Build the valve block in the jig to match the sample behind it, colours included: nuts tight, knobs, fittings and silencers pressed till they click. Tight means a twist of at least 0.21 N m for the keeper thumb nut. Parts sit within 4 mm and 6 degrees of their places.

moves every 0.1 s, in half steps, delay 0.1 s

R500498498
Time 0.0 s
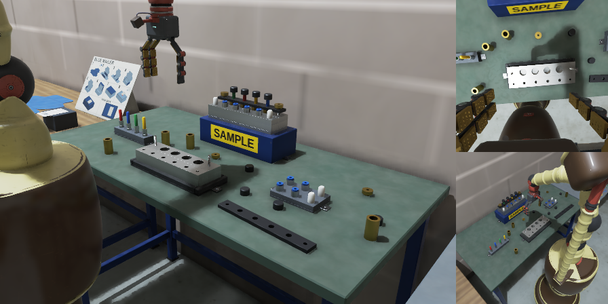C521 R456559547500600499571500429132e387438487

B500497500
B498489500
B496478500
B495467500
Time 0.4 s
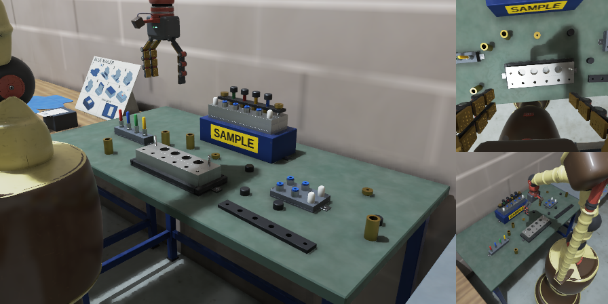C521 R457559545500600499571499429132e388438486

B494458500
R502496494 B493451500
B492445499
B491442499
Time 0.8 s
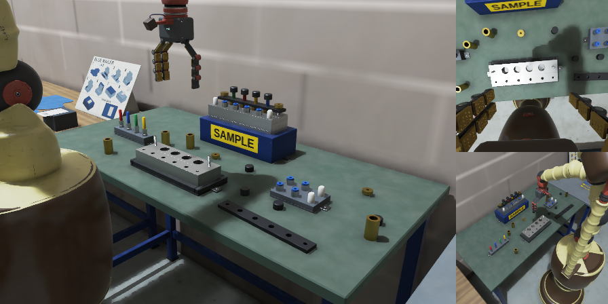C521 R467559531500600499570500429132e398438472

B491441500
B492443500
B492447500
B493453499
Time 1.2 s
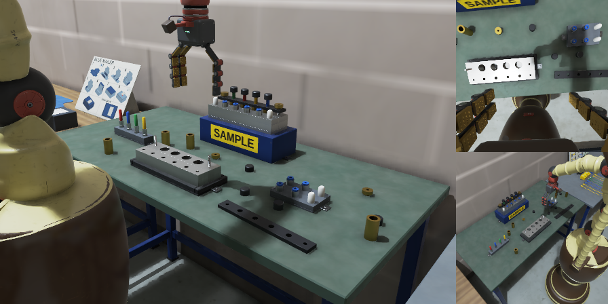C521 R483559509500600499570500429132e412438452

B494462499
B496472500
B497483500
hold
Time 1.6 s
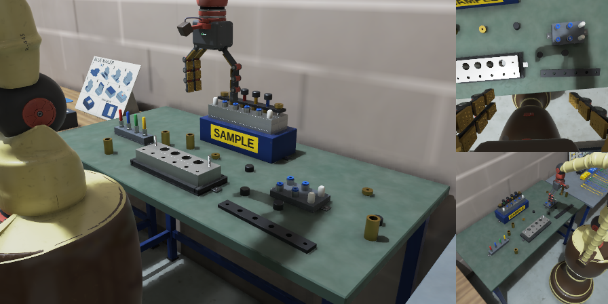C521 R493559497499600500570500429132e422438439

hold
hold
hold
hold
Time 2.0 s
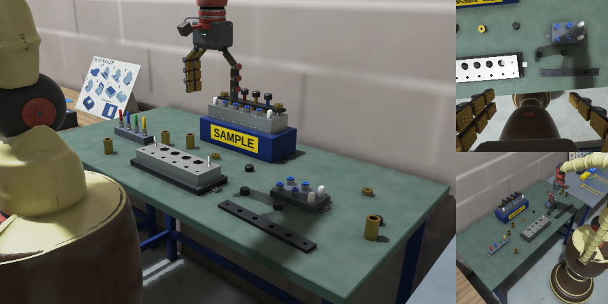C521 R492559497500600499570500429132e423438437

R494508522502500500460
R486520552502500500460
R480532580500498500460
R475538596
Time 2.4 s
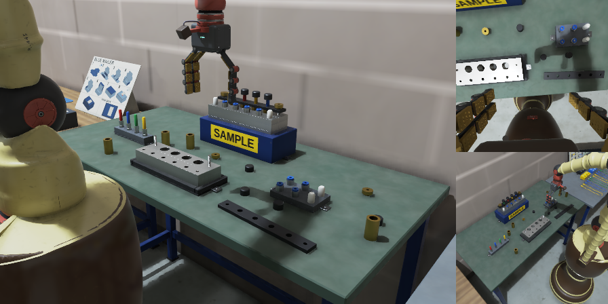C521 R491562504500600500570500429131e425439440

R473542602502498500460
R473540600504498500460
R471540598504498500460
R471540600504498500460
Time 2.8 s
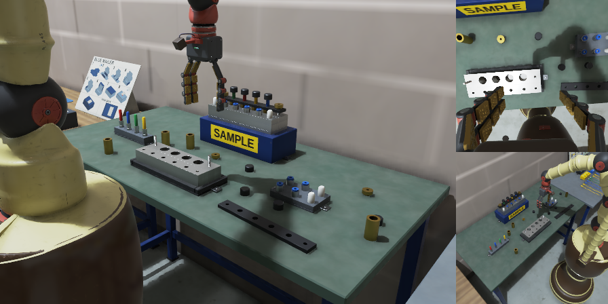C521 R485571526500600499571499430100e432443454

R473540600502498500460
R475540600502498500460
R475542600504498500463
R473542600
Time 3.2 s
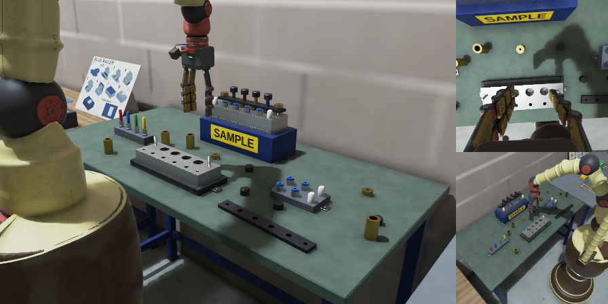C521 R480580548500600499572499431063e437450471

R473542600
R475542600
R475544600
R475544598502498500500
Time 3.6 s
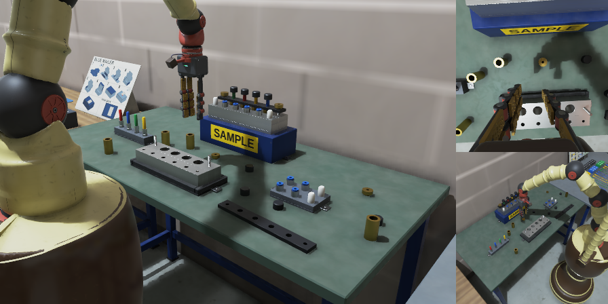C521 R475590569500600499572499431040e439460487

R475546596
R477546592
R484536568
R490522542504498500500
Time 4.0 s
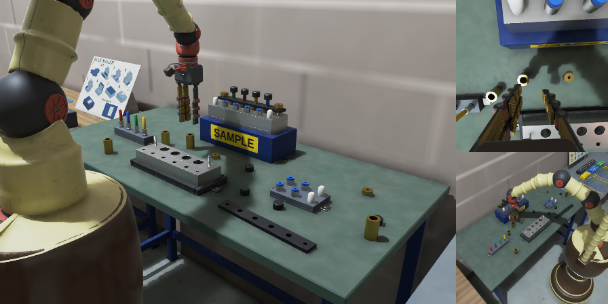C521 R469600589500600498573499432040e439473504

R496510518
R498506508
R498504502
hold
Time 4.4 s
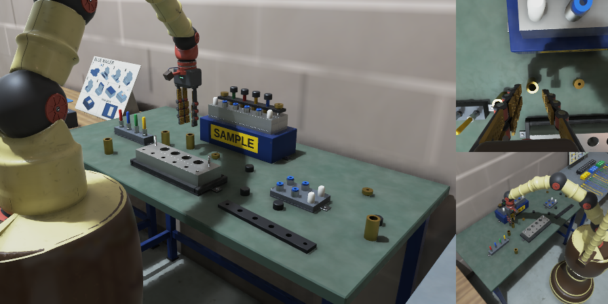C521 R468604594500600500573500432040e439478508

hold
hold
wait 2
R500494494
R500492492
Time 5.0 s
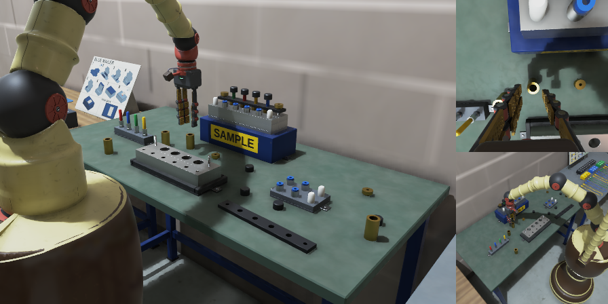C521 R468604594500600500573500432040e439478509

hold
hold
hold
R504526496
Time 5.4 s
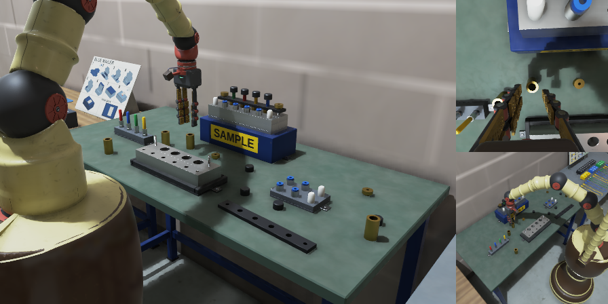C521 R468603593500600500573500432040e439477508

R506550496
R504556496
R502534498
R500516496
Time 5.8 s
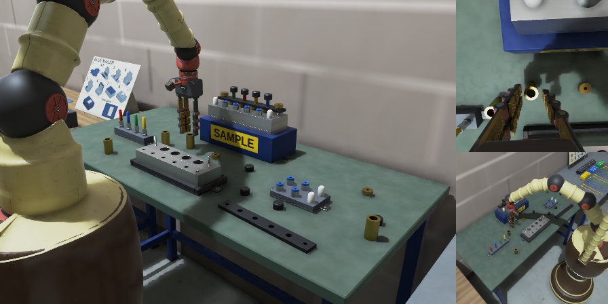C521 R469613594500600500573500432040e440482511

R500504496
hold
hold
R500496498500500502479
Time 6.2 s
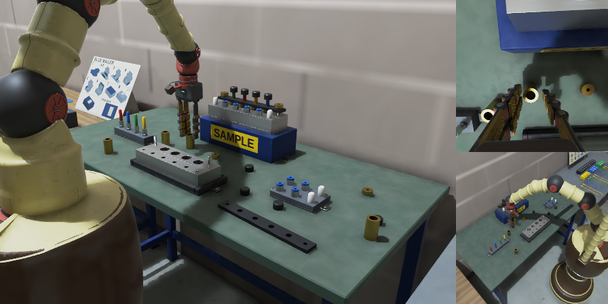C521 R469615593500600500573500432040e441483512

hold
R500496498500500500500
hold
hold
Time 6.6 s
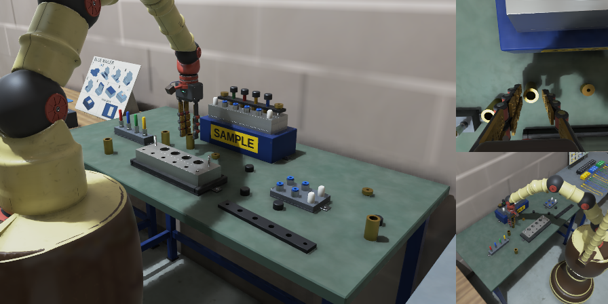C521 R469615593500600500573500432038e441484512

hold
hold
hold
R500494496
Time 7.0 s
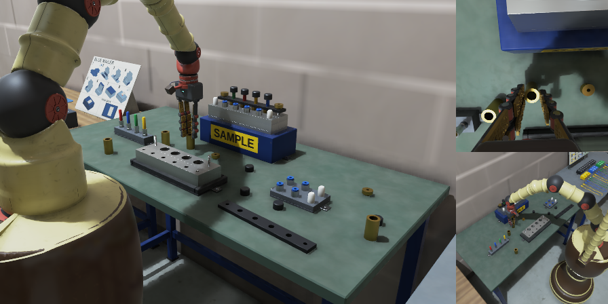C521 R469615593500600500574500432028e441484512

R500480494
R500462490
R502444470
R502436442
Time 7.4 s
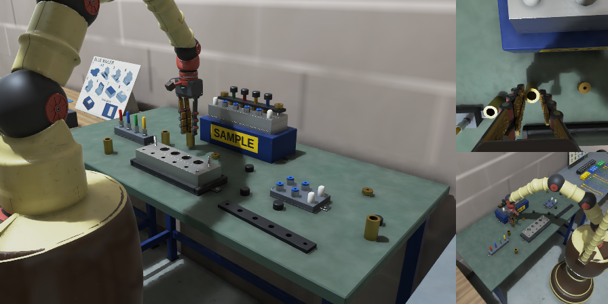C521 R469610592500600500574500432028e440481510

R503436418
R503442400
R505454392
R505462390
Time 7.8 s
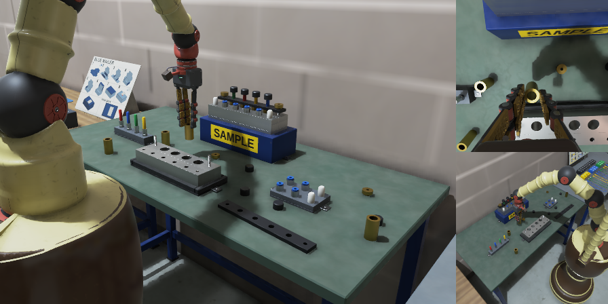C521 R470599575500600501574501432028e439467497

R505470386
R505476384
R505490384
R505502390
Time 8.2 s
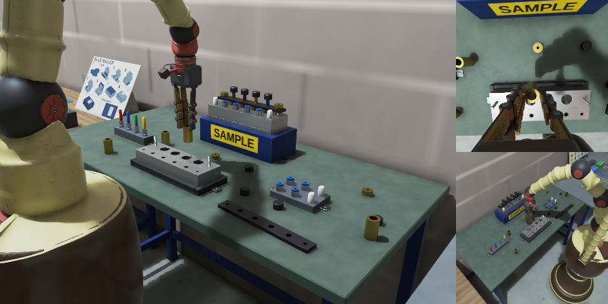C521 R471593551500600501573501432028e436456480

R502512422
R502514458
R500514484
R500512494
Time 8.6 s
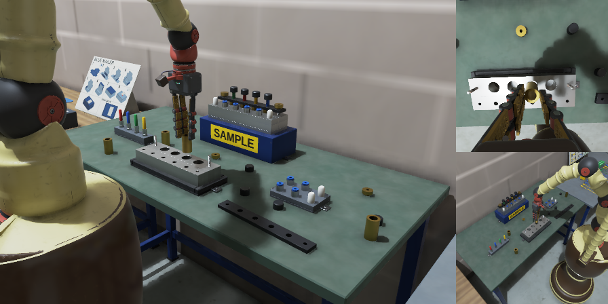C521 R471596538500600500574500432028e436452472

hold
hold
R500494494
hold
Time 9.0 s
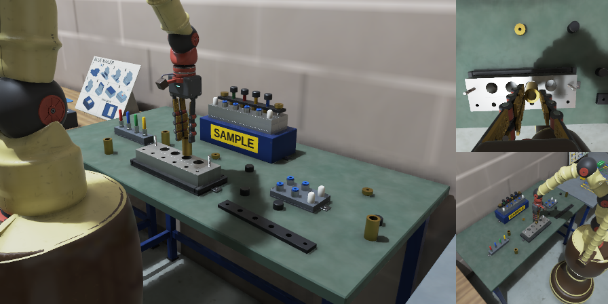C521 R471598537500600500574500432028e436453473

hold
R498498498
R496500498
R496504496
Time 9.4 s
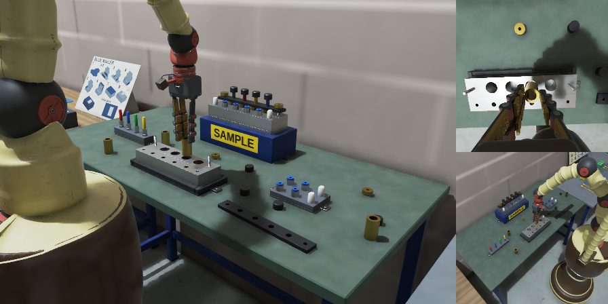C521 R471598537500600500573500432028e436453473

R498506496
R500508496
R500506498
R500508498
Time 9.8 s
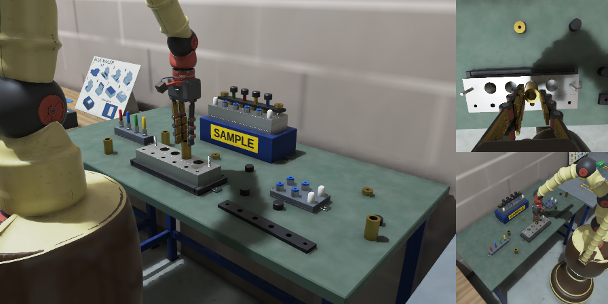C521 R471600537500600500574500432028e437454474

R500508498
R500508496
R500506496
R500506496
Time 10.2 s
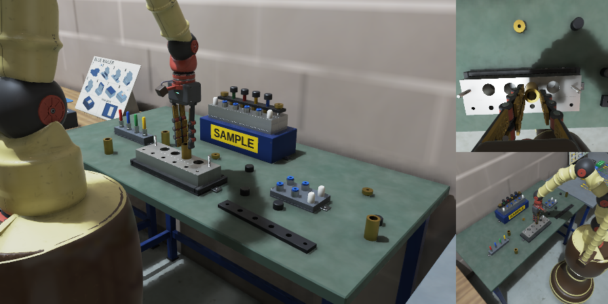C521 R471603537500600500574500432028e437455475

R500508496
R500508496
R500508496
R500506496
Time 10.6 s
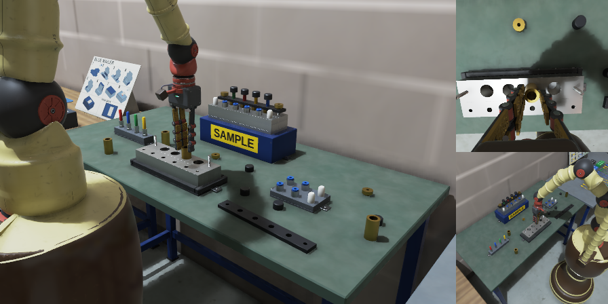C521 R471605537500600500574500432028e438456476

R500508496
R500508496
R500508496
R500508496
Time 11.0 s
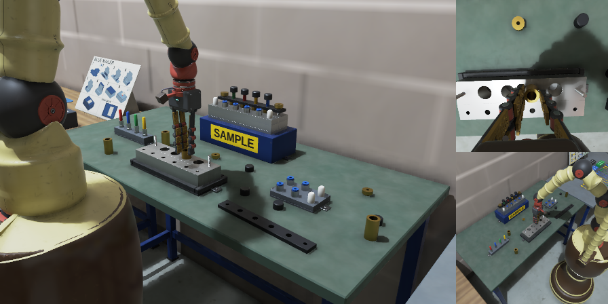C521 R471608537500600500574500432028e439457478

R500508496
R500506496
R500504496
R500502496
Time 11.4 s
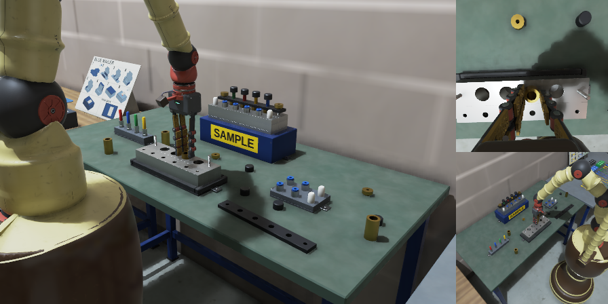C521 R471610537500600500574500432028e439458479

R500500496
R500500496
R500502496
R500496498
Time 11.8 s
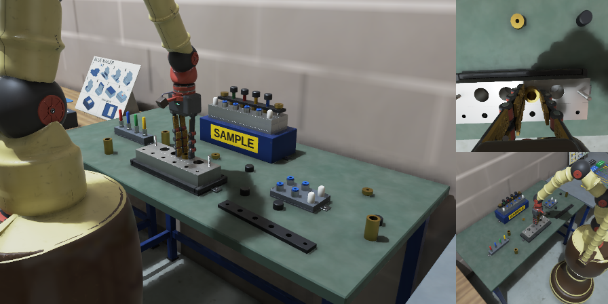C521 R471611537500600500574500432028e440459479

R500496496
hold
hold
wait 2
R500496496500500500514
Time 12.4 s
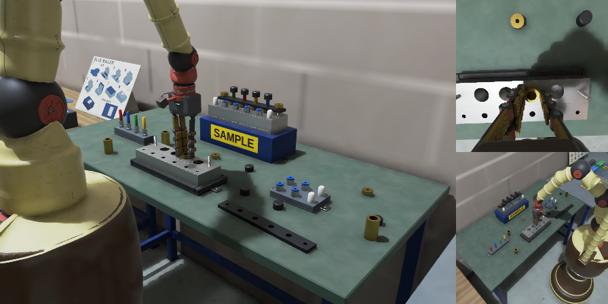C521 R471611537500600500574500432028e440459479

R500496496500500500510
hold
hold
hold
R500498498
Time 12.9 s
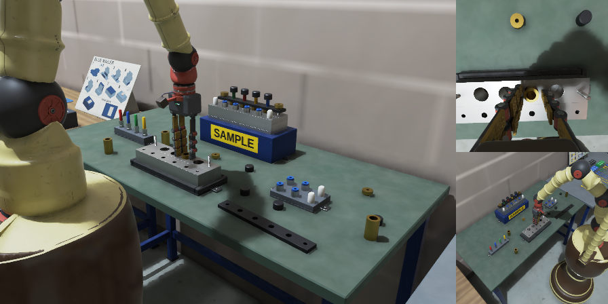C521 R471610537500600500574500432041e440459479

hold
hold
hold
hold
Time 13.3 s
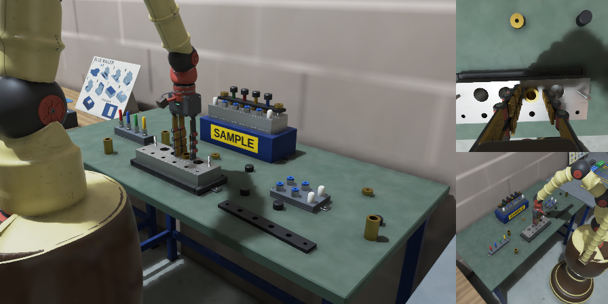C521 R471611537500600500574500432039e440459479

R500496498
R500482498
R500460498
R498450504
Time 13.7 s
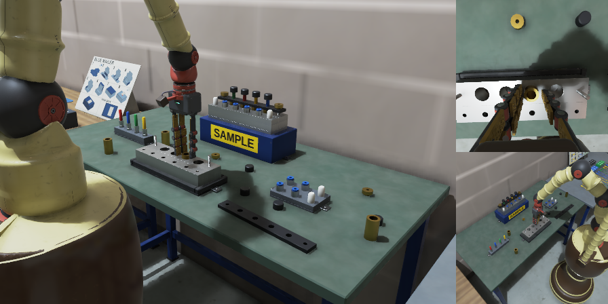C521 R471609537500600500574500432038e439458479

R494458512
R486468536
R476472562
R467476584
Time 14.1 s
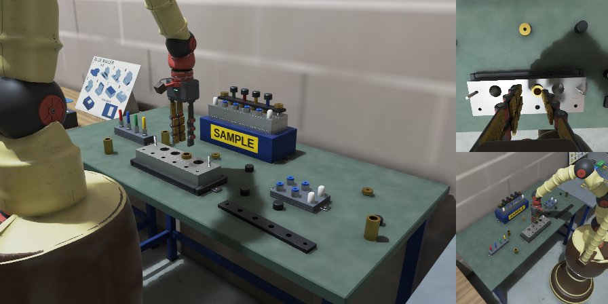C521 R469601543500600500574500432038e437455477

R461480596
R457488600
R457494602
R459498602
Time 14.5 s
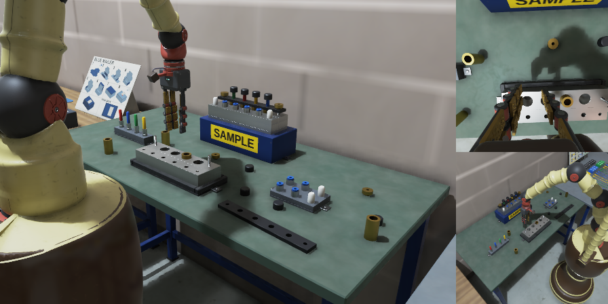C521 R461598563500600499574499432038e434459486

R459502604
R459508604
R459514602
R463518590
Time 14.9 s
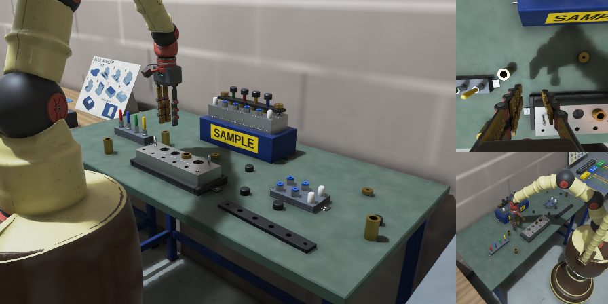C521 R452600586500600499574499432038e431468500

R472520570
R482518546
R490512524
R496508508
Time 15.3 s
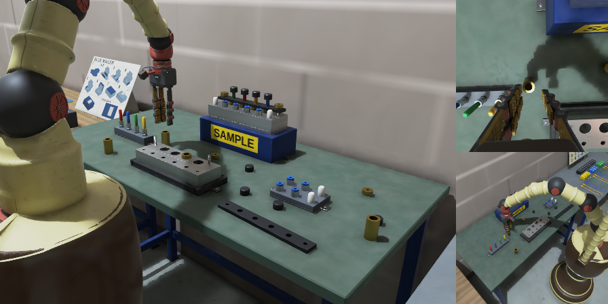C521 R446604600500600499574499432038e429479511

R498506500
hold
hold
R500496498
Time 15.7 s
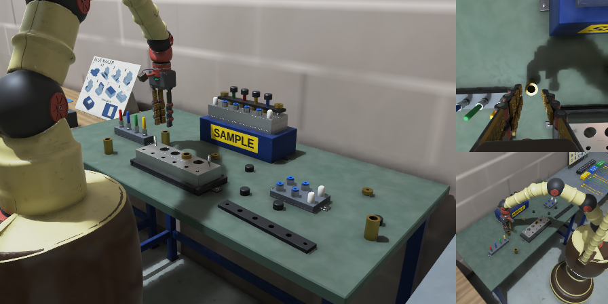C521 R446606601500600500574500432038e428480513

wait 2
R500508496
R500524498
R502536498
R502534498
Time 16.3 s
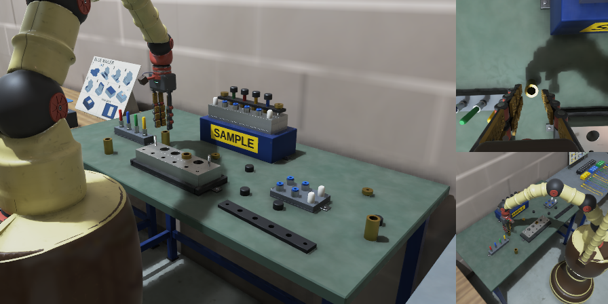C521 R446610601500600500574500432038e429482514

R500522496
R498510496
hold
hold
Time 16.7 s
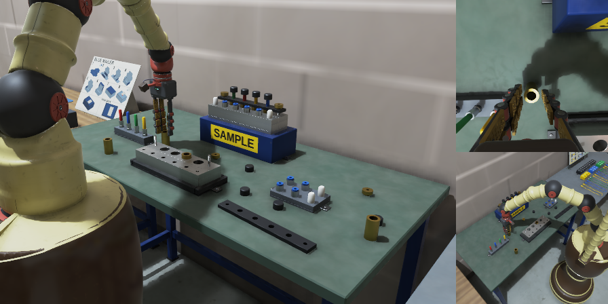C521 R446615601500600500574500432038e429485515

R500496498500500500481
hold
hold
hold
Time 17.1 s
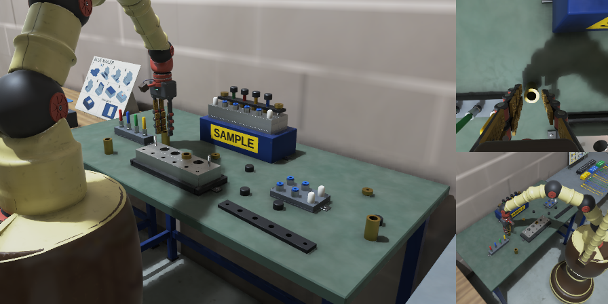C521 R446615601500600500574500432038e429485516

hold
hold
hold
hold
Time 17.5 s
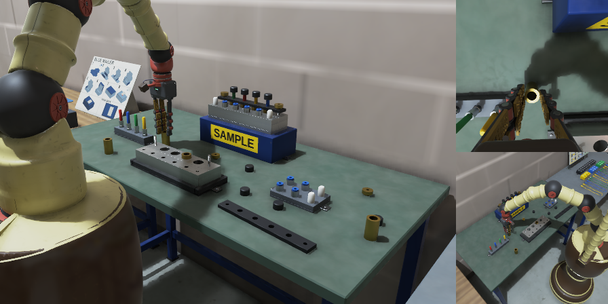C521 R446615601500600500574500432029e429485516

hold
R500486496
R502468496
R504450486
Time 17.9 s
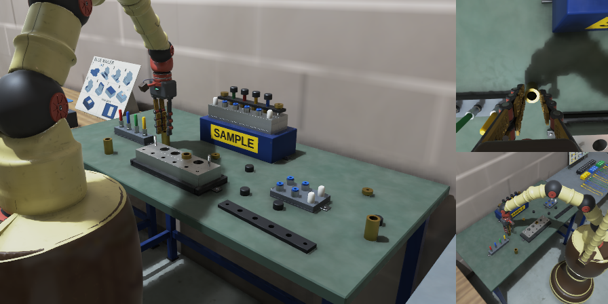C521 R446614601500600500574500432028e429485515

R506440470
R512440444
R520440420
R529448402
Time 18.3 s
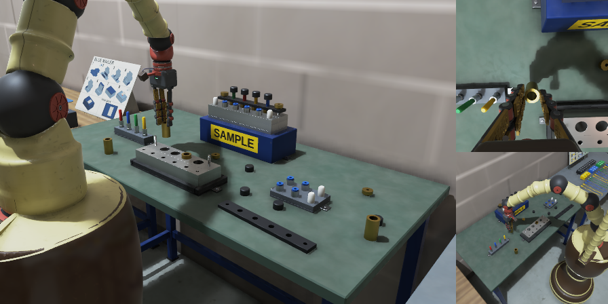C521 R448603593500600500574500432028e429476508

R531458394
R531472388
R531480388
R531488388
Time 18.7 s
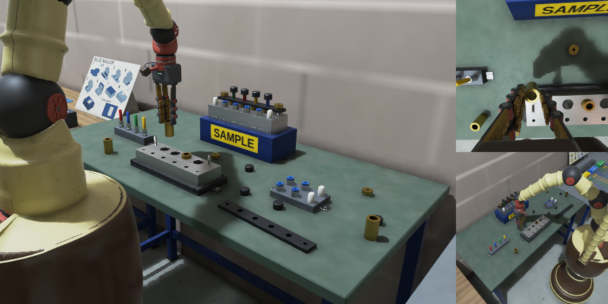C521 R454596571500600501574501432028e430462493

R529494388
R525504402
R520510428
R512514458
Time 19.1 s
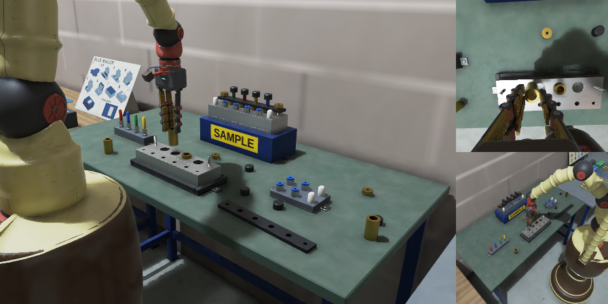C521 R460596550500600501574501432028e431455479

R506514480
R502508490
hold
hold
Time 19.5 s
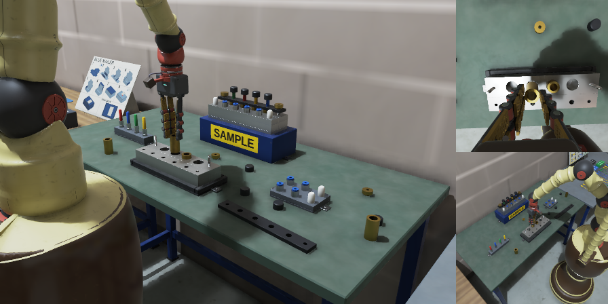C521 R461599546500600499574500432028e433455478

hold
hold
hold
hold
R498498500
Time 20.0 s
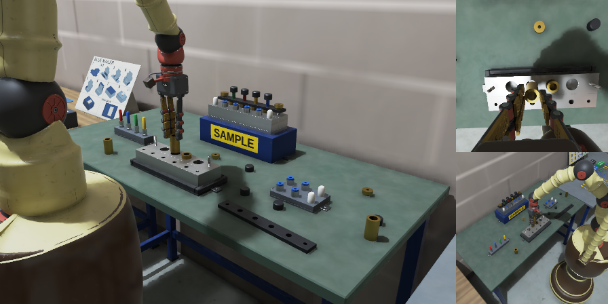C521 R461599546500600500574500432028e433455478

hold
R500496498
hold
hold
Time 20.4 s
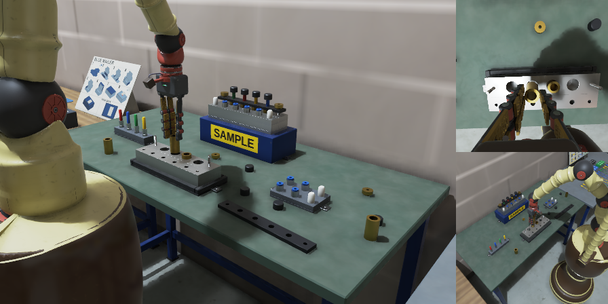C521 R461599547500600500574500432028e433455478

hold
R500498496
R500500496
R500504496
R500506498
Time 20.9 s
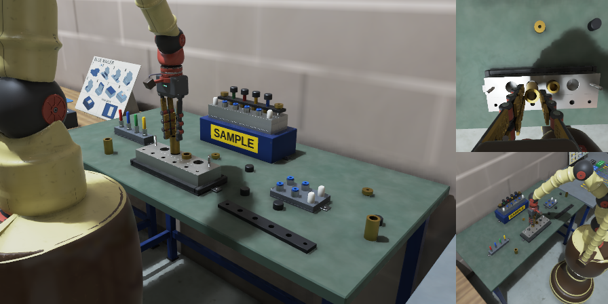C521 R461600546500600500574500432028e433455478

R500508498
R500508498
R500508498
R500506496
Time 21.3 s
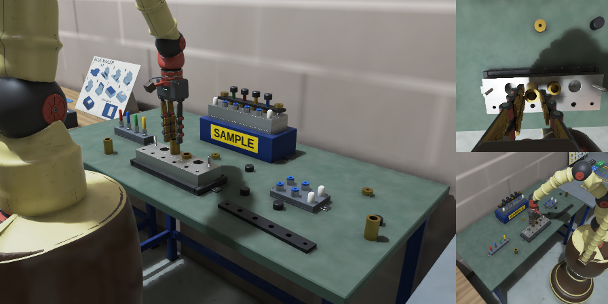C521 R461602546500600500574500432028e433456479

R500506496
R500506496
R500508498
R500508498
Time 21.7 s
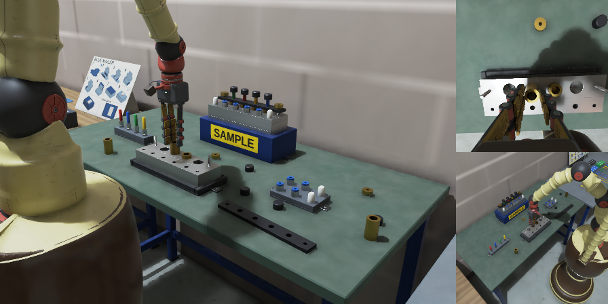C521 R461605546500600500574500432028e434457481

R500508498
R500506498
R500506496
R500508496
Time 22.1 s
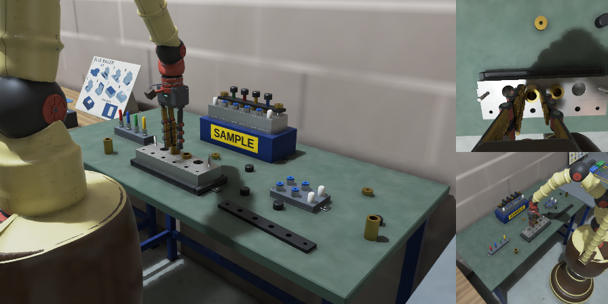C521 R461607547500600500574500432028e434459482

R500508496
R500508498
R500506498
R500504496
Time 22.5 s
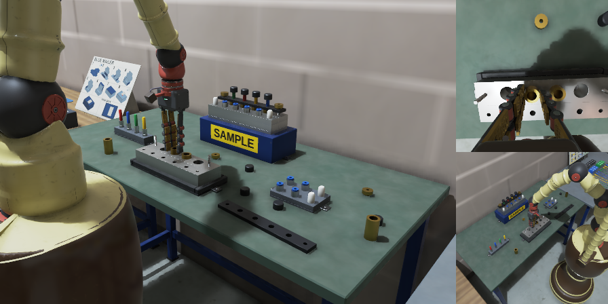C521 R461610546500600500574500432028e435460483

R500500496
R500500496
R500500498
R500502498
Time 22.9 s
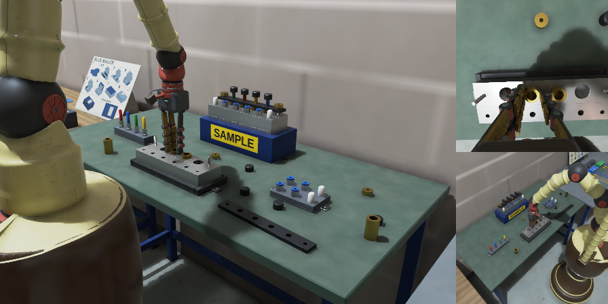C521 R461611546500600500574500432028e435460484

R500496498
hold
hold
hold
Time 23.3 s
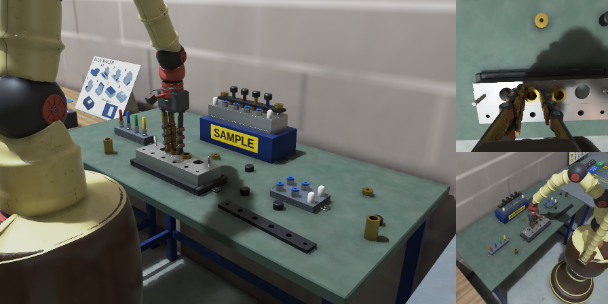C521 R461611547500600500574500432028e435461484

hold
hold
R498496496500500500514
R498496496500500500510
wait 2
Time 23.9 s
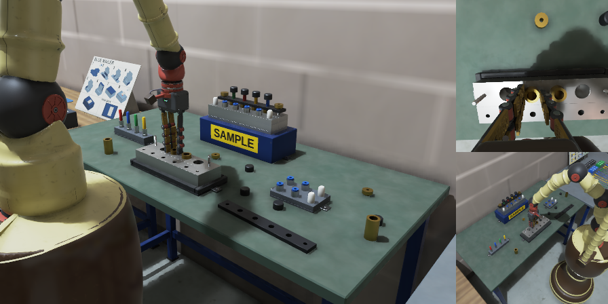C521 R461611546500600500574500432029e435460484

hold
hold
R500484498
R500460498
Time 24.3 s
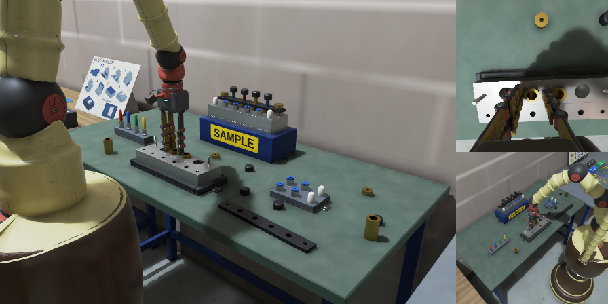C521 R461610546500600499574500432038e435460484

R494446500
R484450504
R464458516
R440462532500500500500
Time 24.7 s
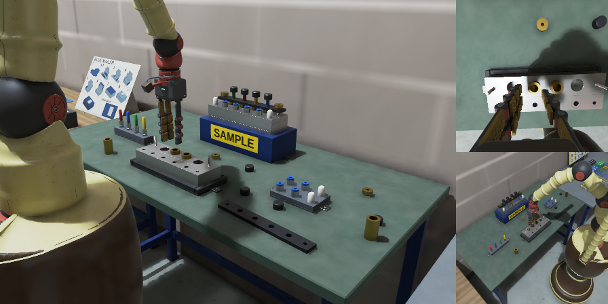C521 R459601547500600500574500432038e432456480

R418470543
R406478549
R400488551
R400494551
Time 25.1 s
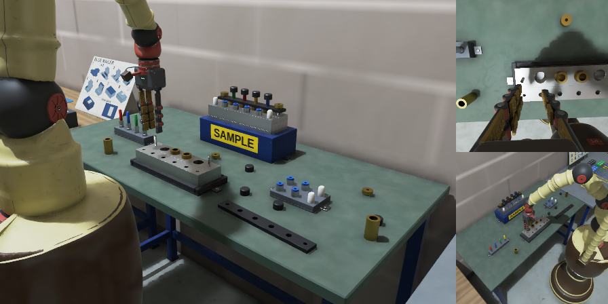C521 R441596557501600500574499432038e425455481

R400502549
R400506551
R400514549
R402518549
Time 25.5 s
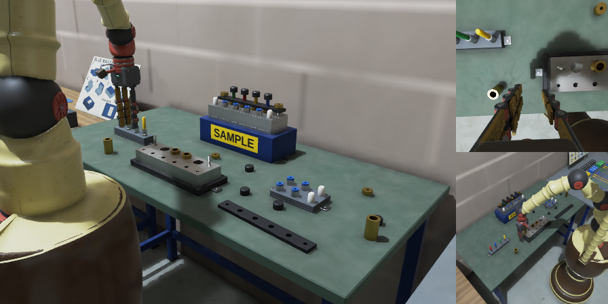C521 R420597569501600499573499432038e416458488

R408522547
R418524541
R438524530
R464520516
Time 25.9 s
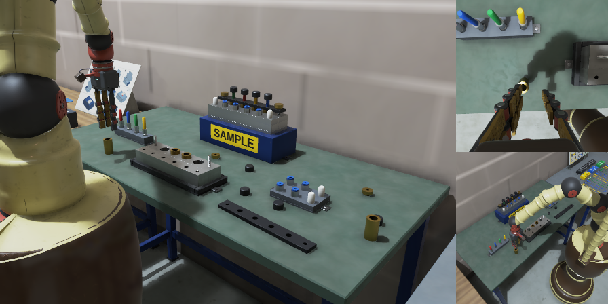C521 R401602579501600499574499432038e407465497

R486514506
R496508502
R498504498
hold
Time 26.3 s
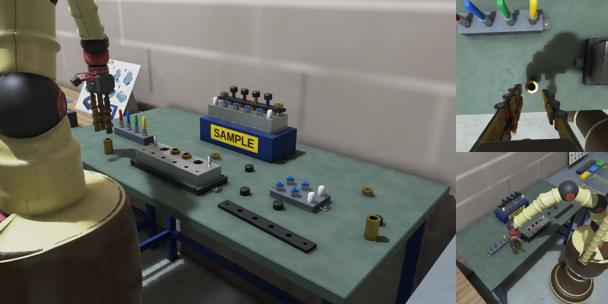C521 R398606581500600500574499432038e405468500

hold
R500496498
hold
R504506500
R508524502
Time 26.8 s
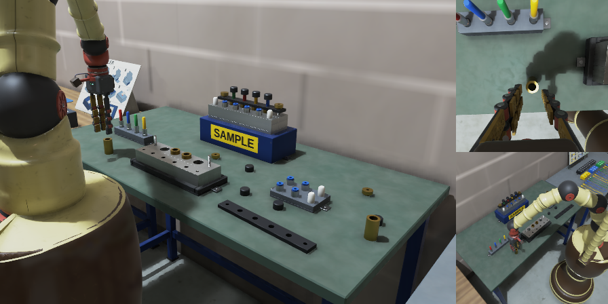C521 R398606581500600500574500432038e405468500

R508536502
R504534502
R500522498
R500510496
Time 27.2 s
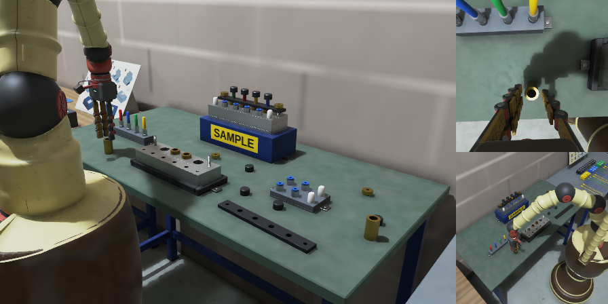C521 R399613582500600499574499432038e405472504

R500502496
hold
hold
R500496498502500500481
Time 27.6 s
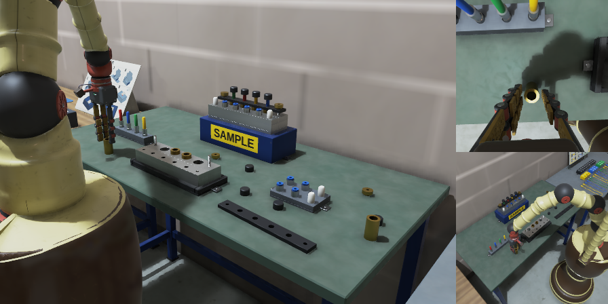C521 R399615582500600500574500432038e405473505

hold
R500496496
hold
hold
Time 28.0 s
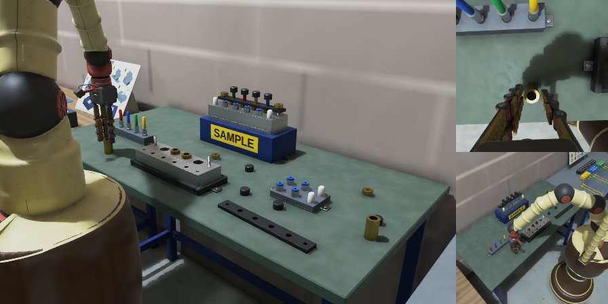C521 R399615581500600500574500432033e405473504

hold
hold
hold
R500492498
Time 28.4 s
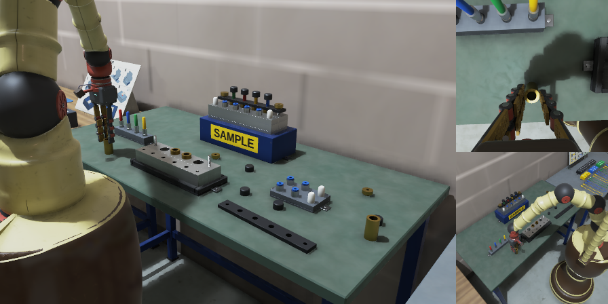C521 R399615581500600500574500432028e405473504

R504474496
R510450492
R526426482
R546414470
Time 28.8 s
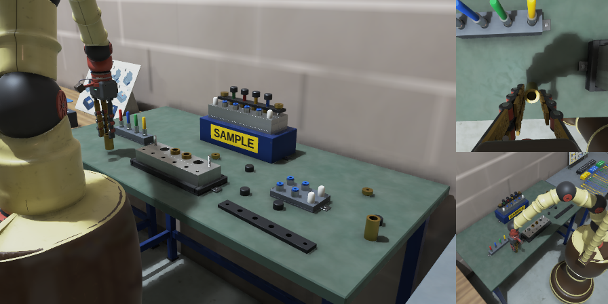C521 R401609581500600501574500432028e406470502

R566416464
R580426458498500500500
R590440455
R594450453
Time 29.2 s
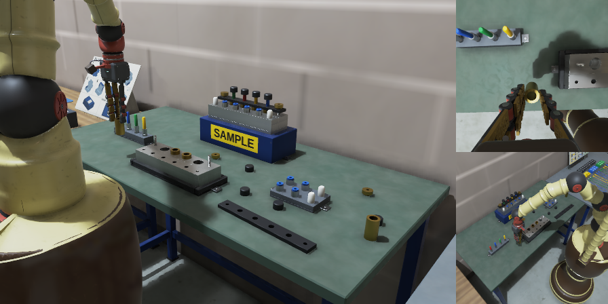C521 R415593573499600501574501432028e412460491

R598464449
R600474447
R602492445
R598510447
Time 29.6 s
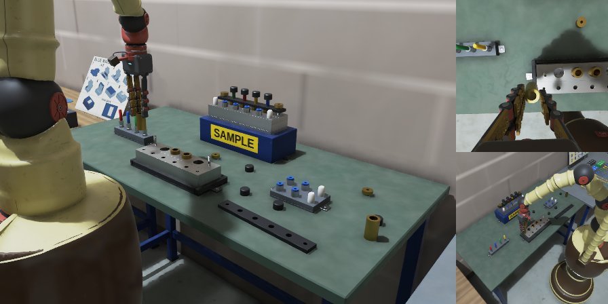C521 R435587563499600501574501432028e420454481

R580534456
R558546470
R532544482
R514530490
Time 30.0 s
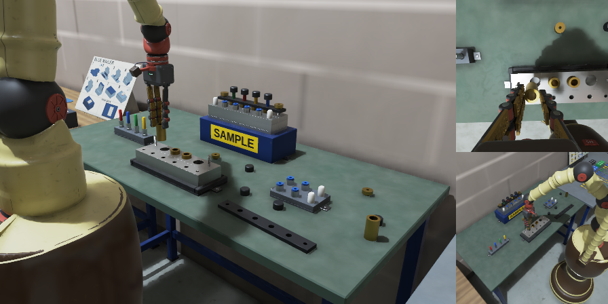C521 R451594556499600500574501432028e427455480

R504518494
R502512494
hold
hold
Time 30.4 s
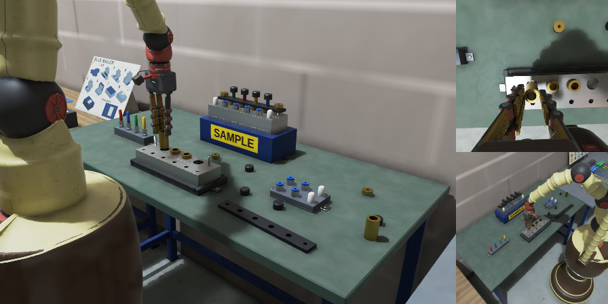C521 R452599555500600500574500432028e429457482

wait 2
R500496498
R500498498
R500502498
R500504496
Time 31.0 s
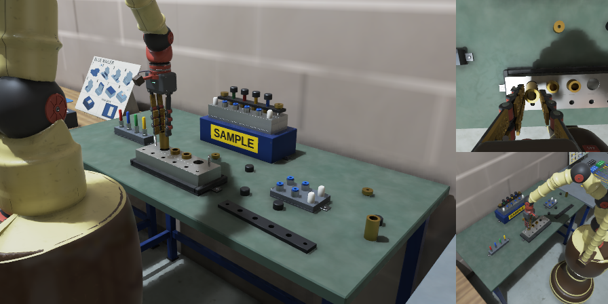C521 R452599555500600500574500432028e429457482

R500506496
R500508496
R500508498
R500508498
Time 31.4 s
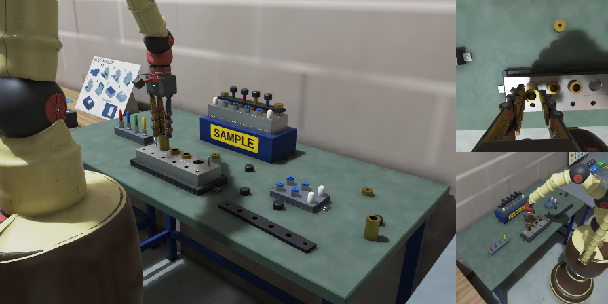C521 R452601555500600500574500432028e429458483

R500506498
R500506496
R500506496
R500508496
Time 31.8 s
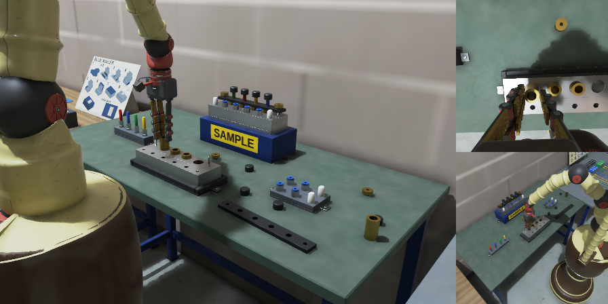C521 R452604555500600500574500432028e430459485

R500508498
R500508498
R498506498
R498506496
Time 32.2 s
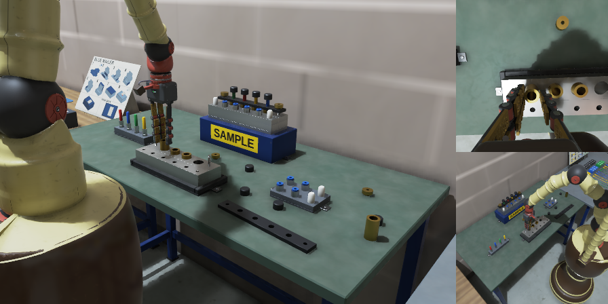C521 R452606555500600500574500432028e430460486

R500506496
R500508496
R500508498
R500506498
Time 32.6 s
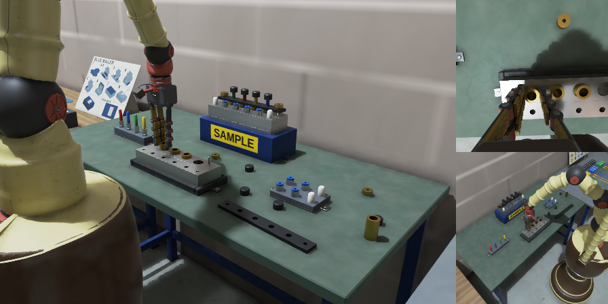C521 R452609555500600500574500432028e430461487

R500504498
hold
R500500496
R500500496
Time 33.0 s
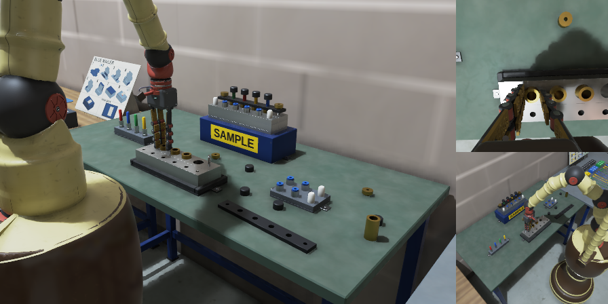C521 R452611555500600500574500432028e431462488

R500502496
R500504498
R500496498
hold
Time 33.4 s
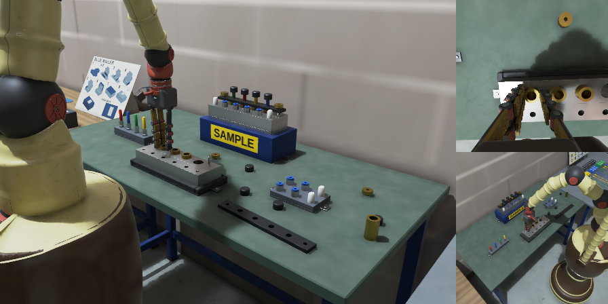C521 R452611555500600500574500432028e431463488

hold
hold
hold
hold
R500496496500500500515
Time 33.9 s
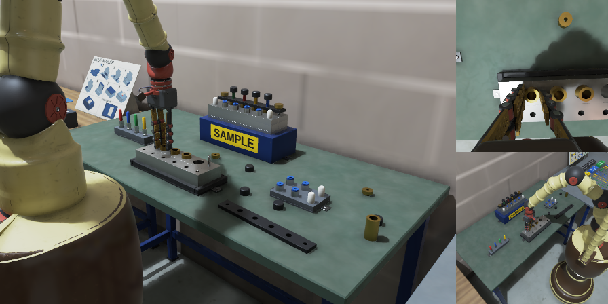C521 R452611555500600500574500432028e431462488

R500496496500500500510
hold
hold
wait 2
R500490498
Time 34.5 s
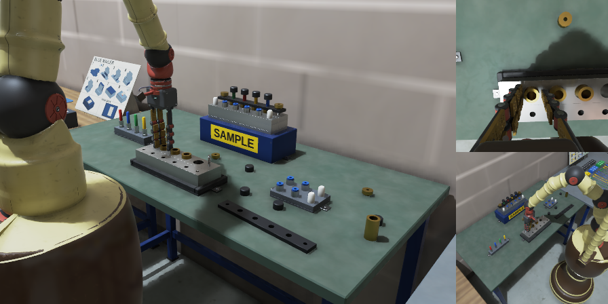C521 R452611555500600500574500432038e431462488

R500468496
R504452492
R514452484
R530464472
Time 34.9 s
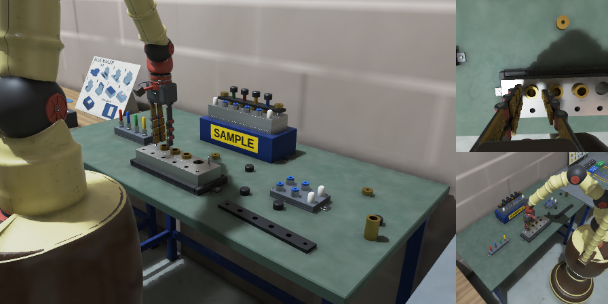C521 R452605555500600500574500432038e430460485

R552470456
R572472444
R584476435
R588482429
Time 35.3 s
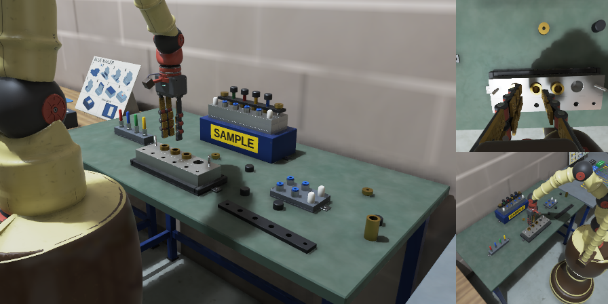C521 R462599547500600501574501432038e433456478

R588486427
R590488427
R590492425
R590494425
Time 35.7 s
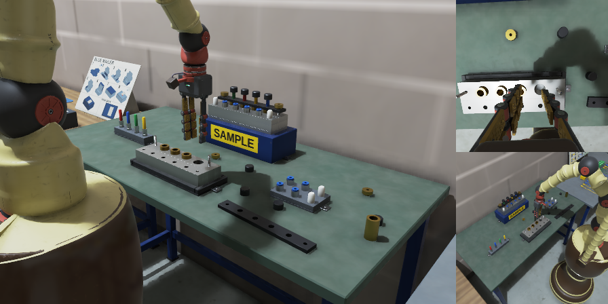C521 R481596533499600501574501432038e440453469

R590494427
R590496427
R590498427
R590500427
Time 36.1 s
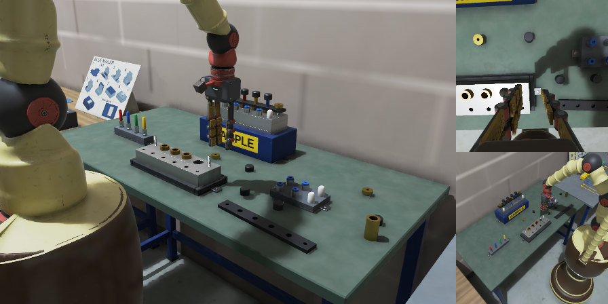C521 R500596518499600501574502432038e447453463

R590500427
R592500427
R592500427
R590502427
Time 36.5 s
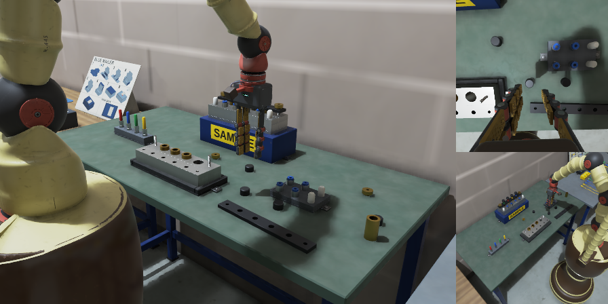C521 R519596502499600501574502432038e456455458

R590502427
R590504427
R590506429
R590506429
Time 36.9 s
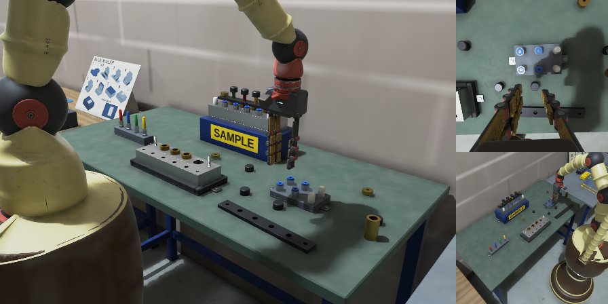C521 R538597487499600501574502432038e467459453

R588506429498500496500
R588508429
R588510431
R588510431
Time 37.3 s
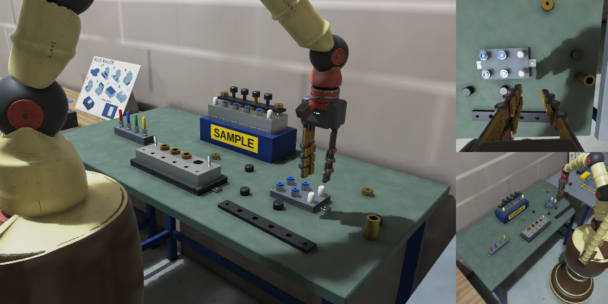C521 R557599472499600501574501432038e478465447

R586512431
R580514434
R568514444
R550514458
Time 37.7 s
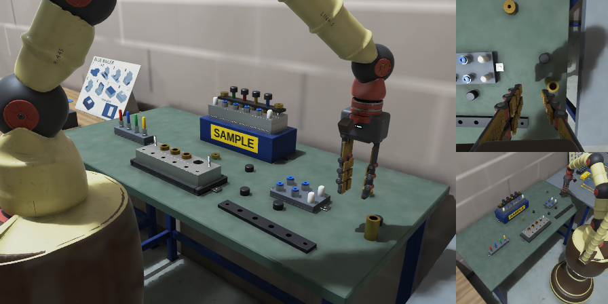C521 R576602458499600501574501432038e490474441

R530510474
R514508488
R504504496
R500502498
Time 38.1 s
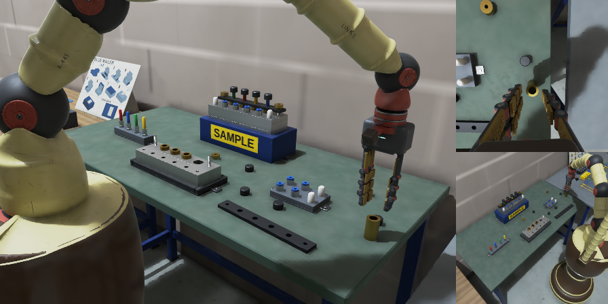C521 R584605451500600501574501432038e496479439

hold
R498498500
hold
hold
hold
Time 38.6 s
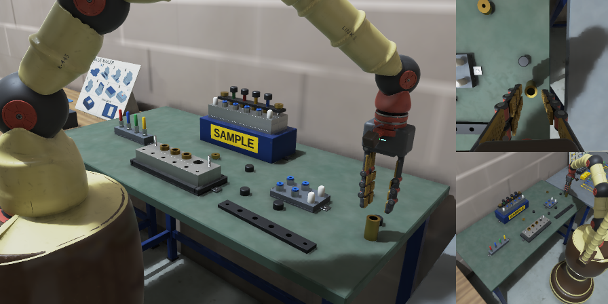C521 R585606451500600500574500432038e496480439

hold
R494494500
R494494502
hold
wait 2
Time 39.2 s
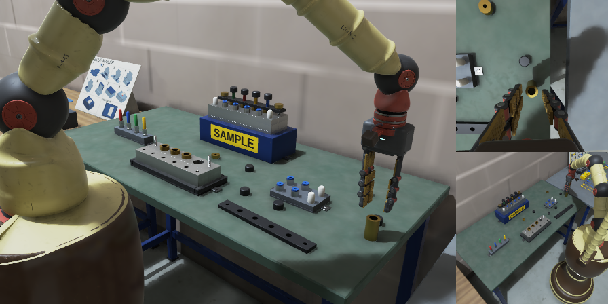C521 R584606451500600500574500432038e496479439

R494516496
R492532494
R492538494
R496528498
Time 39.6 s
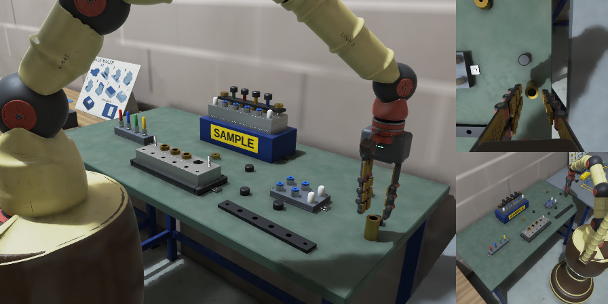C521 R584611451500600500574500432038e497481439

R496518500
R496508500
hold
hold
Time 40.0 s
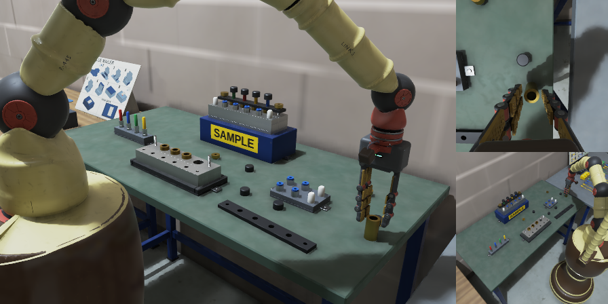C521 R584615451500600500574500432038e498483439

R496496500500500500481
hold
hold
R498496500
hold
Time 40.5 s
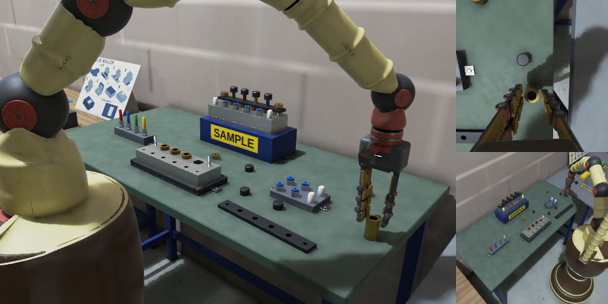C521 R584615451500600500574500432033e498483439

hold
hold
hold
R496488500
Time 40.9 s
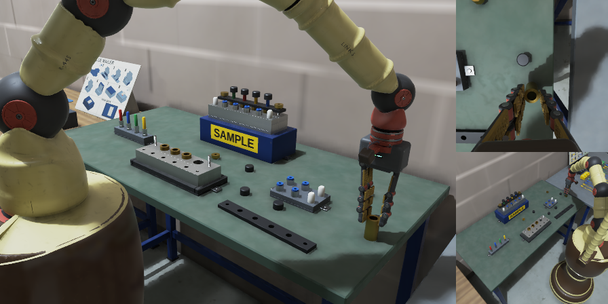C521 R584615451500600500574500432028e499484439

R496476500
R484460510
R464448526
R442442544
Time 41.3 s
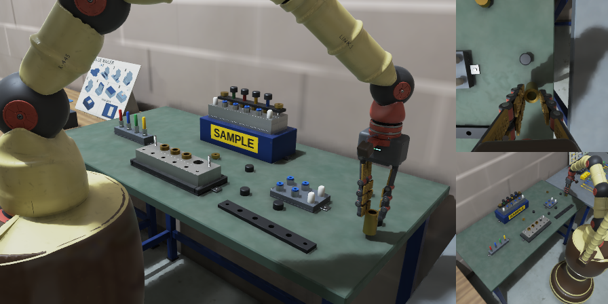C521 R582610452500600501574500432028e497481439

R424442556
R416448561
R414454565
R414460565
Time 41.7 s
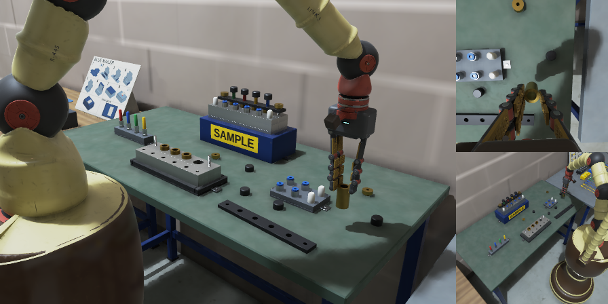C521 R568600462501600500574499432028e484469443

R412462565
R410462567
R410464567
R410468567
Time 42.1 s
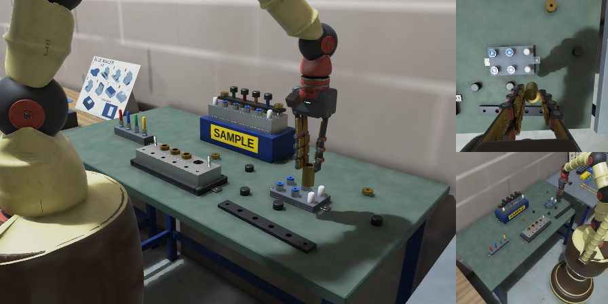C521 R548592477501600500574499432028e470459448

R410470569
R408474569
R408476569
R408478569
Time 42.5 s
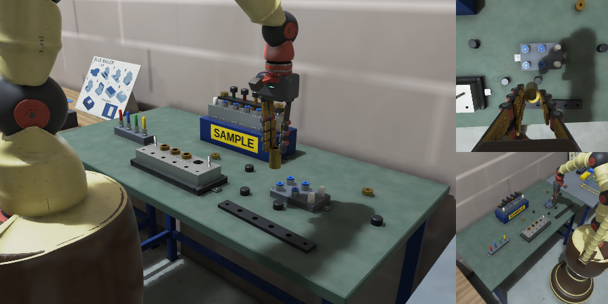C521 R529587492501600500574499432028e457453451

R408480569
R408484569
R408488569
R408494569
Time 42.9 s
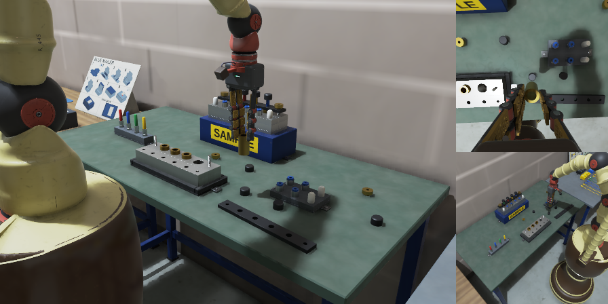C521 R510584507501600500574499432028e446449454

R408502569
R410512567
R412526565
R426538556
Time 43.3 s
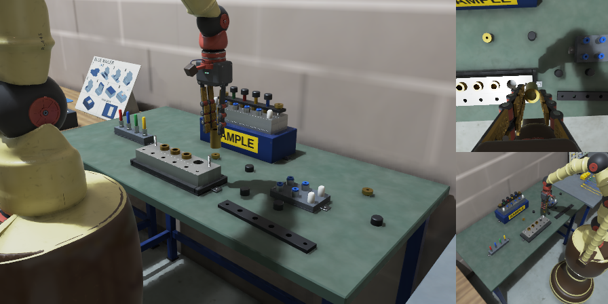C521 R491586521501600499574499432028e439449459

R448546540
R470544522
R486534508
R494522502
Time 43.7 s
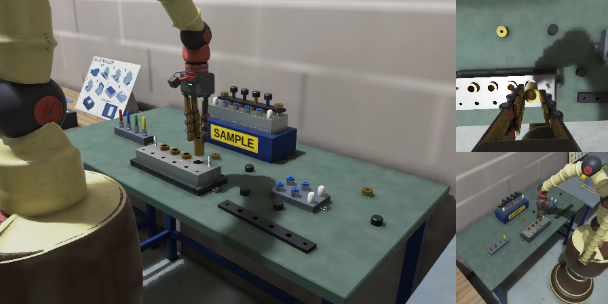C521 R481596529501600499574499432028e438452466

R498512500
R500506498
R500500498
hold
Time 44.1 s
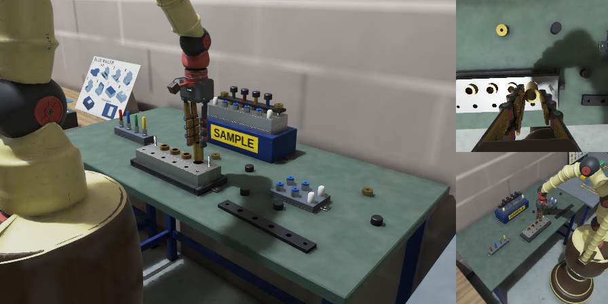C521 R480599529500600500574500432028e439454468

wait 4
R502496494
hold
R502496494
hold
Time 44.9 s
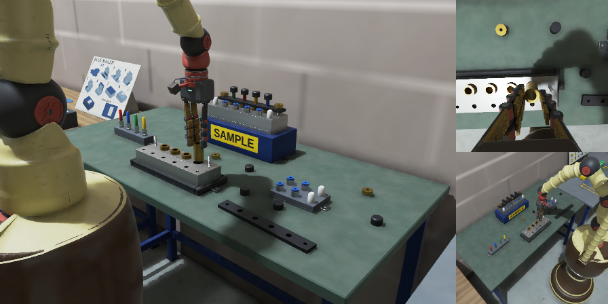C521 R481599529500600500574500432028e439454468

hold
hold
R498498496
R496500496
R496502496
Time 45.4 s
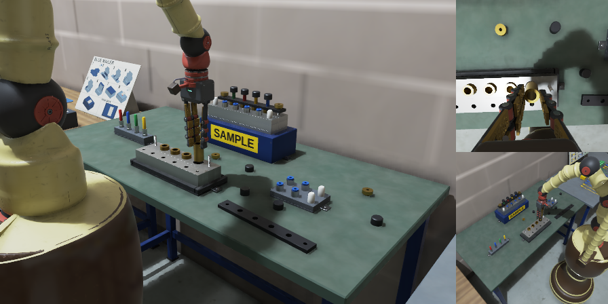C521 R480599529500600500574500432028e439454468

R498504496
R500508496
R500508498
R500508498
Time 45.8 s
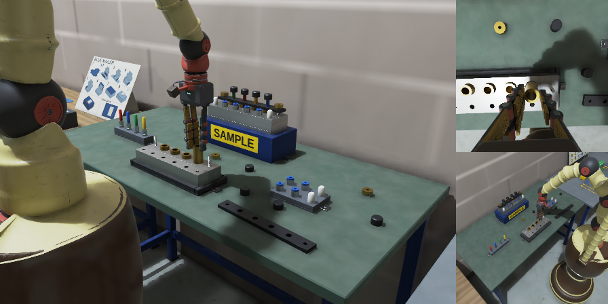C521 R480601528500600500574500432028e440454469

R500508496
R500508496
R500506496
R500506496
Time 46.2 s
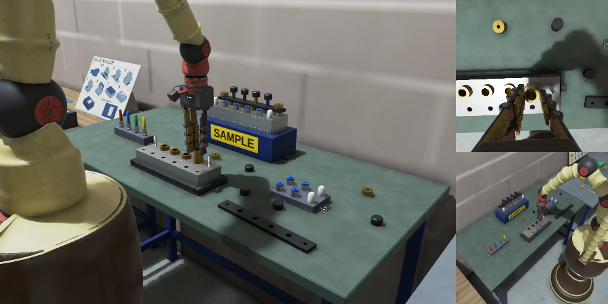C521 R480604528500600500574500432028e441455470

R500508498
R500508498
R500508498
R500508496
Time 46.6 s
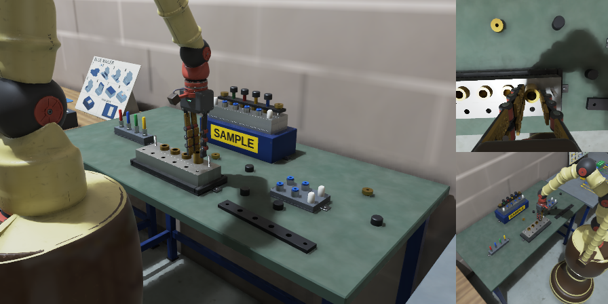C521 R480606529500600500574500432028e441457472

R498508496
R500506496
R500506498
R500508498
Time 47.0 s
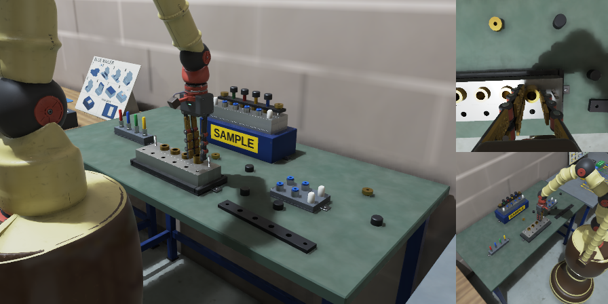C521 R480609528500600500574500432028e442458473

R500506498
R500502498
R500500496
R500500496
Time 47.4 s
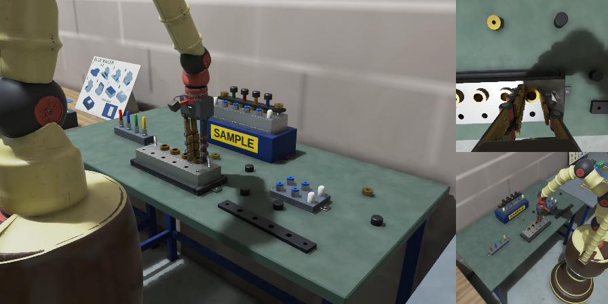C521 R480611529500600500574500432028e443459474

R500500496
R500502498
R500504498
R500496498
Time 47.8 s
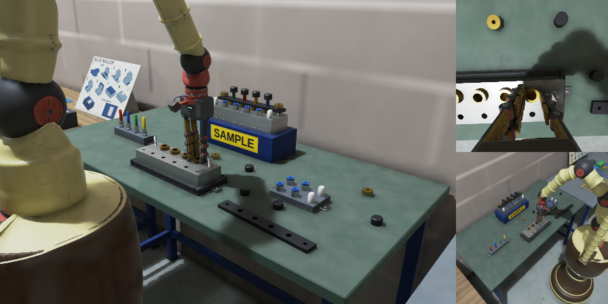C521 R480611528500600500574500432028e443459474

hold
hold
hold
hold
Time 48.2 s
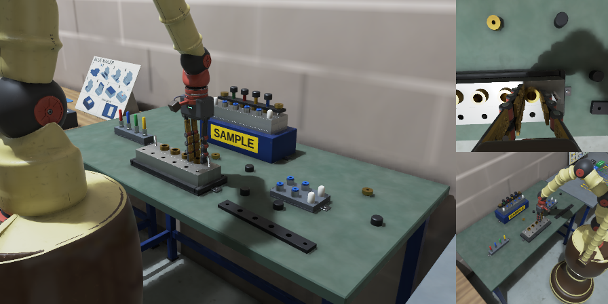C521 R480611529500600500574500432028e443459474

hold
R500498496500500500514
R500498496500500500510
hold
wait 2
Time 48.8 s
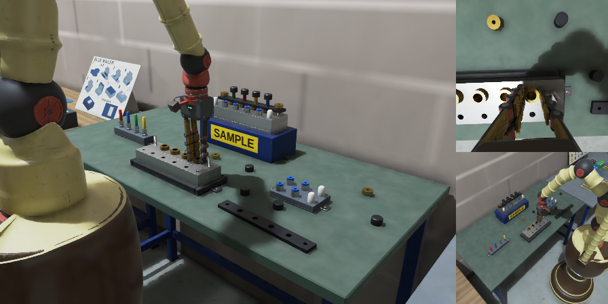C521 R480611528500600500574500432031e443459474

hold
R498488498
R498466498
R496450504500500500488
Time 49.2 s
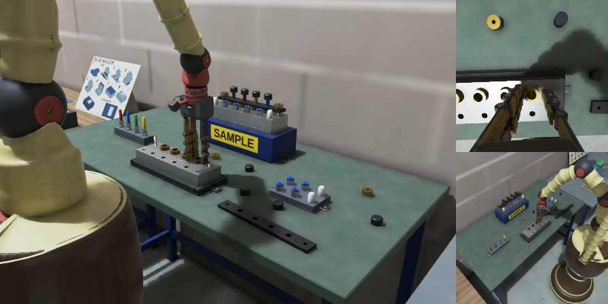C521 R480610528500600500574500432038e443459474

R488450516
R474460532
R460462558
R448462578
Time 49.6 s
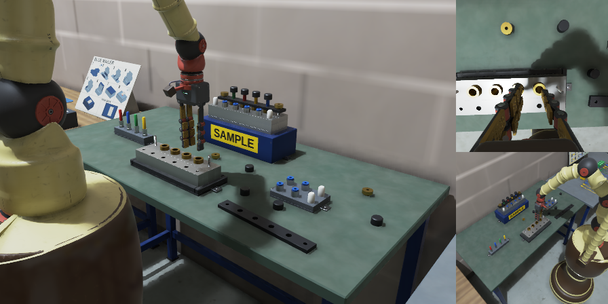C521 R476600534501600500574499432034e439455471

R439468586
R435472588502500502500
R435476590
R435480590
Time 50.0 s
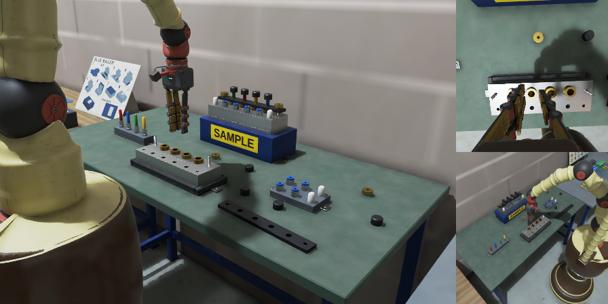C521 R463594553501600500574499432026e433456478

R435482590
R435484590
R435486592
R435488592
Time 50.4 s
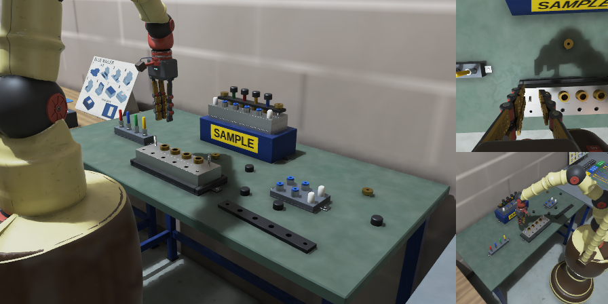C521 R450591572501600499574499432026e428460488

R435490592
R435492590
R435496590
R439502584
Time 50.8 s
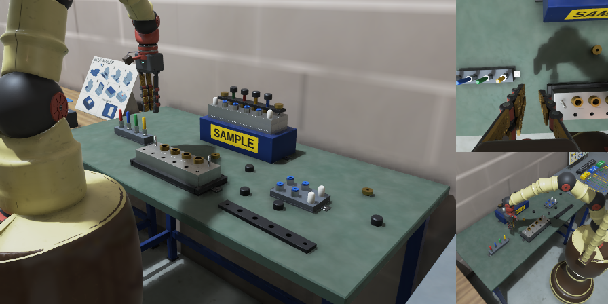C521 R436590592501600499574499432026e423467500

R452506568
R466508548
R480506526
R492506510
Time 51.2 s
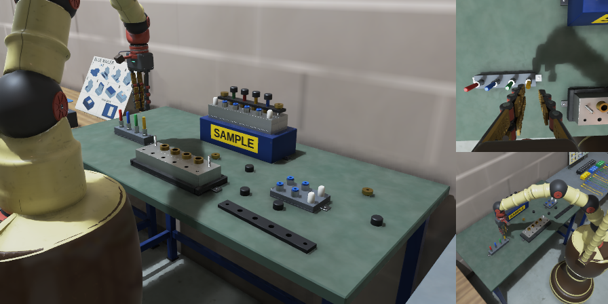C521 R427592606501600499574499432026e419476510

R498504502
R498502500
hold
hold
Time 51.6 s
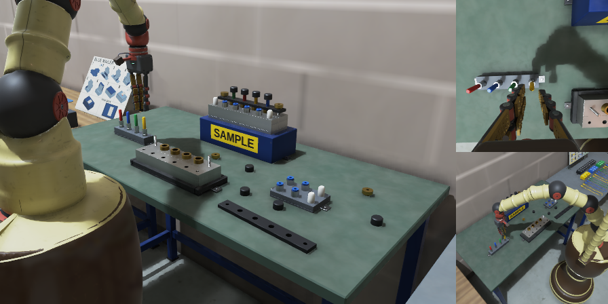C521 R426594607500600500574500432026e418478512

R500496496
hold
hold
R502514496
R504534496
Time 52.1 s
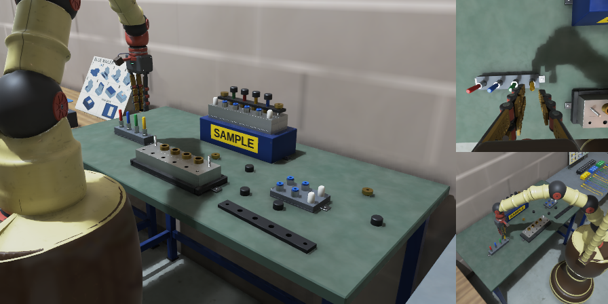C521 R426594607500600500574500432026e418478512

R504554496
R502556498
R500540496
R500514496
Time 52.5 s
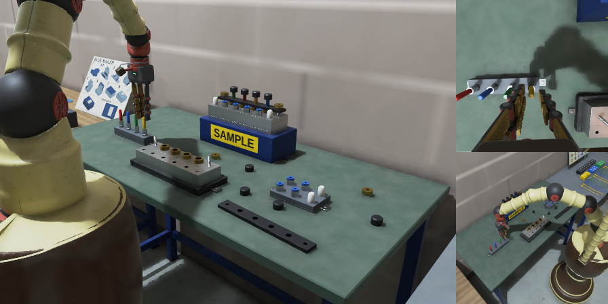C521 R427604607500600500574500432026e419483515

hold
hold
hold
R500498498500500500474
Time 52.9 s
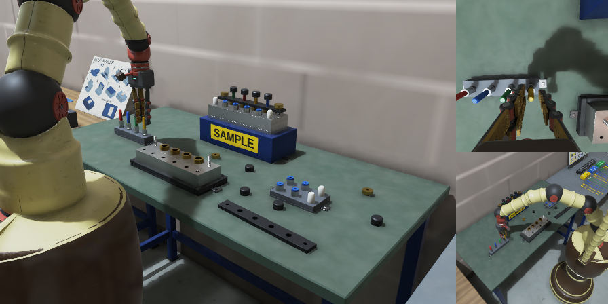C521 R427606607500600500574500432026e419483515

hold
hold
hold
hold
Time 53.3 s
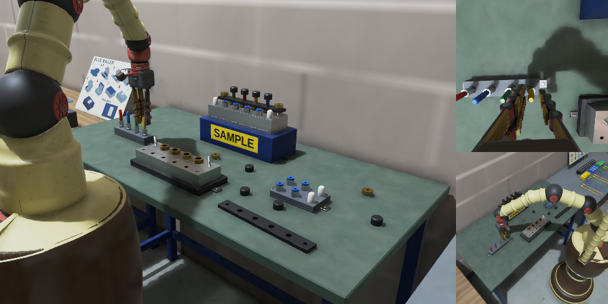C521 R427607607500600500574500432026e419483516

hold
hold
hold
hold
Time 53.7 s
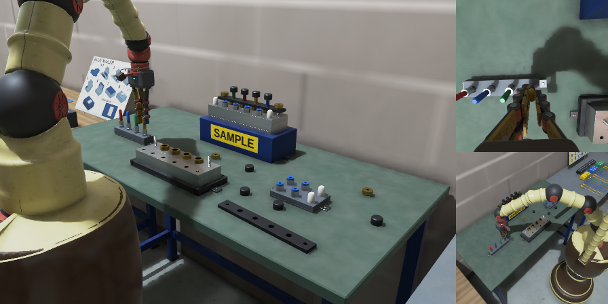C521 R427607607500600500574500432010e419483516

hold
R500490498
R500466496
R500440496
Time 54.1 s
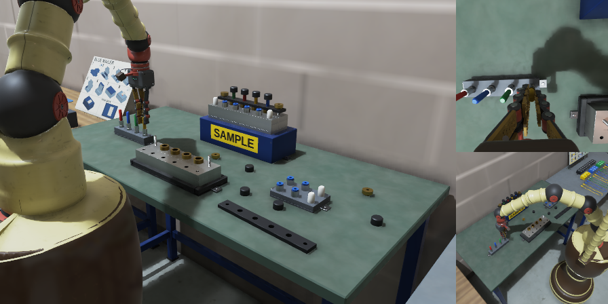C521 R427607607500600500574500432009e419483516

R500438496
R504450492
R516458474
R530454452
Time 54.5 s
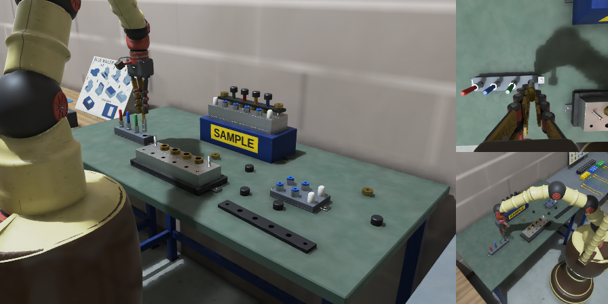C521 R427596606500600500574500432009e419478512

R544458424
R555462408
R559472402
R561478404
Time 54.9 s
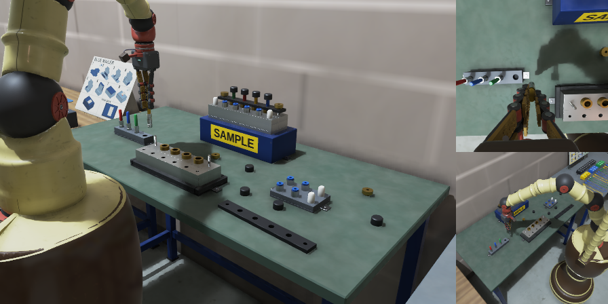C521 R435588593500600501574501432009e422467500

R561484402
R561486402
R561490400
R563492400
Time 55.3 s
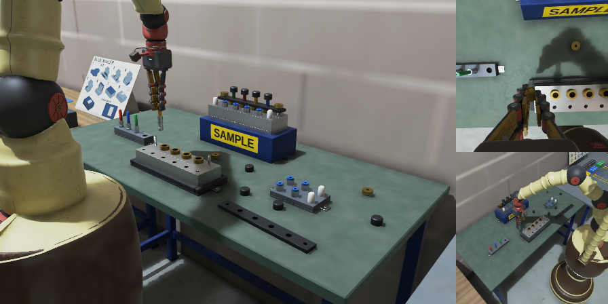C521 R448585573500600501574501432009e426458486

R563494400
R563498400
R561506400
R559512406
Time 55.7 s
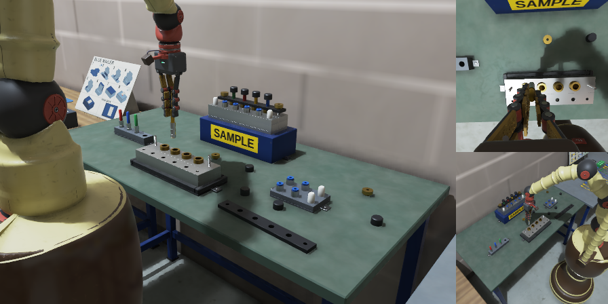C521 R461584553500600501574501432009e430452473

R542514432
R524510460
R510510482
R504508492
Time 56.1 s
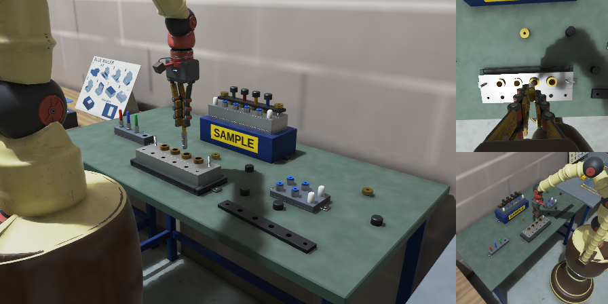C521 R470587538500600501574501432009e432450467

R502504494
hold
hold
hold
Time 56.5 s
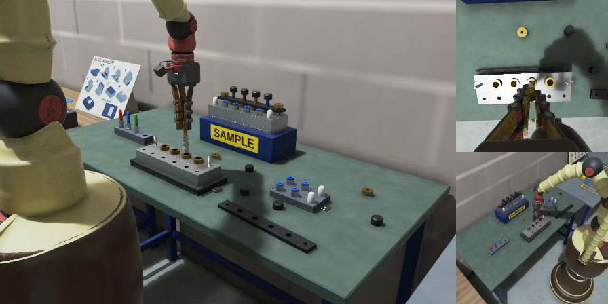C521 R471589537500600500574500432009e433451467

hold
R500500498
R500502498
R500504496
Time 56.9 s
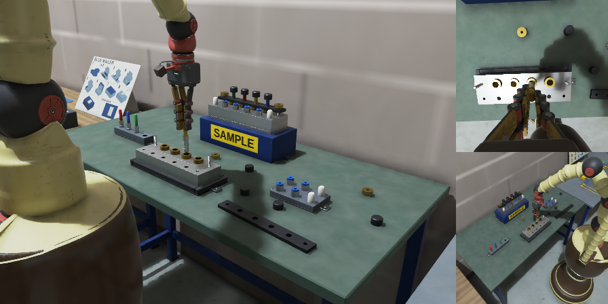C521 R471589537500600500574500432009e433451467

R500506496
R500508496
R500508498
R502508498
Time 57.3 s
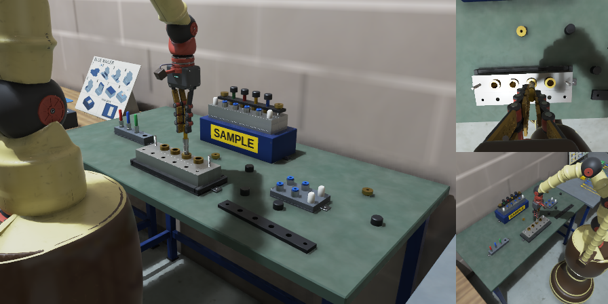C521 R471591537500600500574500432009e433451468

R500508498
R500508498
R500508496
R500508496
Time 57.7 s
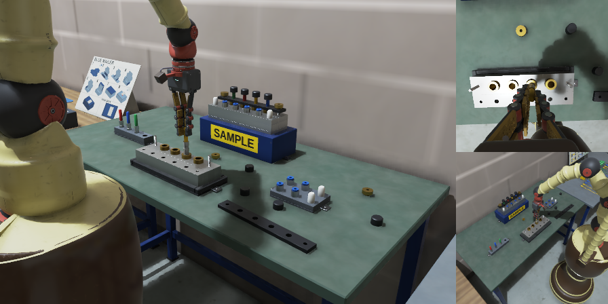C521 R471594537500600500574500432009e434452469

R500508496
R500508498
R500508498
R500508498
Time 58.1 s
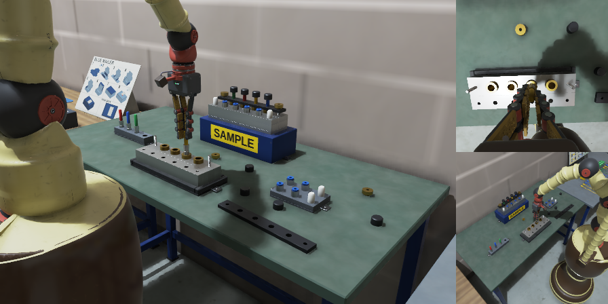C521 R471596537500600500574500432009e435453471

R500508496
R500508496
R500508498
R500508498
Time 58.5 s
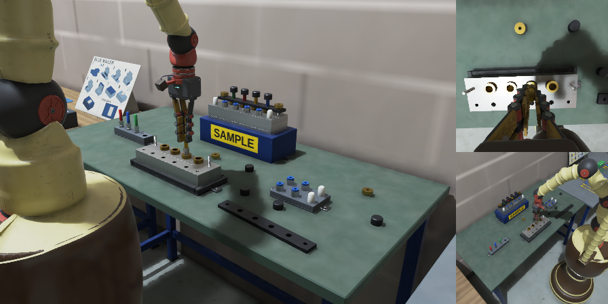C521 R471599537500600500574500432009e436454472

R500508498
R500508496
R500508496
R498508496
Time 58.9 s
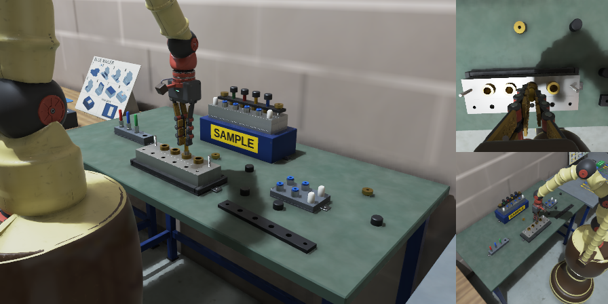C521 R471601537500600500574500432009e436456473

R500508498
R500506498
R500504498
hold
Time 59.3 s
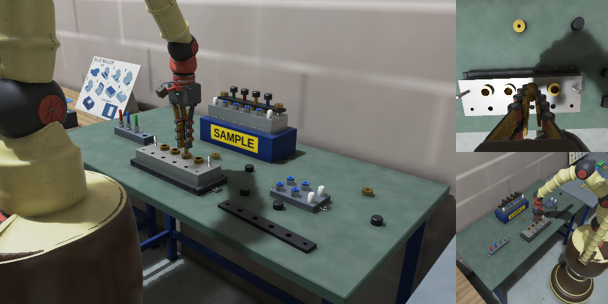C521 R471604537500600500574500432009e437457474

R500500496
R500502496
R500504496
R500496498
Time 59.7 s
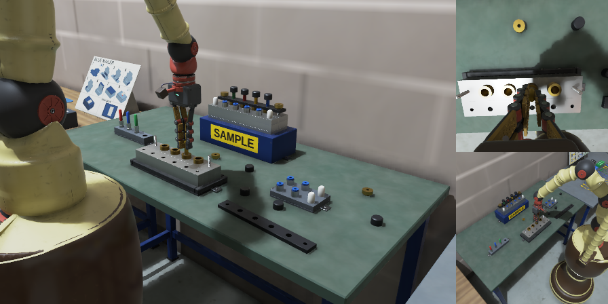C521 R471604537500600500574500432009e437457475

hold
hold
hold
hold
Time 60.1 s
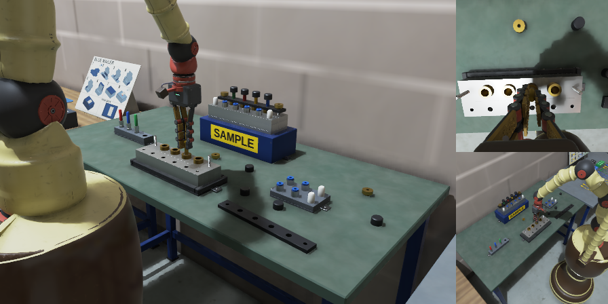C521 R471604537500600500574500432009e437457475

hold
R500498496500500500515
R500498496500500500511
hold
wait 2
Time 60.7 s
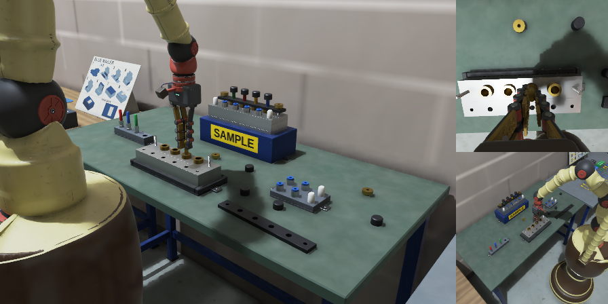C521 R471604537500600500574500432010e437457475

hold
R500494498
R500474498
R500448498
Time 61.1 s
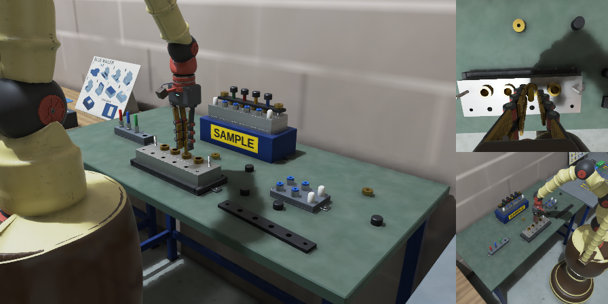C521 R471604537500600500574500432020e437457475

R498440498
R498450498500500500506
R490462510
R482466528
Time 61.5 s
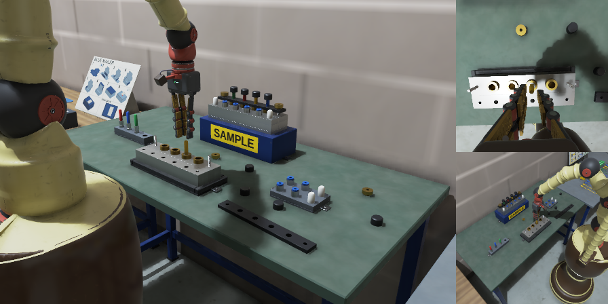C521 R471594537500600500574500432020e434453469

R464468552
R448472574
R437478586
R435484590
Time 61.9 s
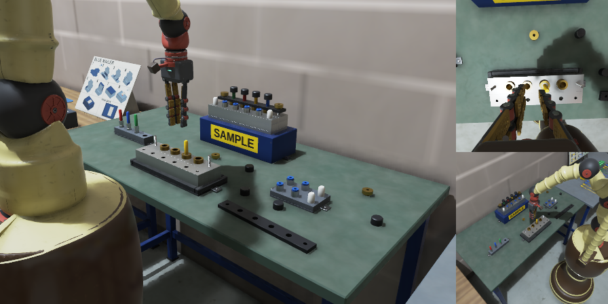C521 R464588548500600500574500432026e431452473

R435488592
R435494592
R435496592
R435498590
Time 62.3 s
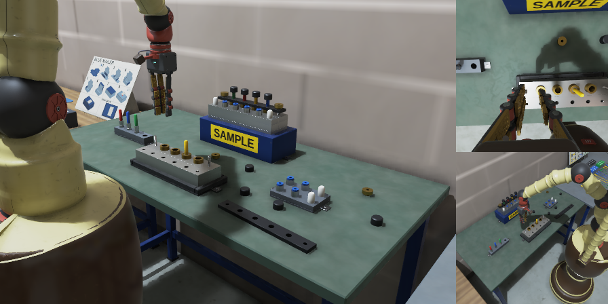C521 R450586568501600499574499432026e427457484

R437498590
R437500592
R435504592
R435508592
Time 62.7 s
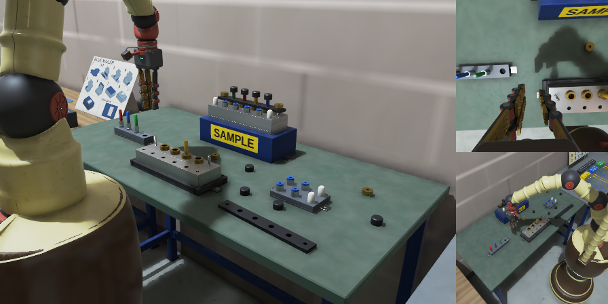C521 R436586588501600499574499432026e422465497

R435512590
R437516588
R450516572
R464516550
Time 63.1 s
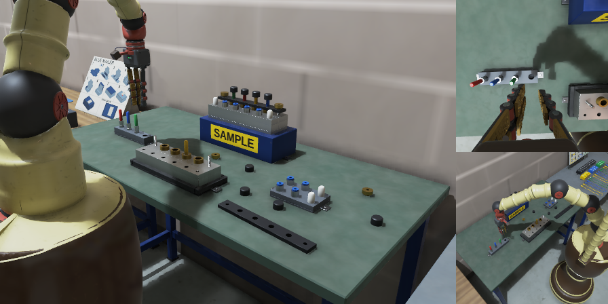C521 R423589608501600499574499432026e417477512

R480512526
R490510510
R498506504
hold
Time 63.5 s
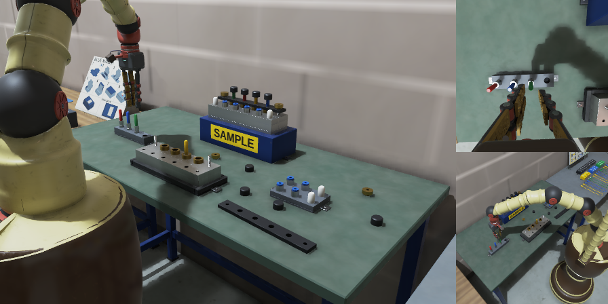C521 R417593616501600499574499432026e414484517

hold
hold
R500514494
R500534492
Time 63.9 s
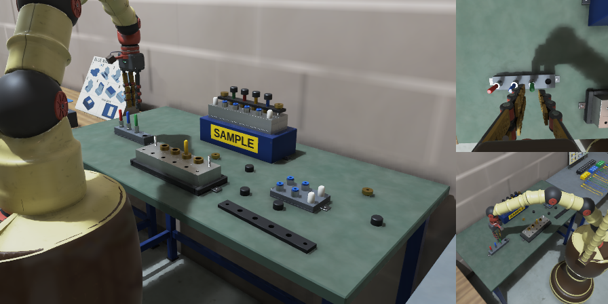C521 R417594616500600500574500432026e414484518

R502552494
R502556498
R500540496
R498516496
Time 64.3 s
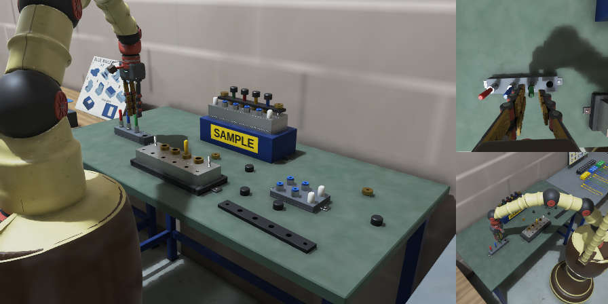C521 R418604616500600500574499432026e414489520

hold
hold
hold
R502496498500500502474
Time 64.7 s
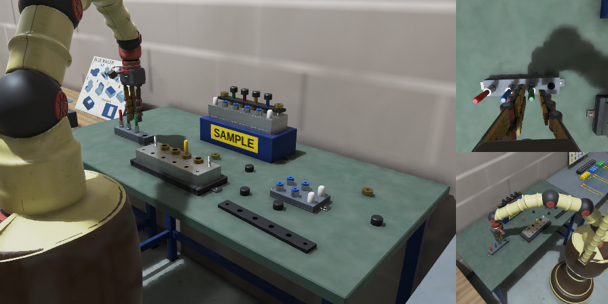C521 R417607616500600500574500432026e414489521

hold
R500496496
hold
hold
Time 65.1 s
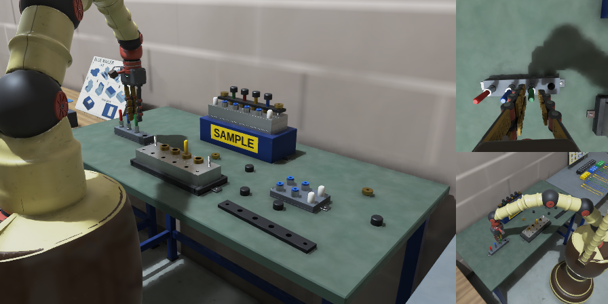C521 R418607616499600500574500432021e415490521

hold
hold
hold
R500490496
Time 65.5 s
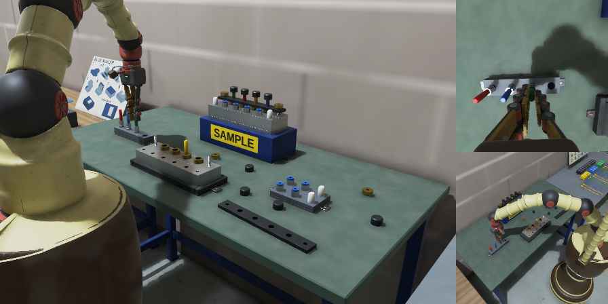C521 R417607616499600500574500432009e415490521

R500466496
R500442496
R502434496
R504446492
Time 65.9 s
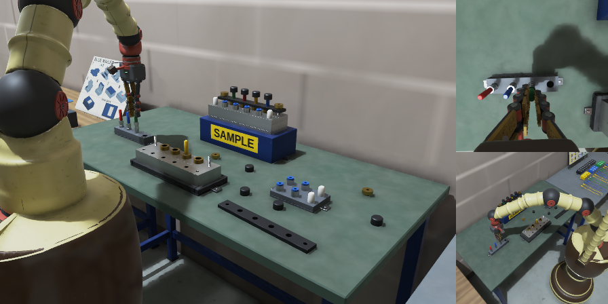C521 R417601616500600500574500432009e414487519

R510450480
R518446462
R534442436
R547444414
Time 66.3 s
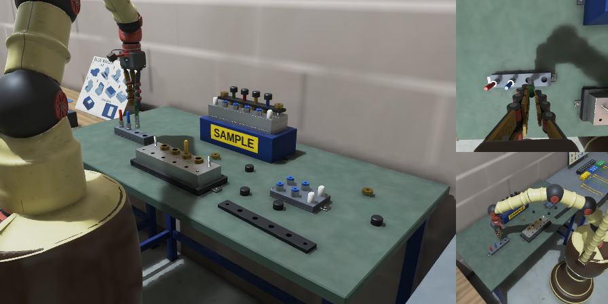C521 R420590612500600500574500432010e415479514

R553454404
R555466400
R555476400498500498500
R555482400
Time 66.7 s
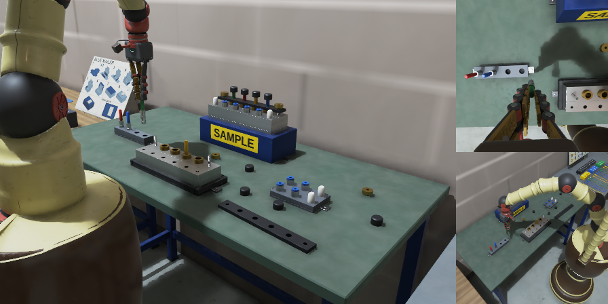C521 R430581593499600501574501432009e420465498

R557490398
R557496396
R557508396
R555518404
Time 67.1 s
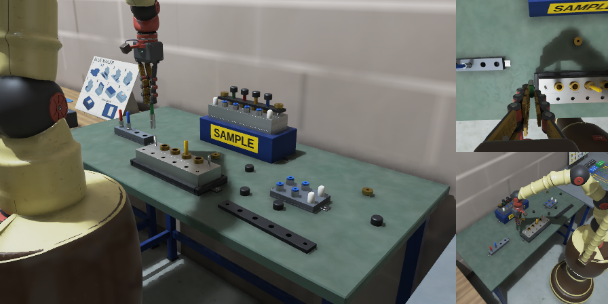C521 R442579573500600501574501432009e423455483

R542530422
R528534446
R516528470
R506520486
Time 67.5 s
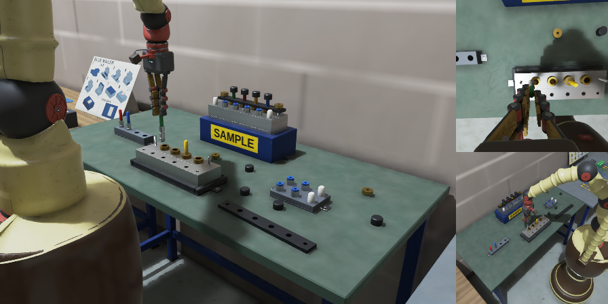C521 R451585556499600501574501432009e426453475

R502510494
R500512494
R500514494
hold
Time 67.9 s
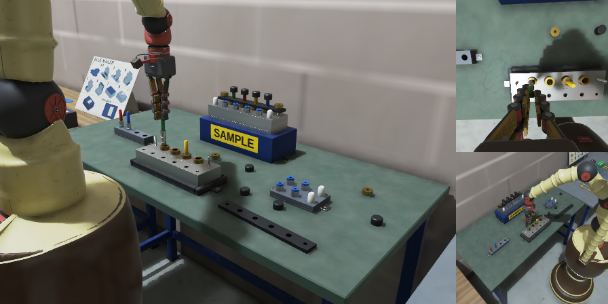C521 R452587555500600501574500432009e427453476

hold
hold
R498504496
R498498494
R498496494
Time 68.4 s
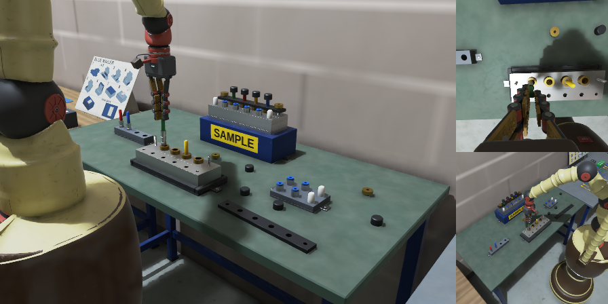C521 R452587555500600500574500432009e427453476

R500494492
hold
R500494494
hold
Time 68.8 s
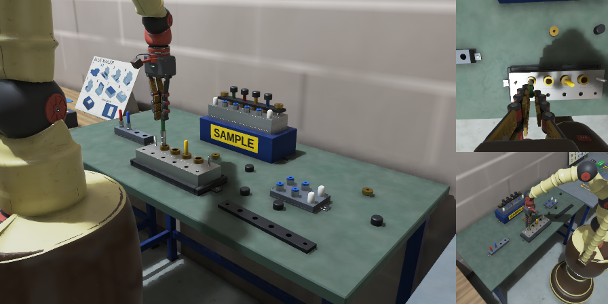C521 R452587554500600500574500432009e427453475

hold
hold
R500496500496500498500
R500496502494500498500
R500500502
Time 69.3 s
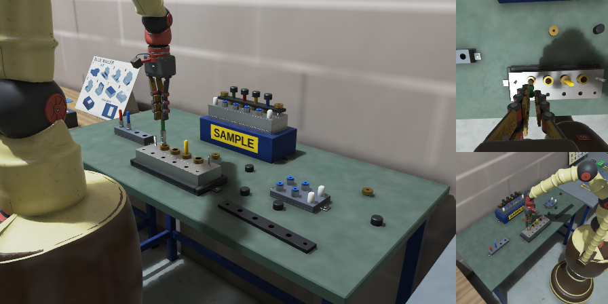C521 R452587554500600499574499432009e427453475

R500506500
R500508496
R500508496
R498508498
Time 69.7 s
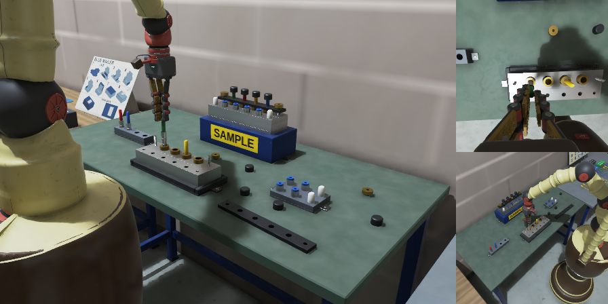C521 R452588555501600497574497432009e427454477

R500508498
R500510498
R500510496
R498508496
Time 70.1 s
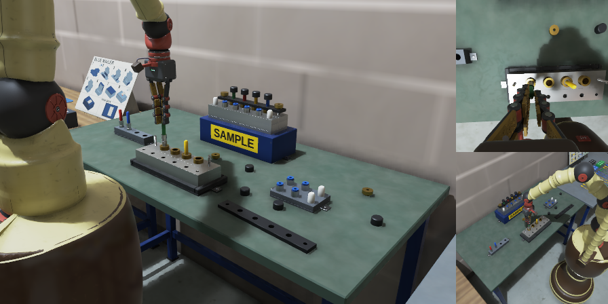C521 R452590555501600497574497432009e427455479

R498508496
R500508496
R500510498
R500508498
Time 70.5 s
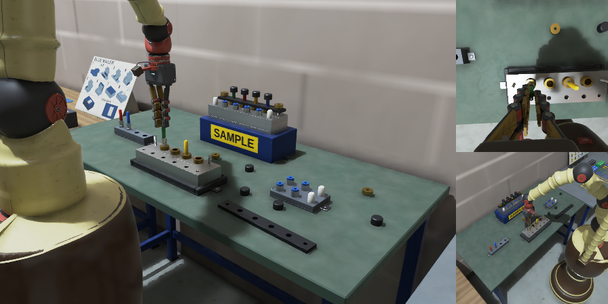C521 R452593555501600497574497432009e427456480

R500508496
R500506496
R500508496
R500508498
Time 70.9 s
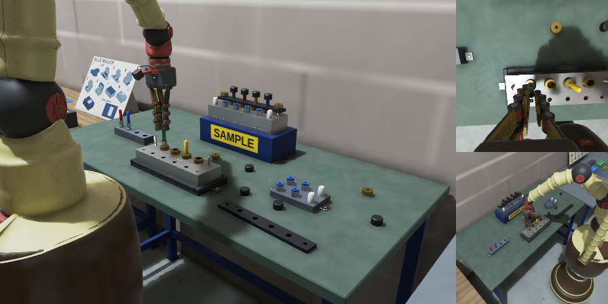C521 R452596555501600497574497432009e428457481

R500508498
R500508498
R500508496
R500506496
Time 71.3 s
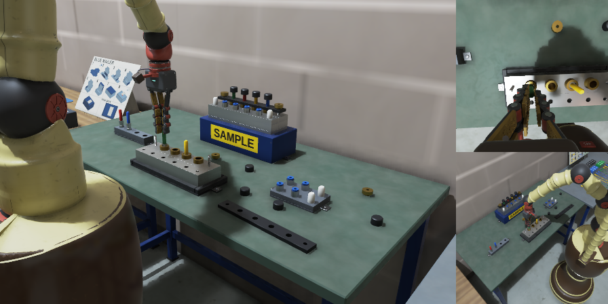C521 R452598555501600497574497432009e428458482

R500504496
R500502498
R500502498
R500502498
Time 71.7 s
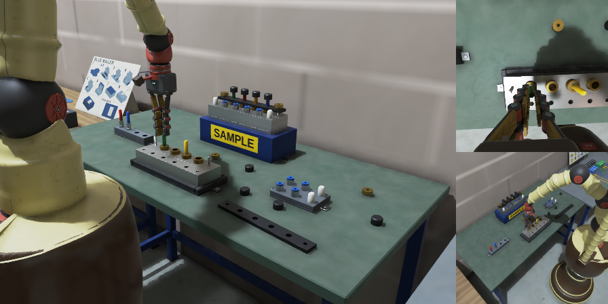C521 R452600555501600497574497432009e429459483

R500496498
hold
hold
hold
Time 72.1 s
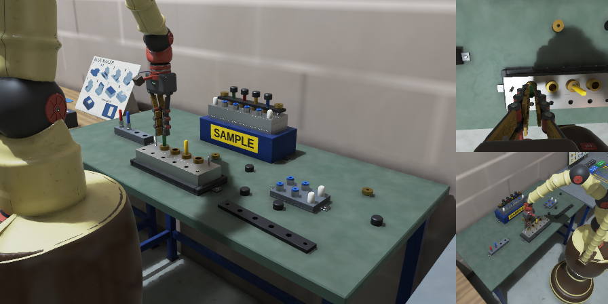C521 R452600555501600497574497432009e429459483

hold
hold
R500496496500500500514
R498496496500500500511
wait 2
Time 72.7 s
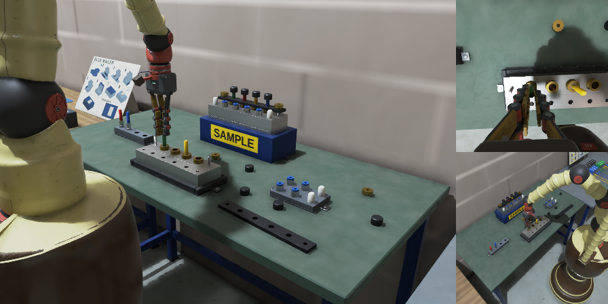C521 R452600555501600497574497432009e429459483

hold
hold
hold
R500482498502500500500
R500460498506500502500
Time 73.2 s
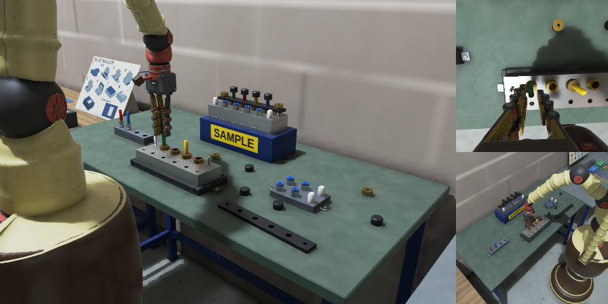C521 R452600555501600497574497432020e429459483

R494450506506500502500
R488456516504500502506
R474466540500500500500
R460470564
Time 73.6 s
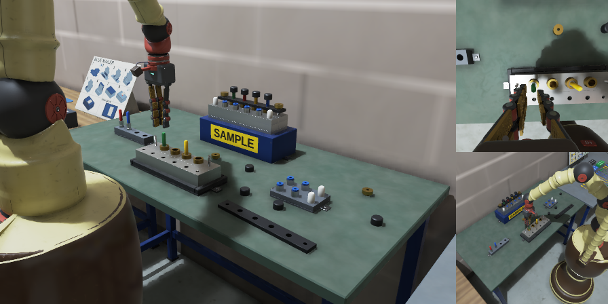C521 R451592557500600500574500432020e427455479

R445476582
R439480590
R437486590
R439490592
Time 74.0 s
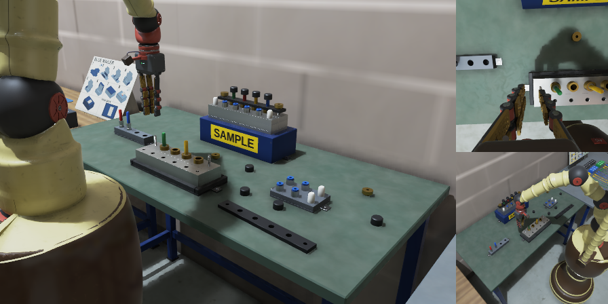C521 R440587573500600499574499432026e423459488

R439494592
R439496594
R439500594
R437504592
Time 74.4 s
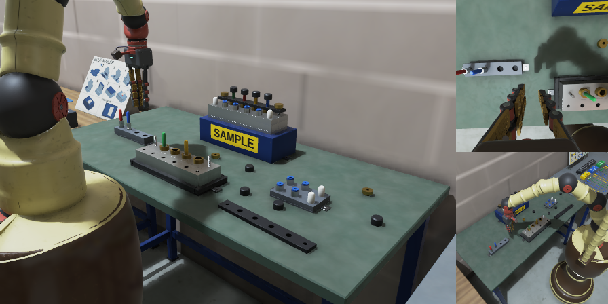C521 R427586594501600499574499432026e418467501

R437508592
R439512592
R450516578
R460518558
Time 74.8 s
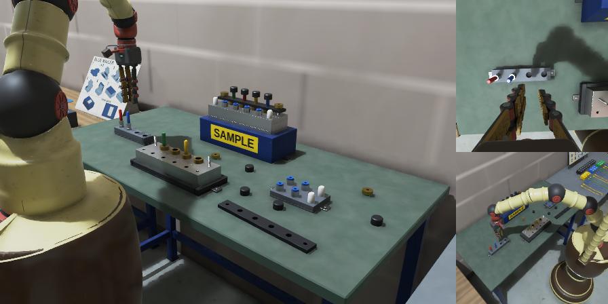C521 R414589614501600499574499432026e413481516

R476514536
R488510518
R496506504
R498504500
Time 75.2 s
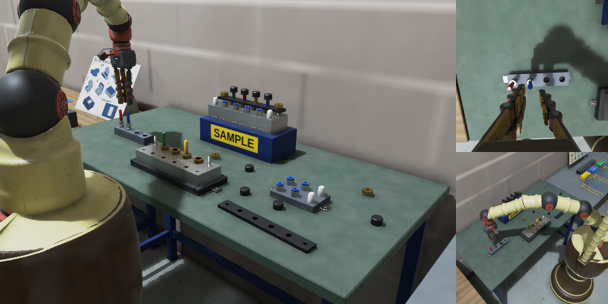C521 R408593624501600499574499432026e410491523

hold
hold
hold
hold
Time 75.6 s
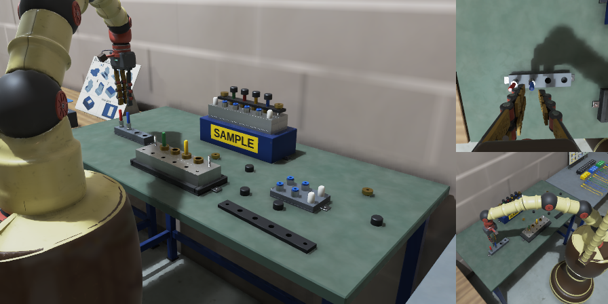C521 R408594624500600500574500432026e410491523

hold
hold
hold
R500496494
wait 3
R502514498
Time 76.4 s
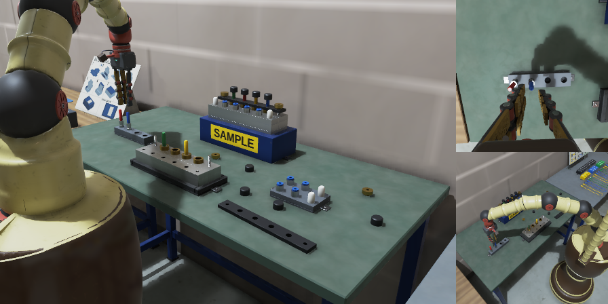C521 R408594624500600500574500432026e410491523

R502534498
R502554498
R500554498
R500538496
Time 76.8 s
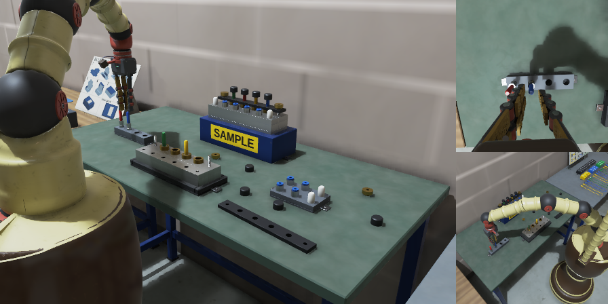C521 R408601624500600500574500432026e410495525

R500514496
hold
hold
hold
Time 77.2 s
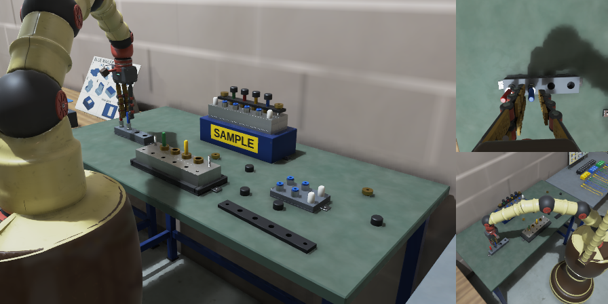C521 R408606624500600500574500432026e410497526

R500498498500500500474
hold
hold
hold
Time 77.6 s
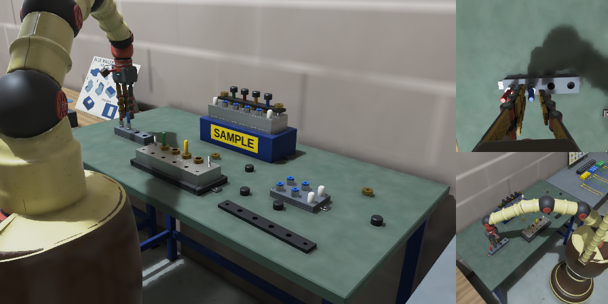C521 R408607624500600500574500432026e410497526

hold
hold
hold
hold
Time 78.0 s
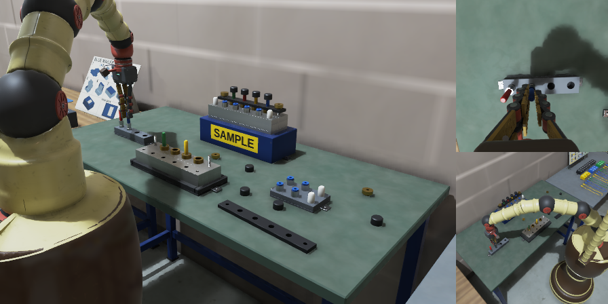C521 R408607624500600500574500432010e410497526

hold
hold
R500490496
R500466496
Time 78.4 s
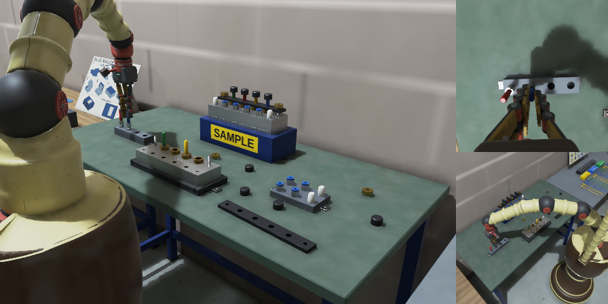C521 R408607624500600500574500432009e410497526

R500442496
R500438494
R504452490
R518456474
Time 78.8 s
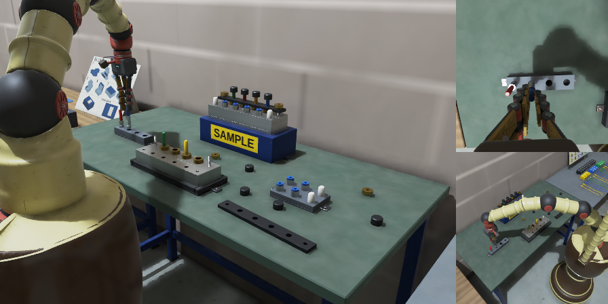C521 R408598624500600500574500432009e410493524

R534452454
R550446432
R561450416
R565456410
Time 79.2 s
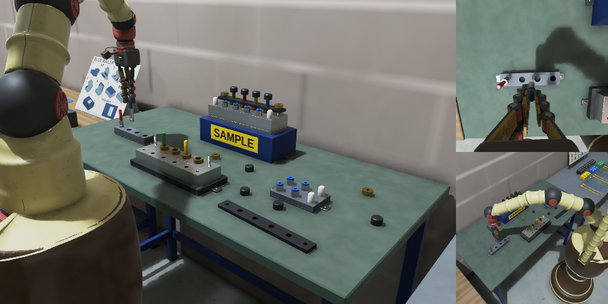C521 R415589616500600500574500432009e413481516

R567464410
R567468410498500500500
R567470408
R569470408
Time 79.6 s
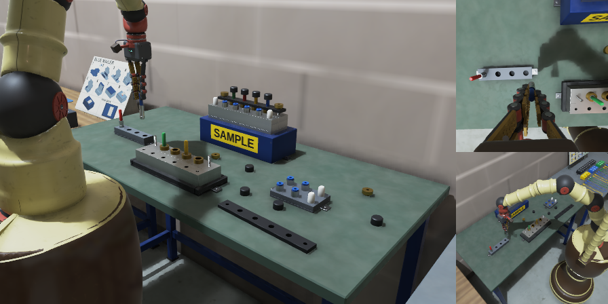C521 R428582597500600501574501432009e419467501

R569472406
R569476406
R569478408
R569482406
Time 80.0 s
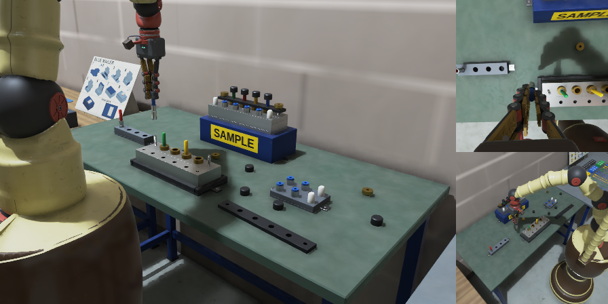C521 R443576578499600501574501432009e424457486

R571484406
R571486406
R571490406
R571496406
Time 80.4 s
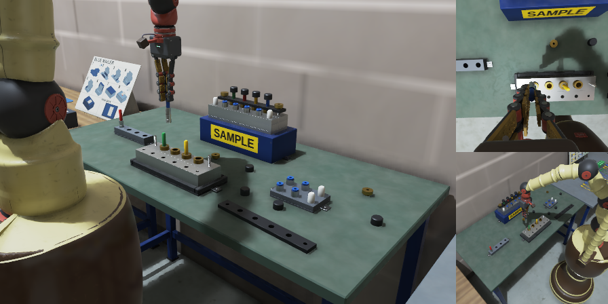C521 R457573559499600501574501432009e427451472

R571500406
R571508406
R567520410
R552532428
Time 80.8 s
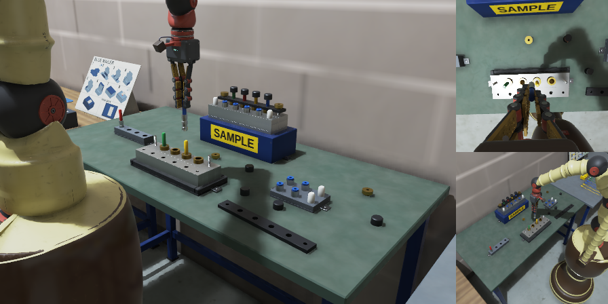C521 R472574540499600501574501432009e430447462

R538538450
R522536472
R510532486
R502528494
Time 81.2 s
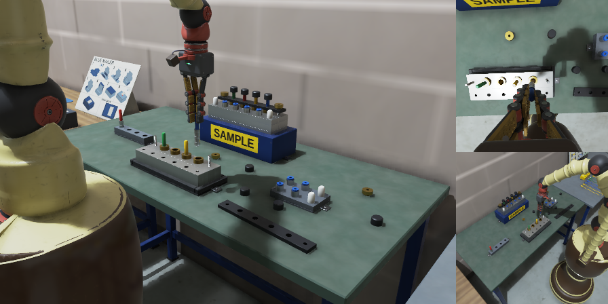C521 R480582529499600500574501432009e434448460

R500526496
R500520496
R500512496
hold
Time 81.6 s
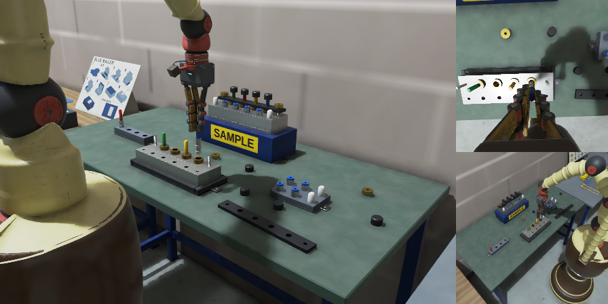C521 R481588529500600500574500432009e436450462

hold
hold
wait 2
R500498500
hold
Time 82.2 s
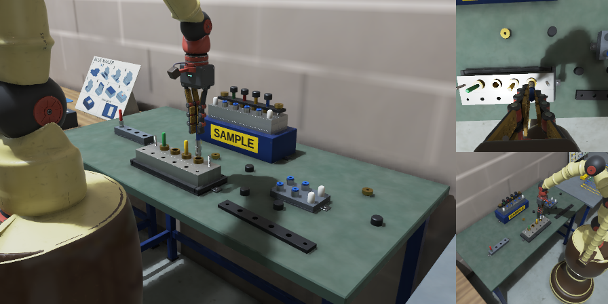C521 R481589529500600500574500432009e436450463

hold
hold
R498498496
R498500494
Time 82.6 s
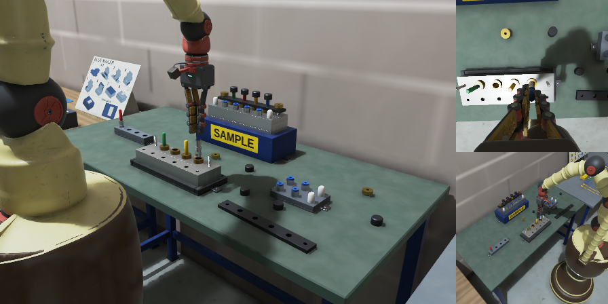C521 R481589529500600500574500432009e436451463

R498502494
R498504496
R498508498
R500510498
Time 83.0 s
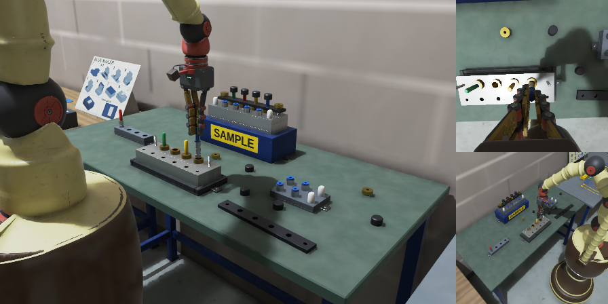C521 R480590529500600500574500432009e436451463

R500508498
R500508496
R500508496
R500508496
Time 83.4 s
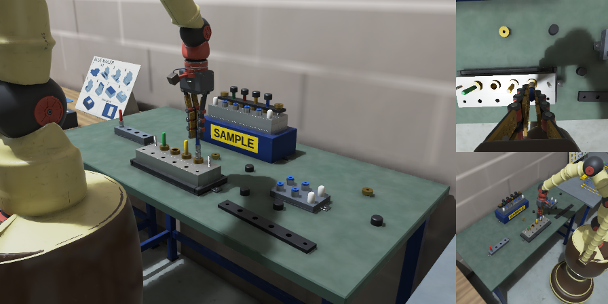C521 R480593529500600500574500432009e437452465

R500508498
R498508498
R498508496
R500508496
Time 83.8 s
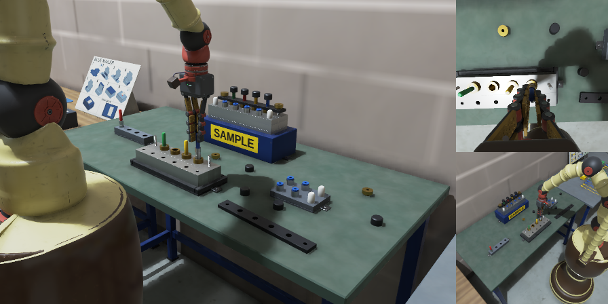C521 R480595529500600500574500432009e438453466

R500510496
R500510498
R500508498
R500508498
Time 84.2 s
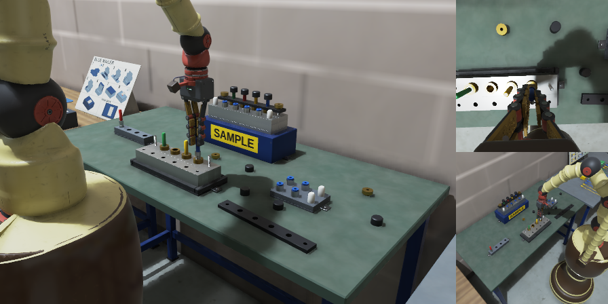C521 R480598529500600500574500432009e439454467

R500508496
R500508496
R500508498
R500508498
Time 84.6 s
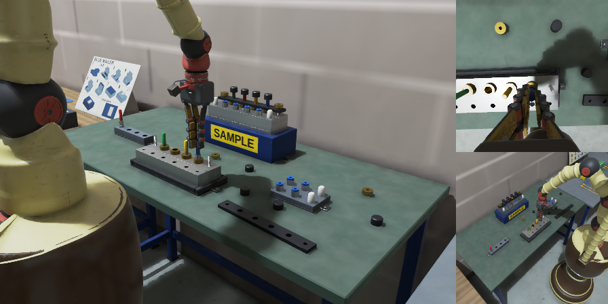C521 R480600529500600500574500432009e439455468

R500508498
R500508496
R500506496
R500504496
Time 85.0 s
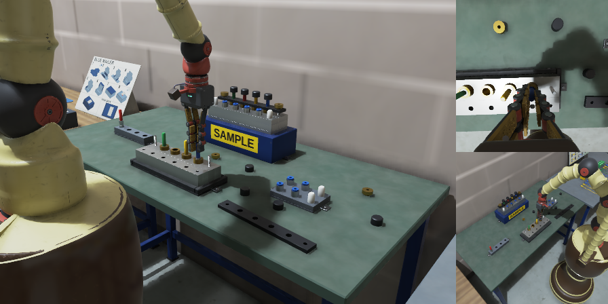C521 R480603529500600500574500432009e440456469

R500502498
R500502498
R500502498
R500496498
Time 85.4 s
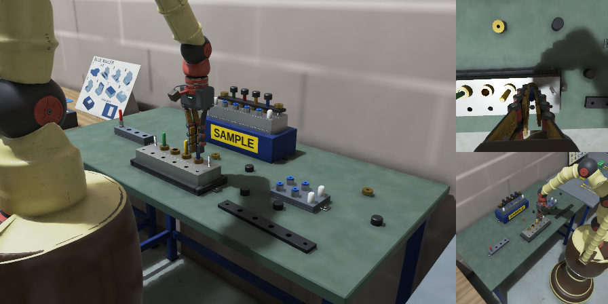C521 R480604529500600500574500432009e441456470

hold
hold
hold
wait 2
R500498496500500500515
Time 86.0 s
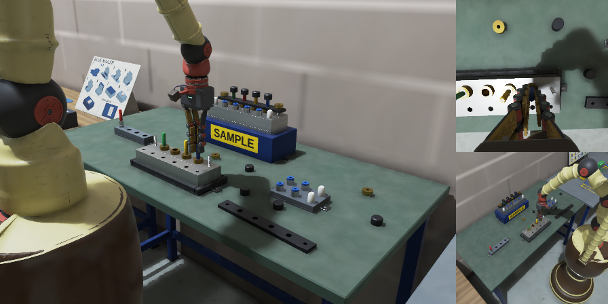C521 R480604529500600500574500432009e441456470

R500498496500500500511
hold
hold
hold
hold
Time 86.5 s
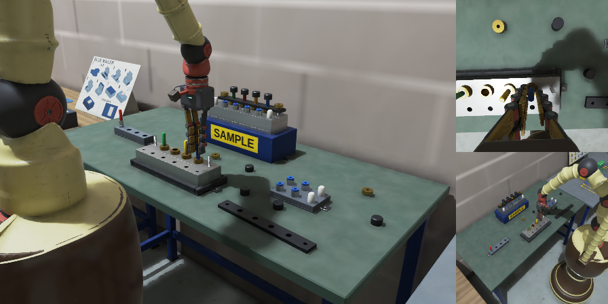C521 R480604528500600500574500432020e441456470

R498496498
R498478498
R500450498
R500438498
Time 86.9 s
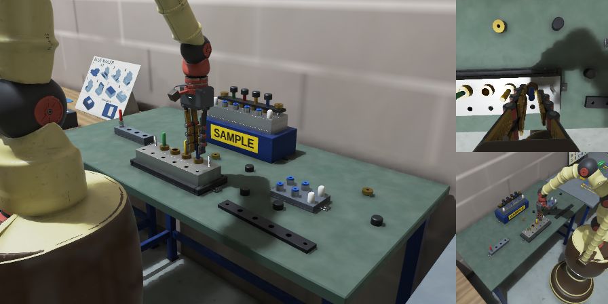C521 R480603529500600500574500432020e440456469

R498450496500500500506
R486462512
R470466538
R452468564
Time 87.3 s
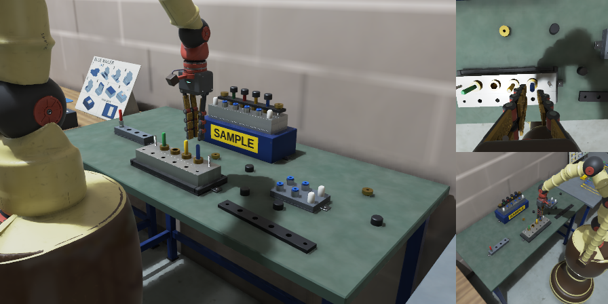C521 R479592529500600500574500432020e436452465

R438474580
R429480586
R429486586
R429488586
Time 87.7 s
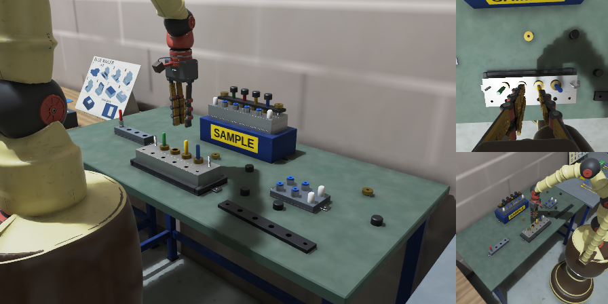C521 R467587545500600499574499432026e432452471

R429490586
R429492588
R429494588
R429498588
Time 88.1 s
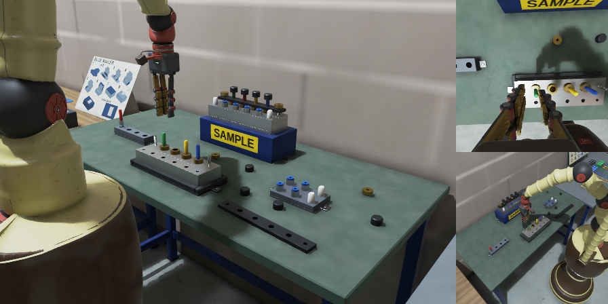C521 R454586562501600499574499432026e427456482

R429498588
R429498586
R429500586
R429500586
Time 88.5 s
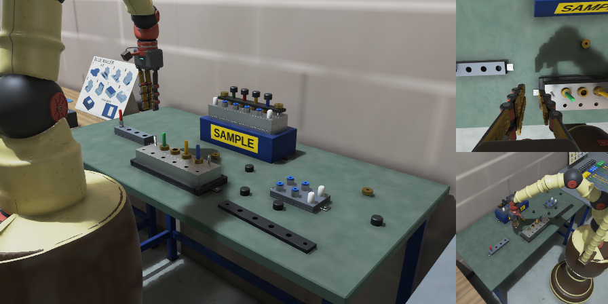C521 R437586584500600499574499432026e422463494

R429502588
R429502588
R429504586
R429506586
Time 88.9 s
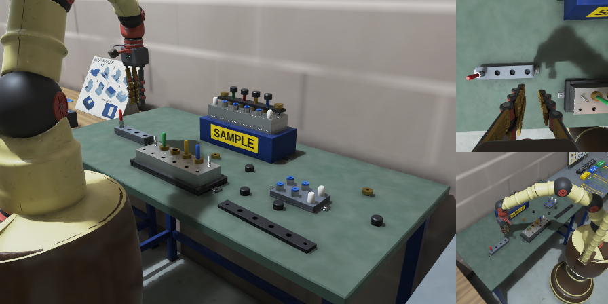C521 R422587603500600499574499432026e416473507

R429508586
R431512586
R433516584
R448516566
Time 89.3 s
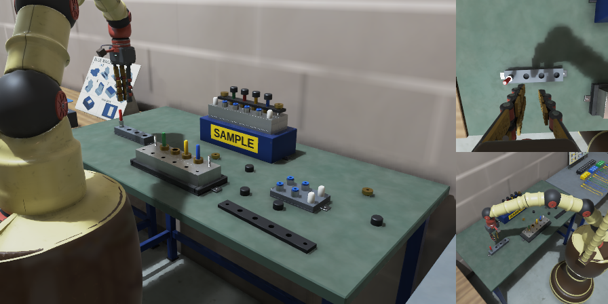C521 R407589622500600499574499432026e409488521

R468512538
R484506516
R494504504
R498504500
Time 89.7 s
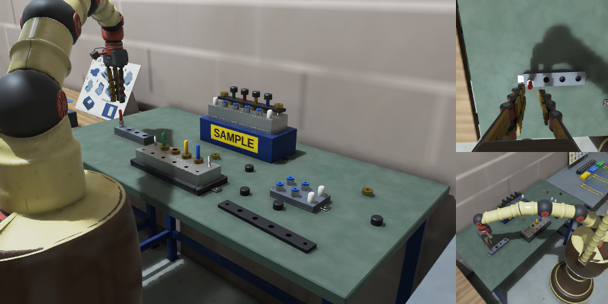C521 R399593632500600499574499432026e405501529

hold
hold
hold
hold
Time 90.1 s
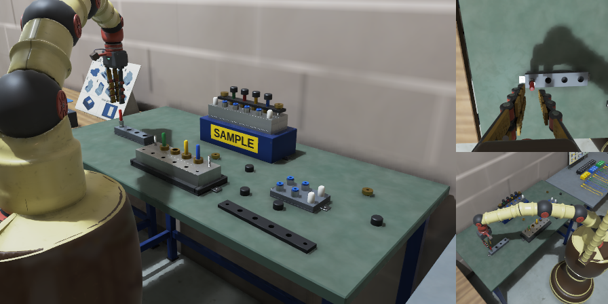C521 R399594633500600500574500432026e405502529

hold
hold
R502494494
hold
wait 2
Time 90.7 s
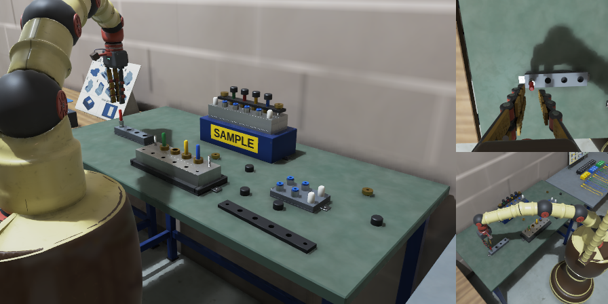C521 R399594633500600500574500432026e405501529

R502514496
R502534496
R502554496
R500556498
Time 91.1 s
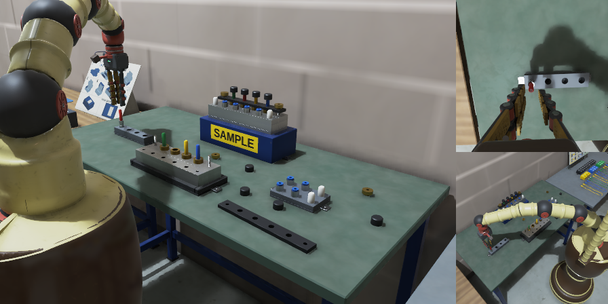C521 R399598633500600500574500432026e405503530

R500540496
R500514496
hold
hold
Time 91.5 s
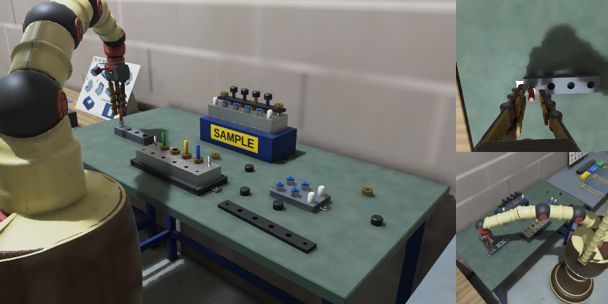C521 R399607633500600500574500432026e405507531

hold
R500498496500500500474
hold
hold
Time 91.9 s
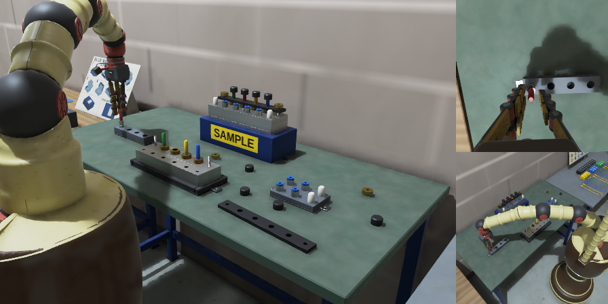C521 R399607633500600500574500432026e405507531

hold
hold
hold
hold
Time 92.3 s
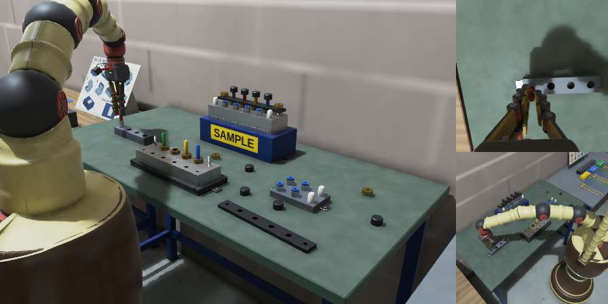C521 R399607633500600500574500432010e405507531

hold
R500490496
R500466496
R500440494
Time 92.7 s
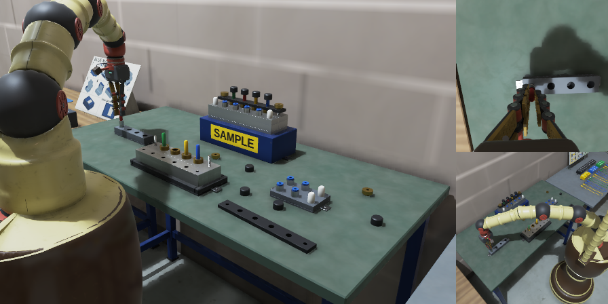C521 R399607633500600500574500432009e405507531

R500436494
R504450488
R518456472
R532446452
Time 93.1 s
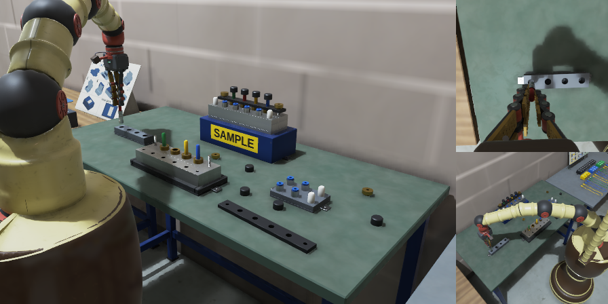C521 R399596632500600500574500432009e406502529

R548440430
R557442414
R563450410
R563458410
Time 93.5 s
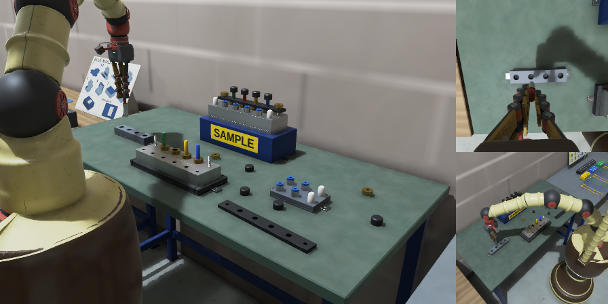C521 R409586619500600501574501432009e410483517

R563464410
R563468408
R565468406
R567472404
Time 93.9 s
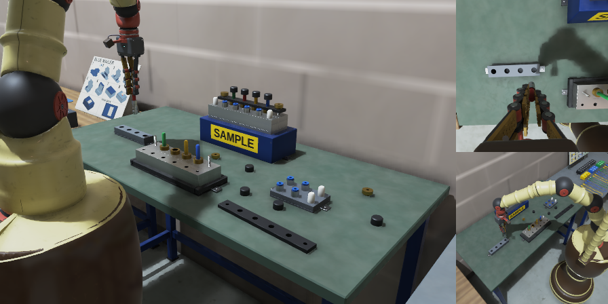C521 R422578601500600501574501432009e416468502

R567476404
R567480404
R567484406
R567490406
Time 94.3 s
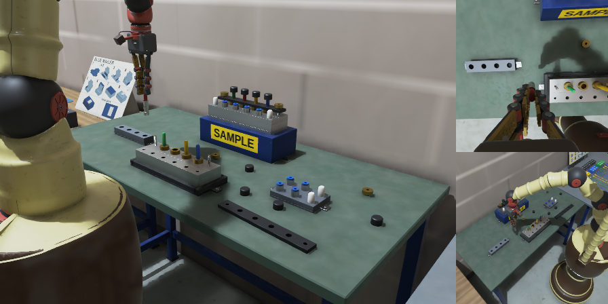C521 R436574581500600501574501432009e421457487

R567498404
R567504404
R567518408
R563532412
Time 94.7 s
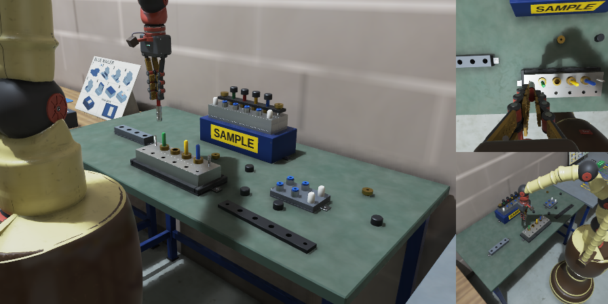C521 R450573562499600501574501432009e425451473

R548548430
R534554452
R518548474
R508532488
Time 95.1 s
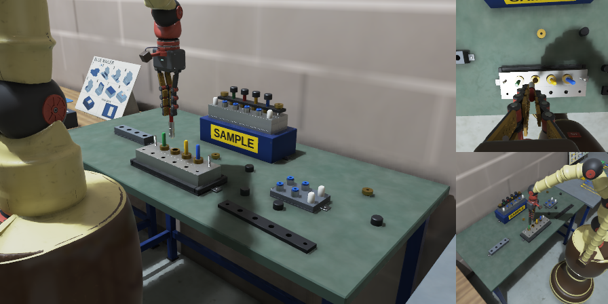C521 R460583547499600500574501432009e428451469

R502518494
R500510494
hold
R500498496
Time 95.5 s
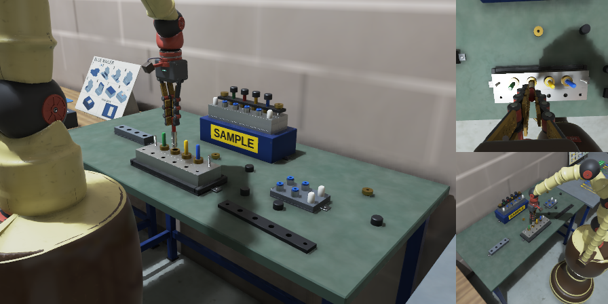C521 R461589546500600500574500432009e430452471

hold
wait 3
R498498500
hold
hold
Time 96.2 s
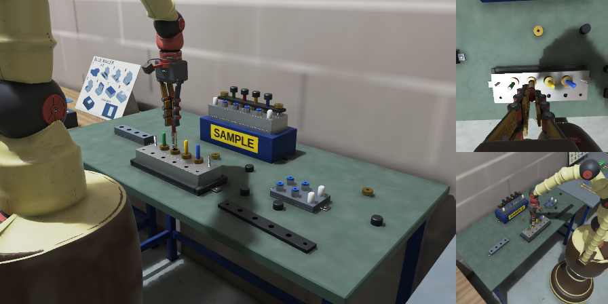C521 R461589546500600500574500432009e430452471

hold
R500496496
hold
R502498496
R502500498
R502504498
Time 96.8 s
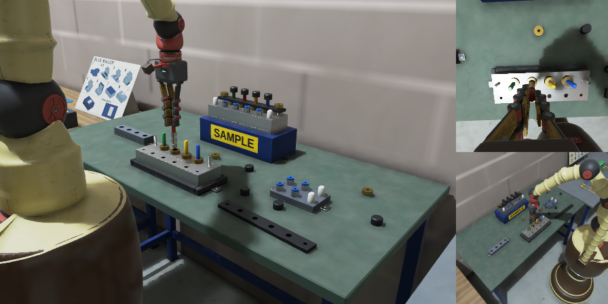C521 R461589546500600500574500432009e430453471

R502508498
R500508496
R500508498
R500508498
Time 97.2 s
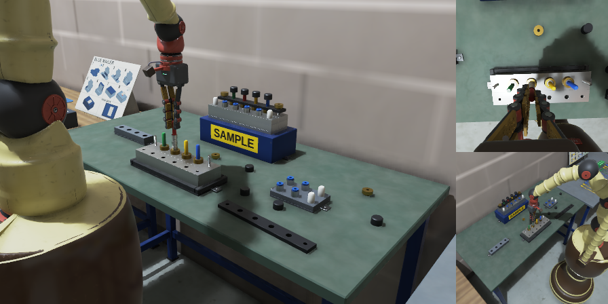C521 R461591546500600500574500432009e430453472

R500508496
R500508496
R500508496
R500508498
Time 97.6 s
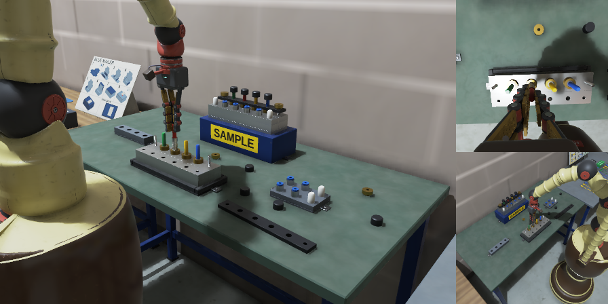C521 R461594546500600500574500432009e431454474

R500508498
R500508498
R500508496
R500508496
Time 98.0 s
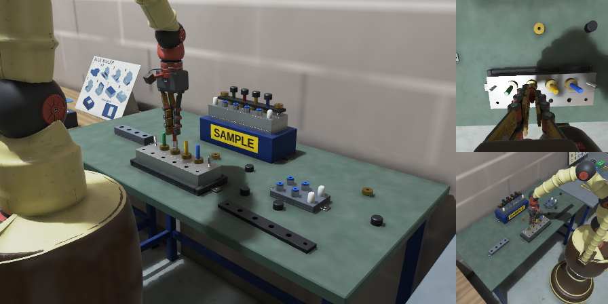C521 R461596546500600500574500432009e432455475

R500508496
R500508498
R500508498
R500508498
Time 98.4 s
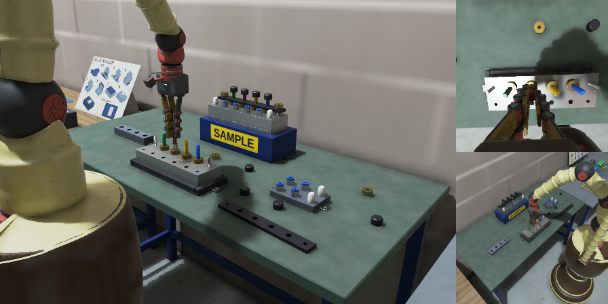C521 R461599546500600500574500432009e432456476

R500508496
R500508496
R500508496
R500508498
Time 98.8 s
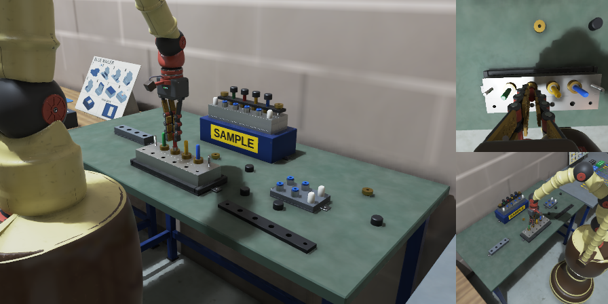C521 R461601546500600500574500432009e433457477

R500506498
R500504498
R500502498
R498502496
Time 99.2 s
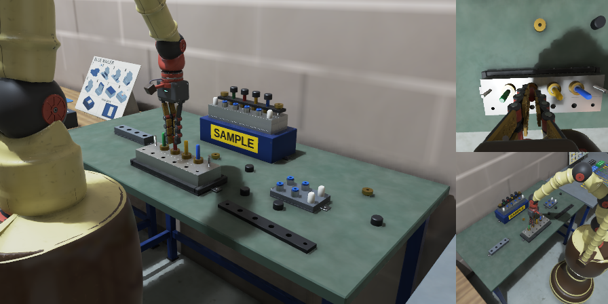C521 R461603546500600500574500432009e433458479

R498502496
hold
R500496498
hold
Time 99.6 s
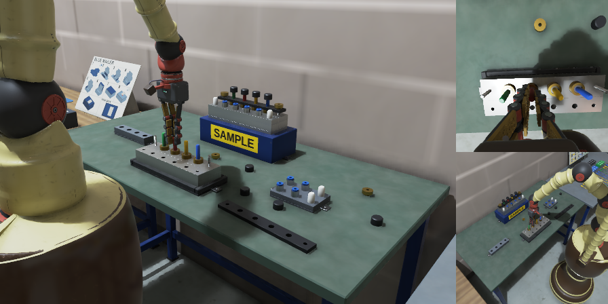C521 R461604546500600500574500432009e433459479

hold
hold
hold
hold
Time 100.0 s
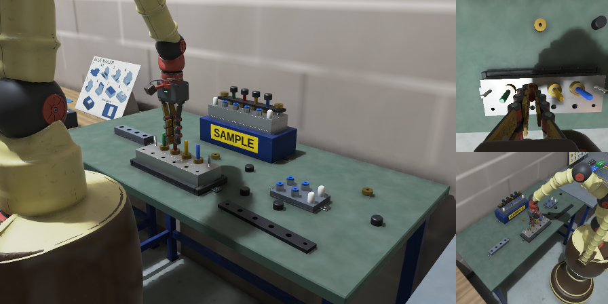C521 R461604546500600500574500432009e433459479

R500498496500500500514
R500498496502500500511
hold
R500496496500500500500
R500496498
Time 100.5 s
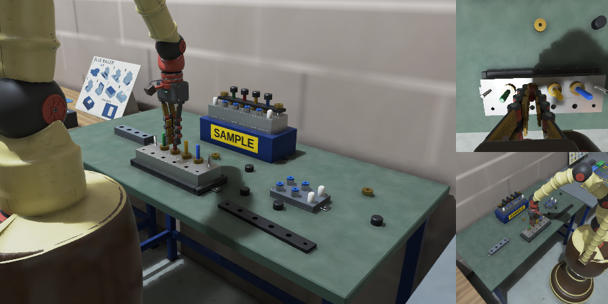C521 R461604546500600501574500432011e433458478

hold
R500492498
R500468496
R500444496
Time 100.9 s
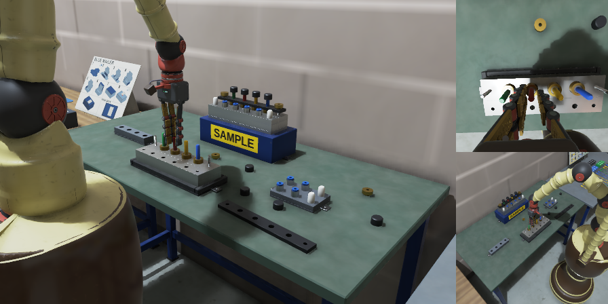C521 R461604546500600500574500432020e433458479

R502444494
R506460486500504500529
R518472472500514500500
R532472458500524500500
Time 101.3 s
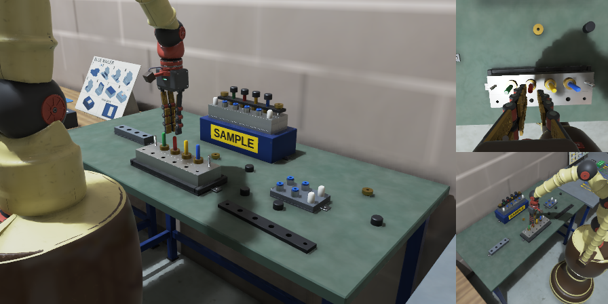C521 R462594545500600500573500432020e431454473

R542476442500532500500
R548482430500538500500
R552492426498540500500
R552498426498540500500
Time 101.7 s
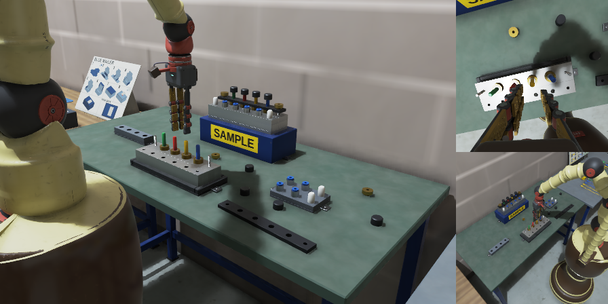C521 R470590535500600501556501417038e432451465

R552504428498540500500
R552506428500540500500
R552506426498540498500
R552508424498540498500
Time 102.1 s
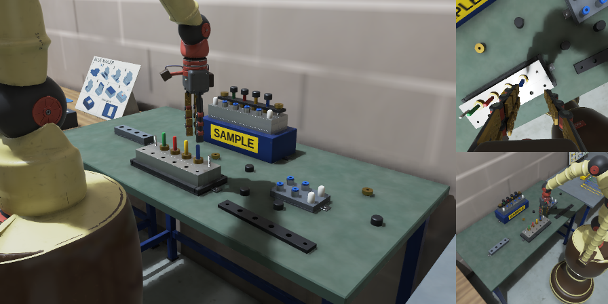C521 R481590520499600501530501405049e435449458

R552510426498540498500
R552514428500540500500
R552516428498540500500
R552518426498540498500
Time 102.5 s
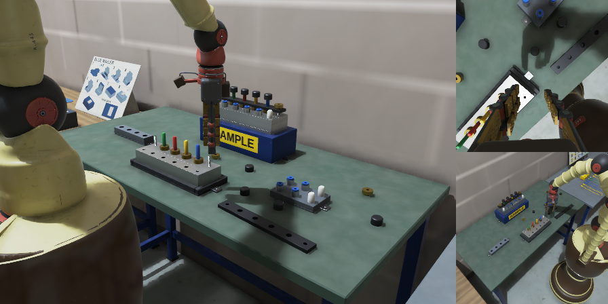C521 R492593505499600501501501400049e439449453

R552518426498538498500
R552520426498538498500
R554522428498540498500
R554526428500540498500
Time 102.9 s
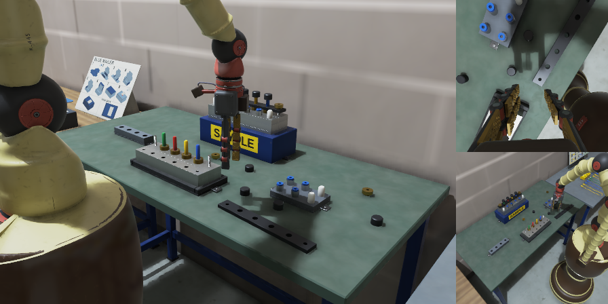C521 R503597490499600501472500404049e445451450

R552530428500540500500
R550534426498540500500
R552540428498540498500
R550546432498538498500
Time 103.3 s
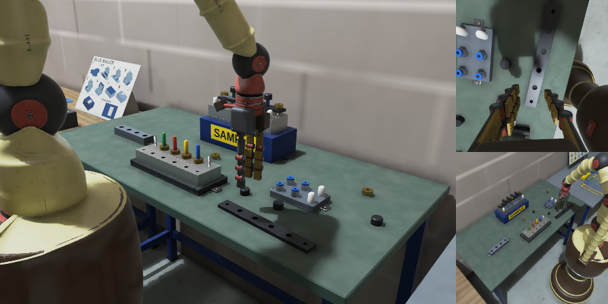C521 R514604475499600501445500416049e454454446

R536546446498528498500
R522538466498518498500
R510528484
R504518494498504498500
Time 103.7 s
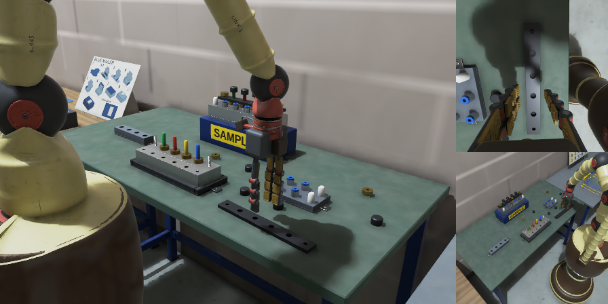C521 R523614464499600501429500430049e464460444

hold
R496500500
hold
hold
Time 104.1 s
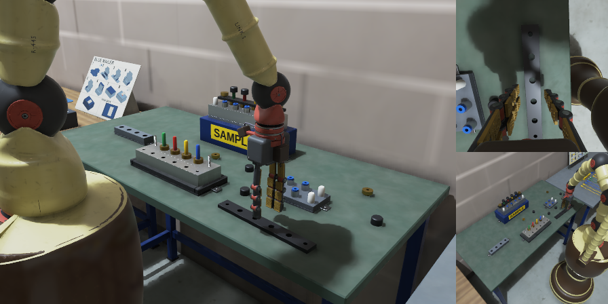C521 R523616463500600500427500431049e465462444

hold
hold
R498498502
hold
hold
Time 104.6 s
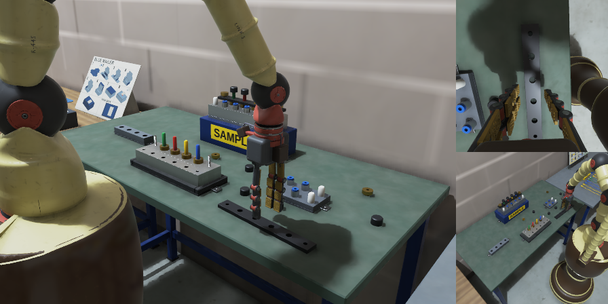C521 R523616463500600500427500431049e465462445

hold
R494514500500498500500
R490530500
R492534500500498500500
R496524500
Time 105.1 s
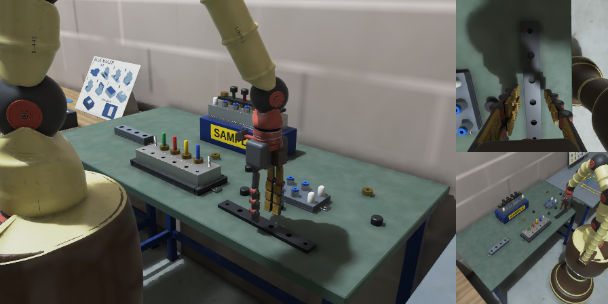C521 R522620463499600500428499430049e467463445

R496516498
R496508498
hold
hold
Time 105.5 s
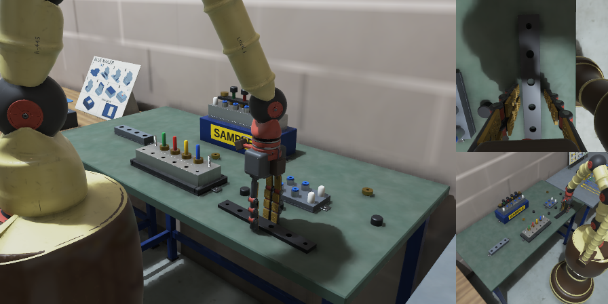C521 R522625463499600500428499430049e470466446

R500496500500500498477
hold
hold
hold
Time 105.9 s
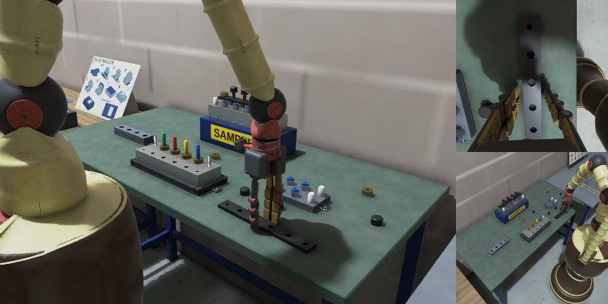C521 R522624463500600500428500430048e470466446

hold
hold
hold
hold
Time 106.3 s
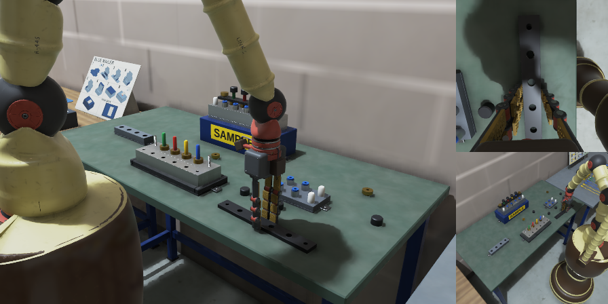C521 R522624463500600500428500430036e470466446

R496492500
R494472502
R492448510
R480422526
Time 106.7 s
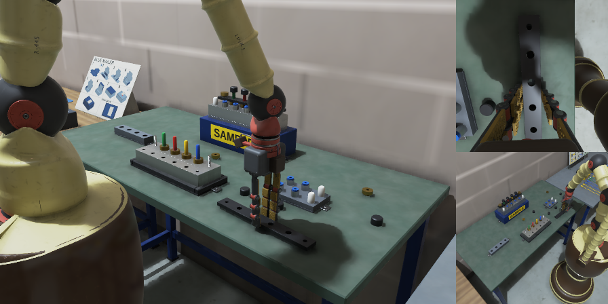C521 R522621464500600500428500430035e468465446

R466410542
R454412560500498502500
R446422572
R442436580502498502500
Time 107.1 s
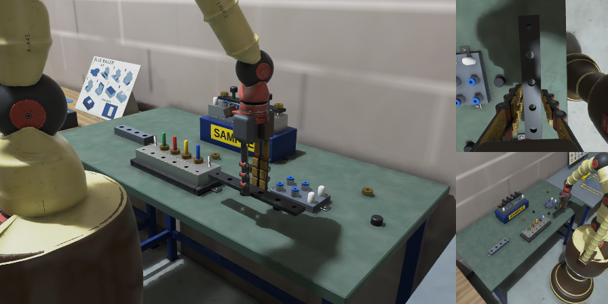C521 R515604474501600500429500430035e455455446

R439444584502498502500
R435452586
R435458588502498502500
R433464590502496502500
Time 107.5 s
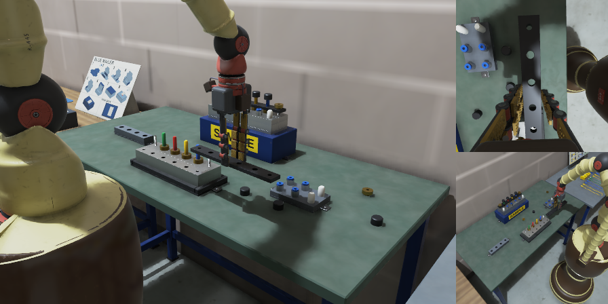C521 R502594491501600499429500429035e443450449

R433468592
R433472592
R433478592502498502500
R431486592
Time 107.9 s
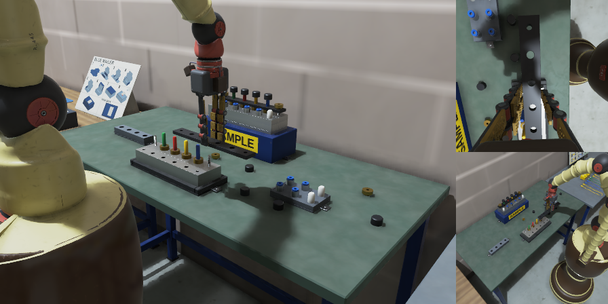C521 R489588511501600499431500428035e436448453

R431490592502498502500
R431496592
R433504590502498502500
R442518580
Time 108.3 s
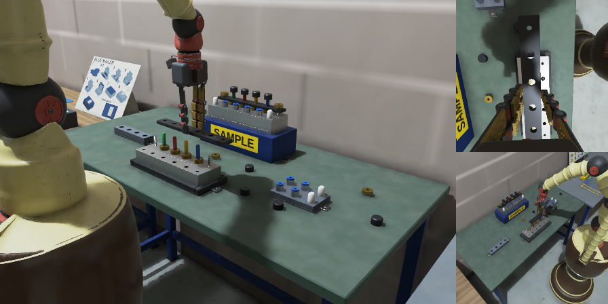C521 R474587530501600499431500427035e433449461

R454526564502498502500
R470526538
R486520516
R496512502
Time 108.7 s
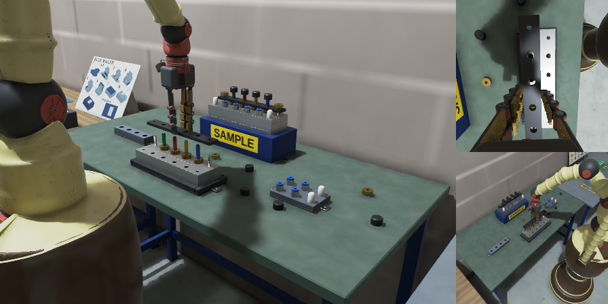C521 R466593542500600499432499426035e432453471

R500506498
hold
hold
hold
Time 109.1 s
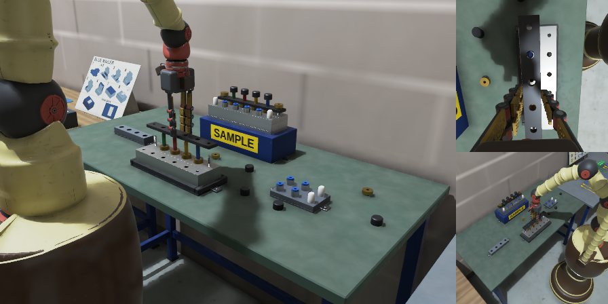C521 R466595542500600500432500427035e433454472

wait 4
R500496494
hold
hold
R500494498
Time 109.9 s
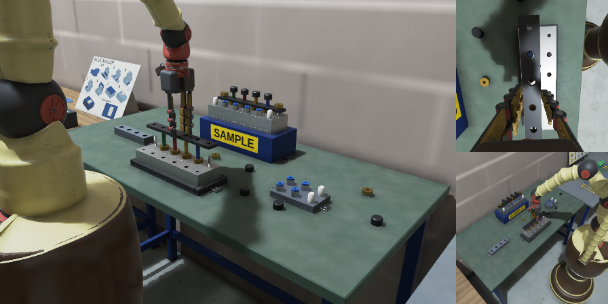C521 R466595542500600500432500427035e433454472

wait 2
R500498496
R500502496
R500504496
R500506496
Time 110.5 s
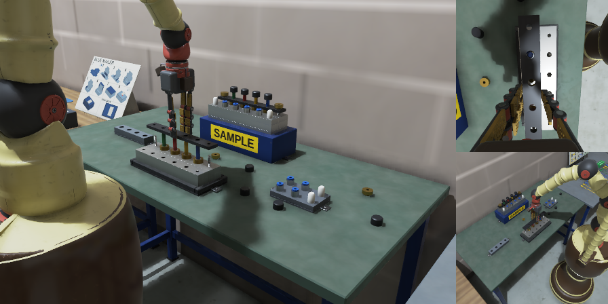C521 R466596542500600500432500426035e433454472

R500508496
R500508496
R500506498
R500506498
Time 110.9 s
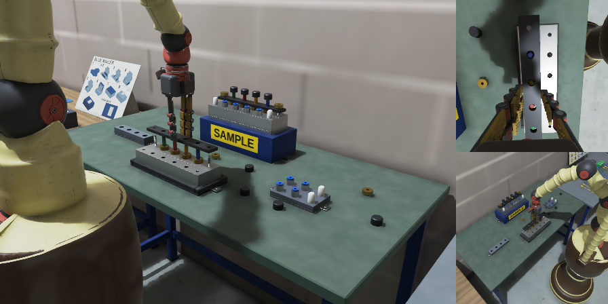C521 R466598542500600500432499427035e434455473

R500506498
R500506496
R500506496
R500508496
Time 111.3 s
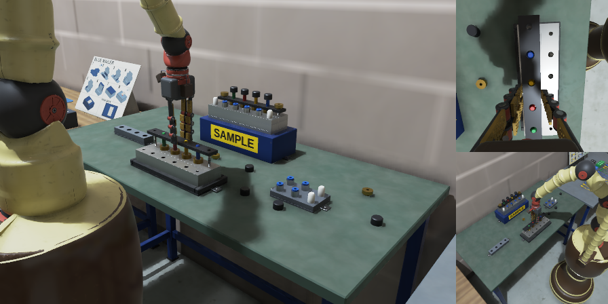C521 R466600542500600500432499426035e434456475

R500506498
R500506498
R500508498
R500508496
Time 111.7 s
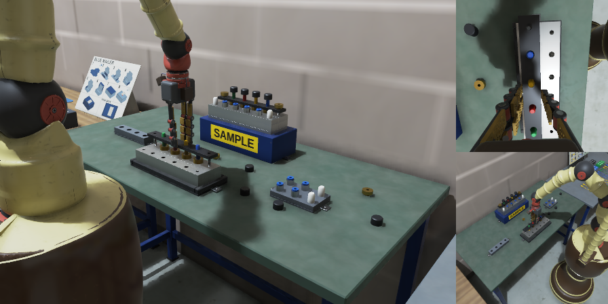C521 R466603542500600500432500427035e435457476

R500506496
R500506496
R500508498
R500508498
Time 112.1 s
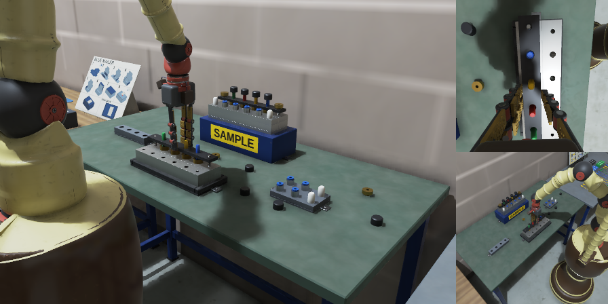C521 R466605542500600500432499427035e435458477

R500504498
R500500496
R500500496
R498500496
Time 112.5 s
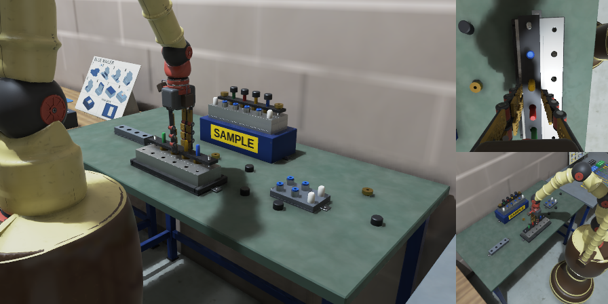C521 R466607542500600500432500426035e436459478

R498502498502500500500
R500496498500500500500
hold
hold
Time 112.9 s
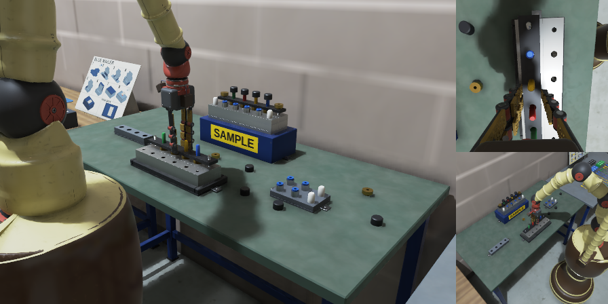C521 R466608542501600500432500426035e436460479

R500496496
hold
hold
R500496496502500500515
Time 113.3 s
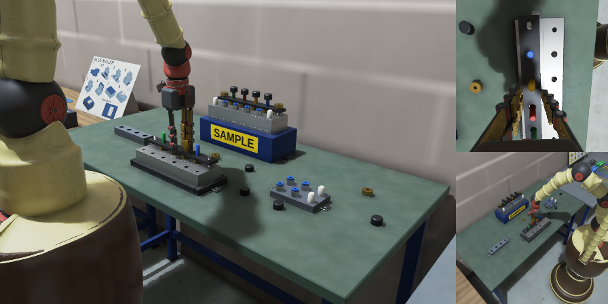C521 R466608542500600499432500426035e436460479

R500496496502500500509
hold
hold
hold
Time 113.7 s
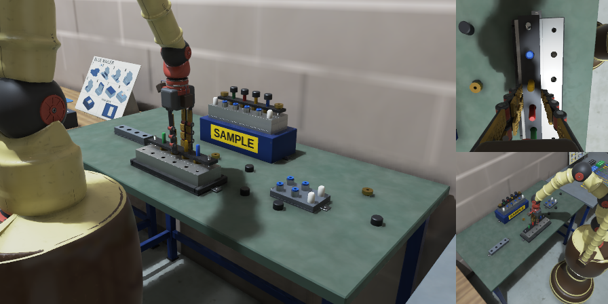C521 R466608542501600500432500426037e436459478

hold
hold
R500480498
R500452498
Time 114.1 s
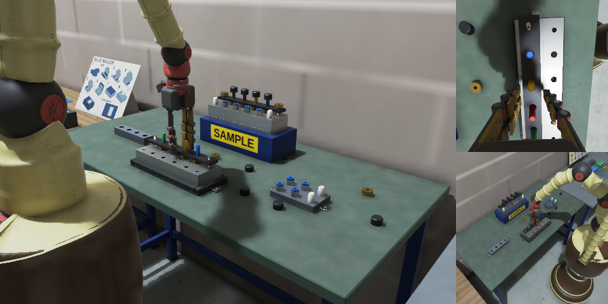C521 R466607542500600500432500426045e436459478

R500434498
R500436496500500502495
R514448492500494502500
R538464486498488500500
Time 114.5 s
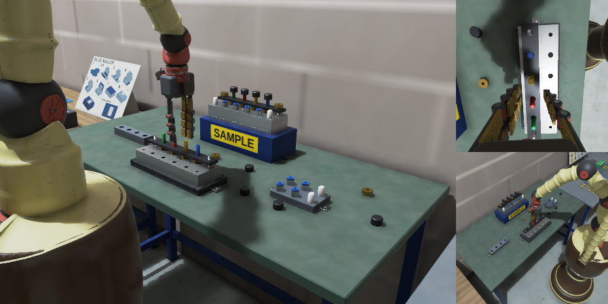C521 R466597542500600501432501426045e433455472

R568478480498478500505
R594488475500470500500
R608496467500464500500
R610500465500464498500
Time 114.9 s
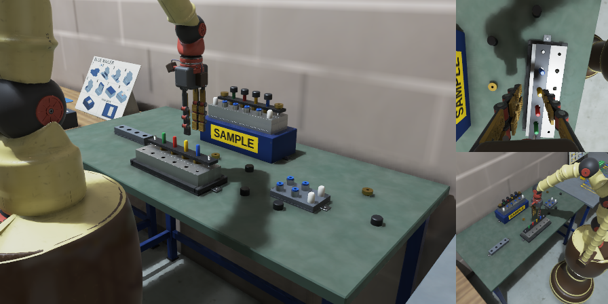C521 R479592539499600500444500417040e438454470

R608504465500464496500
R608506467500462496500
R610508467500462498500
R610510467500464498500
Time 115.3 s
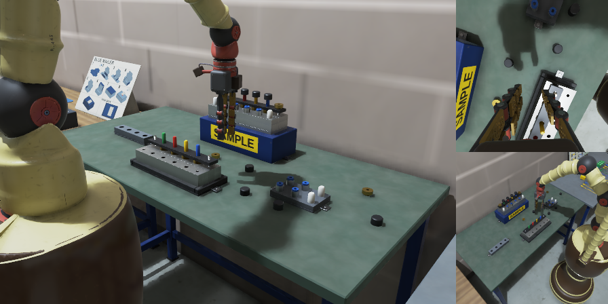C521 R499593533499600500465500406039e449457470

R610512467500464496500
R608512467500462496500
R608514467498462498500
R610516467498464498500
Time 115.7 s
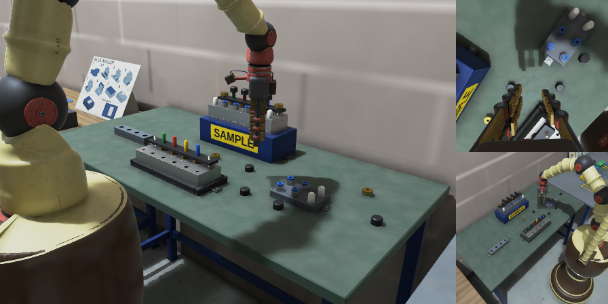C521 R525596525499600501495501400039e462463470

R608516469500464498500
R608516469500464496500
R606516467500464496500
R606520467500464498500
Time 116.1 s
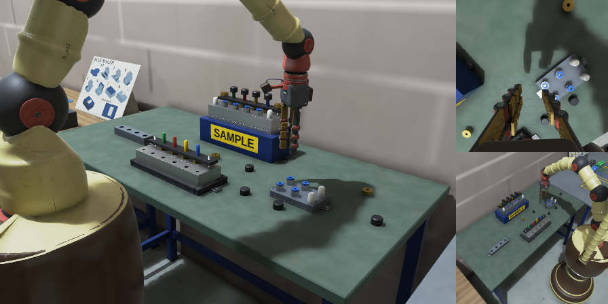C521 R549600519499600500521500402040e476472470

R608520469500464498500
R606522471500464498500
R606522471500464496500
R604524471500464496500
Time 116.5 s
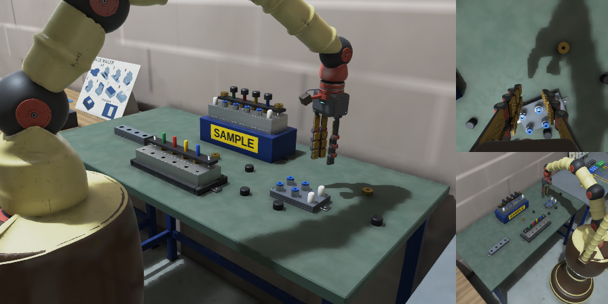C521 R572604513498600500546501411040e490485469

R602526471500464496500
R598530473500466498500
R576528478500474498500
R546522486500484496500
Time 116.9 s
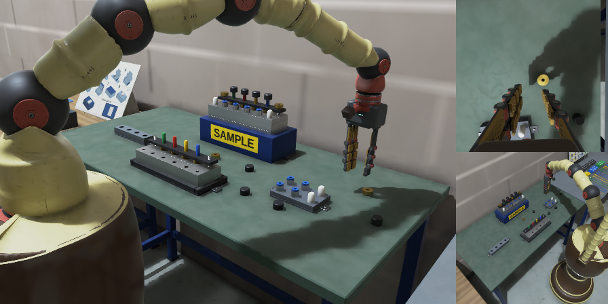C521 R594611506499600500568501426039e504503467

R520510496500492496500
R504504498500496496500
R500504500
hold
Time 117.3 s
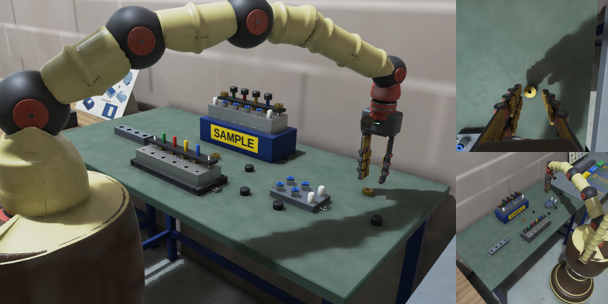C521 R601615504499600500574500432039e508511467

R498498500
hold
hold
hold
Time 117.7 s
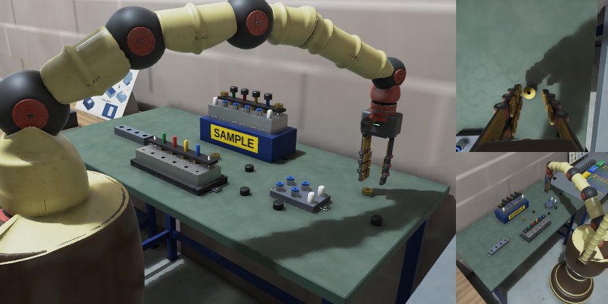C521 R602615504500600500574500432040e509511467

hold
R492496502
hold
R494494502
hold
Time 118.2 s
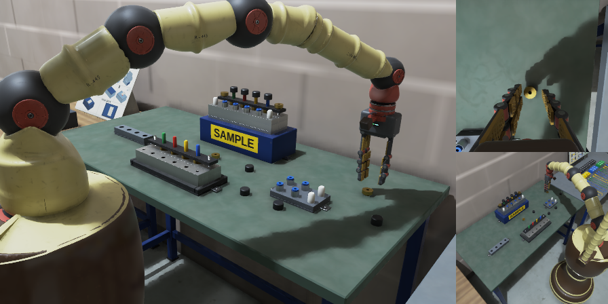C521 R601615505500600500574500432040e508510467

hold
R494498498
R490504498
R484512496
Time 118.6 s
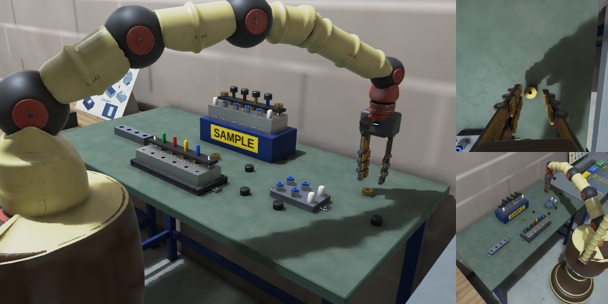C521 R601615505500600500574500432039e508510467

R486516496
R490518496
R494522498
R496524500
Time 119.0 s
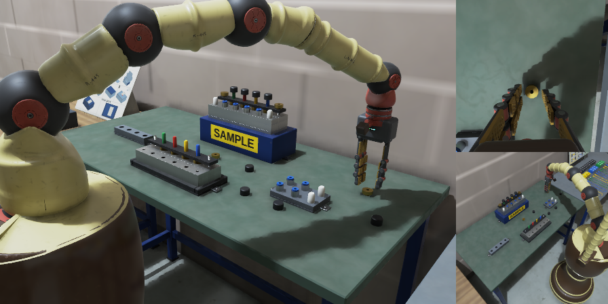C521 R599619504500600500574500432039e508510467

R498516500
R496508500
hold
hold
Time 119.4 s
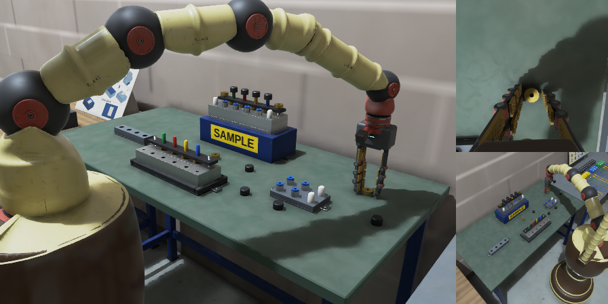C521 R599624504500600500574500432039e508513467

hold
R496496500500500500479
hold
hold
hold
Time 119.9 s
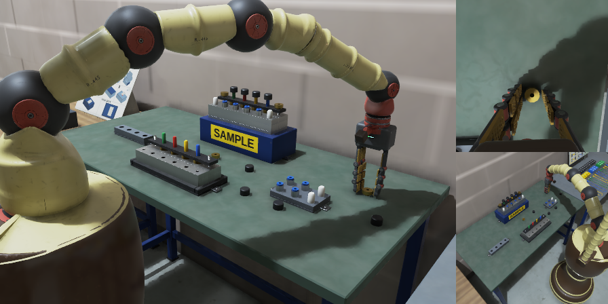C521 R599624504500600500574500432039e508513467

hold
hold
hold
hold
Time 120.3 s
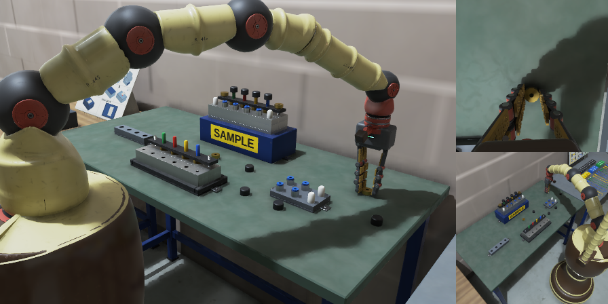C521 R599624504500600500574500432028e508513467

R496494498
R496482498
R492468500
R468454504
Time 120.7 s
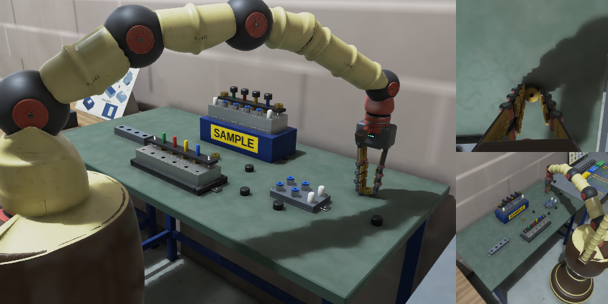C521 R599622504500600500574500432027e508512467

R440448510
R414446513
R396452515500500502500
R390462515
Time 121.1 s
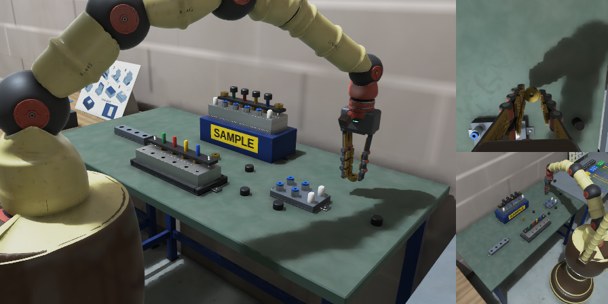C521 R586612506501600500574499432027e500497467

R390464517
R388468517
R388470517
R386472517
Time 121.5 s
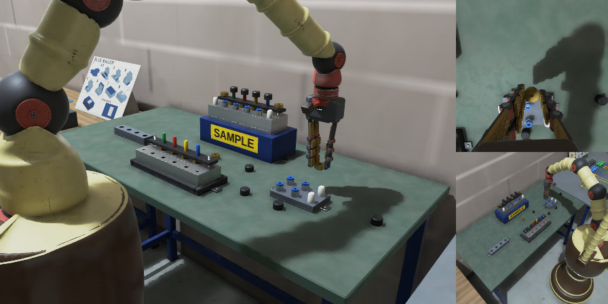C521 R562606510501600500574499432027e486480467

R386474517
R386476517
R388478517
R388478517
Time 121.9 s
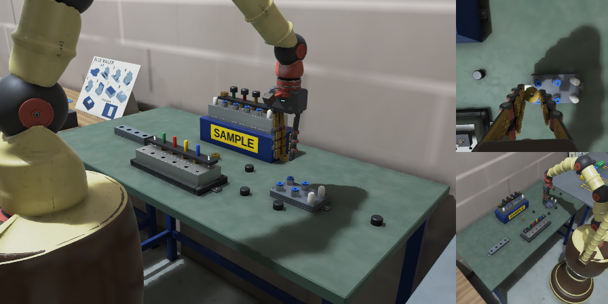C521 R539601513501600500574499432027e471468466

R386480515
R386482517
R386484517
R388488517
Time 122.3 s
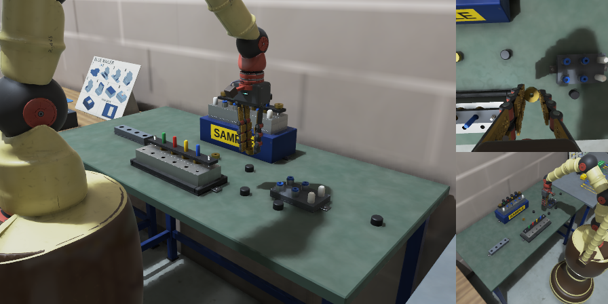C521 R515598517501600500574499432027e456459465

R390490515
R404496511
R426500510
R454504508
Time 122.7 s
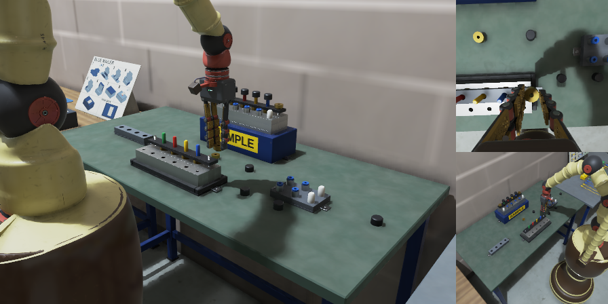C521 R493597520501600500574499432027e444454463

R476506504
R490506500
R496504498
R498500498
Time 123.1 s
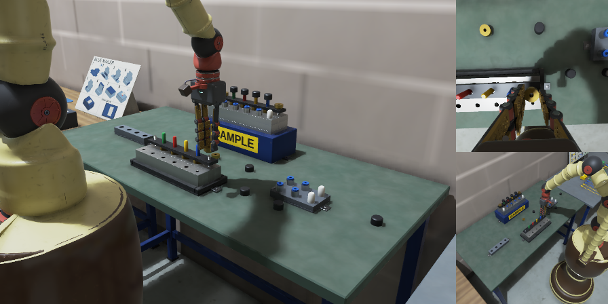C521 R488599521500600500574500432027e442454464

hold
hold
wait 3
R504498496
R504498494
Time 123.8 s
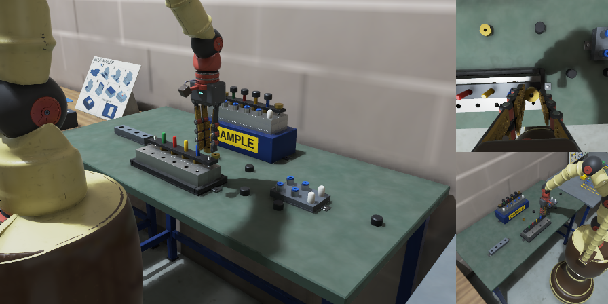C521 R488599521500600500574500432027e442454464

hold
hold
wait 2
R498500496
R498502496
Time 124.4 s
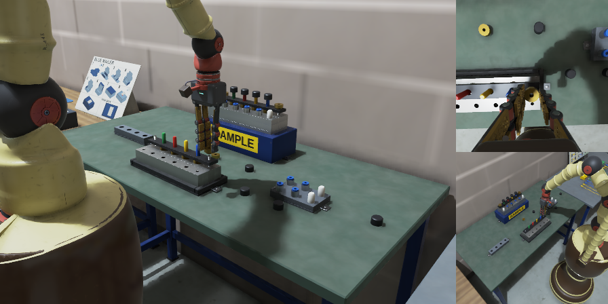C521 R489599521500600500574500432027e442454464

R500506496
R500508496
R500510496
R500508498
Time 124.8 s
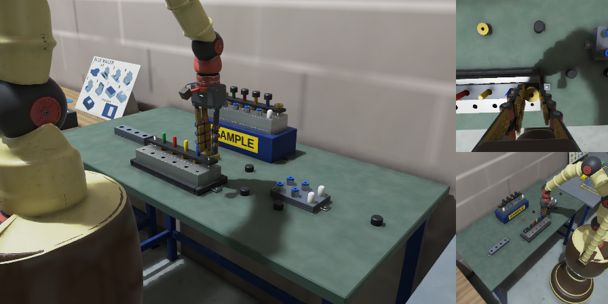C521 R489601521500600500574500432027e443455465

R500504498
R500502498
R500502498
R500496496
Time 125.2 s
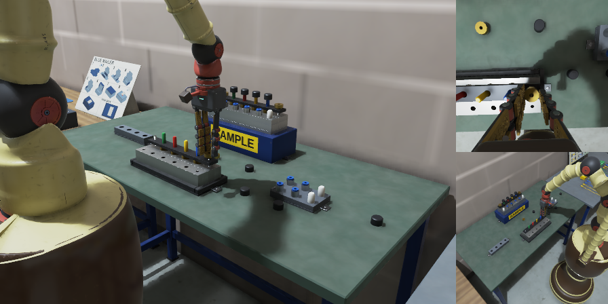C521 R489603521500600500574500432027e443456466

hold
hold
hold
hold
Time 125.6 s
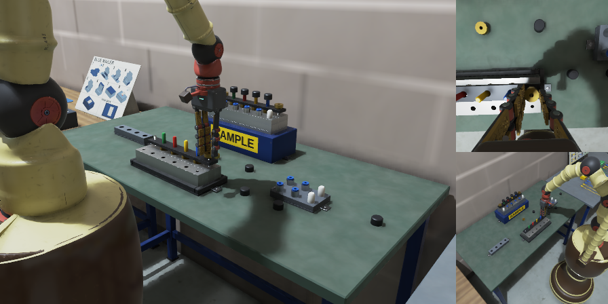C521 R489603521500600500574500432027e443456466

hold
R500496498500544500504
R500496498500590500500
R500496498502610500500
R500496498502612500500
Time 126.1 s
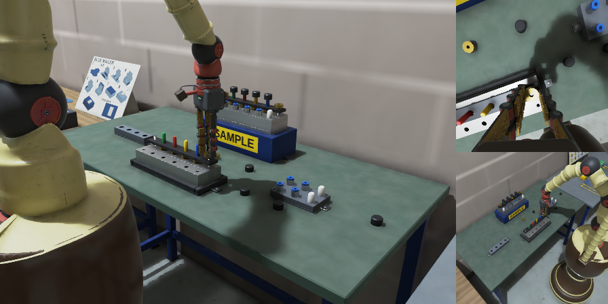C521 R488603521500600500540500408027e443456466

R500496498502612500500
R500496498502610500500
R500496498502610500500
R500496498502612500500
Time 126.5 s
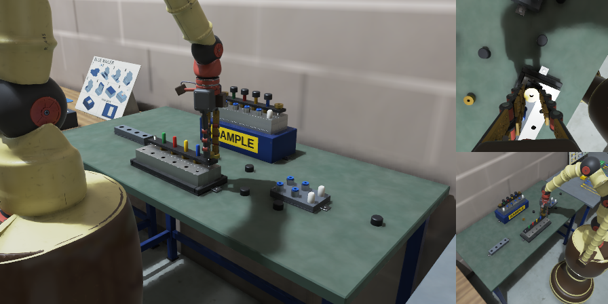C521 R488603521500600500462500408027e443456466

R500496498502612500500
R500496498502612500500
R502496498502612500500
R502496498502612500500
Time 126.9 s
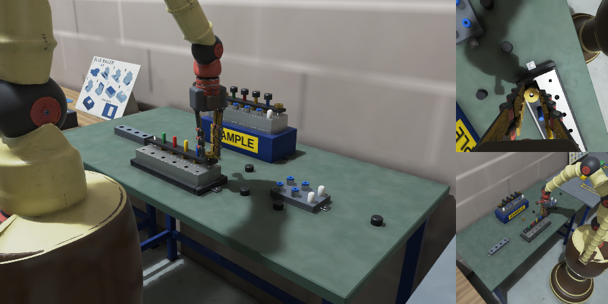C521 R488603521500600500406500465027e443456466

R502496498500610500500
R502496498500604500515
R502496496500566500507
R502496496502526500500
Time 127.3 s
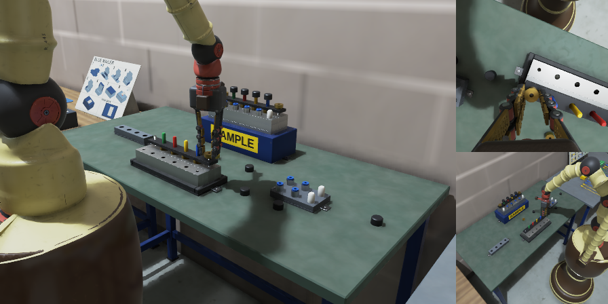C521 R488603521500600500408500539027e443456466

hold
hold
hold
R498498498498492500500
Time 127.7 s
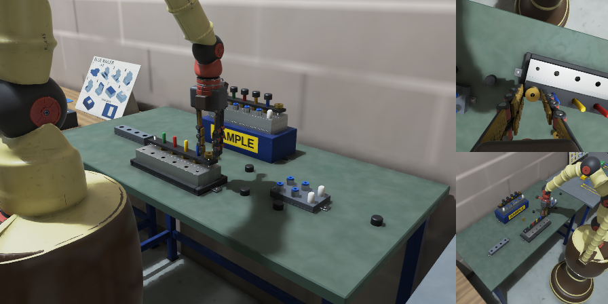C521 R489603521500600501410500544035e443456466

R496498498498454500500
R498498498500412500500
R500496496502390500500
R500496496500386500500
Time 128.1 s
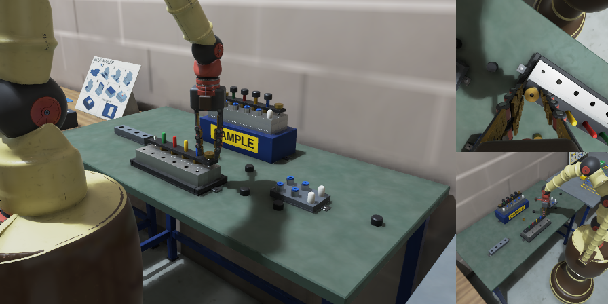C521 R488603521500600500400500503035e443456466

R500496496500386498500
R500498498500386498500
R500498496500388500500
R500498496500388500500
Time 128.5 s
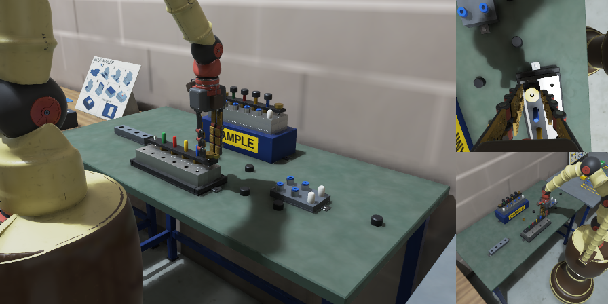C521 R488603521500600500431500428035e443456466

R500496496500388500500
R500496496500386500500
R500496498500386500500
R500498498500386500500
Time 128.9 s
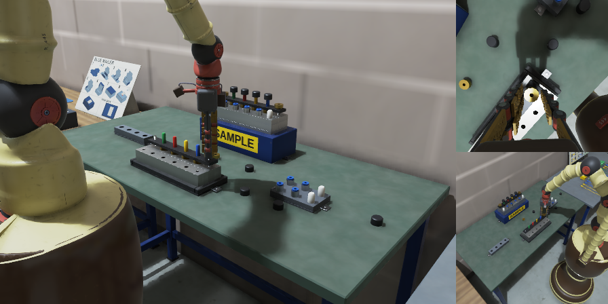C521 R488603521500600500506500400035e443456466

R500498498500386498500
R500498498500388498500
R500496496500388500500
R500496496500386500500
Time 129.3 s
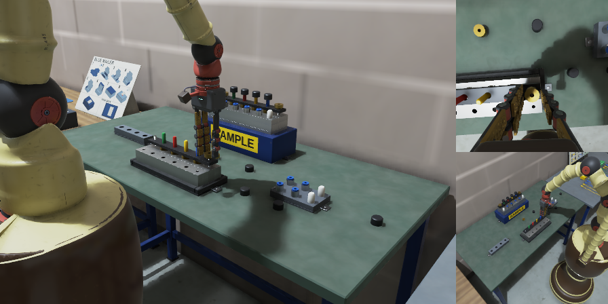C521 R488603521500600500577500437035e443456466

R502496498500386498500
R500496498500388498500
R500496498500388500500
R500498498500386500500
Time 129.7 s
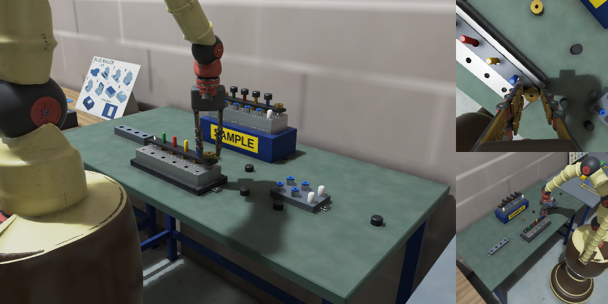C521 R488603521500600500599500514035e443456466

R500498498500386498500
R500498496500386498500
R498496496500388500500
R500496496500388500500
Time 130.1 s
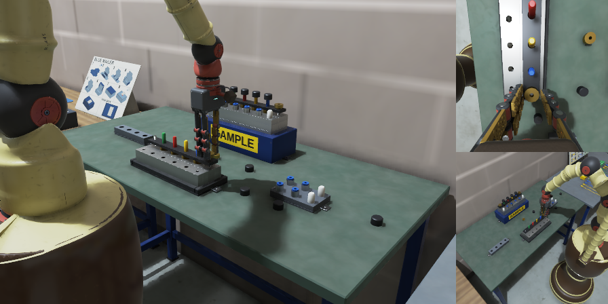C521 R489603521500600500556500583035e443456466

R500496498500386498500
R500496498500386498500
R498498498500388500500
R500498498500396500487
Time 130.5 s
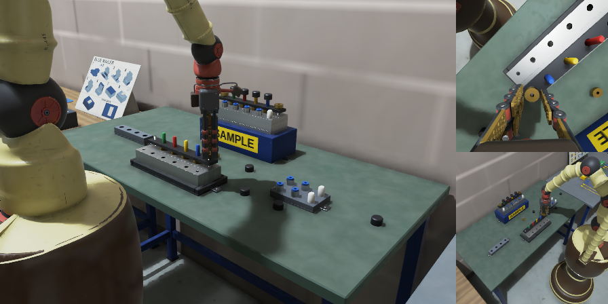C521 R488603521500600500477500597035e443456466

R500498496500432500500
R500496496
hold
R500496498500500500500
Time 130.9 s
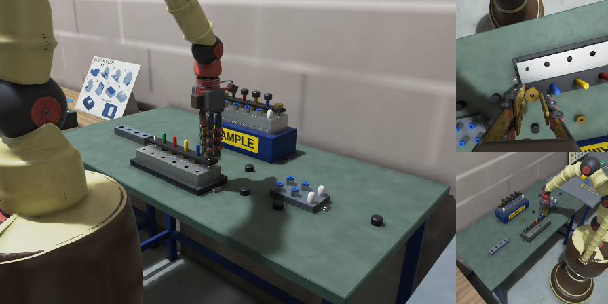C521 R488603521500600500441500581028e443456466

hold
hold
hold
R500496496502546500500
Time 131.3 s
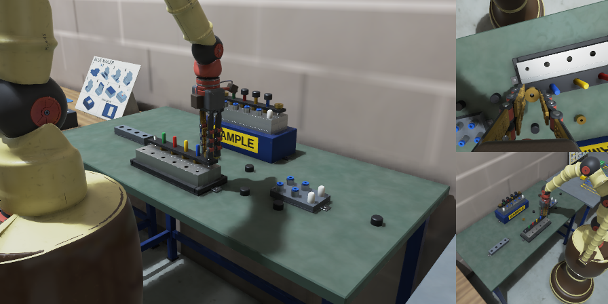C521 R488603521500600500441500580028e443456466

R500496496502592500500
R500496496500612500500
R500496496500614502500
R500496496500614502500
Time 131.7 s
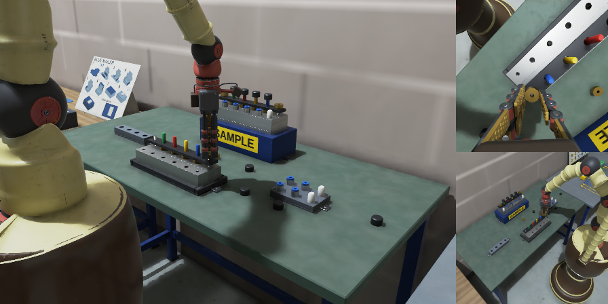C521 R488603521500600500499500600027e443456466

R500496496500614502500
R500496496500612500500
R500496496500612500500
R500496496500614502500
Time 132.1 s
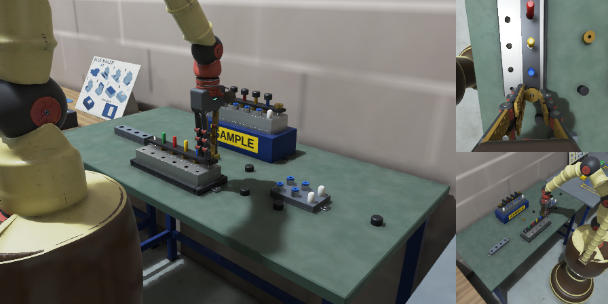C521 R488603521500600500573500568027e443456466

R500496496500614502500
R500496496500614500500
R500496496500614500500
R500496496502614502500
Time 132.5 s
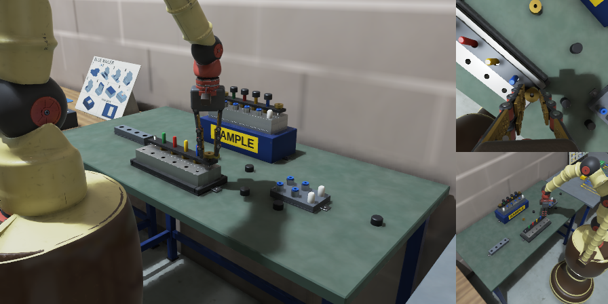C521 R488603521500600500600500492027e443456466

R500496496502612502500
R500496496500612500500
R500496496500614500500
R500496496502614502500
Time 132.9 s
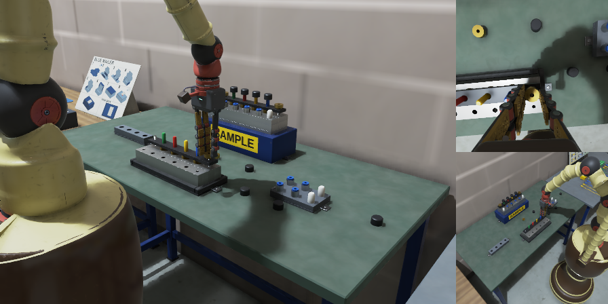C521 R488603521500600500562500421027e443456466

R500496496502614502500
R500496496500614500500
R500496496500614500500
R500496496500612500500
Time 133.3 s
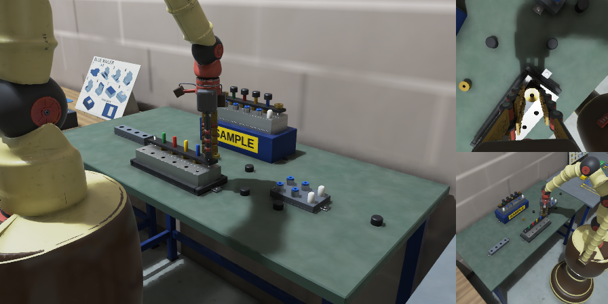C521 R488603521500600500483500401027e443456466

R500496496500612500500
R500496496500614500500
R500496496502614500500
R500496496502614500500
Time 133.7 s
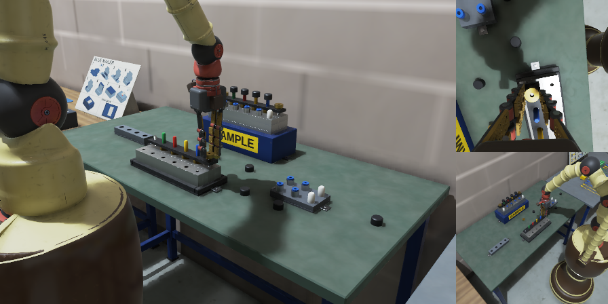C521 R488603521500600500416500446027e443456466

R500496496500614500500
R500496496500612502500
R500496496500604502514
R500496496500568500508
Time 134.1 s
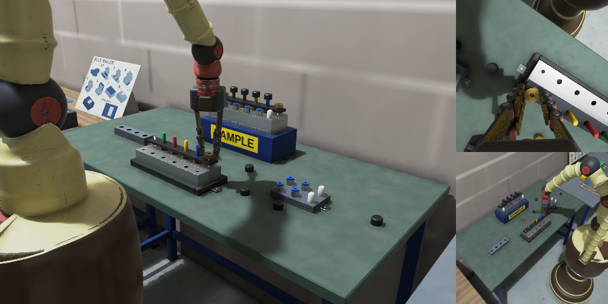C521 R488603521500600500403500524027e443456466

R500496496500526500500
hold
hold
hold
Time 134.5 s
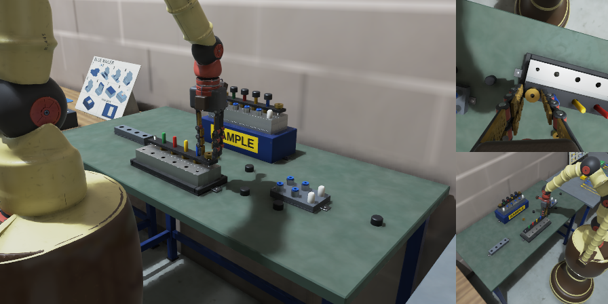C521 R488603521500600500410500544035e443456466

R500498500500492500500
R500496498500454500500
R498496496500412500500
R498496496500392500500
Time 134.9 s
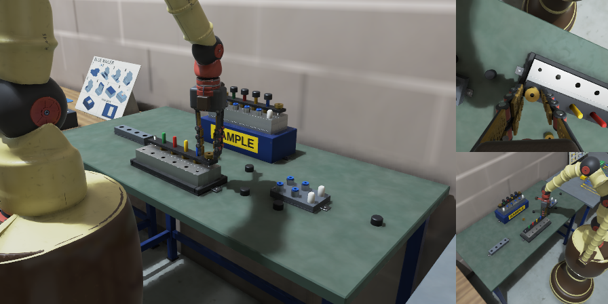C521 R489603521500600500403500523035e444456466

R500498496500388498500
R502498498500386498500
R500498498500386500500
R500496498500386500500
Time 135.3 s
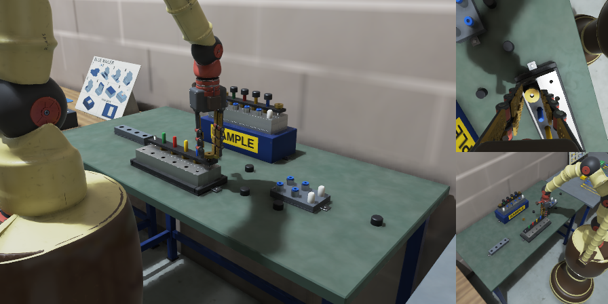C521 R488603521500600500417500444035e443456466

R500496496500386500500
R500496496500388500500
R500496496500388500500
R500496498500386498500
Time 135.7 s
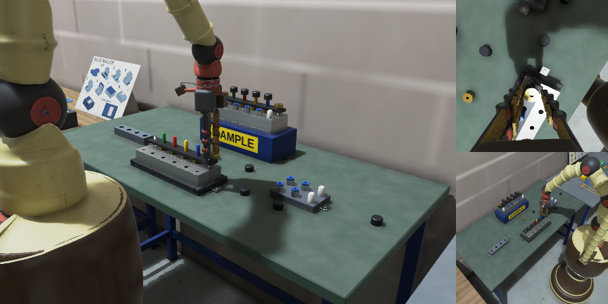C521 R488603521500600500485500401035e443456466

R500498498500386498500
R500498496500388500500
R500498496500388500500
R500496498500386498500
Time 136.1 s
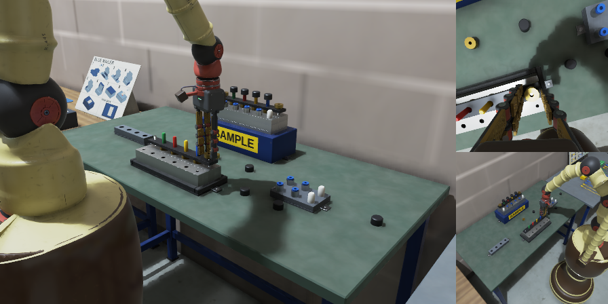C521 R488603521500600500563500422035e443456466

R500496498500386498500
R500496498500386500500
R500498498498388500500
R500498498500388498500
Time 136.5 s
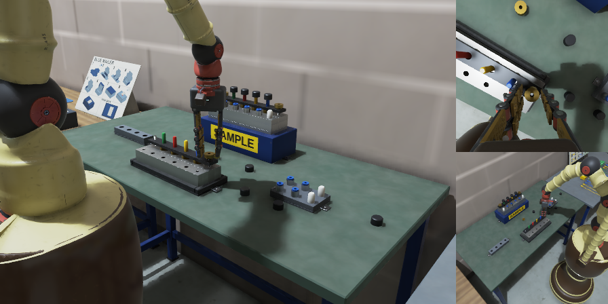C521 R488603521500600500600500494035e443456466

R500496498500386498500
R500496496500386500500
R500496496500386500500
R500498496500388500500
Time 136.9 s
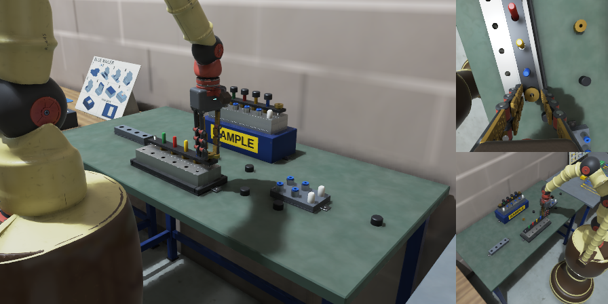C521 R488603521500600500572500569035e443456466

R500498498500388498500
R500496498500386498500
R498496498500386500500
R498496496500388500500
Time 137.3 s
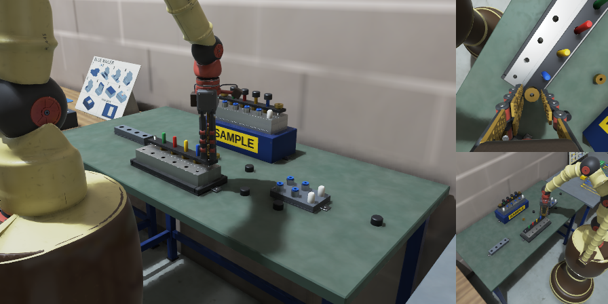C521 R489603521500600500497500600035e443456466

R500498496500396500487
R500496496500432500500
R500496498
hold
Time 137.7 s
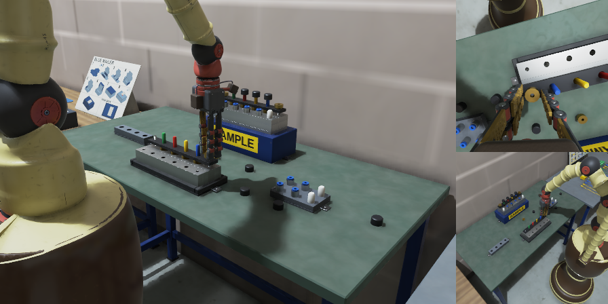C521 R488603521500600500442500582035e443456466

hold
hold
hold
hold
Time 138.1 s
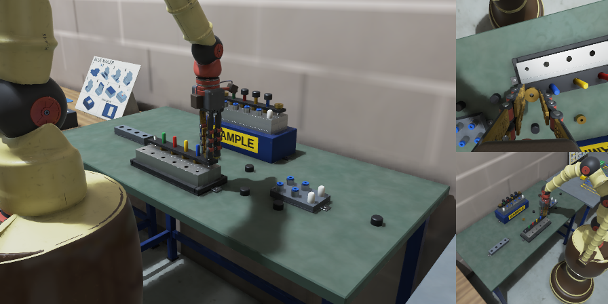C521 R488603521500600500441500581028e443456466

R500498496500500500494
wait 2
R502498496500544500500
R502498496500590500500
R502498496500612500500
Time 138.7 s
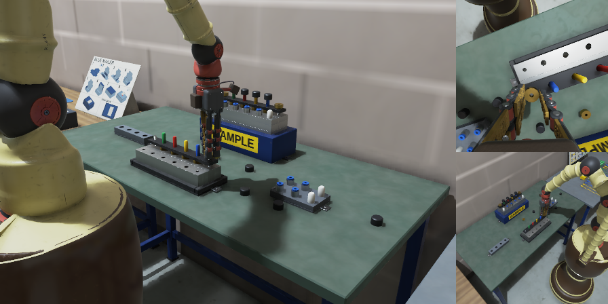C521 R488603521500600500459500591028e443456466

R502498496500616500500
R502498496500616500500
R500498496502614500500
R500498496502614500500
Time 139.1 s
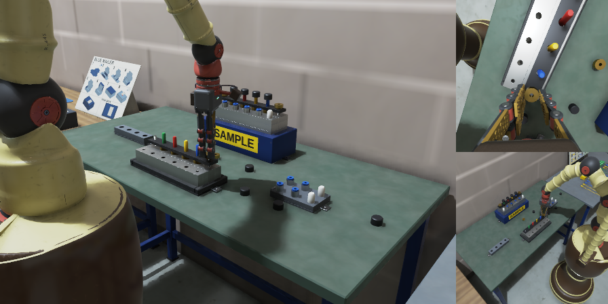C521 R488603521500600500539500592028e444456466

R500498496500614500500
R500498496500614502500
R500498496500614502500
R500498496500614502500
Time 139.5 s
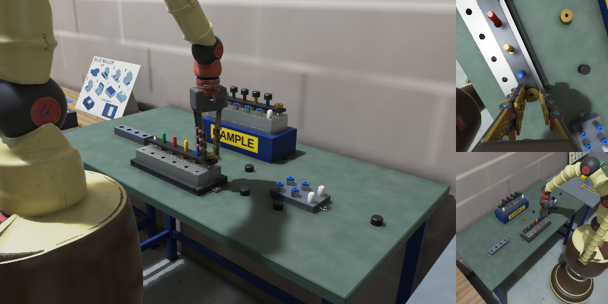C521 R489603521500600500594500533027e443456466

R500498496500614500500
R500498496500614500500
R500498496500612502500
R500498496502612502500
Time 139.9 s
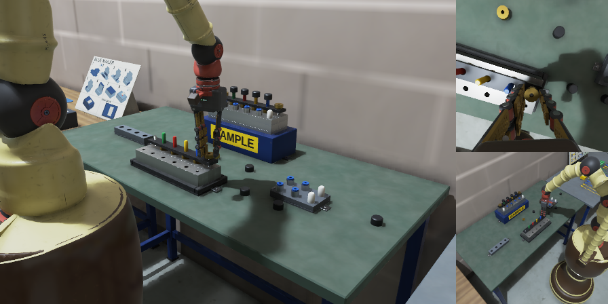C521 R489603521500600500588500452027e443456466

R500498496502614500500
R500498498500614500500
R500498498500614500500
R500498498502614500500
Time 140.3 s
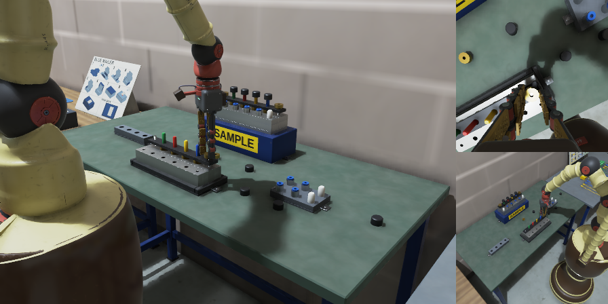C521 R488603521500600500525500403027e444456466

R500498498502612500500
R502498498502612500500
R502498498502614500500
R502498498502614500500
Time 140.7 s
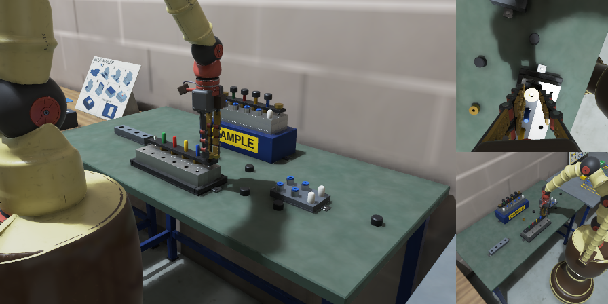C521 R488603521500600500446500416027e444456466

R502498498502614500500
R502498496500614500500
R502498496500612500500
R502498496500612500500
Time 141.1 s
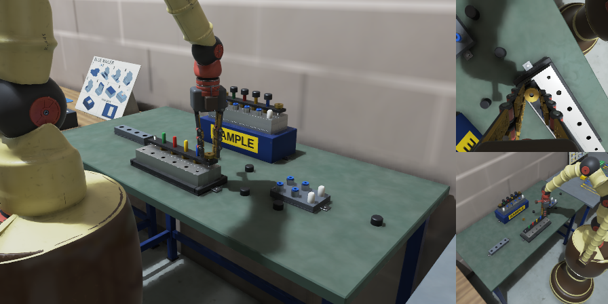C521 R488603521500600500401500484027e444456466

R502498496500606500515
R502498496500568500507
R502498496500526500500
hold
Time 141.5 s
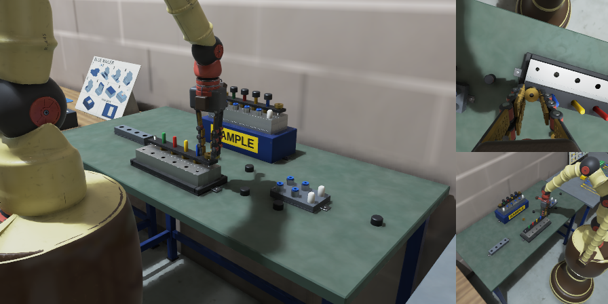C521 R488603521500600500410500543027e444456466

hold
hold
R498496498500492500500
R498496498500454500500
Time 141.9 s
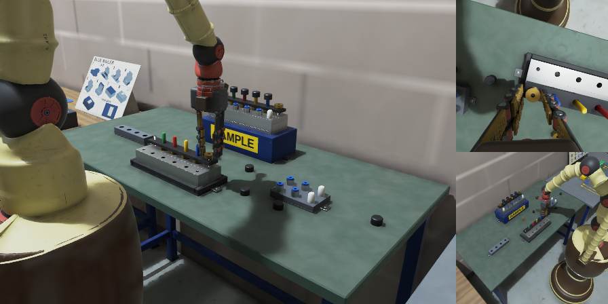C521 R489603521500600500410500543035e444456466

R498496498500412498500
R500496496500390498500
R500496496500386500500
R500496496500388500500
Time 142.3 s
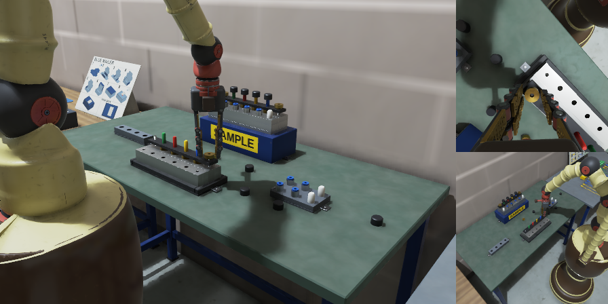C521 R488603521501600500402500481035e443456466

R500498498500388500500
R500498498500386500500
R500496496500386500500
R500496496500388500500
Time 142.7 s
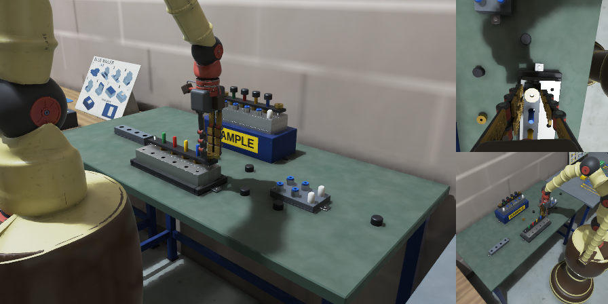C521 R488603521500600500447500415035e444456466

R500496496500388500500
R500498498500386500500
R500498498500386500500
R500498498500386498500
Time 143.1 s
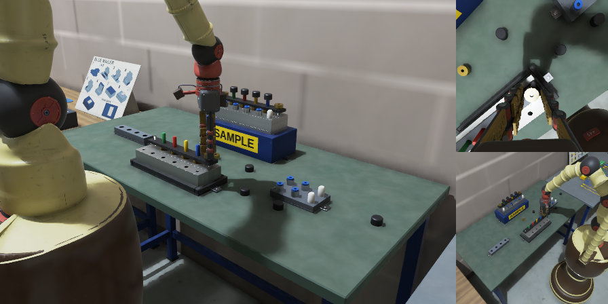C521 R488603521500600500527500404035e444456466

R500496498500388498500
R500496496500388500500
R500496496500386500500
R502498498500386500500
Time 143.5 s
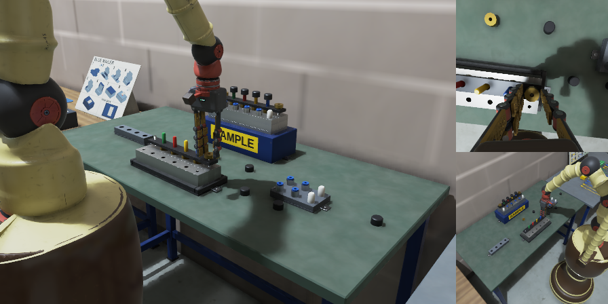C521 R488603521500600500589500454035e444456466

R500498498500386498500
R500496498500388498500
R498496496500388498500
R500496498500386500500
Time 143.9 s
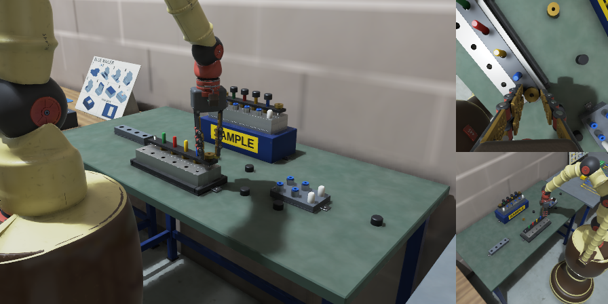C521 R489603521500600500594500535035e444456466

R500498498500386500500
R500498498500388500500
R500496496500388498500
R500496496500386498500
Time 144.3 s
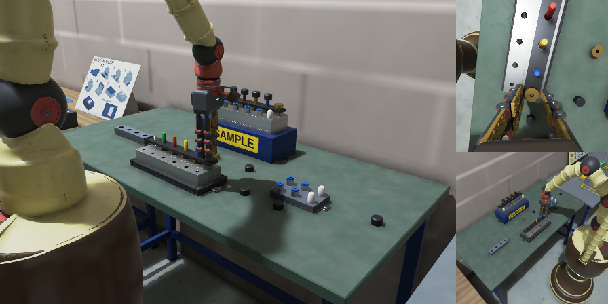C521 R489603521500600500538500592035e444456466

R500496496500386500500
R498498498500386500500
R500496498500394500487
R500496498500434500500
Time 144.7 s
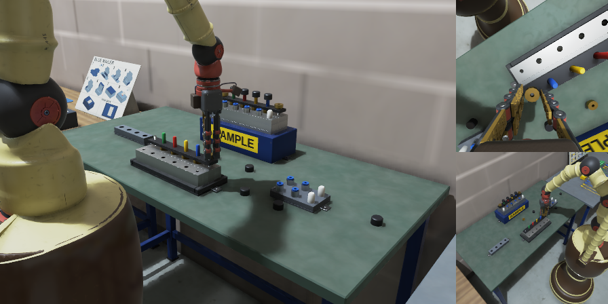C521 R488603521500600500457500591035e444456466

R500496498500476500500
R500498496
hold
hold
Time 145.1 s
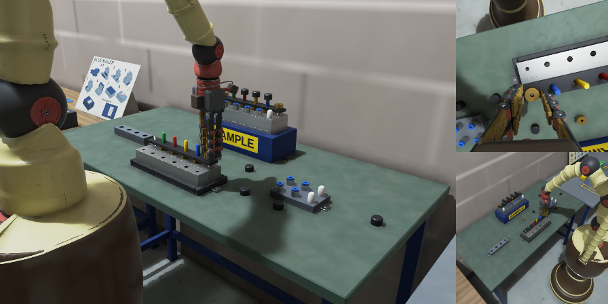C521 R489603521500600500441500580032e444456466

hold
hold
hold
hold
R500496496500546500500
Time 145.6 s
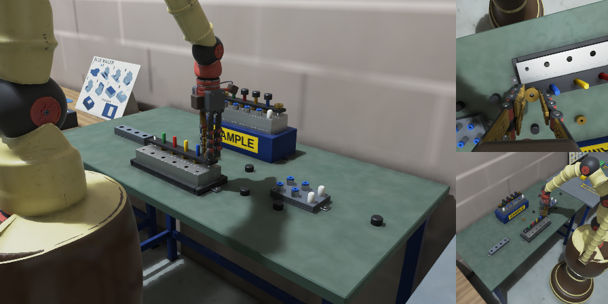C521 R488603521500600500441500581028e444456466

R500496496500592500500
R500496496500612500500
R500496496500614500500
R500496496500614500500
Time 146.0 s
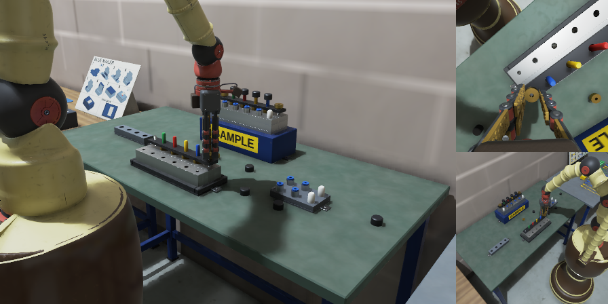C521 R488603521500600500489500599027e444456466

R500496496500614500500
R500496496500614500500
R500496496502614500500
R500496496502614500500
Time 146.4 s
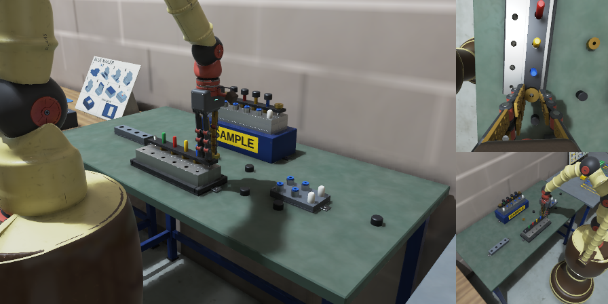C521 R488603521500600500566500575027e444456466

R500496496500614500500
R500496496500614502500
R500496496500614502500
R500496496502614502500
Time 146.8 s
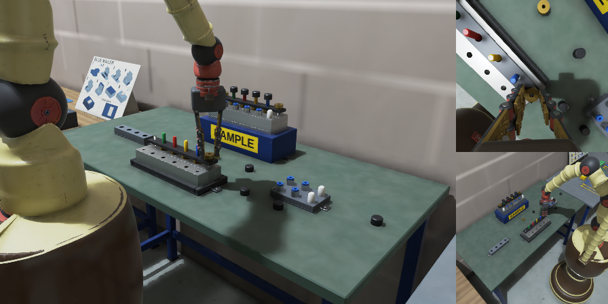C521 R489603521500600500599500513027e444456466

R500496496500612500500
R500496496500612500500
R500496496500614502500
R500496496502614500500
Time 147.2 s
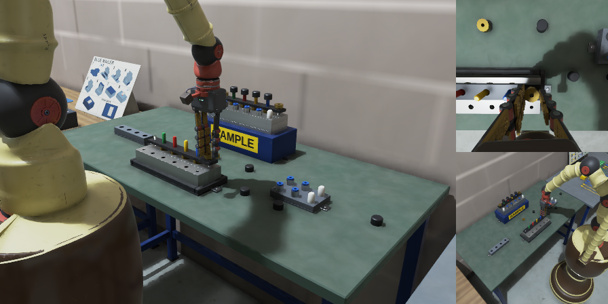C521 R489603521500600500570500428027e444456466

R500496498502614500500
R500496498502614500500
R500496498502614502500
R500496498502614500500
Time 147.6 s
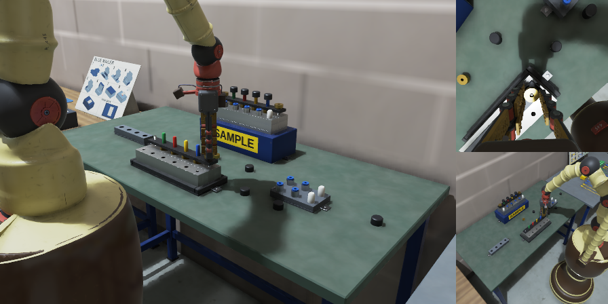C521 R488603521500600500494500400027e444456466

R500496498500614500500
R500496498500612500500
R500496498502612500500
R500496498502614500500
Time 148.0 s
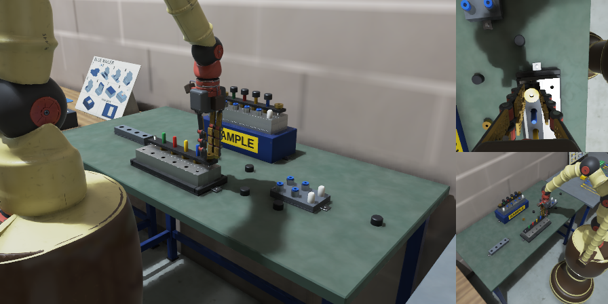C521 R488603521500600500422500437027e444456466

R500496498500614500500
R502496498500614500500
R502496498502606500514
R502496498502568500507
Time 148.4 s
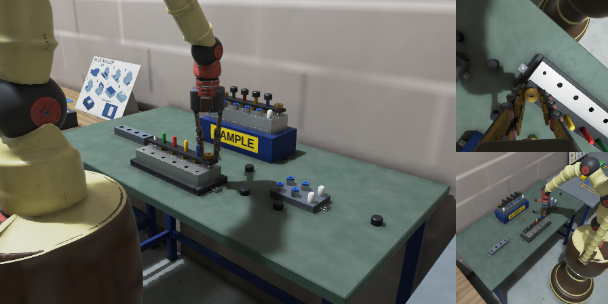C521 R488603521500600500400500504027e444456467

hold
R502496496500504500500
hold
hold
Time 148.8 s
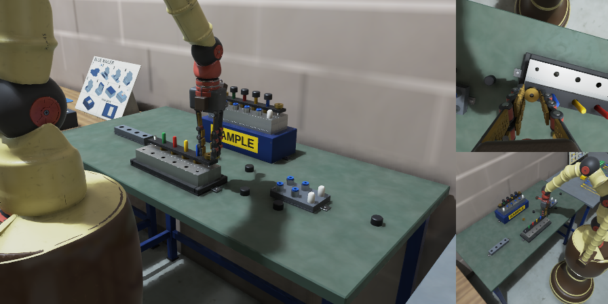C521 R488603521500600500410500544031e444456466

R498498498500492500500
R498498498500452500500
R498498498500408500500
R500496496500384500500
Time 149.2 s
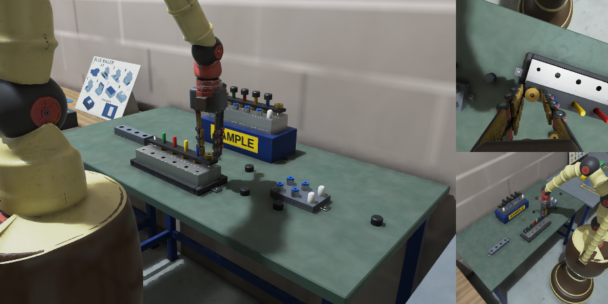C521 R488603521500600500405500531035e444456467

R500496496500380500500
R500496496500382500500
R500498496500382500500
R500498496500380500500
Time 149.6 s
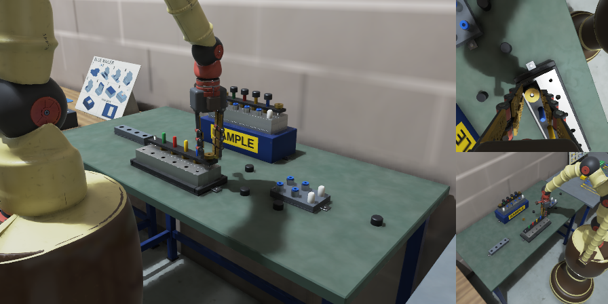C521 R488603521500600500414500449035e444456466

R500498498500380500500
R500496498500382498500
R500496498500382498500
R500496496500382500500
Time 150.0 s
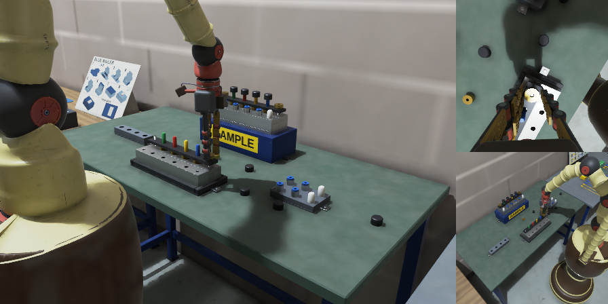C521 R489604521500600500483500401035e444456466

R500496496500382500500
R500498498500380500500
R500498498500380500500
R500496498500382498500
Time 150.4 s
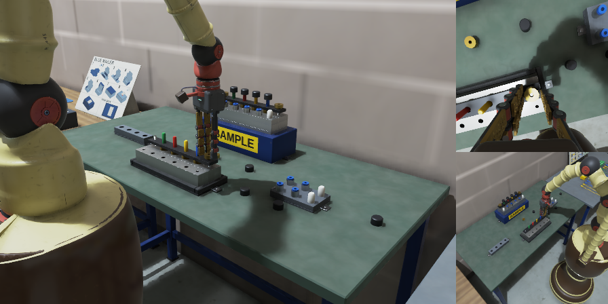C521 R488603521500600500564500424035e444456466

R500496496500382498500
R500496496500380500500
R500498498500380500500
R500498498500382498500
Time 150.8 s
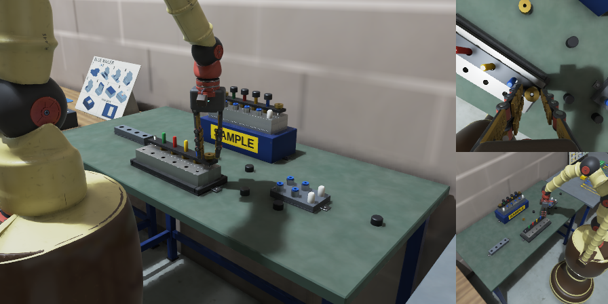C521 R488603521500600500600500500035e444456466

R500498498500382498500
R500496498500382500500
R500496498500390500487
R500496496500430498500
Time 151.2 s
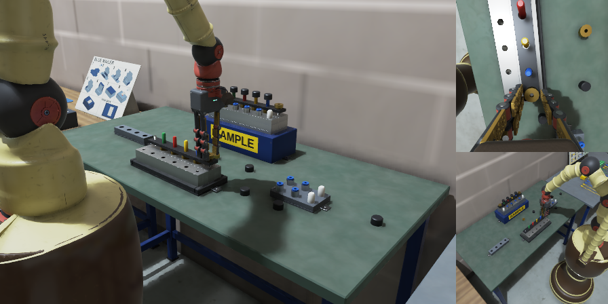C521 R489603521500600500565500576035e444456466

R500496496500472498500
hold
hold
R500498498
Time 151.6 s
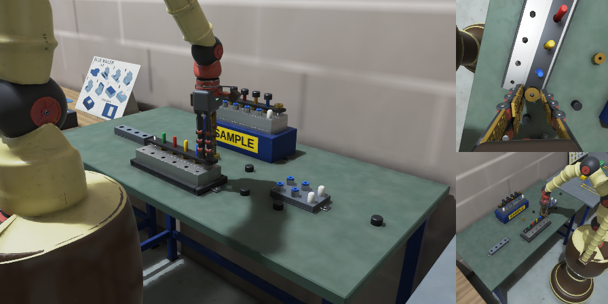C521 R488603521500600500538500593031e444456466

hold
hold
hold
hold
R500498496500548502500
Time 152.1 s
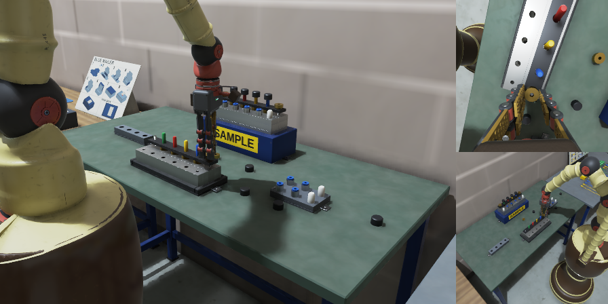C521 R489603521500600500538500593028e444456466

R500498496500596502500
R500498496500616500500
R500498496500618500500
R500498496502618500500
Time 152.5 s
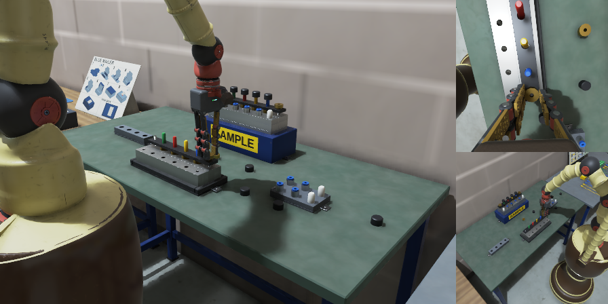C521 R488603521500600500580500559027e444456466

R500498496502618500500
R500498496500618502500
R500498496500618502500
R500498496502616502500
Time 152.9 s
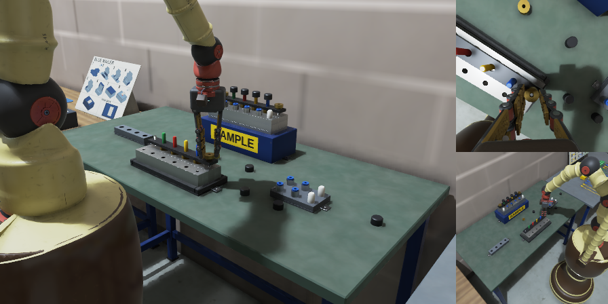C521 R489603521500600500597500478027e444456466

R500498496502616500500
R500498496500618500500
R500498496500618502500
R500498498502618502500
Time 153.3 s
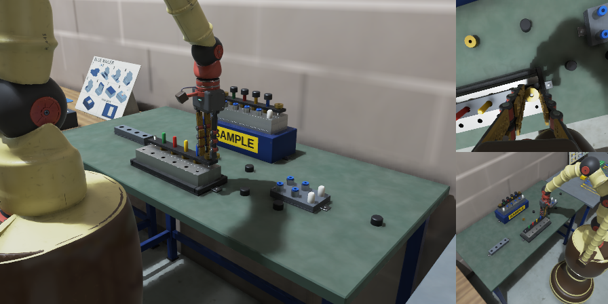C521 R489603521500600500547500412027e444456466

R500498498502618500500
R500498498500618500500
R500498498500618500500
R500498498502618500500
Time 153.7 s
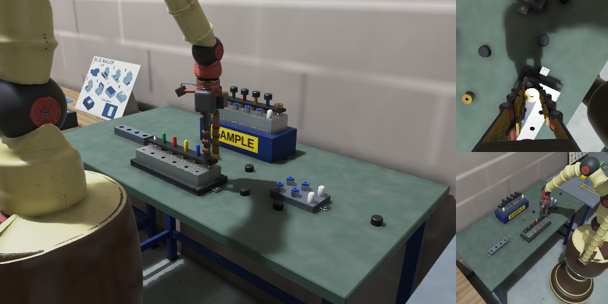C521 R488604521500600500464500407027e444456467

R500498498502618500500
R500498498500618500500
R500498498500616500500
R500498498500616500500
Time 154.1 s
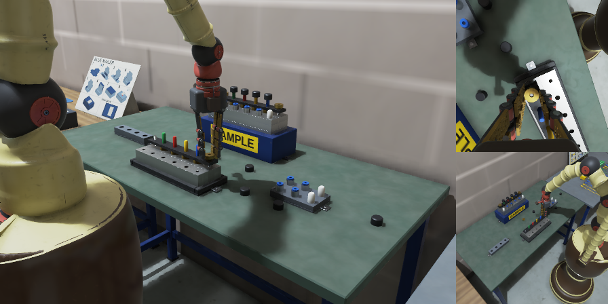C521 R488604521500600500406500467027e444456467

R502498498502610500500
R502498498502570500500
R502498498500528500500
hold
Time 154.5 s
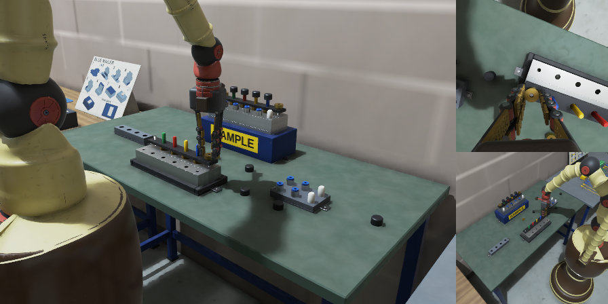C521 R488604521500600500407500537027e444456467

hold
R500496498500500500500
hold
hold
hold
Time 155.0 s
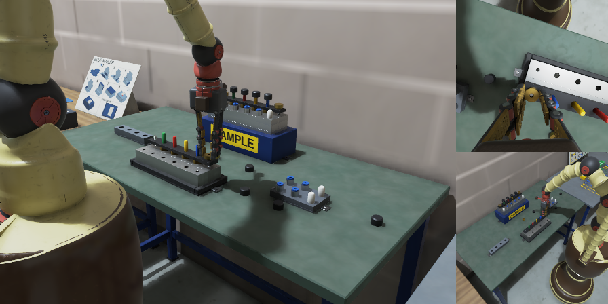C521 R488604521500600499408500540027e444456467

R500496498500500500515
R500496498500500500510
hold
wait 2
R500498496
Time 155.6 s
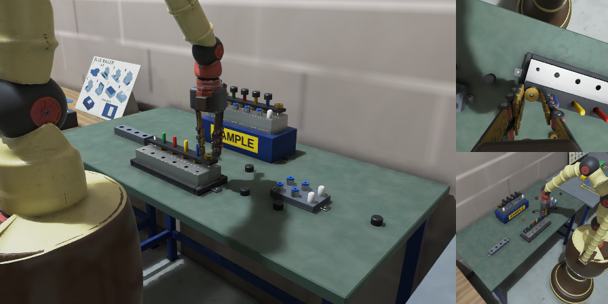C521 R488603521500600499408500540035e444456467

R500496496502498500500
R500474496
R500446498500496498500
R502436506500484498500
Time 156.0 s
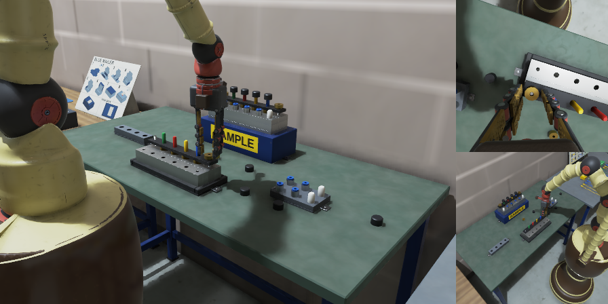C521 R488600521500600500408500539038e443455466

R500444514500470500500
R504460530500446502500
R506474546500422500500
R506490554500410500500
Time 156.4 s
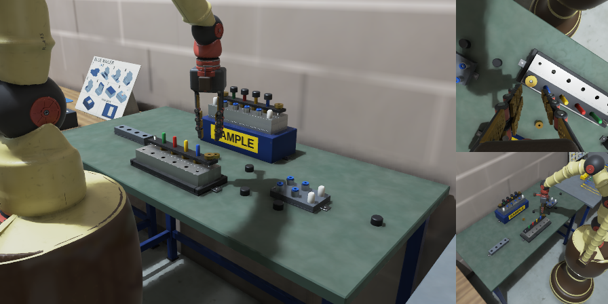C521 R489590526500600500400500510038e440452463

R504500554500406500500
R504508554500404500500
R504512554500404500500
R504518552500406500500
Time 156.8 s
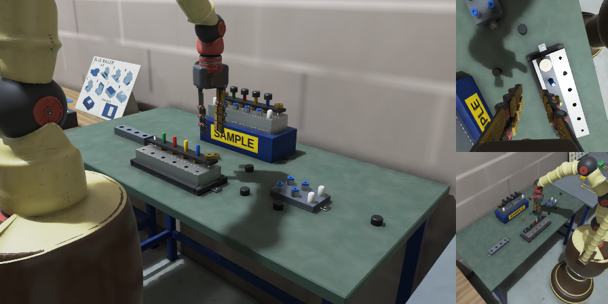C521 R490591538500600499417500444038e442455470

R504522554502406500500
R504528554502404500500
R506530554502404500500
R506532552502406500500
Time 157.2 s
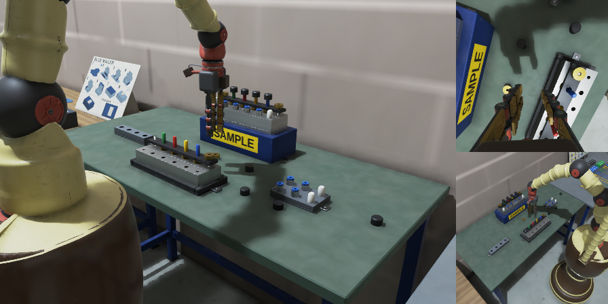C521 R491597550500600499473499404038e446461480

R504534554502406498500
R504540554502404498500
R504544552502406500500
R504544544502420500500
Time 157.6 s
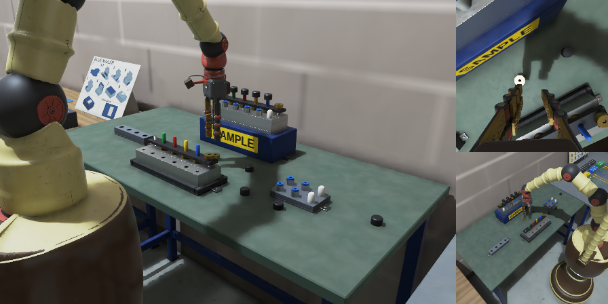C521 R492606562500600499541499409038e449469490

R504538532502440500500
R502526518502464500500
R500514508502480498500
R500508500
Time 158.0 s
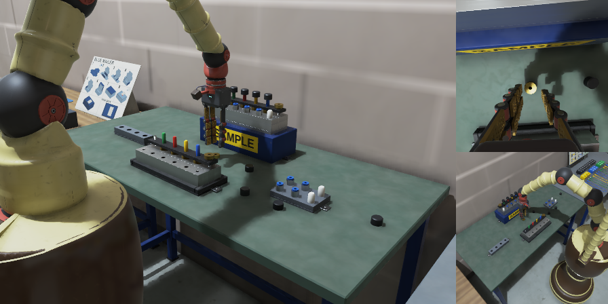C521 R493614569500600499572500431038e452477497

R498504498502498500500
R500502498
hold
hold
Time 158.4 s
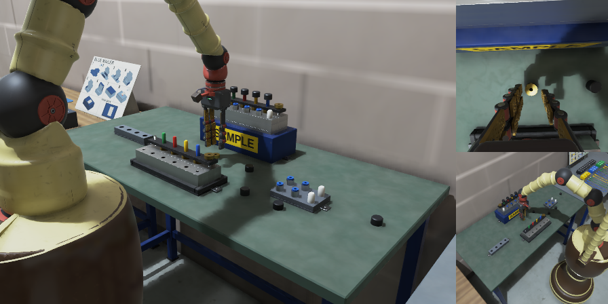C521 R492615569500600500574500432038e452478498

hold
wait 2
R498514496
R496532498
R496536498
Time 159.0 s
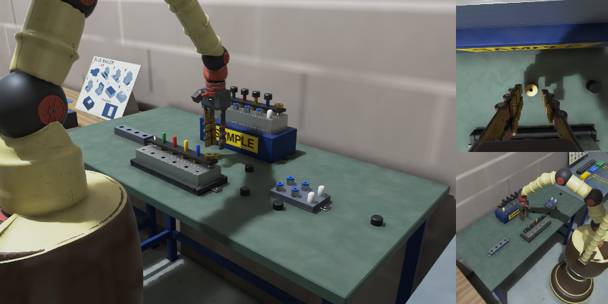C521 R492616569500600500573500432038e452479499

R500526500
R500516496
R500506496500500500481
hold
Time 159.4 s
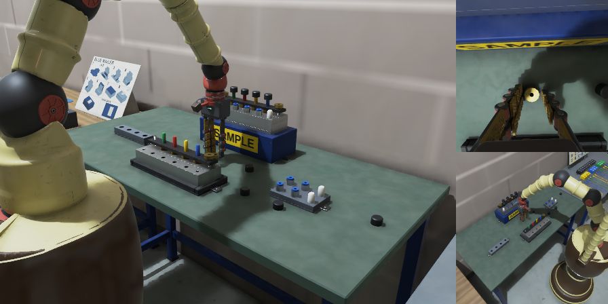C521 R492623569500600500573500432038e453483501

hold
hold
hold
hold
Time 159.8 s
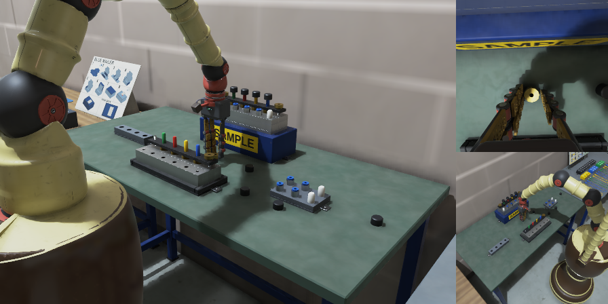C521 R492623569500600500573500432031e453483501

hold
hold
hold
R498482496500498500500
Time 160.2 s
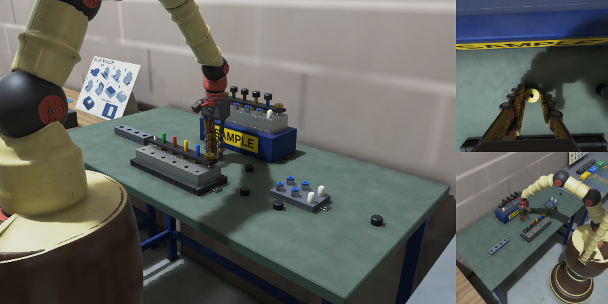C521 R492623569500600500573500432027e453483501

R494462496500496500500
R478438496502482500500
R458426492500466500500
R436418488500450500500
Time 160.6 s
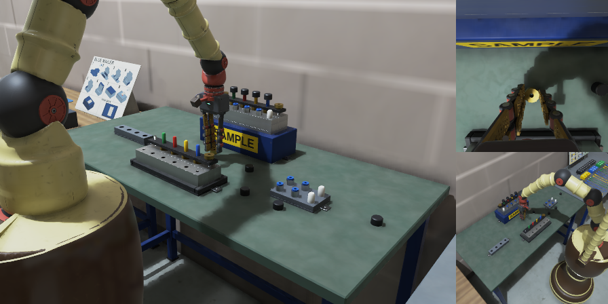C521 R490617569500600500577500436027e451478498

R422418486500438500500
R414424485498430500500
R408432485498424500500
R402440485498420500500
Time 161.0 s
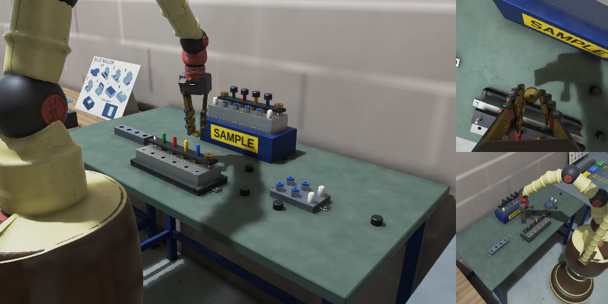C521 R475601567501600501597499474027e440466490

R398450485498416502500
R394472483498414502500
R398494483498416502500
R426518486500440502500
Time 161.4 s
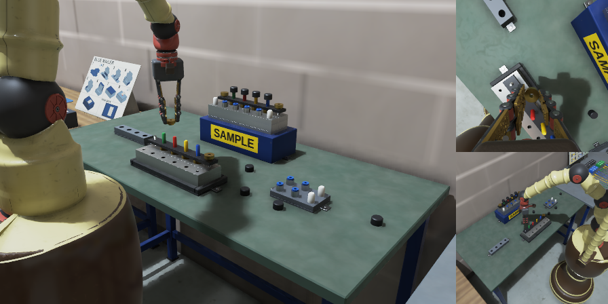C521 R454591564501600500594499534027e429458483

R460532492500466502500
R486532496500486502500
R496520498
R498508498502498500500
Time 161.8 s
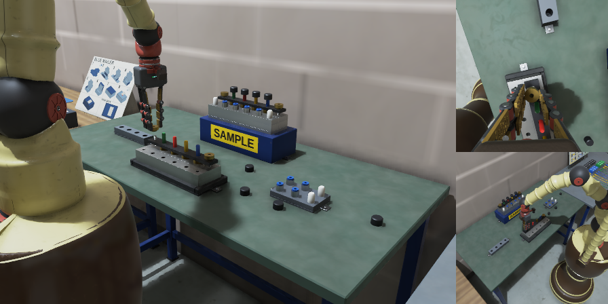C521 R443597563500600500580500560027e425459485

R498504494
hold
hold
hold
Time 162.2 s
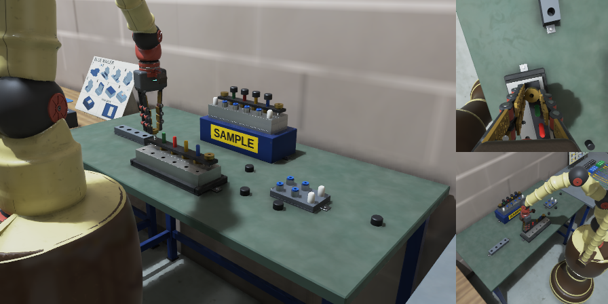C521 R443599563500600500579500561027e425459485

R502498500
R504500502
R504502502
R502506500
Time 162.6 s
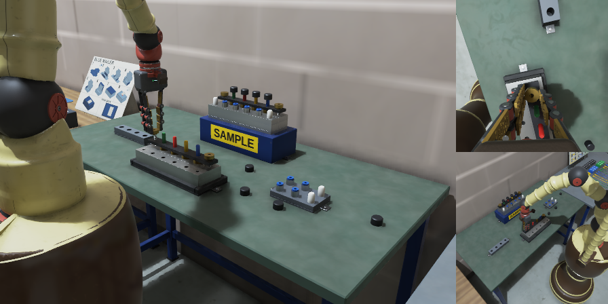C521 R443599563500600500579500561027e425460486

R500508498
R498508496
R500508496
R500506496
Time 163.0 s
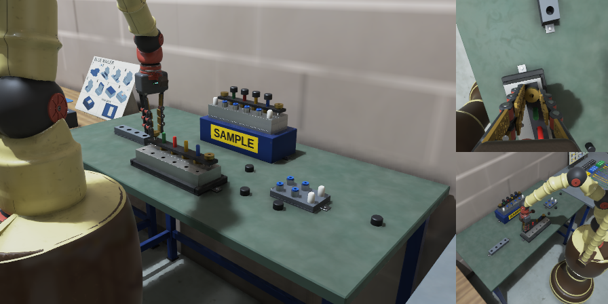C521 R443601564500600500579500561027e425461487

R500502498
R500500498
R500502498500500500500
R500496498
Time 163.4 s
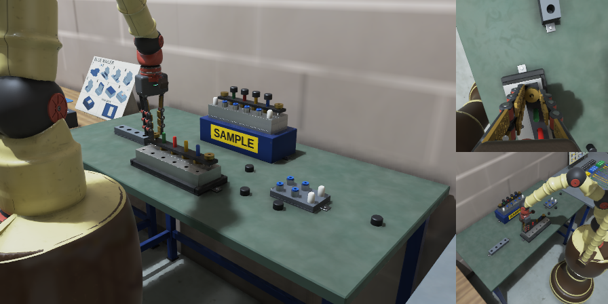C521 R443603563500600500579500561027e426462488

hold
hold
hold
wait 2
R500496498500546500504
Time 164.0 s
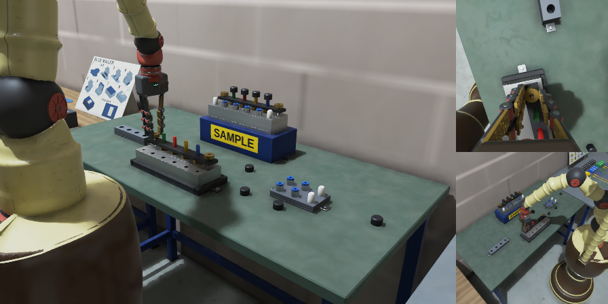C521 R443603563500600500579500561027e426462488

R500496496500594500500
R500496496500614500500
R500496496502614502500
R498496496502614502500
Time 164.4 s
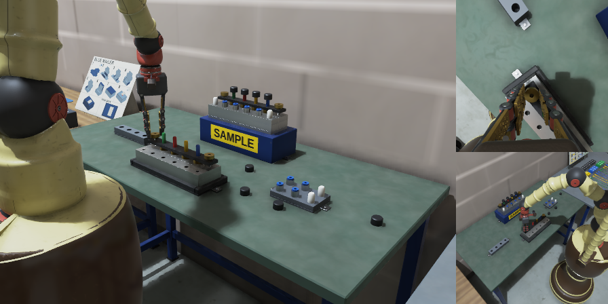C521 R443603563500600500599500512027e426462488

R498496498500616502500
R498496498500616502500
R498496498500616502500
R498496498502616502500
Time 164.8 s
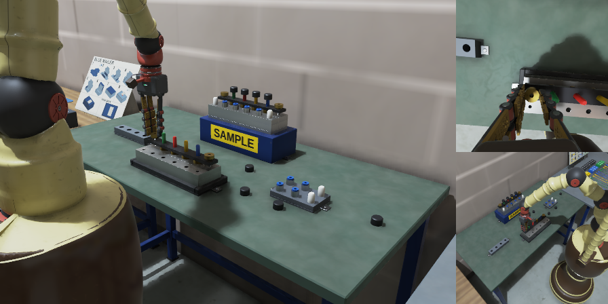C521 R444603563500600500575500434027e426462488

R498496498502616502500
R498496498502614500500
R498496500502614500500
R498496500502616502500
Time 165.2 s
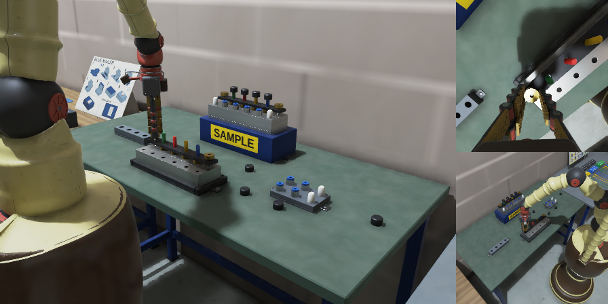C521 R444603563500600500501500400027e426462488

R498496500502616502500
R498496500502616502500
R498496500502616500500
R498496500502616500500
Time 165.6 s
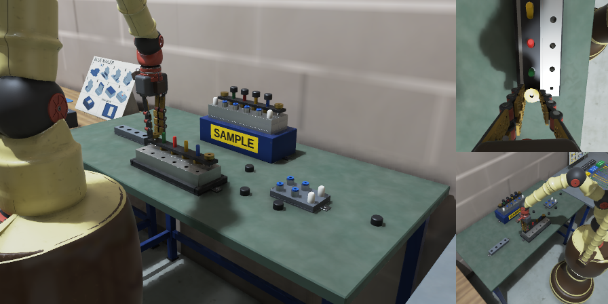C521 R443603563500600500426500433027e426462488

R498498500502608500515
R500496500502568500508
R500496500502526500500
hold
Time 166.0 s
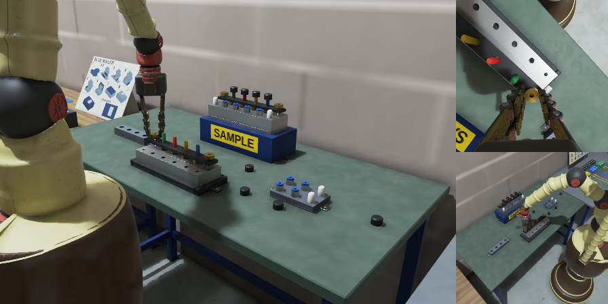C521 R443603563500600500400500497027e425462488

hold
hold
R500496496500492500500
R500498496500454500500
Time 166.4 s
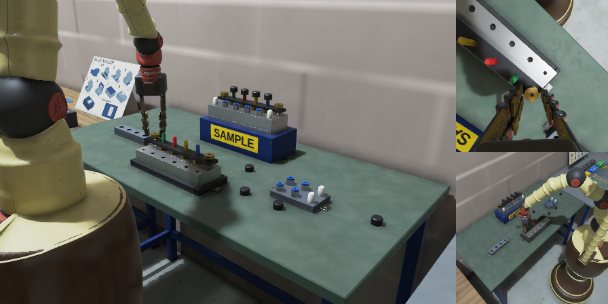C521 R443603563500600500400500499035e425461488

R500498498500412500500
R500496498500390500500
R500496498500386500500
R500496496500386500500
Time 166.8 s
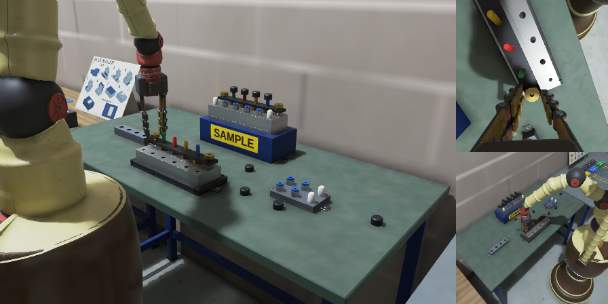C521 R443603563500600500414500449035e426462488

R500496496500388500500
R500496496500388500500
R500496498500386498500
R500496498500386498500
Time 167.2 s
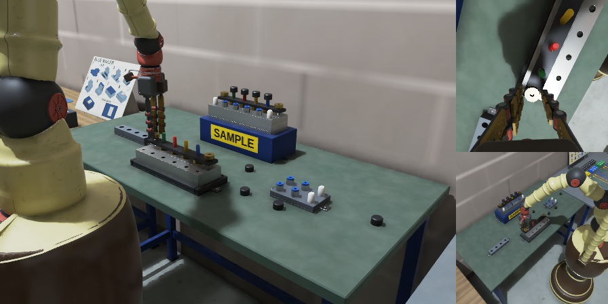C521 R443603563500600500479500402035e426462488

R500496498500386500500
R500496496500388500500
R502498496500388500500
R500496496500386500500
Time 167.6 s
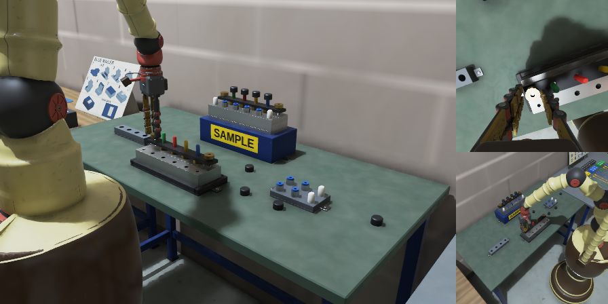C521 R443603563500600500558500419035e426462488

R500496498500386500500
R500496498500386498500
R500498498500388498500
R500496496500388500500
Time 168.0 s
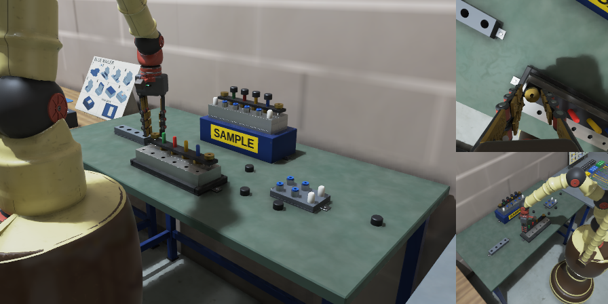C521 R443603563500600500599500488035e426462488

R500496496500386500500
R500496498500386500500
R500496498500388500500
R500496498502388500500
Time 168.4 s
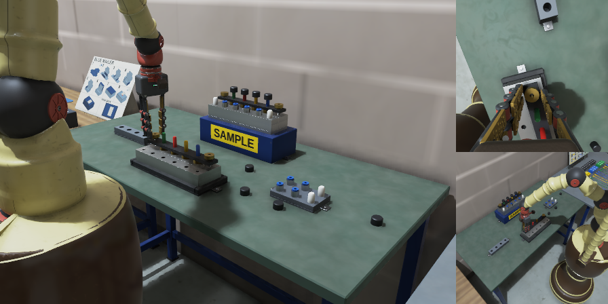C521 R443603563500600500576500565035e426462488

R500498496502386500500
R498496496500386498500
R500496498500386498500
R500496498500388500500
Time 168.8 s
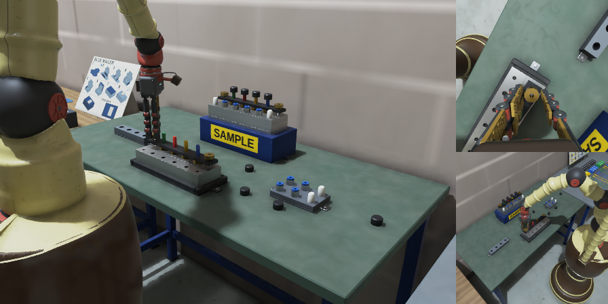C521 R443603563500600500503500600035e426462488

R500498496500388500500
R500496496502386500500
R498496496502394500487
R500496498500434500500
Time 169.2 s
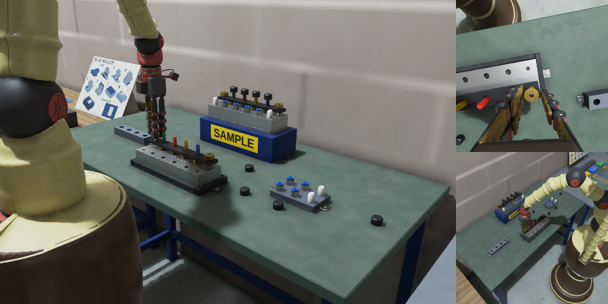C521 R443603563500600500429500570035e426462488

R500496498500474500500
hold
hold
hold
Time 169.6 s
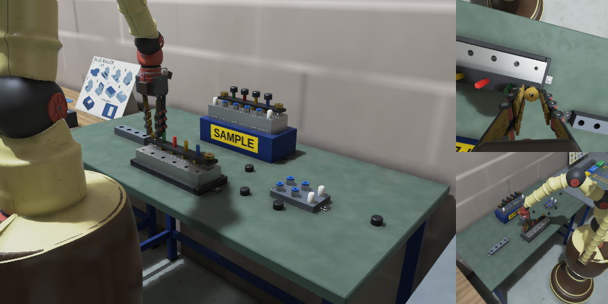C521 R443603563500600500411500545028e426462488

hold
R498496496500500500494
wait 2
R498496496500546500500
R498496496500594500500
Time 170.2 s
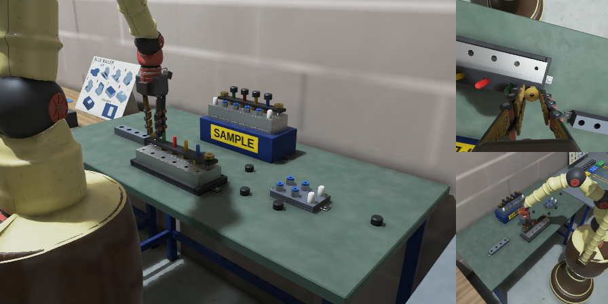C521 R443603563500600500411500546027e426462488

R498496498500614500500
R498496498500614500500
R498496498500614502500
R498496498500616502500
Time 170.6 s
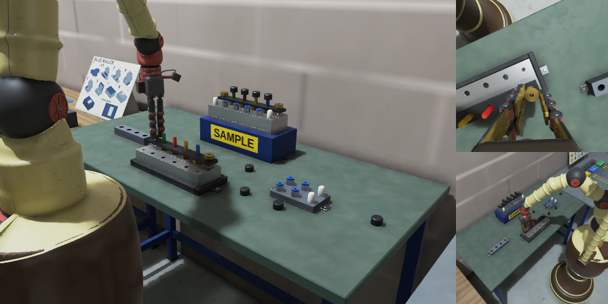C521 R444603563501600500464500593027e425462488

R498496498500616502500
R498496498500614502500
R498496498502614502500
R498496500502616502500
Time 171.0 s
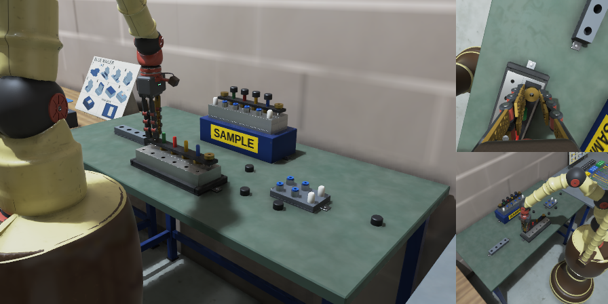C521 R444603563500600500545500590027e426462488

R498496500502616502500
R498496500502614502500
R498496500502614502500
R498496500502616502500
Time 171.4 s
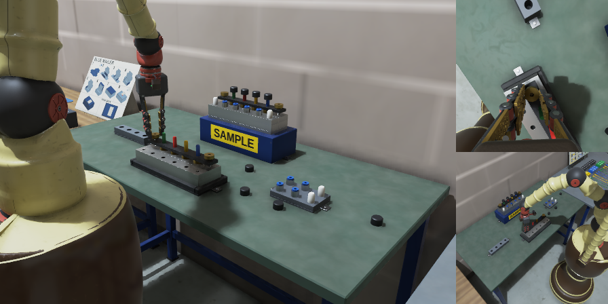C521 R443603563500600500596500528027e426462488

R498496500502616502500
R500496500502614502500
R500496500502614502500
R500496500502616502500
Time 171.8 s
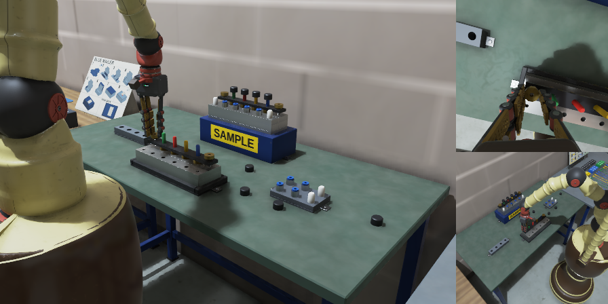C521 R443603563500600500585500448027e426462488

R500496500502616502500
R500496500502616500500
R500496500502614500500
R500496500502614500500
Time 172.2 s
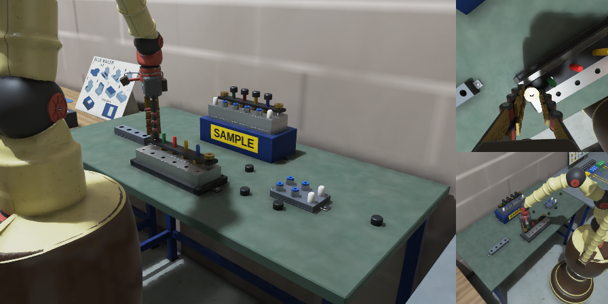C521 R443603563500600499519499402027e426462488

R502496500502614500500
R502496498502614500500
R502496498502614500500
R500496498502614500500
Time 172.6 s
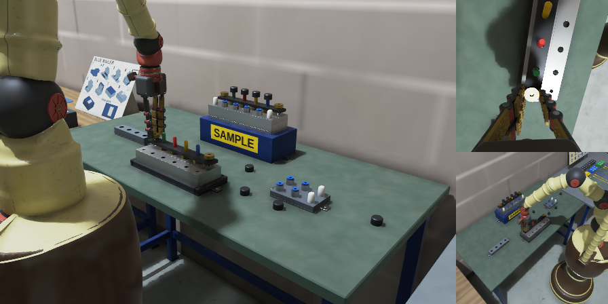C521 R443603563500600499449499414027e426462488

R500496498502614500500
R500496498502606500514
R500496496500566500508
R500496496500526500500
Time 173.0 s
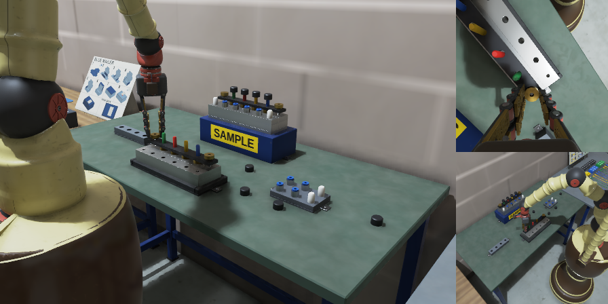C521 R443603563500600500401500489027e426462488

hold
hold
hold
R500496498500492500500
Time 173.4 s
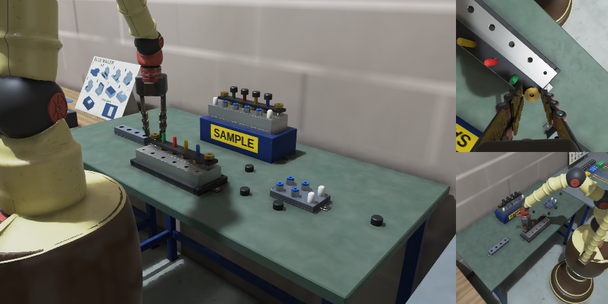C521 R443603563500600500400500500035e426462488

R500496498500454500500
R500496498500412500500
R500498496500390500500
R500498496500386500500
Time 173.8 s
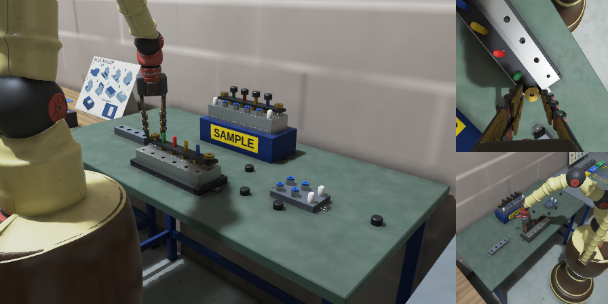C521 R443603563500600500405500468035e426462488

R500496496502386500500
R500496498502386500500
R500496496500388498500
R500496498500388498500
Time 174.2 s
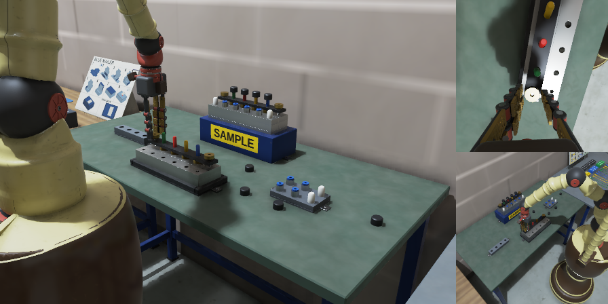C521 R443603563500600500460500409035e426462488

R500496498500386500500
R500496498500386500500
R500496496500386500500
R500496496500388500500
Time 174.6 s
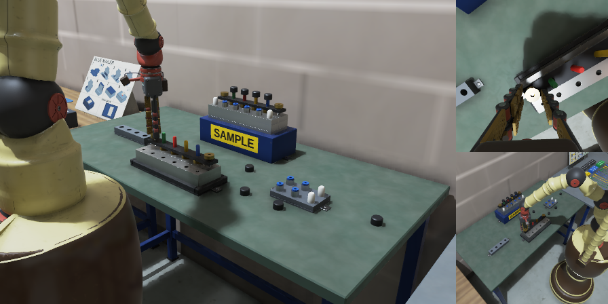C521 R443603563500600500540500408035e426462488

R500496496500388498500
R500496498500386498500
R500496498500386500500
R500498498500388500500
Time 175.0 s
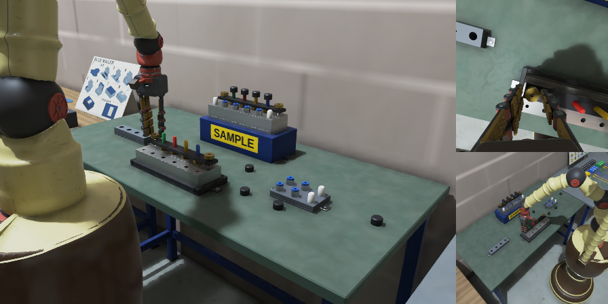C521 R443603563500600500595500467035e426462488

R500498498500388500500
R500496496500386500500
R500496498500386500500
R500496496502386498500
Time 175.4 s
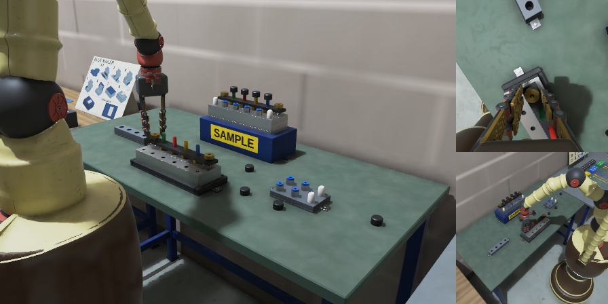C521 R443603563500600500588500547035e426462488

R500496498502386498500
R500496496500388500500
R500496498500388500500
R500498498500386500500
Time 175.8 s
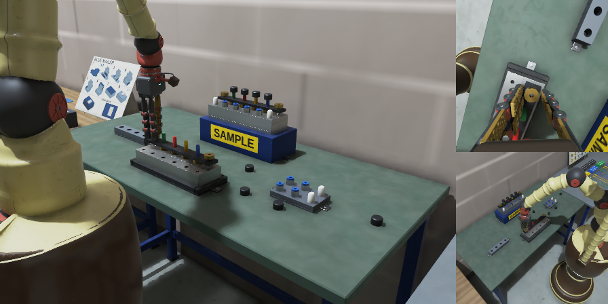C521 R443603563500600500525500597035e426462488

R500496498500386498500
R498496496500388498500
R498496496500388500500
R500496496500394500487
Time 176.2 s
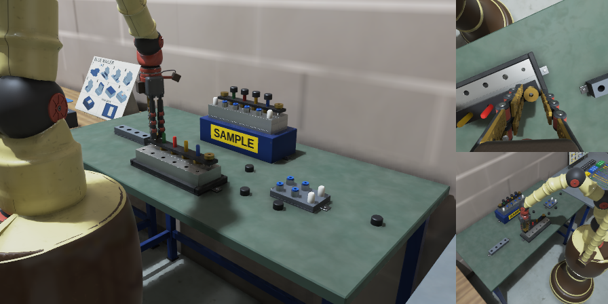C521 R443603564500600500445500584035e425462488

R502496498502432500500
hold
R500496496500496500500
hold
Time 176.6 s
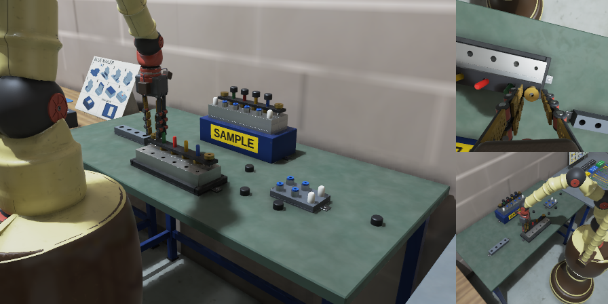C521 R443603563500600500412500547035e426462488

hold
hold
hold
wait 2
R500498498500546500500
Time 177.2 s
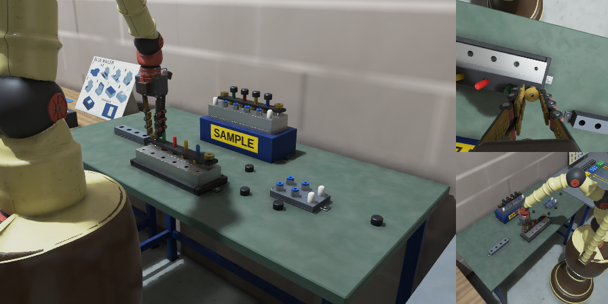C521 R443603563500600500411500546028e426462488

R500498498500592500500
R500498498500612500500
R500498498500614502500
R500498496502614502500
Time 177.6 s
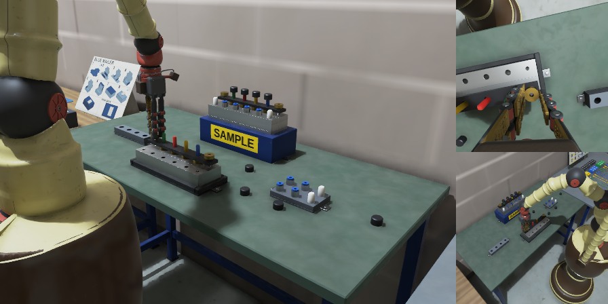C521 R443603563500600500447500585028e426462488

R498498498502614500500
R498498498500612500500
R498498498500612502500
R498498498500614502500
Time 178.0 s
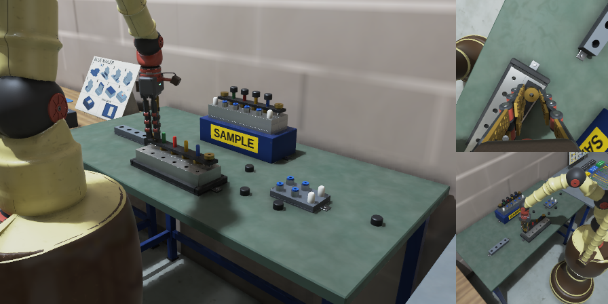C521 R443603563501600500526500596028e426462488

R498498498500614502500
R498498498500614502500
R498498498502614502500
R498498498502612500500
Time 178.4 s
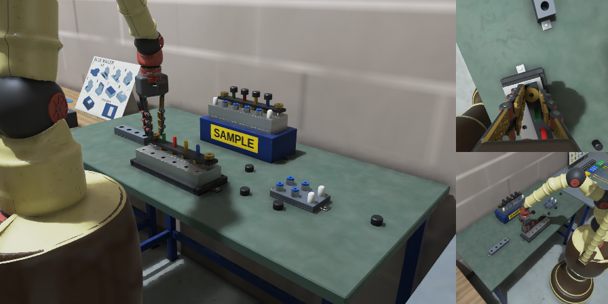C521 R444603563500600500589500546027e426462488

R498498500502612502500
R498498500500614502500
R498498500502614502500
R498498500502612502500
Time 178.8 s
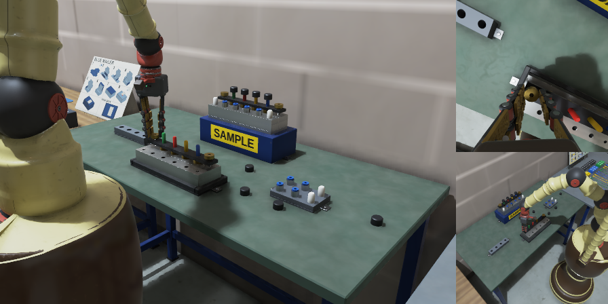C521 R443603563500600499594499466027e426462488

R498498500502612502500
R498498500502614502500
R498498500502614500500
R500498500502614500500
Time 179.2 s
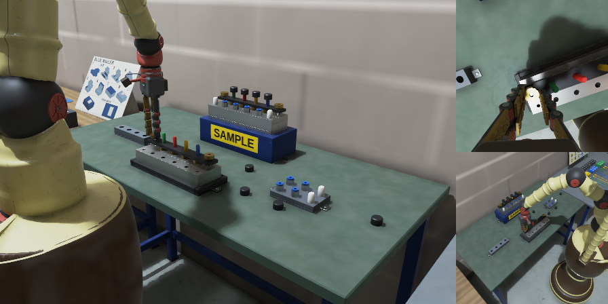C521 R443603563500600499539499408027e426462488

R500498500502614500500
R500498500502614500500
R500498500502612500500
R500498500502612500500
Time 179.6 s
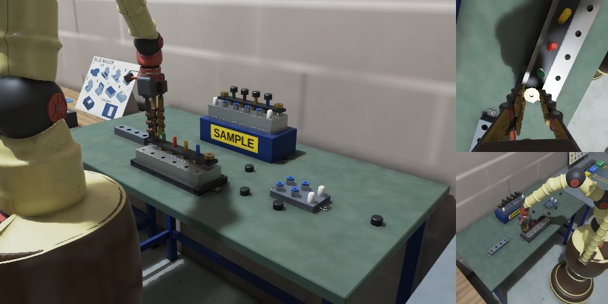C521 R443603563500600499458499409027e426462488

R500498500502614500500
R500498500502614500500
R500498498502606500515
R500498498502568500507
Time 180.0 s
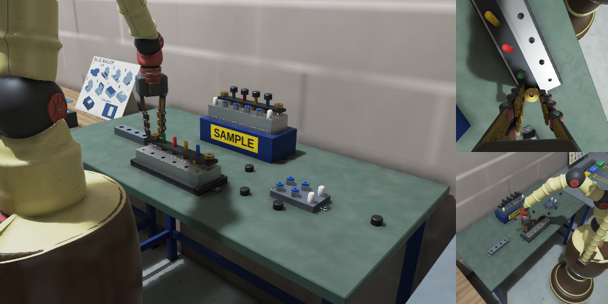C521 R443603563500600499405499469027e426462489

hold
hold
hold
hold
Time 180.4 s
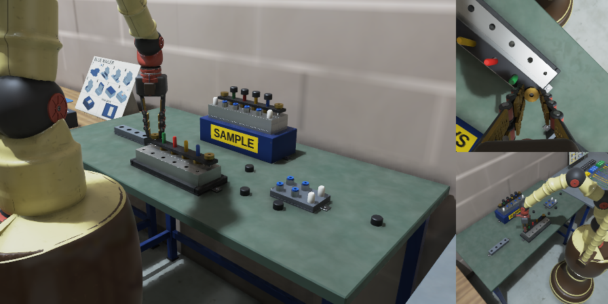C521 R443603563500600500400500499029e426462488

R500494496502492500500
R500494496502454500500
R500496498500414498500
R500496498500392498500
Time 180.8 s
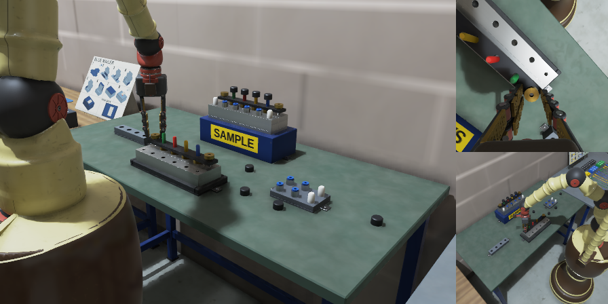C521 R443603563500600500401500486035e426462488

R500496498500386500500
R500496496500386500500
R500496496500386500500
R500496496500386500500
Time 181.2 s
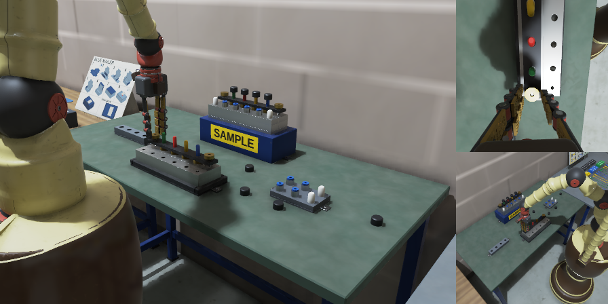C521 R443603563500600500442500418035e426462488

R500496498500388500500
R500498498500388498500
R500498498500386498500
R500496496500386500500
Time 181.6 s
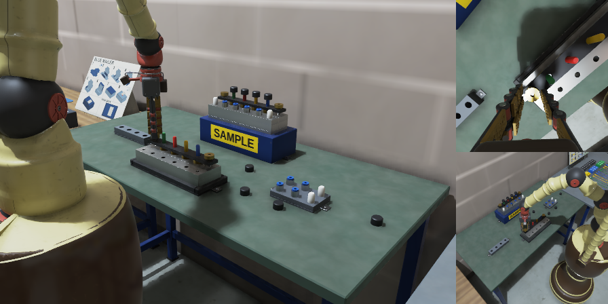C521 R443603563500600500521500402035e426462488

R502496496500388500500
R502496498500388500500
R500496498500386500500
R500496498500386500500
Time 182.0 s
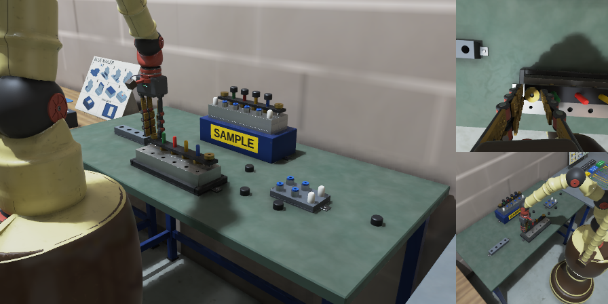C521 R443603563500600500586500449035e426462488

R500496496500386498500
R500496496500388498500
R498496498500388500500
R500498498500386500500
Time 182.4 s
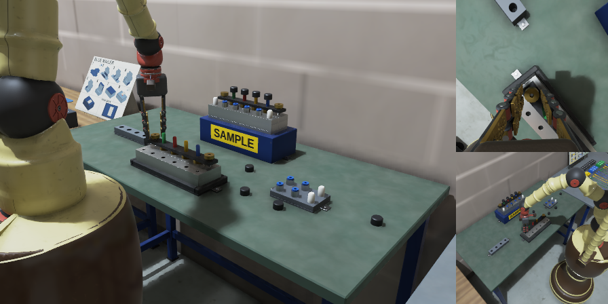C521 R443603563500600500596500529035e426462488

R500498498500386500500
R500496496500388500500
R500496496502388500500
R500496496502386500500
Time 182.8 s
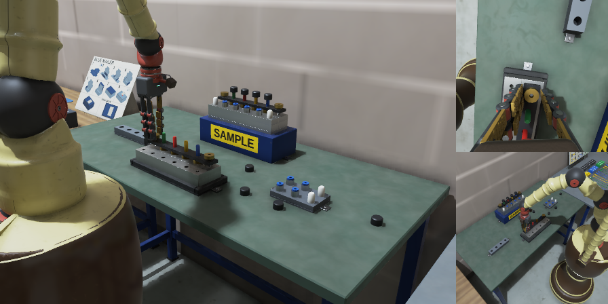C521 R443603563500600499544501590035e426462488

R500496496500386498500
R500496498500386498500
R498496498500388500500
R498496498500388500500
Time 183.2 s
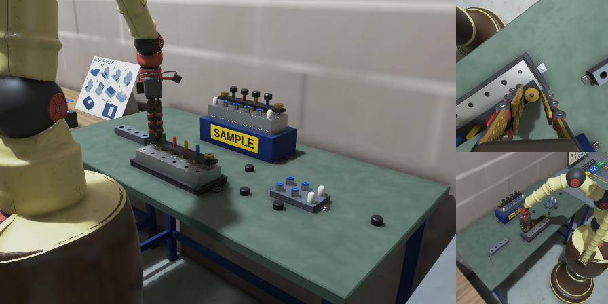C521 R443603563500600500463500593035e426462488

R500496498500394500487
R500496496500432500500
R500496496502474500500
hold
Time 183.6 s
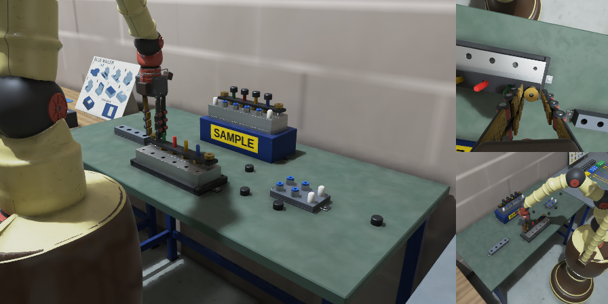C521 R443603563500600500412500547035e426462488

hold
hold
hold
hold
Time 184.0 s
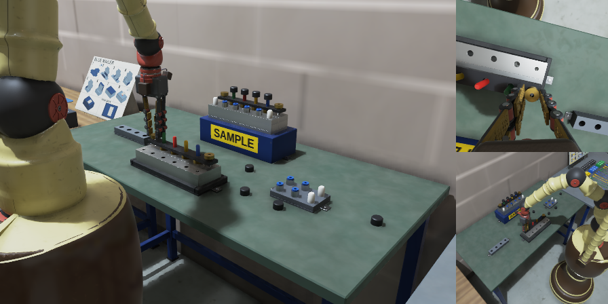C521 R443603563500600500411500546028e426462488

R500496498500546500500
R500496500500592500500
R500498500500614502500
R500498500500614502500
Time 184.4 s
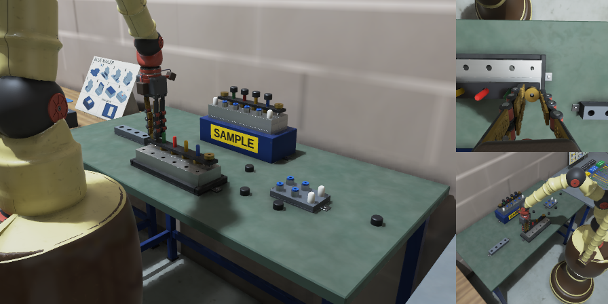C521 R443603563500600500430500571028e426462488

R500498500500614500500
R498498500500614500500
R500496500502614500500
R500496500502614500500
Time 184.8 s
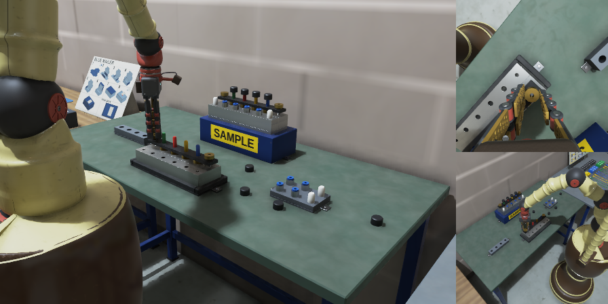C521 R443603563500600499505501600028e426462488

R502496498502614500500
R502496498502614500500
R502496498502614500500
R500496498502614500500
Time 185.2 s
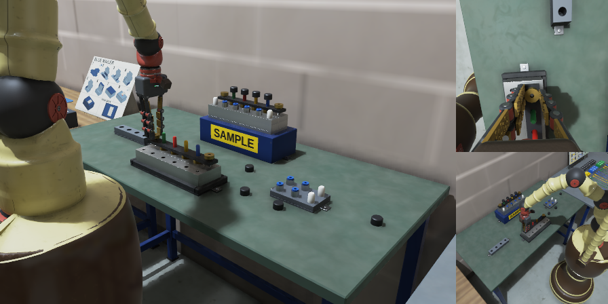C521 R443603563500600500577500564027e426462488

R500496498502614500500
R500496498502614502500
R500496498500614502500
R500496498500612502500
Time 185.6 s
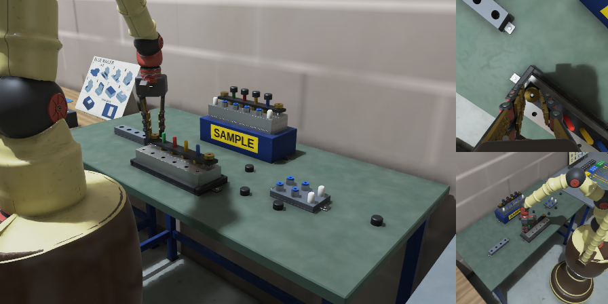C521 R443603563500600500599500486027e426462488

R500496498502612500500
R498496498502614500500
R498496498502614500500
R498496498502614502500
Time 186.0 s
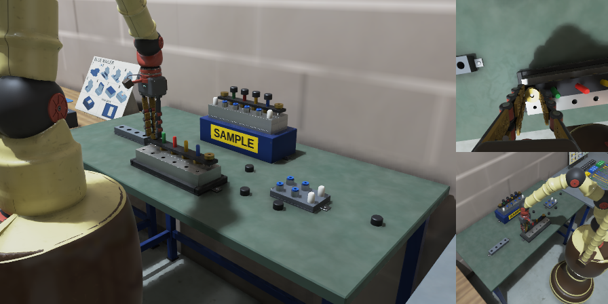C521 R443604563501600500557499418027e426462488

R498496498502614502500
R498496498502614502500
R498496498502614500500
R498496500502614500500
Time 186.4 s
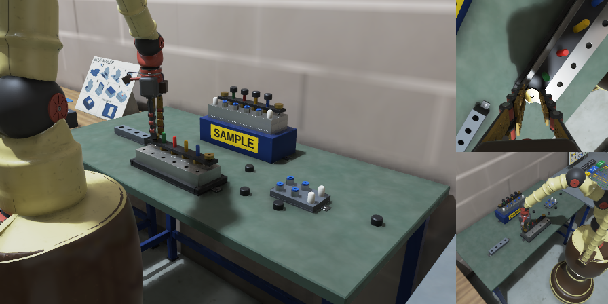C521 R444604563500600499478499403027e426462488

R498496500502612500500
R498496500502612502500
R498496500502614502500
R498496500502606500515
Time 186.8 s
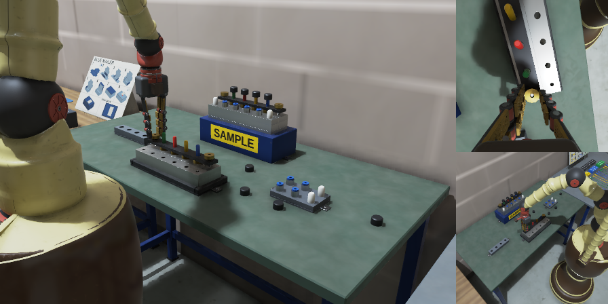C521 R443604563500600499413500450027e426462488

R498496500502568500508
hold
hold
hold
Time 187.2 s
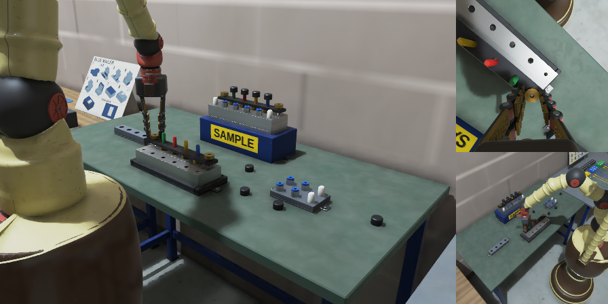C521 R443604563500600500400500499028e426462488

hold
R502496496500492500500
R502496496500452500500
R500498498500406500500
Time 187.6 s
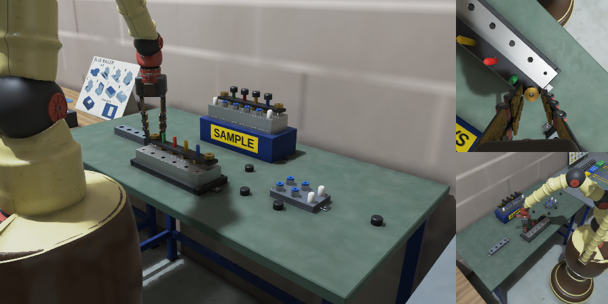C521 R443604563500600500400500497035e426462488

R498498496500384500500
R498496496500380500500
R500496496500378500500
R502496498500378500500
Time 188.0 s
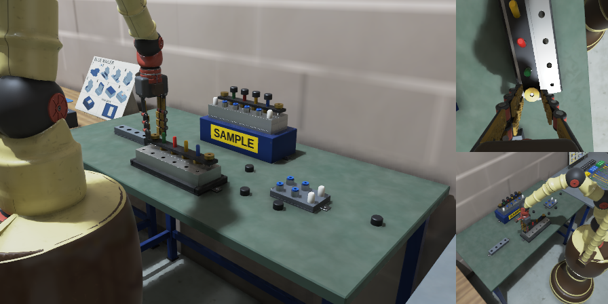C521 R443604563500600500430500429035e426462488

R502496498500378500500
R500496498500378500500
R500496496500378498500
R500496496500380498500
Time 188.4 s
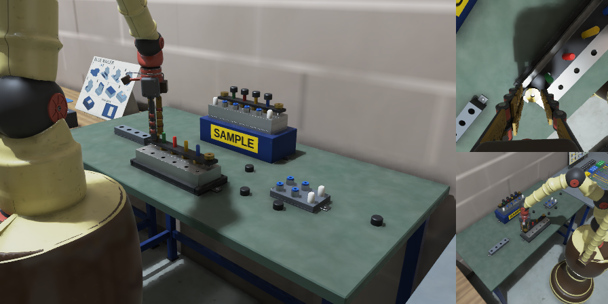C521 R443604564500600500511500401035e426462488

R500496496500380500500
R500498498500378500500
R500498498500378500500
R500496498500378500500
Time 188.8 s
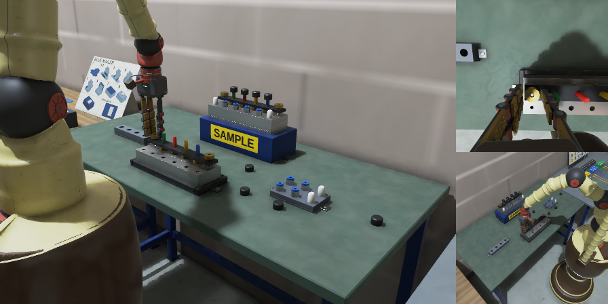C521 R443604563500600500584500446035e426462488

R500496498500380500500
R500496496500380500500
R500496496500378498500
R500496498502378498500
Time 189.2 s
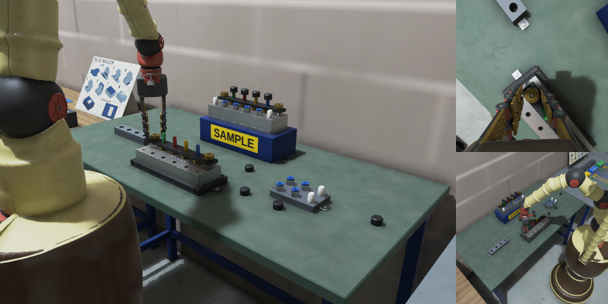C521 R443604563500600500595500530035e426462488

R498496498500378500500
R500496496500380500500
R500496498500380500500
R500498496500378500500
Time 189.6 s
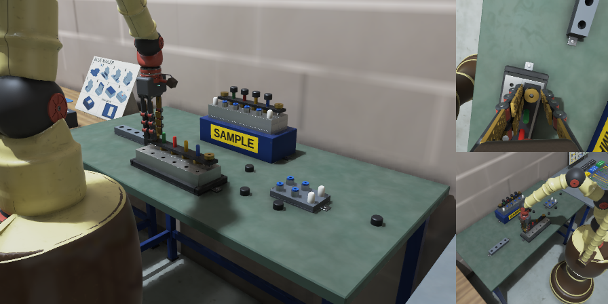C521 R443604564500600500536500593035e426462488

R500496498500378500500
R500496496502378500500
R500496498502380500500
R498496496500388498487
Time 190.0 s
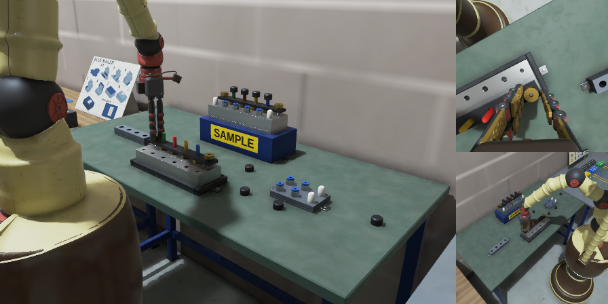C521 R443604564500600500451500587035e426462488

R500496498500428498500
R500496498500472500500
hold
R500496496
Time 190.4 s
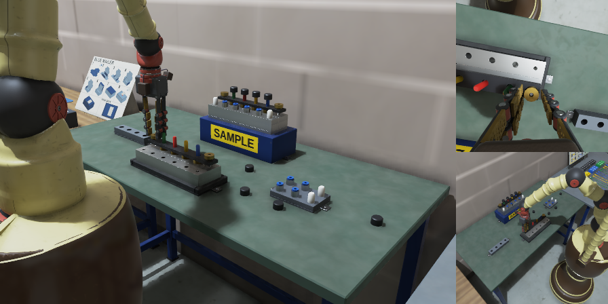C521 R443604564500600500413500549035e426462488

hold
hold
hold
R498496496500500500494
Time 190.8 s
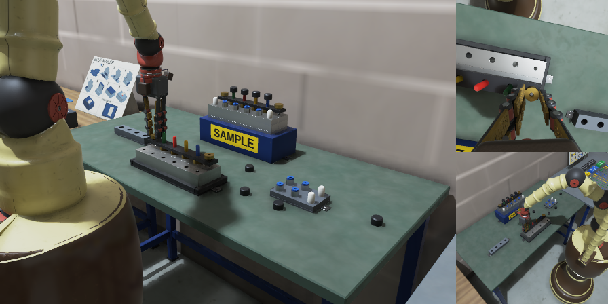C521 R443604564500600500413500549028e426462488

hold
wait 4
R500498496500546500500
R500498496500594500500
R500498496500614502500
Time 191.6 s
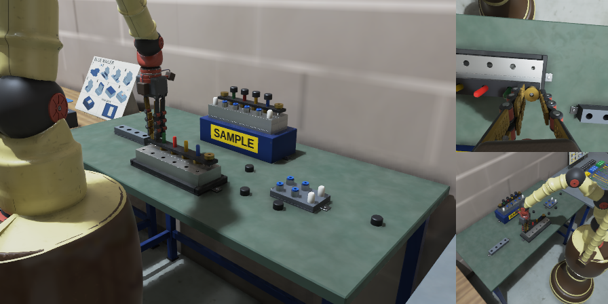C521 R443604563500600500426500567027e426462488

R498498496500616502500
R498496498500616500500
R498496498500616500500
R498496498502616502500
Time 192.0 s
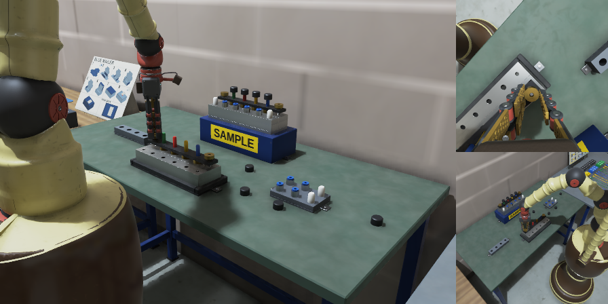C521 R444604563501600500501500600027e426462488

R498498498502616502500
R498496498502616502500
R498496500500616502500
R498496500500616502500
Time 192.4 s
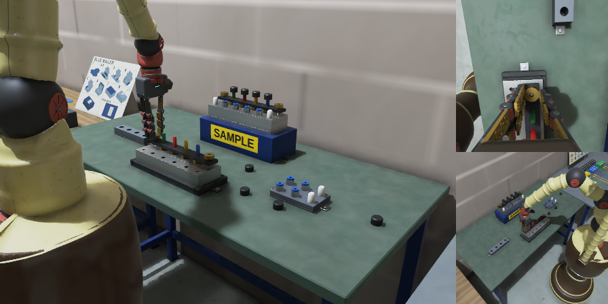C521 R444604563500600500575500566027e426462488

R498496500502616500500
R498498500502616500500
R498496500502616502500
R500496500502616502500
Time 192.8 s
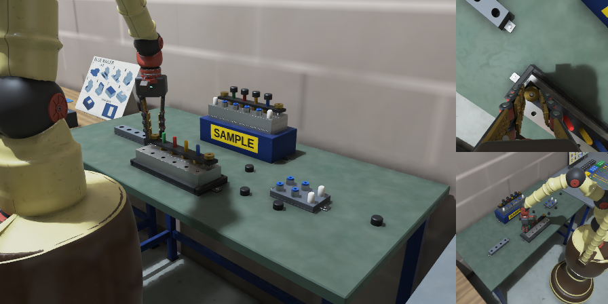C521 R443604563501600499599499487027e426462488

R500496500502616502500
R500496500502616502500
R500496500502614502500
R500496500502614500500
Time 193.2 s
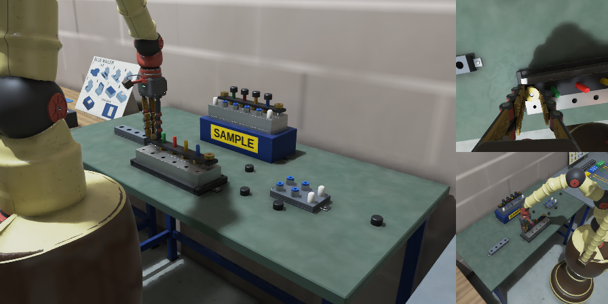C521 R443604563500600499556499417027e426462488

R500496500502608500500
R500496500502570500500
R502496500502528500500
hold
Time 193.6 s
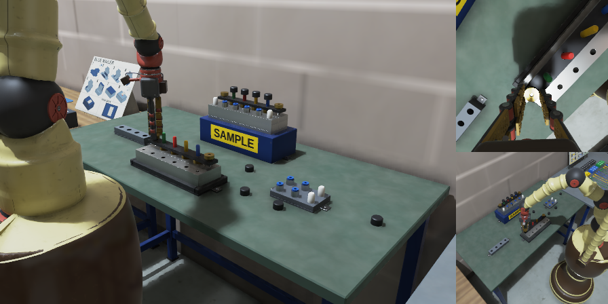C521 R443604563500600499498499400027e426462488

hold
R502496500502500500490
hold
R502496500502502500500
R502496500502518498500
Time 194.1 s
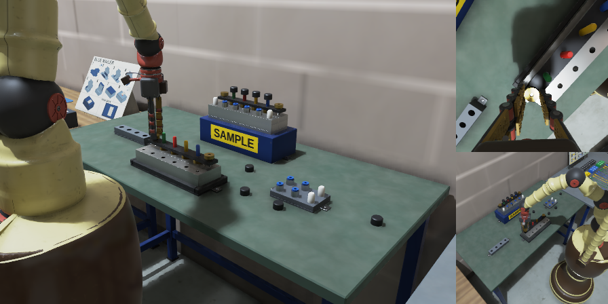C521 R443604563500600499497499400027e426462488

R502496498502536498500
R502496498502544500500
R502496498500540500500
R502496498500524500500
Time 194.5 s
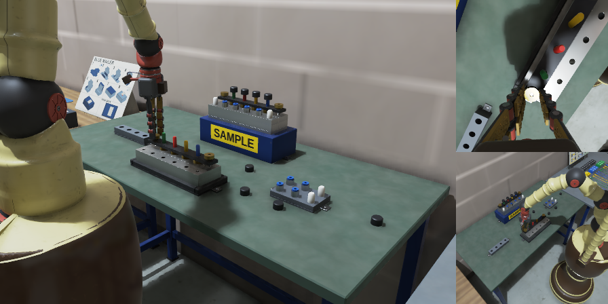C521 R443604563500600500476500403027e426462488

hold
hold
R502496496500508498500
R502496496500516498500
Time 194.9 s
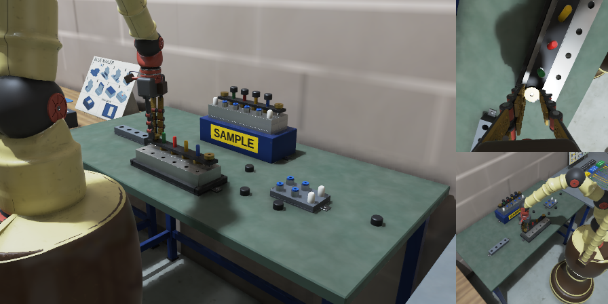C521 R443604563499600500466500406027e426462488

R502496496502520500500
R502496496502516500500
R502496496500510500500
hold
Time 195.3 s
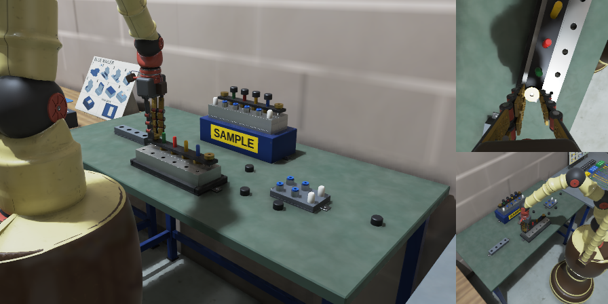C521 R443604563499600500456500410027e426462488

hold
R502496496500502498515
R502496496500502498510
hold
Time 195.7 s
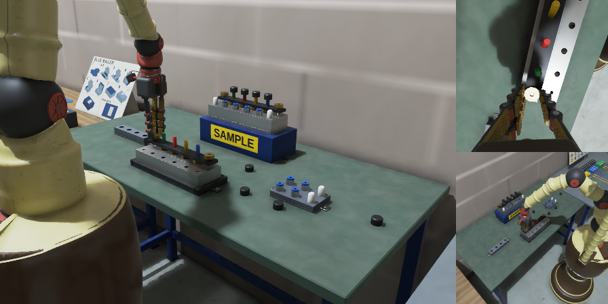C521 R443604563500600500455500411027e426462488

hold
R502496496500500500500
hold
R500492498
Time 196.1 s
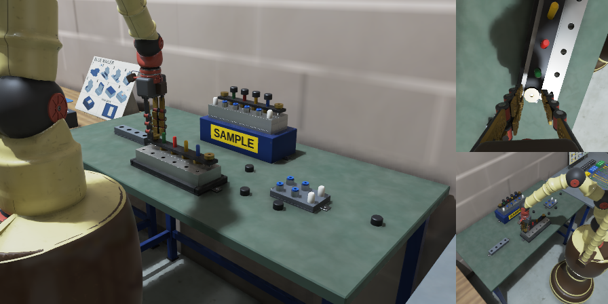C521 R443604563500600500454500411037e426462488

R500470498
R502446494500498500500
R514438484500488500500
R528446470500478500500
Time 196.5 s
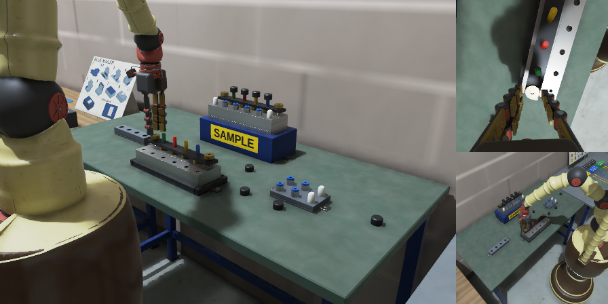C521 R443599563500600500455500411037e425460485

R550456450500460500500
R570462434500444500500
R582474425498434498500
R584484421498432498500
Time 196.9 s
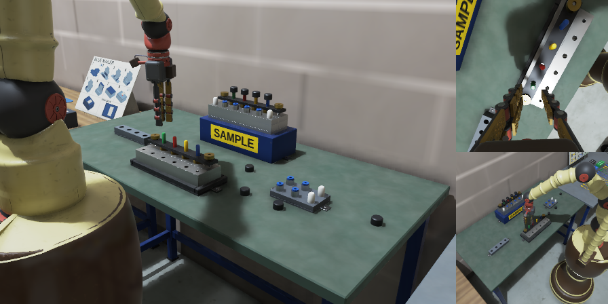C521 R453589554500600501481501402037e427454475

R585496419498430498500
R584504421498430498500
R584514421498432498500
R582520423498434498500
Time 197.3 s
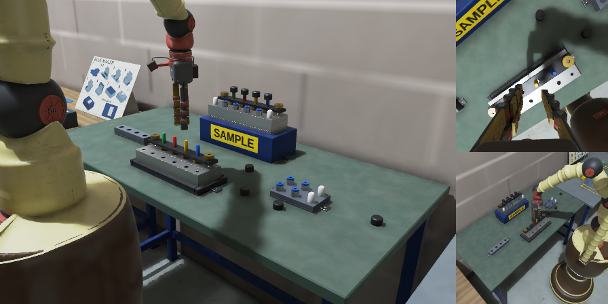C521 R471588538500600501531501405037e433451466

R574530428498440498500
R562536440498448498500
R540534460498466498500
R520524478500482498500
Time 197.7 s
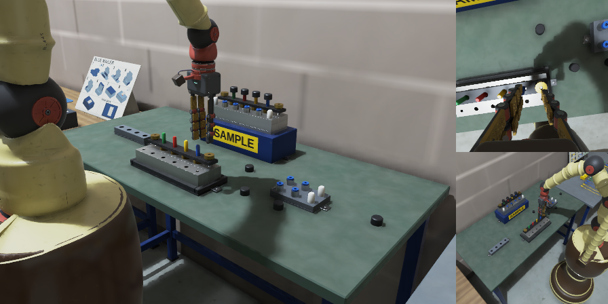C521 R486594524499600501568501427037e440452463

R506514490
R500508494
R500504496
hold
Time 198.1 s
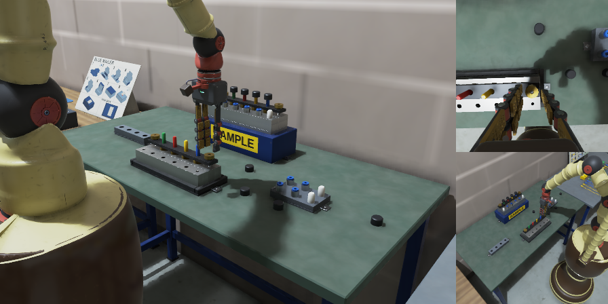C521 R489598521499600500574501432037e442454464

hold
hold
R498506496
R496514496
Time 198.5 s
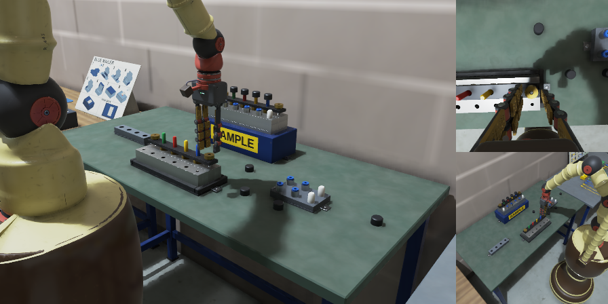C521 R489599521500600500573500432037e442454464

R496520496
R498518496
R500512496
R500504496
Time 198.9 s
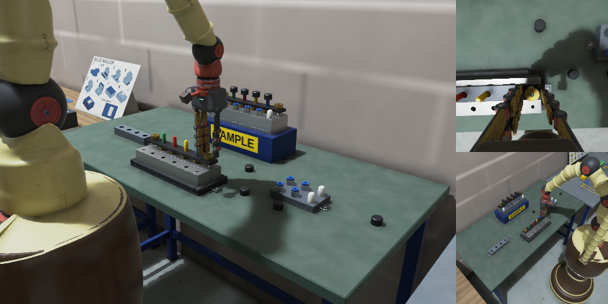C521 R488603521500600500573500432037e444456466

hold
hold
R500496498500500500463
hold
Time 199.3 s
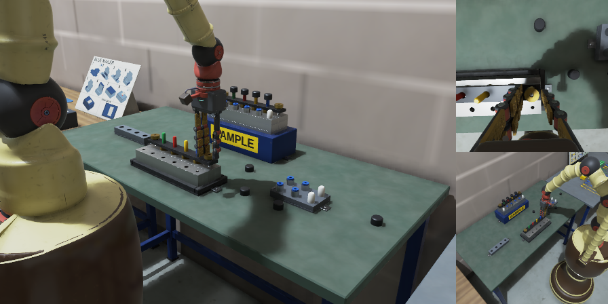C521 R488604521500600500573500432037e444456466

hold
hold
hold
hold
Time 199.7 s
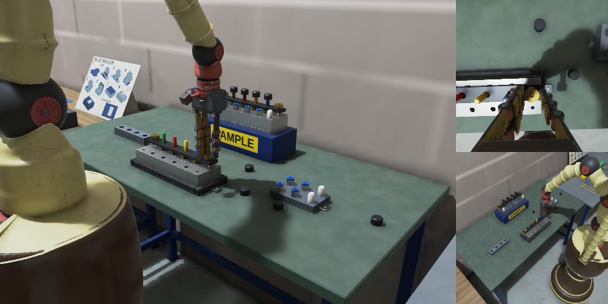C521 R489604521500600500573500432029e444456466

hold
hold
R500496498500504500500
R500496498500530500500
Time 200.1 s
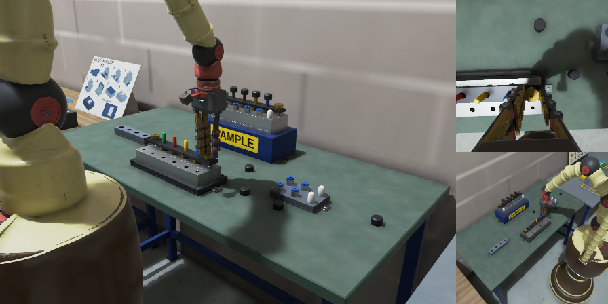C521 R489604521500600500573500432027e444456466

R500496498500556500500
R500496498500566500500
R502496498500560500500
R502496498502538500500
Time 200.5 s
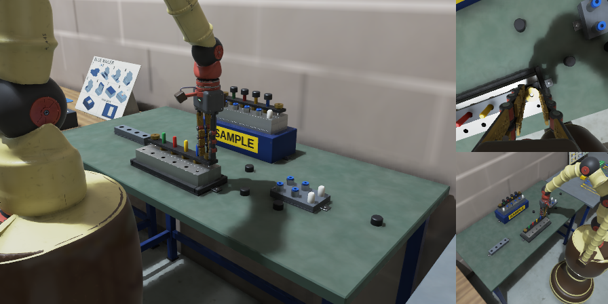C521 R488604521500600500544500410027e444456467

hold
hold
R504496498500510498500
R504496498500518498500
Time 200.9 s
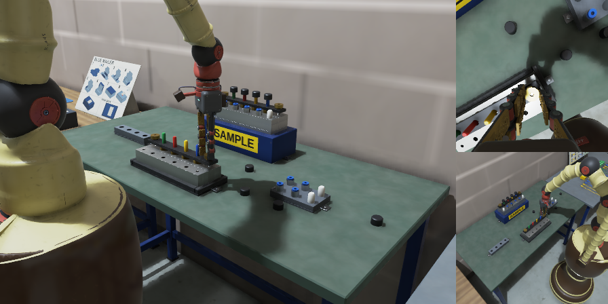C521 R488604521500600500533500406027e444456467

R504496498500522500500
R504496498502520500500
R504496498502514498500
hold
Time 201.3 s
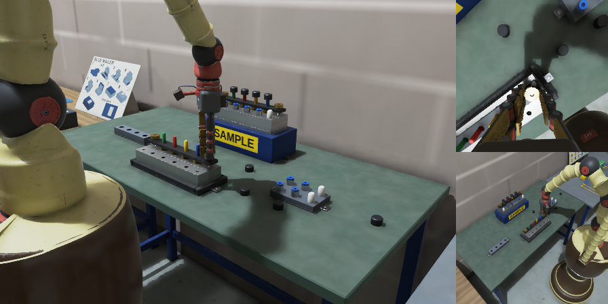C521 R488604521499600500520500402027e444456467

hold
R500498498500500500500
hold
hold
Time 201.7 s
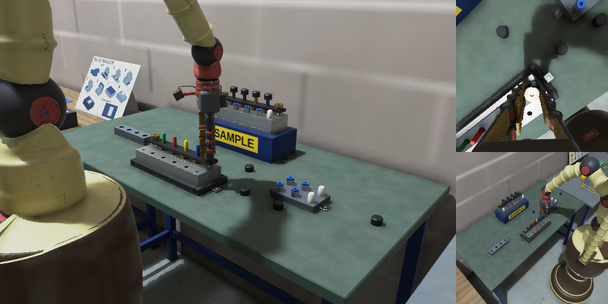C521 R488604521500600500519500402027e444456467

hold
R500496498
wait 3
R500496498500500500514
R500496498500500500510
hold
hold
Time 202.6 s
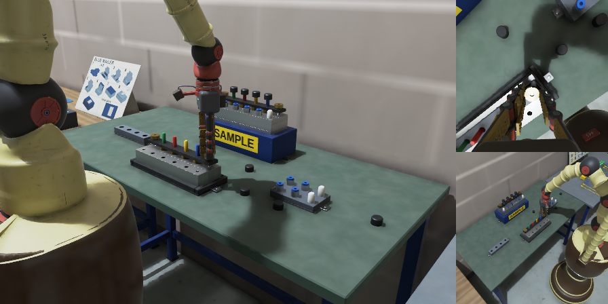C521 R488604521500600500519500402027e444456467

hold
R498498496
hold
R502480496
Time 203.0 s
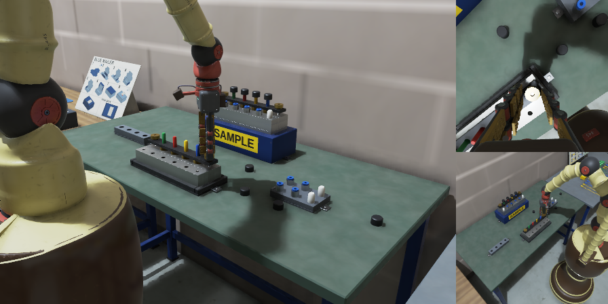C521 R488604521500600500519500402037e444456467

R506454496
R512444492502494498500
R518454484500488500500
R530470478500480500500
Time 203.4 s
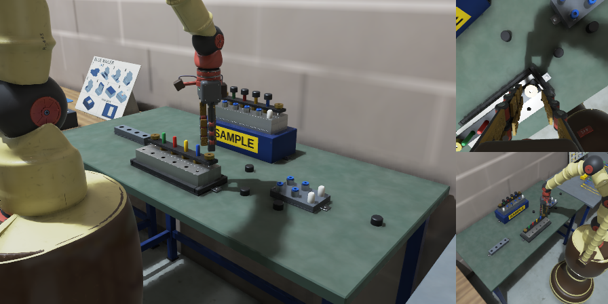C521 R489596520500600500522500402037e441453463

R542482472500470500500
R550496466498464500500
R554506464498462500500
R554518462500460500500
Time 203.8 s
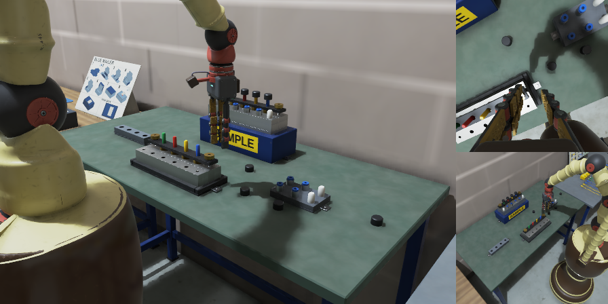C521 R499593515500600500543500410037e443452460

R554528462500460498500
R552546462500462498500
R550566466500462498500
R538570474500472498500
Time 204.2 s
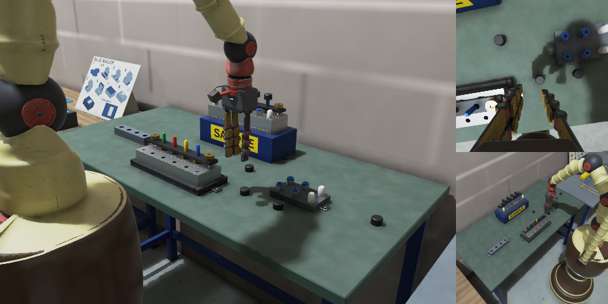C521 R510601507499600500566501425037e452456460

R520556486500486498500
R504536494
R498522496
R496512498500500498500
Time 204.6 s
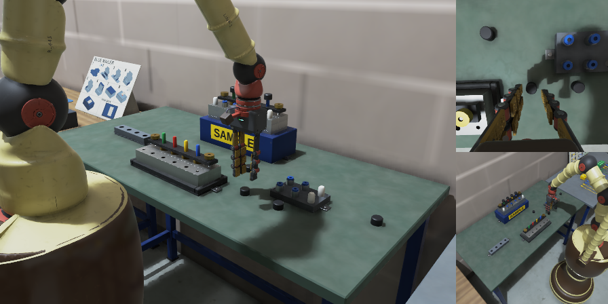C521 R514613505499600500574501432037e460463464

hold
hold
hold
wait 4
R498516498
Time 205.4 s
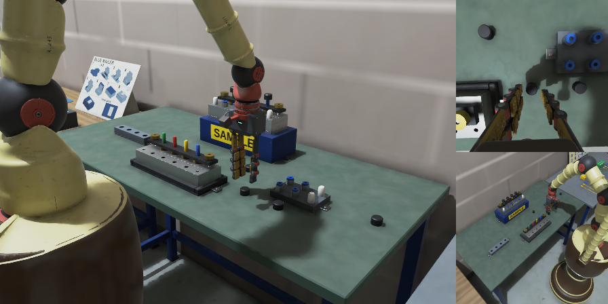C521 R514614505500600500574500432037e461463464

R498534498
R496542498
R498536500
R500522498
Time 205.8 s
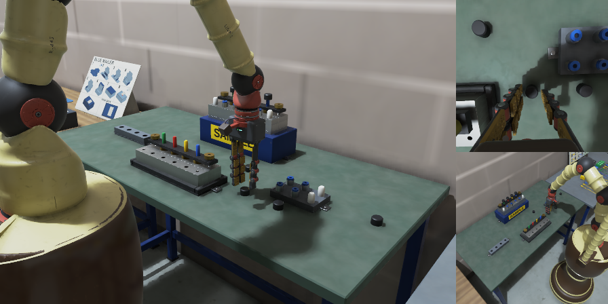C521 R514620505500600500574500432037e463467466

R500508498
R498500498
hold
hold
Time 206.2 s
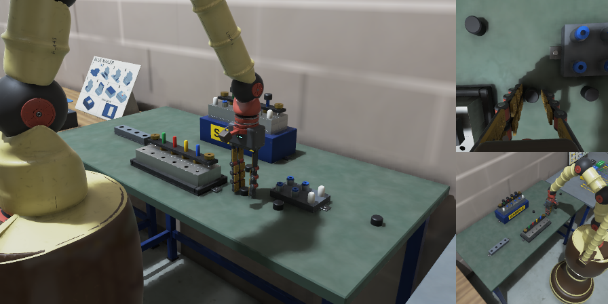C521 R514624505500600500574500432037e465469468

R500498498500500500480
hold
hold
hold
hold
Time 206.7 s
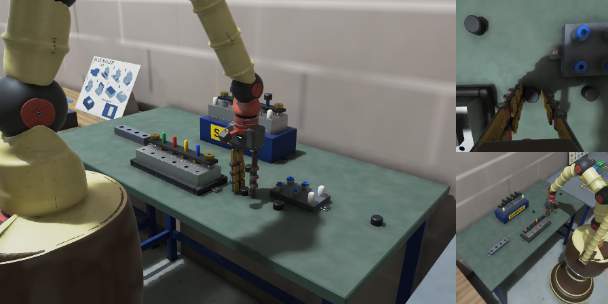C521 R514624505500600500574500432037e465469468

hold
hold
hold
hold
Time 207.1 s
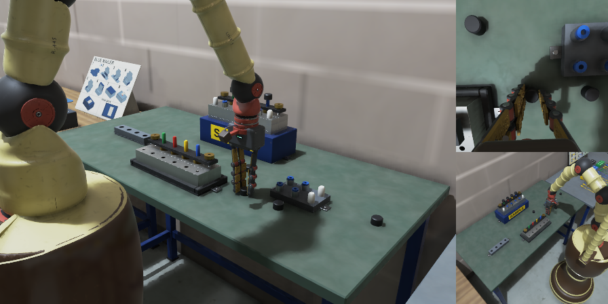C521 R514624505500600500574500432026e465469468

hold
R500492498
R498468498
R496440500
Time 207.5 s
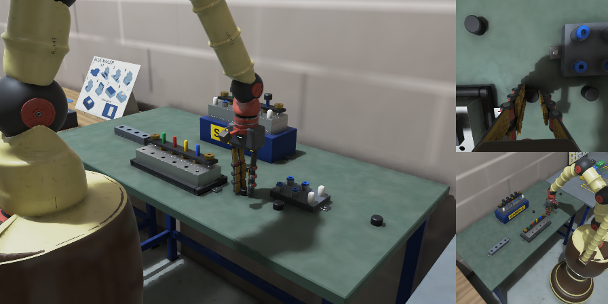C521 R514624505500600500574500432026e465469468

R490422504
R482418510
R466416526
R450414540
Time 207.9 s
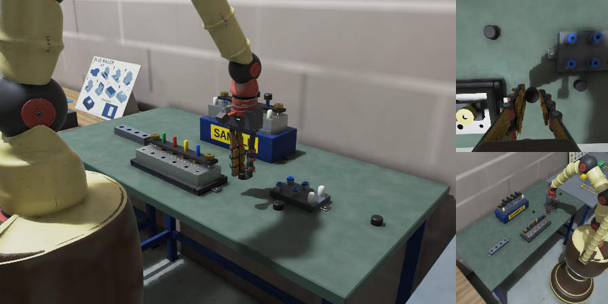C521 R512610506500600501574500432026e457461463

R434422552
R424434558
R416450561
R414460565
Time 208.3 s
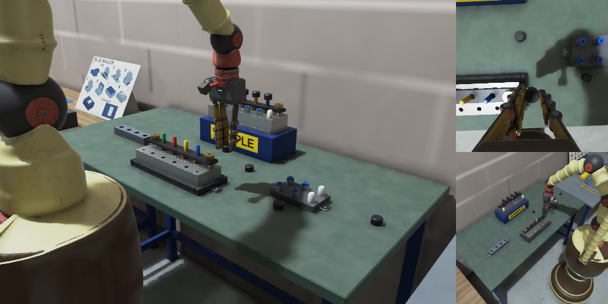C521 R499594516501600500574499432026e445453461

R412470567
R412480569
R410492567
R410500567
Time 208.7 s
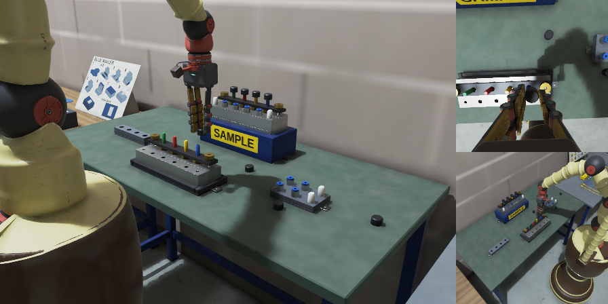C521 R481588531501600499574499432026e436451464

R418514561
R430522552
R454524534
R476520516
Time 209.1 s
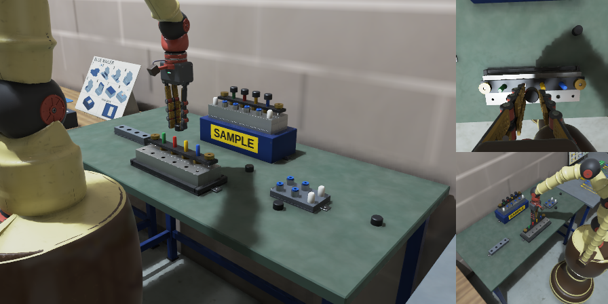C521 R464590544501600499574499432026e431453471

R492516502
R496510498
R498504498
hold
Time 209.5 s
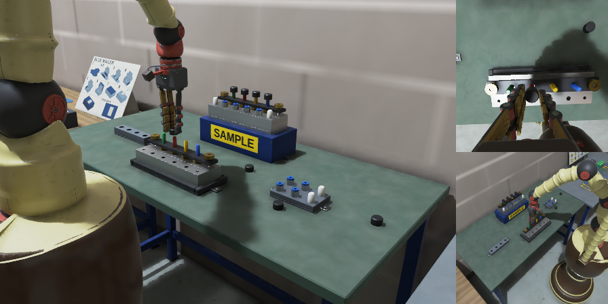C521 R461594546500600500574500432026e431454474

hold
hold
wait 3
R502496496
hold
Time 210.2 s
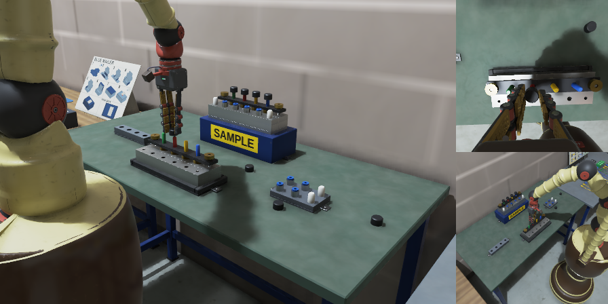C521 R461594546500600500574500432026e431454474

hold
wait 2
R502500498
R502502498
R502506498
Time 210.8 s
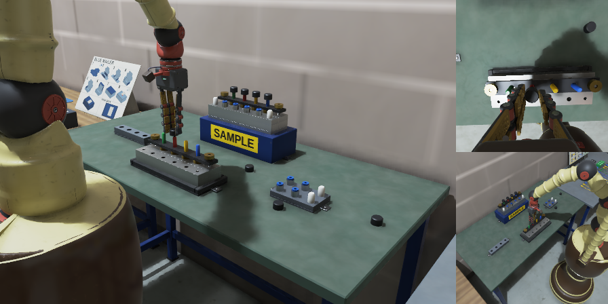C521 R461595546500600500574500432026e431455474

R500508498
R500508496
R500508496
R500506496
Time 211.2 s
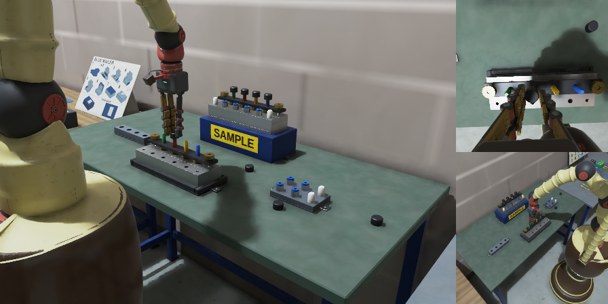C521 R461597546500600500574500432026e432455475

R500504498
R500502498
hold
R498504496
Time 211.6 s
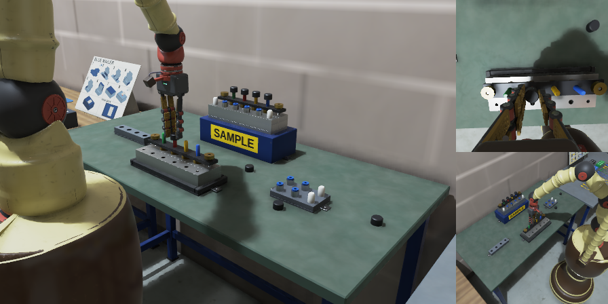C521 R461598546500600500574500432026e432456476

R500504496
R500506496
R500508496
R500498498
hold
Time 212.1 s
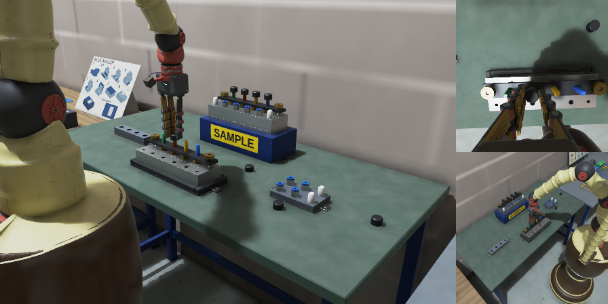C521 R461598547500600500574500432026e432456476

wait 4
R500498496500500500515
R500498496500500500510
hold
hold
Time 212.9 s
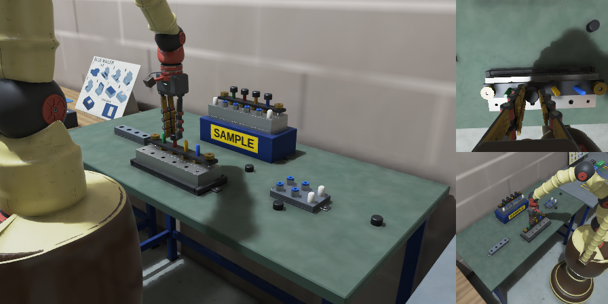C521 R461598547500600500574500432026e432456476

hold
hold
hold
R500476496
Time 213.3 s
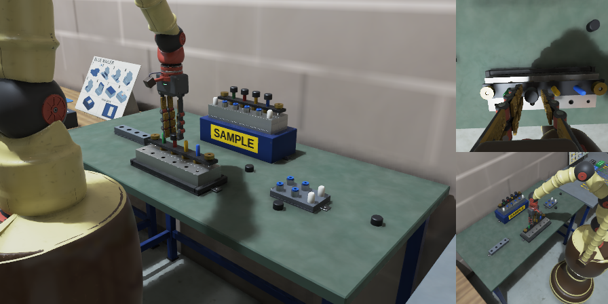C521 R461599546500600500574500432036e432456476

R500450496
R510442496
R522456496
R548478496
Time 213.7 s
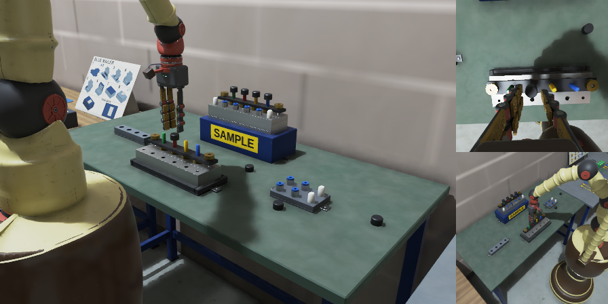C521 R462591546500600500574500432036e431453472

R576492496
R596506495
R604520493
R606532493
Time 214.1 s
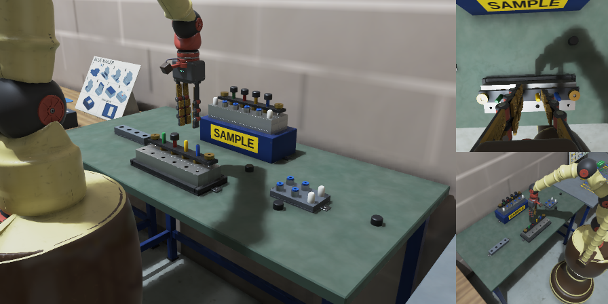C521 R476589546500600500574500432036e437455473

R606540493
R604546493
R600550493
R596556493
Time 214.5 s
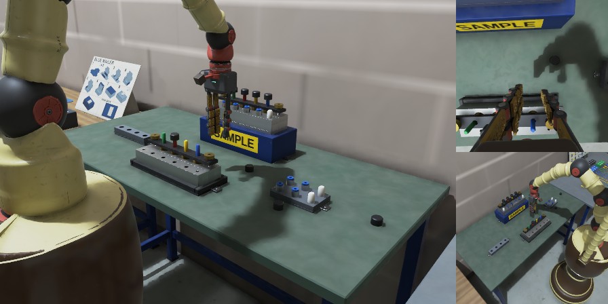C521 R499598545499600500573501432036e450463479

R592562493
R570554494
R540536496
R516518498
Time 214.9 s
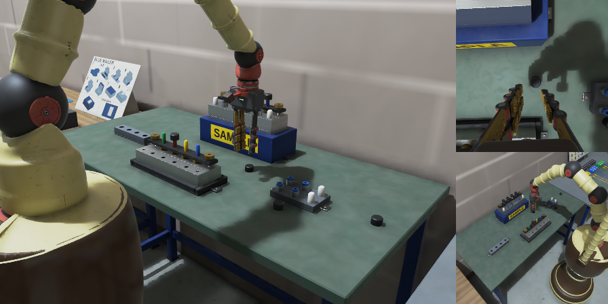C521 R517611544499600499573501432036e463473484

R504510496
R502504498
hold
hold
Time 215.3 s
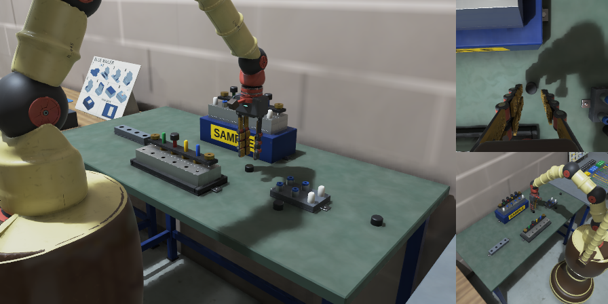C521 R519614544500600500574500432036e465476485

hold
hold
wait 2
R498498496
hold
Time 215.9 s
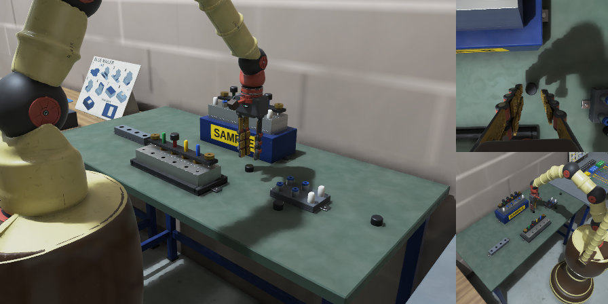C521 R520614544500600500574500432036e465476485

R498496498
hold
hold
R498516496
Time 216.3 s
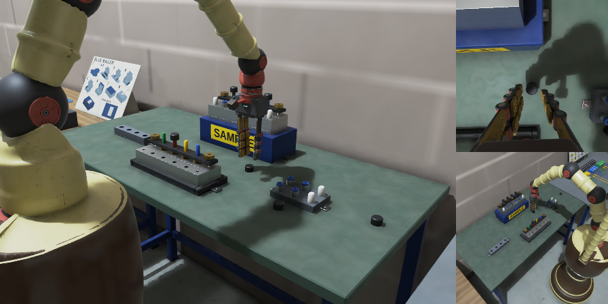C521 R519614544500600500574500432036e465476485

R498534496
R498544496
R500536500
R500522498
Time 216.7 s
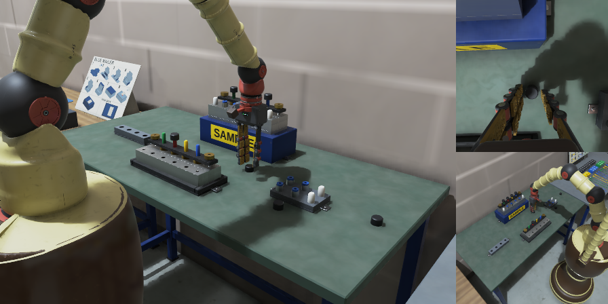C521 R519621544500600500574500432036e467479487

R500508498
R500498498
hold
R500496498502500500481
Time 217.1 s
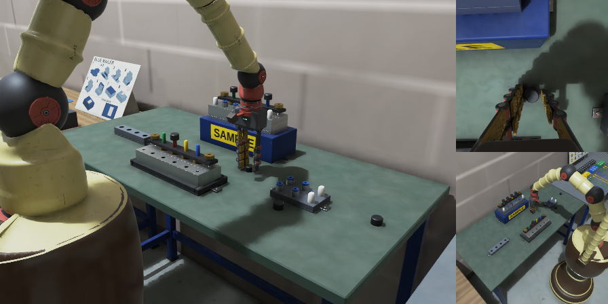C521 R519624544500600500574500432036e468481488

hold
hold
hold
hold
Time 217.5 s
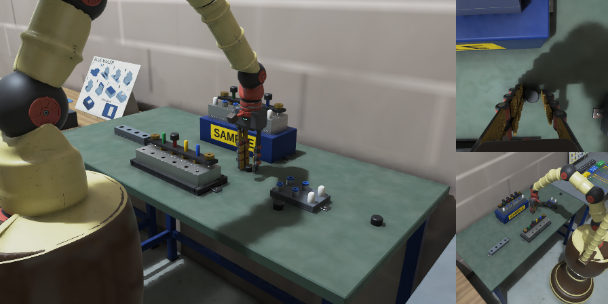C521 R519624545500600500574500432035e468481488

hold
hold
hold
R498492496
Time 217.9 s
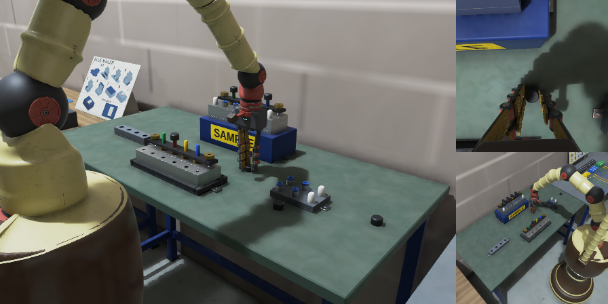C521 R519624545500600500574500432026e468481488

R496470496
R490444498
R472418502
R452406506
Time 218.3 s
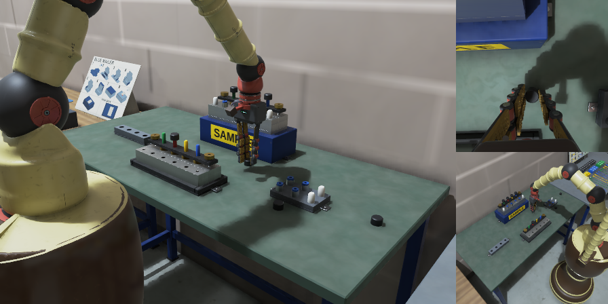C521 R518617545500600501573500432026e465477486

R432408510
R418420509
R406434511
R400444513
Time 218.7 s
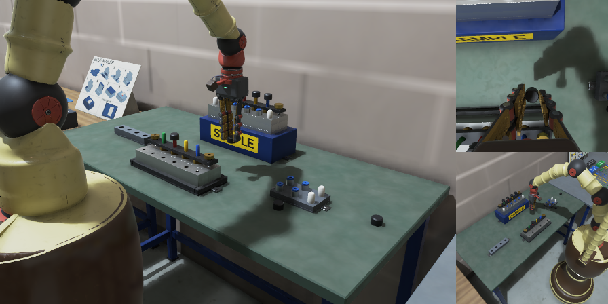C521 R503599547501600501574500432026e453465481

R394456515
R390464515
R388474515
R386482515
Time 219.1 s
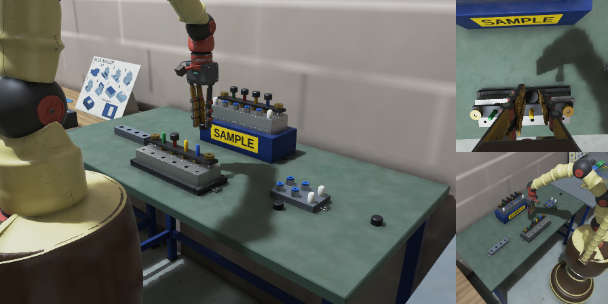C521 R481590551501600500574500432026e440457477

R386494513
R390504513
R414514511
R442520508
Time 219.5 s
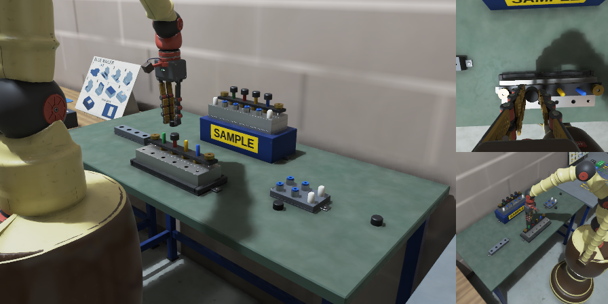C521 R458590554501600500574499432026e430455476

R470522502
R486518500
R494508498
R498500496
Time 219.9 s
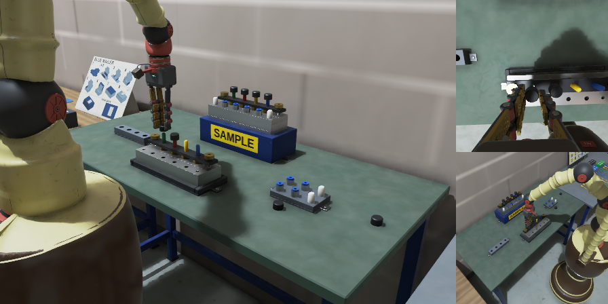C521 R452594555500600500574500432026e428456479

hold
hold
hold
R500498498
R500502498
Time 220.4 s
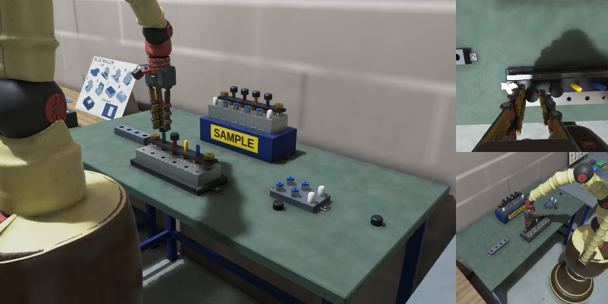C521 R452594555500600500574500432026e428456479

R500504498
R500506496
R500508496
R500510496
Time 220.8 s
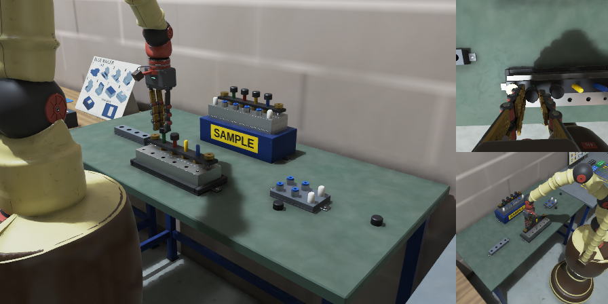C521 R452596555500600500574500432026e428457479

R500508498
R500504498
R500502498
R500502496
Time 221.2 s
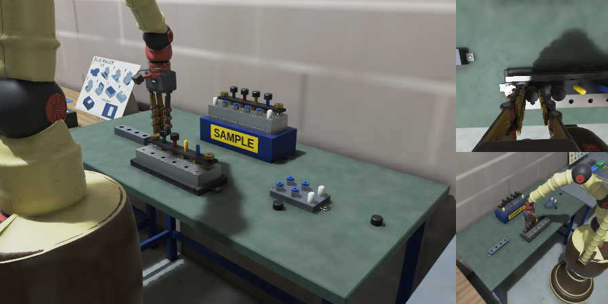C521 R452598555500600500574500432026e428458481

R500502496
R500504498
R500506498
R500508498
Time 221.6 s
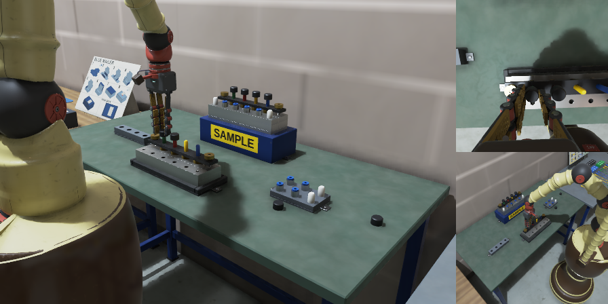C521 R452598555500600500574500432026e428458481

R500498498
hold
hold
hold
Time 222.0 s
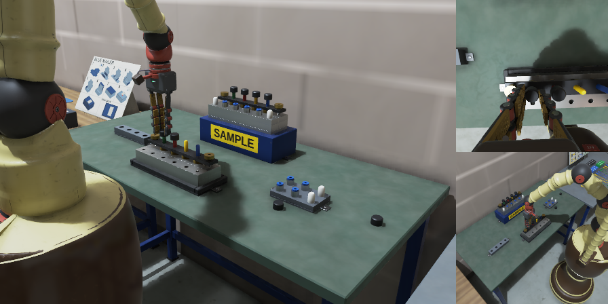C521 R452598555500600500574500432026e428458481

hold
hold
R500498496500500500514
R500498496500500500510
hold
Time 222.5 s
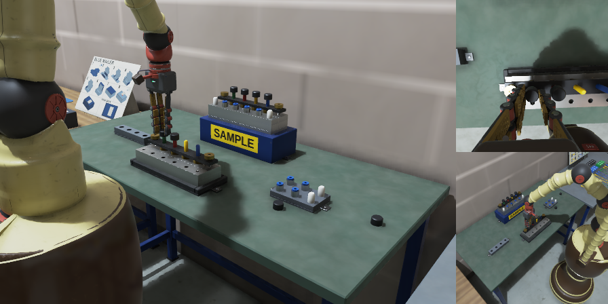C521 R452598555500600499574500432026e428458481

hold
hold
hold
hold
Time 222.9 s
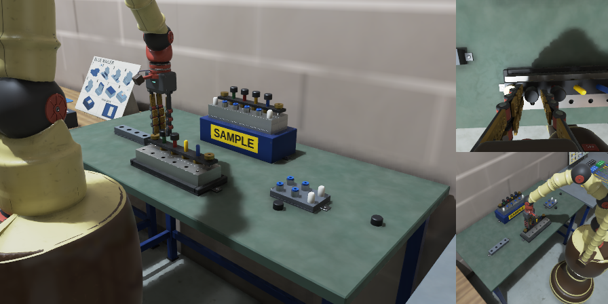C521 R452599555500600499574500432036e428458481

hold
R500492498
R500472496
R502450494
R512448486
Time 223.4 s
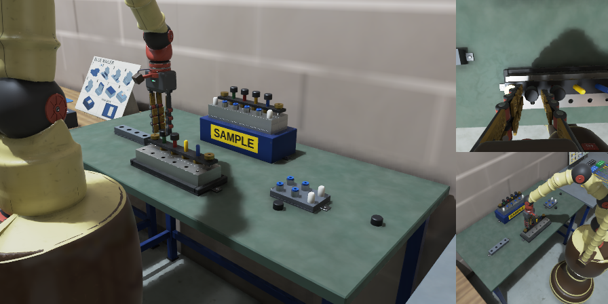C521 R452597555500600500574500432036e428457480

R526460474
R548474458500500500500
R566482442
R580492428
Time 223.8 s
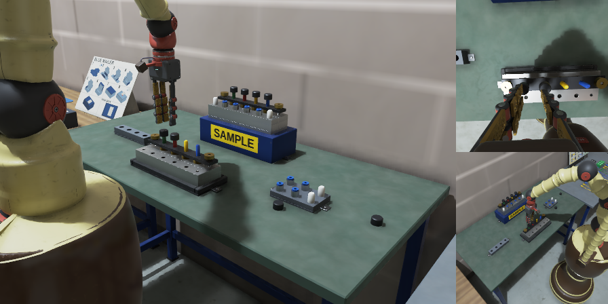C521 R457588551500600500574500432036e429453473

R586498425
R586506423
R586512425
R586516425
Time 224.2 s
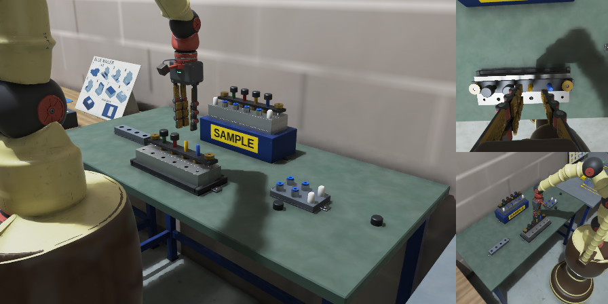C521 R475588536499600501574501432036e434451466

R586518425
R586518423
R586522423
R586524425
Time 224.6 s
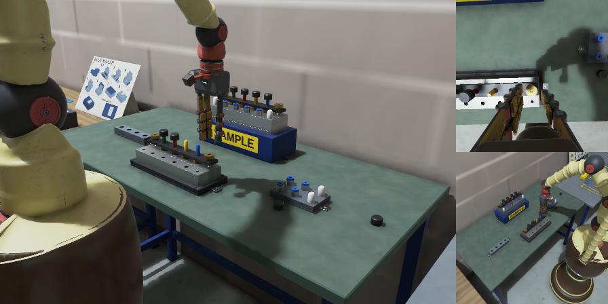C521 R493592520499600501574501432036e442452461

R584526427
R584530427
R584532427
R584536427
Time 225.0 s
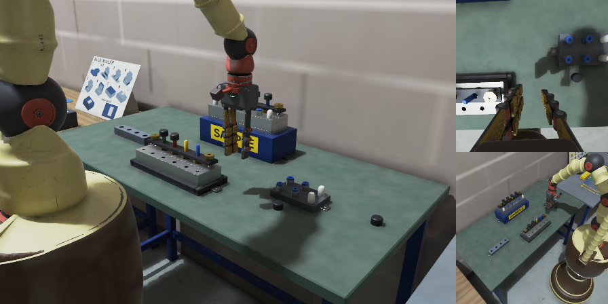C521 R511598505499600501574501432036e452455458

R582538429
R574544434
R564544442
R544536460
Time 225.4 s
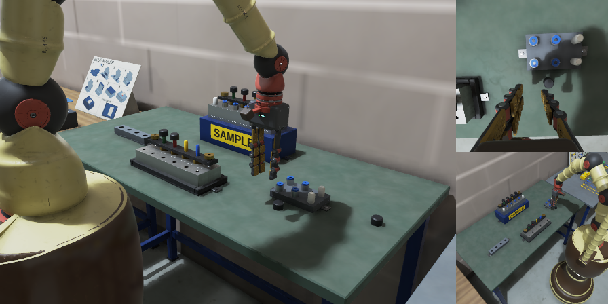C521 R528607491499600501574502432036e464461456

R522524480
R508514494
R500510498
hold
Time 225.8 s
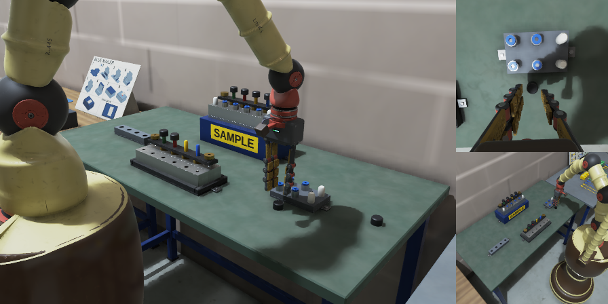C521 R534613485499600501574501432036e471466455

hold
hold
hold
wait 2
R496498502
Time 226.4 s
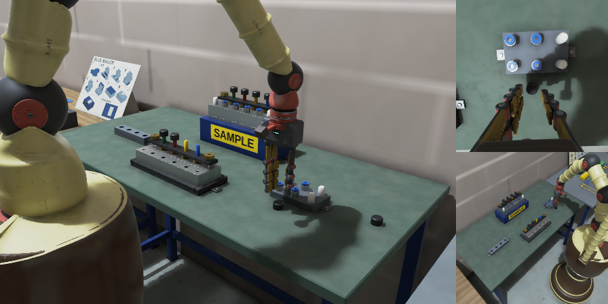C521 R534614485500600500574500432036e471466455

hold
hold
hold
R500514498
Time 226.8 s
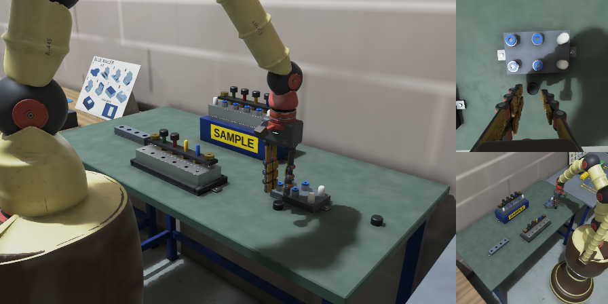C521 R534614485500600500574500432036e471466455

R500532496
R500542496
R500536500
R498522500
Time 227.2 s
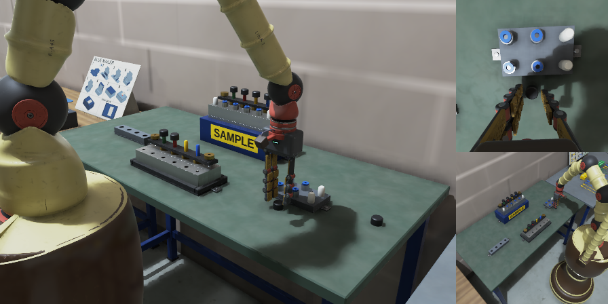C521 R534621485499600500574501432036e474470456

R498508500
R496500498
hold
hold
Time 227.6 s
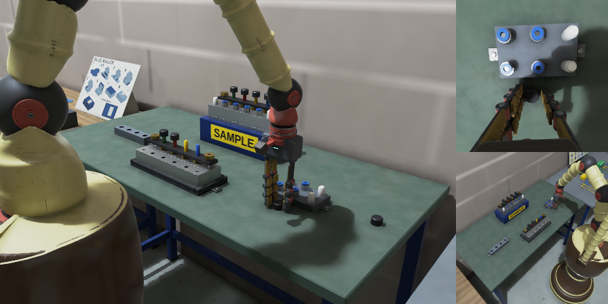C521 R534624485500600500574500432036e476471457

R500498500500500500481
hold
hold
hold
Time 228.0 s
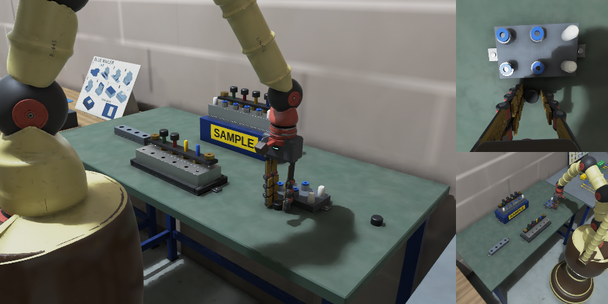C521 R535624485500600500574500432032e476472457

hold
hold
hold
hold
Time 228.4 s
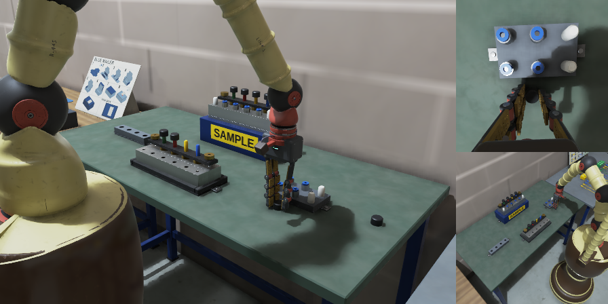C521 R535624485500600500574500432026e476472457

R496494500
R496478500
R492460504
R478440516
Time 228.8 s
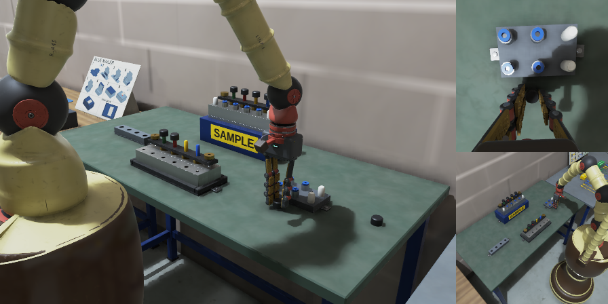C521 R534622485500600500574500432026e475471457

R460430532
R442428548
R428434558
R422440564
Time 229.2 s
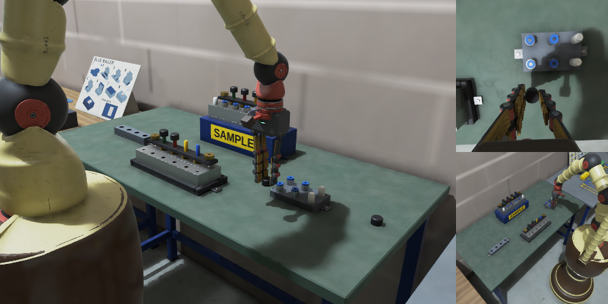C521 R525608493501600500574500432026e465462457

R420446566
R418452567
R416456567
R416458567
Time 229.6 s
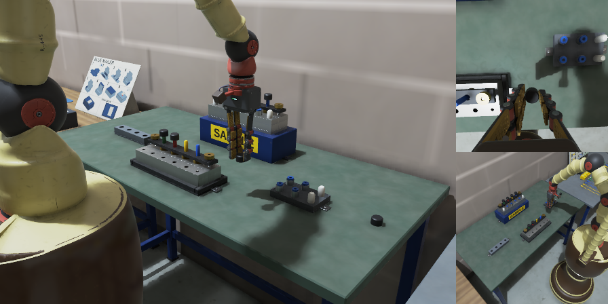C521 R508597507501600500574499432026e451455459

R414462567
R414470569
R412474571
R412482571
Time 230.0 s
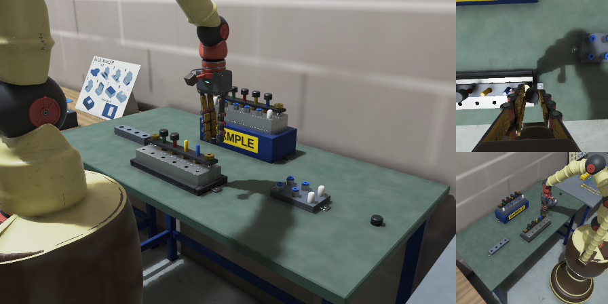C521 R491591521501600499574499432026e441451461

R414490569
R426504560
R444516546
R468522526
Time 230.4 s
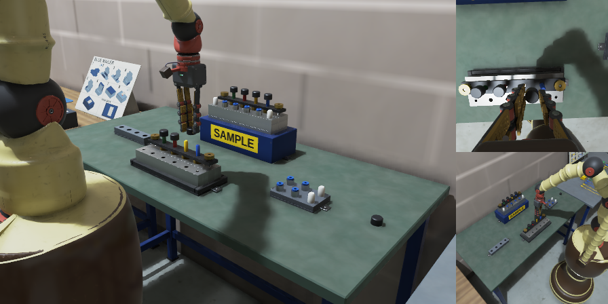C521 R474590535501600499574499432026e434451466

R486518510
R496512500
R498506498
hold
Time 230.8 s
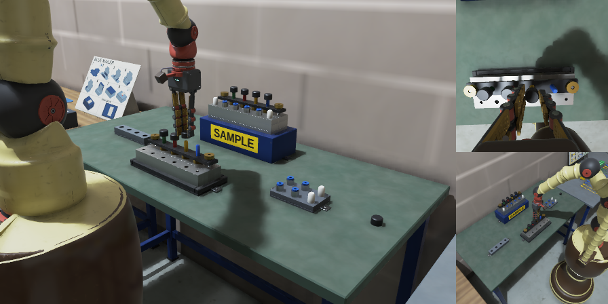C521 R471594538500600500574500432026e434453469

hold
hold
R500498496
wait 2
R502496496
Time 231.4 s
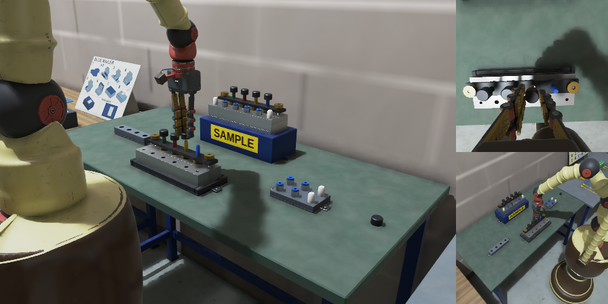C521 R471594538500600500574500432026e434453470

R502496494
hold
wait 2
R500498498
R498500498
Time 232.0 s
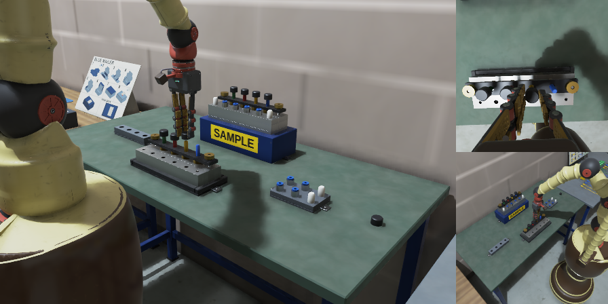C521 R471594537500600500574500432026e434453469

R498502496
R498506496
R500508496
R500510498
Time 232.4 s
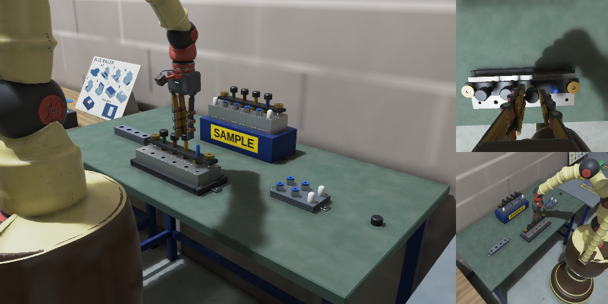C521 R471595537500600500574500432026e434454470

R500508498
R500506498
R500504496
R500502496
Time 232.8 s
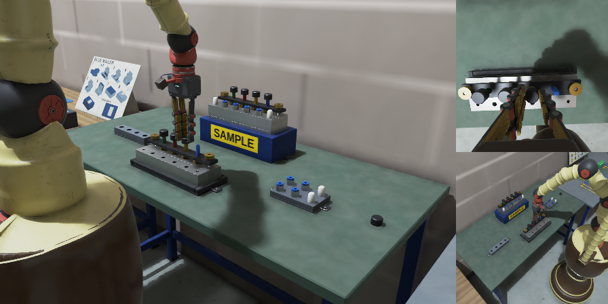C521 R471598538500600500574500432026e435455471

R500502496
hold
R500504496
R500506496
R500508496
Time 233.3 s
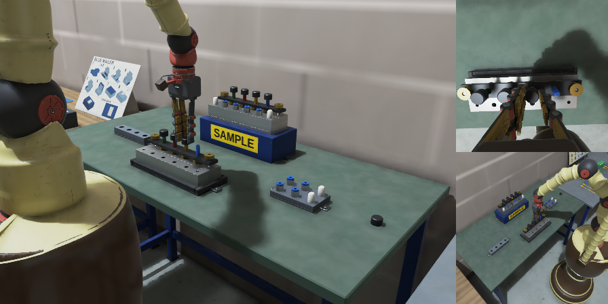C521 R471598538500600500574500432026e435455472

R500498498
hold
hold
hold
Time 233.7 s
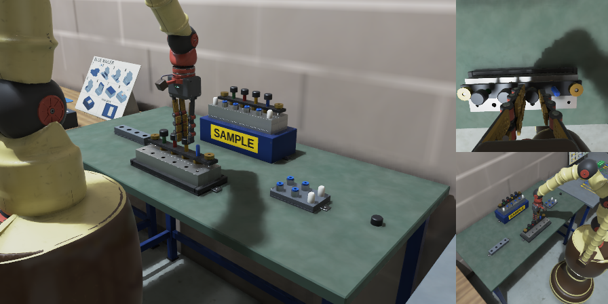C521 R471598538500600500574500432026e436455472

hold
hold
R500498496500500500514
R500498496500500500510
hold
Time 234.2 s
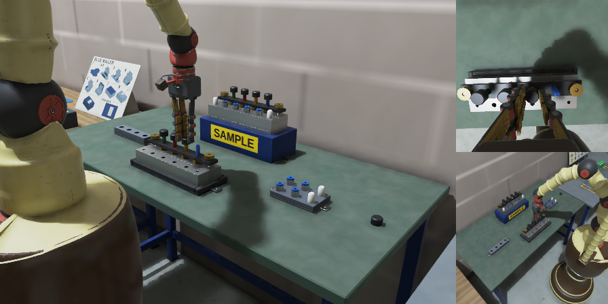C521 R471598538500600500574500432026e435455472

hold
R500496496
hold
hold
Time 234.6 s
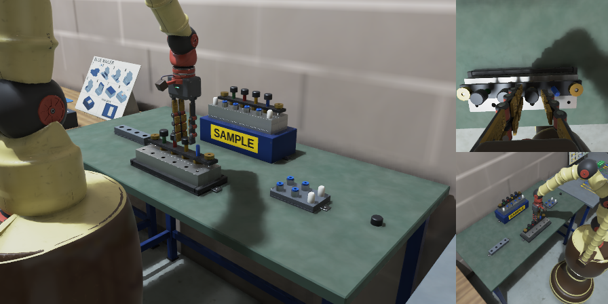C521 R471599537500600500574500432036e435455472

R500476498
R500448498
R502444496
R506466490
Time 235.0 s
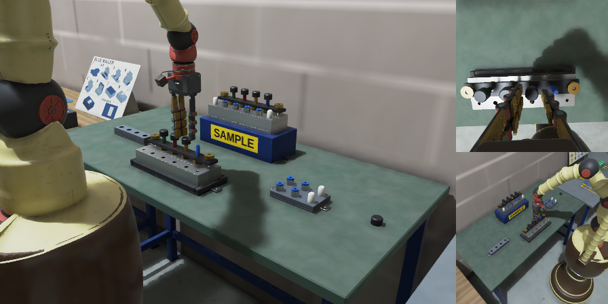C521 R471594538500600500574500432036e434453469

R526486482
R548492472
R570496458
R586500445
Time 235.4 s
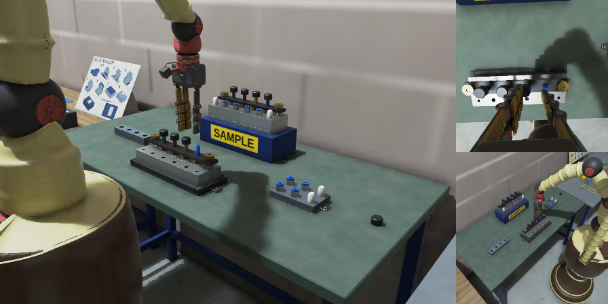C521 R476590535500600500574500432036e435452466

R596506439
R598508439
R598512439
R598512441
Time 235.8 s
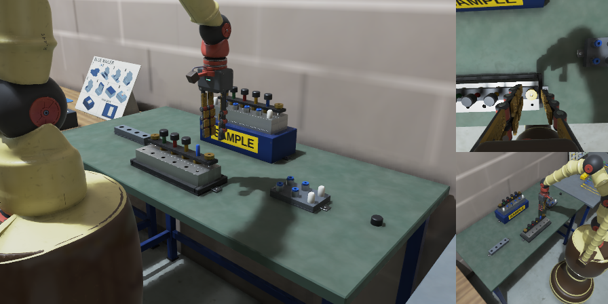C521 R495591523499600500574501432036e443453463

R598514441
R598514439
R598516439
R598516441
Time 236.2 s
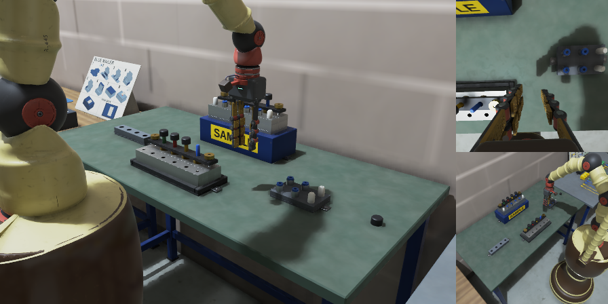C521 R516594511499600500574501432036e454456461

R598518441
R596518441
R596518441
R596518441
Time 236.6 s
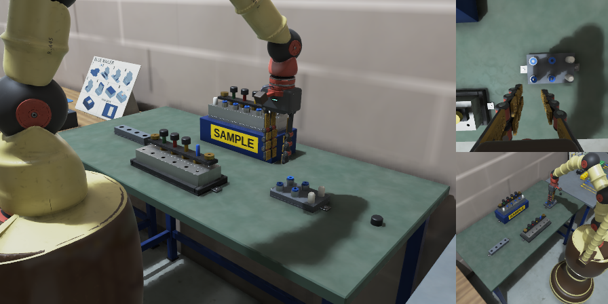C521 R537598499499600501574501432036e467462458

R596520441
R596520443
R596520443
R594520443
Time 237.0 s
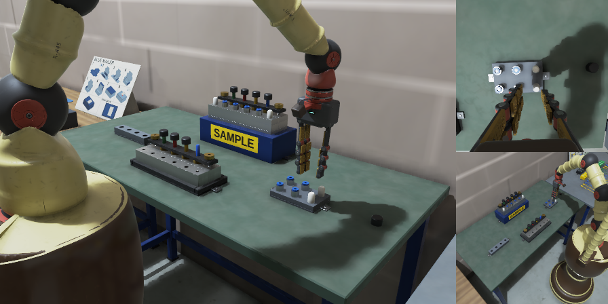C521 R557603486498600501574502432036e480470455

R594522445
R594524445
R588524449
R580524452
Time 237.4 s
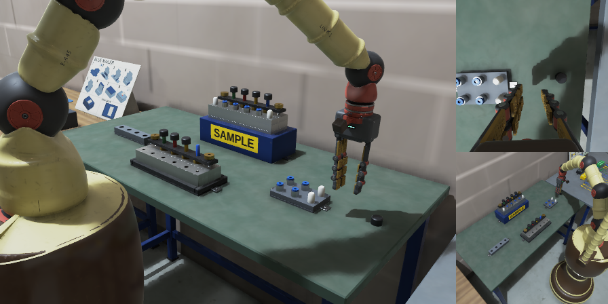C521 R578608474498600501574502432036e494481450

R560518464
R534512478
R516504490
R506502496
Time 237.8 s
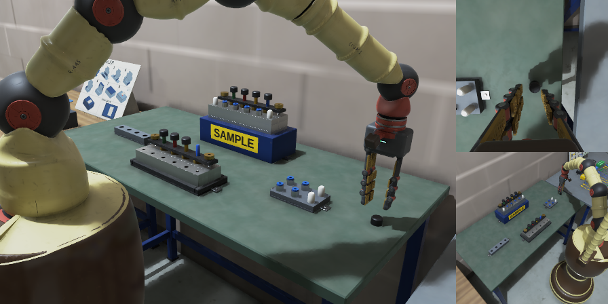C521 R592613466499600501574501432036e502491447

R500502498
hold
R498498500
hold
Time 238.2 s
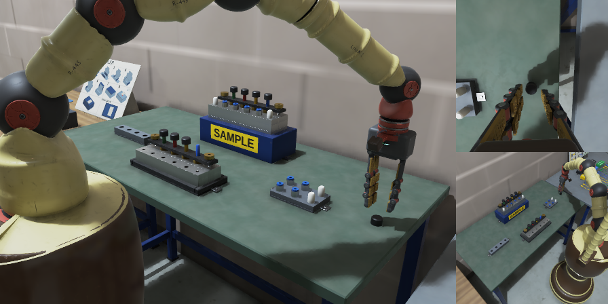C521 R593614466499600500574501432036e503492446

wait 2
R496496502
R494494504
R494494504
hold
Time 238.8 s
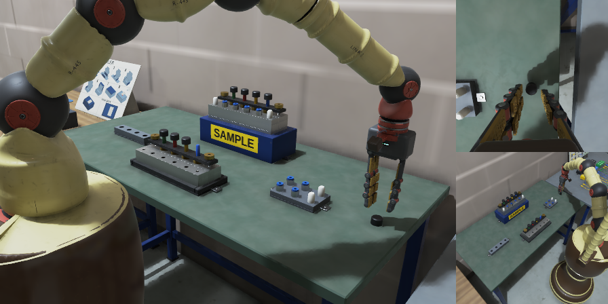C521 R593614466500600500574501432036e503492447

hold
R496516498
R496534498
R496542498
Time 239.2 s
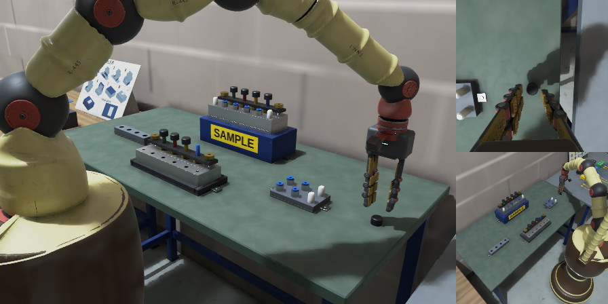C521 R593615466500600500574500432036e503492447

R498534500
R498522500
R496508500
R496500500
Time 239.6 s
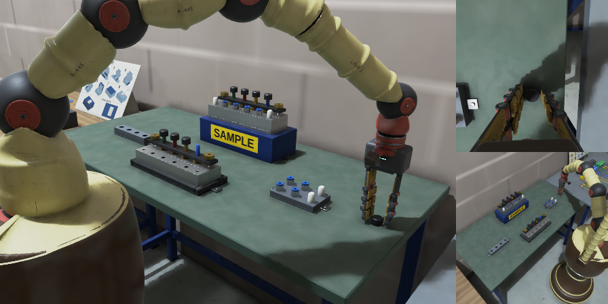C521 R592623466499600500574501432036e505497447

hold
hold
R498496500500500498481
hold
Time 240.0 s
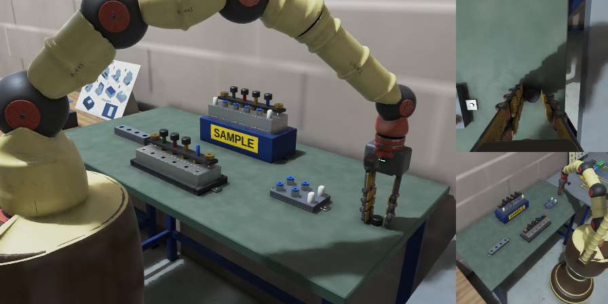C521 R592624466500600500574500432036e505497447

hold
hold
hold
hold
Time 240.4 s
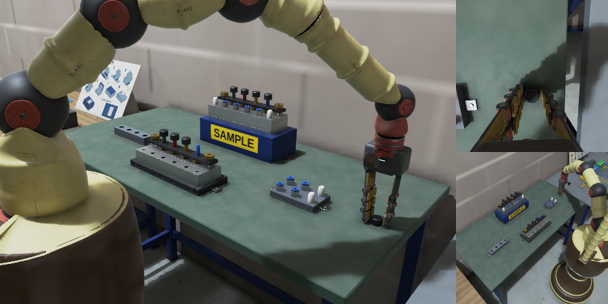C521 R592624466500600500574500432032e505497447

hold
hold
hold
hold
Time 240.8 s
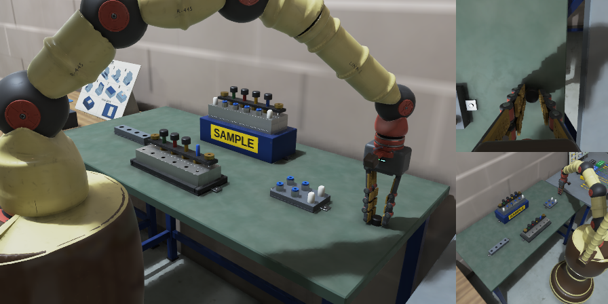C521 R592624466500600500574500432026e505497447

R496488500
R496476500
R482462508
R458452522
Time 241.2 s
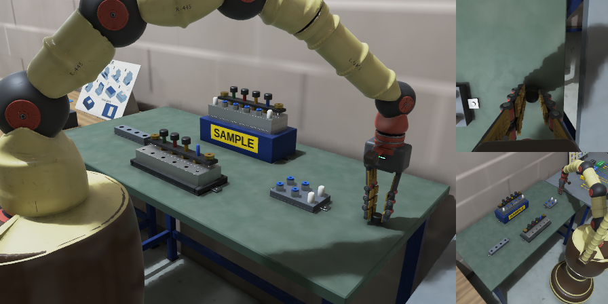C521 R592621466500600500574500432026e505495447

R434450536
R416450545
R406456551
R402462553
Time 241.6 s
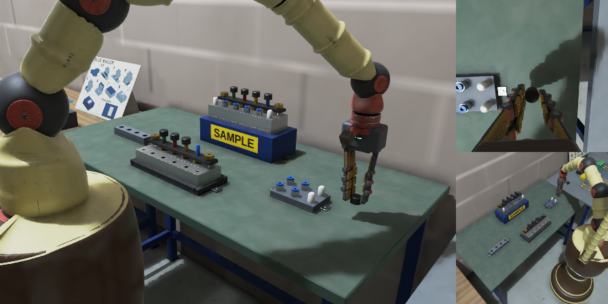C521 R580613473501600500574499432027e495483450

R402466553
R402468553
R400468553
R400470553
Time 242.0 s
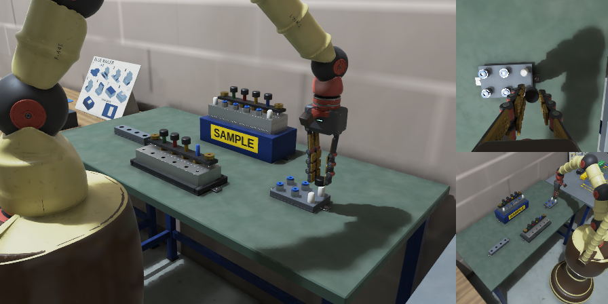C521 R558605485501600500574499432026e481471454

R400472555
R400474555
R400474555
R400476555
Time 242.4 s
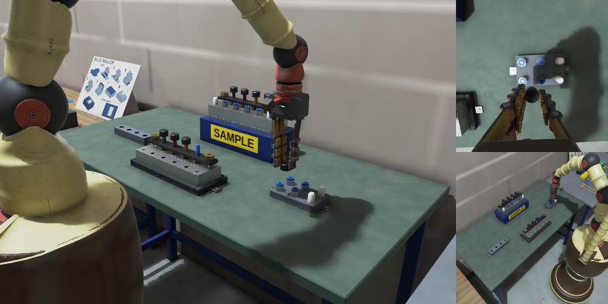C521 R537600497502600500574499432026e468463458

R400478555
R400478555
R400478555
R400480553
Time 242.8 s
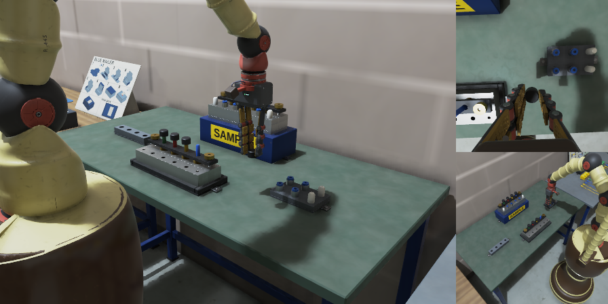C521 R516596509502600500574499432026e455457460

R400482553
R400484555
R402488553
R404494551
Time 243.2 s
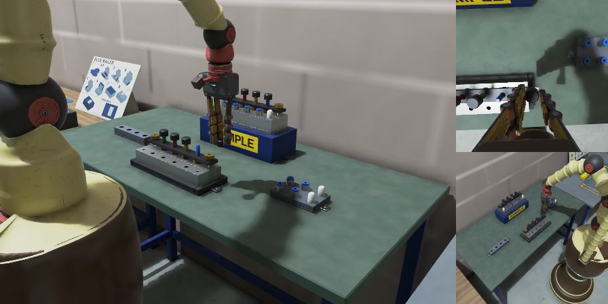C521 R495593521502600500574498432026e443453462

R422498542502500504500
R450502526
R476506512
R490506504
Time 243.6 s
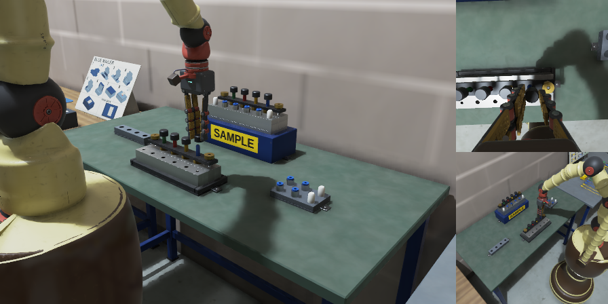C521 R481593528501600500574499432026e437452464

R496504502
hold
hold
hold
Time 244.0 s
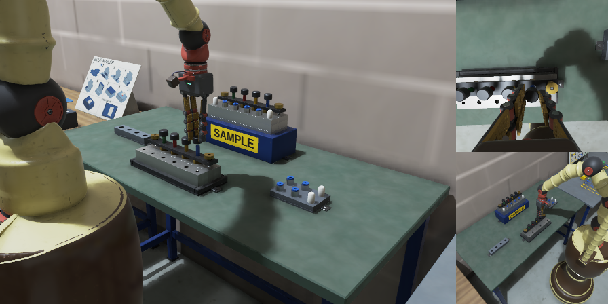C521 R480594529500600500574500432026e437453465

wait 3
R502498494
R504498494
hold
hold
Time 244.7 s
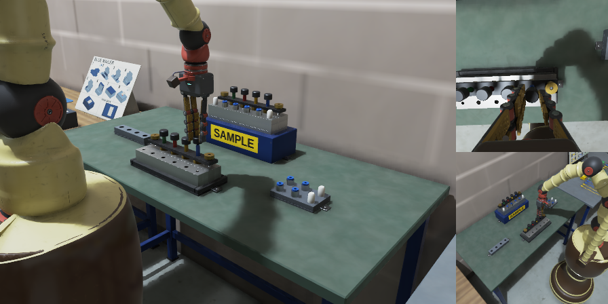C521 R480594529500600500574500432026e437453465

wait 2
R498498496
R498502496
R498504498
R500508498
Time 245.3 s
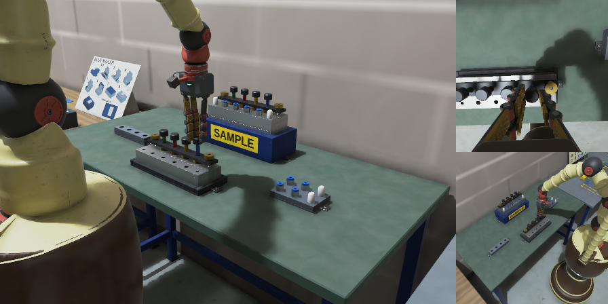C521 R480595529500600500574500432026e437453465

R500508498
R500508496
R500506496
R500504496
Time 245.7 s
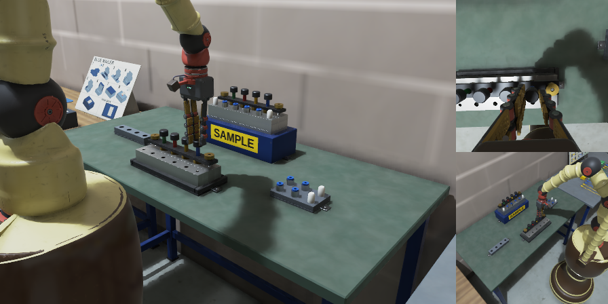C521 R480597529500600500574500432026e438454467

R500502498
R500502498
R500504496
R500506496
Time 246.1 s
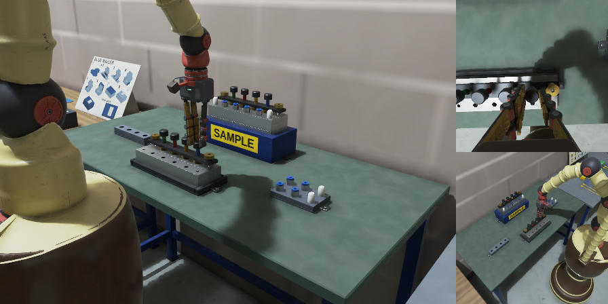C521 R480598529500600500574500432026e439454467

hold
R498508498
R500498498
hold
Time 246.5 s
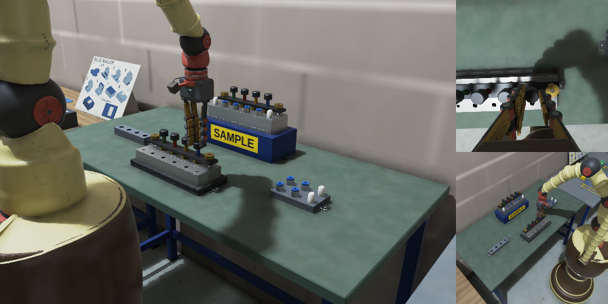C521 R480598529500600500574500432026e439454468

hold
hold
hold
hold
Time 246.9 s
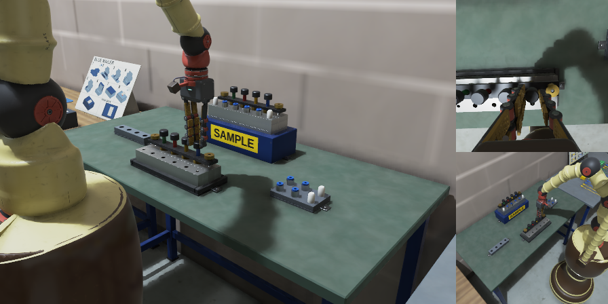C521 R480598529500600500574500432026e439454467

R498498496500500500515
R498498496500500500510
hold
hold
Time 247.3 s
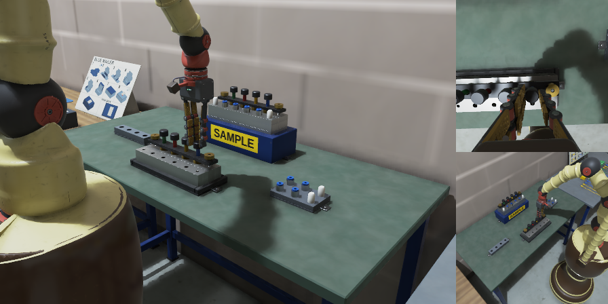C521 R480598529500600500574500432026e438454467

hold
hold
hold
hold
R500484498
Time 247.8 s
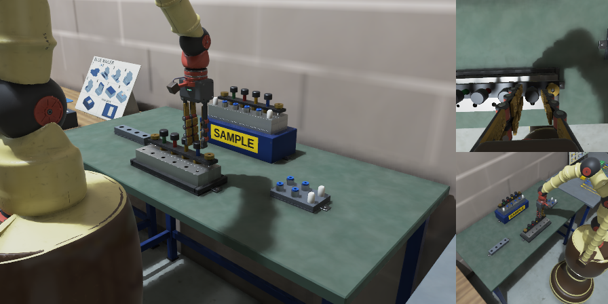C521 R480598529500600500574500432036e438454467

R500462498
R506452494
R512460490
R530474482500500500496
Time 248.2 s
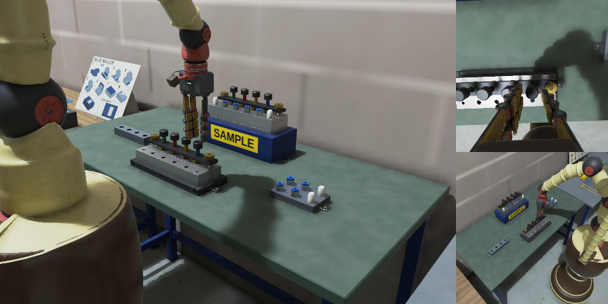C521 R481593529500600500574500432036e437452464

R556482472
R578490462
R594500453500500500506
R600510449498500500514
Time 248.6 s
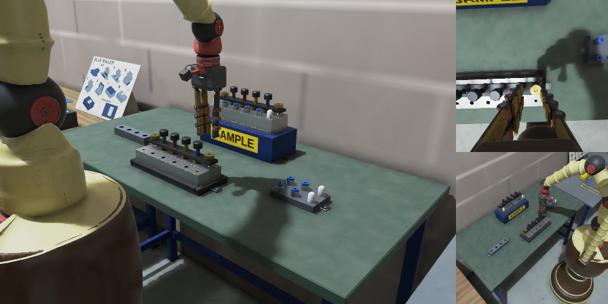C521 R491589524500600501574500432032e440451462

R602516449
R600524451
R600530451
R596536451
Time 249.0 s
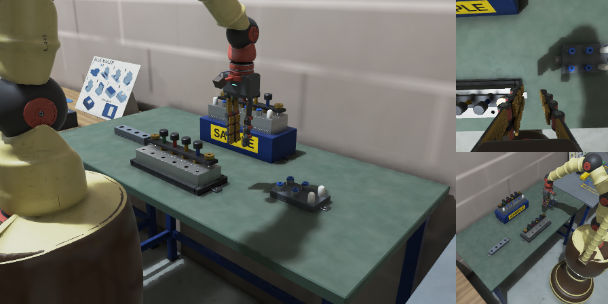C521 R512593514499600500574501432033e452455461

R594542453500500496493
R582546459
R560544468
R536536480
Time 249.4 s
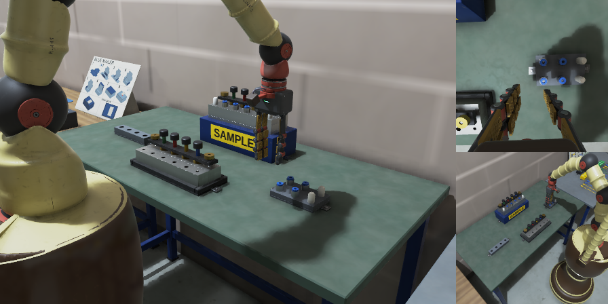C521 R532602504499600500574501432046e466463462

R516524490
R504514496
R500506500
R498502500
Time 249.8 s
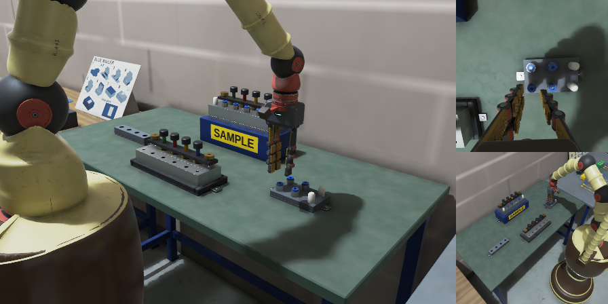C521 R537608502500600500574500432032e471467462

hold
hold
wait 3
R496498500
hold
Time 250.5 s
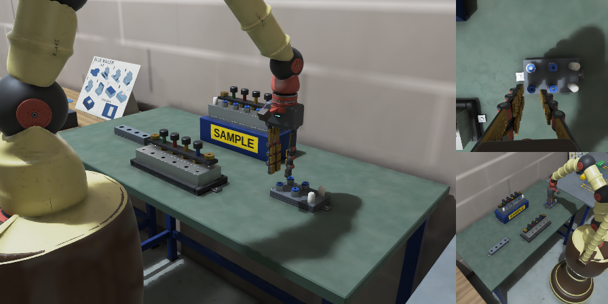C521 R537609502500600500574500432032e471467462

hold
hold
R500514498
R500532498
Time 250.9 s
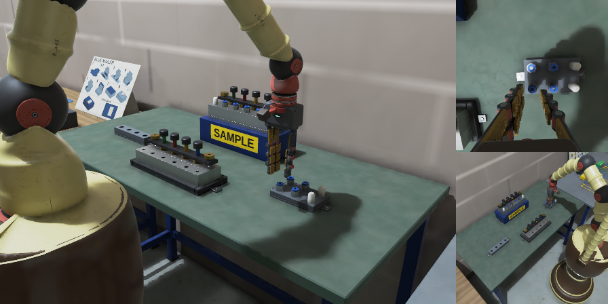C521 R537609502500600500574500432032e471467462

R498544498
R500540498
R498528498
R498512498
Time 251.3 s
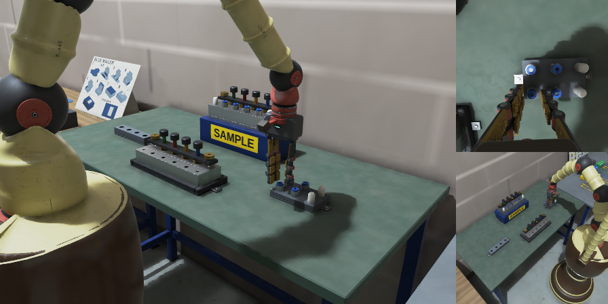C521 R537617502500600500574500432032e474472464

hold
hold
R498496500500500500479
hold
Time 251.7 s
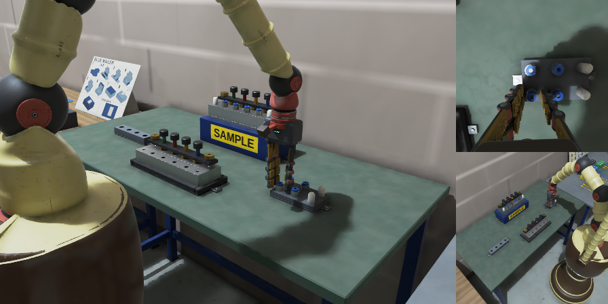C521 R537619502500600500574500432032e475473465

hold
R498498498
hold
hold
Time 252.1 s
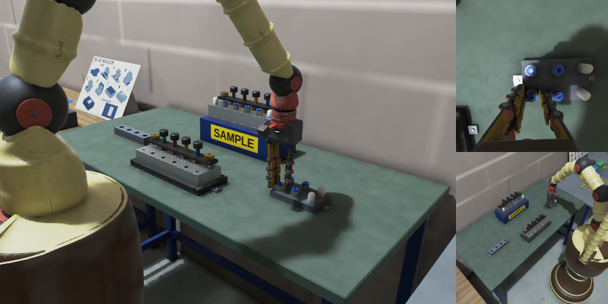C521 R537619502500600500574500432025e475473465

hold
hold
R498492498
R498474498
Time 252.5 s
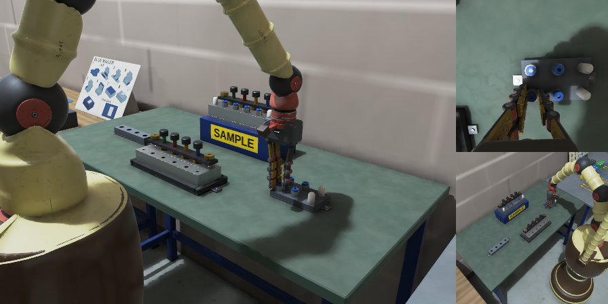C521 R537619502500600500574500432020e475473465

R494452500
R478436508
R456432516
R434432528
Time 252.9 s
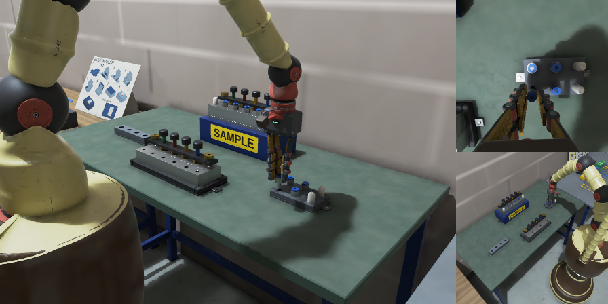C521 R536611502500600500574500432020e471468463

R418432535
R410436537
R406442537
R404448539
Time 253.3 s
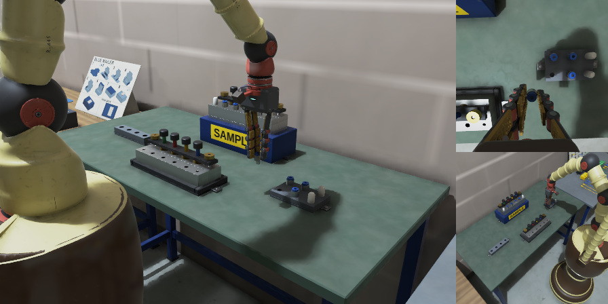C521 R520598509501600500574499432020e457458461

R404450539
R402454539
R398460541
R398468541
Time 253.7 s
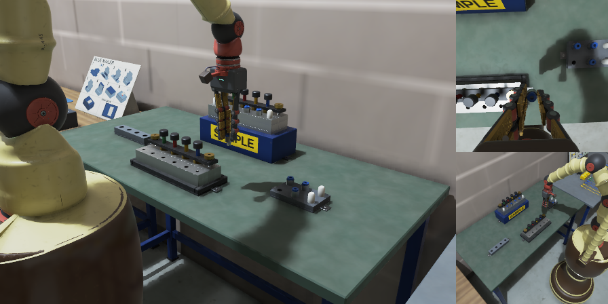C521 R500588517501600500574499432020e442451459

R396474541
R394484541
R394494543
R398514541
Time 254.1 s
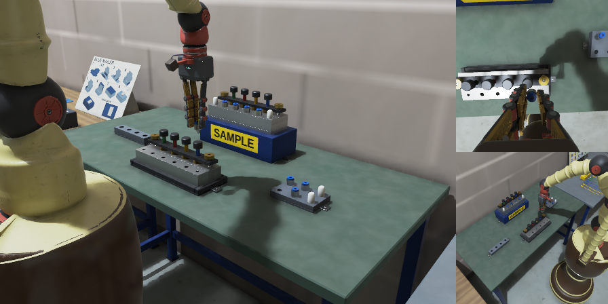C521 R478583527502600499574499432020e432448458

R402532539
R418560531
R436578526
R462578514
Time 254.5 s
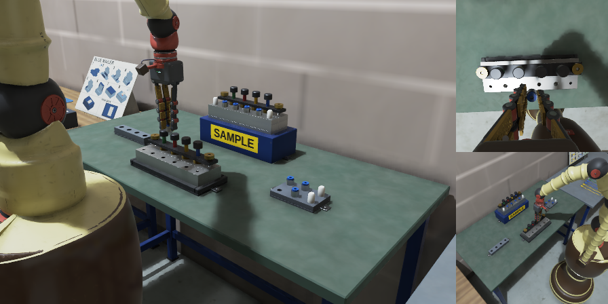C521 R458589535501600499574498432020e427450464

R482560506
R494538498
R498520496
R500508498
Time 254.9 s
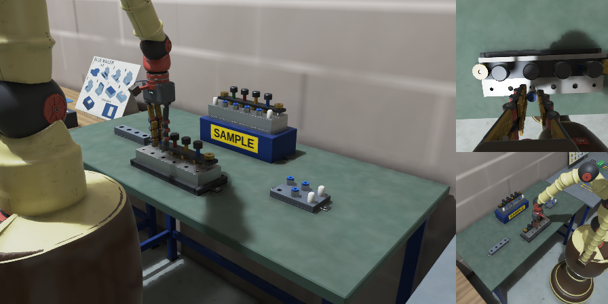C521 R453603538500600499574499432020e428455472

R500504498
R500502498
hold
hold
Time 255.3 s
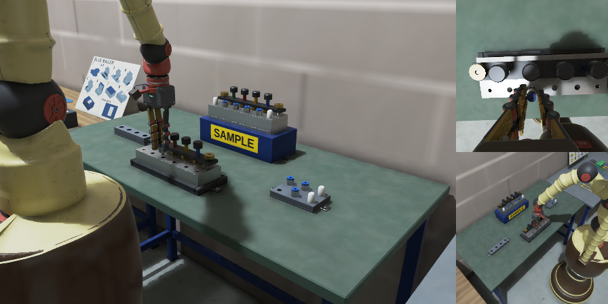C521 R453605538500600500574500432020e429456473

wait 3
R502498496
hold
R500496496
hold
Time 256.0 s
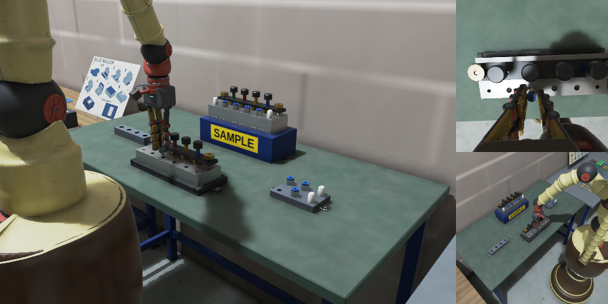C521 R453605537500600500574500432020e429456474

hold
hold
R502498498
R502502498
R502506498
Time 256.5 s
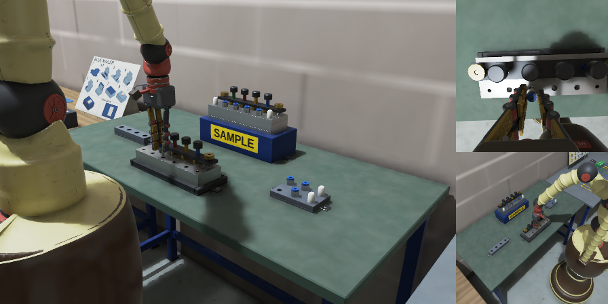C521 R453605537500600500574499432020e429456473

R500508498
R500508498
R500508498
R500508496
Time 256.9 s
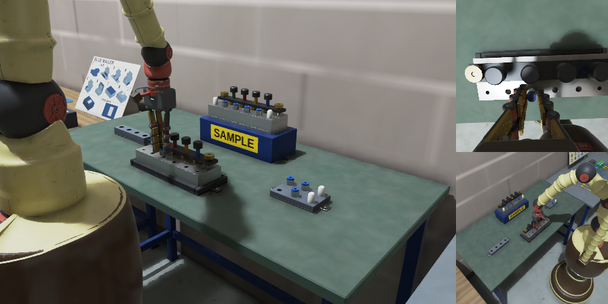C521 R453607538500600500574499432020e429457475

R500506496
R500504496
R498502498
R498502498
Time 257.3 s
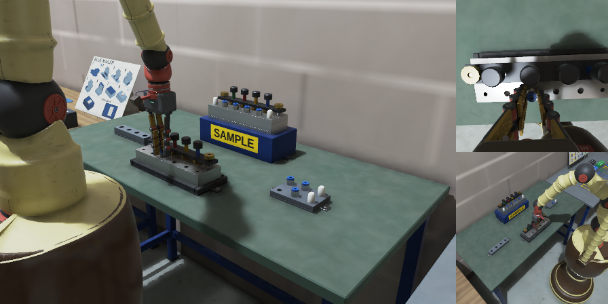C521 R453609538500600500574500432020e430458476

R500502496
R500504496
R500506496
R498506496
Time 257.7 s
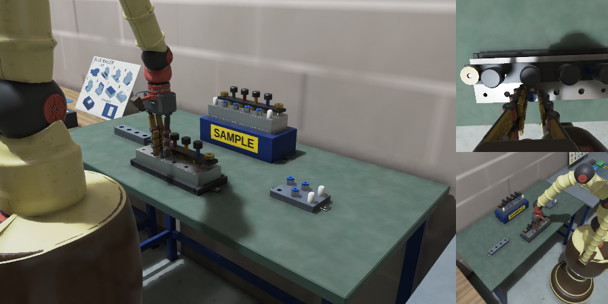C521 R453610538500600500574499432020e430458476

R500496498
R500496496
hold
hold
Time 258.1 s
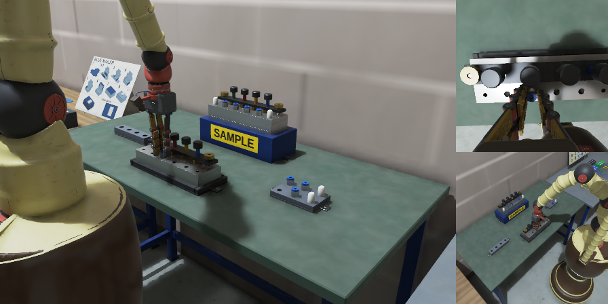C521 R453610538500600500574499432020e430458477

hold
hold
R500496496500500500515
R498496496500500500510
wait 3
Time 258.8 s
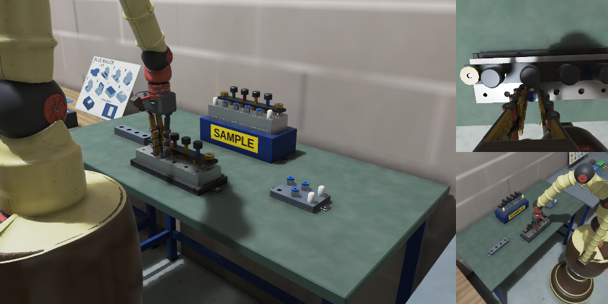C521 R453610538500600500574499432022e430458476

hold
hold
R502474498
R500446496
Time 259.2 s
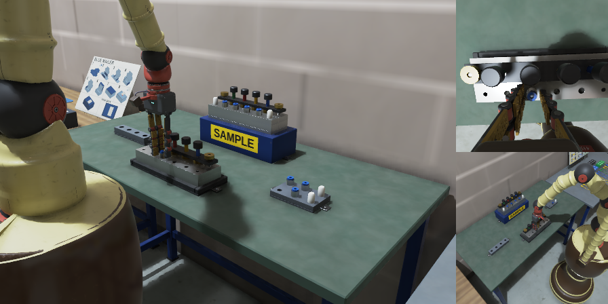C521 R453610537500600499574499432030e430458476

R500428496502500500500
R500432494
R510440496
R522450494
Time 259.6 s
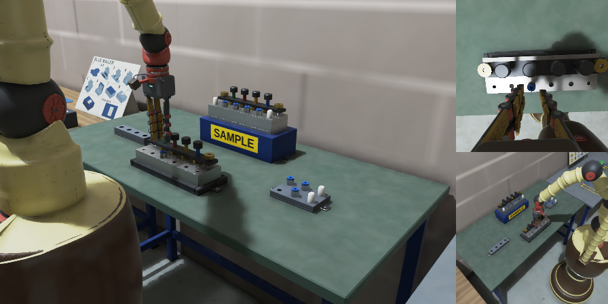C521 R453596537501600501574500432030e427452469

R548458486
R574462476
R594474469
R606486465
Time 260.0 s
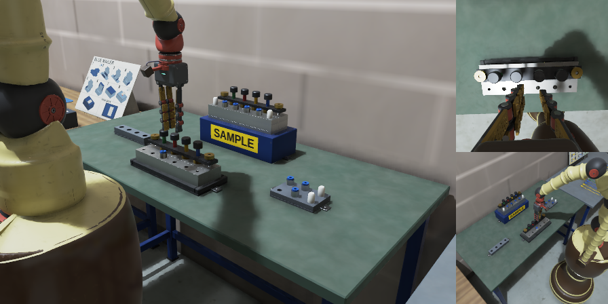C521 R465588534500600500574500432030e429449463

R610498465
R610506467
R608512467
R610516465
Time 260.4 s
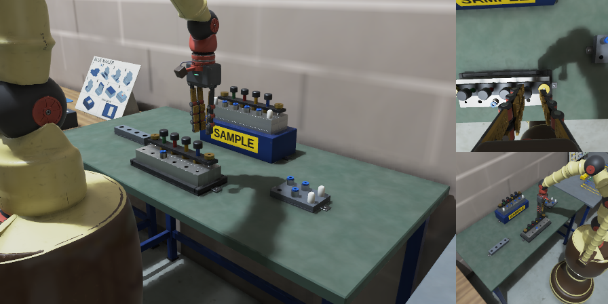C521 R488588528499600501574501432030e438451463

R610520465
R608524465
R606526465
R606530465
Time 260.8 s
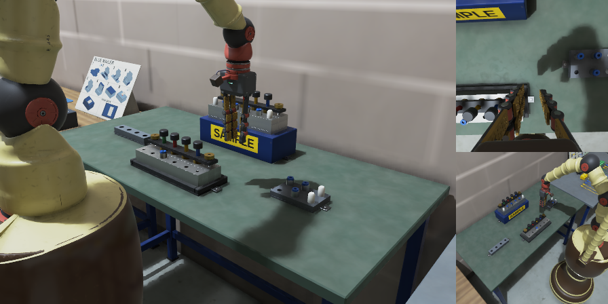C521 R511593521499600500574501432030e450456465

R606532467
R604536469
R598540469
R590542471
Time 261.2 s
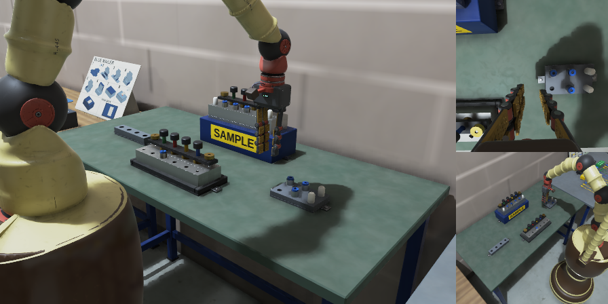C521 R533600515499600500574501432030e465464466

R566536478
R538526488
R516514494
R504508498
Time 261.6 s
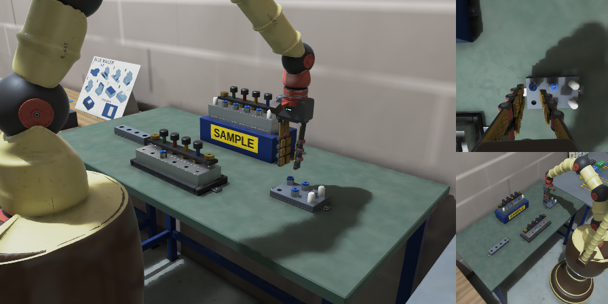C521 R545608511499600500574501432030e475471467

R500504500
hold
hold
hold
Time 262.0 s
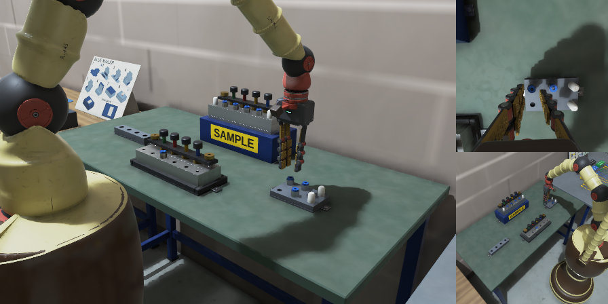C521 R546609511500600500574500432030e476473467

R498496498
hold
hold
R496496500
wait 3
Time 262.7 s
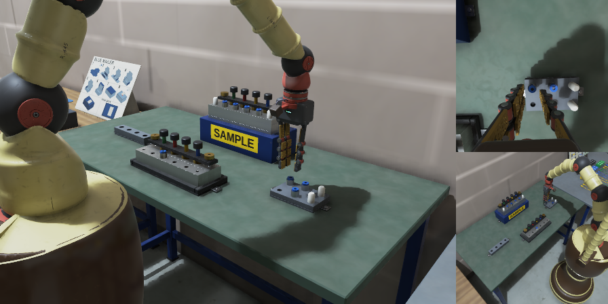C521 R546609511500600500574500432030e476472467

R500516500
R500534500
R498546498
R500542498
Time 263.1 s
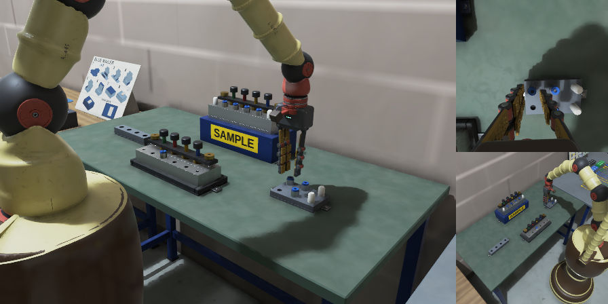C521 R546614511500600500574500432030e478475468

R498528498
R498510498
hold
hold
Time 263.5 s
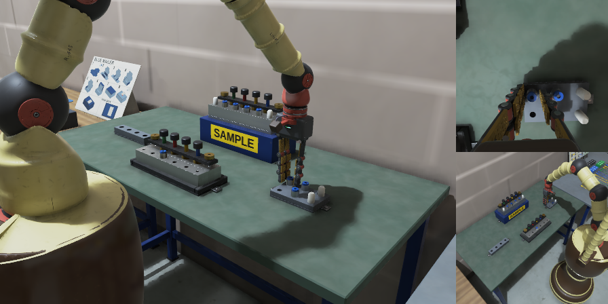C521 R546619511500600500574500432030e480478470

R498498500
R498498500500500500481
hold
hold
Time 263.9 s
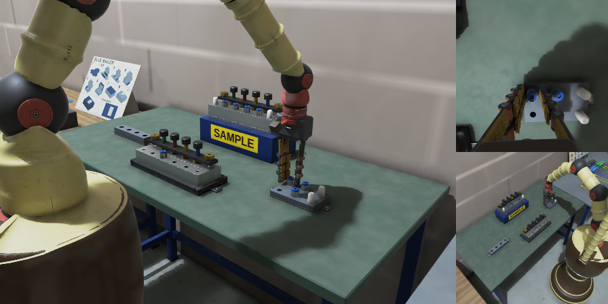C521 R546619511500600500574500432030e480478470

hold
hold
hold
hold
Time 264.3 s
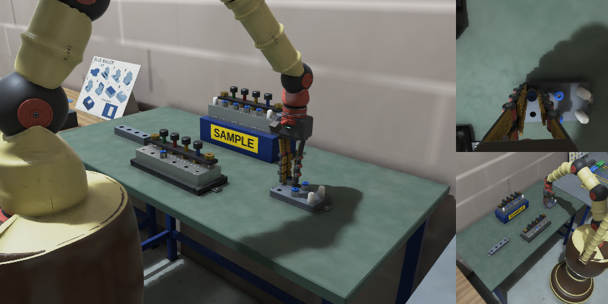C521 R546619511500600500574500432020e480478470

hold
R498486498
R498464498
R486442504
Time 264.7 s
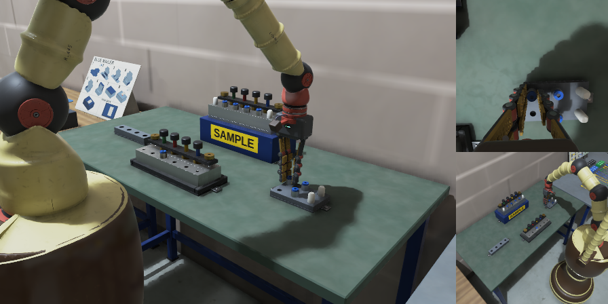C521 R546618511500600500574500432020e480478469

R462432512
R436432522
R416436527
R406442531
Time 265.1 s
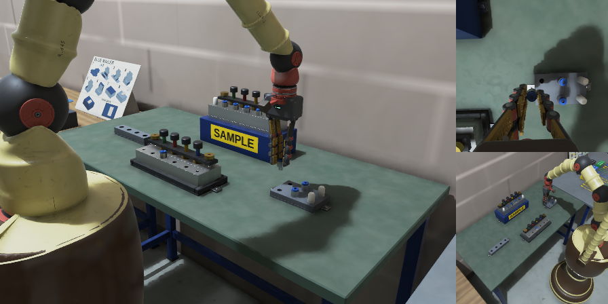C521 R537605514501600501574500432020e471469467

R402446533
R400450533
R400452533
R398456533
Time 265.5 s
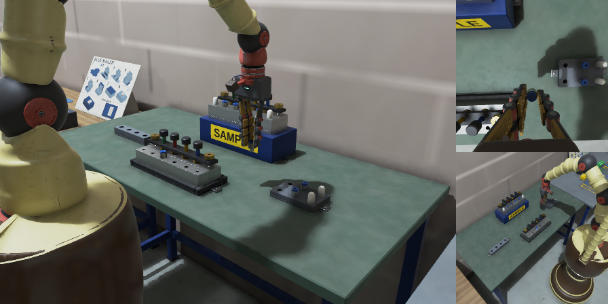C521 R516594521501600500574499432020e456459466

R396460533
R394464533
R394468535
R394472535
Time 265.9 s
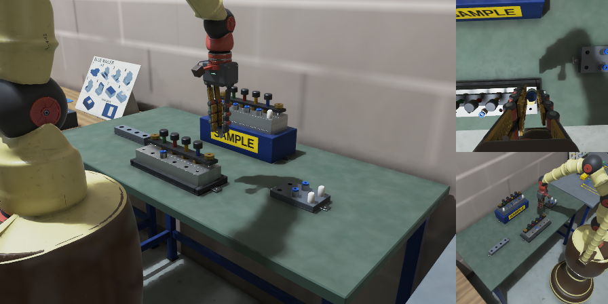C521 R494586529501600500574499432020e443453464

R394478535
R392486535
R392492535
R392504535
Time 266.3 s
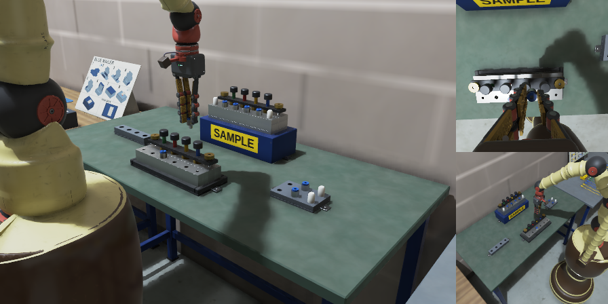C521 R472583537501600500574499432020e432449463

R394518535
R402540531
R416564527
R438576520
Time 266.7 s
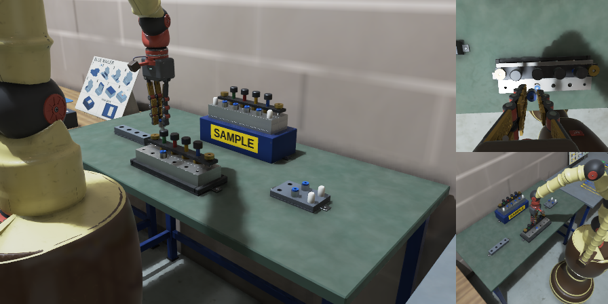C521 R450589544501600499574499432020e425450467

R462572512
R482556502
R494536498
R498518498
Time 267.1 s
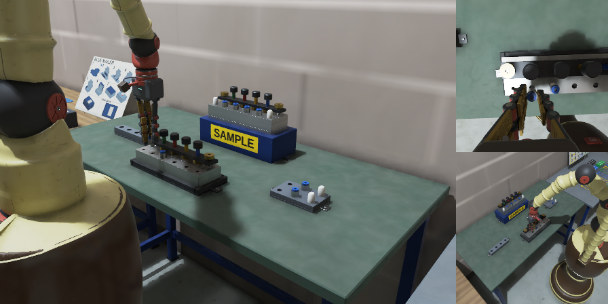C521 R443602546501600499574499432020e425456476

R500508498
R500504498
hold
hold
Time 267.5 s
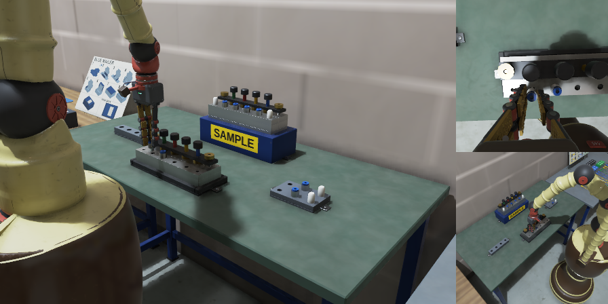C521 R443605546500600500574500432020e425457478

hold
hold
hold
R502496496
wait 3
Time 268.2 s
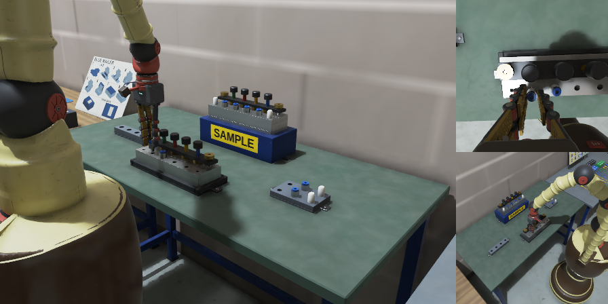C521 R444605546500600500574500432020e425457478

R500498498
R500500498
R500502498
R500506496
R500508496
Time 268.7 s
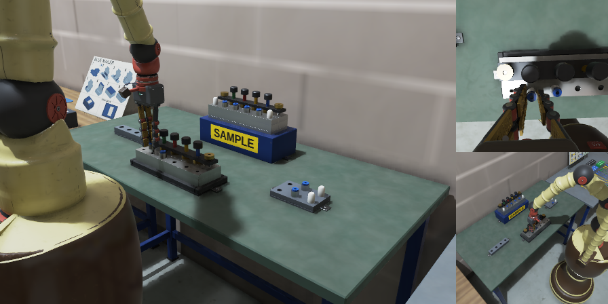C521 R444606546500600500574500432020e425458479

R500508498
R500508498
R500508496
R500506496
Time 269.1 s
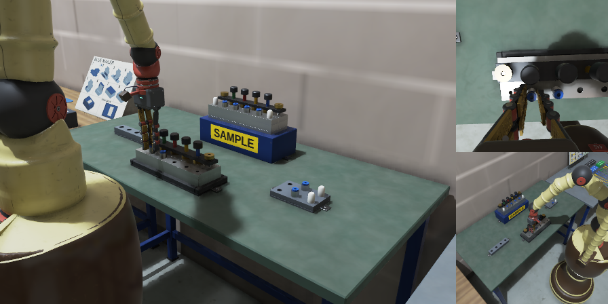C521 R444609546500600500574500432020e426459480

R500504496
R500502496
R500502496
R500506498
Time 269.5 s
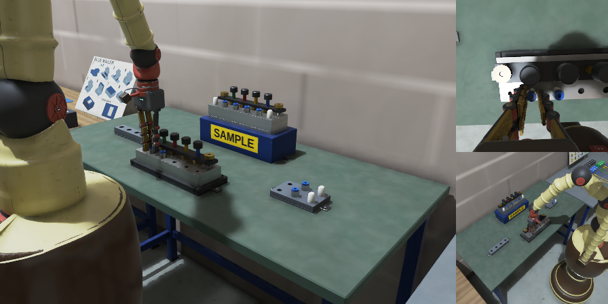C521 R444610546500600500574500432020e426459481

R500506496
R500496498
R500496496
hold
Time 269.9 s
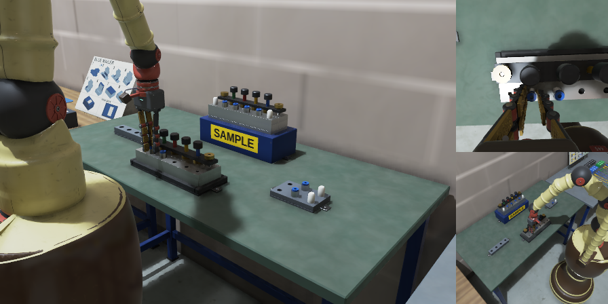C521 R444610547500600500574500432020e426460481

hold
hold
hold
R500496496500500500515
R500496496500500500510
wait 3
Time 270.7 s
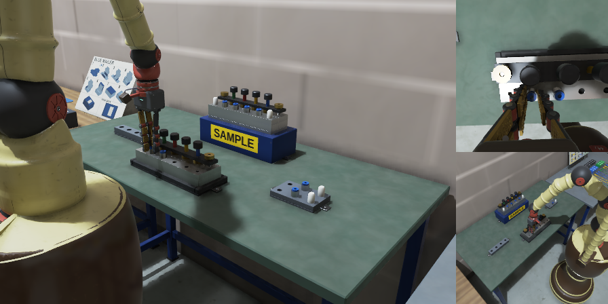C521 R444610546500600500574500432020e426460481

hold
hold
R500474498
R500446498
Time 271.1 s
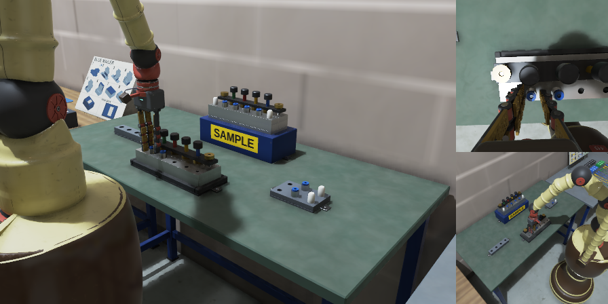C521 R444610546500600500574500432030e426460481

R500428496
R500430496
R510440494
R522452488
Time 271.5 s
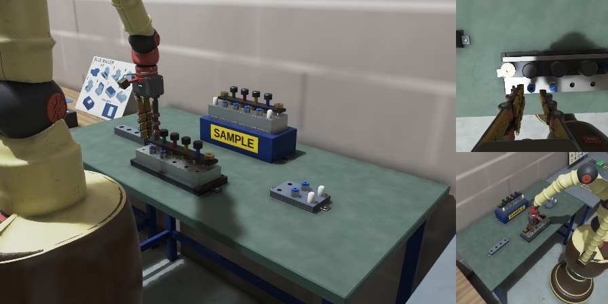C521 R444598546500600501574500432030e424454474

R546460474
R568464460
R588472451
R598482447
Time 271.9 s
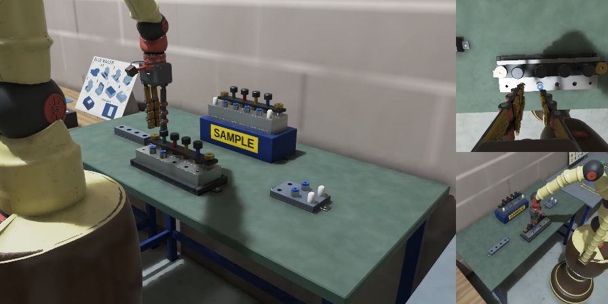C521 R452589542500600500574500432030e426450467

R602494445
R602500447
R602506447
R602508445
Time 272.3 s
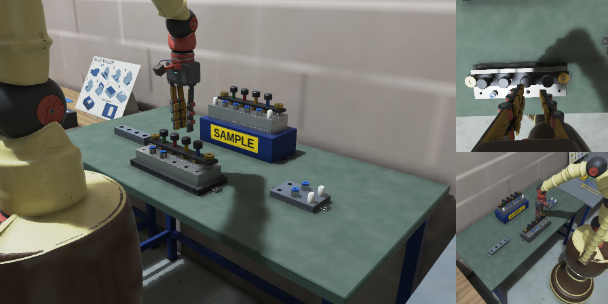C521 R473588531499600501574501432030e433450462

R602512443
R602514443
R602518445
R602520447
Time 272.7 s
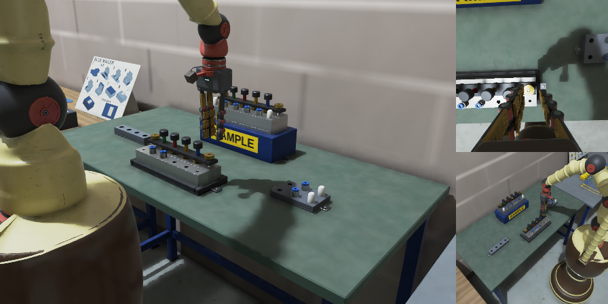C521 R495590520499600501574501432030e442452461

R600522447
R600524445
R600526445
R598528447
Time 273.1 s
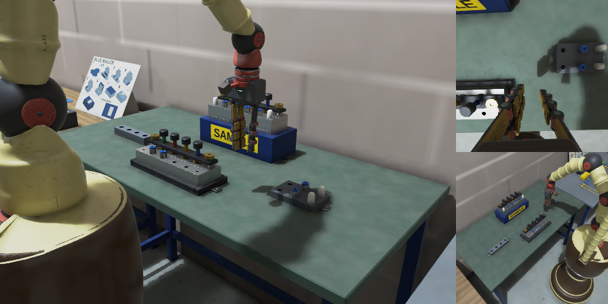C521 R516595509499600501574501432030e454456460

R598532447
R596536449
R580534456
R560530466
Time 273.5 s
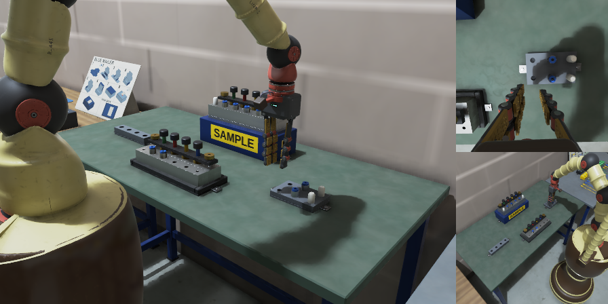C521 R537602498499600501574501432030e468463459

R536522478
R518514488
R508508496
R502506498
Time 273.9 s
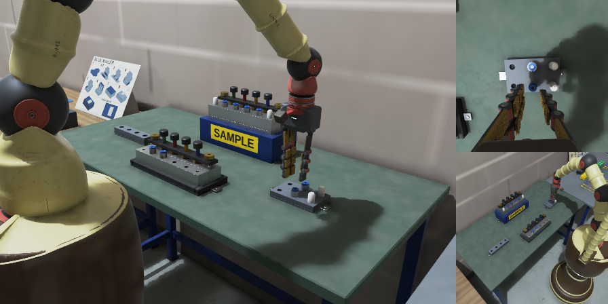C521 R546608493499600501574501432030e475468458

hold
hold
hold
hold
hold
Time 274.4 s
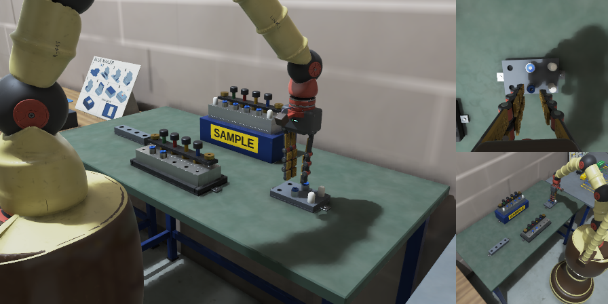C521 R547609493500600500574500432030e476469458

R496498502
hold
hold
hold
R498514500
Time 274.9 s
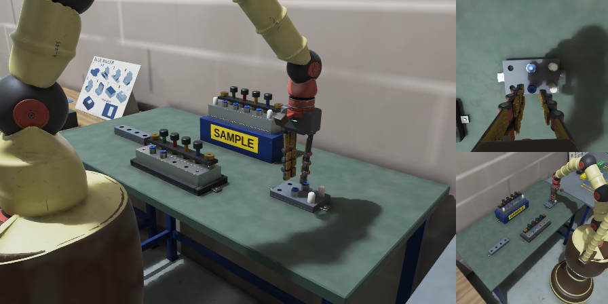C521 R546609493500600500574500432030e476469459

R498532500
R496544500
R498540500
R496526500
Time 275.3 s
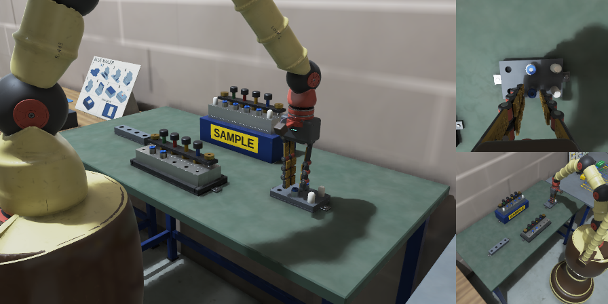C521 R546616493500600500574500432030e478472460

R498510500
hold
hold
R498496498500500500481
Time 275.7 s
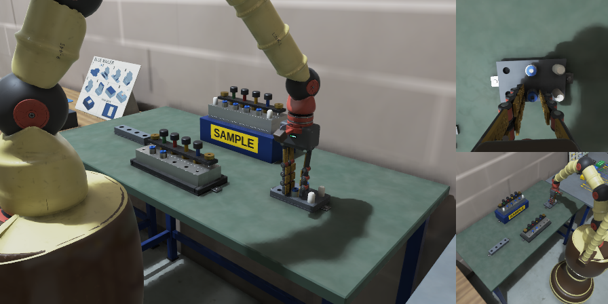C521 R546619493500600500574500432030e480475461

hold
hold
hold
hold
hold
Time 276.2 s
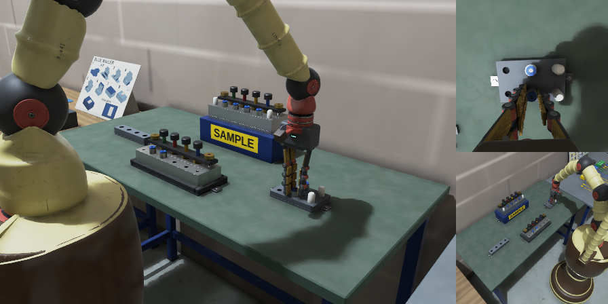C521 R546619493500600500574500432021e480475461

hold
hold
R498494500
R496474500
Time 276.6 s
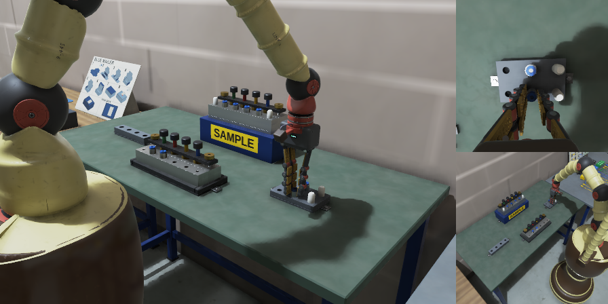C521 R546619493500600500574500432020e480475461

R494452502
R482444506
R466446510
R442446520
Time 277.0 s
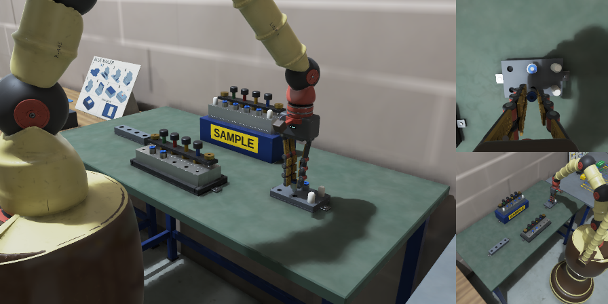C521 R545612494500600501574500432020e476470459

R420442530
R404444533
R398448535
R396456535
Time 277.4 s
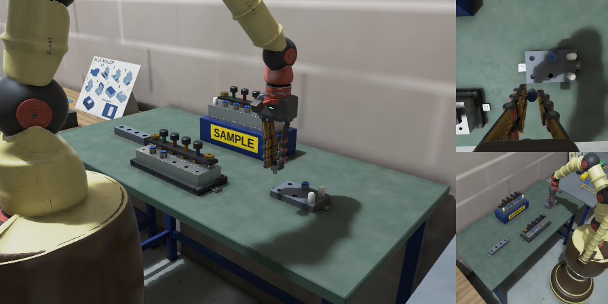C521 R530601499501600500574500432020e463461459

R396460535
R396466535
R394470537
R392478537
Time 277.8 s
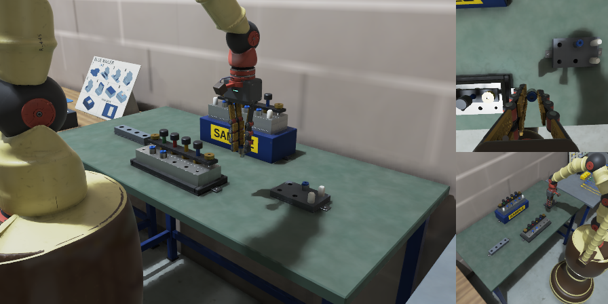C521 R509593507501600500574499432020e448453457

R392486537
R392498537
R396510535
R416528527
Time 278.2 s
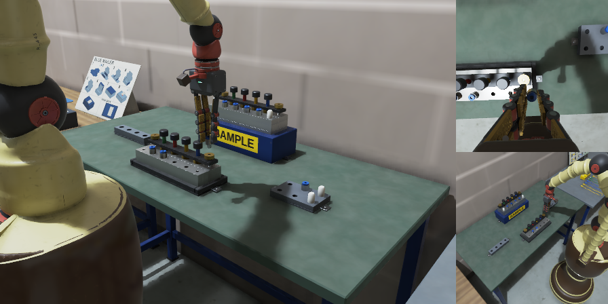C521 R486590515501600500574499432020e436449457

R442538520
R468542508
R486538502
R496532498
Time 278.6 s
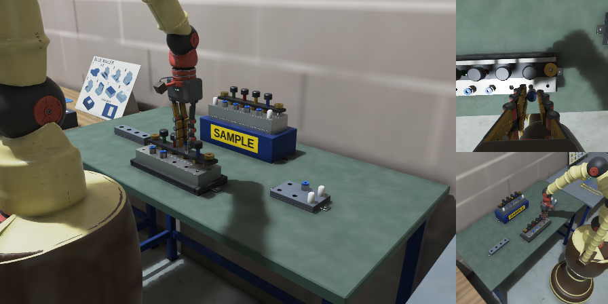C521 R473598520500600499574499432020e433451461

R498528498
R500520498
R500512498
R500504498
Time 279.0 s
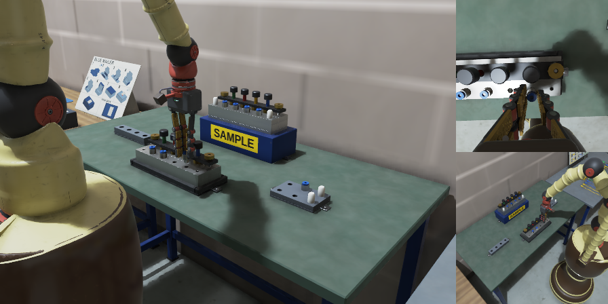C521 R472604520500600500574500432020e436454465

hold
hold
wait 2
R502496496
R502496494
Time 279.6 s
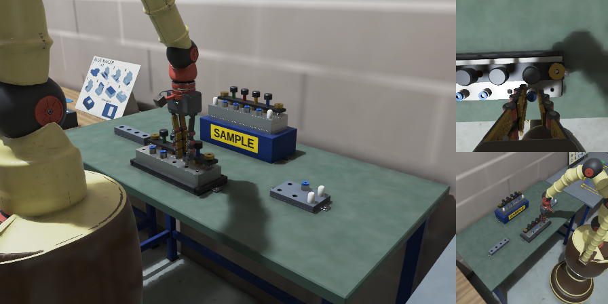C521 R472605520500600500574500432020e436454465

hold
hold
hold
R500498498
R498500496
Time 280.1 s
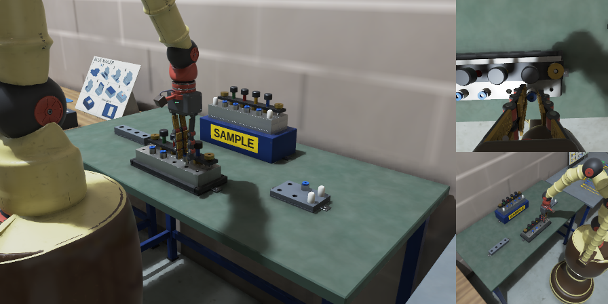C521 R472605520500600500574500432020e436454465

R496504496
R498506496
R500508496
R500508496
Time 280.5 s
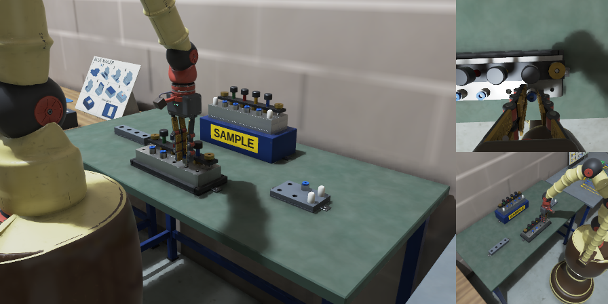C521 R472607520500600500574500432020e436454465

R500508496
R500508498
R500508498
R500504498
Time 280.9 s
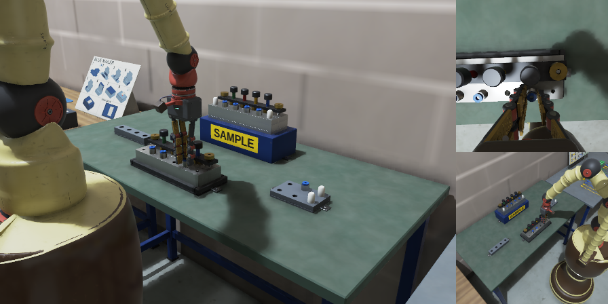C521 R472609520500600500574500432020e437456467

R500502496
R500502496
R498504496
R500506496
R500506496
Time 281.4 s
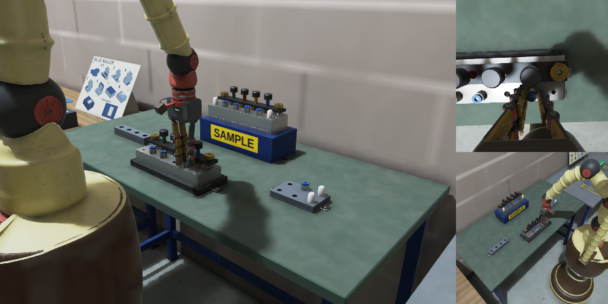C521 R472610520500600500574500432020e438456467

R500496498
hold
R500496496
hold
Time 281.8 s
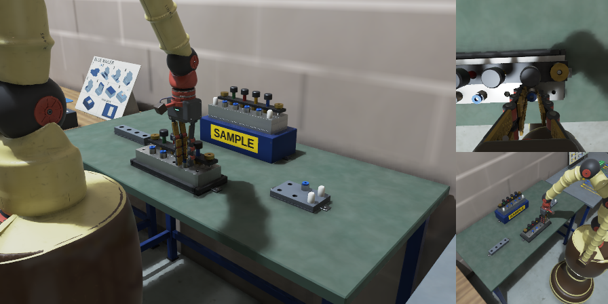C521 R472610520500600500574500432020e438456468

hold
hold
R500498496500500500515
R500498496500500500510
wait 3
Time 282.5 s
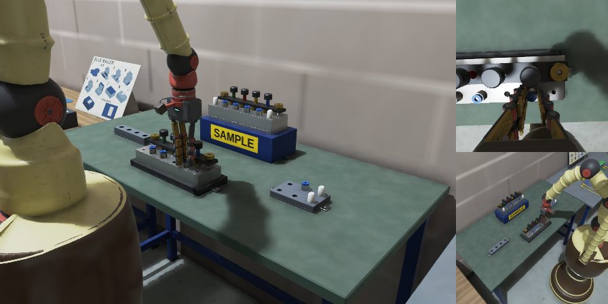C521 R472610520500600500574500432021e438456467

hold
R500492498
R500466498
R500440498
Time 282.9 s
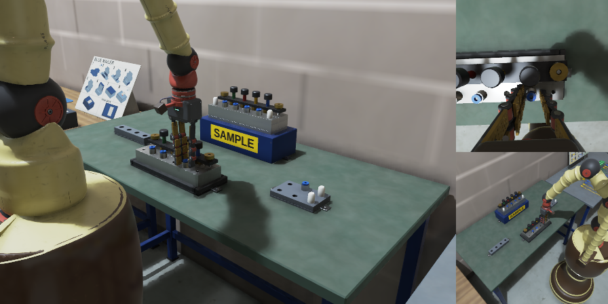C521 R472609520500600500574500432030e438456467

R500426496
R502428496
R514438496
R530450494
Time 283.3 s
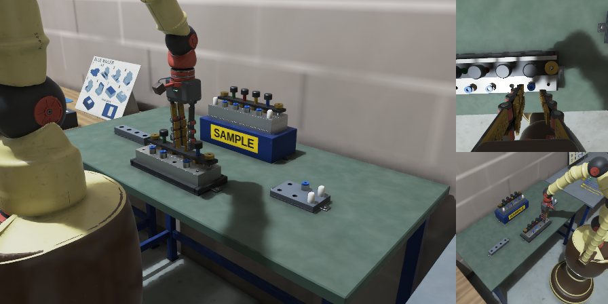C521 R472595519500600500574500432030e433450460

R560462486
R586468481
R604482475
R610494473
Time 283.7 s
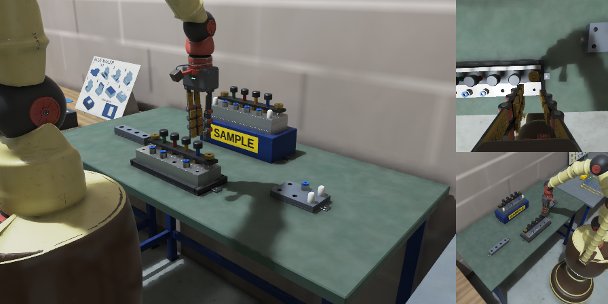C521 R486588517499600500574501432030e435449456

R612506473
R610512475
R610520475
R610524475
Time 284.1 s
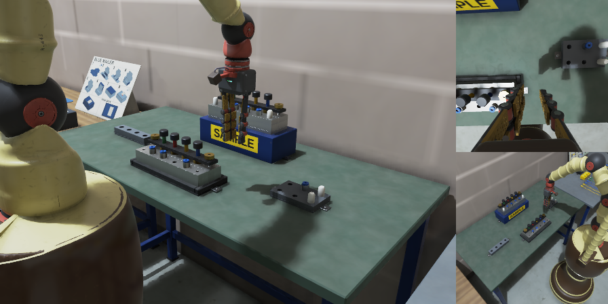C521 R510590512499600500574501432030e447452459

R608528473
R606532475
R606536475
R604540477
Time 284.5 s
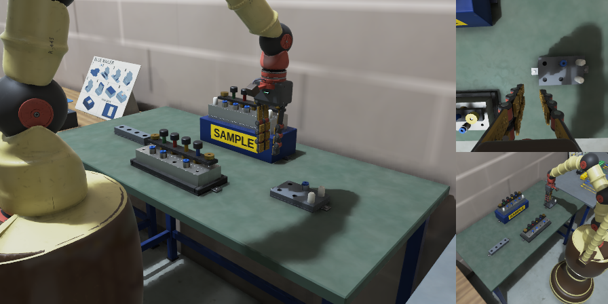C521 R533596507498600500574501432030e462460461

R594542479
R582544481
R556534486
R530524492
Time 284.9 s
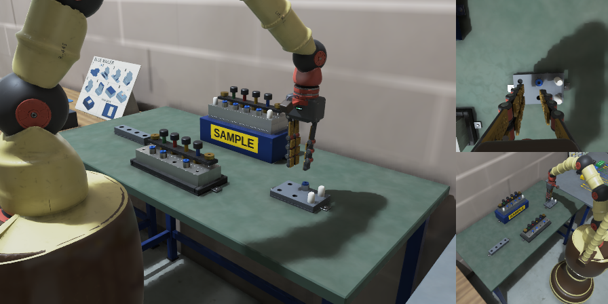C521 R552606503498600500573501432030e477471463

R510512498
R502508500
hold
hold
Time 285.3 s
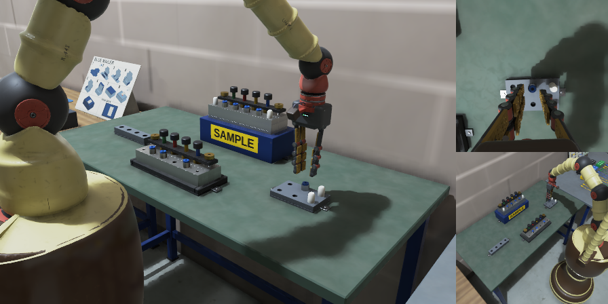C521 R555609502499600500574501432030e481474463

hold
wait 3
R494496502
hold
hold
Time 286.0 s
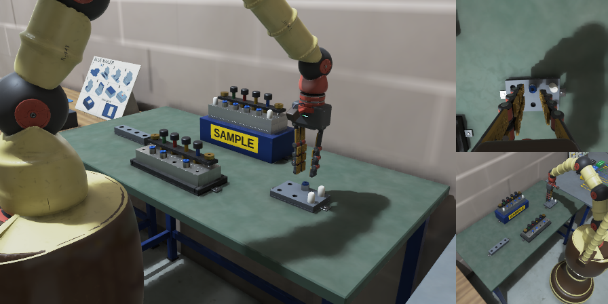C521 R554609503500600500574500432030e481475464

hold
R502514498
R504534496
R502546496
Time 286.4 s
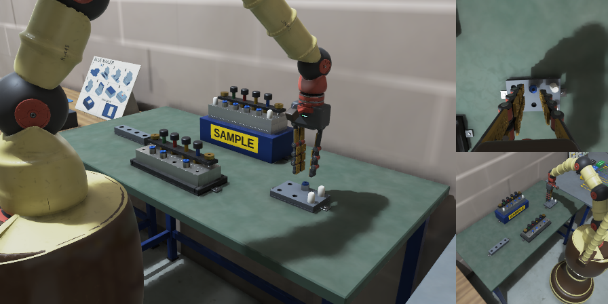C521 R555610503500600500574500432030e481475464

R500542498500500498500
R498526500
R498510500
hold
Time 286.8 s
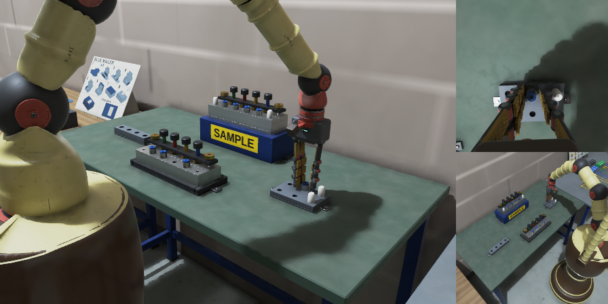C521 R555619502500600500574500432030e485480465

hold
R498496498500500500481
hold
hold
hold
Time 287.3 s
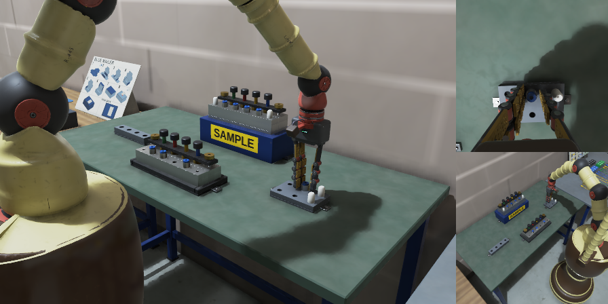C521 R555619502500600500574500432030e485480465

hold
hold
hold
hold
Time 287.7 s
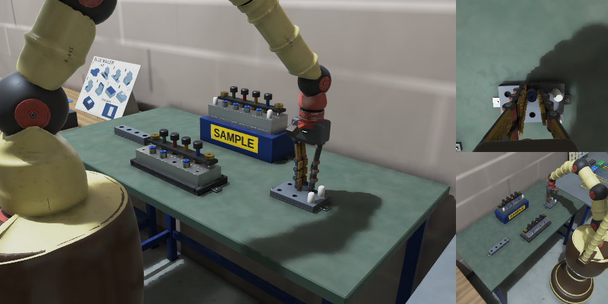C521 R555619502500600500574500432021e485480465

R496492500
R496474500
R492452500
R476438506
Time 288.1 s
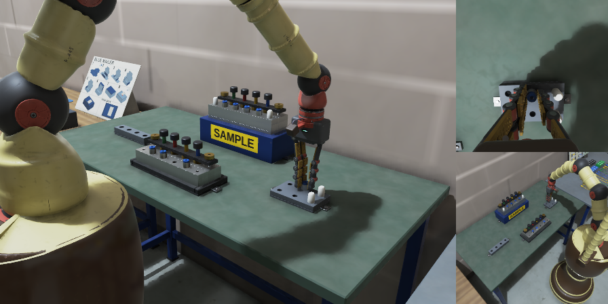C521 R555618502500600500574500432020e484479465

R454434512
R430432520
R412434523
R404438527
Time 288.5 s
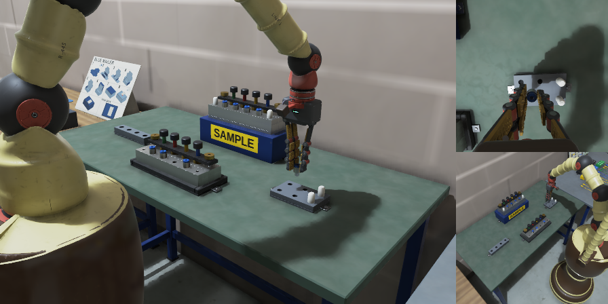C521 R547605505501600500574500432020e474469463

R400442527
R398448527
R396454527
R396458527
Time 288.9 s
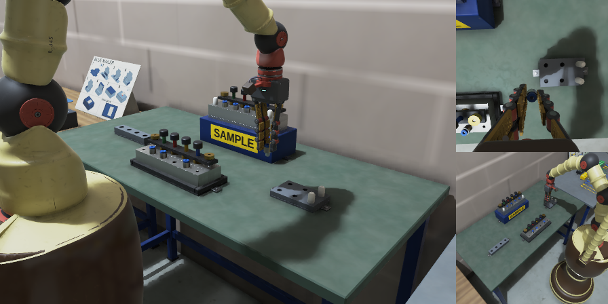C521 R526593511501600500574499432020e459458462

R394460527
R392466529
R392472529
R392480529
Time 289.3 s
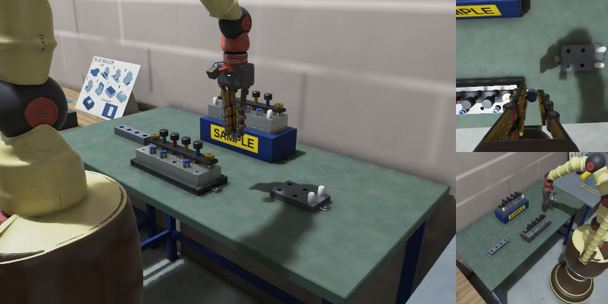C521 R504585517501600500574499432020e444451459

R390488529
R390502529
R394518527
R404544525
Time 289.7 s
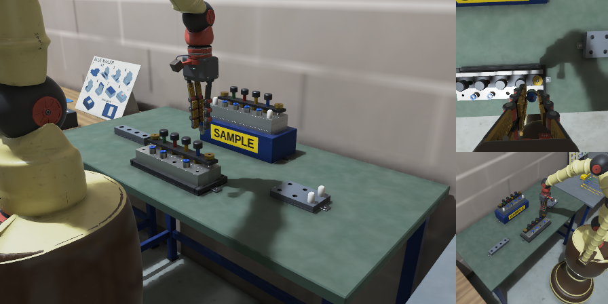C521 R481583523502600500574499432020e433448457

R418564521
R442578514
R466576508
R486556502
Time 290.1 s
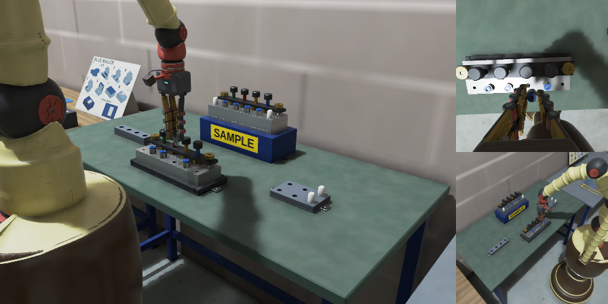C521 R464595528501600499574498432020e430451463

R496532498
R498516496
R498508496
R500502498
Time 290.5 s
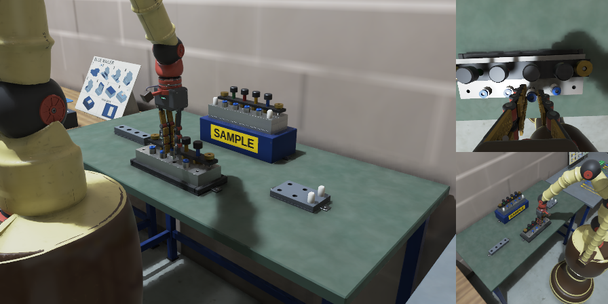C521 R462605529500600500574500432020e432454468

hold
hold
hold
hold
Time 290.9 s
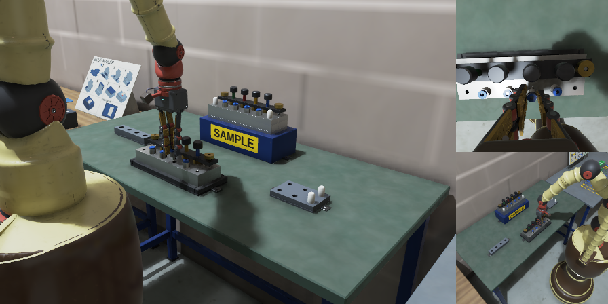C521 R462605529500600500574500432020e432455469

hold
hold
R502496496
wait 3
R500498498
R502500498
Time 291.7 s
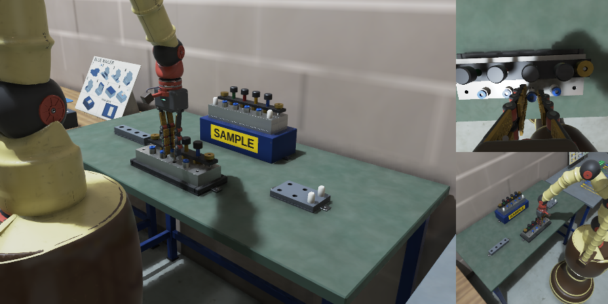C521 R462605529500600500574500432020e432455469

R502504498
R502506498
R500508498
R500508498
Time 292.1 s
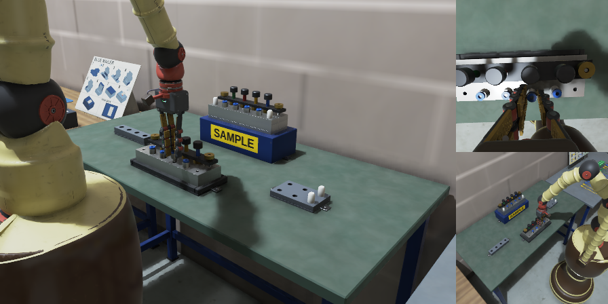C521 R463607529500600500574500432020e433455470

R500508496
R500508496
R500506496
R500504496
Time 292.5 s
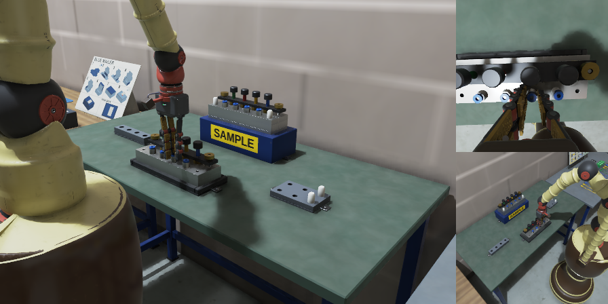C521 R463609529500600500574500432020e434456471

R500502496
R500502496
R500504496
R500506496
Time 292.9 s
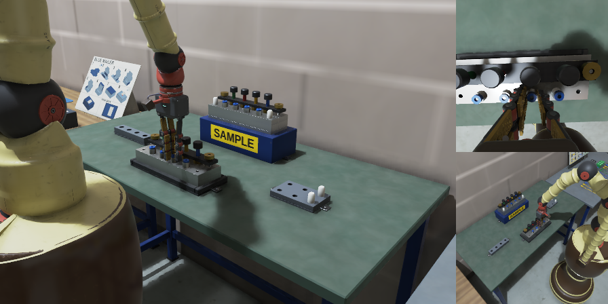C521 R463610529500600500574500432020e434457472

R500506496
R500496498
R500496496
hold
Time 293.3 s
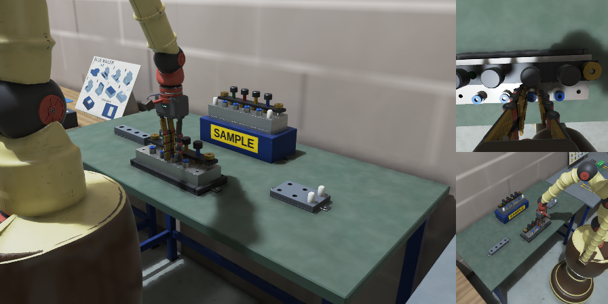C521 R463610529500600500574500432020e434457472

hold
hold
hold
R500496496500500500515
R500496496500500500510
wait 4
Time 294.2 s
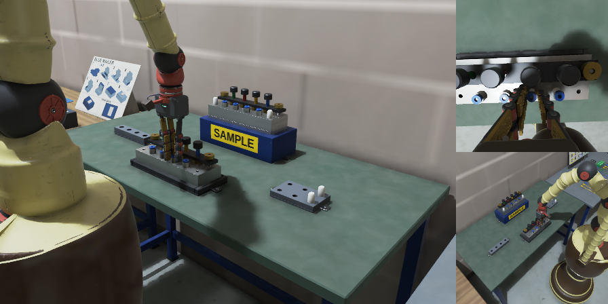C521 R463610529500600500574500432023e434457472

R500496498
R500474498
R500446498
R500430496
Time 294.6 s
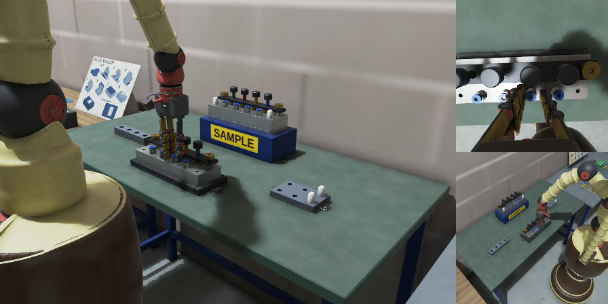C521 R463608529500600500574499432030e433456471

R502430496
R510440494
R520450490
R544460476
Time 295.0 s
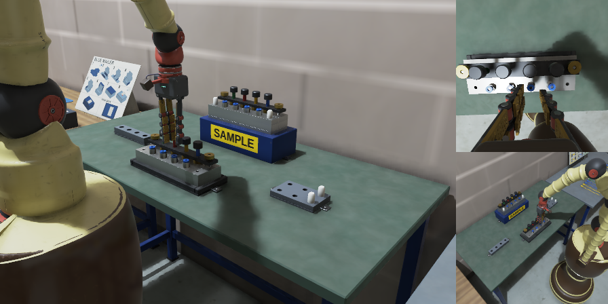C521 R463595528501600500574500432030e430450463

R570462464
R590470455
R598484451
R604496449
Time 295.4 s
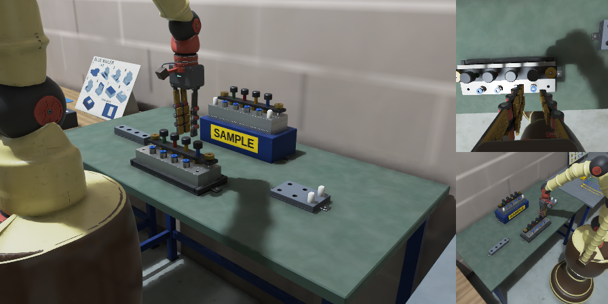C521 R477587522500600500574500432030e432448457

R604502449
R604508449
R602512449
R604516449
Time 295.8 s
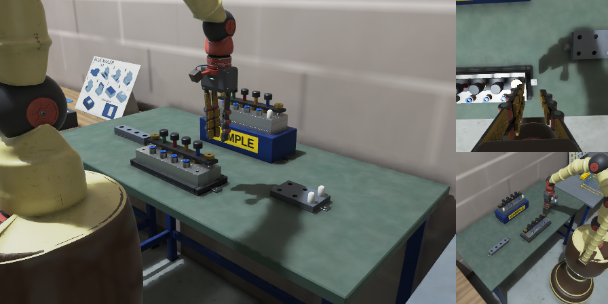C521 R498588512499600500574501432030e442450456

R604518449
R602522449
R600524449
R600528449
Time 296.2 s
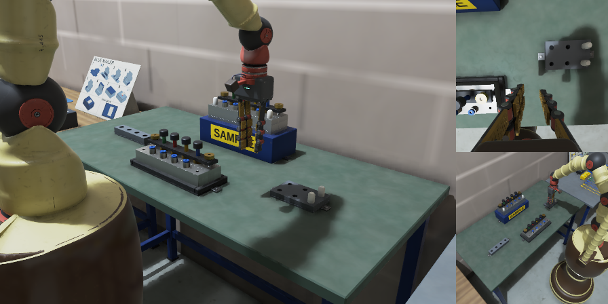C521 R520592502499600500574501432030e454455456

R600530449
R598534451
R596536453
R580536460
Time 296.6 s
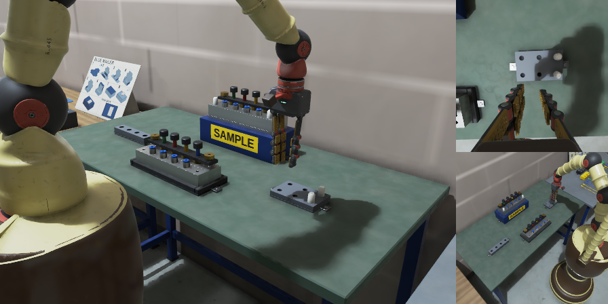C521 R541599492499600500574501432030e469462455

R560532470
R536524482
R518514490
R504508496
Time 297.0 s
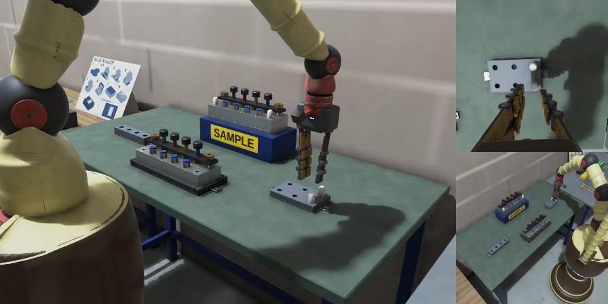C521 R555606485499600500574501432030e479470454

R500504500
R498502500
hold
R498498500
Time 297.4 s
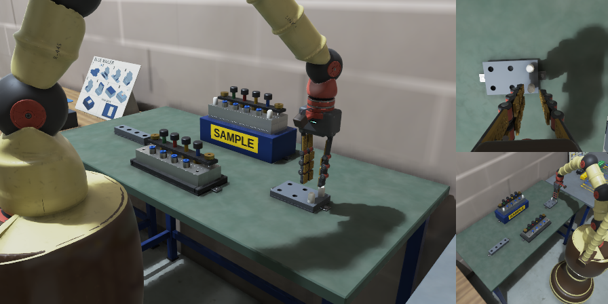C521 R556607485500600500574500432030e480471455

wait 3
R496496500
R494496502
hold
R496496502
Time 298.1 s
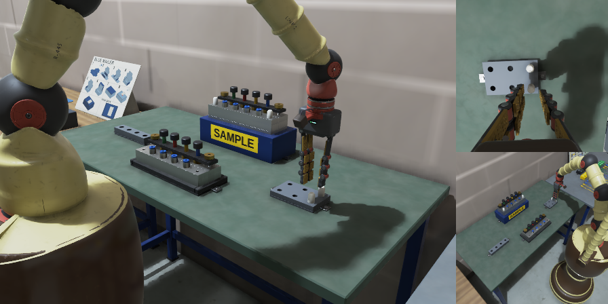C521 R556608485500600500574500432030e480471455

hold
hold
R496514498
R496534496
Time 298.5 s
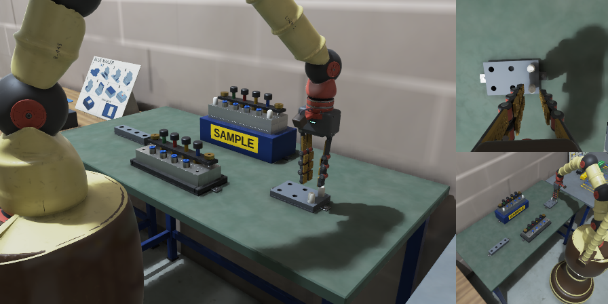C521 R556608485500600500574500432030e480471455

R496550498
R498548500
R498532500
R496512498
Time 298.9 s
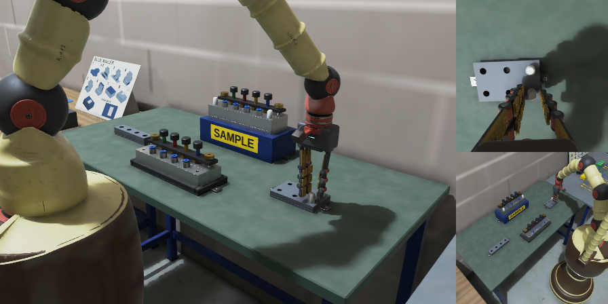C521 R556618485500600500574500432030e484476456

hold
R496496500
hold
R498498500500500500479
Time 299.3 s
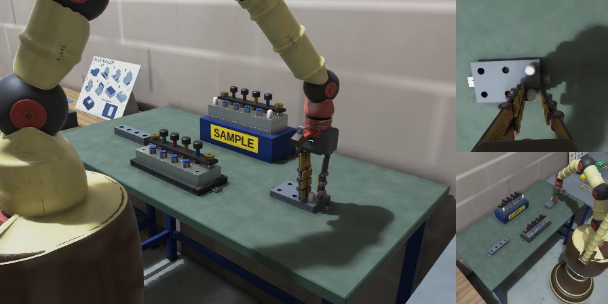C521 R556619485500600500574500432030e485477456

hold
hold
hold
hold
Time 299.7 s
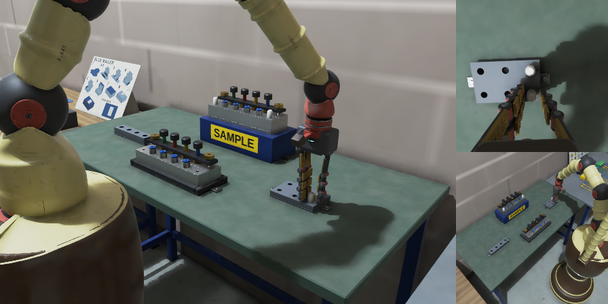C521 R556619485500600500574500432029e485477456

hold
hold
hold
hold
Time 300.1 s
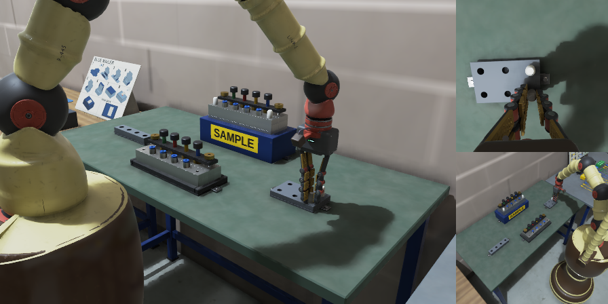C521 R556619485500600500574500432016e485477456

hold
R496492500
R496466500
R496442500
R494440502
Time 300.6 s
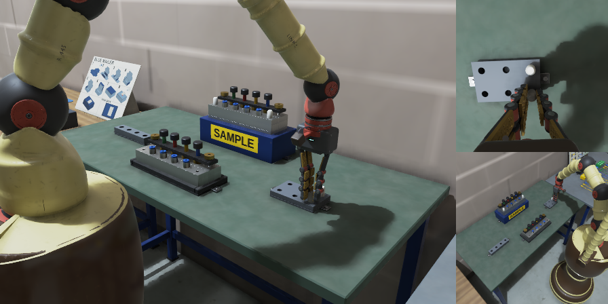C521 R556617485500600500574500432016e484475456

R486456506
R468458518
R450450530
R428444542
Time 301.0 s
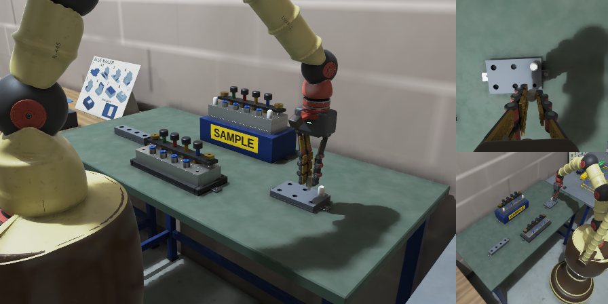C521 R554608485500600500574500432016e478469455

R412444547
R406448551
R406454553
R406460553
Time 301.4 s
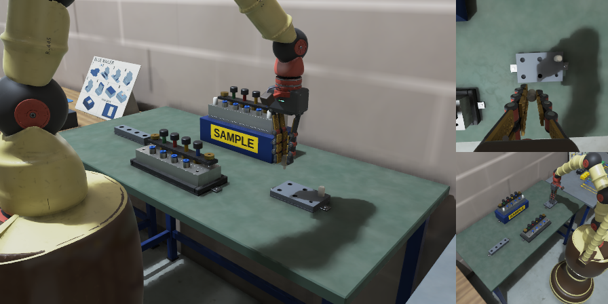C521 R536596496501600500574499432016e464460456

R404464553
R402466553
R402468553
R402470553
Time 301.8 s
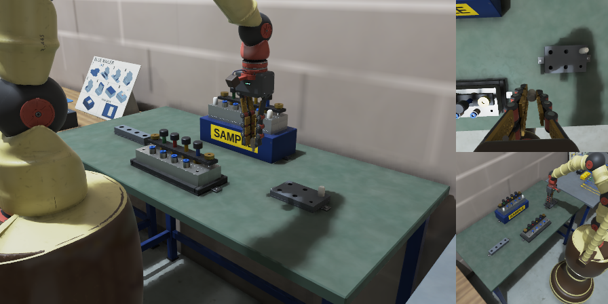C521 R516588507501600500574499432016e450453457

R402472555
R402476555
R402480555
R400484555
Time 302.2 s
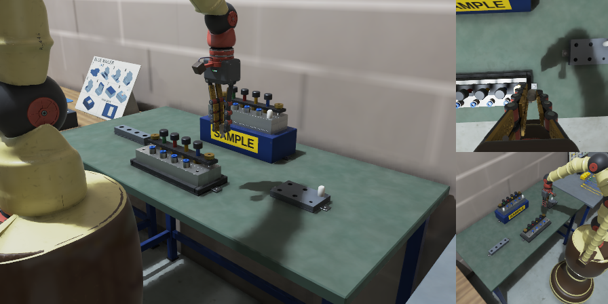C521 R496583519501600499574499432016e439449458

R400486555
R400490555
R400494553
R400502553
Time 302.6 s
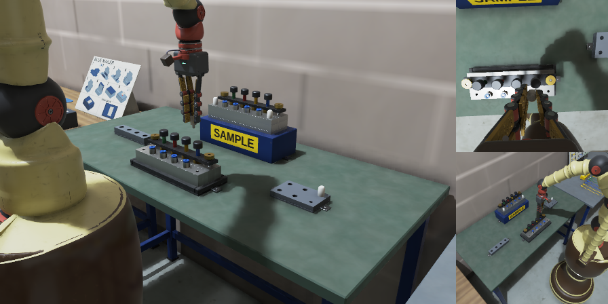C521 R475581531501600499574499432016e431448460

R402508555
R402518555
R404528553
R410544549
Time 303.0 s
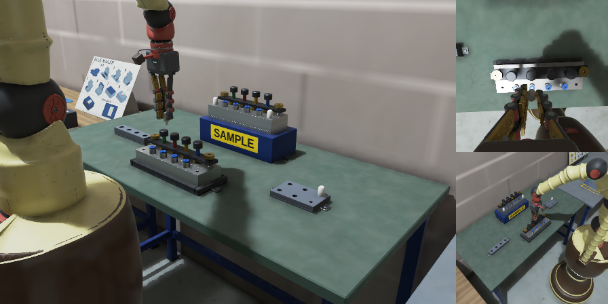C521 R454583543501600499573498432016e425449465

R420558544
R440570532
R462572522
R480556510
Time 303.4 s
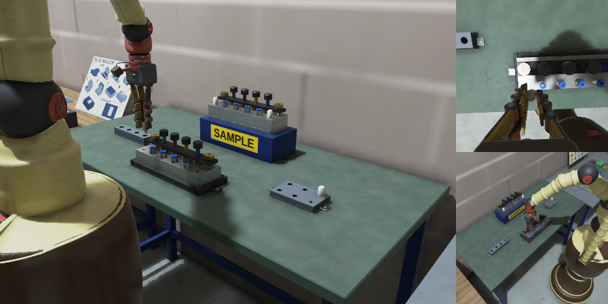C521 R437594553501600499574498432016e421454477

R492538502
R498522498
R500512498
R500504498
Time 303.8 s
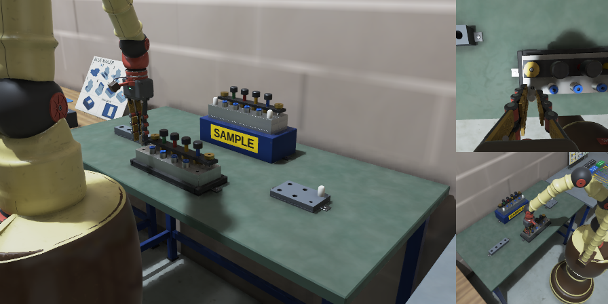C521 R434604554500600499574499432016e421459482

hold
hold
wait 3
R502498494
hold
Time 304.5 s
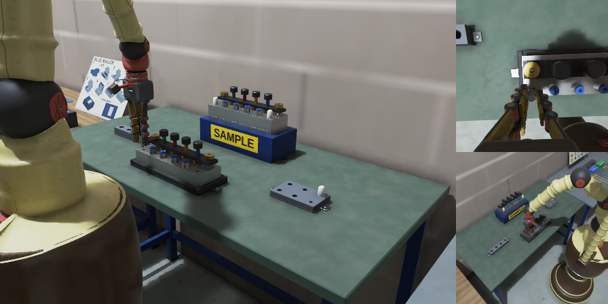C521 R434605554500600500574500432016e421459483

R502496496
hold
hold
hold
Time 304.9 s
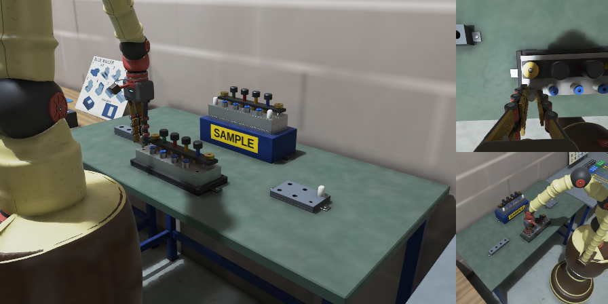C521 R435605554500600500574499432016e422459483

R502498498
R502500498
R502504498
R502508498
R500508498
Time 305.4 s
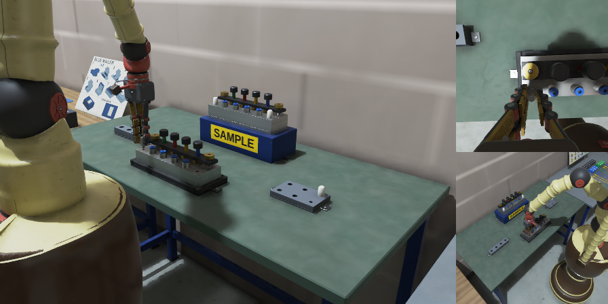C521 R435606554500600500574499432016e422460483

R500508498
R500508498
R500508496
R500504496
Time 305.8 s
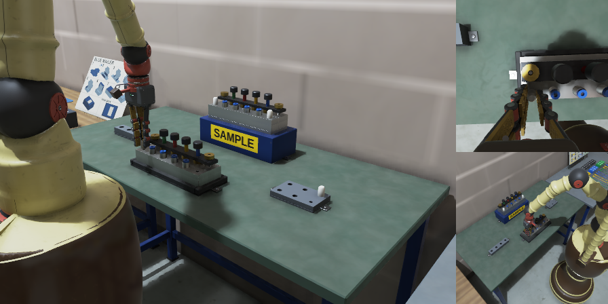C521 R435609554500600500574499432016e422461485

R500502496
R500502498
R500502498
R500502496
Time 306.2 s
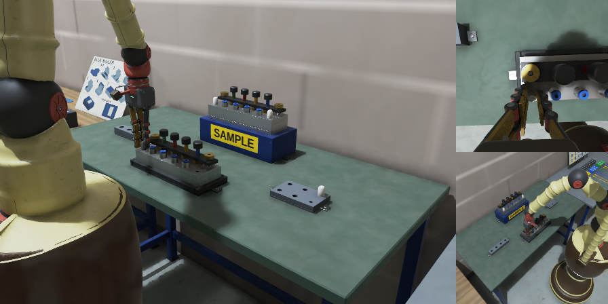C521 R435610554501600500574499432016e422461486

R500504496
R500506496
R500508496
R500498498
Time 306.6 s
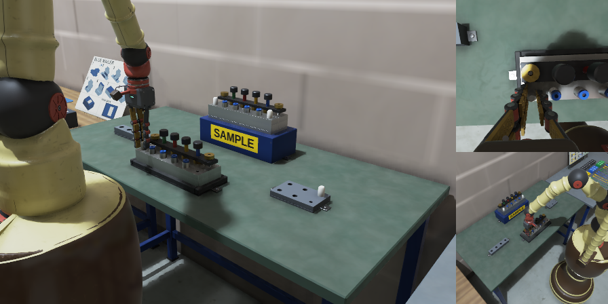C521 R435610554501600500574499432016e422462486

hold
hold
hold
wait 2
R500498496502500500515
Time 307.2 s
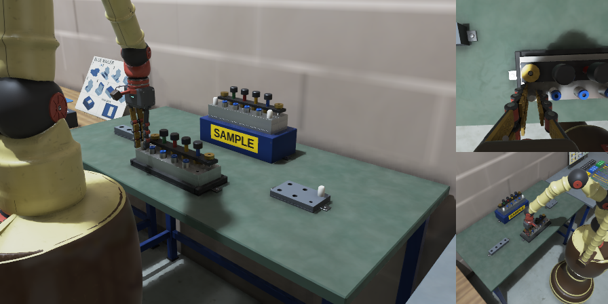C521 R435610554500600500574499432016e422462486

R500498496502500500510
hold
hold
R500496498
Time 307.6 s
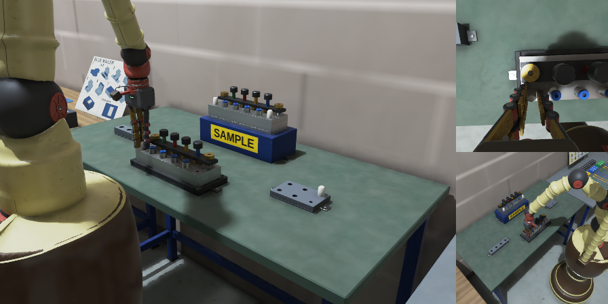C521 R435610554501600500574500432022e422461486

hold
R500490498
R500466498
R500440496
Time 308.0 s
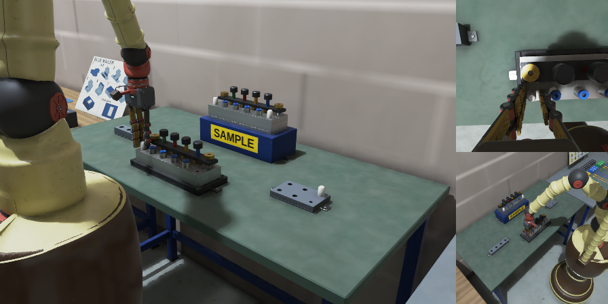C521 R435609554500600500574500432026e422461485

R500428496
R504434494
R514444492
R530454484
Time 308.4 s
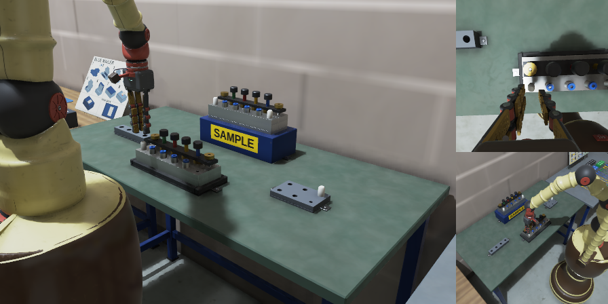C521 R436595554501600501574500432026e421455478

R556462470
R580464460
R594472453
R600482449
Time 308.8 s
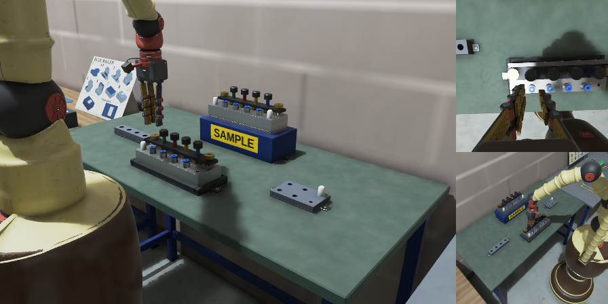C521 R449588548500600501574501432026e424452471

R604492449
R604498449
R604502449
R604504447
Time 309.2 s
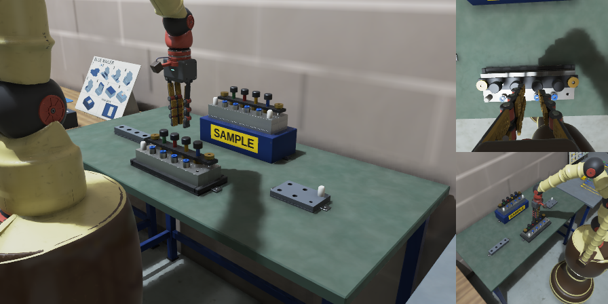C521 R471587538499600501574501432026e431450466

R604506447
R604508449
R604510449
R604512449
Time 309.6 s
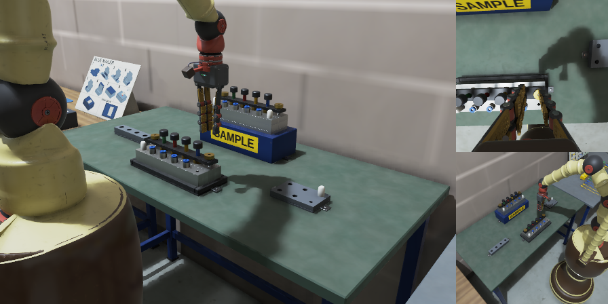C521 R493588528499600501574501432026e440452464

R604514449
R604514449
R602516449
R602518449
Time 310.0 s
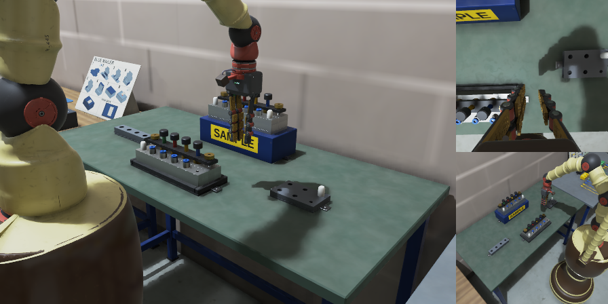C521 R514592517499600501573501432026e451456463

R602518449
R604520451
R602522451
R600526451
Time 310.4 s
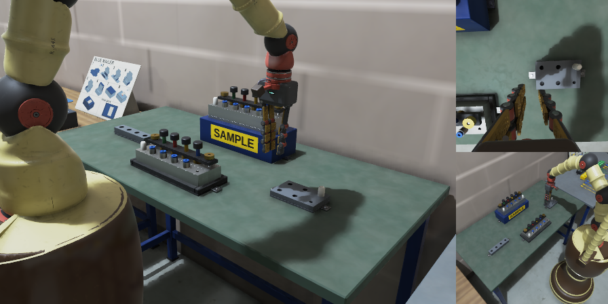C521 R533595508499600501574501432026e464461462

R600528451
R596528453
R582528461
R560526470
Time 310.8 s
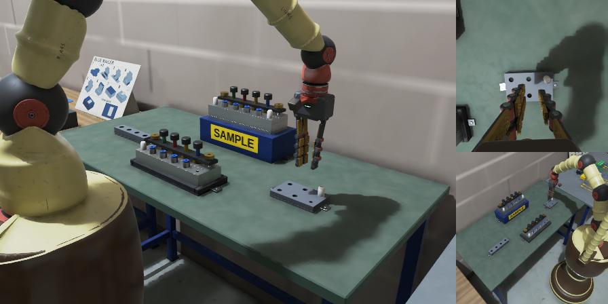C521 R557602497499600501574501432026e478470460

R536518482
R518512490
R506506496
R502504498
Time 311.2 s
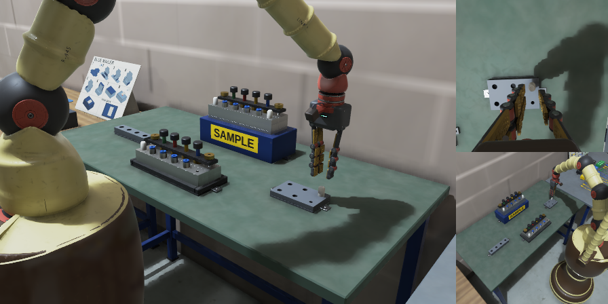C521 R564607493499600501574501432026e485476459

hold
R498500500
hold
hold
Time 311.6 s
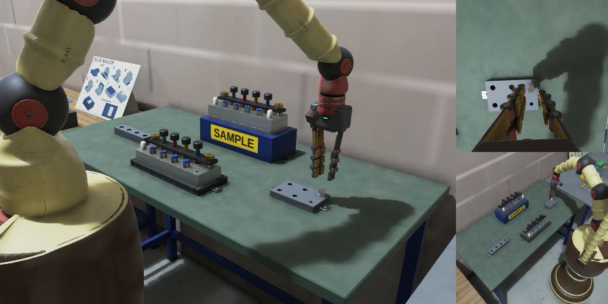C521 R565607493500600501574501432026e486476459

hold
hold
R496496502
R494496504
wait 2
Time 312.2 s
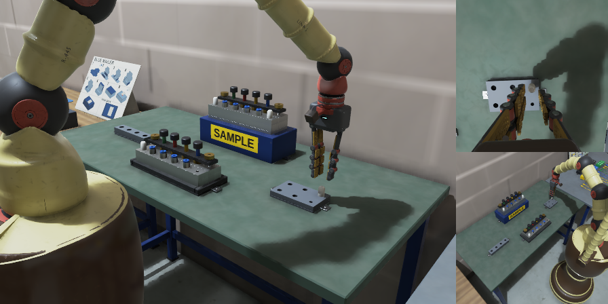C521 R564607494500600501574501432026e485476459

hold
R498514498
R496534498
R496548498
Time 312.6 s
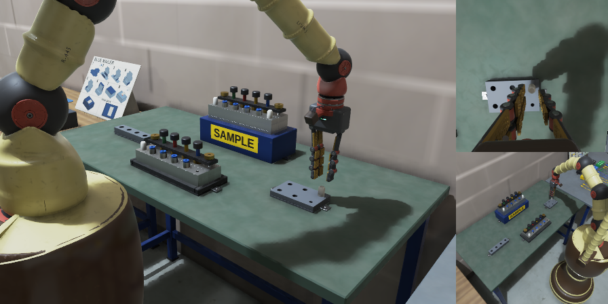C521 R564610494500600501574501432026e486477459

R498546500
R496532500
R496514500
hold
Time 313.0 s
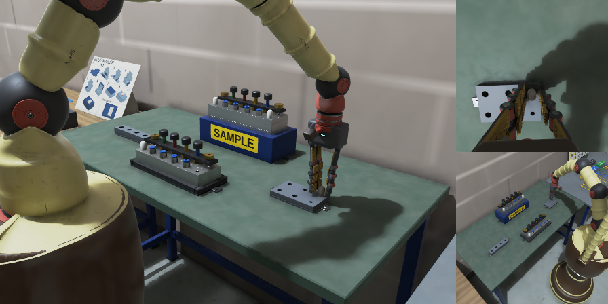C521 R564619494500600501574501432026e489482461

hold
R498496500498498500483
hold
R498498500500500500500
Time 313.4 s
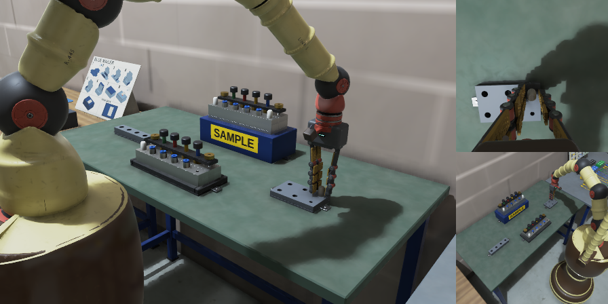C521 R564619494500600500574500433026e489482461

hold
hold
hold
hold
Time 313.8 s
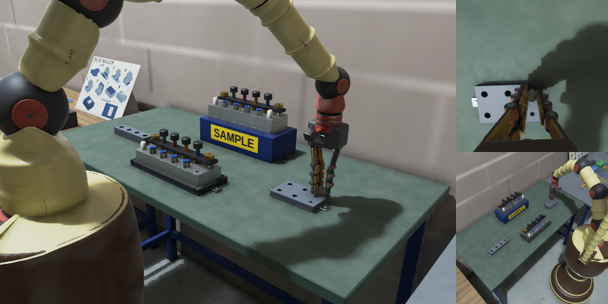C521 R564619494500600500574500433016e489482461

hold
R496492500
R496472500
R494452500
R480446504
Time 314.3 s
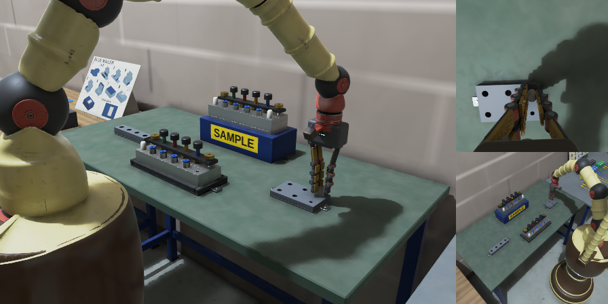C521 R564617494500600500574500433016e489481461

R460450508
R434452516
R412452521
R396456523
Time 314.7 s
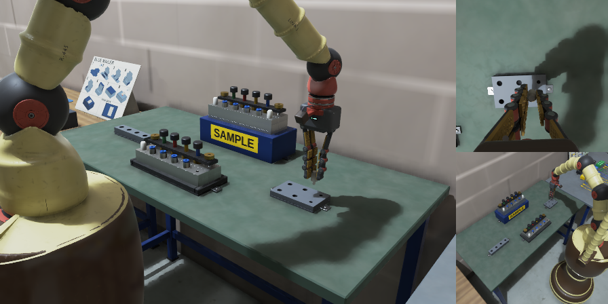C521 R557607495500600500574500433016e481473460

R390460523
R388468523
R390472525
R390476525
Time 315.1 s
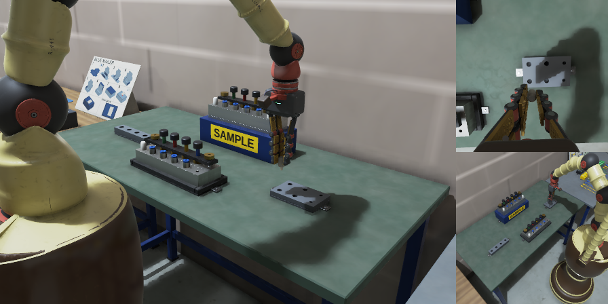C521 R535599500501600500574499433016e465461459

R388478525
R388482525
R386488523
R386496523
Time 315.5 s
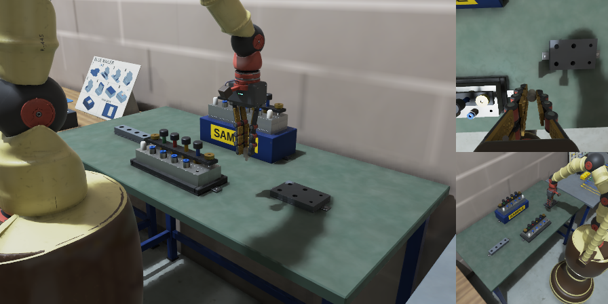C521 R511595506501600500574499433016e450454458

R388502523
R398516523
R412530519
R444534510
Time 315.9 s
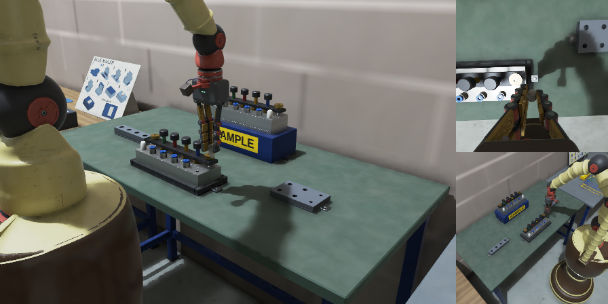C521 R488596511501600500574499433016e439451457

R476528504
R494520500
R500516498
R500508498
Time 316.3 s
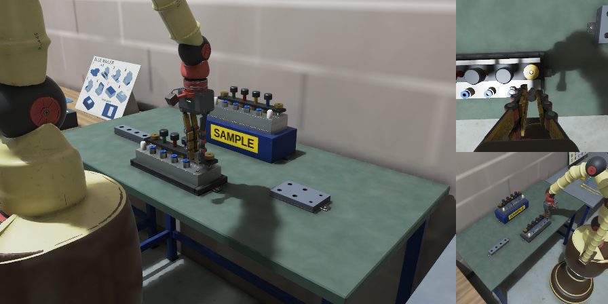C521 R481603513500600500574500433016e438453461

R500504498
hold
hold
hold
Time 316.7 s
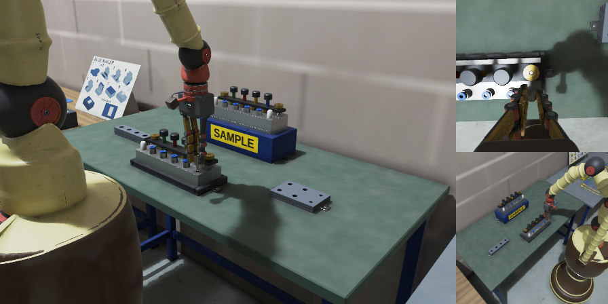C521 R481605513500600500574500433016e439454461

hold
hold
R502498494
hold
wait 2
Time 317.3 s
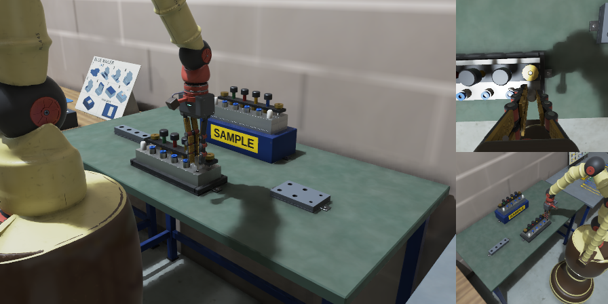C521 R481605512500600500574500433016e439454461

hold
R498500496
R498502494
R498506496
R500508496
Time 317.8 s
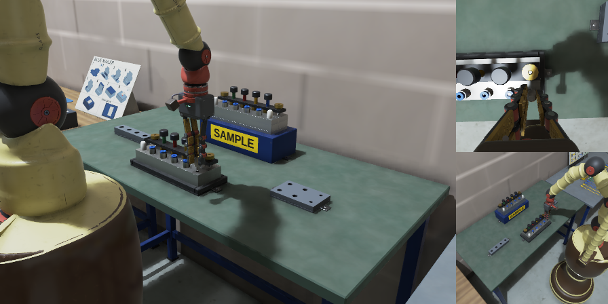C521 R481605512500600500574500433016e439454461

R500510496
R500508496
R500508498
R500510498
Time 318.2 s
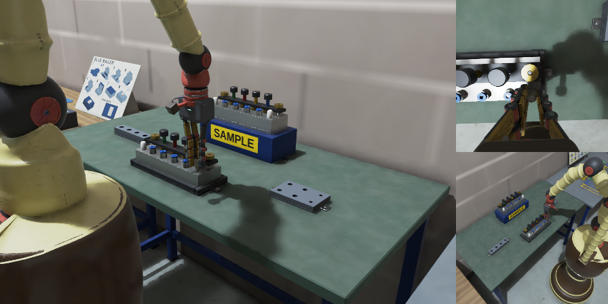C521 R481608512500600500574500433016e440455463

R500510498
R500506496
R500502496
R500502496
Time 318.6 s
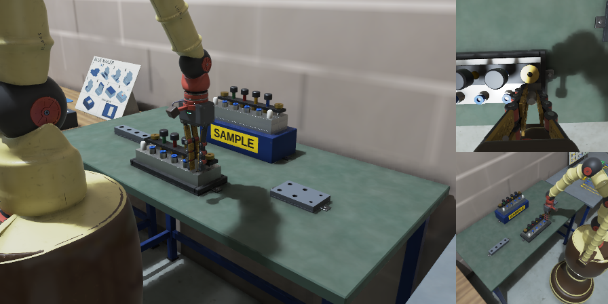C521 R481610512500600500574500433015e442456464

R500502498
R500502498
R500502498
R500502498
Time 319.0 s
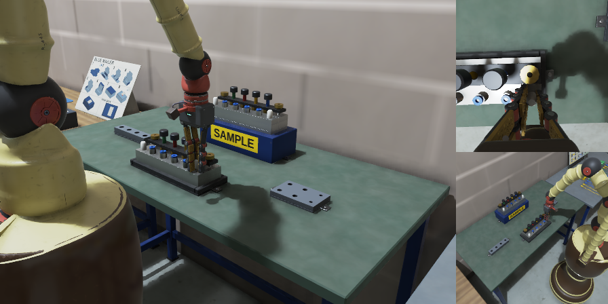C521 R481611512500600500574500433015e442456465

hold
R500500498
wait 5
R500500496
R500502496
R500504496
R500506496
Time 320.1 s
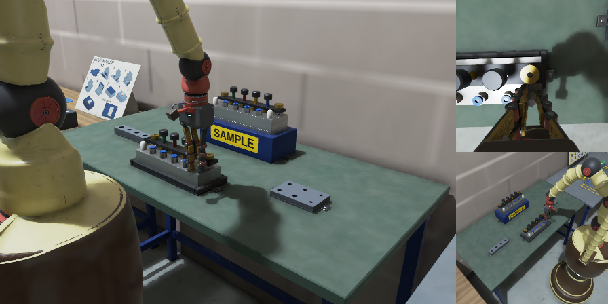C521 R481611512500600500574500433015e442457465

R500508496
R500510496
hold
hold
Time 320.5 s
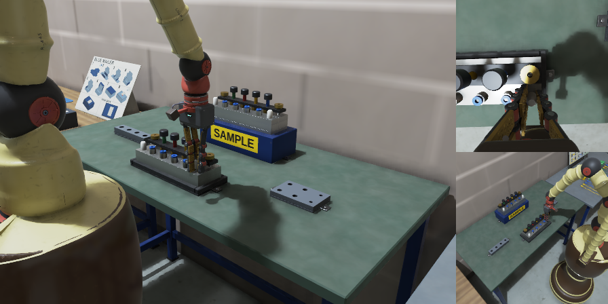C521 R481611512500600500574500433015e442457465

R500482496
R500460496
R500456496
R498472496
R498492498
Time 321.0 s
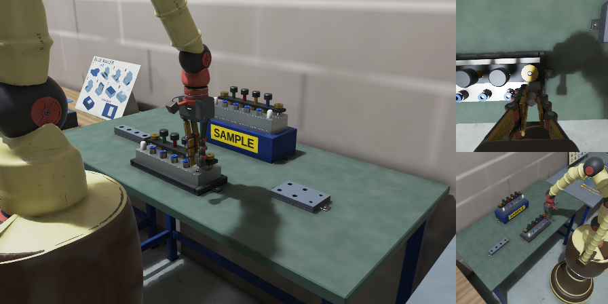C521 R481606512500600500574500433015e440454462

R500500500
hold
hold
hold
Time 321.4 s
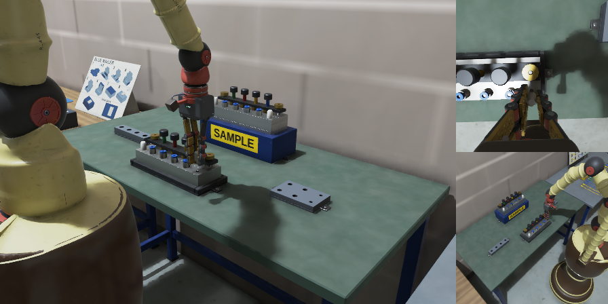C521 R481606512500600500574500433015e440454462

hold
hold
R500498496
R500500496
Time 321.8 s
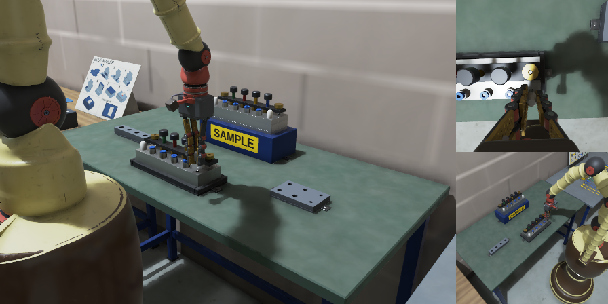C521 R481606512500600500574500433015e439454462

R500504496
R500506498
R500508498
R500510498
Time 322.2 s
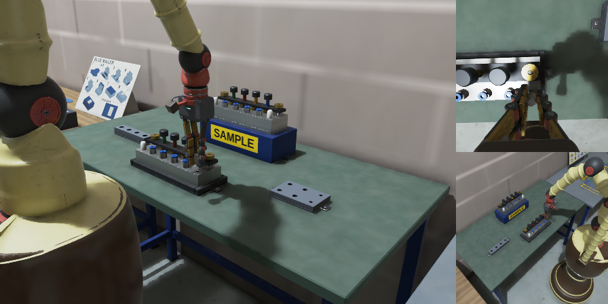C521 R481607512500600500574500433015e440454462

R500510498
R500508498
R500506496
R500504496
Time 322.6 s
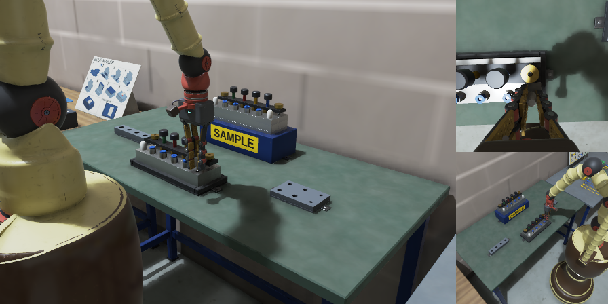C521 R481610512500600500574500433015e441456464

R500502496
R500502498
R500502498
R500502498
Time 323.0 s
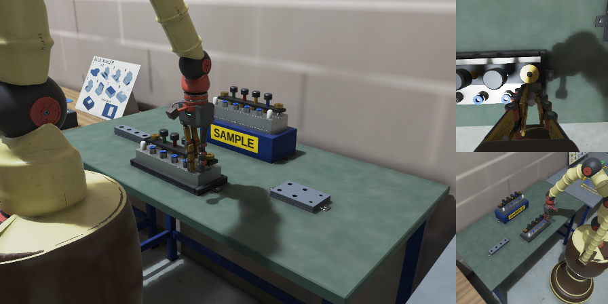C521 R481611512500600500574500433015e442456464

R500502498
R500502496
hold
hold
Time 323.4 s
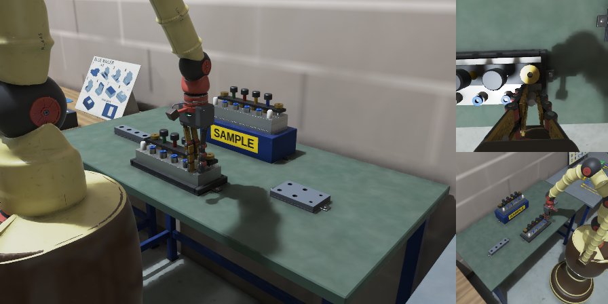C521 R481611512500600500574500433015e442457465

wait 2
R500500498
R500502498
R500504498
R500506496
R500508496
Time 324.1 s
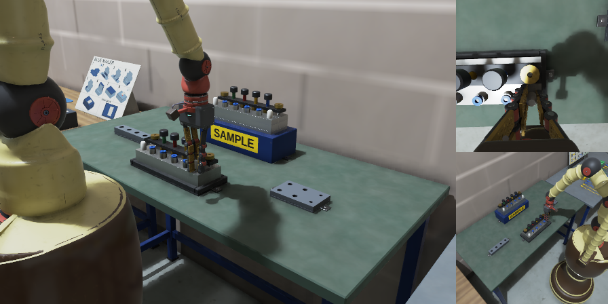C521 R481611512500600500574500433015e442457465

R500510496
hold
hold
R500484496
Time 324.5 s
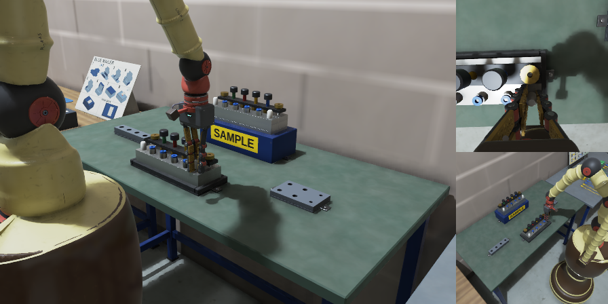C521 R481611512500600500574500433015e443457465

R498460496
R498456496
R498472494
R498492496
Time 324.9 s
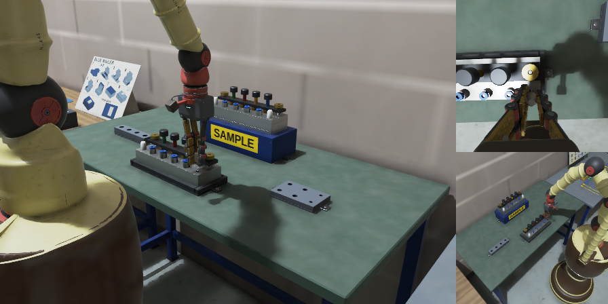C521 R480606512500600500574500433015e439454462

R500500500
hold
hold
hold
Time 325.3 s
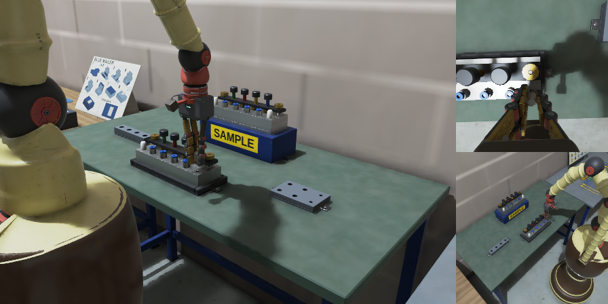C521 R481606512500600500574500433015e440454462

hold
hold
R502500498
hold
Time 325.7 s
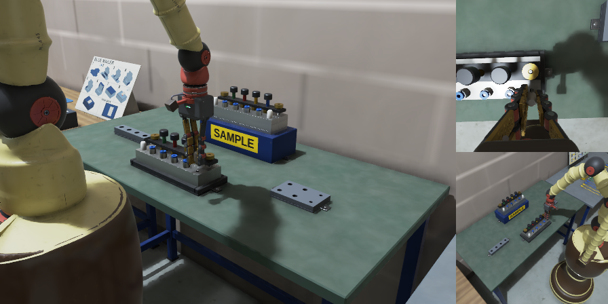C521 R480606512500600500574500433015e439454462

R500504498
R500506496
R500508496
R500508498
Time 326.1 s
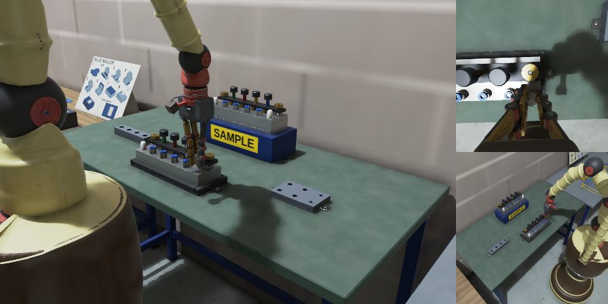C521 R481607512500600500574500433015e440454462

R500510498
R500510498
R500506496
R500502496
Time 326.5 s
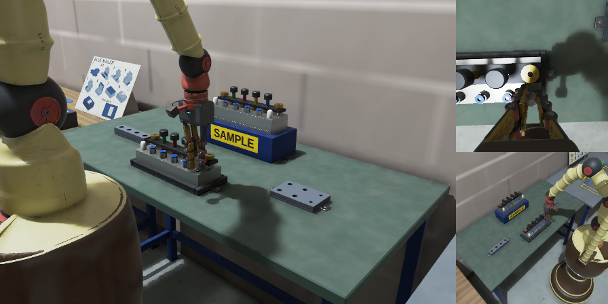C521 R481610512500600500574500433015e441456464

R500502496
R500502498
R500502498
R500502498
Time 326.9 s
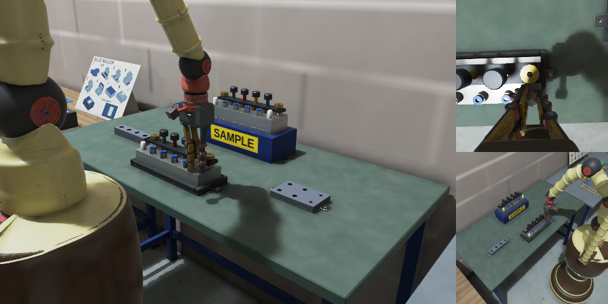C521 R481611512500600500574500433015e442456464

hold
R500502498
hold
hold
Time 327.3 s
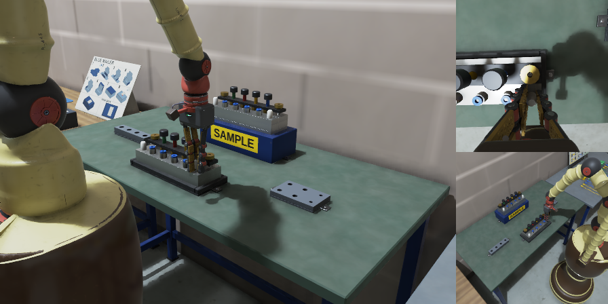C521 R481611512500600500574500433015e442457465

hold
R500500496
hold
R500502496
R500504496
R500506496
R500508496
R500510496
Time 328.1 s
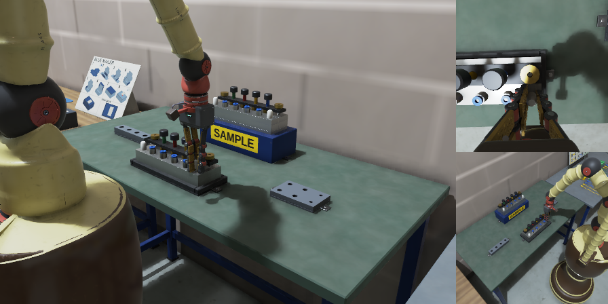C521 R481611512500600500574500433015e442457465

R500512496
hold
hold
R500484496
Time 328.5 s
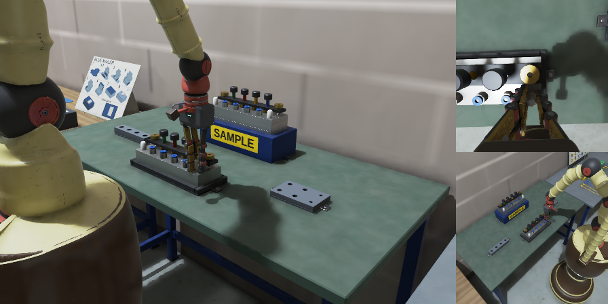C521 R481611512500600500574500433015e443457465

R498460496
R498456496
R496472494
R498492496
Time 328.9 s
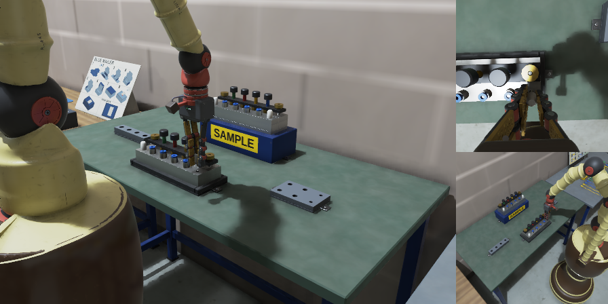C521 R481606512500600500574500433015e440454462

R500500500
hold
hold
R500496496
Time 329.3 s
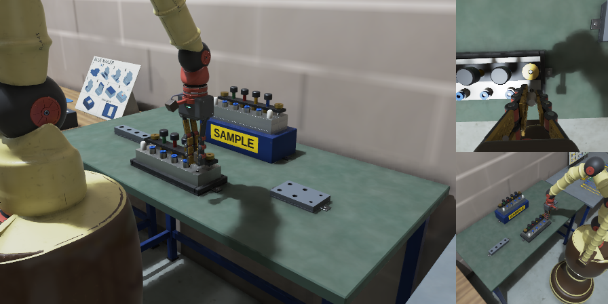C521 R480606512500600500574500433015e440454462

hold
R500500496
R500510498
R500520498
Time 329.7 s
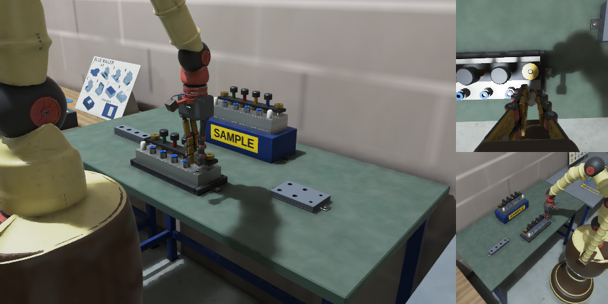C521 R480606512500600500574500433015e440454462

R500520498
R500516498
R498508496
R498504496
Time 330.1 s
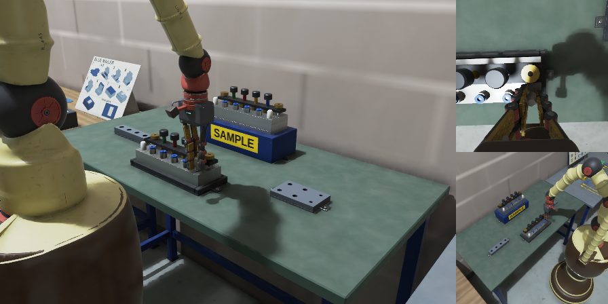C521 R481610512500600500574500433015e442456464

hold
hold
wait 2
R502496498
hold
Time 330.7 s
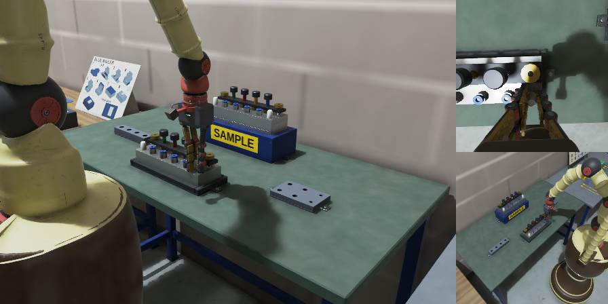C521 R480611512500600500574500433015e442456465

hold
R500498498
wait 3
R498498498500500500514
R498498498500500500506
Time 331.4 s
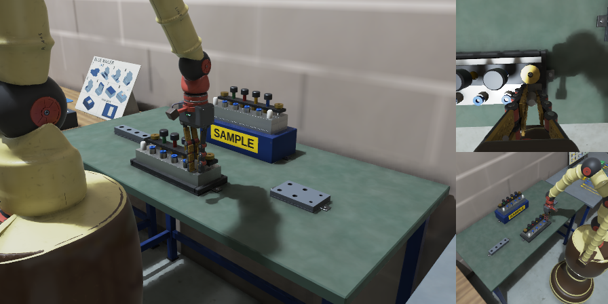C521 R481611512500600500574500433015e442456465

hold
hold
hold
hold
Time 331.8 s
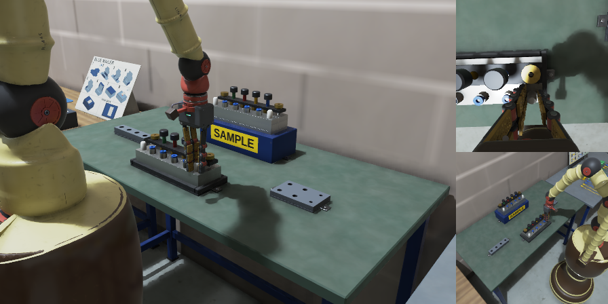C521 R480611512500600500574500433021e442457465

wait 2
R500488496
R500480496502500500487
R500482496
hold
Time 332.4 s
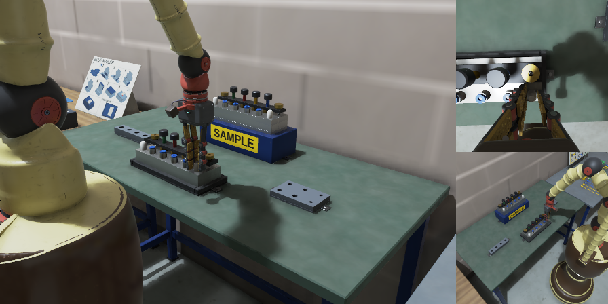C521 R480609512500600500574500433021e441456464

hold
hold
hold
hold
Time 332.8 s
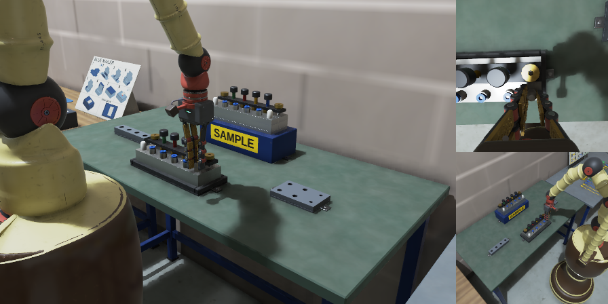C521 R480609512500600500574500433016e441455463

hold
hold
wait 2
R500500498
hold
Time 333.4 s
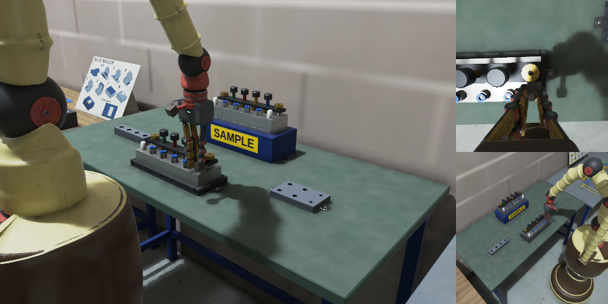C521 R480609512500600500574500433015e441455463

R500502498
R500502498
R500504498
R500506498
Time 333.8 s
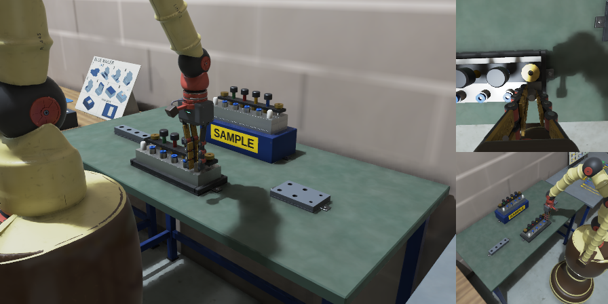C521 R480609512500600500574500433015e441455464

R500508498
R500498498
hold
hold
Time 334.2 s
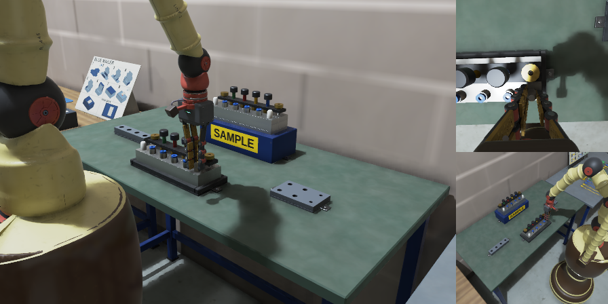C521 R480609512500600500574500433015e441456464

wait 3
R500498498500500500514
R500498498500500500511
hold
hold
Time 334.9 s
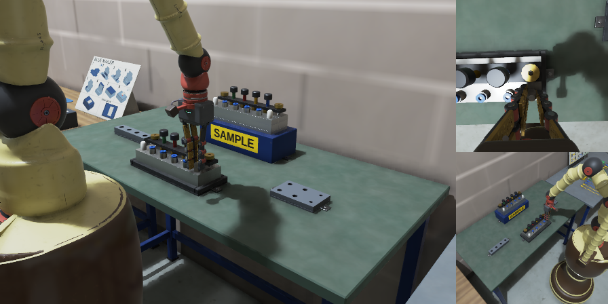C521 R480609512500600500574500433015e441455464

hold
hold
hold
hold
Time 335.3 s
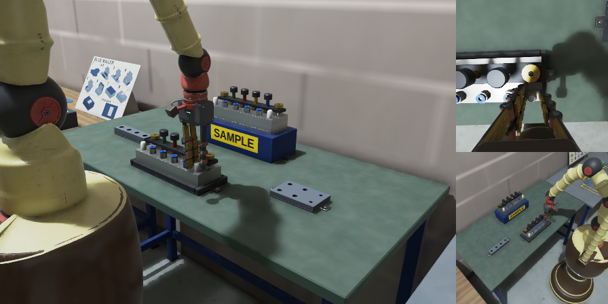C521 R480609512500600500574500433027e441456464

R500480496
R498454496
R496422492
R490400486
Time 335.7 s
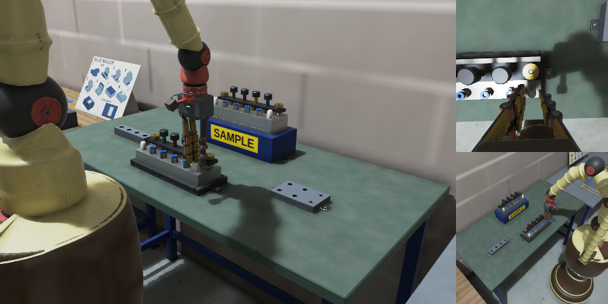C521 R480603512500600500574500433027e439453461

R486388482500500500533
R482386478
R482402480
R488432484
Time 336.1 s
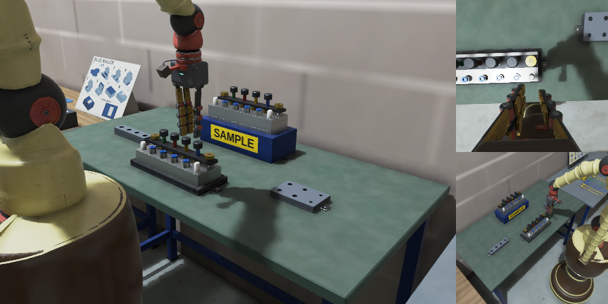C521 R477581508501600501574500433027e428445447

R492464488
R494484492
R496494494
hold
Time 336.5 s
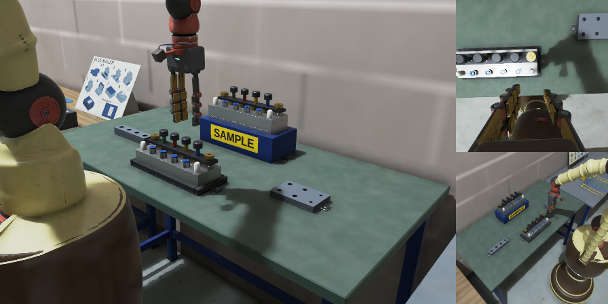C521 R475574507500600500574500433050e422442441

hold
hold
hold
hold
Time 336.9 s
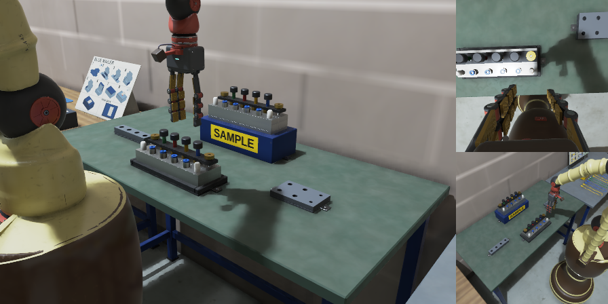C521 R475574507500600500574500433060e422442441

hold
hold
hold
hold
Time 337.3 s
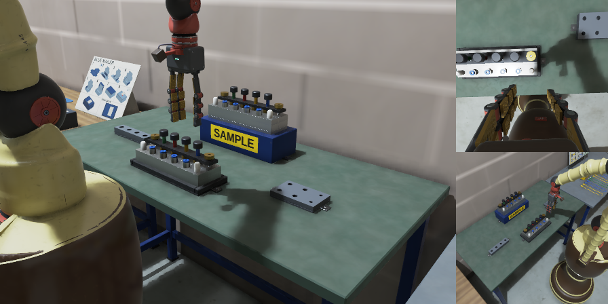C521 R475574507500600500574500433060e422442441

done
